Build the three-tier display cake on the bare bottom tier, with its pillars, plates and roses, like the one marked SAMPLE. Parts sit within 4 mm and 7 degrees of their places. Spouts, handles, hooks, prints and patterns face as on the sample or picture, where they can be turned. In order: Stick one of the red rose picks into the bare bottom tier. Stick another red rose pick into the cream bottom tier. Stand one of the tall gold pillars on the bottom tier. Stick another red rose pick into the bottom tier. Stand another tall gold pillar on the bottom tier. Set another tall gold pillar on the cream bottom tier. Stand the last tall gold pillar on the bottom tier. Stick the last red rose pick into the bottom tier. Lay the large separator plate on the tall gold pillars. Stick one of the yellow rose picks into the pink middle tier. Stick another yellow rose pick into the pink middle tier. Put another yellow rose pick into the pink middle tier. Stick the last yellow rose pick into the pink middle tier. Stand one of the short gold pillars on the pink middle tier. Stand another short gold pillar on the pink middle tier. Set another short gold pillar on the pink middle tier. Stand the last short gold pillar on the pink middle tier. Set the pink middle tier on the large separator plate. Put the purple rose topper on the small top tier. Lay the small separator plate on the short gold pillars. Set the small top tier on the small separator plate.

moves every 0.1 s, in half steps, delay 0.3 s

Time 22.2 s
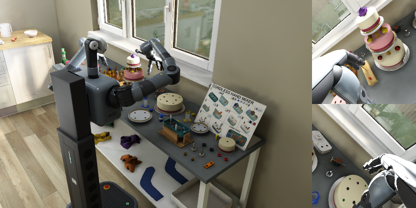C529 R500689706500600500567500575096t517487622i529606624m506607625r482607621e524654608 L396697743500600499433499425096t517513622i529394623m506393625r482393621e330710684

hold
R507496488500504500500
R516492472500510500500
R532490449500516500500
R545488429500516500500
R553484415500516500500
R556484410500518500500
R557482408498518499500
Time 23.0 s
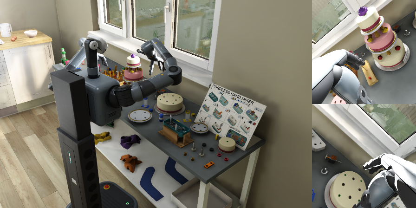C529 R505688698500600500573500569096t517487622i529606623m506607625r482607621e526654603 L396697743500600499433499425096t517513622i529394623m506393625r482393621e330710684

R557484408497518501500
R556482410499518502500
R557482408500518500500
R557480408498518499500
R557480408498518499500
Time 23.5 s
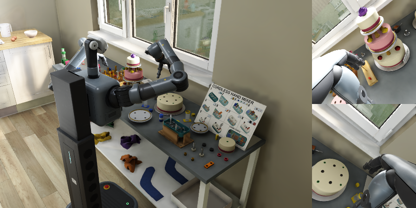C529 R520683674500600500583500556096t517487622i529606623m506607625r482607621e533652580 L396697743500600499433499425096t517513622i529394623m506393625r482393621e330710684

R554480409497520501500
R554482409499520502500
R556480410500520500500
R557480408498520499500
R553482411498520499500
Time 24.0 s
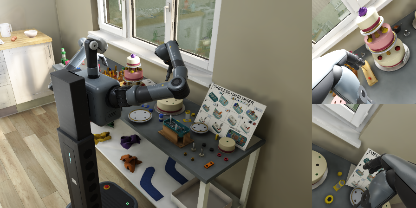C529 R535678649500600500591500541096t517487622i529606623m506607625r482607621e530650555 L396697743500600499433499425096t517513622i529394623m506393625r482393621e330710684

R551484414500520500500
R544486428500520500500
R534490445500522500500
R519494467497516501500
R510498487497508501500
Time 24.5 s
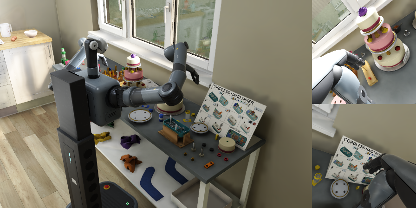C529 R549673625500600501597500523096t517487622i529606623m506607625r482607621e519647534 L396697743500600499433499425096t517513622i529394623m506393625r482393621e330710684

hold
hold
L499496502
L498486515500494500500e489476507
L496474535500488500500e482452515
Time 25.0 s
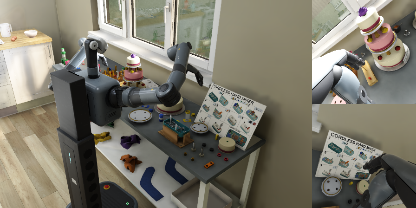C529 R553672619500600500599500514096t517487622i529606623m506607625r482607621e516646530 L396697743500600499433499425096t517513622i529394623m506393625r482393621e330710684

L494460559500486500500e492440530
L494450575500484500500
R500500500 L493446584500484500500
L493446584501484498500
L496456567501484498500
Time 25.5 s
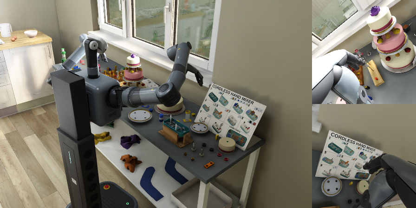C529 R553672619500600500599500514096t517487622i529606623m506607625r482607621e516646530 L395690752500600499440499420096t517513622i529394623m506393625r482393621e328702688

L496470546503486499500
L498484524503492499500
L499496509
hold
L500500500
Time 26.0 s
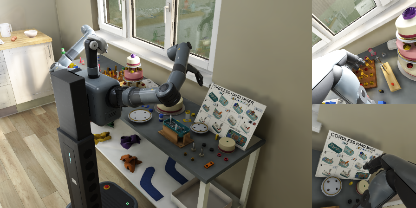C529 R553672619500600500599500514096t517487622i529606623m506607625r482607621e516646530 L394679770500600499451499413096t517513622i529394623m506393625r482393621e332686698

hold
R500492500e498492499 L500492500e498490499
R500478500e498478499 L500478500e498476499
R500462500e500464500 L499462497e500462500
R498450499e502458501 L499450497e501454503
R498448499e502458501 L500448500e502450504
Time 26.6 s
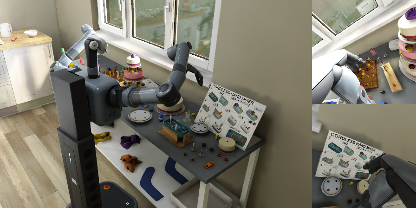C529 R553672619500600500599500514096t517487622i529606623m506607625r482607621e516645530 L394679770500600499452499412096t517513622i529394623m506393625r482393621e332684698

R500454500e500460500 L500456500e502456501
R502462501e500460500 L500462500e500460500
R500460500e500460500 L500460500e500460500
R500460500e498460499 L500460500e502460501
R500462500e498460499 L500462500e500460500
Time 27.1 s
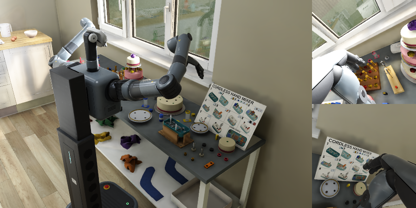C529 R553659619500600500599500514096t517487622i529606623m506607625r482607621e516635530 L394667770500600499452499412096t517513622i529394623m506393625r482393621e332673698

R500462500e499462497 L500462500e500462500
R500464500e499464497 L500464500e500464500
R500472500e498464496 L500472500e501468498
R500484500e498474496 L500486500e499480497
hold
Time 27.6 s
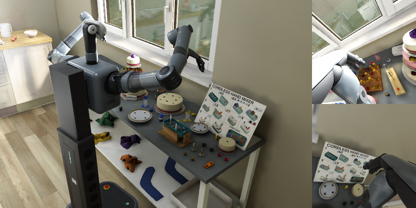C529 R553649619500600500599500514096t517487622i529606623m506607625r482607621e516624530 L394656770500600499452499412096t517513622i529394623m506393625r482393621e332662698

hold
L500498500
hold
hold
B500500498
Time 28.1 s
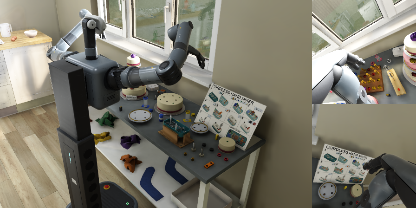C529 R553645619500600500599500514096t517487622i529606623m506607625r482607621e516619530 L394653770500600499452499412096t517513622i529394623m506393625r482393621e332658698

B500500493
B500500485
B500500478
R502500497 L504498498 B500500472
L504498498 B500500466
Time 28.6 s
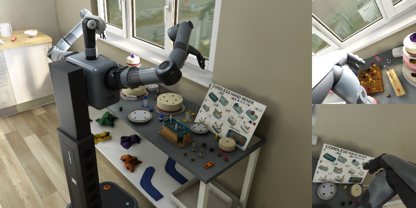C529 R553645618500600500599500513096t517487622i529606623m506607625r482607621e516619529 L395652771500600499451499413096t517513622i529394623m506393625r482393621e332658698

B500500461
B500500455
L502500501 B500500451
R499500497 B500500445
B500500440
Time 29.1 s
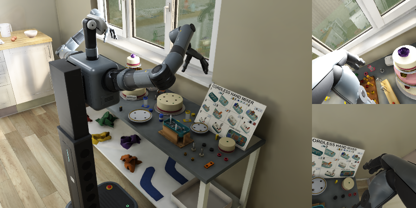C529 R555645600500600500600500501096t517487622i529606623m506607625r482607621e508619518 L417652770500600499441499420096t517513622i529394623m506393625r482393621e344658706

B500500435
B500500432
L501498498 B500500428
B500500424
B500500420
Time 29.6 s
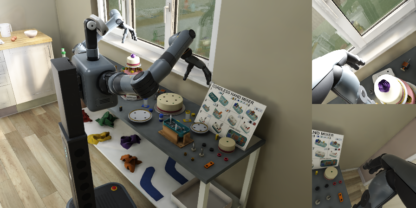C529 R553645568500600500598500479096t517487622i529606623m506607625r482607621e490619498 L456652764500600499425499434096t517513622i529394623m506393625r482393621e369658717

B500500418
R499500497 B500500416
B500500415
B500500413
B500500412
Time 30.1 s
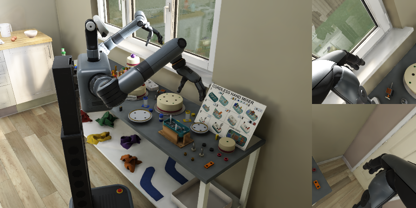C529 R540645527500600500588500452096t517487622i529606623m506607625r482607621e460619479 L503652743500600499409499459096t517513622i529394623m506393625r482393621e406658722

B500500412
L499500497 B500500413
B500500413
B500500414
B500500416
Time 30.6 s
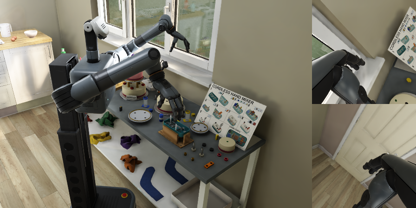C529 R513645488500600500568500427096t517487622i529606623m506607625r482607621e422619468 L546652705499600499401499489096t517513622i529394623m506393625r482393621e447658716

B500500418
B500500421
B500500424
L499500502 B500500428
B500500431
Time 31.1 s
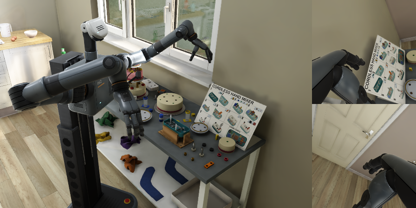C529 R476645461500600500543500409096t517487622i529606623m506607625r482607621e383619469 L574652656499600499402499521096t517513622i529394623m506393625r482393621e484658698

B500500436
B500500441
R502498501 L501498503 B500500446
B500500451
B500500456
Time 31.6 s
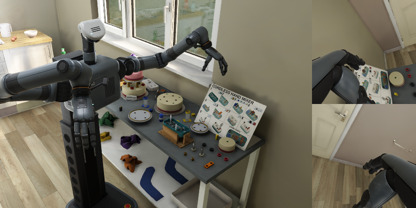C529 R440645447500600500518500402096t517487622i529606623m506607625r482607621e351619480 L585652612499600500411499545096t517513622i529394623m506393625r482393621e509658674

L499500502 B500500462
R502500501 B500500468
B500500474
B500500481
L501502503 B500500487
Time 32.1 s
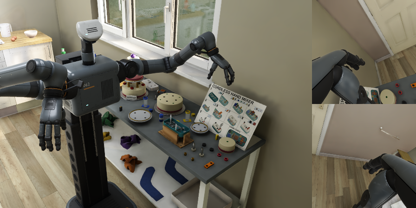C529 R415645444500600500501500400096t517487622i529606623m506607625r482607621e333619492 L586652582499600500419499559096t517513622i529394623m506393625r482393621e521658655

R502500501 B500500493
L501500503 B497500498
B489500500
B477500501
R493496508498500499500 B465500500
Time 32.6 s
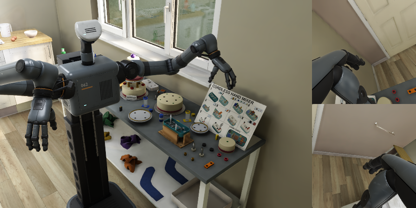C529 R408645444500600500496500400096t517487622i529606623m506607625r482607621e326619497 L585652572499600500423499564096t517513622i529394623m506393625r482393621e525658647

R491494511 B455500500
B447500500
B440500500
B436500500
B434500499
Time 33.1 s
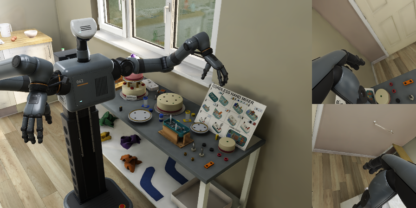C529 R398645457500600500496500400096t517487622i529606623m506607625r482607621e318619508 L575652586499600500423499564096t517513622i529394623m506393625r482393621e517658658

B434500499
B437500499
B443500500
B451500500
B460500500
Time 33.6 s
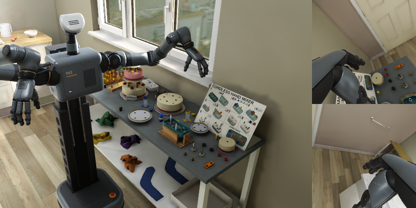C529 R376645485500600500496500400096t517487622i529606623m506607625r482607621e297619535 L554652613499600500423499564096t517513622i529394623m506393625r482393621e496658685

B471500500
B482500500
B493500501
B500500507
B501500517
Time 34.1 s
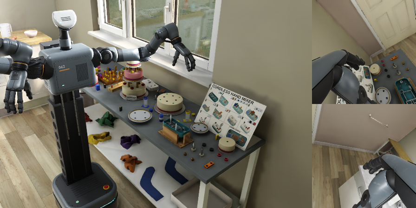C529 R362645503500600499496499400096t517487622i529606623m506607625r482607621e282619554 L540652631499600499423500564096t517513622i529394623m506393625r482393621e481658704

B500500529
L500500507 B500500539
R499496509 L498498511500498500500 B500500548
B500500556
R504500500 L502500501 B500500563
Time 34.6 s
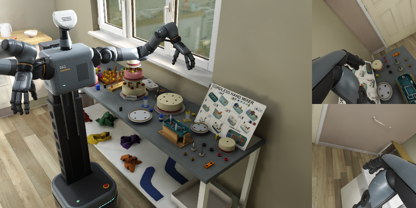C529 R371646502500600500501500400096t517487622i529606623m506607625r482607621e285619552 L541652640499600500419499559096t517513622i529394623m506393625r482393621e478658710

B500500569
B500500574
R499498502 L498500503 B500500578
B500500581
B500500583
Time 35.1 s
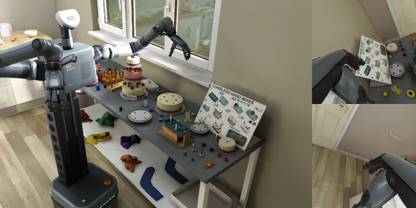C529 R404645508500600500524500403096t517487622i529606623m506607625r482607621e308619538 L538652681499600500408499539096t517513622i529394623m506393625r482393621e463658734

R500500500 B500500582
B500500580
B500500577
B500500572
B500500566
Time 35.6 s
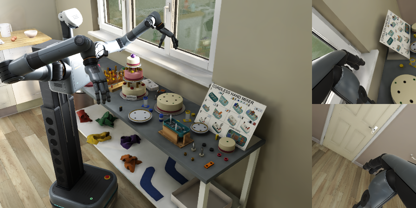C529 R444645527500600500551500414096t517487622i529606623m506607625r482607621e343619527 L521652732499600500401499510096t517513622i529394623m506393625r482393621e434658759

R498500499 B500500559
B500500551
B500500542
R499500497 L502498497 B500500532
R498500496 B500500522
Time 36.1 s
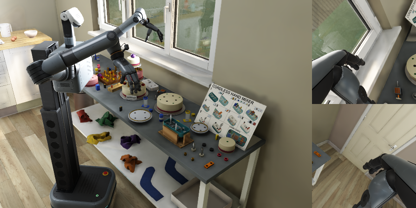C529 R472645552500600500571500429096t517487622i529606623m506607625r482607621e376619526 L496652769499600499401499485096t517513622i529394623m506393625r482393621e403658774

B500500511
R498500496 L502500497
hold
hold
hold
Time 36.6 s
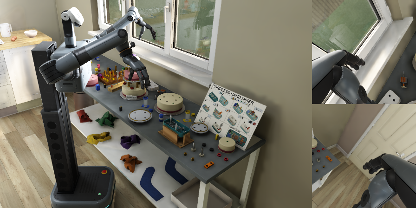C529 R480645562500600500577500436096t517487622i529606623m506607625r482607621e389619528 L485652781499600499403499476096t517513622i529394623m506393625r482393621e390658778

hold
hold
hold
Lr501508501
Lr503537497
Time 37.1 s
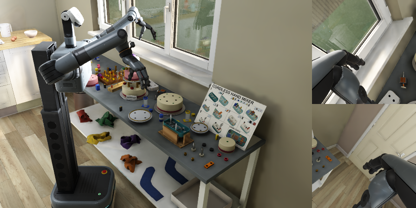C529 R480645561500600500577500436096t517487622i529606623m506607625r482607621e389619528 L485652780499600499403499476096t517513622i529394623m506393625r482393621e390658778

Lr505562472
Lr504553453
Lr501525453
hold
hold
Lr500500497
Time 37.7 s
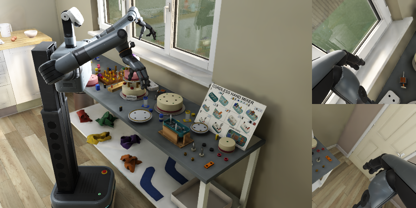C529 R480645561500600500577500436096t517487622i529606623m506607625r482607621e389619528 L485652780499600499403499476096t517513622i529394623m506393625r487456594e390658778

L493506505500498500500t500495502i499505501m500506500
L477518512500496500500t500489502i499511501m500511500
L458532524500494500500t500489502i499512501m500512500
L442544536502492501500t500489500i499512500m500512500
L431554544502490501500t500490500i499511500m500512500
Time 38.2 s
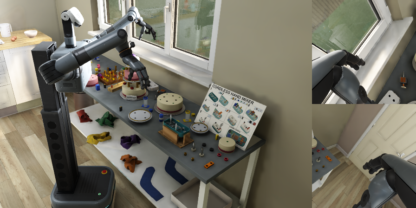C529 R480645561500600500577500436096t517487622i529606623m506607625r482607621e389619528 L485653781499600499403499476096t517512622i529396624m506395625r487460567e390658778

L425560547502490501500t500491500i499511500m500512500
L425564547502490501500t500489500i499511500m500512500
L427564546502490501500t500490500i499506500m500510500
L426564545502490501500t500491500i500505500m500505500
L426564545502488504500t500499500
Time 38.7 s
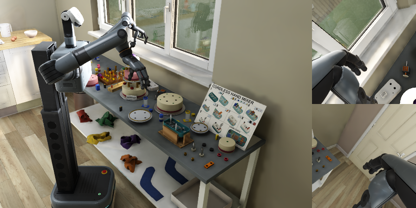C529 R480645561500600500577500436096t517487622i529606623m506607625r482607621e389619528 L470665790500600500405500469062t517494624i527416625m506415625r487460567e378674775

L425566542502486504500t501487498i499510499m500508498r500499498e436536463
L425566542502486501500t500497500i500502500m500501500r500499500
L425566542502486501500t500491498i500504499m500504499r500500499
L424564540502486501500t499503500i500497500m500497501r500500501
L424564540502486501500
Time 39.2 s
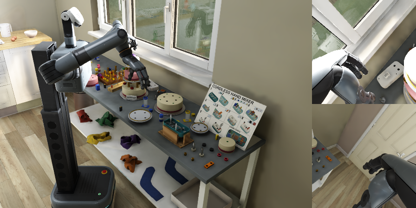C529 R480645561500600500577500436096t517487622i529606623m506607625r482607621e389619528 L450682802499600502409500459040t517482624i526426625m506426624r487460566e362688766

L424566540503484502500r500500501
L423564539503484502500
L422564536502484501500
L422564536502482501500
L420564535502480504500
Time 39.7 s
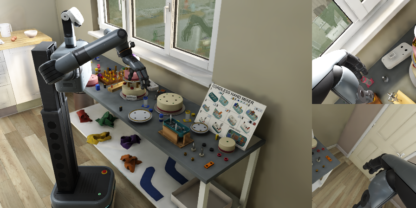C529 R480645561500600500577500436096t517487622i529606623m506607625r482607621e389619528 L429700813498600503415500447038t517480623i526426624m506425625r487459567e348696753

L420562535502480504500
L418562534503480502500
L417560533503480502500
L415558532502480501500
L417558533502478501500
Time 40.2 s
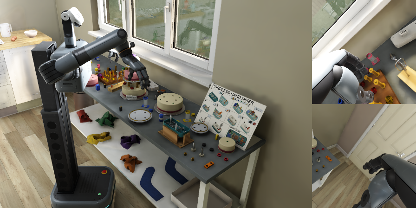C529 R480645561500600500577500436096t517487622i529606623m506607625r482607621e389619528 L408717823496600505425500433039t517481623i526426624m506425625r487459567e339700741

L420556530502478504500
L436550523502480504500
L460544514503482502500
L482532508502488501500
L495516501
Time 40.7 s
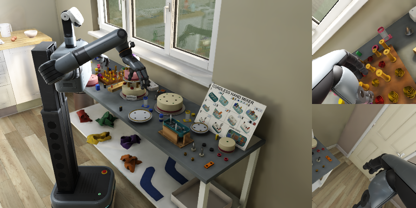C529 R480645561500600500577500436096t517487622i529606623m506607625r482607621e389619528 L386733832493600506440500420039t517481623i526426624m506425625r487459567e336702733

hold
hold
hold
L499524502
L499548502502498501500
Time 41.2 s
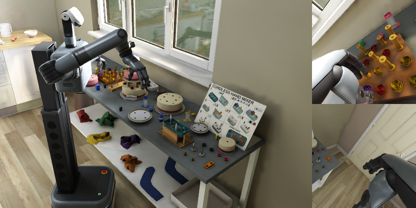C529 R480645561500600500577500436096t517487622i529606623m506607625r482607621e389619528 L380739834492599506447501415039t517481623i526426624m506425625r487459567e337704730

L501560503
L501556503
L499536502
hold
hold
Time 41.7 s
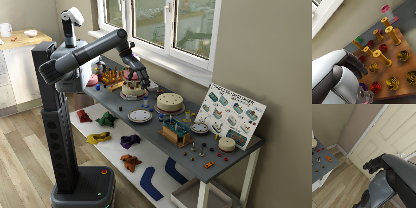C529 R480645561500600500577500436096t517487622i529606623m506607625r482607621e389619528 L380749835491599506448501415039t517481623i526426624m506425625r487459567e339706729

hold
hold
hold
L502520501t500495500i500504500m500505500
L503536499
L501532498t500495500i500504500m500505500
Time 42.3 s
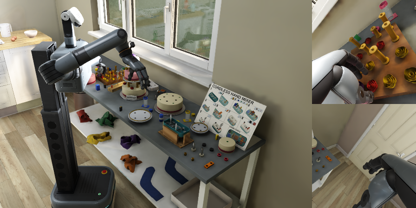C529 R480645561500600500577500436096t517487622i529606623m506607625r482607621e389619528 L380752835491599507448501415039t517481623i526426624m506425625r487459567e340707728

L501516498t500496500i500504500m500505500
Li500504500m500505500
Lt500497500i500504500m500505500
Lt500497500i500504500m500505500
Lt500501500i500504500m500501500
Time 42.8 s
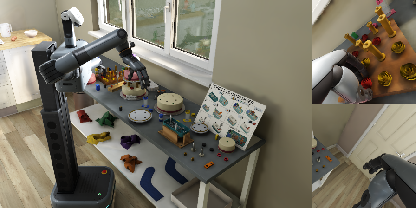C529 R480645561500600500577500436096t517487622i529606623m506607625r482607621e389619528 L380758835491599507448501415027t517475623i526431625m506432625r487459567e341708728

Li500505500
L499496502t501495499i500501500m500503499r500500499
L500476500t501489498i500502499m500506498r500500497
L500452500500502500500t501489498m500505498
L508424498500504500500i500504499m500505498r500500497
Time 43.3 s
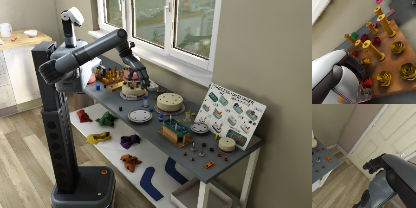C529 R480645561500600500577500436096t517487622i529606623m506607625r482607621e389619528 L380758834491599507448501415023t516475624i525436625m506435625r487459567e341708728

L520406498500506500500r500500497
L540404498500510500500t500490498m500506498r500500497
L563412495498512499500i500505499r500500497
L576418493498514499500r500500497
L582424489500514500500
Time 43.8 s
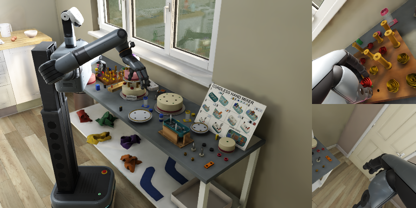C529 R480645561500600500577500436096t517487622i529606623m506607625r482607621e389619528 L382743834491599507445501416020t517473623i525436625m506436625r487459563e338705730

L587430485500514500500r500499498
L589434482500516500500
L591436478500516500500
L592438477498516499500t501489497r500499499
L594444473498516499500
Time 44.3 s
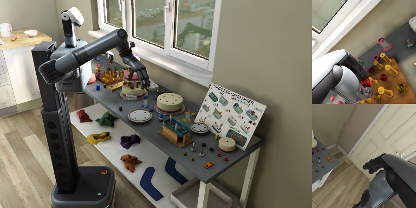C529 R480645561500600500577500436096t517487622i529606623m506607625r482607621e389619528 L402721832493599508436501423020t517473624i525436625m506436625r487459558e341701741

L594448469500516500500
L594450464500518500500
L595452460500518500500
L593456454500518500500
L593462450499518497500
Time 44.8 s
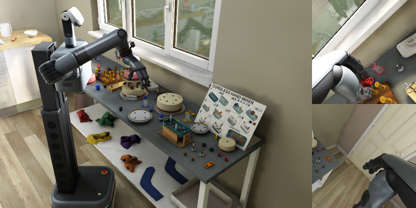C529 R480645561500600500577500436096t517487622i529606623m506607625r482607621e389619528 L426706825493599509425501434020t517472623i525436625m506436625r486458557e350697753

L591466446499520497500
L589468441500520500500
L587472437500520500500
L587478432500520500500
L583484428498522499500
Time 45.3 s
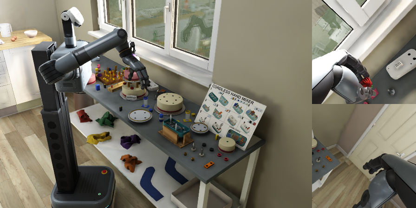C529 R480645561500600500577500436096t517487622i529606623m506607625r482607621e389619528 L451695812495599509415501448020t517472623i525436625m506436625r486458557e364693762

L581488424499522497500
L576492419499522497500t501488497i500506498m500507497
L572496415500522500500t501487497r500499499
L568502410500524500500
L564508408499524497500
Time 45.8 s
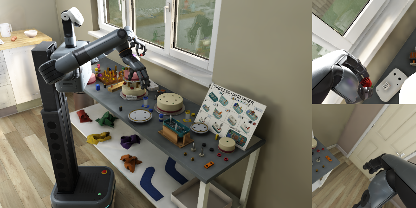C529 R480645561500600500577500436096t517487622i529606623m506607625r482607621e389619528 L474689793497599510406501465020t517472623i525436625m506436625r486458557e378688767

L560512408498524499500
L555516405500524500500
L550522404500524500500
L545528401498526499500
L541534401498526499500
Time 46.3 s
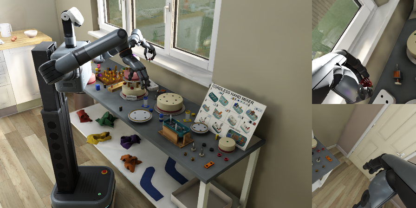C529 R480645561500600500577500436096t517487622i529606623m506607625r482607621e389619528 L492690769499599511401500486020t517472623i525436625m506437625r486457556e391686768

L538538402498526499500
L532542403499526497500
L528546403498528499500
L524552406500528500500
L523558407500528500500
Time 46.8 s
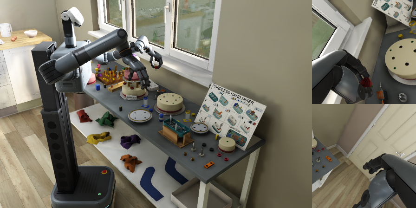C529 R480645561500600500577500436096t517487622i529606623m506607625r482607621e389619528 L504698742501599511400500510020t517472623i525436625m506437625r486457556e401688764

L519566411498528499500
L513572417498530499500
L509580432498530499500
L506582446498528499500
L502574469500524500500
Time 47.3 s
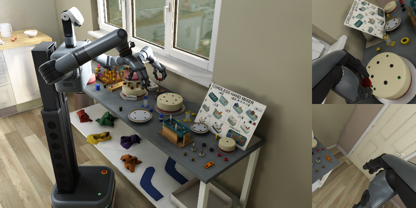C529 R480645561500600500577500436096t517487622i529606623m506607625r482607621e389619528 L510713717504599510406500535020t517472623i525436625m506437625r486457556e408693757

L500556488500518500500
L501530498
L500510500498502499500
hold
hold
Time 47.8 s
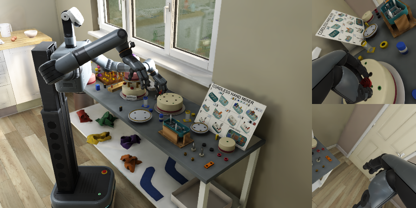C529 R480645561500600500577500436096t517487622i529606623m506607625r482607621e389619528 L511732705506599509417500556020t517472623i525436625m506437625r486457556e409698752

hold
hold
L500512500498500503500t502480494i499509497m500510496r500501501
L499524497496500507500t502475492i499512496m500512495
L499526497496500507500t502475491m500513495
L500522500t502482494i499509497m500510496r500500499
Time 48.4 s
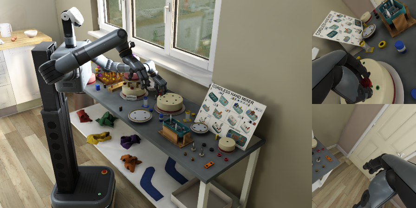C529 R480645561500600500577500436096t517487622i529606623m506607625r482607621e389619528 L511734705507599508418501557020t517472623i525436625m506437625r486457556e409698752

L502522501t502483495m500510497
L499524502
L499530502t502481494m500510496
L500536500t502478493i499510497m500511495
L500528500t502476492i499512496m500513495
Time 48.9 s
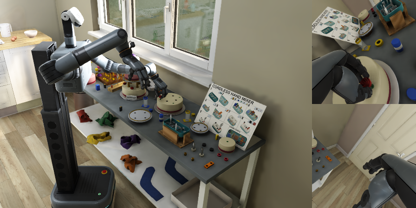C529 R480645561500600500577500436096t517487622i529606623m506607625r482607621e389619528 L511740704502600506418499557019t516472623i525437624m506437625r486457556e409699751

Lt503474491
hold
hold
L499508502t501487497i500506499m500506498
L500500500t499500500i500500501m500501500
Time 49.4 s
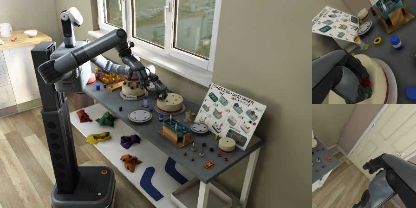C529 R479645561500600500577500436096t517487622i529606623m506607625r482607621e389619528 L511743704504600506418500557018t516472623i525437624m506438624r486457556e409700750

L502500501t500501500i500499500m500499500
L500500500t500501500i500499500m500499500
L499498502t500501500i500498500m500498500
L499494502t500502500i500497500m500497500
L500476500t500508500i501490500m500488500r500501504
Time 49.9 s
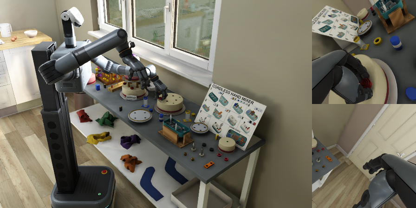C529 R480645561500600500577500436096t517487622i529606623m506607625r482607621e389619528 L512743704503600506418499557022t516475624i525436625m506437625r486457556e409700750

L499454502500498500500t500506500m500490500r500501505
L496428511501486498500r500500506
L492408526501474498500m500499500r500501506
L485406547500466500500r500501505
L481412565500464500500t501500500
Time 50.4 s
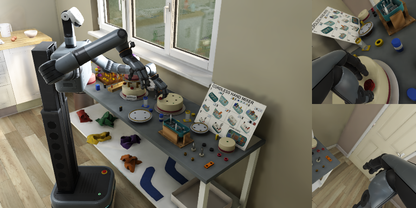C529 R480645561500600500577500436096t517487622i529606623m506607625r482607621e389619528 L511738704502600506417499556037t516481624i526427625m506426625r487458559e409699751

L479422580500466500500r500500502
L476432590502468501500
L475442596502468501500
L474448598502468501500
L472456601500470500500
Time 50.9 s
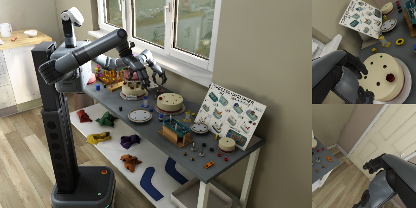C529 R480645561500600500577500436096t517487622i529606623m506607625r482607621e389619528 L508715718502600507405500530040t517482623i526425625m506425625r487459566e406694757

L470462605501470498500
L470470605503472499500
L469476607502472501500
L468482608502474501500
L465488609502474501500
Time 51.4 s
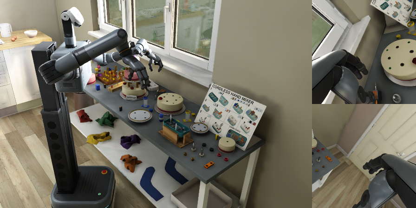C529 R480645561500600500577500436096t517487622i529606623m506607625r482607621e389619528 L501702745500600507400500502040t517481623i526425625m506425625r487459567e397690764

L462492607502474501500
L459498608502476501500
L457504607503476499500
L456510604503478499500
L453516602502478501500
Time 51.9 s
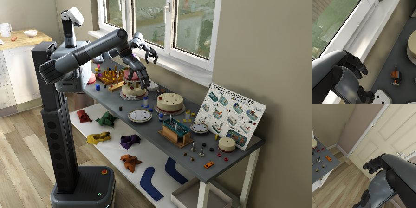C529 R480645561500600500577500436096t517487622i529606623m506607625r482607621e389619528 L492697774498600508403500477040t517481623i526425625m506425625r487459567e388687768

L451522601502480501500
L448528599500480500500
L444532594500480500500
L441536591502482501500
L439540587503484499500
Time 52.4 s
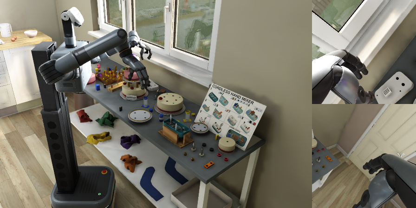C529 R480645561500600500577500436096t517487622i529606623m506607625r482607621e389619528 L480700803496600508409500458040t517481623i526425625m506425625r487459567e380687768

L436546583503484499500
L434548580502484501500
L431550576502484501500
L427554571502486501500
L425558566500488500500
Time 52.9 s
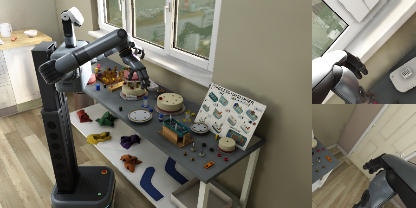C529 R480645561500600500577500436096t517487622i529606623m506607625r482607621e389619528 L464711827495600508417501444040t517481623i526425625m506425625r487459567e372689767

L423560562500488500500e474502492
L422560556502488501500
L421562554503490499500
L418564550503490499500
L419566546502490501500
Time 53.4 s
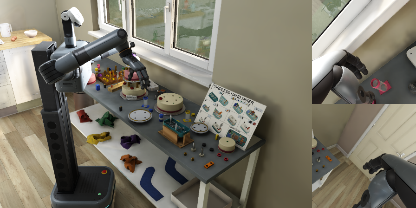C529 R480645561500600500577500436096t517487622i529606623m506607625r482607621e389619528 L445725846494600507425500434040t517481623i526425625m506425625r487459567e366690765

L420566539500492500500
L425564531500494500500
L444556521
L467544513502496501500
L486524504
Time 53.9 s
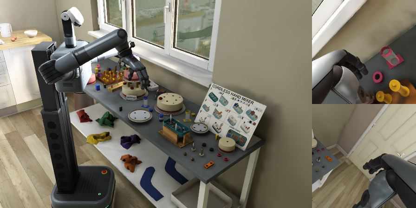C529 R480645561500600500577500436096t517487622i529606623m506607625r482607621e388619528 L423743859493599507431501427040t517481623i526425625m506425625r487459567e363692763

L497508501
hold
hold
L499520497t500497500i500503500m500503500
L499538497t500495500i500505500m500505500
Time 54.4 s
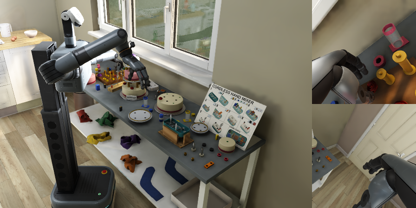C529 R480645561500600500577500436096t517487622i529606623m506607625r482607621e388619528 L414752862493599508433501425040t517481623i526425625m506425625r487459567e363693762

L498534499i500505500m500505500
L500516500t500496500i500505500m500506500
Lt500496500i500505500m500506500
Lt500496500i500505500m500506500
Lt500496500i499505500m500506500
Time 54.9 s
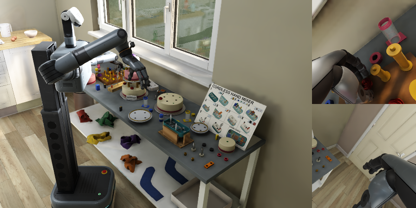C529 R480645561500600500577500436096t517487622i529606623m506607625r482607621e388619528 L414758862493599508433501425031t517478624i526430625m506430625r487459567e365694762

Lt500501500i499505500m500501500
Lt500498499i500501499m500502499
L500496500t500492498i500503499m500504498r500500498
L500476500t501487497i500504498m500506497r500500497
L501450498t501490498i500504499m500504498r500500497
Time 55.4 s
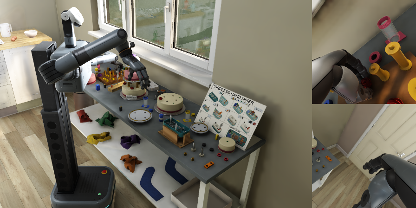C529 R480645561500600500577500436096t517487622i529606623m506607625r482607621e388619528 L414758862493599508433501426022t517475624i525436625m506436625r487459567e365694762

L506426490500502500500m500505498r500500497
L517410478i500504499r500500497
L531408462500504500500t500490498i500505499r500500497
L544414447500506500500t500488497i500506498m500506498r500500497
L553422440498506499500t501487497
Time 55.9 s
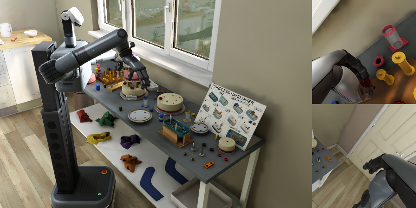C529 R480645561500600500577500436096t517487622i529606623m506607625r482607621e389619528 L415749861493599508433501426020t517473623i525436624m506437624r487459563e361692762

L557424436498506499500r500499497
L560430435498506499500
L561432434499506502500
L564436433499506502500r500499499
L567438432500506500500
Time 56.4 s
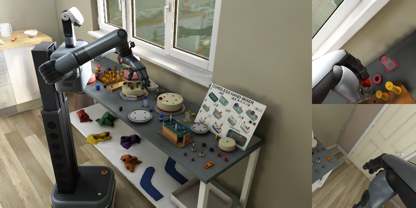C529 R480645561500600500577500436096t517487622i529606623m506607625r482607621e389619528 L426726847494599508430501429020t517473623i525436624m506437624r487459559e354691760

L568440430498506499500
L568442430498508499500e523486520
L569446429500508500500
L571448428500506500500
L571450428497506501500
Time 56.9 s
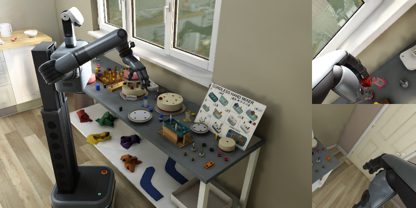C529 R480645561500600500577500436096t517487622i529606623m506607625r482607621e389619528 L443709829494599509426501433020t517473623i525436624m506437624r486457557e358690762

L571452428497508501500
L572456426500508500500
L573458424500506500500
L573460424498506499500
L575464425498508499500
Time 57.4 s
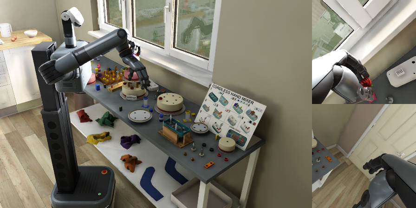C529 R480645561500600500577500436096t517487622i529606623m506607625r482607621e389619528 L462695810494599509422501438020t517473623i525436624m506437624r486457557e368686768

L576468424500508500500
L577470422500508500500
L575474421498508499500
L575476421498508499500
L575480421499508497500
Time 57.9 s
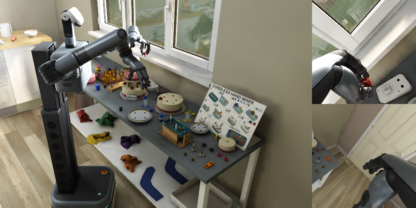C529 R480645561500600500577500436096t517487622i529606623m506607625r482607621e389619528 L482685789494599509418501443020t517473623i525436624m506437624r486457557e384679772

L578484420499508497500
L577490418498508499500
L577494418500508500500
L577502418500508500500
L577508418499508497500
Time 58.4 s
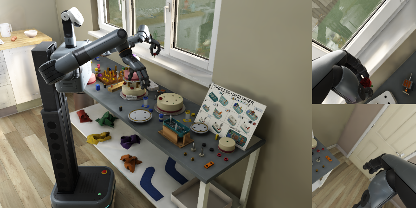C529 R480645561500600500577500436096t517487622i529606623m506607625r482607621e389619528 L503680768495599510414501449020t517473623i525436624m506437624r486457557e405673771

L575516418499508497500
L574524420498508499500
L571534421498510499500
L568544421499510497500
L562556427501508498500
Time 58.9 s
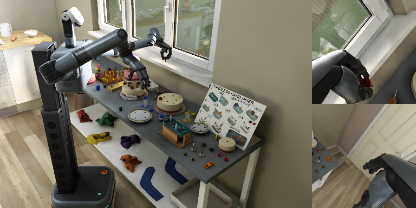C529 R480645561500600500577500436096t517487622i529606623m506607625r482607621e389619528 L523681746496599510411501455020t517473623i525436624m506437624r486457557e426671759

L557568433500508500500
L547582442498508499500
L540592451499508497500
L531604462499510497500
L523608472498510499500e501526475
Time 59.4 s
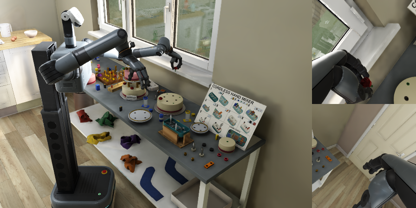C529 R480645561500600500577500436096t517487622i529606623m506607625r482607621e389619528 L540693725496599511407500462020t517473623i525436624m506437624r486457557e439673744

L514610483498508499500
L508604491498508499500
L503588495500508500500
L500564500
L499536502499502497500
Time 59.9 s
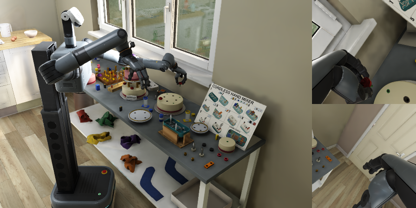C529 R480645561500600500577500436096t517487622i529606623m506607625r482607621e389619528 L548719715497599511405501470020t517473623i525436624m506437625r486457557e441679735

hold
hold
L499498502500500500500
L499502502t501485496i499507498m500508497
L501514503496500502500t502477492i499511497m500512495
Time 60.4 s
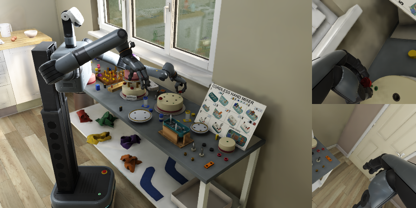C529 R480645561500600500577500436096t517487622i529606623m506607625r482607621e389619528 L549734714498599510403501474020t517473623i525436624m506437624r486457557e440684732

L501524505493500505500t502475492i499512497
L500524504m500512495
L498522503t502476492i499513496
L499522502
L500522500
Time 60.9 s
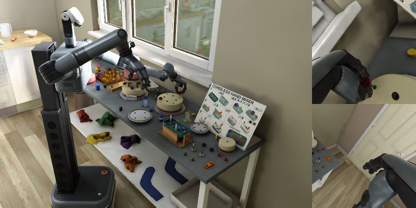C529 R480645561500600500577500436096t517487622i529606623m506607625r482607621e389619528 L549736715496600508403499474019t517472623i525436624m506437624r486457557e440684732

L500530500
L499536502499500502500
L499528502
hold
hold
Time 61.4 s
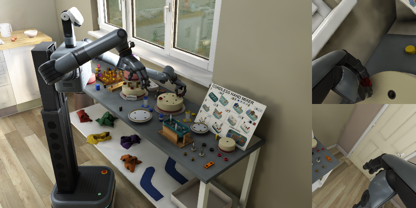C529 R480645561500600500577500436096t517487622i529606623m506607625r482607621e389619528 L549742715496600507403498474018t517472623i525437625m506437624r486457557e440686730

hold
L499510502t501487497i500506499m500506498
L499500502t500499500i500499500m500501500
L500500500t500501500m500499500
L500498500t500501500i500498500m500498500
Lt500501499i500497500
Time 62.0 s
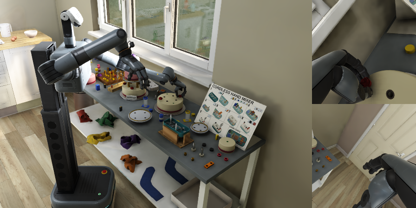C529 R479645561500600500577500436096t517487622i529606623m506607625r482607621e389619528 L549743715497600507403499474019t517472623i525437624m506437625r486457557e440686729

L500492500t500502500i500497500m500497500
L502476501t500507500i501491500m500491500r500501504
L501454503t500505500i501493500r500502506
L498426503500496500500r500502507e502478524
L494402506500490500500r500501505e503472527
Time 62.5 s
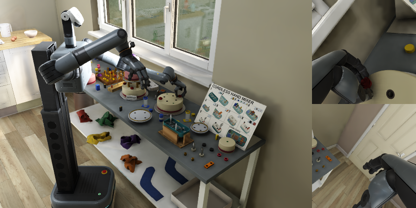C529 R480645561500600500577500436096t517487622i529606623m506607625r482607621e389619528 L549743715496600507403497474025t517476623i525434624m506434625r486457557e440686730

L491390516498486499500i500499500r500500504e505470528
L487390527498486499500
L483394538500486500500
L478398547499486502500
L471404555499486502500
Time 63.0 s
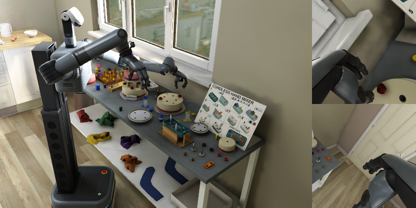C529 R480645561500600500577500436096t517487622i529606623m506607625r482607621e389619528 L548722717496600506405498468038t517480623i526427624m506426625r487460565e441680735

L464410562500488500500
L456422572500488500500
L452432579498486499500e468478551
L447442585498486499500
L443450587500488500500
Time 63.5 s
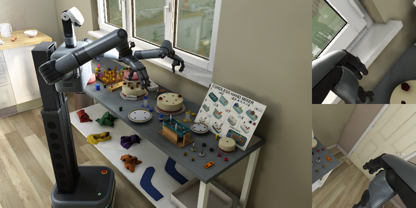C529 R480645561500600500577500436096t517487622i529606623m506607625r482607621e389619528 L542695730496600505410498456038t517481623i526426624m506426625r487459566e439673745

L438462589499488502500
L433472588499486502500
L430482586500486500500
L427488587500488500500
L423498585500488500500
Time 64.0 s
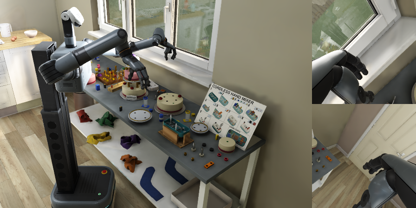C529 R480645561500600500577500436096t517487622i529606623m506607625r482607621e389619528 L527681752496600503416499446038t517481623i526426624m506426625r487459566e428670758

L422504584500486500500e421500538
L419512580500486500500
L419516578500488500500
L418524575500488500500
L417528572500486500500
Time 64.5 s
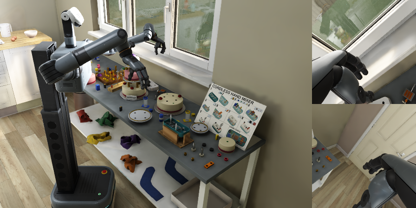C529 R480645561500600500577500436096t517487622i529606623m506607625r482607621e389619528 L508679776497600502423499436038t517481623i526426624m506426625r487459566e409670770

L415534569500486500500
L413536568500488500500
L414540566499488502500
L414544561499488502500
L413548559500488500500
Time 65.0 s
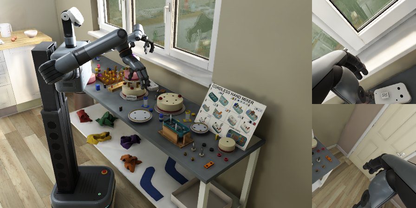C529 R480645561500600500577500436096t517487622i529606623m506607625r482607621e388619528 L486685796498600501432500427038t517481623i526426624m506426625r487459566e388675774

L413550556500486500500e430526478
L412552553502486501500e431522476
L414554550502488501500e436524470
L413558547500488500500e439526465
L414562545500488500500e442522464
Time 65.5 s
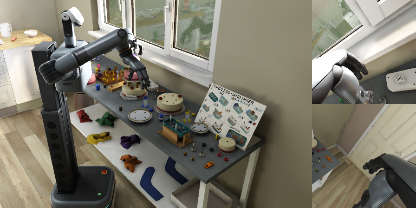C529 R480645561500600500577500436096t517487622i529606623m506607625r482607621e389619528 L462697812498600500440499420038t517481623i526426624m506426625r487459566e369684769

L413566543500488500500e447520463
L417566540501488498500e453520461
L419572537501488498500e457518462
L421576533500488500500
L429580528500488500500
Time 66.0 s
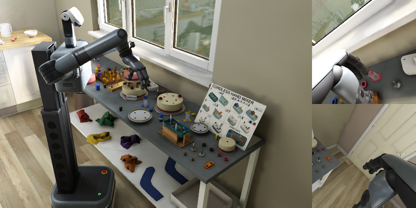C529 R480645561500600500577500436096t517487622i529606623m506607625r482607621e389619528 L439713825499600500450499414038t517481623i526426624m506426625r487459566e352690760

L441582522500488500500
L463574513500490500500
L483556506500492500500
L497532501
hold
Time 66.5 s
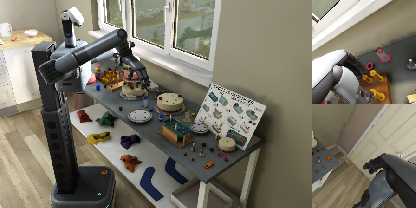C529 R480645561500600500577500436096t517487622i529606623m506607625r482607621e389619528 L419733834500600500459500409038t517481623i526426624m506426625r487459566e344695751

hold
hold
hold
L499524502t500498500i500502500m500504499
L499544502t500495500i500504500m500506499
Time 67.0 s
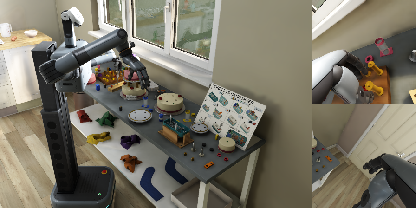C529 R480645561500600500577500436096t517487622i529606623m506607625r482607621e389619528 L417741834500600500463500407038t517481623i526426624m506426625r487459566e344698748

L500540500i500504500m500505500
L500520500501500498500t500496500i500504500m500504500
Lt500497500i500504500m500504500
Lt500497500i500504500m500505500
Lt500497500i500504500m500504500
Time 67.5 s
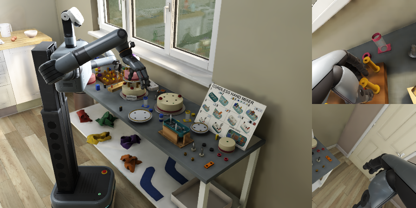C529 R480645561500600500577500436096t517487622i529606623m506607625r482607621e389619528 L417748834500600500463500407029t517476623i526430624m506432624r487459566e346699747

Lt500496500i500504500m500505500
Li500504500m500505500
Lt500496500i500504500m500505500
Lt500496500i500504500m500505500
Lt500496500i500504500m500505500
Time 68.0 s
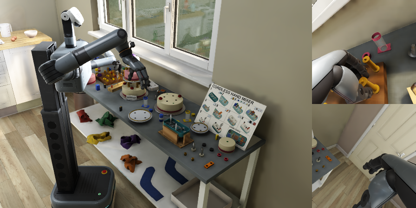C529 R480645561500600500577500436096t517487622i529606623m506607625r482607621e389619528 L417748834500600500463500407018t517472623i525436624m506439624r487459566e346700747

Lt500501500i500505500m500501500
Lt500498499i500501499m500501499
Lt501492498i500502499m500503498r500500499
L500498500t501488497i500502499m500504498r500500497
L500478500t501490498i500503499
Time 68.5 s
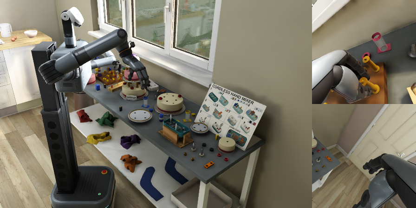C529 R480645561500600500577500436096t517487622i529606623m506607625r482607621e389619528 L417748834500600500463500407011t517470624i525441625m506444625r487459566e345700747

L503452499i500505499m500505498r500500497
L511426497r500500497
L525410493500502500500r500500497e497474529
L547410490500506500500r500500497
L569418484499508502500
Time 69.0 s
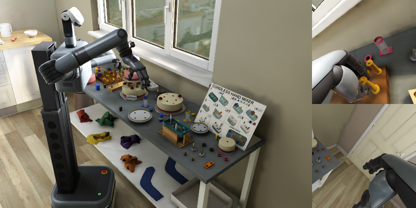C529 R480645561500600500577500436096t517487622i529606623m506607625r482607621e389619528 L418742834500600500463500407009t517467623i525440625m506444624r487459563e345699747

L581424480500508500500m500504498r500499497
L585430477500506500500
L587434474500506500500
L588436472500506500500i500505498r500499499
L588440467498506499500t500491497m500505498
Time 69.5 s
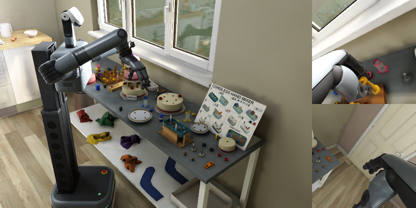C529 R480645561500600500577500436096t517487622i529606623m506607625r482607621e389619528 L433719830500600500458500409009t517467623i525441625m506444624r487459558e350693756

L589442466498508499500t500489497i500506498r500499499e561472535
L590444464500508500500t501488497m500506498
L589446461500506500500t501488496m500506497
L589448457500506500500
L589450454500506500500
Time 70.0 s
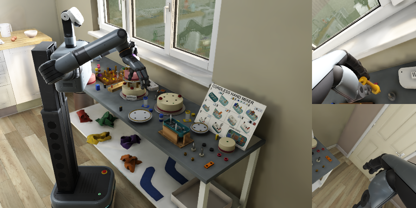C529 R480645561500600500577500436096t517487622i529606623m506607625r482607621e388619528 L457703822500600500452500412008t517467623i525441625m506444625r486457557e366688766

L588454451498506499500
L587456449499506497500
L586458446501506498500
L587460441500506500500
L585464436498506499500
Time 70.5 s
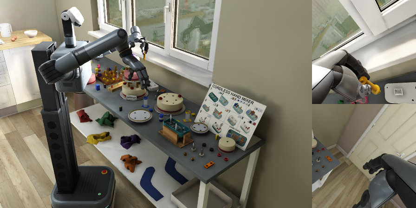C529 R480645561500600500577500436096t517487622i529606623m506607625r482607621e388619528 L481690810500600500448499415008t517467623i525441625m506444624r486457556e385680772

L583468432498506499500
L581472431501506498500
L579474427501506498500
L575480421498506499500
L573486417498506499500
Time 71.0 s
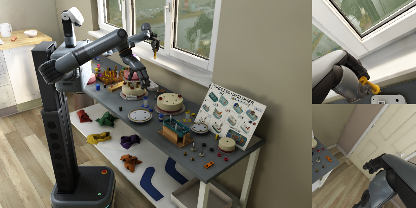C529 R480645561500600500577500436096t517487622i529606623m506607625r482607621e388619528 L504680793499600500443500418008t517467623i525441625m506444624r486457556e406673770

L569492413500506500500
L563498410501506498500
L556506406499506497500
L550512404498506499500e547498458
L544522403500506500500e540502458
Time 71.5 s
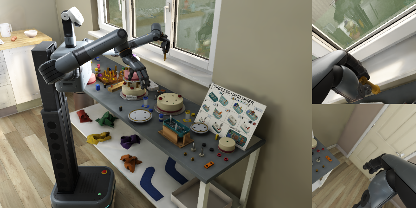C529 R480645561500600500577500436096t517487622i529606623m506607625r482607621e388619528 L523676771499600500439500421008t517467623i525441625m506444624r486457556e426669761

L538534402500504500500e534510457
L528548403500504500500
L520558410500506500500
L511570416498506499500
L505580427498504499500
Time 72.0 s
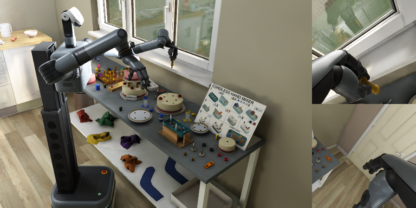C529 R480645561500600500577500436096t517487622i529606623m506607625r482607621e389619528 L535682745500600500435500424008t517467623i525441625m506444624r486457556e438670749

L502590441500504500500
L498600455500504500500
L497602468498504499500e482536492
L498598480498504499500t500489497i499507498
L498580492500504500500
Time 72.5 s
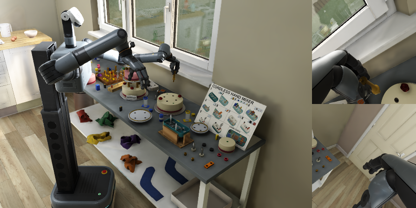C529 R480645561500600500577500436096t517487622i529606623m506607625r482607621e389619528 L537703725500600500432500427008t517467623i525441625m506444624r486457556e439679740

L499560497
L501528498
L500510500
hold
hold
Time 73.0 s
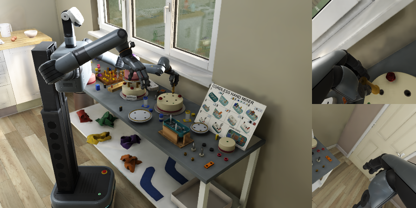C529 R480645561500600500577500436096t517487622i529606623m506607625r482607621e389619528 L536724721500600500430499429008t516467623i525441625m506444624r486457556e435687738

hold
hold
L497504501503500495500t502482494i499510496m500508496
L497512501505500491500t503477491i499512495m500511495
L497518501t503477491i499513495
L499518502t503476491i499513495m500512495
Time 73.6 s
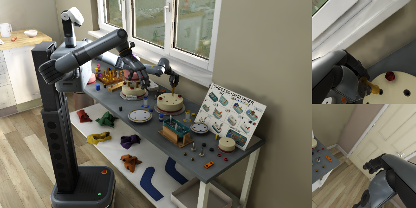C529 R480645561500600500577500436096t517487622i529606623m506607625r482607621e389619528 L537725721500600500430500429008t516467623i525441625m506444624r486457556e435687737

L499522502m500512494
L500528500
L498538499
L498546499500500500500
L500542500
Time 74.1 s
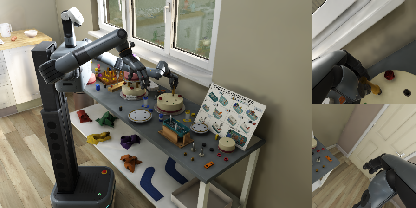C529 R480645561500600500577500436096t517487622i529606623m506607625r482607621e389619528 L536729721504600502430504429006t517466623i525442624m506445624r486457556e433689738

hold
hold
hold
L499508502t501488497i499507498m500505498
L499500502t500501500i500501500m500501500
L502500501i500499500m500499500
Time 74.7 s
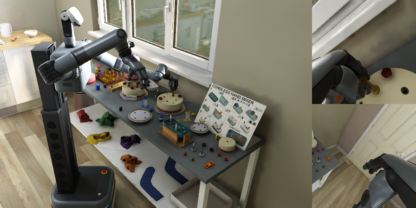C529 R479645561500600500577500436096t517487622i529606623m506607625r482607621e388619528 L536733721505600502430505429006t517466623i525442624m506445624r486457556e432691737

L500500500t500501500i500499500m500498500
Lt500501500i500498500m500497500
Lt500502500i500497500m500497500
L500498500t500508500i501491500m500487500r500501504
L502494501t500512500i501485500m500482500r500501505
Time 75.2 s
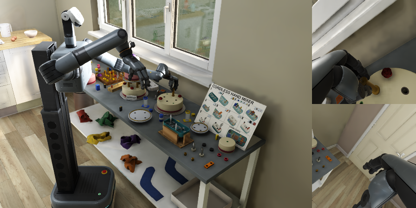C529 R480645561500600500577500436096t517487622i529606623m506607625r482607621e389619528 L536733721504600502430504429010t517469623i525440625m506444624r486457556e432691737

L500476500i501489500m500486500r500501505e504490509
L500454500t500505500r500501505
L499426502500504500500r500501505
L502404504500506500500r500501504
L504392509499508502500
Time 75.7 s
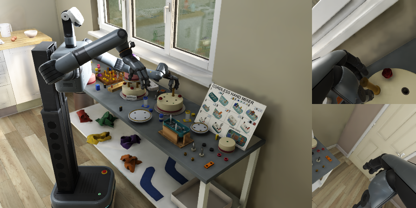C529 R480645561500600500577500436096t517487622i529606623m506607625r482607621e389619528 L536731721504600502430504429037t517480624i526426625m506427625r487458561e433690738

L505390515501508503500e518456517
L507392525502510501500
L507394536500510500500
L502402549500510500500
L496410560502510501500
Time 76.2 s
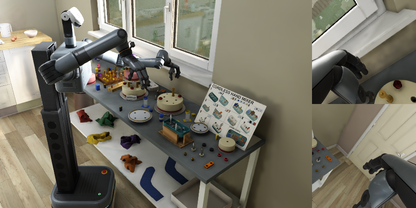C529 R480645561500600500577500436096t517487622i529606623m506607625r482607621e389619528 L537707723504600502426504433040t517481624i526425625m506425625r487460566e436682741

L482424575501512503500
L469440586499512502500
L453464590500512500500e449488561
L441482591502512501500
L430496589502512501500
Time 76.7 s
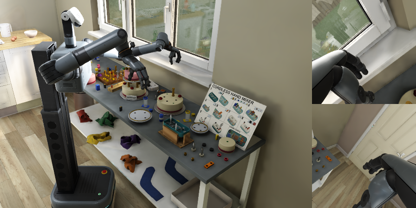C529 R480645561500600500577500436096t517487622i529606623m506607625r482607621e389619528 L537681737503600502420504440040t517481624i526425625m506425625r487460566e437672749

L427506583502512501500
L423516578502512501500
L422522575502512501500
L420526572502514501500
L419530569501514503500
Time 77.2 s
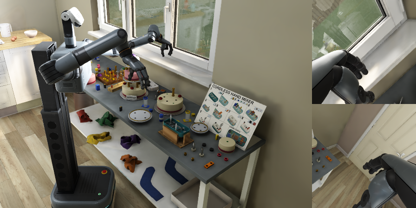C529 R480645561500600500577500436096t517487622i529606623m506607625r482607621e389619528 L521677761503600503414504450040t517481624i526425625m506425625r487460567e419671764

L418534566501514503500
L417536565501514503500
L418538563503514502500
L418540563503516502500
L416542562501516503500
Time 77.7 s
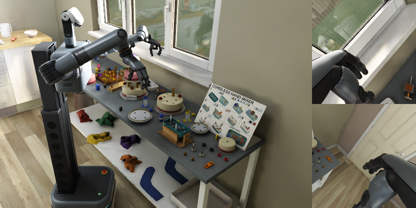C529 R480645561500600500577500436096t517487622i529606623m506607625r482607621e389619528 L500684780503600503408504461040t517481624i526425625m506425625r487460567e394676772

L415544560501516503500
L416544558503516502500e431516484
L416546558503516502500
L417546556501516503500
L419548557501516503500
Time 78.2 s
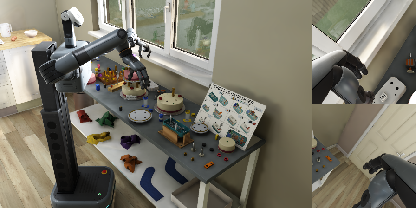C529 R480645561500600500577500436096t517487622i529606623m506607625r482607621e389619528 L477695797502600504403503475040t517481624i526425625m506425625r487460567e373684770

L419550557502518501500
L418552554502518501500
L418554554503518502500
L418554554503518502500
L419554553502520501500
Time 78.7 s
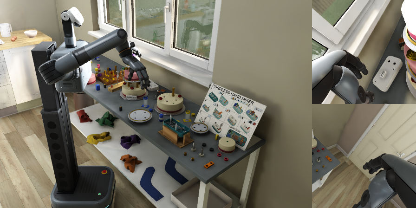C529 R480645561500600500577500436096t517487622i529606623m506607625r482607621e389619528 L455708813502600505400503491040t517481624i526425625m506425625r487460567e359687765

L422556552502520501500
L422560552503520502500
L424562551503520502500
L425566549504520500500
L429568547503520499500
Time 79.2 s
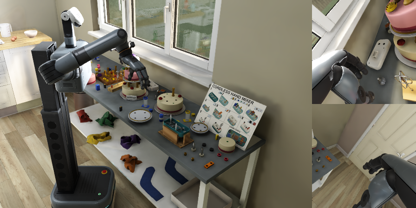C529 R480645561500600500577500436096t517487622i529606623m506607625r482607621e389619528 L433723827503600507400502508040t517481624i526425625m506425625r487460567e352688762

L437574542502520501500
L447576536503522502500
L465568524504518500500
L484552512503514502500
L494530503502508501500
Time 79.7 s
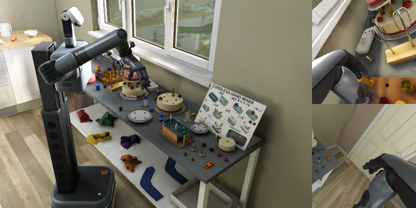C529 R480645561500600500577500436096t517487622i529606623m506607625r482607621e389619528 L414741840504600508404502527040t517481624i526425625m506425625r487460567e357686765

hold
hold
hold
hold
hold
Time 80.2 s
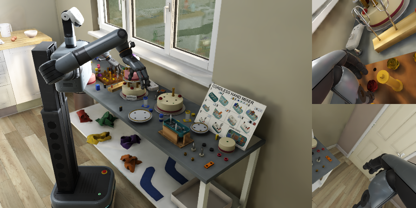C529 R480645561500600500577500436096t517487622i529606623m506607625r482607621e389619528 L409752844505599509407501537040t517481624i526425625m506425625r487460567e366684769

L500520500t500495500i499506500m500505500
L500538500
L500534500500498500500t500495500i499506500m500505500
L500516500t500496500i499506500m500505500
L498506499t500496500i499506500m500505500
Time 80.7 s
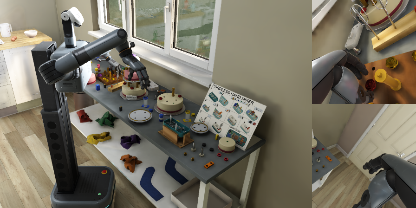C529 R480645561500600500577500436096t517487622i529606623m506607625r482607621e389619528 L409755844505599509407501537034t517479624i526428625m506427625r487460567e367684769

Lt500496500i499506500m500505500
Lt500501500i500502500m500505500
Lt500501500m500505500
Lt500495499i500505499m500501499
L499498502t501489498i499506499m500501499r500500498
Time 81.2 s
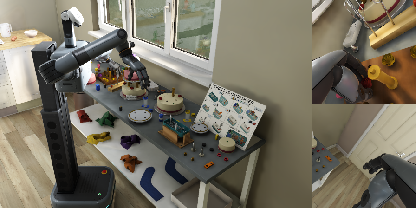C529 R480645561500600500577500436096t517487622i529606623m506607625r482607621e389619528 L409758844505599509407501537023t517474624i525435625m506435625r487460567e370684769

L497478501t501485497i499508498m500504498r500500497
L500452500t502486496i499509497m500505498r500500497
L504422498500496500500t501486497i499510497m500506498r500500497
L508404493500490500500m500506498r500500497
L523398483500486500500r500500497
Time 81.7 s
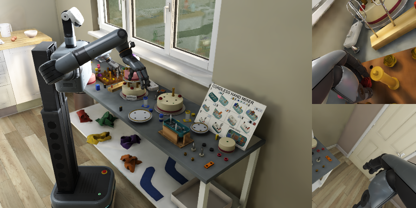C529 R480645561500600500577500436096t517487622i529606623m506607625r482607621e388619528 L409755844505599509407501536021t517473624i525436626m506436624r487460564e369684769

L541402473500482500500t502486496r500500497e449496485
L557412466500480500500e461496487
L567420460498478499500r500499498
L573426457498478499500
L575434453498478499500
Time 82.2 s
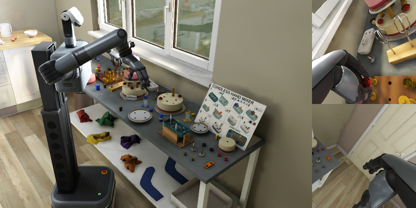C529 R480645561500600500577500436096t517487622i529606623m506607625r482607621e389619528 L415730840503599511403500525020t516473624i525436625m506437624r487460560e354684765

L578440448498480499500r500499498
L581442447498480499500
L584446447500478500500
L585450445500476500500
L584452442498478499500
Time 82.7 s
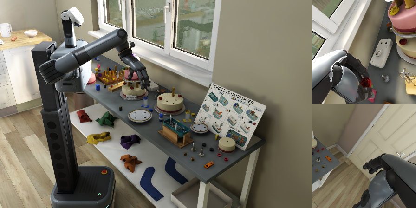C529 R480645561500600500577500436096t517487622i529606623m506607625r482607621e389619528 L435712827501599510400501506020t516473623i525436625m506437624r487458557e351684764

L584454442498478499500
L582458441500478500500
L583460439501476498500
L584462438499476497500
L585464436498478499500
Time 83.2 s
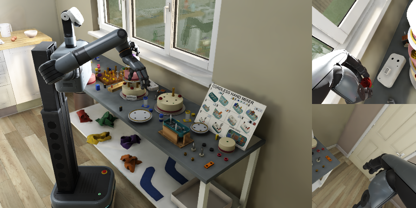C529 R480645561500600500577500436096t517487622i529606623m506607625r482607621e389619528 L458699812499599510401500485020t516473623i525436625m506437624r487458556e358682768

L584466433500478500500
L584468433500476500500
L584472430498476499500
L582474429499476497500
L580478428499476497500
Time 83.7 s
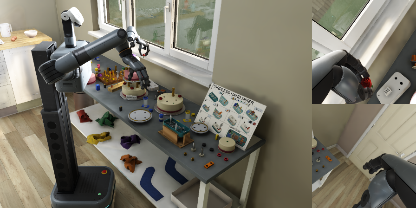C529 R480645561500600500577500436096t517487622i529606623m506607625r482607621e389619528 L480689794496599510407500464020t516473623i525436625m506437624r487458556e373675774

L578482425498476499500
L577488422498476499500
L576492419498476499500
L574500416498476499500
L571506412500476500500
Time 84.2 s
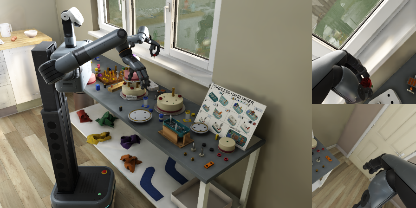C529 R480645561500600500577500436096t517487622i529606623m506607625r482607621e389619528 L501683775494599509417500444020t516473623i525436625m506437624r487458556e397665775

L563518410500476500500
L554530409501476498500
L543550414501474498500
L532566419500474500500
L521582431498474499500
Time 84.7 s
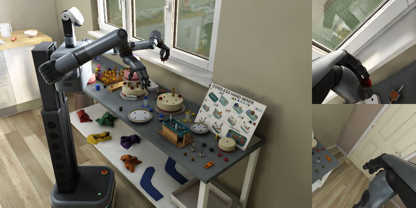C529 R480645561500600500577500436096t517487622i529606623m506607625r482607621e389619528 L520686752492599508432500426020t516473623i525436625m506437624r487458556e424667763

L511594444498476499500
L503604458500474500500
L499606469500474500500
L498604480500474500500e505532464
L497600489500474500500t503486497i499510497r500499500e505526468
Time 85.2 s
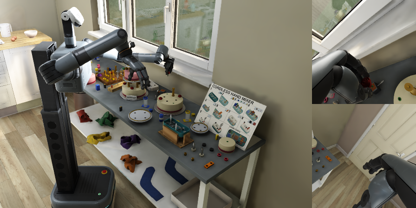C529 R480645561500600500577500436096t517487622i529606623m506607625r482607621e389619528 L526706733491599506452501412020t516473623i525436625m506437624r487458556e436676746

L499582495500478500500
L499560497500486500500
L500530500498492499500
hold
L499498502500500500500
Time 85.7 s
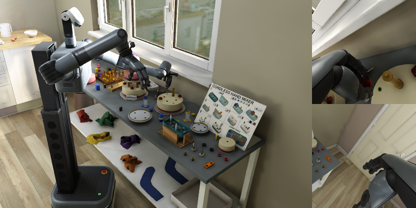C529 R480645561500600500577500436096t517487622i529606623m506607625r482607621e389619528 L525731729490599504473501404020t517473624i525436625m506437624r486457556e438685736

hold
L500502500t502483495i499511496m500506497
L500514500502500501500t502475492i499515495m500510496
L500524500502500504500t503473491i499516495
L500524500m500510496
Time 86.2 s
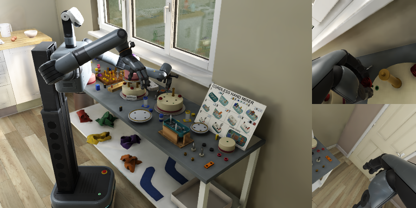C529 R480645561500600500577500436096t517487622i529606623m506607625r482607621e389619528 L525733729490599503475501403020t517473624i525436625m506437624r486457556e438686734

L500520500
L500522500
L499524502
L499530502
L500534500
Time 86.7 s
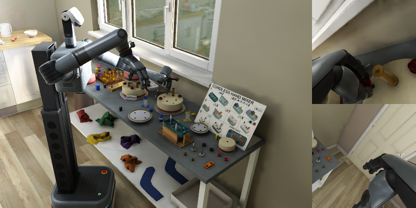C529 R480645561500600500577500436096t517487622i529606623m506607625r482607621e389619528 L525739729488599505475501403019t517472624i525437625m506437624r486457556e438687732

L500524500
L498520499
hold
hold
L499510502t501486496i499508498m500505498
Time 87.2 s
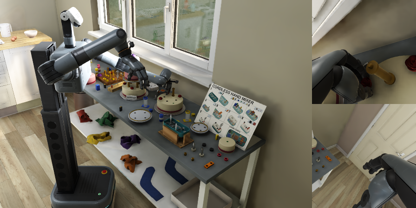C529 R479645561500600500577500436096t517487622i529606623m506607625r482607621e389619528 L525743729490599505475503403019t517472624i525437625m506438624r486457556e438688731

L499500502t500499500i500500501m500501500
L499498502t500501500i500499500m500499500
Lt500501500i500498500m500498500
L500498500t500501499i500497499m500498499
L500492500t500501500i500497500m500497500
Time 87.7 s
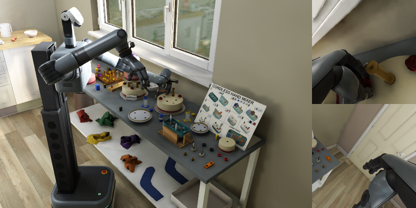C529 R480645561500600500577500436096t517487622i529606623m506607625r482607621e389619528 L525743729489599505475502403022t517475624i525436626m506437624r486457556e438688731

L500476500t500507499i501490499m500492500r500501504
L500454500500502500500t500506500i501492500m500492501r500503506
L503426499500514500500t500503500r500502507e498478531
L506404501499528497500i500499500r500501505e495470545
L510392506499534497500m500499500r500500504e495466545
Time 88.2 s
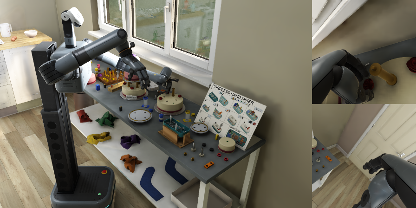C529 R480645561500600500577500436096t517487622i529606623m506607625r482607621e389619528 L525739729488599505474502403034t517479623i526429625m506430624r487458559e438687732

L514390508499534497500e498462540
L519388515497532498500
L520392525497532498500r500500501
L512400544498532499500
L500410560499532497500
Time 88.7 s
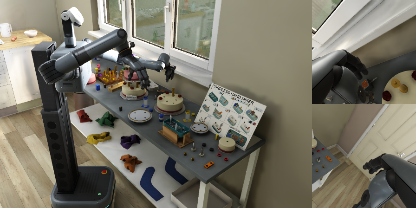C529 R480645561500600500577500436096t517487622i529606623m506607625r482607621e389619528 L528713730492599507450502413038t517481624i526426625m506426625r487460566e437680742

L479426578498530496500
L457446586497528498500e434474575
L439464590497526498500
L430478586498526499500
L421490581498526499500
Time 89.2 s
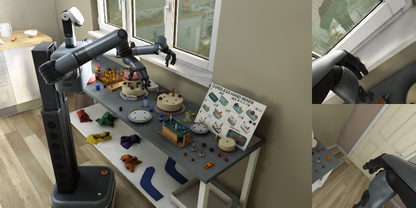C529 R480645561500600500577500436096t517487622i529606623m506607625r482607621e388619528 L528690745495600506428501431038t517481624i526426625m506426625r487460567e433670754

L419494578498524499500
L416500574498524499500
L414504570498524499500
L410508568498522499500
L408512567499520502500
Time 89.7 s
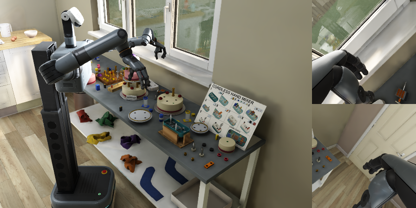C529 R480645561500600500577500436096t517487622i529606623m506607625r482607621e389619528 L508685768498600505413501450038t517481624i526426625m506426625r487460567e406665773

L408516567499518502500
L406516568499518502500
L404520567499516502500
L403522564499516502500
L404526563499516502500
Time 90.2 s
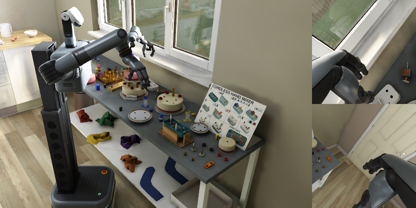C529 R480645561500600500577500436096t517487622i529606623m506607625r482607621e389619528 L485688786500600503405501468038t517481624i526426625m506426625r487460567e378668777

L403526560499514502500
L404528558499514502500
L405530556499514502500
L405532554499512502500
L405534554499510502500e456506477
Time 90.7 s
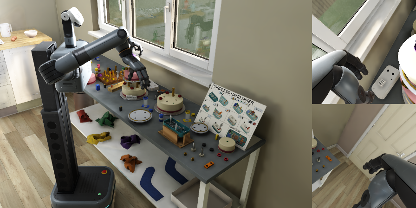C529 R480645561500600500577500436096t517487622i529606623m506607625r482607621e389619528 L459694802501600502401501483038t517481624i526426625m506426625r487460567e359678770

L406538552499510502500
L407540550499510502500
L406544547499510502500
L409548547499508502500
L411554546499506502500
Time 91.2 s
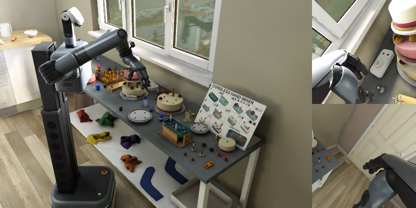C529 R480645561500600500577500436096t517487622i529606623m506607625r482607621e389619528 L434703817501600501400501494038t517481624i526426625m506426625r487460567e347682763

L413560543499506502500
L420566539500506500500
L427576534
L440584528500502500500
L456590521
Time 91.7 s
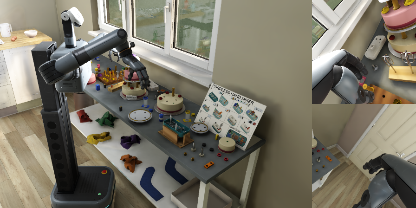C529 R480645561500600500577500436096t517487622i529606623m506607625r482607621e389619528 L410717829500600500400500501038t517481624i526426625m506426625r487460567e341684758

L475578511
L491558504
L499530502502502501500
L500510500
hold
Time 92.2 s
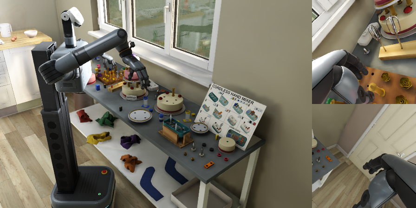C529 R480645561500600500577500436096t517487622i529606623m506607625r482607621e389619528 L398738835501600499400501502038t517481624i526426625m506426625r487460567e342688756

hold
L501524498t500497500i500503500m500503500
L501546498t500495500i499506500m500505500
L501540498t500495500m500505500
L500520500t500496500i499506500m500505500
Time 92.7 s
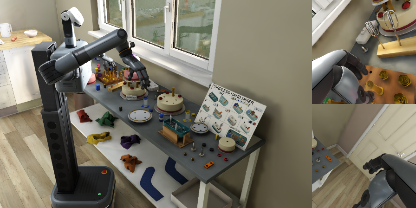C529 R480645561500600500577500436096t517487622i529606623m506607625r482607621e389619528 L398741835500600500400500503038t517481624i526426625m506426625r487460567e343689756

Lt500496500i499506500m500505500
Lt500496500i499506500m500505500
Lt500496500i499506500m500506500
L500500500t500496500i499506500m500506500
Lt500495500i499506500m500506500
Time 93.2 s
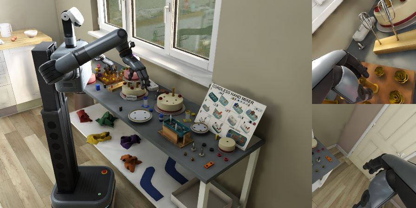C529 R480645561500600500577500436096t517487622i529606623m506607625r482607621e389619528 L398749834500600500400500503022t517474624i525436625m506435625r487460567e345691756

Lt500495500i499507500m500506500
Lt500500499i500504500m500506500
Lt500495498i500504498m500502498
Lt501489497i500505497m500503497r500500497
Lt502483496i500505497m500504497
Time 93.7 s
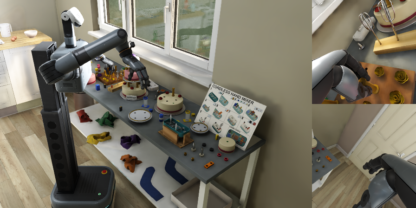C529 R480645561500600500577500436096t517487622i529606623m506607625r482607621e389619528 L398748834500600500400500503010t517470624i524443626m506443626r487460567e345691756

Lt502485496r500500497
L500496500i499507497m500506497r500500497
L501476498t501488496r500500497
L501450498r500500497
L501424498500506500500
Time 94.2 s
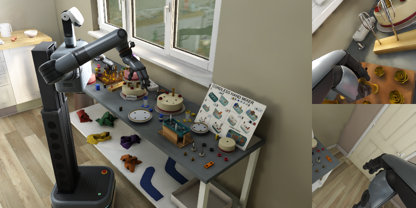C529 R480645561500600500577500436096t517487622i529606623m506607625r482607621e389619528 L398749834500600500400500503008t517468623i524443625m506442625r487460563e345691756

L504406498500514500500i499507498r500499497
L517398491500522500500
L530396487499526502500e501456531
L543400481499528502500r500499498
L552406477500528500500
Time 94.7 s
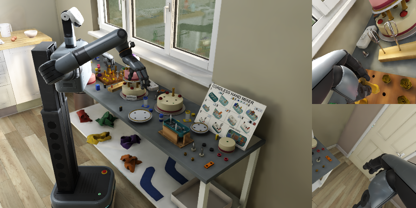C529 R480645561500600500577500436096t517487622i529606623m506607625r482607621e389619528 L398731834500600501400500510008t516468623i524444625m506443624r487459559e342687757

L563414471498528499500
L567420467498530499500
L572426463500530500500
L578432460500528500500
L580438456500528500500
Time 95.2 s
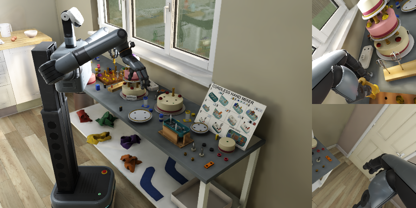C529 R480645561500600500577500436096t517487622i529606623m506607625r482607621e389619528 L412706828500600500406500535008t516468623i524444625m506443624r486458556e346677765

L581444452498528499500
L583448448498528499500e546466524
L584454447500528500500
L586460443500528500500
L586464439498528499500
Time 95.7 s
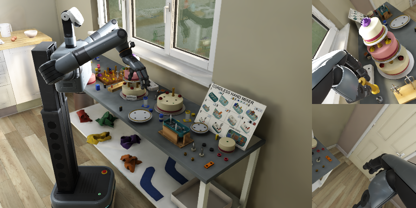C529 R480645561500600500577500436096t517487622i529606623m506607625r482607621e389619528 L433689816500600500419500559008t516468623i524444625m506443624r486458556e357670773

L585470436498528499500
L583474435501526498500
L584478430501526498500e557460510
L583484428498528499500e557458505
L580490426498528499500
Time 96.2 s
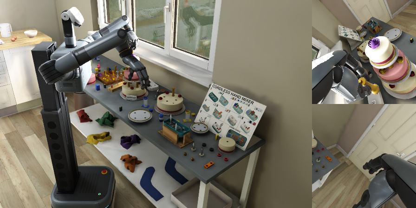C529 R480645561500600500577500436096t517487622i529606623m506607625r482607621e388619528 L456679800499600500437500578008t516468623i524444625m506443624r486458556e371661778

L581494424499528497500
L578500420499528497500t503487497m500506498r500499500
L575506421499526497500
L575514418498526499500
L572518415498528499500
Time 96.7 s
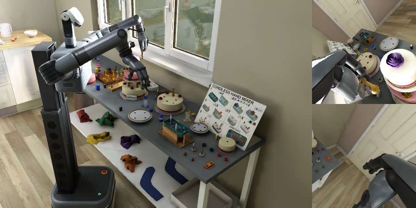C529 R480645561500600500577500436096t517487622i529606623m506607625r482607621e389619528 L477676780499600500459499591008t516468623i524444625m506443624r486458556e388651779

L569522413501528498500
L566526413501528498500
L560532415499526497500
L556538415498526499500
L553546415500526500500
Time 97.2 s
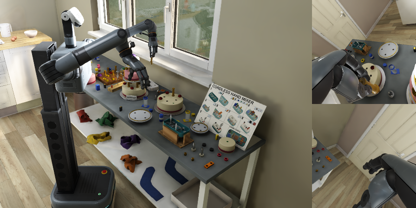C529 R480645561500600500577500436096t517487622i529606623m506607625r482607621e389619528 L496680757499600500484500599008t517468624i524444625m506443625r486457556e410656773

L552552417501526498500
L546562420501526498500
L541568424498526499500
L534576432498528499500
L528584440501528498500t501488496m500506497
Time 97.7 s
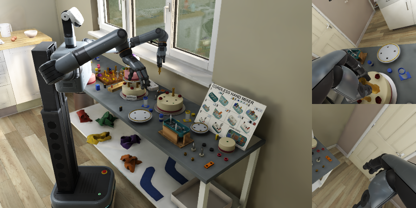C529 R480645561500600500577500436096t517487622i529606623m506607625r482607621e389619528 L511692734500600500508500600008t517468624i524444625m506443625r486457556e430663760

L520592454501526498500
L514592467500524500500
L508576482500520500500
L504556493501514498500
L500530500501508498500
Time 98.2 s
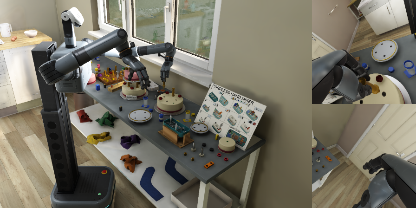C529 R480645561500600500577500436096t517487622i529606623m506607625r482607621e389619528 L518715719499600500533500594008t517468623i524444625m506443625r486457556e442668744

hold
hold
hold
L500508500498500499500t501485495i499509497m500507497
L499514497t503477492i499513495m500511495
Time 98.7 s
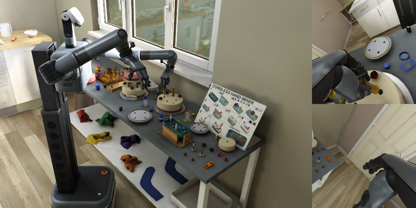C529 R480645561500600500577500436096t517487622i529606623m506607625r482607621e389619528 L519725717500600500542500591008t517468623i524444625m506443625r486457556e446670736

L499518497t503476490i499514494m500511494
L500518500t503475490i499514494m500513494
L499524502
L500528500
L500536500
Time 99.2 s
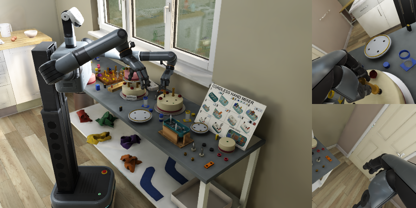C529 R480645561500600500577500436096t517487622i529606623m506607625r482607621e389619528 L519728717500600499542500591007t516467623i524445625m506443625r486457556e445671736

L499544502
L501538503
L501524503
hold
hold
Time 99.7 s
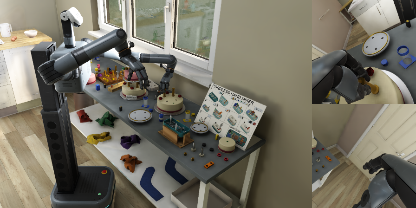C529 R479645561500600500577500436096t517487622i529606623m506607625r482607621e389619528 L518734717501600499542500591006t516467623i524445624m506443625r486457556e447671732

L500508500t504481494i499510497m500510496
L500500500t501493499i500503499m500503499
L500500500499500502500t500501500i500499500m500499500
hold
Lt500501499i500498499m500498499
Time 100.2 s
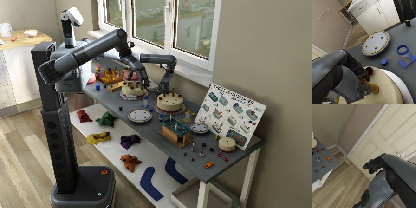C529 R479645561500600500577500436096t517487622i529606623m506607625r482607621e389619528 L518734717501600500542500591007t516467623i524445625m506443625r486457556e447672732

L500500500t500502500i500498500m500498500
Lt500505500i501492500m500493500r500501502
L500494500t501510500i501486500m500488500r500501505
L500474500t501507500i501489500m500491500r500501505
L499452502500498500500t501502500r500501505e492486526
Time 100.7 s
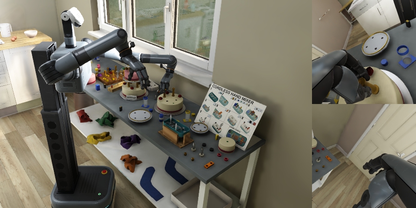C529 R480645561500600500577500436096t517487622i529606623m506607625r482607621e389619528 L519734717500600499542501591013t516470623i525442625m506440625r486457556e446672733

L499424506500488500500i500499500r500501505
L498402511500478500500r500501504
L500396528500470500500r500501503
L498400547500466500500
L494416570499464502500
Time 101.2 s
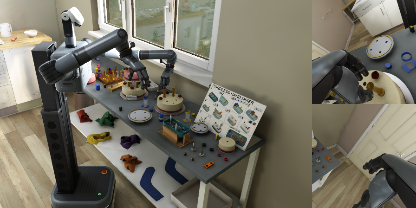C529 R480645561500600500577500436096t517487622i529606623m506607625r482607621e389619528 L519721717500600499537500593031t517477623i526430625m506430625r487459565e445670738

L488436590499464502500
L479460601498466499500
L469480607500466500500e444490558
L459496608500464500500e435490562
L452506604500464500500e429498556
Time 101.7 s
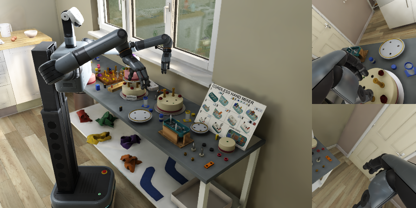C529 R480645561500600500577500436096t517487622i529606623m506607625r482607621e389619528 L517699734500600500505500600031t517477623i526430624m506430625r487460567e437664752

L446516598500466500500
L444524594500466500500
L438528591500466500500
L435530589499466502500
L432532586499466502500
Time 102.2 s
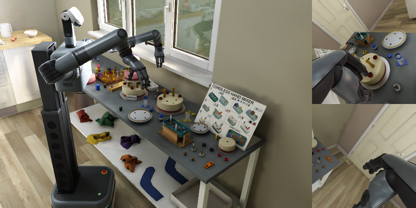C529 R480645561500600500577500436096t517487622i529606623m506607625r482607621e389619528 L505700762501600500473501596031t517477623i526430624m506430625r487460567e419663767

L431534585500466500500e416486526
L428536581500466500500e416480521
L426536577502466501500
L424538576502466501500
L424538576500466500500
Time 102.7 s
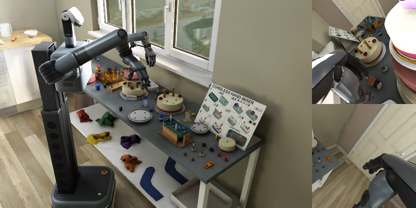C529 R480645561500600500577500436096t517487622i529606623m506607625r482607621e388619528 L488709786501600499444501583031t517477623i526430624m506430625r487460567e397662776

L422540575499466502500
L420540574499466502500
L420540574500466500500
L420538574500466500500e450502494
L419538573501468503500
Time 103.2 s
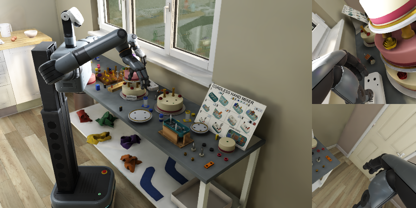C529 R480645561500600500577500436096t517487622i529606623m506607625r482607621e389619528 L467719806500600500421501561031t517477623i526430624m506430625r487460567e377659778

L419538573501468503500
L420540572500466500500
L421540573500466500500
L424540572500468500500
L430540566502468501500e493512496
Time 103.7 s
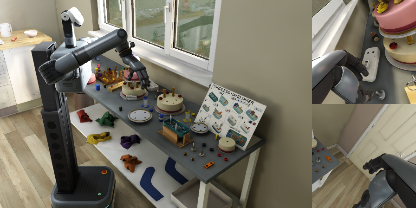C529 R480645561500600500577500436096t517487622i529606623m506607625r482607621e389619528 L446729827500600500406500533031t517477623i526430624m506430625r487460567e365661777

L450540547502472501500e497510498
L470536529502480501500
L489520512500490500500
L498506503500496500500
hold
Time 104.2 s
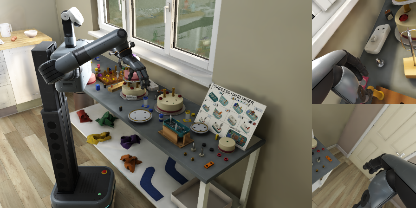C529 R480645561500600500577500436096t517487622i529606623m506607625r482607621e389619528 L428740843500600500400500506031t517477623i526430624m506430625r487460567e361666775

hold
L498524499t500498500i500502500m500503500
L497546498t500496500i500504500m500505500
L497540498i500504500m500505500
L500520500t500497500i500504500m500505500
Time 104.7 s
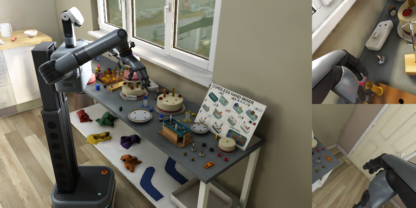C529 R480645561500600500577500436096t517487622i529606623m506607625r482607621e389619528 L428742844500600500400500503030t517477623i526430624m506430625r487460567e361667775

Lt500497500i500504500m500505500
Li500504500m500505500
Lt500497500i500505500m500505500
L500500500t500497500i500505500m500505500
Lt500497500i500505500m500506500
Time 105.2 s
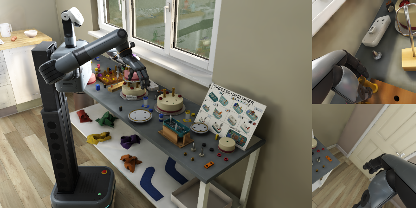C529 R480645561500600500577500436096t517487622i529606623m506607625r482607621e389619528 L427749843500600500400500503018t517472623i525436625m506438625r487460567e364672774

Lt500501500i500505500m500501499
Li500505500m500500499
L498496499t500497500i500501500m500503499
L500476500t501491498i500501499m500505499r500500498
L503454499500502500500t501488497i500502498m500506498r500500497
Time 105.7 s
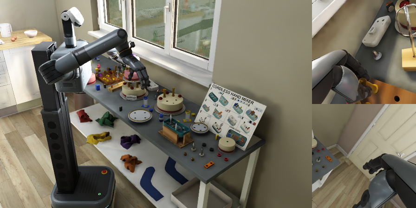C529 R480645561500600500577500436096t517487622i529606623m506607625r482607621e389619528 L427749843500600500400500503012t517471623i524443625m506442625r487460567e364671774

L510432490500510500500t501490497i500504498r500500497
L523422476500518500500i500505498m500507497r500500497e484456507
L545430457500528500500r500500497e496460507
L564446440500534500500t500490498i500506499r500500497e509474508
L576458433500536500500t500491498i500505499r500500497e520482509
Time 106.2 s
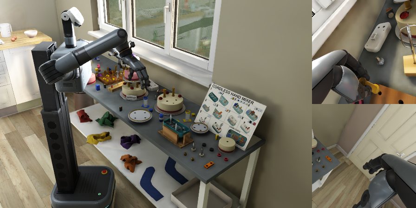C529 R480645561500600500577500436096t517487622i529606623m506607625r482607621e389619528 L429738842500600500400500507009t517468623i524443624m506443625r487460563e361667775

L578462429500538500500
L576464428500536500500r500499498
L574466427500536500500r500499498
L575466425500534500500
L575466425500534500500
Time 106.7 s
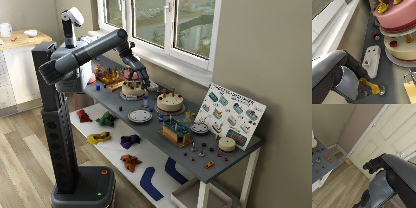C529 R480645561500600500577500436096t517487622i529606623m506607625r482607621e389619528 L446725825500600500408500538009t517469623i524444625m506444625r487460559e363660777

L575466425500532500500r500499499
L573468424498532499500e551488504
L572468423498530499500e558494503
L570466422500530500500e560502500
L569468420500528500500r500499500e559506497
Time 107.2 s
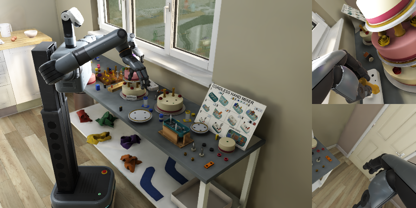C529 R480645561500600500577500436096t517487622i529606623m506607625r482607621e389619528 L467716805500600501424499565009t517469623i524444625m506444625r487458557e374658778

L567470419500528500500
L566470418500528500500
L566468418498526499500
L563470414498524499500
L561472413498524499500
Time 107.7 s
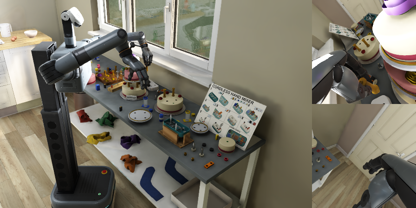C529 R480645561500600500577500436096t517487622i529606623m506607625r482607621e389619528 L485708784499600501445499583009t517469623i524444625m506444625r486457557e390658778

L558474411499524497500
L557476408501522498500
L554480406500522500500
L550484404498522499500
L548488401498520499500
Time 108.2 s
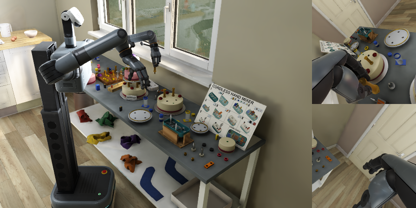C529 R480645561500600500577500436096t517487622i529606623m506607625r482607621e389619528 L502700760500600500465500594009t517469623i524444625m506444625r486457557e408662772

L543492400500518500500
L540500398500518500500
L538508397501518498500e554500455
L533520399501518498500
L529532401498516499500
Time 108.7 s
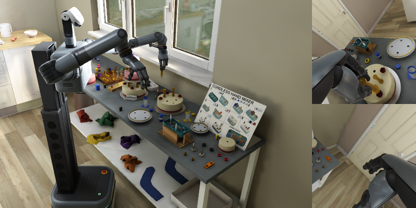C529 R480645561500600500577500436096t517487622i529606623m506607625r482607621e389619528 L514697734500600500484500599009t517469623i524444625m506444625r486457557e426665762

L523552407498514499500
L519566419500514500500
L513580438500514500500m500507497
L508586458498512499500
L502576480500508500500t501489497
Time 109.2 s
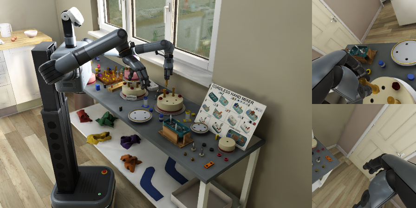C529 R480645561500600500577500436096t517487622i529606623m506607625r482607621e389619528 L522706707500600500499500600009t517469623i524444625m506444625r486457557e439668748

L500556493500506500500t501488497i500505498m500508496
L498530499t501487497i500506498
Lt501491498i500504499m500507497
L499500502501500498500
hold
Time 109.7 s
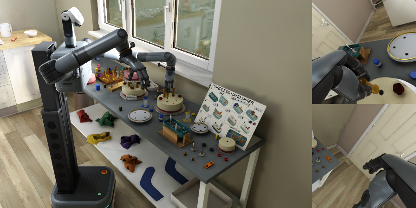C529 R480645561500600500577500436096t517487622i529606623m506607625r482607621e389619528 L523724699499600500508500600008t517468623i524444625m506444625r486457557e443674738

hold
L501506498t501489497i500505498m500508496
L502512497502500501500t501483495i499508497m500510495
L501516498t501482494m500511494
L501518498t501481494i499509497m500512494
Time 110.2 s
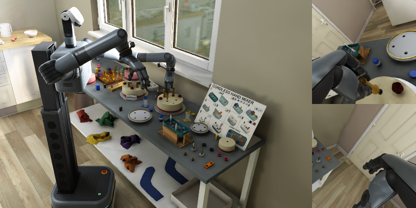C529 R480645561500600500577500436096t517487622i529606623m506607625r482607621e389619528 L523725700500600500508500600008t517469624i524443625m506444625r486457557e442674738

L500524500t502482494
L500528500
L499536502t502480493i499509496
L499548502t502478492i499511496m500514493
L501542503t503476491i499512495
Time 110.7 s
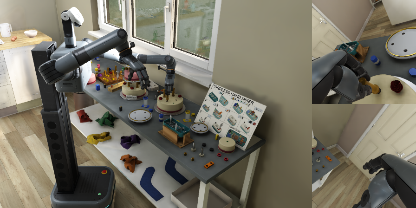C529 R480645561500600500577500436096t517487622i529606623m506607625r482607621e389619528 L524729699500600501508499600007t517468623i524444625m506444625r486457557e443675736

L501528503t503475490m500515492
hold
hold
L499508502t502481494i499509497m500512495
L502500501t501493498i500503499m500504498
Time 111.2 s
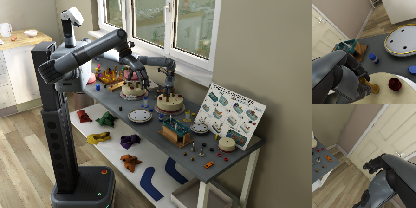C529 R479645561500600500577500436096t517487622i529606623m506607625r482607621e388619528 L524734699500600501509499600006t517467623i524445624m506445625r486457557e443676735

L503498499t500501500i500499500m500499500
Lt500501500i500499500
Lt500501500i500498500m500498500
Lt500501500i500498500m500498500
L500498500t500505500i501493500m500493500r500501501
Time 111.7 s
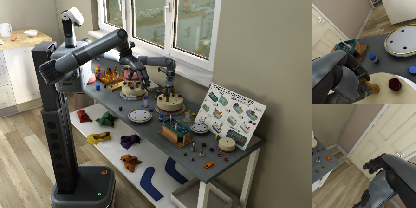C529 R480645561500600500577500436096t517487622i529606623m506607625r482607621e389619528 L524734699499600501508499600010t517470623i524443625m506443625r486457557e443677735

L500494500t500511500i501488500m500485499r500501505
L499476502t500508500m500489499r500503507
L499454502500498500500t500502500m500495500r500502507
L500426504500490500500t500498500r500501505e494478531
L498408508500482500500e488474541
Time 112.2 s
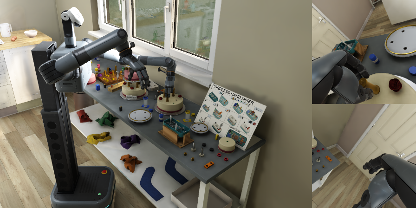C529 R480645561500600500577500436096t517487622i529606623m506607625r482607621e389619528 L524733699499600501508499600028t517477623i525433625m506432624r487458560e443676735

L497398521500474500500
L495400536499468502500
L490408557499466502500
L485424574500466500500
L476442590500466500500
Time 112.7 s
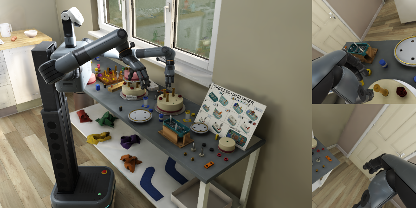C529 R480645561500600500577500436096t517487622i529606623m506607625r482607621e388619528 L524711702500600501493499600031t517477623i526430625m506430625r487460566e441671743

L469458598500466500500
L463474601500466500500e432484562
L458486601500466500500
L454496600499466502500
L450502598499466502500
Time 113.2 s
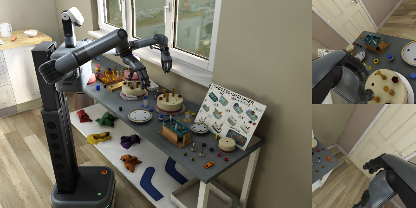C529 R480645561500600500577500436096t517487622i529606623m506607625r482607621e388619528 L518694724500600501461499592031t517477623i526430625m506430625r487460566e429666759

L447508596500466500500
L445512595500466500500
L444516594500466500500
L442520593500466500500e417466524
L441522591500466500500e418466518
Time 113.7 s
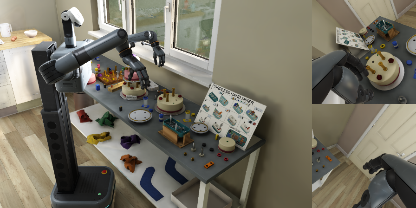C529 R480645561500600500577500436096t517487622i529606623m506607625r482607621e389619528 L506694751499600500434499575031t517477623i526430625m506430625r487460566e408662773

L441522591499466502500e425480510
L439526590499466502500
L438528589502466501500
L436530588502466501500
L434528587502464501500
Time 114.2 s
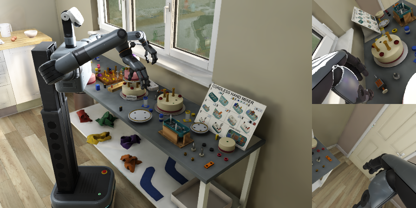C529 R480645561500600500577500436096t517487622i529606623m506607625r482607621e389619528 L490699776500600499414500551031t517477623i526430625m506430625r487460566e385656779

L432530586500464500500
L432530586500464500500e446514490
L433532584501464503500
L432532583501464503500
L430532582500464500500
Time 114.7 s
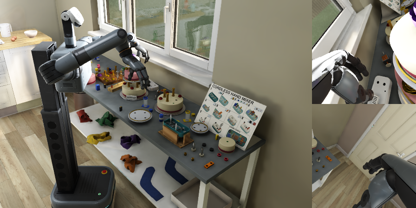C529 R480645561500600500577500436096t517487622i529606623m506607625r482607621e389619528 L473707799500600499402500520031t517477623i526430625m506430625r487460566e367660777

L431532580500466500500
L431532580502466501500
L431532580502464501500e472504489
L429532579500464500500e476506489
L427534578500464500500e482506492
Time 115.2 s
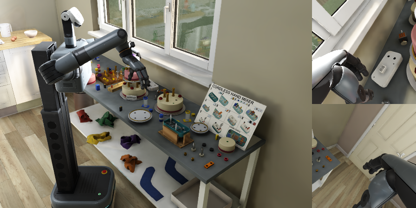C529 R480645561500600500577500436096t517487622i529606623m506607625r482607621e389619528 L454715821500600499401500487031t517477623i526430625m506430625r487460566e356664774

L428534577500464500500
L427534576502464501500
L427534576502464501500
L425536575500462500500
L427534576500462500500
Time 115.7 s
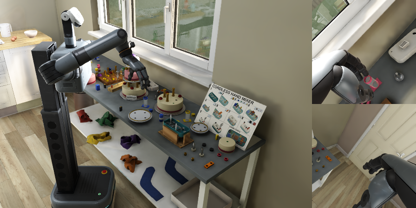C529 R480645561500600500577500436096t517487622i529606623m506607625r482607621e389619528 L435724843500600499411500455031t517477623i526430625m506430625r487460566e350666771

L426536573502464501500
L428536569502464501500
L432538562502464501500
L453536547503470499500
L472532528502476501500
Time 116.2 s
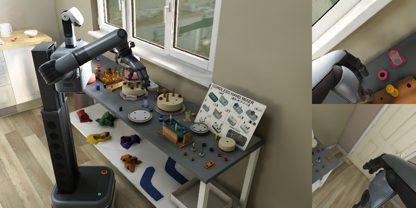C529 R480645561500600500577500436096t517487622i529606623m506607625r482607621e389619528 L415733863500600499431499428031t517477623i526430625m506430625r487460566e352670771

L489520512500486500500
hold
hold
hold
L499526502t500497500i500503500m500503500
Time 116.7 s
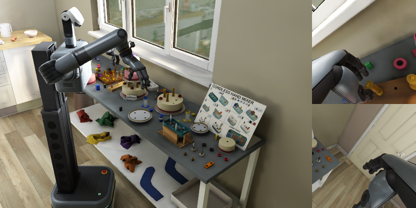C529 R480645561500600500577500436096t517487622i529606623m506607625r482607621e389619528 L406741871500600499448500415031t517477623i526430625m506430625r487460566e357673772

L501548503t500495500i499506500m500505500
L502542501m500505500
L502520501t500496500i499506500m500505500
L500506500t500496500i499506500m500505500
L498500499t500496500i499506500m500505500
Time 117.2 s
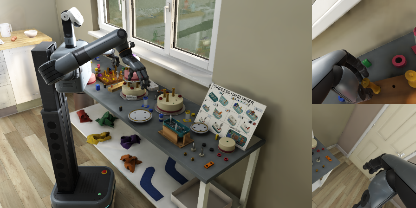C529 R480645561500600500577500436096t517487622i529606623m506607625r482607621e389619528 L406747872500600500448500415023t517473623i525434625m506434625r487460566e360676771

Lt500496500i499506500m500506500
Lt500496500i499507500m500506500
Lt500501500i500501499m500506500
Lt500497499i500504498m500501499
Lt501491498i500506498m500502498r500500499
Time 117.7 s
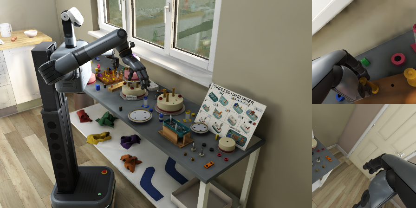C529 R480645561500600500577500436096t517487622i529606623m506607625r482607621e389619528 L406748872500600500448500415011t517469624i525441626m506442625r487460566e362677771

L500496500t501487497m500503498r500500497
L500476500i499506498
L501450498500502500500t501490497i499507497m500504498r500500497
L512426491500508500500r500500497e464460502
L526412478500516500500r500500497
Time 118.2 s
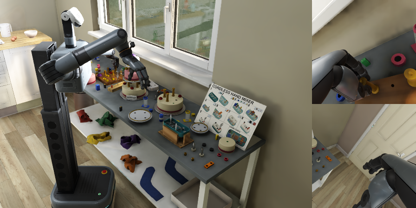C529 R480645561500600500577500436096t517487622i529606623m506607625r482607621e389619528 L406748872500600500448500415009t517468624i524442625m506443625r487460564e361677771

L551422460500524500500
L571442444500528500500t502488497i499508498m500505498r500500497
L583458435500530500500t502487496
L587466432500530500500t502486496i499509497r500499498
L586470430500528500500
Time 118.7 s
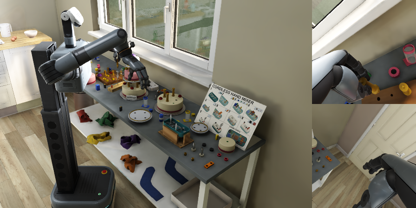C529 R480645561500600500577500436096t517487622i529606623m506607625r482607621e389619528 L414729866500600500437500422008t516468624i524443625m506444624r487460560e353668772

L586472427500528500500t502488497i499508497r500499499e504488505
L584474426498530499500t502490497i499507497m500504498r500499499e511484509
L582474425498530499500t502488497r500499499
L582474425500528500500t502487496i499508497m500505498r500499499
L581476422500528500500t502488497m500504498
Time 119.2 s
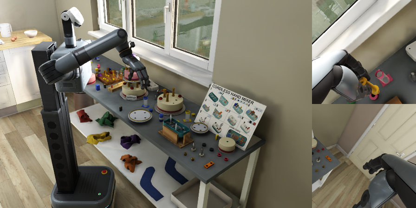C529 R480645561500600500577500436096t517487622i529606623m506607625r482607621e389619528 L437720847500600501418500442008t517468624i524443625m506444624r487459557e351666772

L581474422498528499500t502490497i499507498m500503498
L580474421498528499500
L575472421500528500500
L576472419500528500500e539480513
L576472417500528500500e543478513
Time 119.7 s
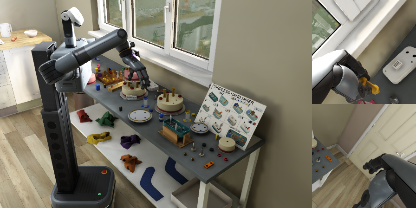C529 R480645561500600500577500436096t517487622i529606623m506607625r482607621e389619528 L459714826500600500406500465008t517468624i524443625m506443624r486457556e357663774

L573472417498526499500e544476511
L571472416498526499500t501489497i499508497m500504499
L572472415500526500500t501488496i499509497m500505498
L569472413500526500500t502486496
L567470412500526500500
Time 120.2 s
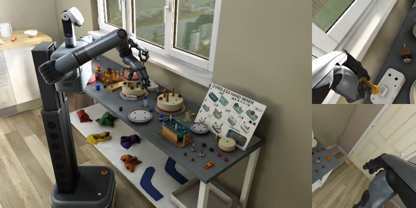C529 R480645561500600500577500436096t517487622i529606623m506607625r482607621e389619528 L479706804500600500400500490008t517468623i524443625m506443624r486457556e367658778

L566472413498526499500
L565472411498526499500
L563474410499526497500
L563474410499526497500
L562476409498524499500t502489497m500504498
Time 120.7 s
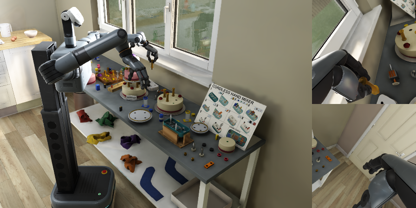C529 R480645561500600500577500436096t517487622i529606623m506607625r482607621e388619528 L497699780499600500401499514008t517467623i524443625m506443624r486457556e383651779

L561478406500524500500t502490497i499508497
L560482403500526500500t502491498m500503499
L558484402499526497500
L558490402499524497500i499507498
L557496401500524500500
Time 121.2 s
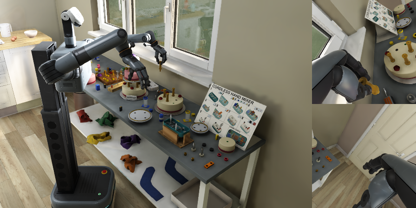C529 R480645561500600500577500436096t517487622i529606623m506607625r482607621e389619528 L513693755499600500407499537008t517468623i524443625m506444624r486457556e402657776

L555504400500524500500
L554514402498522499500
L550530404499522497500
L547546410499524497500t501488496i499508497m500504498
L540564422500524500500t501487496i499509497
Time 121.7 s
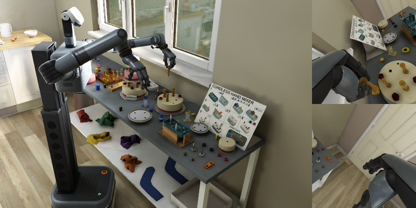C529 R480645561500600500577500436096t517487622i529606623m506607625r482607621e388619528 L528693728499600500418499558008t517468624i524443626m506444625r486457556e423663764

L533580434500522500500t502486496m500505498
L524594454499522497500
L514596471499522497500
L507582488500518500500
L503562495500512500500
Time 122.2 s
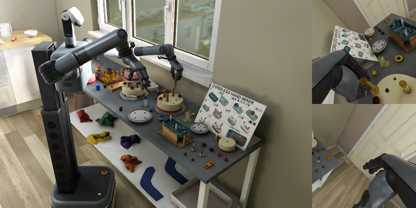C529 R480645561500600500577500436096t517487622i529606623m506607625r482607621e388619528 L539709707499600500433499574008t517467623i524443626m506444625r486457556e438669748

L500532500
Lt502489497m500504498
Lt502491497i499508497m500503498
hold
L500500500500502500500m500503499
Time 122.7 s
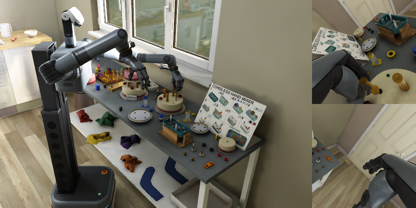C529 R480645561500600500577500436096t517487622i529606623m506607625r482607621e388619528 L540725704500600500442500581008t517467623i524443626m506444625r486457556e442674740

hold
L503502499497500501500t502485496i499509497m500505498r500500501
L505508499492498502500t502481494i499511496m500507497
L505514499491500504500
L503518499
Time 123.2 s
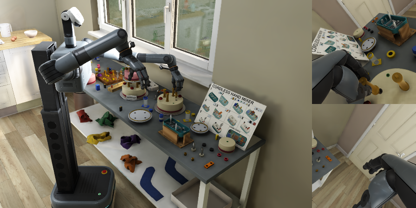C529 R480645561500600500577500436096t517487622i529606623m506607625r482607621e388619528 L540725704500600500443500582008t517468623i524443625m506444625r486457556e442674740

L500522500t503482494i499512496r500500499
L498528499
L500532500
L499542502t503479493i499513495m500508496
L499540502t504477492i499515494m500509496
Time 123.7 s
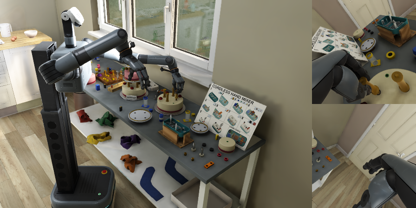C529 R480645561500600500577500436096t517487622i529606623m506607625r482607621e388619528 L541730704498600495442503582007t517467623i524443625m506444624r486457557e443675737

L501528503t504475490i499516493m500510495
hold
hold
hold
L500510500t502487496i499508497m500505498
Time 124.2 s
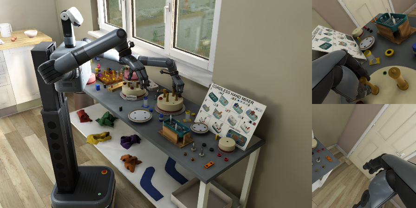C529 R479645561500600500577500436096t517487622i529606623m506607625r482607621e389619528 L541734704499600495442503582006t517467623i524443625m506444624r486457556e444676734

L502502501t500500501i500500501m500500501
L502500501t500501500i500499500m500499500
Lt500501500i500499500m500498500
Lt500501499i500498499m500498499
L500500500t500502500i500497500m500497500
L500498500t500508500i501487499m500488500r500501504
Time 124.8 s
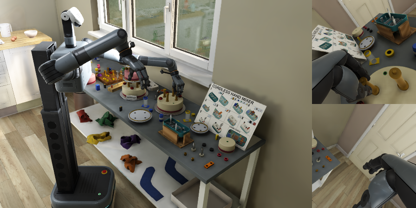C529 R480645561500600500577500436096t517487622i529606623m506607625r482607621e389619528 L541734704498600495442502582010t516469624i524442626m506443625r486457556e443676735

L500494500t500513500i502484499m500483500r500501505
L500476500t500510500r500500506
L499452502500498500500t500504500i501495500r500501505e497484521
L498424503500494500500r500501505e492476534
L496406511500488500500
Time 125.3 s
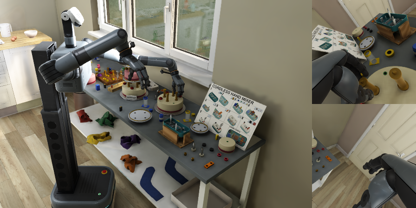C529 R480645561500600500577500436096t517487622i529606623m506607625r482607621e388619528 L541733703498600495442502582035t516479624i526428624m506429624r487458560e443676735

L491398527501484498500
L488400546501480498500
L481414565500478500500
L476426578502478501500
L468440588503480499500
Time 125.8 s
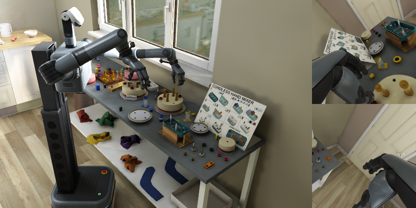C529 R480645561500600500577500436096t517487622i529606623m506607625r482607621e389619528 L541711708499600496435502576040t516481624i526425625m506425624r487459566e441670744

L462454594501480498500
L458468598500478500500
L452476599502478501500e437476554
L448484599502478501500
L446490598502478501500
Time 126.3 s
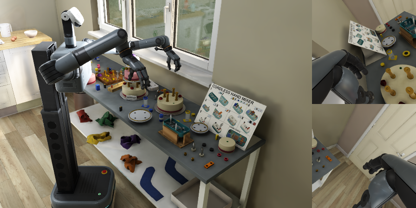C529 R480645561500600500577500436096t517487622i529606623m506607625r482607621e389619528 L533694730501600497421503561040t516481624i526425625m506425624r487459566e430665759

L444498594503480499500
L439502594503480499500
L437508590500478500500
L435512589500478500500
L433516588502478501500
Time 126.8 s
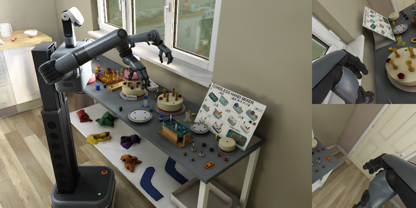C529 R480645561500600500577500436096t517487622i529606623m506607625r482607621e389619528 L519691757502600499410502544040t516481624i526425625m506425624r487459566e412659772

L431516587502478501500
L429520584502478501500e428454509
L427524578503478502500
L426528577503478502500
L425530579502478501500
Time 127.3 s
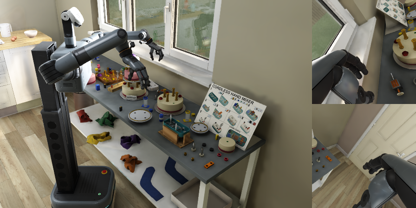C529 R480645561500600500577500436096t517487622i529606623m506607625r482607621e389619528 L501694781503600500403502524040t516481624i526425625m506425624r487459566e390651778

L422530580502478501500
L419532578502476501500
L418534575503476502500
L417534572503478502500e442524488
L419534569502478501500e450522487
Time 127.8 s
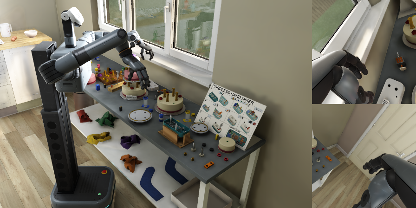C529 R480645561500600500577500436096t517487622i529606623m506607625r482607621e388619528 L481701802502600503400502504040t516481624i526425625m506425624r487459566e372651779

L417536568502476501500e449518485
L417538565502476501500
L418540563503478502500
L416542562503478502500
L414542561502476501500
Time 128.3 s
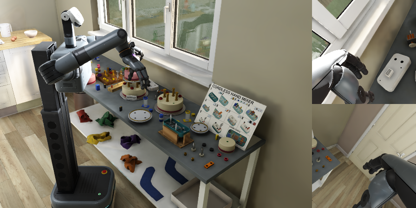C529 R480645561500600500577500436096t517487622i529606623m506607625r482607621e389619528 L459711821501600505402502482040t516481624i526425625m506425624r487459566e357658775

L415542560502476501500
L415542560502476501500e472510484
L414544557502476501500e477508487
L414546554501476503500e480510486
L413548551502476504500
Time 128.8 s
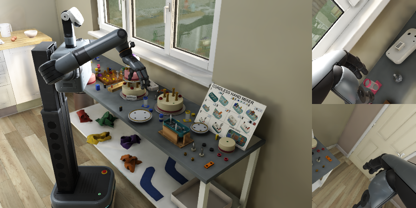C529 R480645561500600500577500436096t517487622i529606623m506607625r482607621e389619528 L436722838499600507408502462040t516481624i526425625m506425624r487459566e347663771

L414552550503476502500
L414554550502478501500
L417554549502478501500
L420560544502476501500
L431562536502476501500
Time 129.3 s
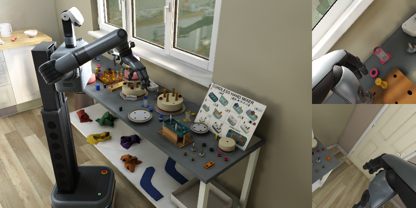C529 R480645561500600500577500436096t517487622i529606623m506607625r482607621e389619528 L413735852496600507418501442040t516481624i526425625m506425624r487459566e342667767

L452556523502480501500
L475546511501484503500
L491528504
L497510501502496501500
L500500500
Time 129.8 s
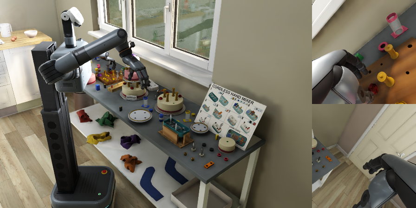C529 R480645561500600500577500436096t517487622i529606623m506607625r482607621e389619528 L395750862494600507431501427040t516481624i526425625m506425624r487459566e343674765

hold
hold
hold
L499518502t500495500i500505500m500504500
L499536502
L499532502t500495500i500505500m500504500
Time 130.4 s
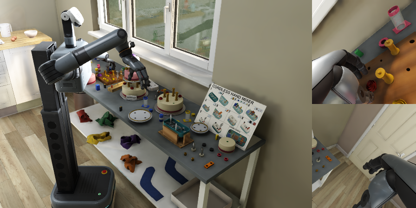C529 R480645561500600500577500436096t517487622i529606623m506607625r482607621e389619528 L395752862493599507434501425040t516481624i526425625m506425624r487459566e344676765

L499516502t500496500i500505500m500504500
Lt500496500i500505500m500504500
L500500500t500496500i500505500m500504500
Lt500496500i500505500m500504500
Lt500501500i500500499m500504501
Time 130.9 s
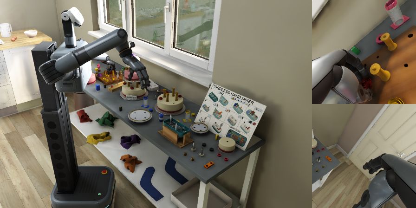C529 R480645561500600500577500436096t517487622i529606623m506607625r482607621e389619528 L395758862493599507433501425028t517475624i525432625m506430624r487459566e347679765

L500500500i500499500m500504501
L500496500m500505500
L498476499t501497499m500501499
L501452498500502500500t501492498i500503499m500502498
L506426497500510500500t500491499r500500497e472454505
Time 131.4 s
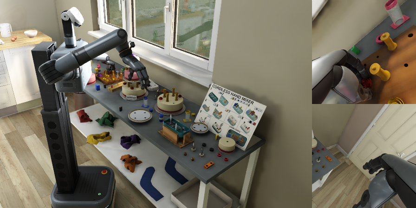C529 R480645561500600500577500436096t517487622i529606623m506607625r482607621e389619528 L395758862493599508433501425024t516475624i525434625m506436625r487459566e348679765

L514410492500520500500t500494499m500503499
L533408482500530500500t500493499i500503499m500504499r500500497
L553418473500536500500t500492498i500504499m500505498r500500497
L571428465500538500500t500491498
L579438458500538500500t501489497i500505499m500506498r500500497
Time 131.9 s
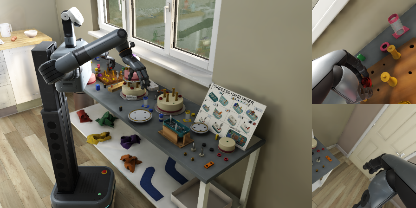C529 R480645561500600500577500436096t517487622i529606623m506607625r482607621e389619528 L396744862493599508428501430021t517473624i525434625m506436624r487459564e342671766

L582446453500540500500t501488497
L585450448500540500500i500506499m500507498r500499497
L587456444497538501500e522484515
L587460444497536501500t500490498i500505499m500506498r500499498e527484518
L587464441500536500500t500491498i500504499m500505498r500499498e528490516
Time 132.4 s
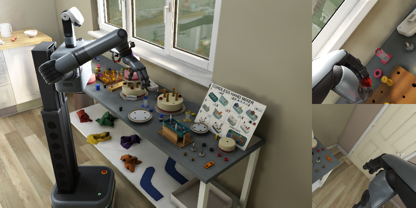C529 R480645561500600500577500436096t517487622i529606623m506607625r482607621e389619528 L414725852496599511409501459020t517472623i525434625m506436624r487459560e341664768

L587466437500536500500t500492498e530492515
L585468436500536500500e536486518
L584470433498536499500
L584472430498534499500
L582472429500532500500
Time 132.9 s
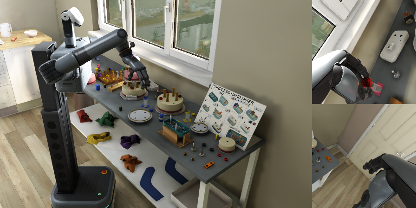C529 R480645561500600500577500436096t517487622i529606623m506607625r482607621e389619528 L438715836500599511400500492020t516472623i525435625m506437625r486458556e348661772

L580474428500532500500
L580476426498532499500
L579478423500532500500e550476513
L577478422501532498500
L575480421498530499500t501490498
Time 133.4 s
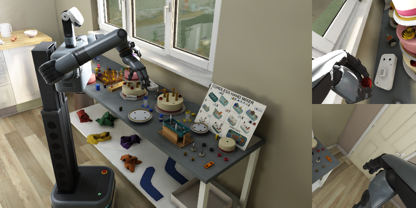C529 R480645561500600500577500436096t517487622i529606623m506607625r482607621e389619528 L460707817503599510403500524020t516472623i525435625m506437625r486457556e360658776

L575480418498528499500t501489497i500505499m500506498
L571482416500528500500t501487497
L569484415501528498500
L568484414499528497500i500506498
L567486412498528499500m500507497
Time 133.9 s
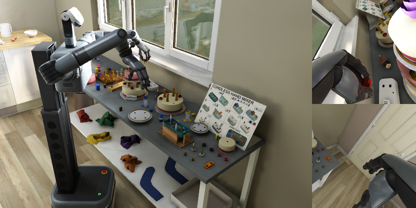C529 R480645561500600500577500436096t517487622i529606623m506607625r482607621e389619528 L481702796505599509414500550020t516472623i525435625m506437625r486457556e375651779

L565488411498526499500
L563488410500526500500t500490498i500504499m500506498
L563490407500524500500t500491498m500505498
L559490405499524497500t500492498i500503499
L556494403499524497500
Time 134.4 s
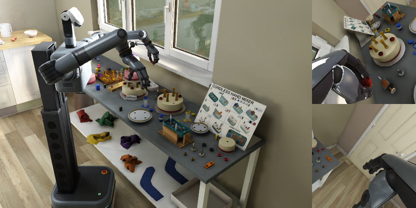C529 R480645561500600500577500436096t517487622i529606623m506607625r482607621e389619528 L499698772507599507429501571020t516472623i525435624m506437624r486457556e392653778

L555496405500522500500
L554500402500522500500
L551504400498522499500
L547510398498522499500
L544514399501520498500
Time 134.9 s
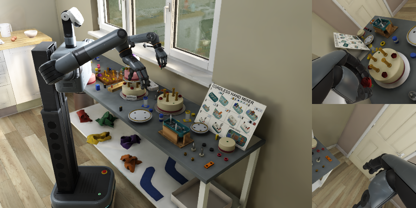C529 R480645561500600500577500436096t517487622i529606623m506607625r482607621e389619528 L514696747509600505447500585020t516472624i525435624m506437624r486457556e413662771

L542520399501518498500
L536528401498518499500t501489497i500504499e553510447
L534540404498518499500t501488497i500505499m500506498e548510445
L531552410500518500500t501488497
L525570420501518498500
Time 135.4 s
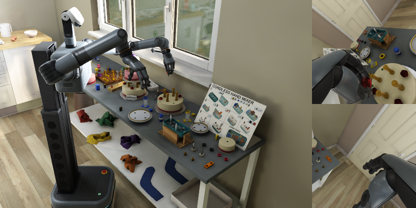C529 R480645561500600500577500436096t517487622i529606623m506607625r482607621e389619528 L527700719510599503464500593020t516472624i525435624m506437624r486457556e431666757

L518584432499516497500
L511594453498514499500
L507594472500514500500
L503580486500512500500
L501558494501508498500
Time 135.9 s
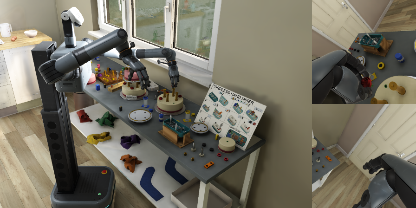C529 R480645561500600500577500436096t517487622i529606623m506607625r482607621e388619528 L534716696510599501481501598020t516472623i525435624m506436625r486457556e442671741

L498530499501504498500t500490498
L497510501t500492498i500504499m500505498
hold
Li500503499
L500500500t501489497i500504499m500506498r500500501
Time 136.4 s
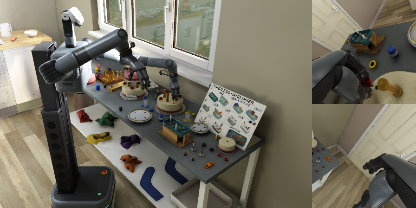C529 R480645561500600500577500436096t517487622i529606623m506607625r482607621e388619528 L535734692510599501490500599020t516472623i525435624m506437625r486457556e445676732

L501512498502500497500t501483495i500507498m500508496
L502524497505500496500i499508498m500509496
L502526497t501483495i499509498m500510496
L501522498503500499500t502483495
L498522499
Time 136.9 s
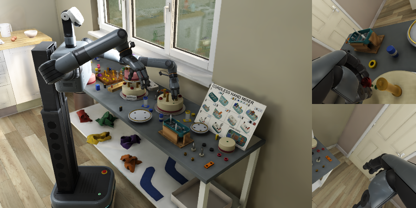C529 R480645561500600500577500436096t517487622i529606623m506607625r482607621e388619528 L535735692511599501490500599019t516472623i525435624m506437624r486457557e444676732

L498524499
L499530502
L502534501t502480494i499509497m500511496r500500499
L500526500t502477493i499511497
Lt503474491i499510497m500512495
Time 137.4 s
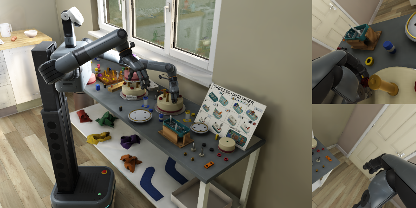C529 R480645561500600500577500436096t517487622i529606623m506607625r482607621e388619528 L535741691512599503490498599019t516472623i525435625m506437624r486457557e444678730

hold
hold
L501510503t502480494i499507498m500509496
L500500500t501493499i500503500m500503499
L500498500t500501500i500499500m500499500
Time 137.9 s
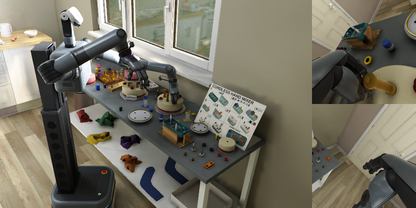C529 R479645561500600500577500436096t517487622i529606623m506607625r482607621e388619528 L535743691513599503490499599018t515472623i525437624m506438624r486457556e445678728

L500498500t500501500m500499500
L500496500t500501500i500498500m500498500
L500492500t500502500i500498500m500498500
L501476498t500505500i501494500m500493500r500501502
L500456500t501507500i501492500m500491500r500501505e499486522
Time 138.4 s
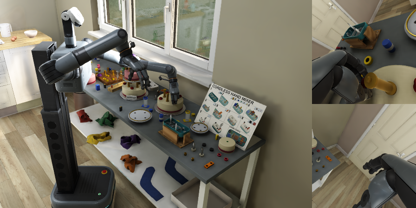C529 R480645561500600500577500436096t517487622i529606623m506607625r482607621e388619528 L535743691512599503490498599022t515474624i525435624m506436625r486457556e445679729

L502430501t501504500i501494500r500502506e499476530
L502408504m500497500r500502506
L502394504r500501505
L502390504r500500504
L502390501
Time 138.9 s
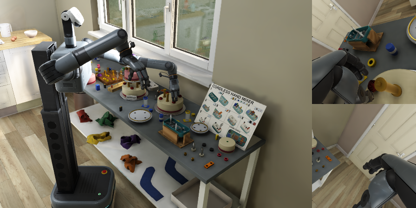C529 R480645561500600500577500436096t517487622i529606623m506607625r482607621e389619528 L535734691513599503490498599037t516481624i526427624m506427625r487459561e445676733

L499390497
L497394498
L495400497
L494420499e506464506
L497444498e505470503
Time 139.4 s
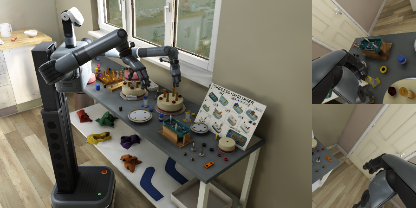C529 R480645561500600500577500436096t517487622i529606623m506607625r482607621e389619528 L536705692513599503490498599038t516481624i526426624m506426625r487460566e446666737

L500470500
hold
L500500500
hold
B500500501
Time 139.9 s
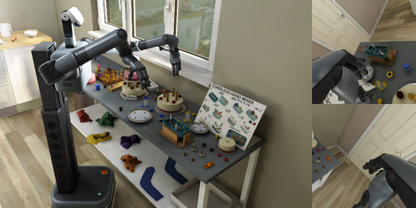C529 R480645561500600500577500436096t517487622i529606623m506607625r482607621e389619528 L535687691513599503490498599038t516481624i526426624m506426625r487460566e448658738

B500500507
B500500519
R501500503 B500500535
L499502506 B500500549
R502498508 L499502509 B500500559
B500500567
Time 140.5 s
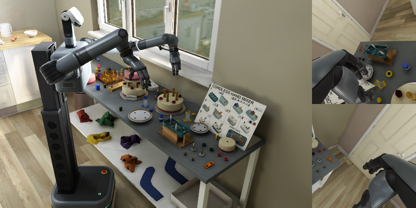C529 R482645563500600500578500438096t517487622i529606623m506607625r482607621e391619529 L534687694512599504488498599038t516481624i526426624m506426625r487460566e446658740

L499498502 B500500573
L498498499 B500500576
R498500499 B500500577
B500500575
B500500570
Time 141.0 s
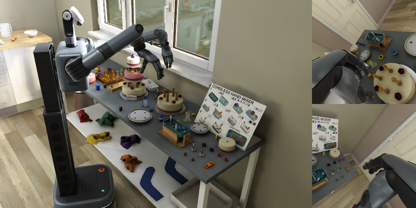C529 R498645592500600500590500456096t517487622i529606623m506607625r482607621e417619538 L521687732511599506466498594038t516481624i526426624m506426625r487460566e424658756

B500500562
B500500552
B500500540
R500500496 B500500527
R500500496 L502498497 B500500513
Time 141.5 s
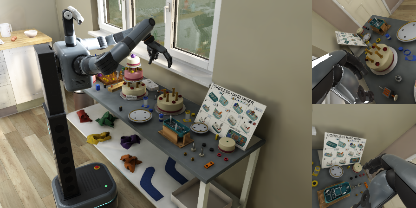C529 R509645631500600500598500481096t517487622i529606623m506607625r482607621e445619557 L493687771509599509443498582038t516481624i526426624m506426625r487460566e394658769

R501500494 L503500495 B495500502
L503500495 B488500498
B484500498
B488500500
hold
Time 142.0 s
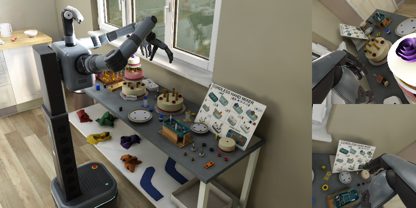C529 R510645643500600500600500490096t517487622i529606623m506607625r482607621e452619564 L482687782508599509436498576038t516481624i526426624m506426625r487460566e383658771

hold
hold
hold
hold
hold
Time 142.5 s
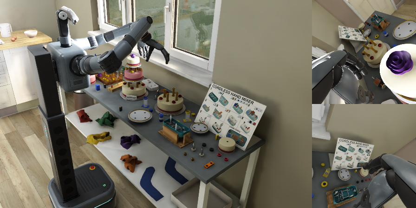C529 R504645639501600500599499490096t517487622i529606623m506607625r482607621e448619561 L478686778509599510436498577038t516481624i526426624m506426625r487460566e379658768

hold
hold
hold
L504498481504514505500t501501500i500499501m500499500
L503490455509530508500
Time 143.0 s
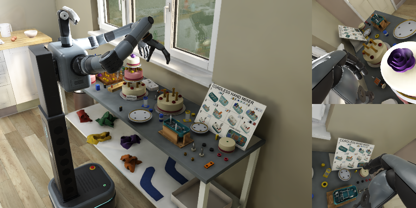C529 R505645639500600500600500490096t517487622i529606623m506607625r482607621e448619561 L478686778509599510436498577038t516481624i526426624m506426625r487460566e380658768

L510474430511536509500t500501500i500499500m500499500
L518464416511536509500
L518472404511536509500
L512492399511536509500
L501512397512536507500
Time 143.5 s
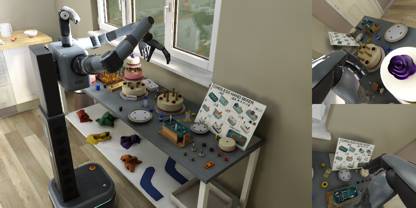C529 R505645640500600500600500490096t517487622i529606623m506607625r482607621e448619561 L479685770506599513450491586040t517481624i526425625m506425625r487460566e384656766

L490524400513536505500
L484536403513536505500
L480544406513536505500e510518487
L480548410512536503500e509518489
L478550414512536503500
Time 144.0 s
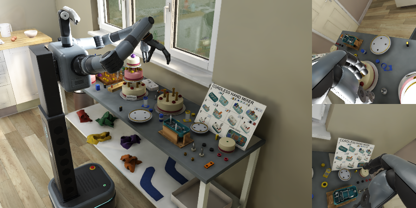C529 R506645640500600500600500490096t517487622i529606623m506607625r482607621e448619561 L481683744506597523482478596040t517482624i526425625m506425625r487460566e393655760

L475552414513536501500
L475552419513534501500
L472554420514534499500
L471556421514536499500
L472556424513536498500
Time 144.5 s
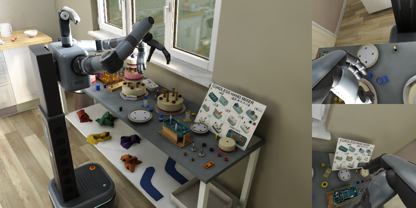C529 R506645640500600500600500490096t517487622i529606623m506607625r482607621e448619561 L475696720513594532515466593040t517482624i526425625m506425625r487460566e395661756

L474556425512536495500
L472556429513536494500
L469558429513536494500
L471558430513536494500
L470560432511536493500
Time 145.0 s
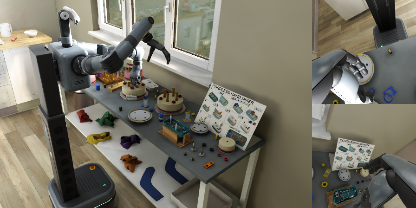C529 R506645640500600500600500490096t517487622i529606623m506607625r482607621e448619561 L468711700527589538543454578040t517482624i526425625m506425625r487460566e399667750

L471560435509536492500
L471560437509534492500
L470562439510536490500
L471564442509536489500
L475564451507536488500
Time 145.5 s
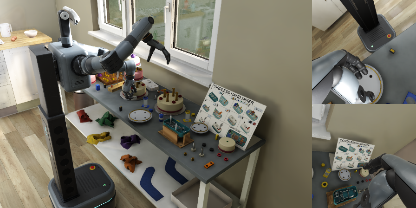C529 R506645640500600500600500490096t517487622i529606623m506607625r482607621e448619561 L461726681545582535562443554040t517482624i526425625m506425625r487460566e402672743

L479560460507534488500
L486554476506530490500
L493544489504524493500
L498524496500514496500
L498508499
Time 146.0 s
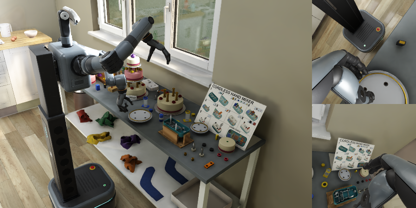C529 R506645639500600500600500490096t517487622i529606623m506607625r482607621e448619561 L454743667563574524569432527040t517482624i526425625m506425625r487460566e404677736

hold
hold
L499530502500498500500t500496500i500502500m500503500
L498558503t500494500i500505500m500505500
L499558502502500492500m500505500
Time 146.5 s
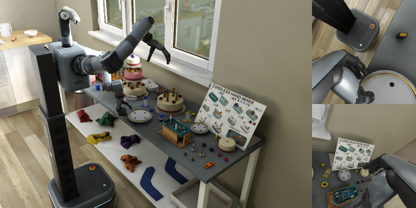C529 R506645640500600500600500490096t517487622i529606623m506607625r482607621e448619561 L453749665568571517569429518040t517482624i526425625m506425625r487460566e403678735

L503540502504500484500t500495500i500505500m500505500
L515522506508500474500t500496500i500505500m500505500
L523508508508500470500t500496500i500504500m500505500
L516502504505500480500t500496500i500505500m500505500
Lt500495500i500505500m500505500
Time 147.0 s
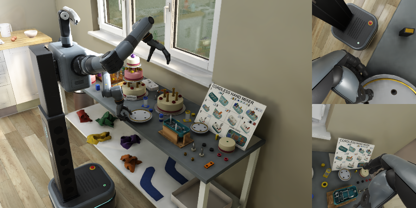C529 R506645640500600500600500490096t517487622i529606623m506607625r482607621e448619561 L454760665572567519565426517028t517475624i526430625m506431625r487460566e402683733

Lt500495500i500505500m500505500
Lt500495500i500505500m500506500
Lt500495500i500505500m500500499
Lt500495500i500505500
Lt500495500i500505500m500498500
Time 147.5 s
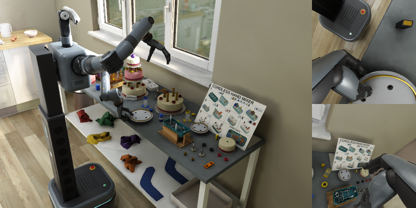C529 R506645640500600500600500490096t517487622i529606623m506607625r482607621e448619561 L457760666581555521553417514014t517469624i525438625m506439625r487460566e401683733

Lt501494498i500503499m500504500
Lt502482493i499509496m500510497r500500498
L500498500501500498500t504472486i499514493m500514493r500500497
L500492500503500488500t504471485i499516493m500514493r500500497
L498484499507500476500t504471486i499516493m500514493r500500497
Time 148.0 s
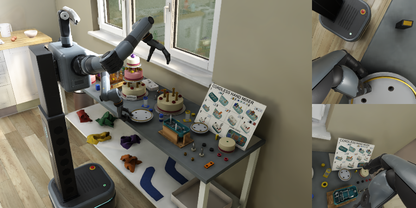C529 R506645640500600500600500490096t517487622i529606623m506607625r482607621e448619561 L457760666581555521553417514007t517464624i524442625m506440625r487460566e401683733

L497476501509500468500t504472487r500500497
L497470501511500465500r500500497
L497464501510500462500r500500497
L498458499509500464500
L502454501507498476500r500499498
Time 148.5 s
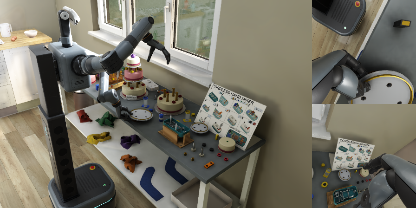C529 R506645640500600500600500490096t517487622i529606623m506607625r482607621e448619561 L457757666588541523540409511001t516461623i524444624m506444623r487460562e401684733

L511450504
L535442515501496498500
L558434528500494500500r500499499
L573434537500492500500
L581438544500492500500
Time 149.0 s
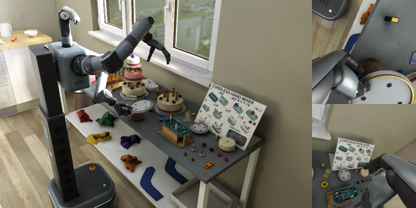C529 R506645640500600500600500490096t517487622i529606623m506607625r482607621e448619561 L458744667595518525517402505001t516461623i524444624m506444623r487459558e402682733

L585444549501494498500
L586448551501494498500
L586452554500492500500
L586458559500492500500
L587464561499494497500
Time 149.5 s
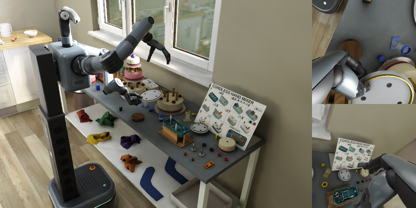C529 R506645640500600500600500490096t517487622i529606623m506607625r482607621e448619561 L478728677593518531517402506001t516461623i524444624m506444623r487458557e405672737

L584470562499494497500
L582480563500494500500
L575490562500494500500
L553510544500494500500
L527524525500496500500
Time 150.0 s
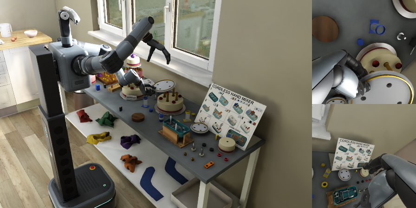C529 R506645640500600500600500490096t517487622i529606623m506607625r482607621e448619561 L501718693591517538516402507001t516461623i524444624m506444623r487458557e408665738

L508520509
L502508501
hold
hold
L498498499497500510500
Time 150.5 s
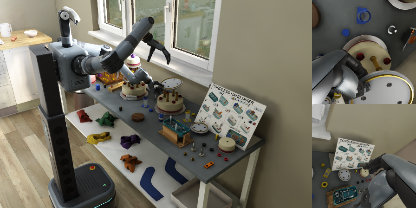C529 R506645640500600500600500490096t517487622i529606623m506607625r482607621e448619561 L514720703589518542516402508001t516461623i524444624m506444623r487458557e410665734

L497494498493500521500
L498492496492500526500
L498492496492500526500
L498494496
L499498497497500505500t505471486i499516493m500512495r500499499
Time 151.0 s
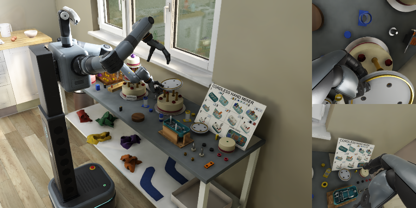C529 R506645640500600500600500490096t517487622i529606623m506607625r482607621e448619561 L514720703587526541524403510001t516461623i524444624m506444623r487458557e410664733

hold
hold
hold
hold
L500512500
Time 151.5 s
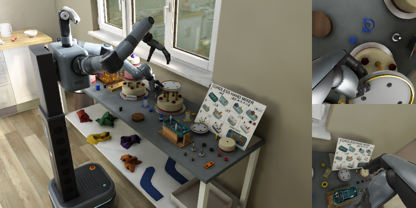C529 R506645640500600500600500490096t517487622i529606623m506607625r482607621e448619561 L513720702584538540535407514001t517461623i524444624m506444624r486457556e412662731

L499524502
L499532502
L501532503500502500500
L500526500
L500518500
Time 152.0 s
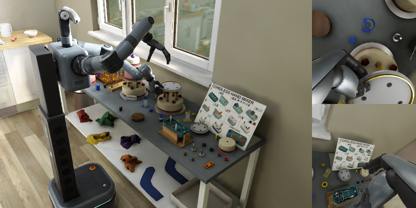C529 R506645640500600500600500490096t517487622i529606623m506607625r482607621e448619561 L513722702584538540535407514001t517461623i524444624m506444624r486457556e412663730

L498516499
L497514501
L499508502
hold
hold
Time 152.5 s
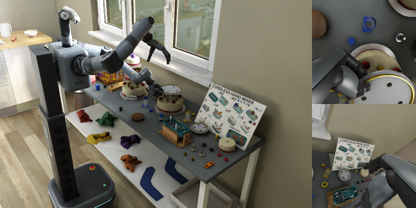C529 R506645640500600500600500490096t517487622i529606623m506607625r482607621e448619561 L513729702584538539535407513001t517461623i524444624m506444624r486457556e411666729

hold
Lt502485494i499508497m500506497
L500498500t500499500i500501500m500501500
Lt500501500i500499500m500499500
Lt500501500i500498500m500498500
L499498502t500501500i500498500m500498500
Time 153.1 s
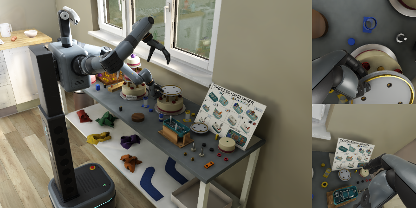C529 R506645640500600500600500490096t517487622i529606623m506607625r482607621e448619561 L513730702584538539535407513002t517462623i524443624m506443624r486457556e411667729

Lt500502500i500498500m500498500
L500498500t500510500i501492500m500492500r500501504
L497496498t500510500i501491500m500491500r500503506
L478496490r500502507
L456496480499498502500r500501505
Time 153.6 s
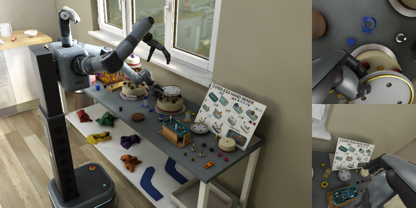C529 R506645640500600500600500490096t517487622i529606623m506607625r482607621e448619561 L513729702584538539535407513009t516465623i525440624m506440624r486457556e411666729

L435488469497492505500r500500504e491490527
L422472467496484507500
L414460476493476512500
L408456491491470516500r500500501
L408458512490466517500
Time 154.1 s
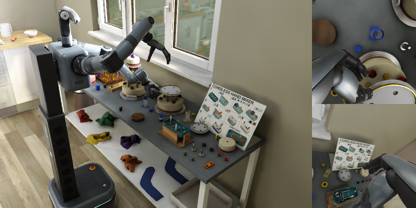C529 R506645640500600500600500490096t517487622i529606623m506607625r482607621e448619561 L503727698582540542537408516026t516474623i525431624m506432624r487460565e410666733

L409464531488466516500
L411470546487466515500
L414476557486464513500
L419482564486464513500
L421484570484466512500
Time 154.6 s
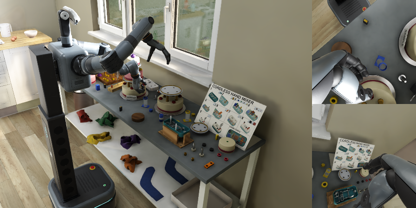C529 R506645639500600500600500490096t517487622i529606623m506607625r482607621e448619561 L478717700562554557541416535027t516475623i525431624m506432624r487460567e405664743

L425488575484466512500
L427490578482464511500
L430492582482464508500
L432494583483466506500
L433494584483466506500
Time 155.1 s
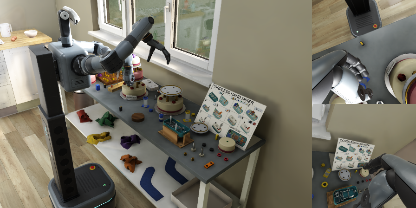C529 R506645640500600500600500490096t517487622i529606623m506607625r482607621e448619561 L456713718537568564535427558027t516475623i525431624m506432624r487460567e389666760

L435496585481466505500
L434498587482466503500
L436498588483466502500
L438500589481466501500
L439502590480466498500
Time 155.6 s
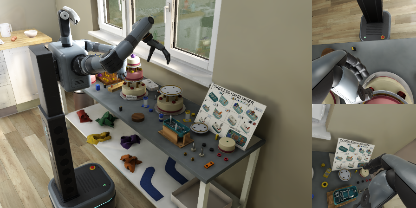C529 R506645640500600500600500490096t517487622i529606623m506607625r482607621e448619561 L438712741513580558516440578027t516475623i525431624m506432624r487460567e365665773

L439502590481468496500e404460503
L439504590483468497500e414456497
L441506591484466496500e424456491
L443510592483466493500
L443514592483468493500
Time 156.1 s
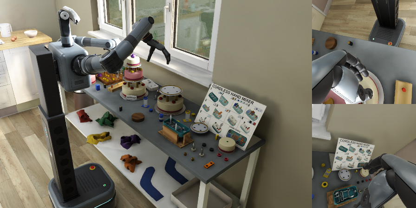C529 R506645640500600500600500490096t517487622i529606623m506607625r482607621e448619561 L421713764498589545489455589027t516475623i525431624m506432624r487460567e337658777

L445518593483468493500
L447524592484466491500
L450530591485466489500
L454540589486468488500
L458552585487468486500
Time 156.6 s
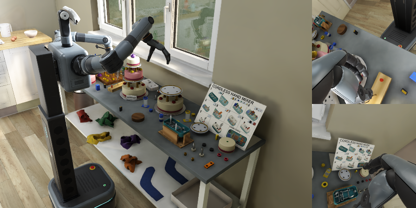C529 R506645640500600500600500490096t517487622i529606623m506607625r482607621e448619561 L405717789492595529459471587027t516475623i525431624m506432624r487460567e320648774

L465566577489466487500
L472580565489466487500
L482588547490466485500
L489590531491468483500e505546496
L496576516494472487500
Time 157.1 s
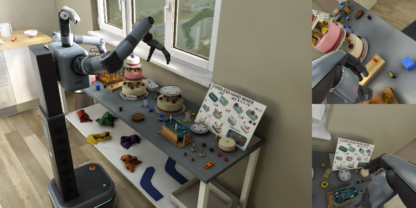C529 R506645640500600500600500490096t517487622i529606623m506607625r482607621e448619561 L394731810497599515431487572027t516475623i525431624m506432624r487460567e316651772

L499556506496478491500
L500530500499488495500
hold
hold
hold
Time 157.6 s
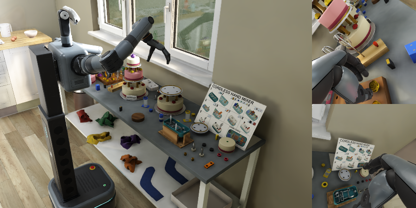C529 R506645640500600500600500490096t517487622i529606623m506607625r482607621e448619561 L392750816505600508415500553027t516475623i525431624m506432624r487460567e317662771

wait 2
L501506498t500507500i501494500m500494500
L504512498500502500500
L504510498
L501504498
hold
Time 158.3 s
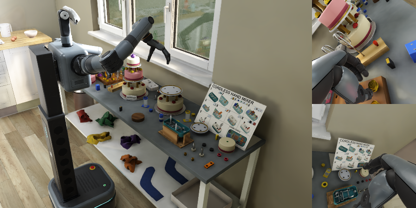C529 R506645640500600500600500490096t517487622i529606623m506607625r482607621e448619561 L392751816506599508415501552030t516476623i526430624m506430624r487460567e317663771

hold
L497520501t501497500i500502500m500502500
L497538501t501495500i500504500m500504500
L500534500
L502516501t500496500i500504500m500504500
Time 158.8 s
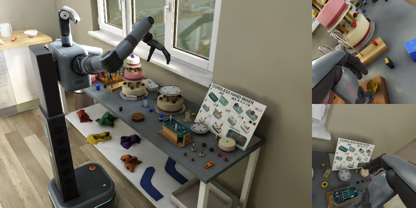C529 R506645640500600500600500490096t517487622i529606623m506607625r482607621e448619561 L393752816506599508415501553039t516481623i526425624m506426624r487460567e317664771

Lt500497500i500504500m500504500
L498500499t500497500i500504500m500504500
Lt500497500i500504500m500504500
Lt500497500i500504500m500504500
Lt500496500i500504500m500504500
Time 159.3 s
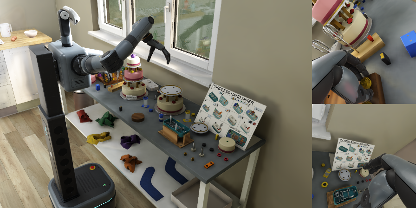C529 R506645640500600500600500490096t517487622i529606623m506607625r482607621e448619561 L393759816506600508415501553028t517475623i526431624m506431624r487460567e319669770

L500496500t500501500i500504500m500499500
L500478500t500497500i500501500m500501500
L497454501500498500500t500492498i500502499m500503499r500500498
L482436511500496500500t501488497i500503499m500505498r500500497
L466434522501494498500t501491498r500500497
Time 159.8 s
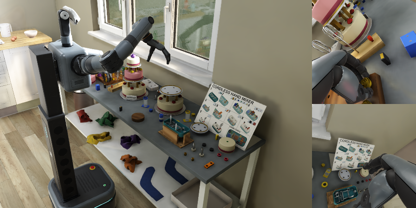C529 R506645640500600500600500490096t517487622i529606623m506607625r482607621e448619561 L393758816506599508415501553022t517474624i525436625m506435625r487460567e319668770

L441450538500492500500t501491498i500505499m500506498r500500497e478456499
L421468549498490499500r500500497
L409474554498488499500i500506499r500500497
L407472553500486500500t501490498r500500497
L410470548500486500500
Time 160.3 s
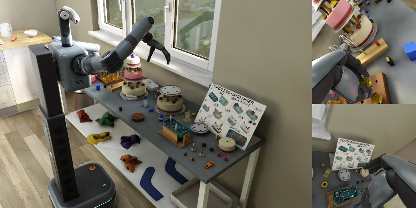C529 R506645639500600500600500490096t517487622i529606623m506607625r482607621e448619561 L385744820506599509413500549020t517472623i525436625m506435624r487460563e313658770

L418474538500488500500r500499497
L440494523500490500500t501489497
L467516513499492502500i500505498
L487518506r500499499
L496508502500498500500t501488497i500506498
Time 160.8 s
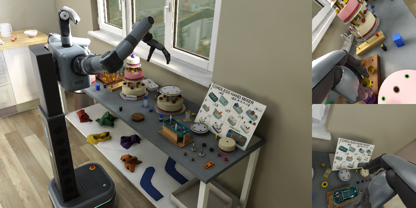C529 R505645640500600500600500490096t517487622i529606623m506607625r482607621e448619561 L362737834505599509408501538020t517472624i525436625m506436624r487459559e308653768

Lm500506498r500499499
hold
hold
hold
L503518499498500503500t502481494i499510497m500509496r500500501
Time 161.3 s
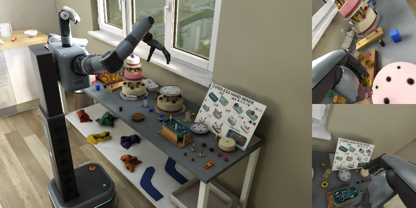C529 R506645640500600500600500490096t517487622i529606623m506607625r482607621e448619561 L357739836505599509406501535020t517472623i525436624m506436624r486458557e308654768

L503534499495500504500t502475491i499512496m500512495
L503532499i499513496
L500520500
L500510500t503476492r500500499
hold
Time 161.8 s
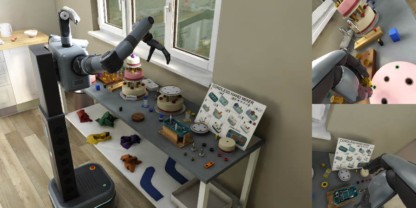C529 R506645640500600500600500490096t517487622i529606623m506607625r482607621e448619561 L357743835503600508406500535019t517471623i525436624m506436624r486457557e309657769

hold
L500500500
L500502500
L500508500
L500516500e508504502
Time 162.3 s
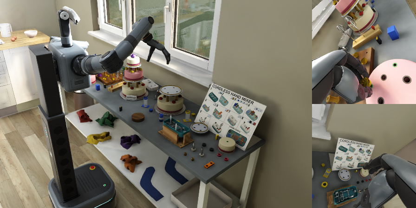C529 R506645639500600500600500490096t517487622i529606623m506607625r482607621e448619561 L358745835503600507406500535018t517471623i525437624m506436624r486457556e310659769

L500526500
L500532500
L500526500
hold
hold
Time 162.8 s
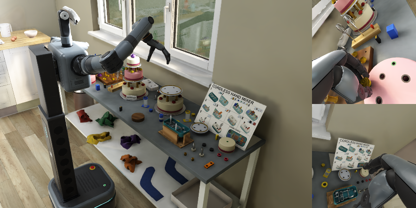C529 R505645639500600500600500490096t517487622i529606623m506607625r482607621e448619561 L358748835503600507406500535018t517471623i525437624m506436624r486457556e311661769

hold
L500508500t502481494i499509497m500509497
L500502500t501493498i500503499m500503499
L502500501t500501500i500499500m500499500
L500498500t500501500i500499500m500499500
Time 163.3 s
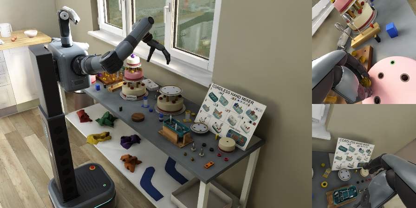C529 R506645639500600500600500490096t517487622i529606623m506607625r482607621e448619561 L358749835503600508406501535018t517471623i525437624m506436624r486457556e312662769

L500496500t500501500i500498500m500498500
L500494500t500502500i500498500m500498500
L500482500t500505500i501494500m500494500r500501502
L501466498t500508500i501491500m500492500r500501505
L515448495500504500500t500506500r500502507
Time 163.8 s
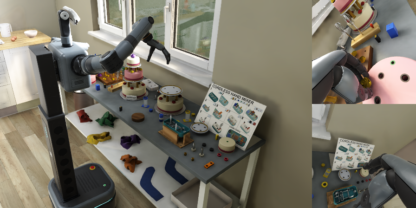C529 R506645640500600500600500490096t517487622i529606623m506607625r482607621e448619561 L358749835503600507406500535023t517474623i525435624m506434624r486457556e312661769

L533442491500508500500r500502506
L557460484500510500500i500499500r500501505
L579486479501512498500
L586516475501514498500r500500502
L579538474501512498500e531532511
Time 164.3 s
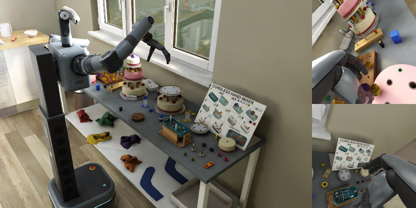C529 R505645640500600500600500490096t517487622i529606623m506607625r482607621e448619561 L361739834503600507407500537039t516481623i526425624m506425624r487460563e310655769

L566552473501512498500
L550556473503512499500
L529552482503510499500
L512540491501506498500
L504522498
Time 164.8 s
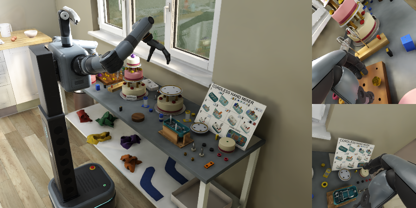C529 R506645640500600500600500490096t517487622i529606623m506607625r482607621e448619561 L382744828505600508412501548040t516482623i526425624m506425624r487460566e316661771

L500508500500502500500
hold
hold
L498520499t500497500i500502500m500502500
L498536499t500495500i500504500m500505500
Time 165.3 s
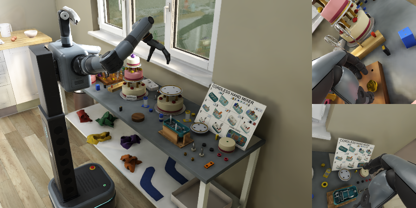C529 R506645640500600500600500490096t517487622i529606623m506607625r482607621e448619561 L386752825506599508415501553040t516482623i526425624m506425624r487460566e320667771

L500532500i500504500
L499516502t500496500i500504500m500505500
Lt500497500i500504500m500505500
Lt500497500i500504500m500505500
Lt500496500i500504500m500505500
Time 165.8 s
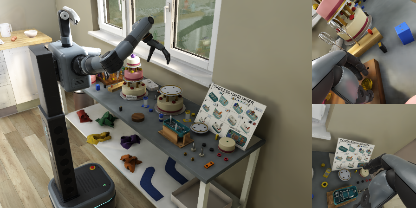C529 R506645640500600500600500490096t517487622i529606623m506607625r482607621e448619561 L385758825506600508415501553032t516478623i526429624m506429624r487460566e322670771

L500500500t500496500i500504500m500505500
Lt500501500i500504500m500499500
L500498500i500502500m500499500
L500480500t501494499m500503499
L498458499t501489498i500503499m500506498r500500497
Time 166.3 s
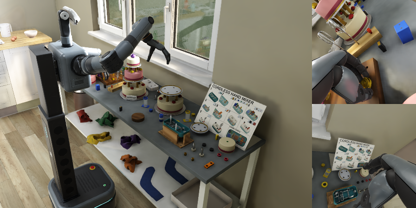C529 R506645640500600500600500490096t517487622i529606623m506607625r482607621e448619561 L385758825506599508415501553023t517474624i525434625m506435625r487460566e322671771

L489438496501504498500t501493499i500502499m500504499e474454506
L472432493500510500500t500493499i500504499m500504499r500500497
L444444484500516500500t500492498m500505498r500500497
L421460478500522500500t500491498i500505499r500500497
L408468475500524500500t501489498m500506498r500500497
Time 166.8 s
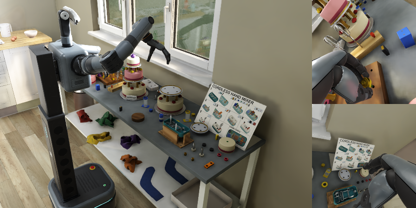C529 R506645640500600500600500490096t517487622i529606623m506607625r482607621e448619561 L385751825506599508416501554021t517473623i525435625m506436625r487460564e318665771

L408466475500524500500t501488497i500506498r500500497
L411470474498524499500m500507498
L420480479497522501500r500499498
L443502486499518502500
L469520494500512500500r500499499
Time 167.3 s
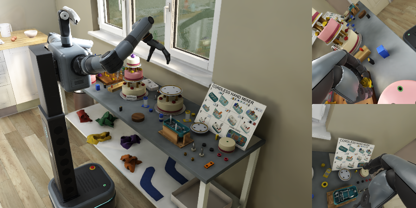C529 R505645640500600500600500490096t517487622i529606623m506607625r482607621e448619561 L364739820508599508427500568020t517473624i525436625m506436625r487460559e307651768

L488520497
L497508501499502502500r500499499
hold
hold
hold
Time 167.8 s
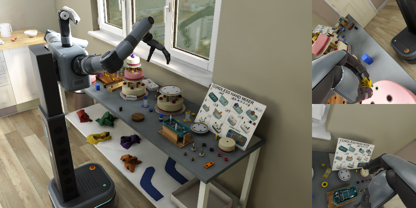C529 R506645640500600500600500490096t517487622i529606623m506607625r482607621e448619561 L352739816509599506437501578020t517473624i525436624m506436625r487459557e304647766

hold
L503514499502500501500t501481494i499509497m500510495r500499500
L503528499503500502500t502476492i499511497m500512495
L503530499t502476492m500512495
L500522500t502475491i499512496m500513494e505512503
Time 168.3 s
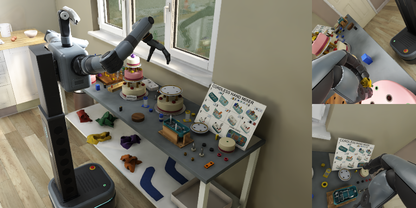C529 R506645640500600500600500490096t517487622i529606623m506607625r482607621e448619561 L352739816508599506437501578020t517473624i525436624m506436625r487458557e304647766

L500520500i499513496
L500522500
L500530500
L500534500
L500526500
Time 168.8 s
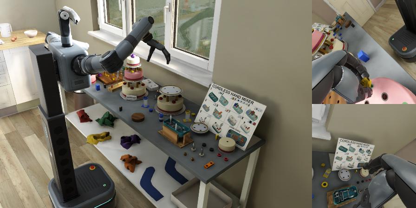C529 R506645640500600500600500490096t517487622i529606623m506607625r482607621e448619561 L352745816508599507437499578019t517472623i525436624m506437624r486457557e305651767

hold
hold
hold
L498510499t502480495i499508498m500509497
L498502499t501493498i500503499m500503499
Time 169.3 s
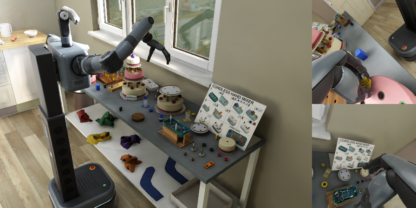C529 R505645639500600500600500490096t517487622i529606623m506607625r482607621e448619561 L352749816508599508437499578018t516472623i525437624m506438624r486457557e306655767

L500500500t500501500i500499500m500499500
Lt500501500i500499500
L500498500t500501500i500498500m500499500
L500494500t500502500i500498500m500498500
L500482500t500505500i501494500m500493500r500501502
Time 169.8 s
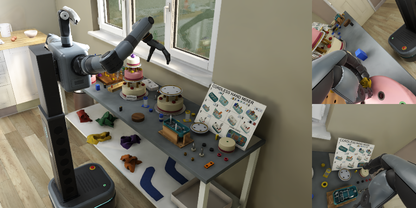C529 R506645640500600500600500490096t517487622i529606623m506607625r482607621e448619561 L352749816507599507437499578021t517474623i525436624m506436624r486457557e305654767

L504468500500498500500t500508500i501491500m500490500r500501505
L525460505500488500500t500505500r500502506
L549462512500478500500m500496500r500502506
L568480525498472499500r500501505
L581500540498468499500
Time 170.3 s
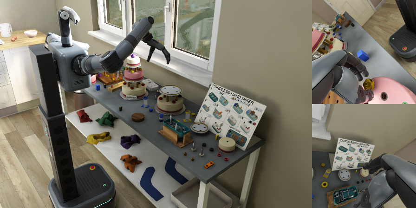C529 R506645640500600500600500490096t517487622i529606623m506607625r482607621e448619561 L353745816508599507437499578034t517479623i526429624m506429624r487458559e305651767

L585512553498466499500r500500502e541546517
L581514560498464499500e554548522
L573516565501464498500e560548520
L566518566501466498500e565546514
L556526562501466498500e569542512
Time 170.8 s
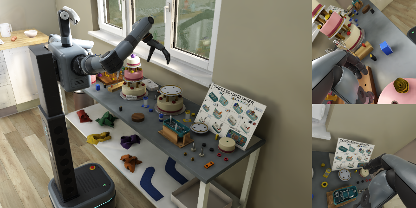C529 R506645640500600500600500490096t517487622i529606623m506607625r482607621e448619561 L371742824505600508419500559040t516482623i526425624m506425624r487460566e311656769

L549534556501466498500
L531538539501470498500
L515536522503478499500
L502522508502488501500
L499508502
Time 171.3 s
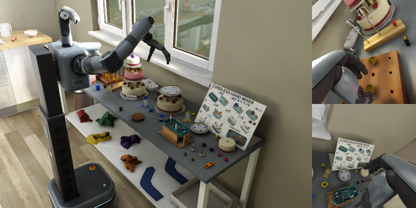C529 R506645640500600500600500490096t517487622i529606623m506607625r482607621e448619561 L388748841504600509405501531040t516482623i526425624m506425624r487460567e329668773

hold
hold
L499520502t500497500i500502500m500502500
L499536502t500495500i500504500m500504500
L500532500i500504500m500504500
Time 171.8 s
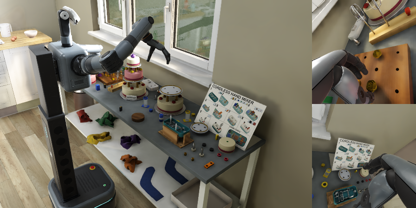C529 R505645640500600500600500490096t517487622i529606623m506607625r482607621e448619561 L390753843503600510402501521040t516482623i526425624m506425624r487460567e333671773

L499516502t500496500i500504500m500504500
Lt500497500i500504500m500504500
Lt500497500i500504500m500504500
Lt500496500i500504500m500504500
Lt500496500i500504500m500504500
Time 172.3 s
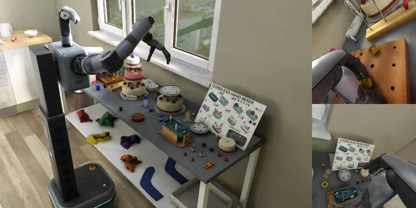C529 R506645640500600500600500490096t517487622i529606623m506607625r482607621e448619561 L390758844503599510402501521031t517477623i526430624m506430624r487460567e337674772

Lt500496500i500504500m500504500
L500496500t500501500i500499500m500499500
L500478500t501495499i500501499m500501499r500500499
L497454501t501490498i500504499m500504499r500500497
L483432502t501487497i500506499m500506498
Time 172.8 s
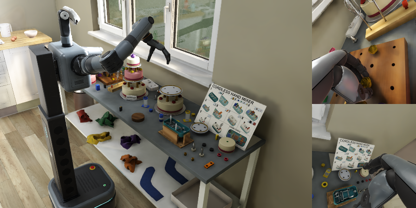C529 R506645640500600500600500490096t517487622i529606623m506607625r482607621e448619561 L390758844503599510402501521022t517473624i525435625m506435625r487460567e337674772

L464422502r500500497e439448502
L434436503t501488497i499508498m500507498r500500497e439448497
L410456504r500500497
L397468503r500500497
L393474501501500498500r500500497
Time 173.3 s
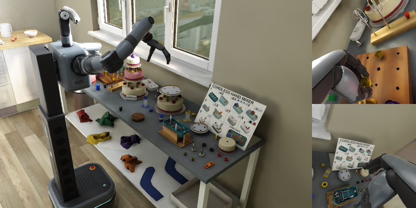C529 R506645640500600500600500490096t517487622i529606623m506607625r482607621e448619561 L386746844503599510402501521020t517471623i525435625m506435624r487460563e327667773

L393480494
L394484488r500499498
L399490483
L409498482
L435516486499498502500r500499499e483486490
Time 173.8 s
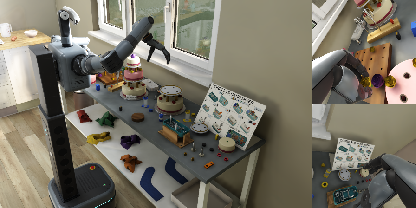C529 R506645640500600500600500490096t517487622i529606623m506607625r482607621e448619561 L359737845503599511402501520019t517472623i525435624m506436625r487460559e311657770

L464528491
L486522497
L497510498
hold
hold
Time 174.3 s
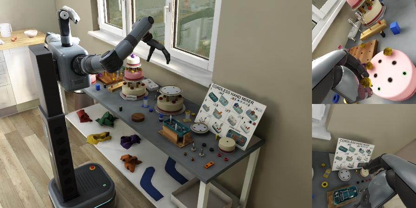C529 R505645640500600500600500490096t517487622i529606623m506607625r482607621e448619561 L339738841503599511402501519019t517472623i525436624m506436625r487458557e304652766

hold
hold
L502512501498500503500t502481494i499510497m500509496r500499500
L504526500499500506500t503476491i499512496m500512495
L504528500t503475491
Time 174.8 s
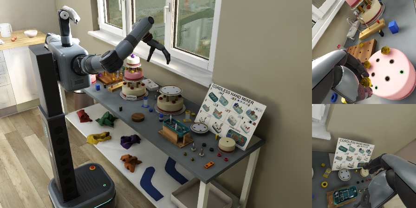C529 R506645639500600500600500490096t517487622i529606623m506607625r482607621e448619561 L339739841503599510402501519019t517472623i525436624m506436625r487458557e304653766

L502522501i499513496m500513495
L500520500
L498522499
L498530499
L500534500
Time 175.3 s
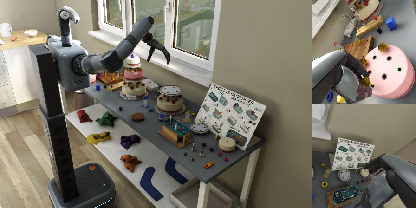C529 R506645640500600500600500490096t517487622i529606623m506607625r482607621e448619561 L339744841500600510402498519018t517470623i525436624m506436624r486457557e306657767

L500524500
L498518499
hold
hold
L500508500t502487497i500506499m500506498
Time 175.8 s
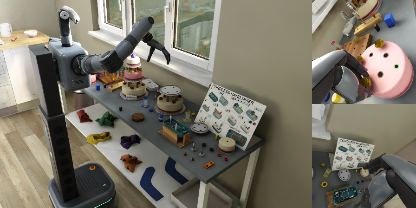C529 R506645639500600500600500490096t517487622i529606623m506607625r482607621e448618561 L339749841501599510402499519018t516471623i525437624m506437624r486457557e308661767

L500500500t500499500i500500501m500501500
L500498500t500501500i500499500m500499500
L500498500t500501500i500498500m500498500
L500498500t500501499i500497499m500498499
L500492500t500502500i500497500m500497500
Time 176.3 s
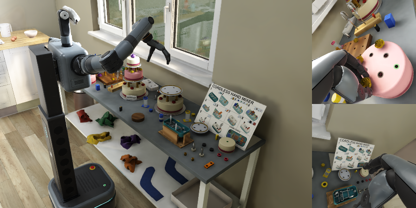C529 R506645639500600500600500490096t517487622i529606623m506607625r482607621e448619561 L339749841500600510402499519020t516473624i525436624m506437625r486457557e308661767

L500476500t501508500i501491500m500490500r500501504
L506458501t501507500m500491500r500501505
L534448501500504500500r500501505
L564446500500506500500t500501500r500501505
L591460494501508498500r500501504e513476510
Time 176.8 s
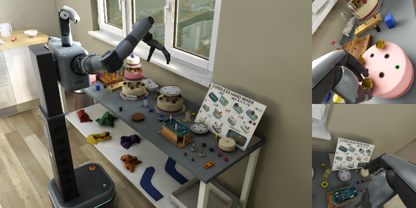C529 R506645640500600500600500490096t517487622i529606623m506607625r482607621e448619561 L339747841500600510402498519030t516477624i526431624m506431624r487458558e307659767

L603478485501508498500r500501503e518488513
L608492477498508499500e517500507
L606500471498508499500r500500501e518510508
L604512467499508497500r500500501e524520511
L602522464501508498500e523528508
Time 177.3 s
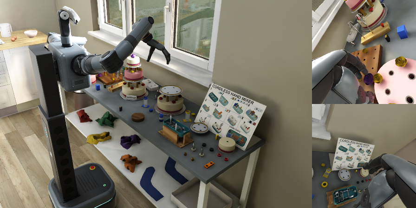C529 R506645640500600500600500490096t517487622i529606623m506607625r482607621e448619561 L357736840501599510403499525040t517481624i526425624m506425624r487459565e308652768

L602526466501506498500e531530511
L600536467499506497500
L595544471501508498500
L585546477501506498500
L558546483501504498500
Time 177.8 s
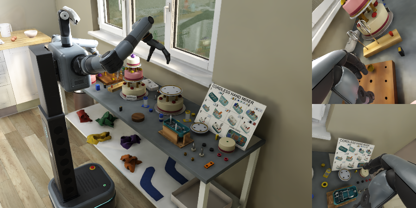C529 R505645640500600500600500490096t517487622i529606623m506607625r482607621e448619561 L385739831503600510405500531040t517481624i526425624m506425624r487460567e315657771

L531542490501504498500
L512524495
L503508499
hold
hold
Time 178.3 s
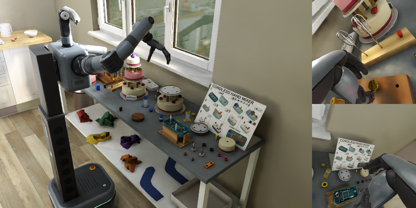C529 R506645640500600500600500490096t517487622i529606623m506607625r482607621e448619561 L404751825504599509407501537040t517481624i526425624m506425624r487460567e326669772

L500520500t500497500i500502500m500502500
L499538502t500495500i500504500m500504500
L500534500t500495500m500504500
L499516502t500496500i500504500m500504500
Lt500496500i500503500m500504500
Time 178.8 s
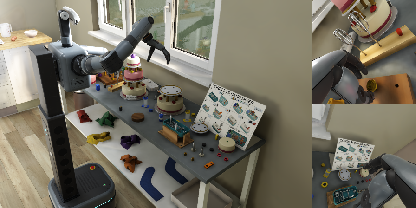C529 R506645640500600500600500490096t517487622i529606623m506607625r482607621e448619561 L405754825505599510407501537039t517481624i526426624m506425624r487460567e327671772

Lt500496500i500504500m500504500
Lt500496500i500503500m500504500
Lt500496500i500504500m500504500
Lt500501500i500504500m500504500
L500496500t500498499i500499500m500501500
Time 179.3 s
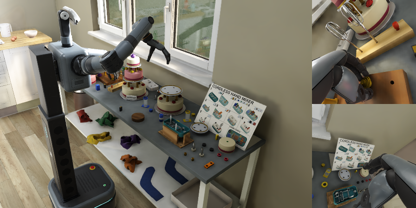C529 R506645640500600500600500490096t517487622i529606623m506607625r482607621e448619561 L404758825505599510407501537026t517474624i525432624m506432624r487460567e329673772

L500478500t501492498i500501499m500502499r500500498
L498456499t501486497i500503499m500503498r500500497
L486436501500504500500t501487497i500505499m500505498r500500497e474454508
L467430502500506500500i500506499m500506498r500500497e465450505
L437444505500508500500i499507499m500507498r500500497e455456497
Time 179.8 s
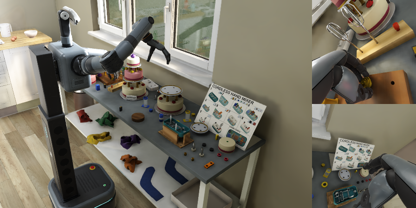C529 R506645640500600500600500490096t517487622i529606623m506607625r482607621e448619561 L404757825505599510407501537022t517472623i525433624m506434625r487460566e328672772

L410466504498510499500r500500497e449462489
L398478506498512499500r500500497
L396484505500512500500
L395486502499512502500t500489497r500499497
L395484498499512502500
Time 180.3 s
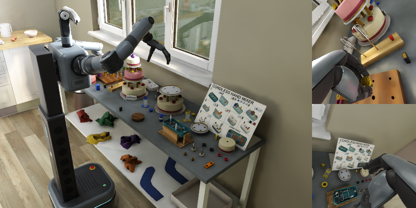C529 R506645639500600500600500490096t517487622i529606623m506607625r482607621e448619561 L392742826505599510409501542020t517470623i525434625m506434624r487460561e317661772

L396484496499514502500
L397486494500514500500r500499499e476462489
L397488491500514500500
L396490489499514502500
L401492484497516501500
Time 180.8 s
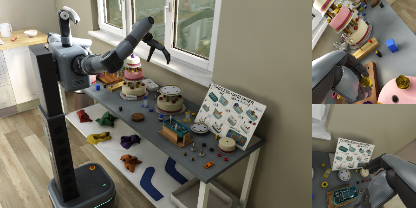C529 R506645640500600500600500490096t517487622i529606623m506607625r482607621e448619561 L364738826506599509415501552020t517470623i525434625m506434624r487459557e307652768

L411498481497514501500
L439514486500512500500
L468526491500508500500
L486522497499504502500
hold
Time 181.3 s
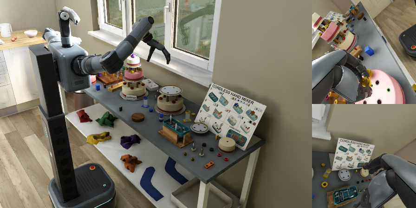C529 R506645640500600500600500490096t517487622i529606623m506607625r482607621e448620561 L337735823508599508422501563020t517470623i525434625m506434624r487458557e302643765

hold
hold
L503512499498500503500t501486496i499508498m500508497
L503526502497500505500t502478492i499512496m500512495
L503528502t503477492
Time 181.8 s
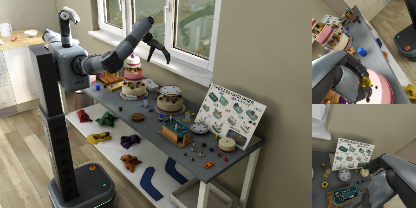C529 R506645640500600500600500490096t517487622i529606623m506607625r482607621e448620561 L333739822508599507425501566020t517470623i525434625m506434624r487458557e301646764

L499522502t503476492i499513496m500513495r500499500
L498522499
L498524499500500500500
L500528500
L500534500
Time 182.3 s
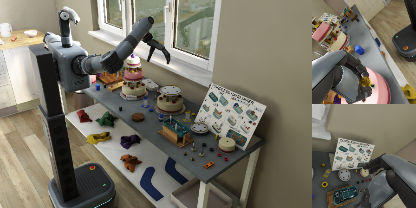C529 R506645640500600500600500490096t517487622i529606623m506607625r482607621e448620561 L333744822505600506425500566018t517470623i525435624m506435624r486458557e302651765

L500526500
Lt503475491
hold
hold
L500508500t502481494i499509498m500509497
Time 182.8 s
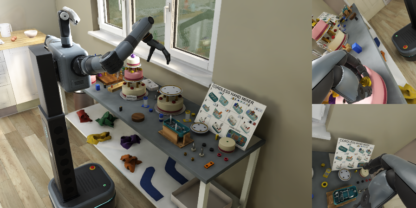C529 R506645639500600500600500490096t517487622i529606623m506607625r482607621e448619561 L333749822506600506425500566018t517470623i525435624m506436624r486457557e303657765

L501500498t501493498i500503499m500503499
L501498498t500501500i500499500m500499500
L500498500t500501500i500499500m500499500
L500496500t500501500i500498500m500498500
L501492498t500502500i500498500m500498500
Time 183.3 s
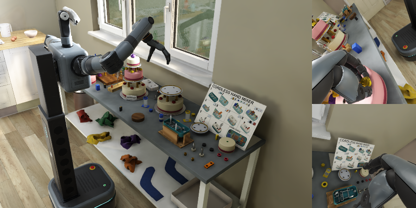C529 R506645639500600500600500490096t517487622i529606623m506607625r482607621e448620561 L333749822505600505425500566019t517471623i525435624m506435624r486457557e303656765

L501478498t500506500i501494500m500494500r500501501e501476503
L505462503500498500500t500508500i501493500m500493500r500501505
L522456517500486500500t500506500i500496500m500495500r500501505
L543462529497474501500r500501505
L561470542497466501500r500501505
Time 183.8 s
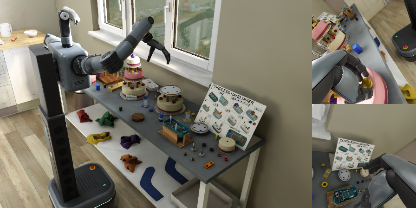C529 R506645640500600500600500490096t517487622i529606623m506607625r482607621e448619561 L333747822505600505425500566027t517475624i526431624m506431624r486457557e302653765

L572478548497464501500r500501504
L573482549497462501500r500501503
L574480547497462501500
L575480546497462501500
L576482544497464501500
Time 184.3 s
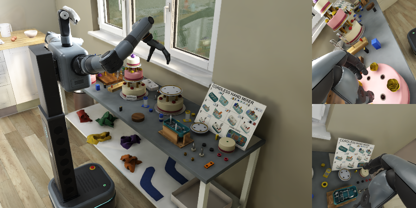C529 R506645640500600500600500490096t517487622i529606623m506607625r482607621e448619561 L346738830503600505412500547038t517481624i526426624m506426624r487459565e305651767

L576486544498464499500e533508514
L575492546498462499500
L573504546497462501500
L569520544497462501500
L554540535500462500500
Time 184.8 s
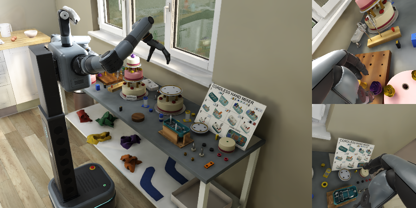C529 R506645640500600500600500490096t517487622i529606623m506607625r482607621e448619561 L366733842501600502401501514038t517481624i526426624m506426624r487460567e313655771

L536556525500464500500
L516556512498470499500
L504544505498476499500
L497528501500486500500
hold
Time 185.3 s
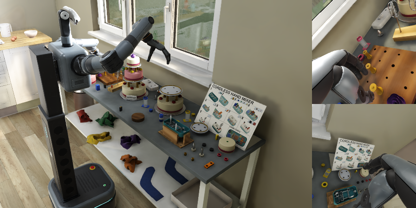C529 R506645640500600500600500490096t517487622i529606623m506607625r482607621e448619561 L382740852500600500402500480038t517481624i526426624m506426624r487460567e325663774

hold
hold
L498526499t500497500i500502500m500503500
L497548501t500495500i500504500m500505500
L499544502t500495500i500504500m500505500
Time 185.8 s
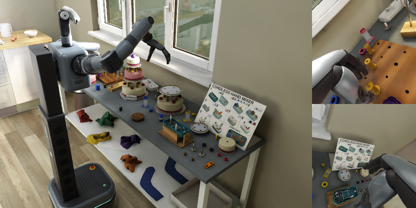C529 R506645640500600500600500490096t517487622i529606623m506607625r482607621e448619561 L383746853500600500405500469038t517481624i526426624m506426624r487460567e325665773

L499520502t500496500i500504500m500505500
L500506500t500496500i500504500m500505500
Lt500496500i500504500m500505500
Lt500496500i500504500m500505500
L498500499t500496500i500504500m500505500
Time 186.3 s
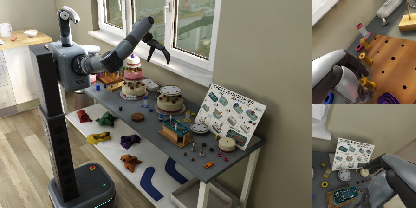C529 R506645640500600500600500490096t517487622i529606623m506607625r482607621e448619561 L383754853500600500405500469027t517475624i526431624m506432624r487460567e330670773

Lt500496500i500504500m500505500
Lt500495500i500505500m500505500
Lt500495500i500505500m500505500
Lt500500499i500505500m500501500
Lt500497499i500501500m500502499
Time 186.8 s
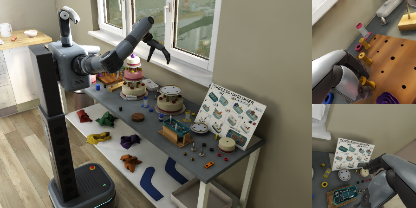C529 R506645640500600500600500490096t517487622i529606623m506607625r482607621e448619561 L383754853500600500405500469014t517470624i525437625m506440625r487460567e330670773

Lt501491498i500502499m500504498r500500499
Lt501488497i500503498r500500497
L500496500t501490497i500504498m500504498
L500476500i500506499m500505498r500500497
L498454499i500506499r500500497e475466507
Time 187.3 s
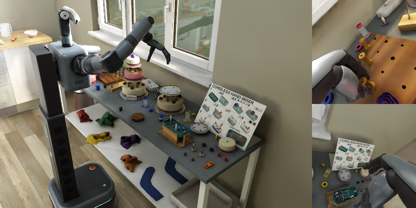C529 R506645640500600500600500490096t517487622i529606623m506607625r482607621e448619561 L383754853500600500405500469010t517468624i525440625m506443625r487460566e330670773

L484432500502506501500r500500497
L466424499500514500500
L440434488500524500500t501490498m500505498r500500497
L415456475500530500500t501489497i500506498m500506498
L405470461500534500500t501488496i499507497m500506497r500499498
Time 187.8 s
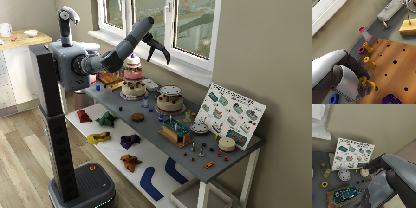C529 R506645640500600500600500490096t517487622i529606623m506607625r482607621e448619561 L382745853500600500404500470008t517466623i525440625m506443625r487460561e325664773

L407476449500536500500t501487496r500499498
L416480442500536500500m500506497e454452480
Re500500500 L423490445497536501500r500499499e468460484
L447510460497530501500r500498499
L471528479498522499500
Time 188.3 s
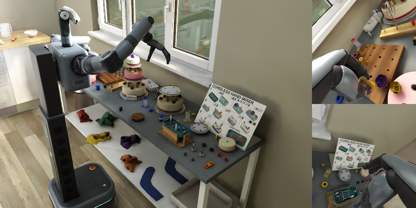C529 R505645640500600500600500490096t517487622i529606623m506607625r482607621e448619561 L360733846500600501400500497007t517466623i525441624m506444624r487459558e311654770

L488520493
hold
L499502497499500502500
L499500497
hold
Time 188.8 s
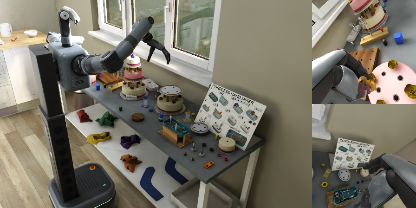C529 R506645640500600500600500490096t517487622i529606623m506607625r482607621e448619561 L348735837500600500402500519007t517466623i525441624m506444624r486457556e307651768

Lt501485495i499508497m500507497
L499508502497500498500t503477491i499512496m500511495r500500501
L499516502495500497500t503475490i499513495m500512494
L500520500
L500520500
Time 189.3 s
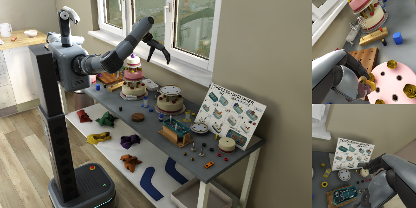C529 R506645639500600500600500490096t517487622i529606623m506607625r482607621e448619561 L348735837500600500402500520007t517466623i525441624m506444624r486457556e307651768

L500522500
L500528500
L498536499
L497544498
L497534501
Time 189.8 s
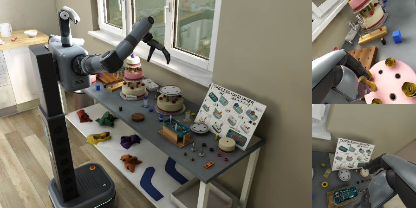C529 R506645640500600500600500490096t517487622i529606623m506607625r482607621e448619561 L348740837501600498402502520006t517465623i525441624m506444624r486457557e309657768

L498520499
hold
L498518499
L498516499t502481493i499509497m500509496r500500499
L498508499t501494498i500503499m500503499r500500499
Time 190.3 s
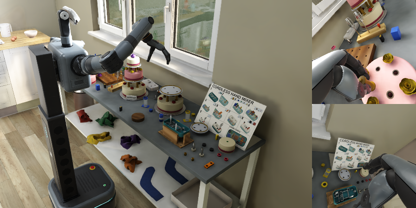C529 R506645639500600500600500490096t517487622i529606623m506607625r482607621e448619561 L348745837501600498402502520006t517465623i525441624m506444624r486457557e310660769

L500500500t500501500i500499500m500499500r500500501
L500500500t500501500i500499500m500499500r500500501
L500500500t500501500i500498500m500498500
Lt500502500i500498500m500498500
Lt500505500i501494500m500492500r500501501
L500498500t500509500i501490500m500486500r500501504
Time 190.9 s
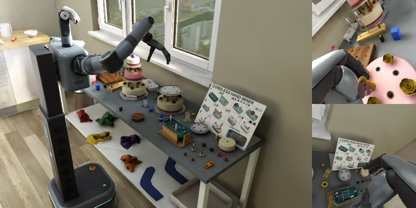C529 R506645640500600500600500490096t517487622i529606623m506607625r482607621e448619561 L348744837501600498402501520010t517467623i525440624m506443624r486457557e310660769

L500494500t500507500i501493500m500489500r500501505
L500474500m500495500r500501505
L504454500500498500500r500501505
L520438505500488500500m500501500r500501504
L545436514500478500500
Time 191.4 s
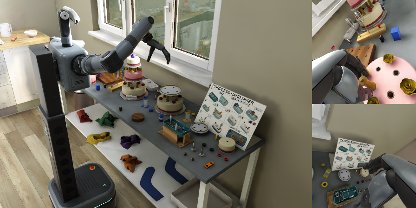C529 R506645640500600500600500490096t517487622i529606623m506607625r482607621e448619561 L348744837501600498402501520029t517475623i526430624m506430624r487458561e310659768

L573464526502470501500e508474507
L596500537502464501500e527504513
L603524541500462500500
L607530543500464500500
L604534539500464500500
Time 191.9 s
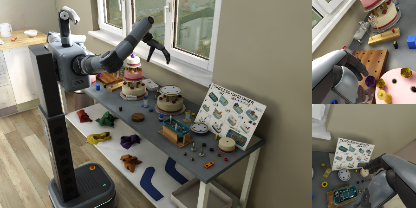C529 R505645639500600500600500490096t517487622i529606623m506607625r482607621e448619561 L357731840501600499400501505030t516477623i526430624m506430624r487459566e308650768

L606530536503464499500
L607530527502466501500
L601530521502470501500
L575534511502474501500
L542536503504480500500
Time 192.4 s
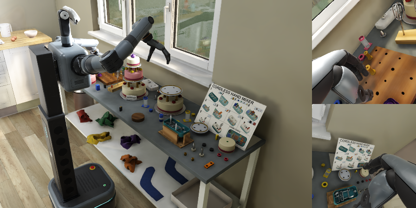C529 R505645640500600500600500490096t517487622i529606623m506607625r482607621e448619561 L385738850501600498404500472030t517477623i526430624m506430624r487459566e322660773

L516524500
L504508500502496501500
L500500500500498500500
hold
L500506500t500498500i500502500m500502500
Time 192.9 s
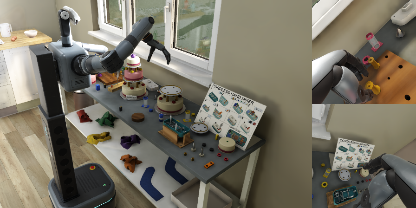C529 R506645640500600500600500490096t517487622i529606623m506607625r482607621e448619561 L402746853500600500411500454030t517477623i526430624m506430624r487459566e333666774

L500526500t500496500i500504500m500504500
L500546500i500504500m500505500e523520497
L500540500500498500500t500496500i500504500m500505500
L500520500i500504500m500505500
L497506501t500497500i500504500m500505500
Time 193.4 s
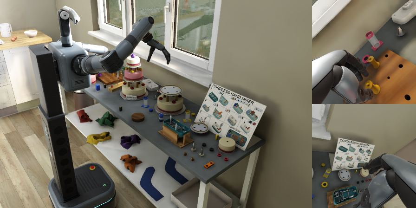C529 R506645640500600500600500490096t517487622i529606623m506607625r482607621e448619561 L402748853500600500412500453027t517475623i525432624m506432624r487459566e334668774

L498502499t500497500i500504500m500505500
Lt500497500i500504500m500505500
Lt500496500i500505500m500505500
Lt500496500i500505500m500505500
Lt500499500i500501500m500501500
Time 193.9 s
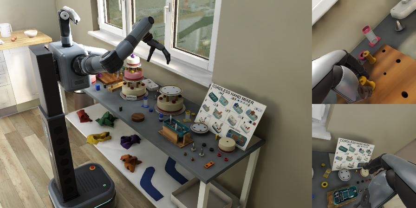C529 R506645640500600500600500490096t517487622i529606623m506607625r482607621e448619561 L402754853500600500412500452015t517470623i525438625m506440624r487459566e337670774

Lt501495498i500502499m500502498r500500499
L498498499t501489497i500504498m500504497r500500497
L500478500t501487496i500506498m500506497
L498454499500502500500r500500497
L487436490500510500500i499507498m500506498r500500497
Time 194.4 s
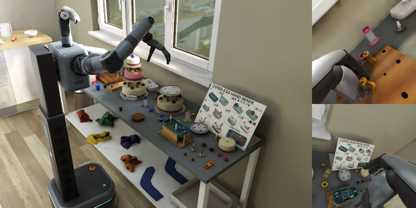C529 R506645640500600500600500490096t517487622i529606623m506607625r482607621e448619561 L402754853500600500412500452010t517469624i525441625m506443625r487459566e337670774

L472434480500518500500r500500497
L452452463500528500500r500500497
L435476449500536500500
L425488446500538500500t502488497r500499497
L422486446500538500500e444458484
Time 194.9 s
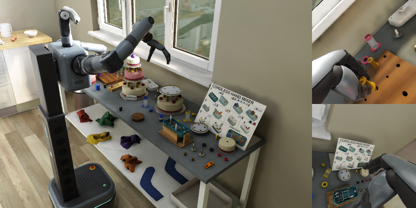C529 R506645640500600500600500490096t517487622i529606623m506607625r482607621e448619561 L399742851500600500409500458008t516467623i525441625m506443625r487459561e328663775

L420484447497540501500
L419480449497540501500m500506497r500499499
L417478452498540499500
L416474457500540500500
L417478464500540500500
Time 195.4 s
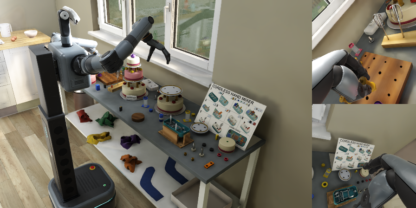C529 R505645640500600500600500490096t517487622i529606623m506607625r482607621e448619561 L380737837500600501400500490008t517467623i525441625m506444625r487458557e312652770

L422488471497538501500
L445508483497530501500
L470526492498522499500
L488522497498512499500
L496510500
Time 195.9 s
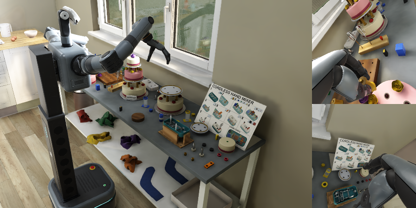C529 R505645639500600500600500490096t517487622i529606623m506607625r482607621e448619561 L358732827500600501403500526008t517467623i525441625m506444625r486458557e305642766

L500500500
hold
hold
hold
L499500502
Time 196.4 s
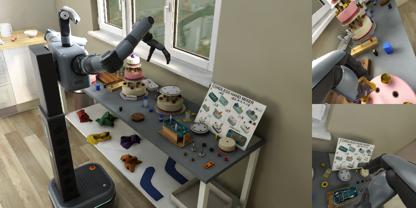C529 R506645640500600500600500490096t517487622i529606623m506607625r482607621e448619561 L354736826500600500406500535008t517467623i525441625m506444624r486458557e304646766

hold
hold
hold
L499504502497500501500t502482493i499510496m500509495
L498512503493500500500t503476491i499513495m500511494
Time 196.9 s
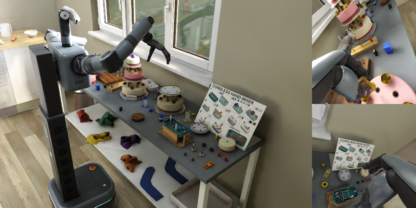C529 R506645640500600500600500490096t517487622i529606623m506607625r482607621e448619561 L354735826500600500406500535008t517467623i525441625m506444624r486458557e304646766

L499518502
L499520502t503476491i499514495m500512495e507516504
L500524500e509512505
L500528500
L500536500
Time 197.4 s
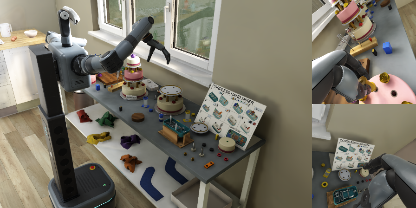C529 R506645640500600500600500490096t517487622i529606623m506607625r482607621e448619561 L354738826500600496406501535007t516466623i525442625m506444624r486458557e305650767

L498542499
L497534501
hold
hold
hold
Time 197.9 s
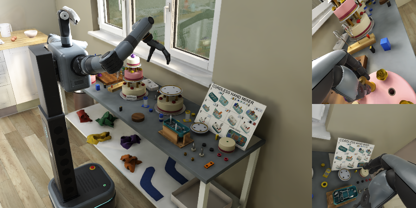C529 R506645639500600500600500490096t517487622i529606623m506607625r482607621e448619561 L354744826500600497406501535006t516466623i524442625m506445625r486458557e307655768

L499508502t503481493i499510496m500509495
L498500499t501494498i500503499m500503499
L498498499t500501500i500499500m500499500
Lt500501500i500499500m500499500
Lt500501500i500498500m500498500
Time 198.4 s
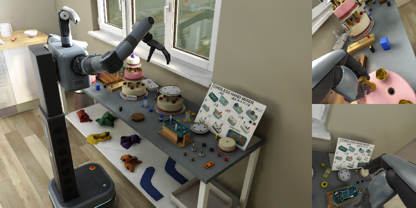C529 R506645639500600500600500490096t517487622i529606623m506607625r482607621e448619561 L354744826500600497406501535007t516466623i525442625m506444625r486458557e307655768

Lt500502500i500498500m500498500
L500498500t500505500i501494500m500493500r500501501
L499494502t500510500i501490500m500486499r500501505
L500478500t500506500i501492500m500489500r500502506
L504460500i500496500m500495500r500501506
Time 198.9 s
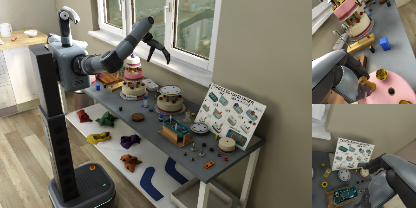C529 R506645640500600500600500490096t517487622i529606623m506607625r482607621e448619561 L354744826500600496406501535013t516470623i525438625m506441625r486458557e307654768

L519444506500490500500t501500500r500501505
L542442515500480500500
L567462524500470500500r500500502
L588486532500464500500
L597498535500462500500
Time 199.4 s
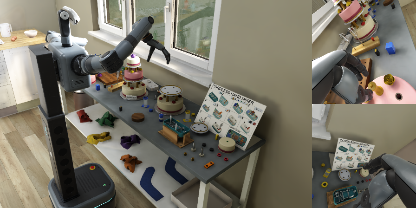C529 R505645640500600500600500490096t517487622i529606623m506607625r482607621e448619561 L356735827500600497405501531030t517477623i526430625m506430625r487460565e306649767

L599502536503462499500
L598504533503462499500e535520515
Re500500500 L600506534503462499500e545522519
L601508537502460501500
L600514539502460501500
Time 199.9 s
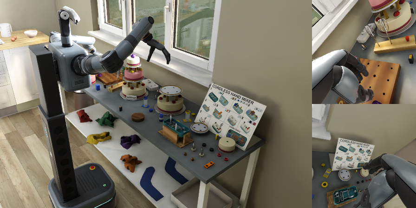C529 R506645640500600500600500490096t517487622i529606623m506607625r482607621e448619561 L380732836500600497400500498030t517476623i526430625m506430625r487460566e311651770

L598516542503462499500
L593524542503462499500
L587534541502462501500
L578542538503462502500
L551548527503468502500
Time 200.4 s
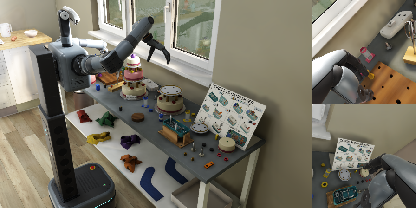C529 R506645640500600500600500490096t517487622i529606623m506607625r482607621e448619561 L407735846501600498407500464030t517476623i526430625m506430625r487460566e326659775

L526544515503476502500
L506528506502486501500
L499510502
hold
hold
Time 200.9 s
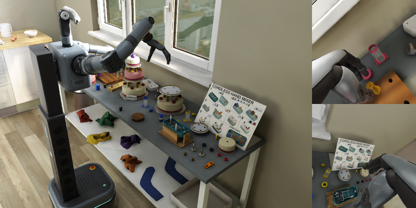C529 R506645640500600500600500490096t517487622i529606623m506607625r482607621e448619561 L421745852499600499420499440030t517476623i526430625m506430625r487460566e346668775

hold
hold
L500526500500498500500t500496500i499506500m500505500
L499550502
L502544501t500496500i499506500m500505500
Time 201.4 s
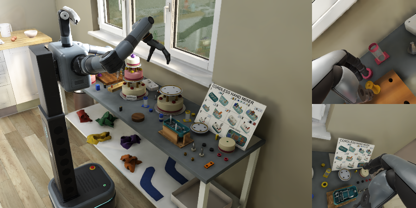C529 R506645640500600500600500490096t517487622i529606623m506607625r482607621e448619561 L421746853500600500421499439030t517476623i526430625m506430625r487460566e346669775

L502520501t500496500i499506500m500505500
L500506500i499506500m500505500
L498502499t500496500i499507499m500505500
Lt500496500i499507499m500505500
Lt500501500i500501500m500505500
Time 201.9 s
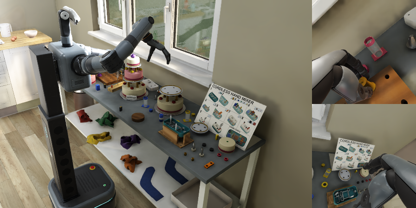C529 R506645640500600500600500490096t517487622i529606623m506607625r482607621e448619561 L421754853500600500421499438017t517471623i525439625m506437625r487460566e351673773

Lt500501500m500505500
Lt500498500i500502500m500501500
Lt500492499i500505499m500501499
L500496500t501488497i499506498m500503498r500500497
L500478500
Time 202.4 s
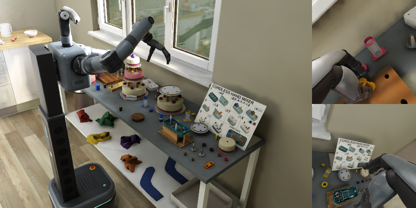C529 R506645640500600500600500490096t517487622i529606623m506607625r482607621e448619561 L421754853500600500421500438012t517471624i524442625m506444625r487460566e351673773

L497452501500498500500t501489497i499507498m500506498r500500497e468468512
L482432499500494500500r500500497
L463422497500488500500t501489497i499508497m500506497r500500497
L434432490500480500500t502487497i499509497m500506497r500500497
L414444485500476500500t502486496m500507497r500500497
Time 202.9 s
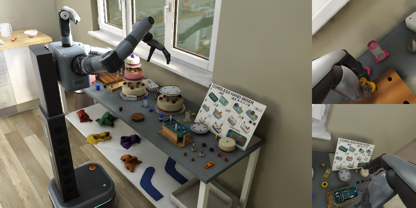C529 R506645640500600500600500490096t517487622i529606623m506607625r482607621e448619561 L421747853500600500422500437008t517468624i524443625m506444625r487460563e348670774

L405452478500474500500t502485496
L405452473498474499500r500499498
L404456470498474499500m500506497
L405456469500474500500
L404458466500474500500r500499499
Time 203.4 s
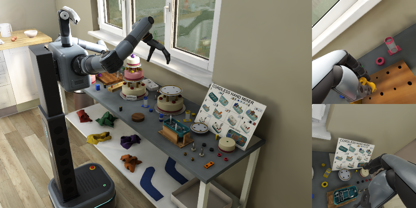C529 R505645640500600500600500490096t517487622i529606623m506607625r482607621e448619561 L400731850499600501436500423008t517468624i524444625m506444625r487460559e324655775

L404460466498474499500
L402468467498474499500
L399472467498474499500
L396482468497474501500e493418452
L397492471497474501500
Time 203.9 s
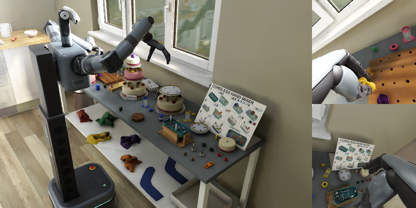C529 R506645640500600500600500490096t517487622i529606623m506607625r482607621e448619561 L375720841500600501457501410008t517468624i524443625m506444625r487458557e307630765

L399512472500474500500
L402534474500474500500
L424560480498474499500
L449576489498476499500
L473574494500480500500
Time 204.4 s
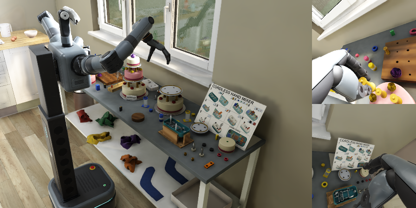C529 R506645639500600500600500490096t517487622i529606623m506607625r482607621e448619561 L347718833500600501479501402008t517468624i524443625m506444625r487458557e304611754

L489558498500486500500
L500530500500492500500
L500508500
hold
hold
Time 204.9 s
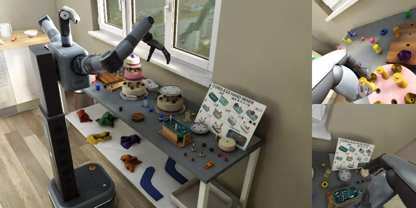C529 R506645640500600500600500490096t517487622i529606623m506607625r482607621e448619561 L338735831500600500497500400008t517468624i524443625m506444625r487458557e302619757

L497506501499500497500t503483494i499511495m500508496r500499500
L496514502499500495500t504475491i499515494m500511494
L496518502t504474490m500512494
L500520500i499516494
L498524499
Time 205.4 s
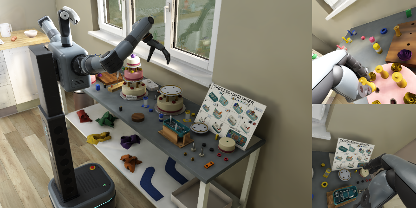C529 R506645640500600500600500490096t517487622i529606623m506607625r482607621e448619561 L337736831501600500497500400007t517468624i524444625m506445625r486457557e302620758

L500528500
L500534500
L499542497
L498534499
L500520500
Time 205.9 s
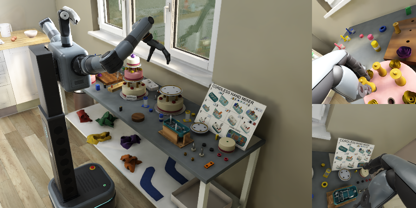C529 R506645639500600500600500490096t517487622i529606623m506607625r482607621e448619561 L337741831502600500497500400007t517467623i524444625m506445625r486457557e302624760

Lt503474490i499515494
hold
Lt502480493i499511495m500509495
L500508500t501493499i500504499m500503499
L500500500t500501500i500499500m500499500
L500500500t500501500i500499500m500499500
Lt500501500i500498500m500498500
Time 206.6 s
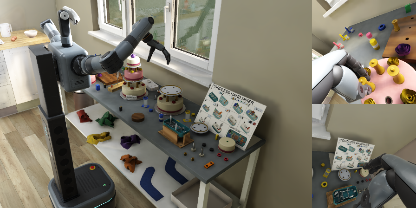C529 R506645639500600500600500490096t517487622i529606623m506607625r482607621e448619561 L337744831502600500497500400007t517468624i524444625m506445624r486457557e303627762

Lt500502500i500498500m500498500
L500498500t500505500i501493500m500492500r500501501
L500498500t500510500i501486499m500485500r500501505
L500494500t500506500i501489499m500489500r500502506
L500476500t500502500i501495500r500502506
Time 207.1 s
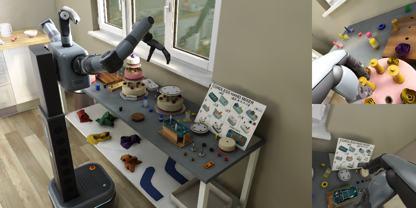C529 R506645640500600500600500490096t517487622i529606623m506607625r482607621e448619561 L337744831502600499497499400013t517471624i525440626m506442625r486457557e303626761

L502454501r500501505
L518436505500498500500i500501500
L539432513500494500500t500499500r500500502
L564458530499494502500m500501500
L582490550501494503500
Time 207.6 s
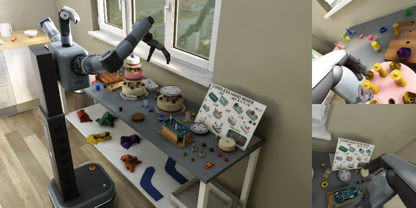C529 R506645640500600500600500490096t517487622i529606623m506607625r482607621e448619561 L337738831502600499498500400032t517477624i526429625m506429625r487460565e302623759

L589512565499492502500
L587520573499492502500
L583524573500492500500
L581524572502492501500
L579524575503492502500e576582541
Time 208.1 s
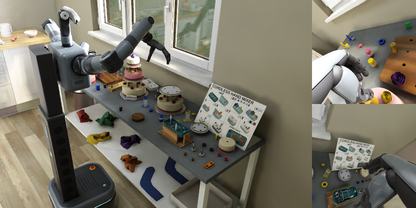C529 R506645640500600500600500490096t517487622i529606623m506607625r482607621e448619561 L357732843501600499504499400030t517477624i526430625m506430625r487460566e306627763

L578526577502492501500
L575530578502492501500
L566534570502492501500
L549536551503494502500
L528532532503496502500
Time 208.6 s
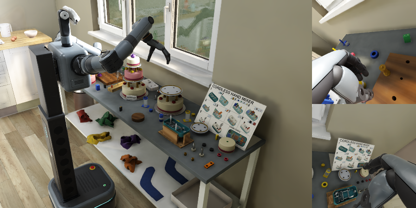C529 R506645640500600500600500490096t517487622i529606623m506607625r482607621e448619561 L378738862501600498510498401030t517477624i526430625m506430625r487460566e323649775

L510520515
hold
hold
hold
L501524503t500496500i500503500m500503500
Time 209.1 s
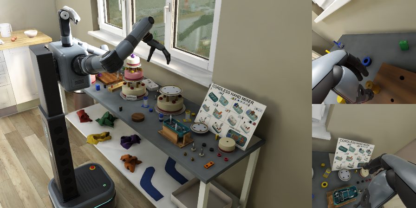C529 R506645640500600500600500490096t517487622i529606623m506607625r482607621e448619561 L388746872500600499514499401030t517477624i526430625m506430625r487460567e345664776

L501546503t500494500i499505500m500505500
L500542500t500494500i499505500m500505500
L500520500t500494500i499506500m500505500
L500506500t500494500i499506500m500505500
Lt500494500i499506500m500505500
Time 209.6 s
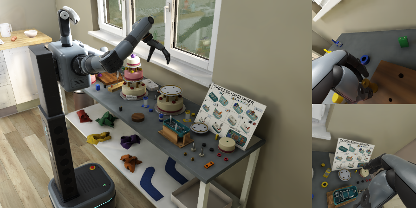C529 R506645640500600500600500490096t517487622i529606623m506607625r482607621e448619561 L388752872500600500514500401022t517472624i525434625m506434625r487460567e348668775

Lt500494500i499506500m500505500
L500500500t500500499i500501499m500505499
Lm500503500
Lt501490497i500506498m500502499
Lt501485497i499508499m500502499r500500497
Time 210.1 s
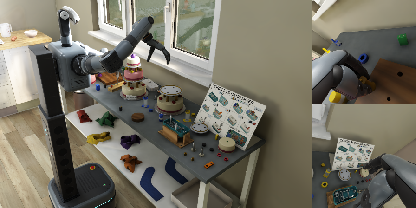C529 R506645640500600500600500490096t517487622i529606623m506607625r482607621e448619561 L388753872500600500514500401010t516467625i525440626m506441625r487460567e350670774

L498494499t501486497m500503498
L500476500i499508498m500504498r500500497
L498456499500498500500r500500497
L496438495500492500500r500500497e462450515
L487430486500484500500r500500497
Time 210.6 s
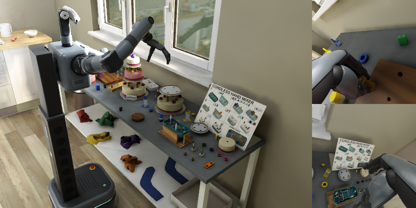C529 R506645640500600500600500490096t517487622i529606623m506607625r482607621e448619561 L387752872500600500514500401008t516465624i525440626m506442625r487460564e349670774

L473438471500476500500
L460452457500468500500t502486496i499509497m500505498r500499497
L454464448498464499500t503485495i499510496m500506497
L453470445498464499500t503484495r500499498
L451472444497464501500r500499499
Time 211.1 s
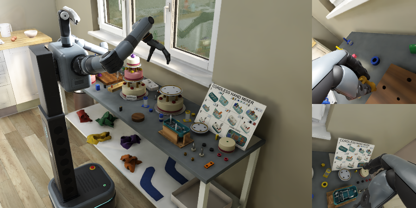C529 R506645640500600500600500490096t517487622i529606623m506607625r482607621e448619561 L383737868499600501528501404008t516465624i525440626m506442625r487460560e338658777

L450472442497462501500r500499499
L448472438497462501500r500499499
L449472436500464500500
L447474435498464499500
L446476434497462501500
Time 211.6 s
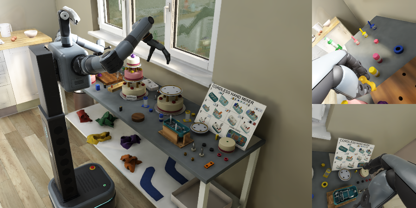C529 R506645640500600500600500490096t517487622i529606623m506607625r482607621e448619561 L370729853500600500559500419007t516465624i525440625m506442624r487458557e323647775

L445478431497462501500
L443482430497464501500
L442492428497464501500
L443508430497462501500
L452536443498462499500
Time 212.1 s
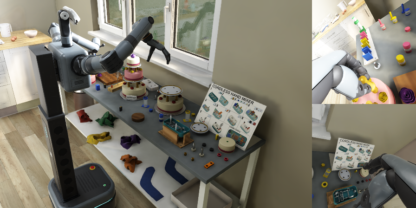C529 R506645640500600500600500490096t517487622i529606623m506607625r482607621e448619561 L356722836500600501582500443007t516465624i525440625m506442624r486457556e313635770

L465560457498464499500
L482564478497470501500
L494552494499480502500
L500530500500490500500
L500510500500496500500
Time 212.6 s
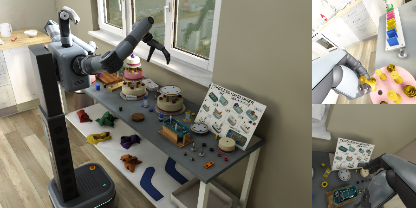C529 R505645639500600500600500490096t517487622i529606623m506607625r482607621e448619561 L343729821500600501596500473007t516465624i525440625m506442624r486457556e308630766

hold
hold
hold
hold
L503506499501500505500t503478492i499513495m500509496
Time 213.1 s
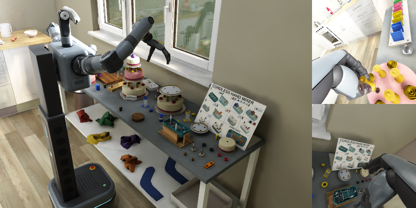C529 R506645639500600500600500490096t517487622i529606623m506607625r482607621e448619561 L343735820500600500598500480007t516465624i525440625m506442624r486457556e310635768

L506514497503500511500t504473489i499516494m500511495
L505518499e516516512
L503520499t504479492i499513495m500508496
L500522500t504480493i499513496
L498530499
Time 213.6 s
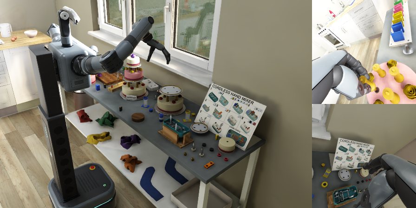C529 R506645640500600500600500490096t517487622i529606623m506607625r482607621e448619561 L344737820495600501598505480006t516464624i525441625m506443624r486457556e312637769

L500536500500500500500m500507497
L499544497t503478491i499514494m500508496
L500538500t504475490i499516494m500510496
L500526500t504473489i499517494m500511495
hold
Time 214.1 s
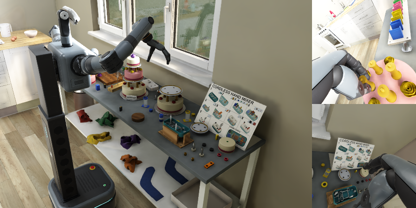C529 R506645639500600500600500490096t517487622i529606623m506607625r482607621e448619561 L344742820494600502598506480007t517464624i525440626m506443624r486457556e314640771

Li499516494
Lt503479492i499512495m500509496
L500508500t501493498i500504499m500503499
L499500502t500501500i500499500m500499500
L499500502t500501500i500499500m500499500
Lt500501500i500498500m500498500
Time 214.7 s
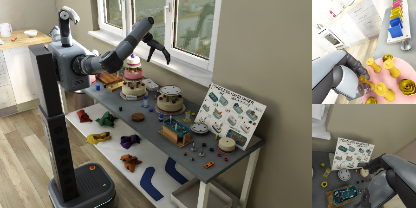C529 R506645639500600500600500490096t517487622i529606623m506607625r482607621e448619561 L344744820494600502598506480006t516464624i525441625m506443624r486457556e315642772

Lt500502500i500498500m500497500
Lt500505500i501494500m500494500r500501502
L500498500t501510499i501489499m500487500r500501505
L500494500i501492499m500491500r500502506
L500476500i500497500r500502506
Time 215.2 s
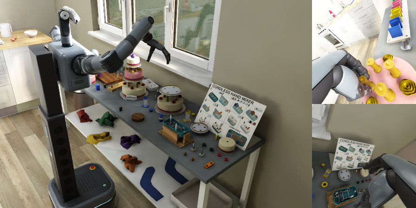C529 R506645640500600500600500490096t517487622i529606623m506607625r482607621e448619561 L344744820495600502598506480012t516467624i525438626m506440624r486457556e314641771

L501456503t500502500r500501505
L504442521499506497500i500501500
L511446536499510495500r500500502
L508472539497510494500
L504500530497510494500
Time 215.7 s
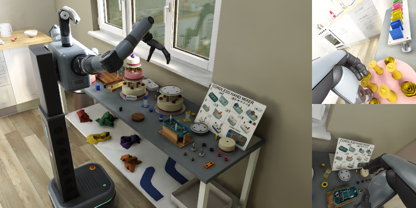C529 R506645640500600500600500490096t517487622i529606623m506607625r482607621e448619561 L344739821495600502598506480031t517477623i526429625m506429624r487460564e313639770

L502508517
L500504504501504498500
hold
L499500497500500500500
hold
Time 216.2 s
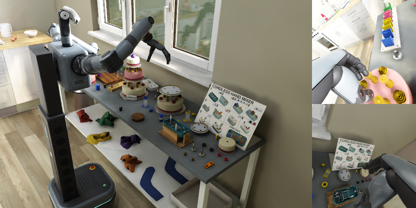C529 R506645640500600500600500490096t517487622i529606623m506607625r482607621e448619561 L345733828499600500596500472031t517477623i526430625m506429624r487460566e313636770

Lt500503500i500497500m500497500
Lt500509500i501491500m500491500
Lt500514500i501486500m500487500
L498500499t500517500i502484500m500484500
Lt500518500i502483500m500483500
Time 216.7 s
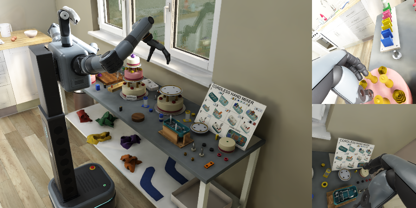C529 R506645640500600500600500490096t517487622i529606623m506607625r482607621e448619561 L345733828500600500596500471033t517478623i526429625m506428624r487460566e312636770

Lt500516500i502483500m500483500
Lt500514499i501488499m500487500
Lt500508499i501494499
Lm500497500
L500504500t500494501i500500499m500503500
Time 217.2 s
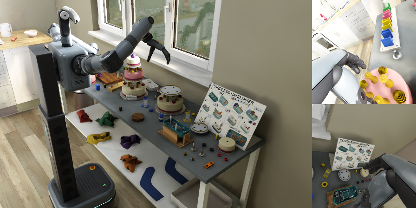C529 R506645640500600500600500490096t517487622i529606623m506607625r482607621e448619561 L345733828500600500596500471082t517502624i528403625m506404625r487460566e312636770

L501526503t500492501i500503500m500505500
L501548503t500493500i500502499m500505500
L502550501t500496500m500505500
L500540500t500495500m500505500
L498526499t501497501i500498500m500501500
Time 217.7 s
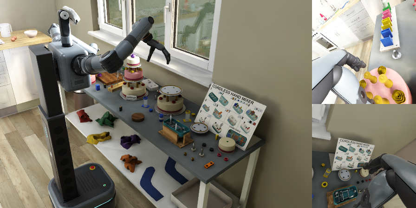C529 R506645639500600500600500490096t517487622i529606623m506607625r482607621e448619561 L345735829500600500596500471087t517504624i528403626m506400624r487460566e313638770

L497510501t501493501i500502501m500502500r500500499
Lt501486501i499508502m500505500r500500497
Lt501478501i499513502m500509500
Lt500480500m500509500r500500497
Lt500482499i499511500m500511499r500500497
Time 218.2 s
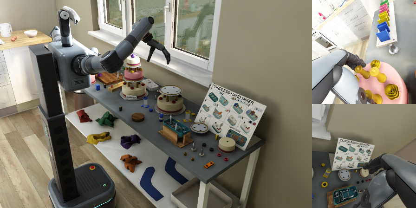C529 R506645640500600500600500490096t517487622i529606623m506607625r482607621e448619561 L345744829500600500596500471083t516502623i528401625m506404624r487460566e315643772

Lm500511499r500500497
Lt501483498i500509499m500511499r500500497
Li500508500r500500497
Li500507500r500499497
Lt501482499
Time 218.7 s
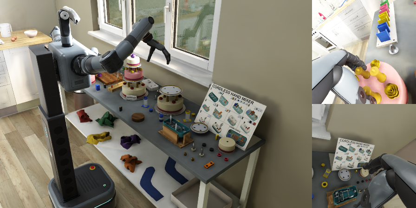C529 R506645639500600500600500490096t517487622i529606623m506607625r482607621e448619561 L345744829500600500596500471066t516492624i527410626m506410624r487460561e315643772

Lr500499499
Lr500499499
Lr500499499
Lr500498499
L500500500
L500482500
L504458500500502500500i500507501
L522432506500510500500i500507501
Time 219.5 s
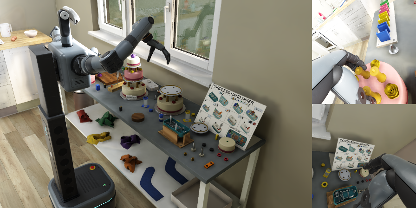C529 R506645640500600500600500490096t517487622i529606623m506607625r482607621e448619561 L345744829500600500596500471066t516492624i527410625m506410624r486458556e315643772

L543418509500518500500
L565416512501520498500i500508500
L576420512500520500500i500508500
L581424512500520500500i500508500
L581426512500520500500i500508501
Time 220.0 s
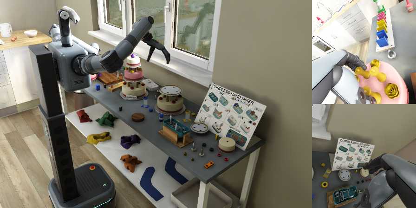C529 R505645640500600500600500490096t517487622i529606623m506607625r482607621e448619561 L350732830500600500594500465065t516492624i527410626m506410624r486457556e313637770

L583428508500518500500i500507501
L584430507500516500500i500508501e538504515
L586430503500516500500i500508500
L584430502500516500500i500508500
L582434501500516500500i500508500
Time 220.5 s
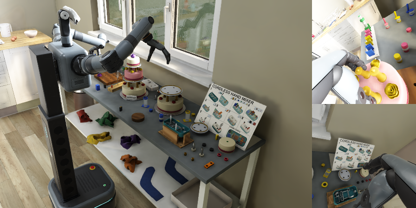C529 R506645640500600500600500490096t517487622i529606623m506607625r482607621e448619561 L371712833500600500586500448065t516492624i527410626m506410624r486457556e319637773

L575438502500514500500i500507500
L561448503501512498500i500507500
L543462502501512498500i500507501
L522480499i500507501
Li500508501
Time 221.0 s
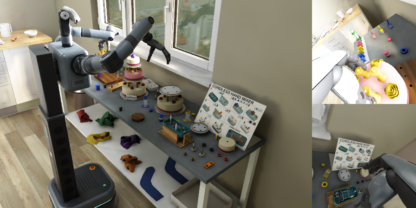C529 R506645640500600500600500490096t517487622i529606623m506607625r482607621e448619561 L394694834500600499577500437065t516492624i527410626m506410624r486457556e332639777

Li500508500
Li500508500
Li500507500
L500498500i500507500
Li500507500
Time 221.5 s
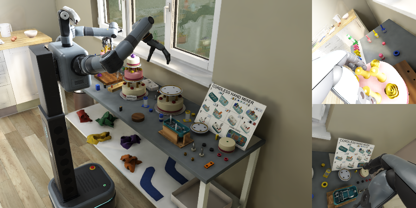C529 R506645640500600500600500490096t517487622i529606623m506607625r482607621e448619561 L400689834500600500574500433065t516492624i527410626m506410624r486457556e335639777

Li500507501
Li500507501
Li500508501
Li501508500
Li501508500
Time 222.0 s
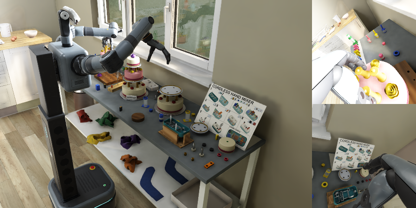C529 R506645640500600500600500490096t517487622i529606623m506607625r482607621e448619561 L400689834500600500574500433065t516492624i527410626m506410624r486457556e335639777

Li501507500
Li501507500
Li501507500
Li501507501
Li501507501
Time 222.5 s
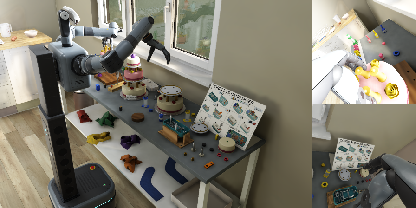C529 R506645640500600500600500490096t517487622i529606623m506607625r482607621e448619561 L400689834500600500574500433065t516492624i527410626m506410624r486457556e335639777

Li501508501m499510500
Li501508500m499510500
Li501508500
Li501507500m499510499
Li501507500m499510499
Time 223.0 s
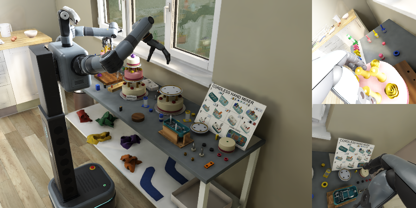C529 R506645640500600500600500490096t517487622i529606623m506607625r482607621e448619561 L400689834500600500574500433065t516492624i527410626m506410625r486457556e335639777

Li501507500m499510499
Li501507500m499510499
Li501507500m499510499
Li501507500m499510499
Li501507500m499510499
Li501507500m499510499
Lt500483499i501507501m499510499
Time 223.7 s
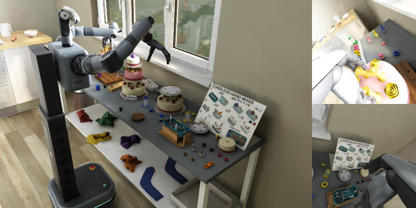C529 R506645640500600500600500490096t517487622i529606623m506607625r482607621e448619561 L400689834500600500574500433065t516492624i527410625m506410625r486457556e335639777

Li501507501m499510499
Li501508501m499510500
Li501508500m499510499
Lt502483499i501507500m499510499
Li501507500m499510499
Li501507500m499510499
Li501507500m499510499
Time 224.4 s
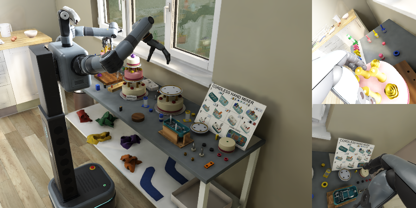C529 R506645640500600500600500490096t517487622i529606623m506607625r482607621e448619561 L400689834500600500574500433065t515492624i527410626m506410625r486457556e335639777

Li501507500m499510499
Li501507501m499510499
Li501507501m499510499
Li501507500m499510499
Li501507500m499510499
Li501507500m499510499
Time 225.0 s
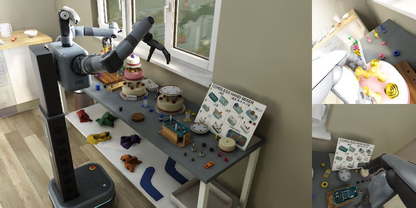C529 R506645640500600500600500490096t517487622i529606623m506607625r482607621e448619561 L400689834500600500574500433065t516492624i527410625m506410625r486457556e335639777

Li501507500m499510499
Li501507500m499510499
Li501507500m499510499
Li501507501m499510499
Li501507501m499510499
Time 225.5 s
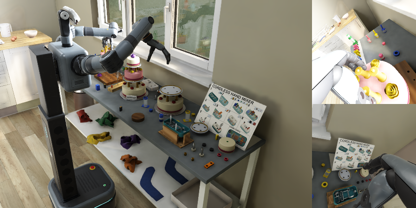C529 R506645640500600500600500490096t517487622i529606623m506607625r482607621e448619561 L400689834500600500574500433065t516492624i527410625m506410625r486457556e335639777

Li501507501m499510499
Li501507500m499510499
Li501508500m499510499
Li501507500m499510499 B500500499
Li501507500m499510499 B500500496
Li501507500m499510499 B500500493
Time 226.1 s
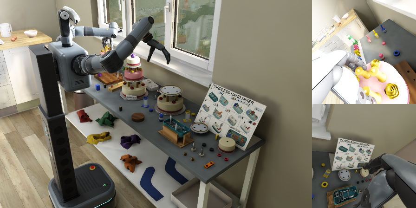C529 R506645640500600500600500490096t517487622i529606623m506607625r482607621e448619561 L400689834500600500574500433065t516492624i527410626m506410625r486457556e335639777

Li501507500m499510499 B500500490
Li501507500m499510499 B500500488
Li501507501m499510499 B500500486
Li501507501m499510499 B500500484
Li501507500m499510499 B500500483
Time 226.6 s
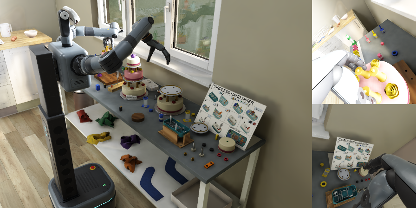C529 R505645638500600500599500489096t517487622i529606623m506607625r482607621e447619560 L403689833500600500573500431065t516492624i527410625m506410625r486457556e337639778

Li501508500m499510499 B500500483
Li501507500m499510499 B500500484
Li501507500m499510499 B500500484
Li501507500m499510499 B500500484
Li501507501m499510499 B500500485
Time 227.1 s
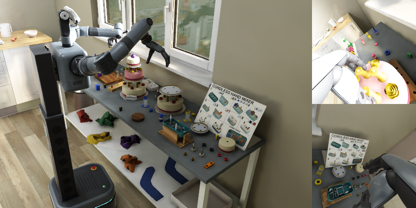C529 R505645629500600500599500483096t517487622i529606623m506607625r482607621e442619555 L413689830500600500569500427065t516492624i527411625m506410625r486457556e345639778

Li502507501m499510499 B500500487
Li501507500m499510499 B500500490
Li502508500m499510499 B500500492
Li502507500m499510499 B500500494
Li502507500m498510499
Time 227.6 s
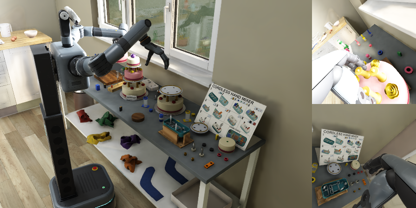C529 R503645621500600500597500477096t517487622i529606623m506607625r482607621e436619550 L424689827500600500565500424065t516492624i527410626m506410625r486457556e353639779

Li502507500m498510499 B500500493
Li502507501m498510499 B500500480
R499500497 L501498498i502507501m498510499 B500500462
Li502508501m498510499 B500500452
L504496493i502508500m498510499 B500500457
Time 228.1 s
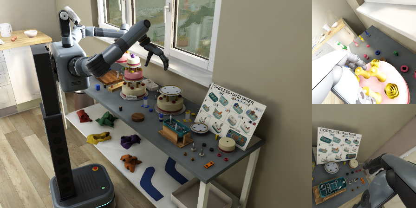C529 R503645617500600500597500475096t517487622i529606623m506607625r482607621e434619548 L427689825500600500563500422065t516492624i527410625m506410625r486457556e355639779

L503496495502500501500i502508500m498510499 B500500474
L497498501i502507500m498510499
L492500509i502507500m498510499
R497496510 Li502507500m498510499
Li502507500m498510499
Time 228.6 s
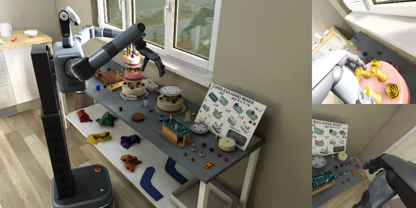C529 R498645597500600500592500462096t517487622i529606623m506607625r482607621e419619539 L452689813500600500551500414065t516492624i527411625m506410625r486457556e374640778

Li502507501m498510499
Li502507501m498510499
L500496496i502508501m498510499
Li502508500m498510499
Li502508500m498510499
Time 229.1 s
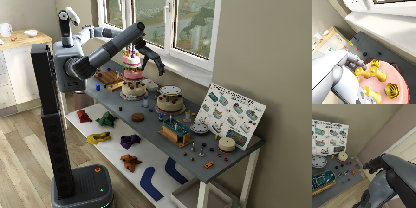C529 R497645599500600500593500463096t517487622i529606623m506607625r482607621e421619539 L450689815500600500552500415065t516492624i527410625m506410625r486457556e373639778

Li502507500m498510499
Li502507500m498510499
L499498497i502507500m498510499
Li502507500m498510499
Li502507501m498510499
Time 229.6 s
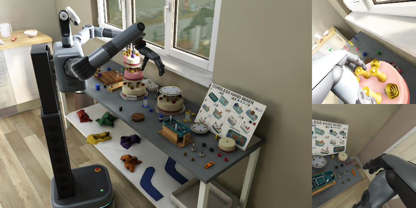C529 R497645599500600500593500463096t517487622i529606623m506607625r482607621e420619539 L450689815500600500552500415065t516492624i527411625m506410625r486457556e373639778

Li502507501m498510499
L500498500i502508501m498510499
Li502508500m498510499
Li502508500m498510499
Li502507500m498510499
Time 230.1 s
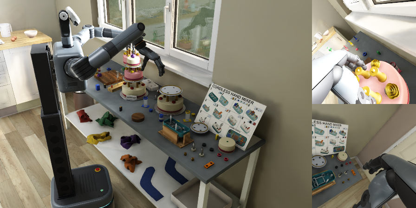C529 R497645599500600500593500462096t517487622i529606623m506607625r482607621e420619539 L450689815500600500552500414065t516492624i527410626m506410625r486457556e373639778

Li502507500m498510499
Li502507500m498510499
Li502507500m498510499
Li502507501m498510499
Li502507501m498510499
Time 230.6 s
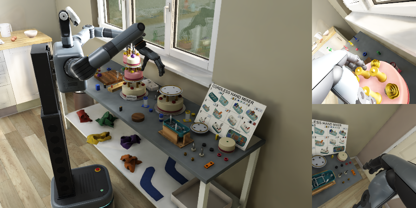C529 R497645598500600500593500462096t517487622i529606623m506607625r482607621e420619539 L451689814500600500552500414065t516492624i527410625m506410625r486457556e373639778

L509498496500508500500i502508501m498510499
L528496488500522500500i502508500m498510499
L554492482500532500500i502508500m498510499
L583488488500536500500i502507500m498510499
L601484484500536500500i502507500m498510499
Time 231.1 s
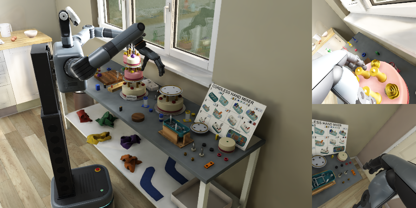C529 R497645598500600500593500462096t517487622i529606623m506607625r482607621e420619539 L452689814500600500548500412065t516492624i527410626m506410625r486457556e373640778

L606480471501536498500i502507500m498510499
L599474453501534498500i502507500m498510499
L587472432501532498500t502483499i502507501m498510499e557496477
L577474418501530498500i502507501m498510499e547492478
Re500502500 L567478407501528498500i502508501m498510499e542494478
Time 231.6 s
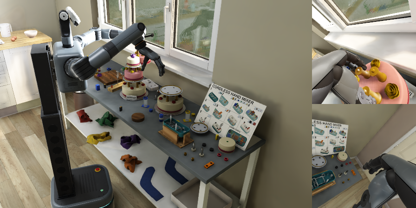C529 R498645599500600500593500462096t517487622i529606623m506607625r482607621e420619539 L476686808499600500517500401065t516492624i527410625m506410625r486457556e386642775

L560486403501526498500i502508500m498510499e543498477
L558490399500526500500i502508500m498510499e539500476
L554490397500524500500i502507500m498510499
L550494397500522500500i502507500m498510499
L548498396498522499500i502507500m498510499
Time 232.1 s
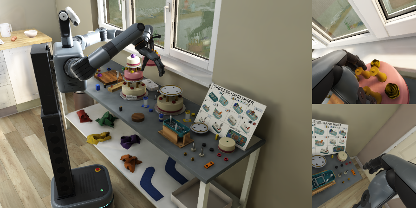C529 R497645598500600500593500462096t517487622i529606623m506607625r482607621e420619539 L495681785500600500491500400065t516492624i527411626m506410625r486457556e400642769

L548502396498520499500i502507500m498510499
L549504394501518498500i502507500m498510499e544500459
L549508394500518500500i502507501m498510499e545498454
L548512396500516500500i502507501m498510499e546500448
L547516398500514500500i502508500m498510499
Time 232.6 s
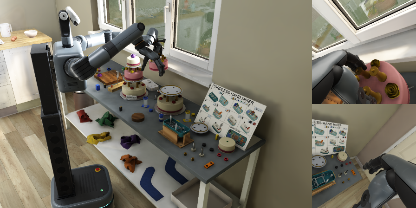C529 R497645598500600500593500462096t517487622i529606623m506607625r482607621e420619539 L508681757500600500471500404065t516492624i527411625m506410625r486457556e412643760

L547522398498514499500t501483498i502508500m498510499
L549526399498512499500i502507500m498510499
L549534403500510500500i502507500m498510499
L547542410501508498500i502507501m498510499
L537546427501508498500i502507501m498510499
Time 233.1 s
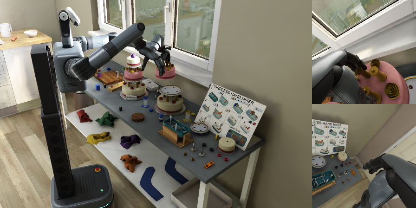C529 R497645598500600500593500462096t517487622i529606623m506607625r482607621e420619539 L521686729500600500458499409065t516492624i527411625m506410625r486457556e425644744

L522548457t500483499i502508501m498510499e513516452
L509538484i502508500m498510499e506508478
L501518498i502508500m498510499e501504494
L498502503i502507500m498510499e498502503
Li502507500m498510499
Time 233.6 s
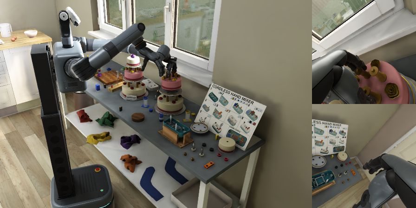C529 R498645598500600500593500462096t517487622i529606623m506607625r482607621e420619539 L531698710499600501452500412065t516492623i527410626m506410625r486457556e433649724

L500498500500502500500i502507501m497510499
Li502507501m497510499
Lt502483499i502507500m497510499
Li502507500m497510499
Li502507500m497510499
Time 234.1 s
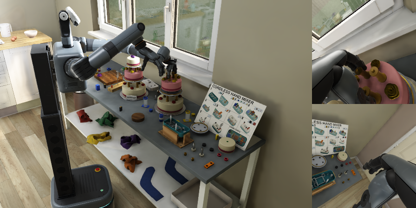C529 R498645598500600500593500462096t517487622i529606623m506607625r482607621e420619539 L531699711500600500451500413065t515492623i527410626m506410625r486457556e433649723

L498496499i502507501m497510499
Li502507501m497510499
Li502507500m497510499
Li502508500m497510499
Li502507500m497510499
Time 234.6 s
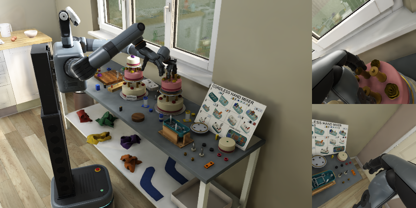C529 R498645598500600500593500462096t517487622i529606623m506607625r482607621e420619539 L531699711500600500451500413065t516492623i527410626m506410625r486457556e433649724

L500500500i502507500m497510499
L500502500497500501500i502507500m497510499
L502504501496500502500i502507501m497510499
L502506501498500503500i502507501m497510499
L502508501498500503500i502507501m497510499
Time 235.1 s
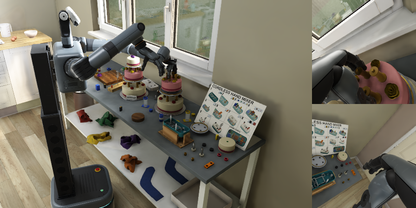C529 R497645598500600500593500462096t517487622i529606623m506607625r482607621e420619539 L531699711500600500451500413065t516492623i527411625m506410625r486457556e433649723

L502508501497500505500i502508500m497510499
L502508501497500505500i502508500m497510499
L500506500498502503500i502507500m497510499
L500506500i502507500m497510499
L500506500i502507500m497510499
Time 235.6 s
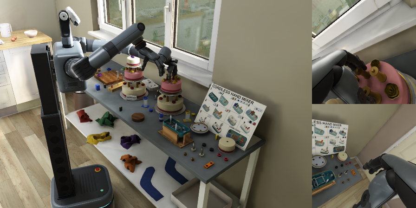C529 R498645598500600500593500462096t517487622i529606623m506607625r482607621e420619539 L531702711496600497452495413065t516492623i527411626m506410625r486457556e434650721

L499506497504500498500i502507501m497510499
L495506493510498494500i502507501m497510499
L493508492510498494500i502507501m497510499
Li502508500m497510499
Li502508500m497510499
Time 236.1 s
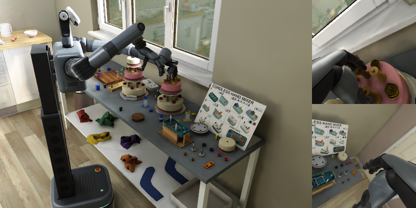C529 R497645598500600500593500462096t517487622i529606623m506607625r482607621e420619539 L531704710496600499451497413065t516492623i527410626m506410625r486457556e434651719

Li502507500m497510499
Li502507500m497510499
Li502507500m497510499
Li502507501m497510499
Li502507501m497510499
Li502507501m497510499
Li502507500m497510499
Li502507500m497510499
Li503507500m497510499
Li503507500m497510499
Lt501483499i503507500m497510499
Li503507501m497510499
Li503507501m497510499
Li502507501m497510499
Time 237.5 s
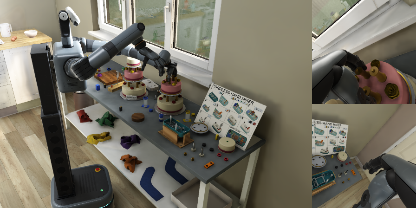C529 R497645598500600500593500462096t517487622i529606623m506607625r482607621e420619539 L531704710498600502452501413065t516492623i527410626m506410625r486457556e434652720

Li503507500m497510499
Li503507500m497510499
Li503507500m497510499
Li503507501m497510500
Li503507501m497510499
Li503507500m497510499
Li503508500m497510499
Li503507500m497510499
Li503507501m497510499
Li503507501m497510499
Li503507501m497510499
Li503507500m497510499
Li503507500m497510499
Li503507500m497510499
Li503507500m497510499
Lt500483499i503507501m497510499
Li503507501m497510499
Li503507501m497510499
Li503507500m497510499
Lt501485499i502506500m497508499
L500500500t500494500i501502500m499503500
L501498498t500501500i500499500m500499500
L501496498t500501500
Lt500501500i500498501m500499500
Lt500502500i500498501m500498500
Lt500505500i500495500m500496500
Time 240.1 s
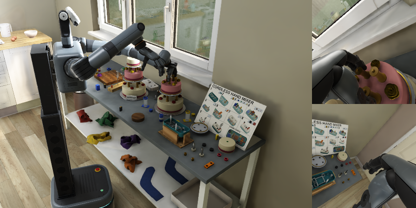C529 R497645598500600500593500462096t517487622i529606623m506607625r482607621e420619539 L531704709498600502452501412067t515493623i528410625m506409625r486457556e434652719

Lt501513500i501491499m500489500r500501504
L499496502t501513500i501487497m500489500r500503506
L499488502i501491498m500494500r500503506
L500478500r500501506
L502468501t501501500i500501500
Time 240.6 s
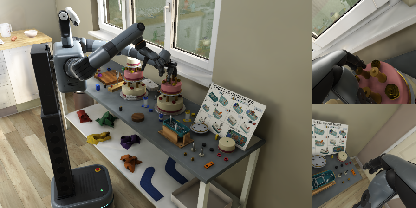C529 R497645598500600500593500462096t517487622i529606623m506607625r482607621e420619539 L531704709498600502452501413082t515501624i528403626m506403625r486457557e434652719

L503462506i500502501r500500503
L513472526i500503501
L523486543
L520496534
L509500517
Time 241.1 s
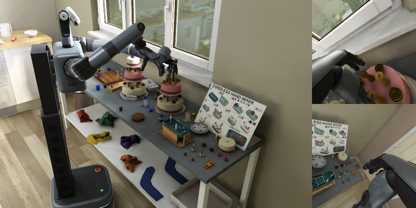C529 R497645598500600500593500462096t517487622i529606623m506607625r482607621e420619539 L531697710498600502452501413096t517509623i529395624m506397625r487460566e434649720

hold
hold
L498510499
L497520501
L496518495
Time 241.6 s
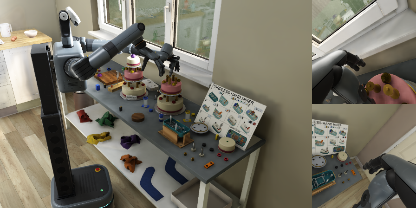C529 R498645598500600500593500462096t517487622i529606623m506607625r482607621e420619539 L535696717498600502452500412095t517509623i529398625m506397625r487460566e434648716

L496510491
L496512491
L499516497
L502518501t501497501
hold
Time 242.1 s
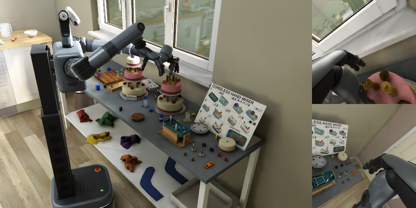C529 R497645598500600500593500462096t517487622i529606623m506607625r482607621e420619539 L534698716498600502452500412096t516511622i529398625m506397625r487460566e434649717

L500500500t501494502
L499484495
L486482480t501494502e495486525
L469486466t501498501
L458492460t500501500
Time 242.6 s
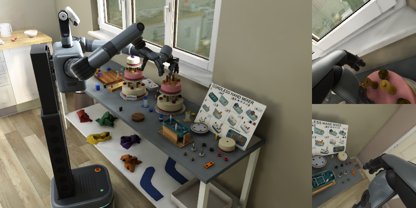C529 R497645598500600500593500462096t517487622i529606623m506607625r482607621e420619539 L534698715497600501452499413096t516512622i529398625m506397625r487460566e434650717

L459496463t500502499
L476504477
L495512493t500501500
L505514503
L505510507
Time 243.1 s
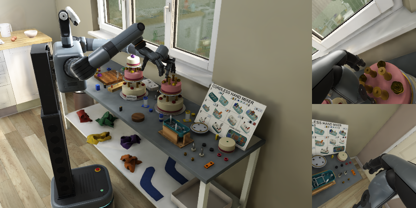C529 R497645598500600500593500462096t517487622i529606623m506607625r482607621e420619539 L526696707498600502452501413095t517509623i529398625m506397625r487460566e433648725

L501508505
L499510502
L498514499
hold
L501496503
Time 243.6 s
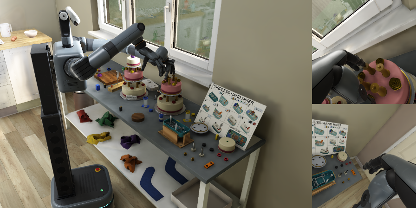C529 R497645598500600500593500462096t517487622i529606623m506607625r482607621e420619539 L526698707498600502452501412096t517509623i529397624m506397625r487460566e432650725

L503480506i500504501
L503480506
Li500501500
L498496499i500499500
hold
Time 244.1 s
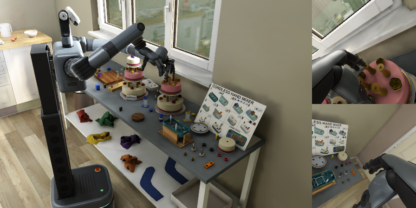C529 R497645598500600500593500462096t517487622i529606623m506607625r482607621e420619539 L526697707498600502452501413096t517509623i529397624m506397625r487460566e432649726

hold
hold
hold
L500500500
L500500500
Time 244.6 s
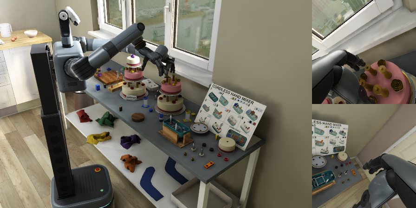C529 R497645598500600500593500462096t517487622i529606623m506607625r482607621e420619539 L526695707498600502452501412096t517509623i529397625m506397625r487460566e433649725

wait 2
L485502519500498500500t500492501i499506500m500505500
L469502542502494501500t500487501i499512500m500510500e485496551
L458496568502492501500t500487500i499511500m500511500
L454490589501492503500t500491500i499511500m500511500
L451484601501490503500t499491500i500505500m500512500
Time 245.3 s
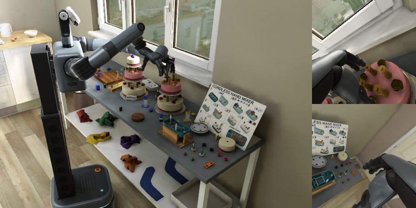C529 R498645598500600500593500462096t517487622i529606623m506607625r482607621e420619539 L526696708498600502452501412092t517507624i528400625m506398625r487460566e432649727

L455482603501490503500t499494500i500504500m500505500
L455482603501490503500i500504500m500504500e452490567
Re500500500 L455484603501490503500t500499500i500502500e449486565
L452486604502490501500t501493499i500504500m500505499r500500498e447486560
L449488605501490503500t500499500i500501500m500501500r500500501
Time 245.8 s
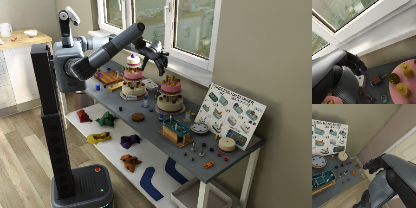C529 R497645599500600500593500463096t517487622i529606623m506607625r482607621e420619539 L514693732496600503460501409059t517490624i527414625m506416625r487460566e423648747

L446488603501490503500t500493499i500505499m500504499r500500499
L443494599501490503500t500503500i500499500m500499500r500500501
L440498597501488503500i500499500e439490541
L435502594502488504500e436488539
L431504592502488504500e433488536
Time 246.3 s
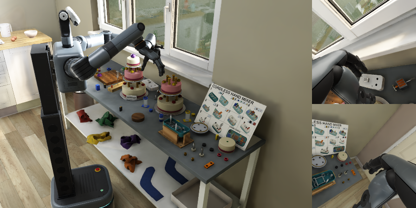C529 R497645598500600500593500462096t517487622i529606623m506607625r482607621e420619539 L501689760494600503468501405050t517485624i527419625m506419624r487460566e408645763

L429508588501488503500
L423514585501486503500
L419518580501486503500
L417522577501488503500
L415524571501488503500
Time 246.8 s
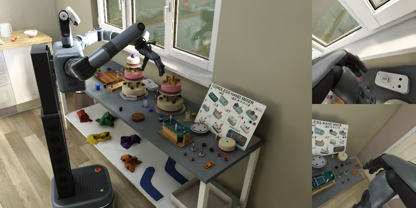C529 R497645598500600500593500462096t517487622i529606623m506607625r482607621e420619539 L483690785492600503478501402054t517488624i527418625m506418624r487460566e391643773

L413528568501486503500
L412532565502484504500e434480506
L411536559501484505500
L409536558500486504500
L406540555501486503500
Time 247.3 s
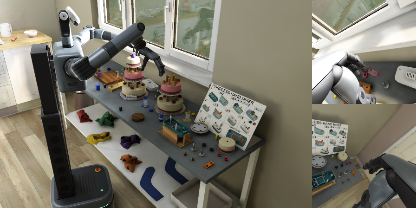C529 R497645598500600500593500462096t517487622i529606623m506607625r482607621e420619539 L461696805489599503491502400054t517488624i527418625m506418624r487460566e372641779

L406542552501484503500
L406544547500484504500
L407546546500484504500
L406548543501484503500
L404550542501484503500
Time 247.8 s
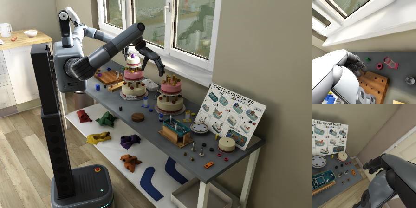C529 R497645598500600500593500462096t517487622i529606623m506607625r482607621e420619539 L436707821485599502505502400054t517488624i527418625m506418624r487460566e356636778

L404550539500484504500
L405552538500482504500
L407554534500482504500
L405556533500482504500
L406556531501482503500
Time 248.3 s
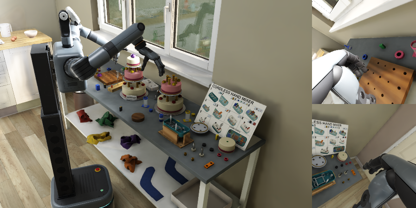C529 R497645598500600500593500462096t517487622i529606623m506607625r482607621e420619539 L410720833482598499519502402054t517488624i527418625m506418624r487460566e347632777

L409558531501482503500
L412562528498482503500
L422564524498480503500
L444558517500484504500
L470548508501488503500
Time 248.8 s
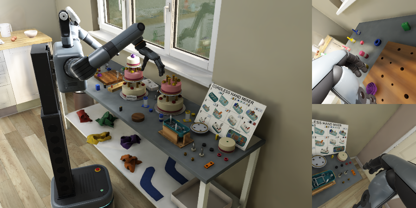C529 R497645598500600500593500462096t517487622i529606623m506607625r482607621e420619539 L385735841479598495536503407054t517488624i527418625m506418624r487460566e344633776

L487528502
L497508498500498500500
hold
hold
hold
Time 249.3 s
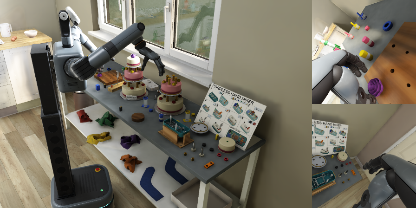C529 R497645599500600500593500462096t517487622i529606623m506607625r482607621e420619539 L372748845478597492547503412054t517488624i527418625m506418624r487460566e346641778

hold
L500530500t500495500i500505500m500505500
L498554499e521538507
L499548497499500502500t500495500i500505500m500505500e522530506
L502522501t500496500i500505500m500505500
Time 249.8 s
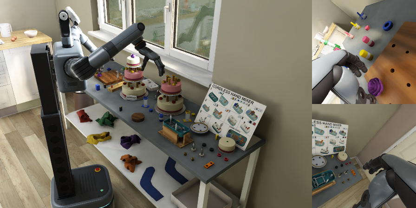C529 R497645598500600500593500462096t517487622i529606623m506607625r482607621e420619539 L372748845478597492547503412053t517488624i527418625m506418624r487460566e346641778

L500510500t500496500i500505500m500505500
L498502499t500496500i500505500m500505500
Lt500496500i500505500m500505500
Lt500501500i500505500m500499500
Lt500498500i500501500m500501500
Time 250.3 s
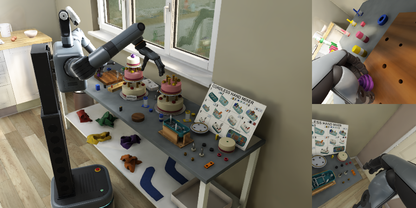C529 R497645598500600500593500462096t517487622i529606623m506607625r482607621e420619539 L372757845477597491547503412038t517481624i526427625m506427624r487460566e350647779

Lt500492499i500502499m500503499r500500499
Lt501486498i500504499m500506499r500500497
L498496499t501490498i500504499m500504499
L500476500t501490498i500505499m500506498r500500497
L503454499r500500497
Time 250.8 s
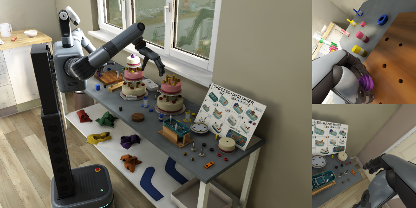C529 R497645598500600500593500462096t517487622i529606623m506607625r482607621e420619539 L372757845477597491547503412035t517480624i526430625m506428625r487460566e350647779

L513430498500504500500r500500497
L525416493500508500500t501489498r500500497
L544410488500514500500i500506499r500500497
L560414484500518500500t501487498m500507499
L568418479500520500500t501486497m500507498r500499498
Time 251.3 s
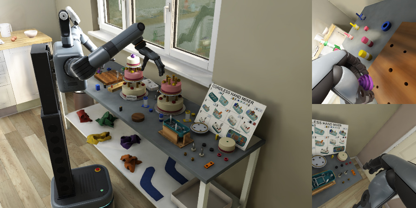C529 R497645599500600500593500462096t517487622i529606623m506607625r482607621e420619539 L373746845477597492545503411034t517480624i526430624m506429624r487460561e347641778

L567418476500520500500i499507499
L565416475499520502500r500499499
L563416471499520502500r500499499
L560416468500520500500
L559416465500518500500
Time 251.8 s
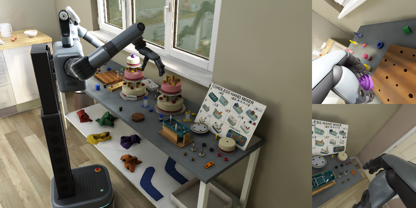C529 R497645598500600500593500462096t517487622i529606623m506607625r482607621e420619539 L390723839476597496530504405033t517479623i526430625m506429625r487459558e343629775

L558418464500518500500
L559418462500520500500
L558418459497520501500
L556418458497520501500
L553422459500520500500
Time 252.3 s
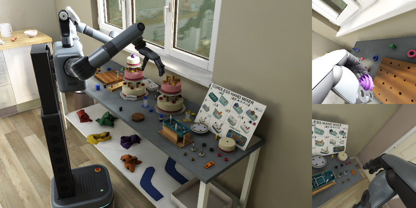C529 R497645598500600500593500462096t517487622i529606623m506607625r482607621e420619539 L406701831476597501512504401033t517479623i526430625m506429625r487458557e340623772

L552430461500520500500
L543444469500520500500
L531460478500518500500
L516480488500512500500
hold
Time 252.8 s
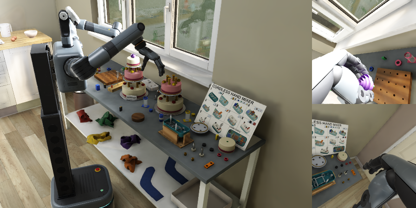C529 R497645598500600500593500462096t517487622i529606623m506607625r482607621e420619539 L421680820476597505493504400033t517479623i526430625m506429625r487458557e341621772

hold
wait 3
L498500499
hold
hold
hold
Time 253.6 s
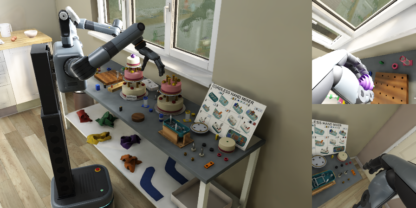C529 R497645598500600500593500462096t517487622i529606623m506607625r482607621e420619539 L424677818477597507486504401033t517479623i526430625m506429625r487458557e341621772

B500500499
B500500494
B500500485
B500500476
R500500496 L502498497 B500500468
B500500461
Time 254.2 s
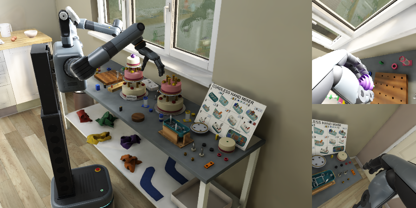C529 R497645597500600500592500462096t517487622i529606623m506607625r482607621e420619539 L425677817477597507485504401033t517479623i526430625m506429625r487458557e341621772

L504498498 B500500454
B500500448
R498500499 B500500443
B500500438
L499500497 B500500432
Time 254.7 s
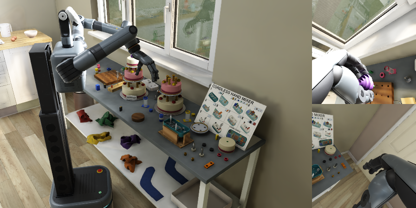C529 R489645578500600500586500449096t517487622i529606623m506607625r482607621e406619532 L448676806478597510472504404033t517479623i526430625m506429625r487458557e357621773

B500500427
R499500497 B500500423
B500500420
B500500417
L500498500 B500500415
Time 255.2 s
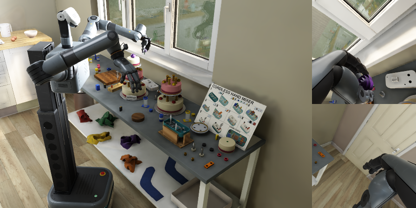C529 R468645548500600500571500430096t517487622i529606623m506607625r482607621e377619524 L484677779481597515449504414033t517479623i526430625m506429625r487458557e387621770

L500498500500502500500 B500500414
B500500415
L498500499 B500500415
B500500415
B500500417
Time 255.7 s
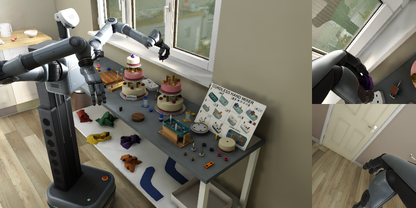C529 R432645519500600500546500411096t517487622i529606623m506607625r482607621e339619524 L518676734487597521425504434033t517479623i526430625m506429625r487458557e422621755

B500500420
B500500424
B500500428
B500500432
L501500503 B500500437
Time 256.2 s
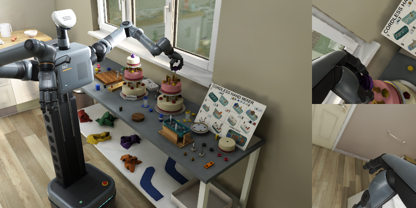C529 R390645503500600500518500402096t517487622i529606623m506607625r482607621e302619536 L537677682493597524409504460033t517479623i526430625m506429625r487458557e452621731

B500500443
B500500450
R502500501 B500500457
L501500503 B500500464
B500500471
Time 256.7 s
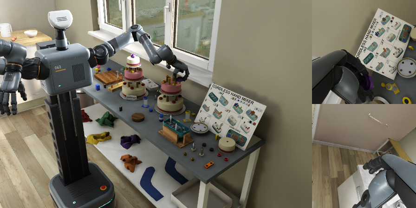C529 R355645500500600500494500400096t517487622i529606623m506607625r482607621e276619553 L540677639499597525402504482033t517479623i526430625m506429625r487458557e469621705

L501500503 B500500478
R502498501 L501500503500498500500 B500500486
R503498502 L501500503 B500500494
B503500499
R502500501 B508500500
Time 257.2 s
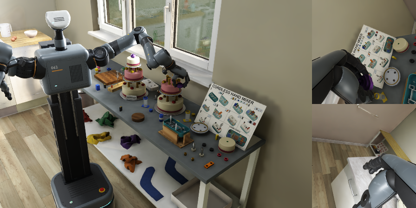C529 R338645501500600500483500402096t517487622i529606623m506607625r482607621e265619564 L538676618502597524400504494033t517479623i526430625m506429625r487458557e476621690

B515500500
B522500500
B529500500
B535500500
B541500499
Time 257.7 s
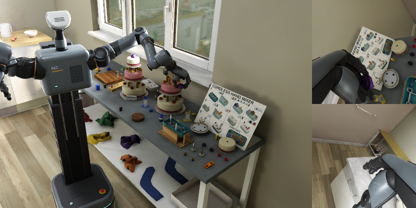C529 R339645498500600499482499402096t517487622i529606623m506607625r482607621e266619562 L540676614502597524400504494033t517479623i526430625m506429625r487458557e478621686

B546500499
B551500499
B556500499
B561500499
B564500499
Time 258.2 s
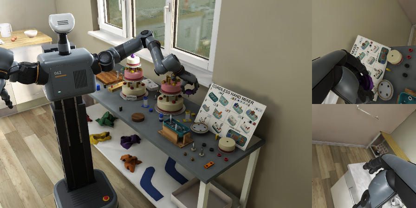C529 R350645479500600500482500402096t517487622i529606623m506607625r482607621e275619545 L550676595502597524400504494033t517479623i526430625m506429625r487458557e487621669

B567500499
B570500499
B572500499
L500500500 B573500499
B574500499
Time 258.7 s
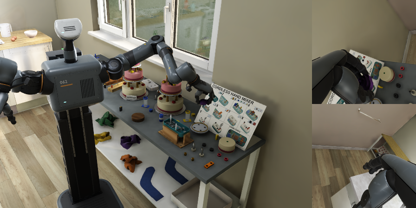C529 R366645450500600500481500402096t517487622i529606623m506607625r482607621e291619517 L567677565502597524400504494033t517479623i526430625m506429625r487458557e504621640

B574500499
B574500499
R500500500 B572500499
B570500499
B567500499
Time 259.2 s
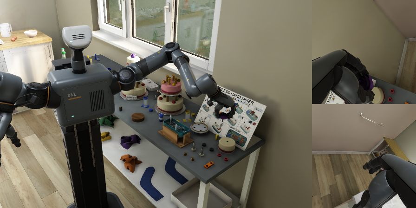C529 R385645415500600500481500402096t517487622i529606623m506607625r482607621e310619483 L586677530502597524400504494033t517479623i526430625m506429625r487458557e523621605

B564500499
Lt502487498r500499500 B560500499
B556500499
B551500499
B546500499
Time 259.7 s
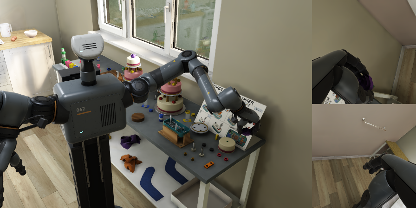C529 R402645383500600500481500402096t517487622i529606623m506607625r482607621e328619451 L604677498502597525400504495033t517479623i526430625m506429625r487458557e541621573

B540500499
B534500499
B528500500
B522500500
B515500500
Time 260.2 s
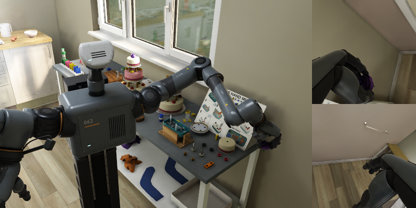C529 R414645361500600500480500402096t517487622i529606623m506607625r482607621e340619428 L616677475502597525400504495033t518480624i526430625m506429624r486457557e554621549

B508500500
B502500503
B499500510
B499500522
R502498501 L501500503 B500500535
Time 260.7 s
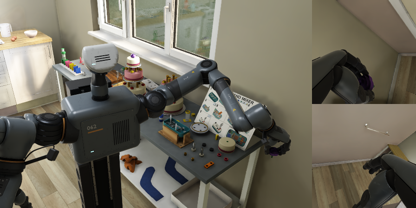C529 R418645353500600500480500402096t517487622i529606623m506607625r482607621e345619419 L620677467502597525400504495033t518480624i526430625m506429624r486457557e559621540

R505500499 L503502502 B500500546
R507500500 B500500555
R503500502 B500500562
R501498503 L500498504 B500500569
B500500574
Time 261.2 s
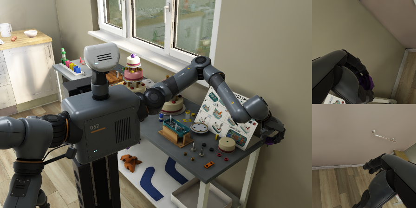C529 R434645352500600500491500400096t517487622i529606623m506607625r482607621e353619411 L622677488500597525401504484033t518480624i526430625m506429624r486457557e555621551

L498500503 B500500579
B500500580
B500500581
B500500579
B500500577
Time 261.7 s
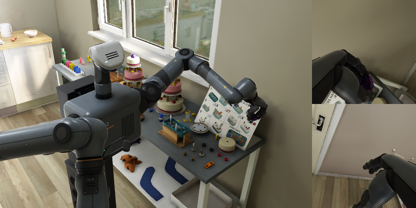C529 R474645356500600500518500402096t517487622i529606623m506607625r482607621e379619391 L619677537493597524409504459033t518480624i526430625m506429624r486457557e538621578

Lt500486497i500507498 B500500572
B500500565
L501498498 B500500556
B500500547
B500500537
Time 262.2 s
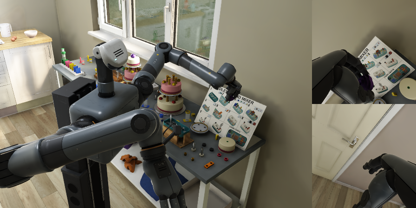C529 R513645372500600500545500411096t517487622i529606623m506607625r482607621e413619378 L602677585487597521424504435033t517480624i526431625m506429624r486457557e511621603

R497500498 L500498496 B500500527
B500500515
R498500496 L500500496
hold
hold
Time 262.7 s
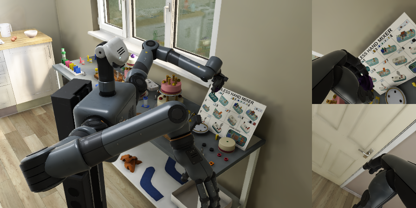C529 R531645384500600500557500418096t517487622i529606623m506607625r482607621e433619375 L588676608484597518435504425033t516480623i526431624m506429624r486457557e494621613

hold
hold
R499500502
Lt502486498
hold
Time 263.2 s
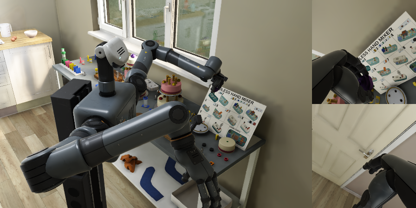C529 R531645383500600500557500418096t517487622i529606623m506607625r482607621e434619375 L588677608484597519435504424033t516480623i526431624m506429624r486457557e493621614

hold
L508516493500504500500
L517534487500510500500
L525554480500512500500
L532568477500512500500
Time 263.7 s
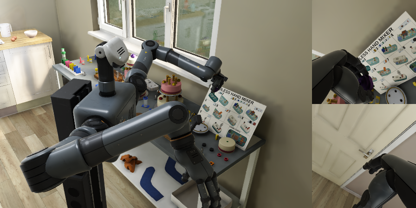C529 R531645383500600500557500418096t517487622i529606623m506607625r482607621e434619375 L588677608484597519434504425033t517480624i526431624m506429624r486457557e493621614

L537582473500512500500
L539588472500512500500
L538590471499512497500
L535590472499512497500
L533590471500514500500
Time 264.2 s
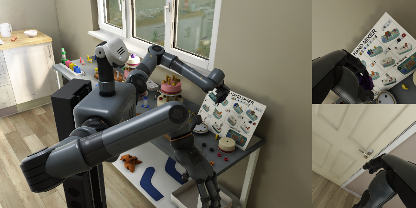C529 R531645383500600500558500418096t517487622i529606623m506607625r482607621e434619375 L595694601485597520427503432033t517480624i526431624m506429624r486457557e501628613

L534590469500514500500
L534590469501514498500
L531590470499514497500e537552480
L529586470498514499500e535546476
L527578474500514500500
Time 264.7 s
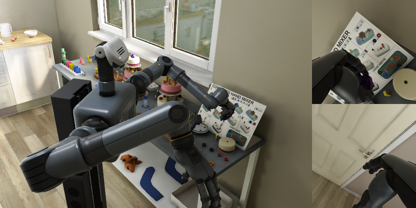C529 R531645383500600500558500418096t517487622i529606623m506607625r482607621e434619375 L605719593488597522419503442033t517480624i526431624m506429624r486457557e512642611

L517564482501512498500
L508546491499508497500
L502524497
hold
hold
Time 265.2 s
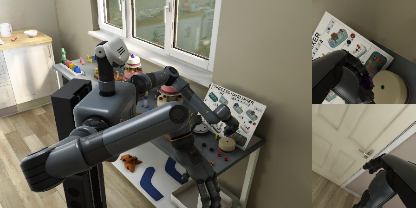C529 R531645383500600500557500418096t517487622i529606623m506607625r482607621e434618375 L611739587491597523412503452033t517480624i526431624m506429624r486457557e520655605

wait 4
L500498500
hold
hold
hold
L502514501499500502500t503479495i499510498m500509498
L503528502498500503500t504474493i499512497m500512497
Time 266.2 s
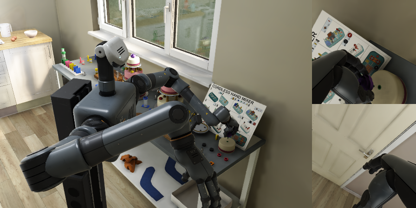C529 R531645383500600500558500418096t517487622i529606623m506607625r482607621e434618375 L611741586492597523412503452033t517480624i526431624m506429624r486457557e520657604

L502530501498500503500t504473492m500512496
L502522501t503473492i499514496m500513495
L499520497
L498524499
L499530502
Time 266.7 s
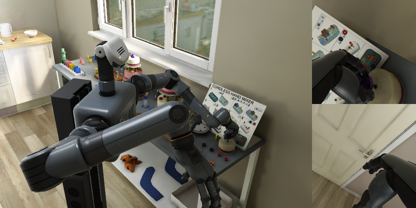C529 R531645383500600500558500418096t517487622i529606623m506607625r482607621e434618375 L612746587490597522412501452032t518479624i526430625m506429625r486457557e521659603

L499536502
L500528500
hold
hold
hold
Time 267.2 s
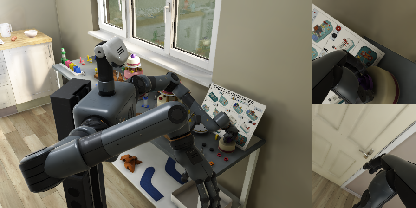C529 R530645383500600500557500418096t517487622i529606623m506607625r482607621e434618375 L612751586490597522412502452032t517479623i525431624m506430624r486457557e522663601

L499508502t503479495i499510498m500509498
L500500500t501493499i500503499m500503499
L502498501t500501500i500499500m500500499
Lt500501500m500499500
L500496500t500501500i500498500m500498500
L498492499t500501500i500498500m500498500
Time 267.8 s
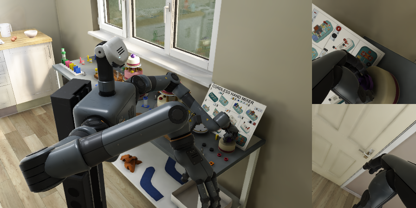C529 R531645383500600500557500418096t517487622i529606623m506607625r482607621e434618375 L612751586490597522412501452034t517480624i526430624m506429624r486457557e522663601

L500478500t500505500i501494500m500495500r500501501
L501462498t500506500i501492500m500493500r500501505
L507442483500504500500t500504500r500503506e503468506
L516428463500508500500r500502506
L524424447500510500500r500501505
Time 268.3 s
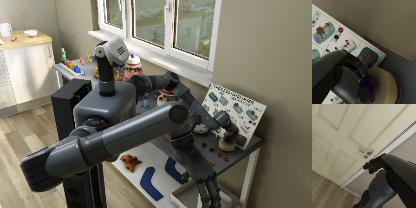C529 R531645383500600500557500418096t517487622i529606623m506607625r482607621e434618375 L612747586490597522412501452043t517484624i526425624m506424624r487458557e522662602

L531426435499512502500
L534428432499512502500
L536428433500510500500t500499500r500500501
L532432436500510500500
L529436441500510500500
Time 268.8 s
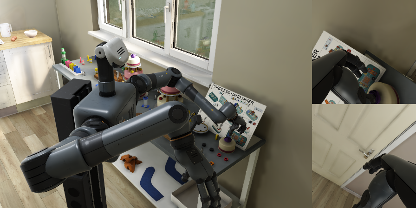C529 R531645383500600500558500418096t517487622i529606623m506607625r482607621e434619375 L618729574491597522408501460051t517487624i527420624m506420624r487460566e524655601

L523448451500510500500e527486474
L518464464500510500500
L510482483
hold
hold
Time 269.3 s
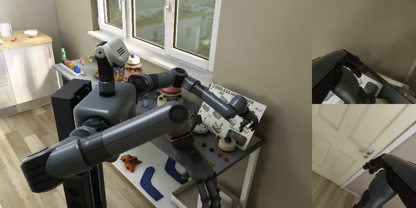C529 R531645383500600500558500418096t517487622i529606623m506607625r482607621e434619375 L626713558494597523405501468050t517486624i527420624m506420624r487460566e531653594

L499500502
hold
hold
B500500503
B500500511
B500500524
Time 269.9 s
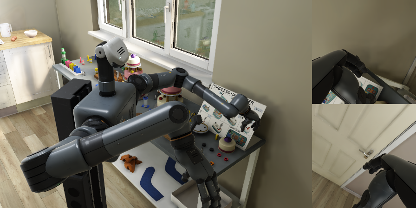C529 R531645383500600500557500418096t517487622i529606623m506607625r482607621e434619375 L627711557494597523405501470050t517486624i527420624m506420624r487460566e532652593

L500500504 B500500537
R501498505 B500500549
R503498506 L499502506 B500500558
B500500566
B500500572
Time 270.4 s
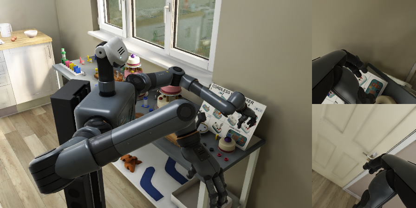C529 R537645388500600500562500422096t517487622i529606623m506607625r482607621e441619375 L623711568493597523407501464050t517486624i527420624m506420624r487460566e527652598

R500500500 B500500576
B500500578
L499500502 B500500579
B500500578
B500500574
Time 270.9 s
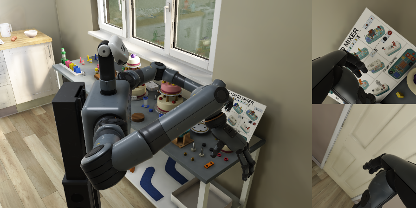C529 R562645416500600500579500439096t517487622i529606623m506607625r482607621e472619379 L601711611487597520418501443050t517486624i527420624m506420624r487460566e500652616

B500500567
B500500558
B500500548
L502498497 B500500538
R500500496 B500500527
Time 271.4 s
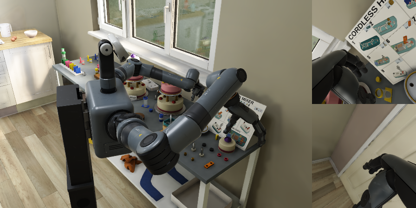C529 R581645453500600500593500463096t517487622i529606623m506607625r482607621e504619393 L564712651482597515437501422050t517486624i527420624m506420624r487460566e466652628

L502498497 B500500514
R499500495 L503498495 B504500504
B516500499
B529500499
B535500500
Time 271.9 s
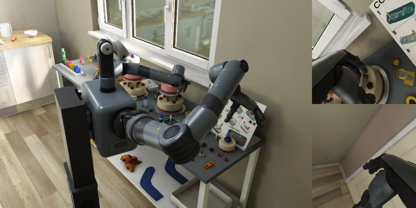C529 R585645472500600500597500476096t517487622i529606623m506607625r482607621e518619402 L544711666481597513448501415050t517486624i527420624m506420624r487460566e449652631

L511512509 B530500500
B516500500
B504500494
B499500483
B499500468
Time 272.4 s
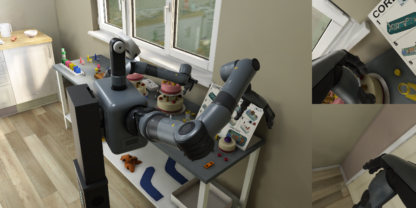C529 R598646477500600500597500476096t517487622i529606623m506607625r482607621e529619407 L557712672480597513448501415050t517486624i527420624m506420624r487460566e461652636

R488496489 L493490492 B499500455
L514502496 B499500444
R522512506 B500500436
L511508502 B501500430
R493496496 B501500425
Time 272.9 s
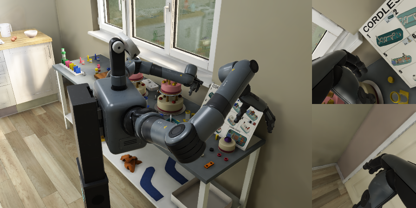C529 R592644465501600500595499468096t517487622i529606623m506607625r482607621e521619402 L568710662483597515441502419050t517486624i527420624m506420624r487460566e472652636

B500500422
B499500421
B500500425
R505502503 B500500430
B500500438
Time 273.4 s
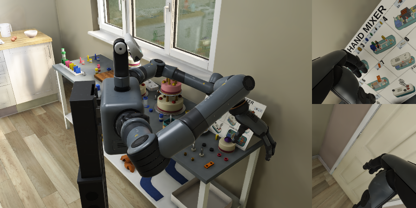C529 R579645430500600500583500445096t517487622i529606623m506607625r482607621e492619388 L606711627486597519422501437050t517486624i527420624m506420624r487460566e506652626

B500500448
B500500459
R499498502 L496498502 B500500472
R502500504 B500500485
R505500507 L500502507
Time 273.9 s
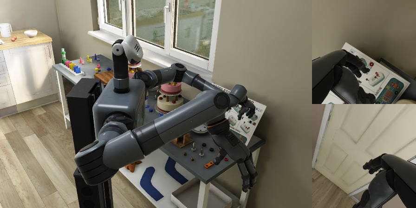C529 R557645401500600500567500426096t517487622i529606623m506607625r482607621e461619382 L631711585491597522409501458050t517486624i527420624m506420624r487460566e533652609

hold
R501498503
hold
hold
L500500500
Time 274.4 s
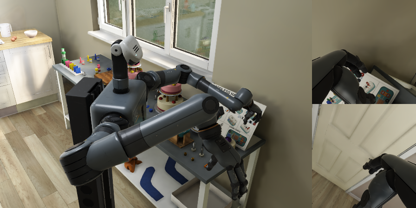C529 R551645396500600500563500422096t517487622i529606623m506607625r482607621e455619381 L635711576492597522407501463050t517486624i527420624m506420624r487460566e539652605

hold
hold
hold
hold
L481506512498514499500t500506500i501494500m500494500
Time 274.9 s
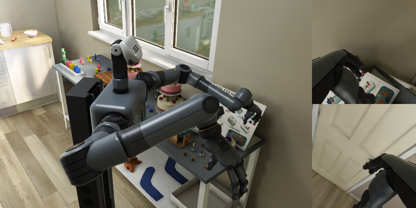C529 R551645396500600500563500422096t517487622i529606623m506607625r482607621e455619381 L635711576492597522407501463050t517486624i527420624m506420624r487460566e538652605

L462516529495530497500t500511500i501489500m500489500
L439526546492536498500t500516500i501485500m500485500
L422530556492536498500t500517499i502483500m500483500
L411534562492536498500t500516498i501488500m500484500
L408536560493536500500
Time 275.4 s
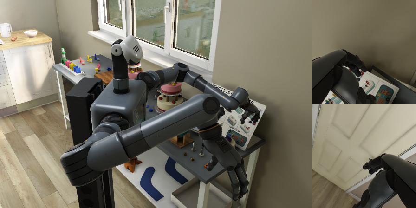C529 R551645395500600500563500422096t517487622i529606623m506607625r482607621e455619381 L632713579495598521404501473061t517492624i527414624m506414624r487460566e533651611

L408536560493536500500i500496499
L410536561493536500500
L409536566492536502500
L412538569492536502500
L414540573494536503500
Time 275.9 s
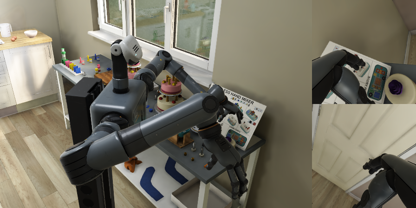C529 R551645396500600500563500422096t517487622i529606623m506607625r482607621e455619381 L609722595502599515400502506096t517513622i529396624m506393625r487460566e509637624

L419544576494534503500
L426548580494534503500
L434554580494534503500
L444562578493534505500
L457568570493532505500
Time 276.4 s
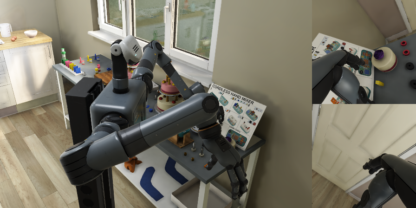C529 R551645396500600500563500422096t517487622i529606623m506607625r482607621e455619381 L586732613504600507407501538096t517513622i529394624m506393624r487460566e497625625

L477562549495528504500
L490552526497522505500
L498528508498512503500
L500508500
hold
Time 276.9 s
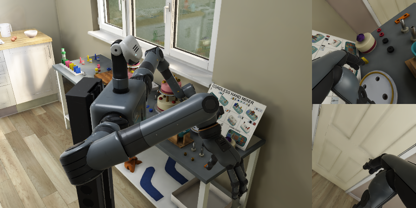C529 R551645396500600500563500422096t517487622i529606623m506607625r482607621e455619381 L573748632502600500423501564096t517513622i529394624m506393624r487460566e500636627

hold
hold
Lt500503499i500496498m500498499r500500501
Lt500511495i501487493m500491495r500499513
Lt500518489i502481488m500484490r499474541
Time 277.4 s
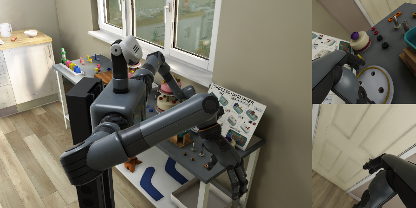C529 R551645396500600500563500422096t517487622i529606623m506607625r482607621e455619381 L573751632500600499426501568096t517513622i529394624m506393624r487460566e501641627

Lt500519486i502480486m500484488r495438545
Lt500513489i502487488m500485488r493414518
Lr494436495
hold
Lr499491495
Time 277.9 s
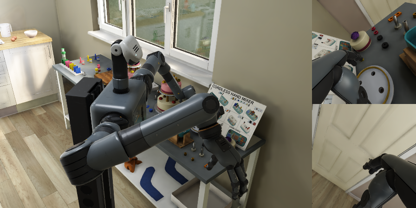C529 R551645396500600500563500422096t517487622i529606623m506607625r482607621e455619381 L573752633500600500426501568096t516530612i531377614m506378615r486435609e501641627

L500504500t500497502i500504503m500503503r500501502
L501528498t500495504i499506505m500505504r500504504
L502554497t500495504m500505504r501505504
L501558498t500496505i499505504m500505504r501505504
L502546501t500496505i499505504m500504504r500505504
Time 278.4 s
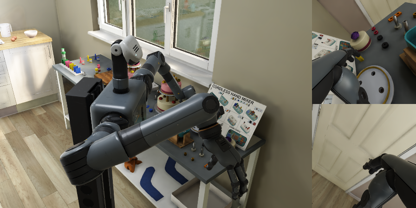C529 R551645396500600500563500422096t517487622i529606623m506607625r482607621e455619381 L573752633500600500426501568096t516535607i532371607m506370608r480371605e501641627

L502524501t500496504i499505504m500504504r500504504
Lt500496502i499505503m500505503r500504504
Lt500497501i499505503m500505503r501505504
Lt500501500i500501501m500505504r501507504
Lt500503498i500499499m500504503r501507504
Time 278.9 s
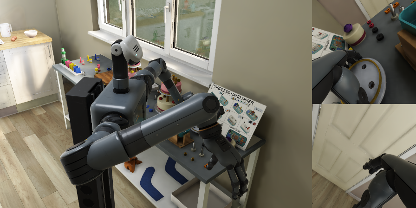C529 R551645396500600500563500422096t517487622i529606623m506607625r482607621e455619381 L573764632500600499427501568096t517528615i531380615m506378615r481379612e504651627

Lm500505503r501506503
Lm500505503r501505503
Li500498499m500505503r500505503
Lt500502499m500500499r500499499
Lt499497502i500501501m500500499
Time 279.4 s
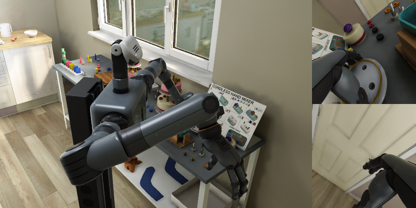C529 R551645396500600500563500422096t517487622i529606623m506607625r482607621e455619381 L573763632500600500426501568096t517527615i530382616m506385620r482388618e504651627

Lt499492504i500504502m500501500
Lt500489505i500506503m500504501r500499500
Lt500493503
Lt500486504i499510505m500514505r501505503
L500502500r501507502
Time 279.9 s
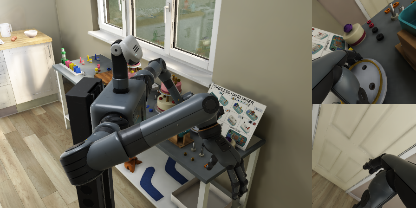C529 R551645396500600500563500422096t517487622i529606623m506607625r482607621e455619381 L573763632500600500426501568096t517524617i530382616m506386621r482389618e504650627

hold
Li500506503r500501500
Lt500487504m500510502r500503501
hold
L500498500t499489503i500507503m500509502r499500500
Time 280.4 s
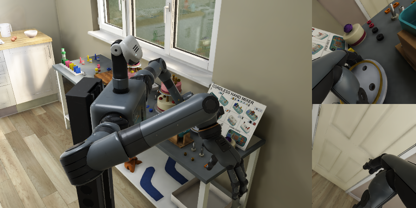C529 R551645396500600500563500422096t517487622i529606623m506607625r482607621e455619381 L573763632501600499426501568096t517520618i530387619m506389623r482392620e504651627

L498482499
L498460503
L494436519499492497500
L487420534498486499500
L479414548500482500500
L479414557500480500500
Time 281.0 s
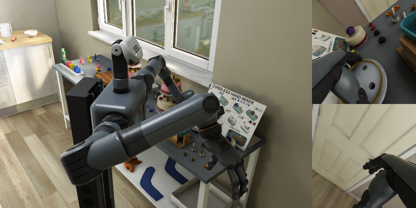C529 R551645396500600500563500422096t517487622i529606623m506607625r482607621e455619381 L573758633501600499426501567096t518518619i530385619m506387623r482391619e503647627

L474416561500478500500t497492502i500509503m500511502r500502501
L473418563499478502500
L468422564499478502500
L466424568500476500500i500508503m500512502r500504501
L464426567500476500500
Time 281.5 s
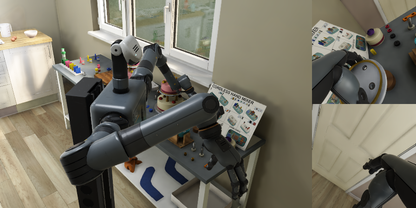C529 R551645396500600500563500422096t517487622i529606623m506607625r482607621e455619381 L568735647501600500415501552096t517518619i530386619m506387623r482390620e497629626

L461428568500476500500e478464485
L458430568500474500500i500507503m500510502r500503501
L457434570498472499500
L453438574499472502500
L450442575499472502500
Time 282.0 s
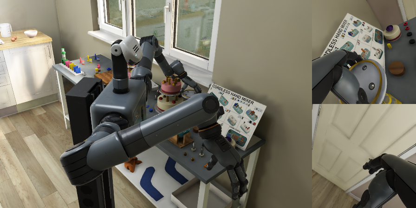C529 R551645396500600500563500422096t517487622i529606623m506607625r482607621e455619381 L558715665501600500405501532096t517518619i530386619m506387623r482391620e492616622

L447446576500472500500
L446452578500472500500
L443460580500470500500t499492502i500508503m500511502r500504501
L442468582500468500500i501508503
L443480580500468500500t499493502i501508503
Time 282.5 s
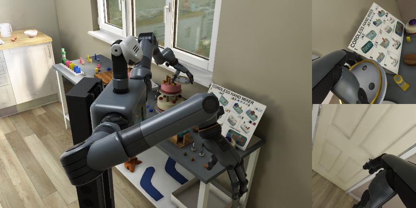C529 R551645396500600500563500422096t517487622i529606623m506607625r482607621e455619381 L545699685501600500400501506096t517518619i530386619m506387623r482391620e489610619

L446494575500470500500i501507503r500504501
L460512553502474501500i501507503r500503501
L479524529502482501500i501507503r500503501
L492520509500490500500i501507503r500503501
Li501507503r500504501
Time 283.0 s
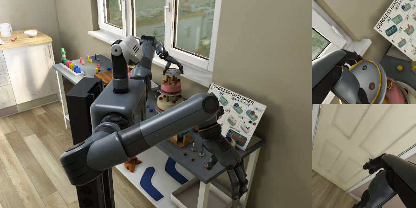C529 R551645396500600500563500422096t517487622i529606623m506607625r482607621e455619381 L530693706502600499402501478096t517518619i530386619m506387623r482391620e490616622

L501500498502500501500i501507503r500504501
Li501507503r500503501
Li501507503r500503501
L500502500i501507503r500503501
L504514500499500497500i501507503r500503501
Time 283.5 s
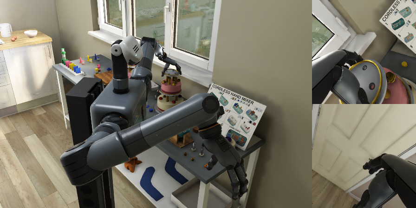C529 R551645396500600500563500422096t517487622i529606623m506607625r482607621e455619381 L529696708501600500404501472096t517518619i530386619m506387623r482391620e490618623

L507526500t498493502i501507503r500503501
L506528501499500497500i501507503r500503501
L503520502i501507503r500503501
L500516500i501507502r500503501
L498512499i501507502r500503501
L498508499i501507502r500503501
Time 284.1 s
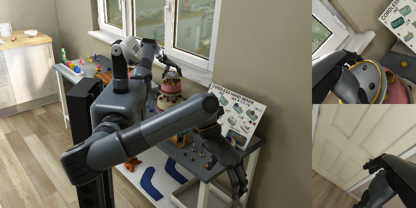C529 R551645396500600500563500422096t517487622i529606623m506607625r482607621e455619381 L530701708503600500404503472096t517518619i530385619m506387623r482391620e491620624

Li501506503m500512503r500503501
Li501506503r500503501
Li501507503m500511502r500503501
Lt499495502i501505502m500509502r500503501
L500502500t500498501i500502501m500503501r500501500
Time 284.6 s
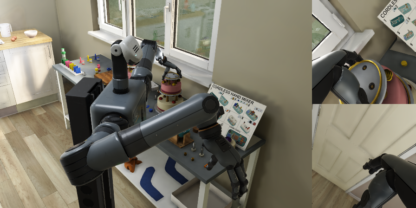C529 R551645396500600500563500422096t517487622i529606623m506607625r482607621e455619381 L530703709503600500404503472096t517518619i530386619m506387623r482391620e491622625

L500500500t500500499i500499500m500499500r500499500
Lt500500499i500499499m500499499r500498499
Lt500501499i500499499m500499499r500498499
Lt500503499i500498498m500498498r500498498
Lt500507498i501494496m500494495r499493495
Lt500511493i501490492m500489491r499490493
L500498500m500489491r499487491
L500498500i500496497m500494494
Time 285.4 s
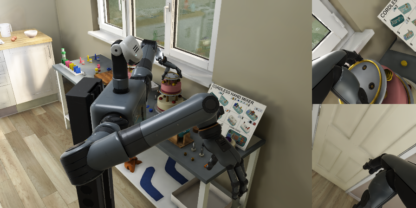C529 R551645396500600500563500422096t517487622i529606623m506607625r482607621e455619381 L530704709503600500404503472096t517521617i530383617m506385622r482389618e491622625

L500494500
L500476500t500501497
L500458496500502500500
L511450476502510501500
L527458453501520503500
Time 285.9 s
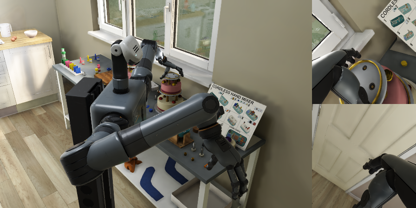C529 R551645396500600500563500422096t517487622i529606623m506607625r482607621e455619381 L530703709503600500404503472096t517532610i531374610m506373611r480374608e491622625

L543486433500528504500
L552518417498534503500
L558534411498536503500
L558538411500536504500
L558538411500536504500
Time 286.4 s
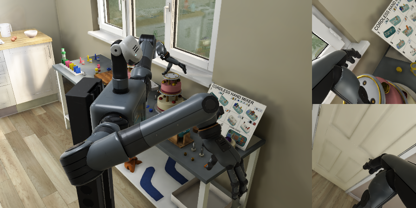C529 R551645396500600500563500422096t517487622i529606623m506607625r482607621e455619381 L535694700501600500401501484096t517532609i531374610m506373611r480374608e489613621

L558538411500534504500
L558538411501534503500
L559540414501534503500
L559540414501534503500
L559540414501532503500
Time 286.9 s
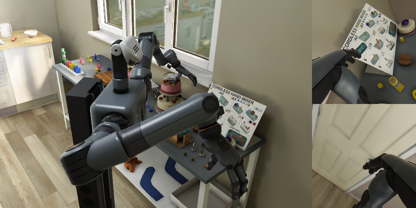C529 R551645396500600500563500422096t517487622i529606623m506607625r482607621e455619381 L550704676497600500402497517096t517532609i531374610m506373611r480374608e490610619

L559538414502532504500
L560538412502532504500
L559536414501530503500
L559536414501530503500
L560536415502530501500
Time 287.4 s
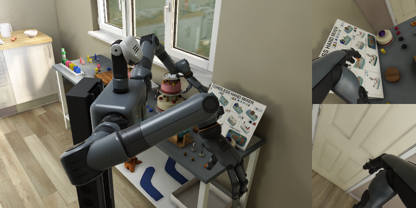C529 R551645396500600500563500422096t517487622i529606623m506607625r482607621e455619381 L566715652494600503412493547096t517532609i531374610m506373611r480374608e493614621

L561536413502528501500
L561534413502528501500
L561532413503528502500e540576507
L561532413503528502500e550570497
L561530410503528502500e561568486
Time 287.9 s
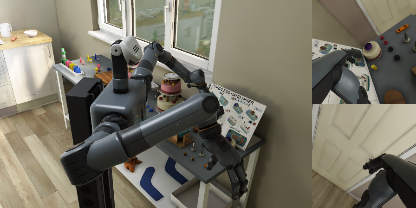C529 R551645396500600500563500422096t517487622i529606623m506607625r482607621e455619381 L582725629493600507429490569096t517532609i531374610m506373611r480374608e499629625

L559530409502528501500
L558526411502526501500
L555524412502526501500
L550524418504524500500
L535528439503520499500
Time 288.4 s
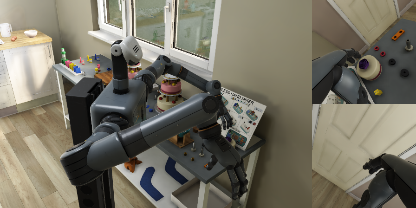C529 R551645396500600500563500422096t517487622i529606623m506607625r482607621e455619381 L598734605493599511449487585096t517532609i531374610m506373611r480374608e513648624

L519528463503516499500
L506518485
L499506497
L497500501498500499500
hold
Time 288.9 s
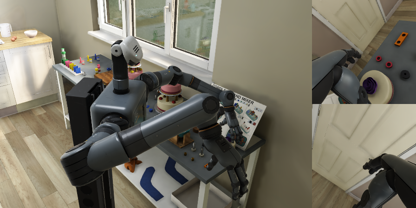C529 R551645396500600500563500422096t517487622i529606623m506607625r482607621e455619381 L609741587495599515468484593096t517532609i531374610m506373611r480374608e527659615

hold
L503528502t500499502i499505503m500502502r500502502
L502556504t500496505i499507505m500505504r501505504
L501568503t500496505
L501564503t500495504i499505504m500505504r501505504
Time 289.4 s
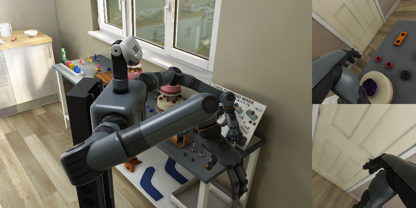C529 R551645396500600500563500422096t517487622i529606623m506607625r482607621e455619381 L609742586495599515469485594096t517532609i531374610m506373611r480374608e527660614

L500552500i499505503m500505503r500505504
L500538500t500497501i499505503m500505503r501505503
L500518500t500498501i499505503m500504503r501505504
Lt500498500m500504503r501505503
Lt500497501i500504503m500504503r501505503
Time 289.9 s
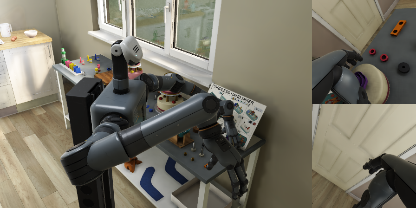C529 R551645396500600500563500422096t517487622i529606623m506607625r482607621e455619381 L609757587495599514469485594096t517527615i530383617m506380616r481381614e530669609

Lt500496501i500504502m500505503r501506503
L500500500t500496502i499505503m500505503
Lt500496502i499505503m500505503r500504502
Lt500496502i499505502m500505502r500504501
Lt500495502i500501500m500505501r500504501
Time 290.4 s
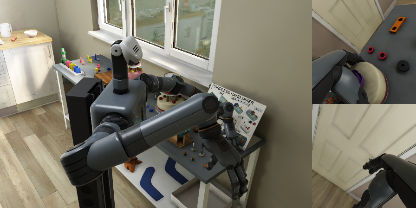C529 R551645396500600500563500422096t517487622i529606623m506607625r482607621e455619381 L609759587495599515469485594096t517521617i530390621m506387621r482389619e530670608

Lt500496502m500505500r500505501
Lt500501499m500505500r501506500
Lt500502499m500506500
Lm500506501r500505500
Lm500506501r500505500
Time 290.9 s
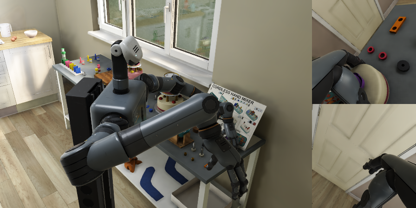C529 R551645396500600500563500422096t517487622i529606623m506607625r482607621e455619381 L609759587495599515469485594096t517516620i529396624m506395624r482396621e530670608

Lm500506500r500505500
Lt500494502i500502501m500501500r500501500
Lt500484504i500508502m500503500
Lt500475505i499513503m500506500
Lt499477504i499512502m500511500
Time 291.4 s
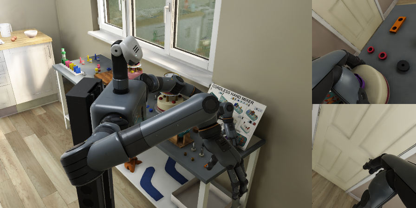C529 R551645396500600500563500422096t517487622i529606623m506607625r482607621e455619381 L609759587495599515469485594096t517519619i529397624m506403625r483405621e530670608

L498500499t499480503m500513500
Lt500481503m500514500
L500500500i500509502
Li500509502
hold
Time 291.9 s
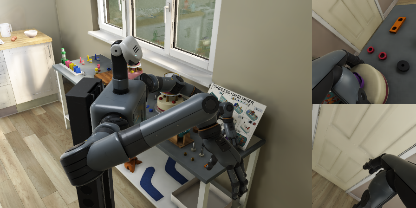C529 R551645396500600500563500422096t517487622i529606623m506607625r482607621e455619381 L609759587496599515469484594094t516511621i528402626m506399624r483404621e530670609

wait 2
L498480499
L496458502499498502500
L491438525500492500500i499512503m500516501
L477428549500486500500
L467428569500480500500
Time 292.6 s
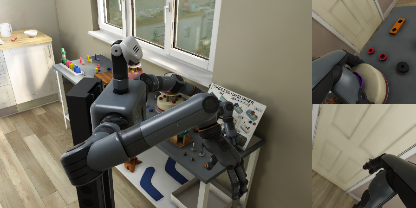C529 R551645396500600500563500422096t517487622i529606623m506607625r482607621e455619381 L609757587495599515469484594095t517511622i528400625m506399624r483404621e530669609

L462432578498480499500t500483502i499515503r500501500
L459438583497480501500
L459440583499478502500
L459440583500478500500
L457442584500478500500
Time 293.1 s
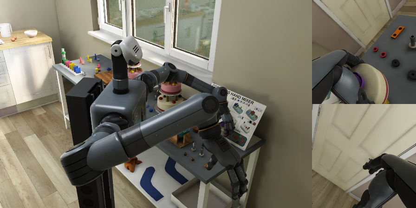C529 R551645396500600500563500422096t517487622i529606623m506607625r482607621e455619381 L602739602494599514455485588096t517511622i528400625m506398624r483404621e519655620

L455444583499476502500
L454446584501476503500
L454446584502476501500
L452448583500474500500
L452448583500474500500
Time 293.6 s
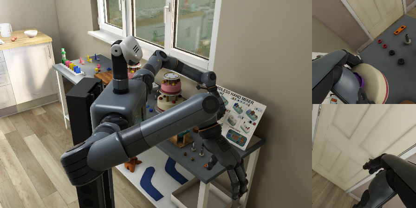C529 R551645396500600500563500422096t517487622i529606623m506607625r482607621e455619381 L590723625490599512437485576095t517511622i528400625m506398624r483404621e505639626

L450448582500474500500t499484502
L449448584500472500500
L448450583500472500500
L446452582499472502500
L446452582501470503500
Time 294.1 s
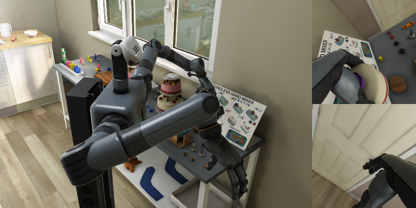C529 R551645396500600500563500422096t517487622i529606623m506607625r482607621e455619381 L578709647488599509421485559096t517511622i528400625m506398624r483404621e497623624

L443454583502468501500
L442454582500468500500
L440456581500470500500
L440456581500468500500
L438460580499466502500
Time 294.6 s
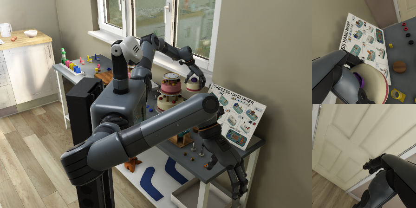C529 R551645396500600500563500422096t517487622i529606623m506607625r482607621e455619381 L563696670486599505407485534096t517511622i528400625m506398624r483404621e493614620

L435462581501466503500t498485502i500513503
L433466581502466501500
L430470578500466500500
L429478575500464500500
L432490570502464501500
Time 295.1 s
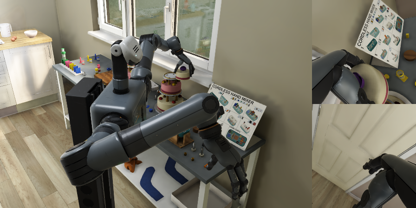C529 R551645396500600500563500422096t517487622i529606623m506607625r482607621e455619381 L547685692484599500401484505096t517511622i529399625m506399625r483404621e491613620

L452510548502470501500t500485502i499514503m500515500
L473526526500478500500
L490522510
hold
L501500498502500501500
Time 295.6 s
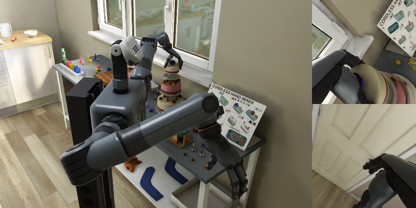C529 R551645396500600500563500422096t517487622i529606623m506607625r482607621e455619381 L531683708485599496404485475096t516512622i529399625m506399625r483404621e491618623

hold
hold
hold
Li499515503
L503504499500500504500
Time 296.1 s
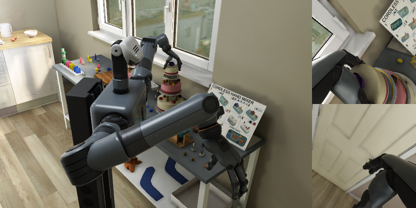C529 R551645396500600500563500422096t517487622i529606623m506607625r482607621e455619381 L530685709485599496405485472096t516512622i529399625m506399625r483404621e491619623

L505514499499500509500
L504520498499500509500
L503520499
L500518500499500502500
L500516500
L498510499
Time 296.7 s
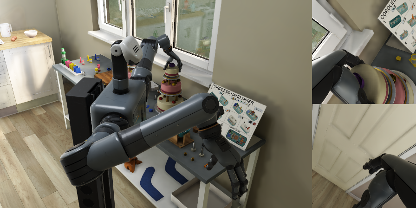C529 R551645396500600500563500422096t517487622i529606623m506607625r482607621e455619381 L531687709481598495406480472096t516512622i528401626m506399625r483404621e492621624

hold
hold
hold
L500502500t500490502i500510502m500512501
L500500500t500496501i500503501m500504501
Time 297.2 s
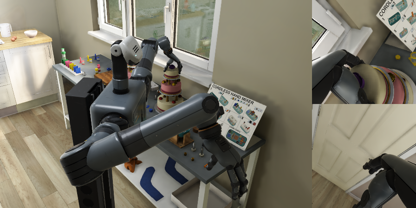C529 R551645396500600500563500422096t517487622i529606623m506607625r482607621e455619381 L531690708480598496406480472096t517512622i528401626m506399624r483404621e492622624

L500498500t500501500i500499500m500499500r500499500
Li500499500m500499500r500498500
Lt500500501i500499500m500498500r500497500
Lt501500500m500497500r500497500
Lt500503499i501495498m500494499r499493500
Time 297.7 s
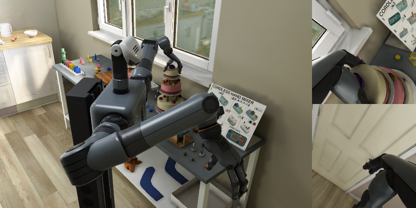C529 R551645396500600500563500422096t517487622i529606623m506607625r482607621e455619381 L531690709480598495406479472096t517515621i529398625m506398625r483404621e492622624

L500494500t500507496i501488493m500490496r499485496
L500474500t500509495i502486492m500489495r499485495
L501452498t500506497i501492495
L507434495499500502500t500501499
L519432490498500503500
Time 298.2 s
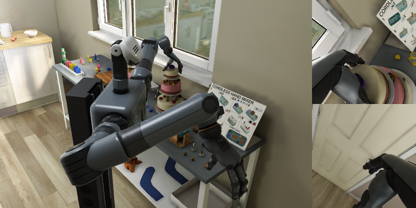C529 R551645396500600500563500422096t517487622i529606623m506607625r482607621e455619381 L531689709480598495406479472096t517521618i530390621m506389622r482391619e492622624

L544474475497500510500t500498500
L569524456495500513500
L577544438496500516500
L569534424496500516500
L547506410496500516500
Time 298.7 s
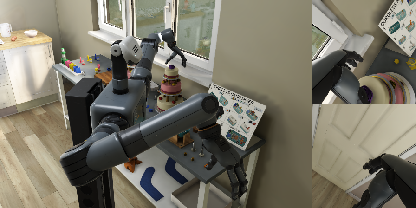C529 R551645396500600500563500422096t517487622i529606623m506607625r482607621e455619381 L537678705475597494407474473096t517522617i530385617m506383619r481384616e493619623

L523482400495500513500
L496460406495502513500e484426456
L477452420494502515500
L473458443494500515500
L480472463495498513500
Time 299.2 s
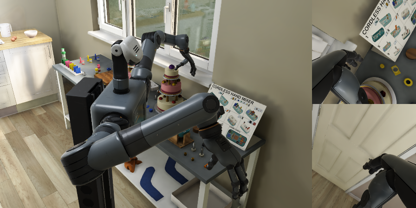C529 R551645396500600500563500422096t517487622i529606623m506607625r482607621e455619381 L550682682461592490412460474096t517522617i530385617m506383619r481384616e494609617

L489484482
L496496495498500503500
hold
hold
hold
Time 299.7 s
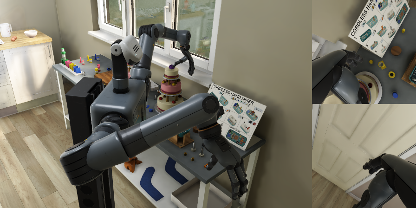C529 R551645396500600500563500422096t517487622i529606623m506607625r482607621e455619381 L544673671452587487417450475096t517522617i530385617m506383619r481384616e492597609

hold
hold
hold
hold
hold
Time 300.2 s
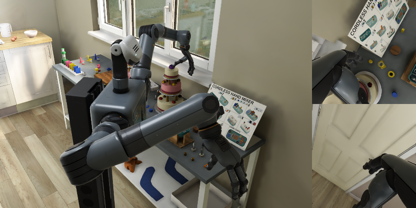C529 R551645396500600500563500422096t517487622i529606623m506607625r482607621e455619381 L544673671452587487417450475096t517522617i530385617m506383619r481384616e492598609

hold
hold
hold
hold
hold
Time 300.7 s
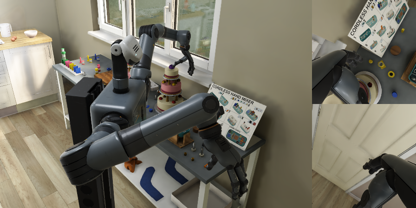C529 R551645396500600500563500422096t517487622i529606623m506607625r482607621e455619381 L544673671452587487417450475096t517522617i530385617m506383619r481384616e492598609

done
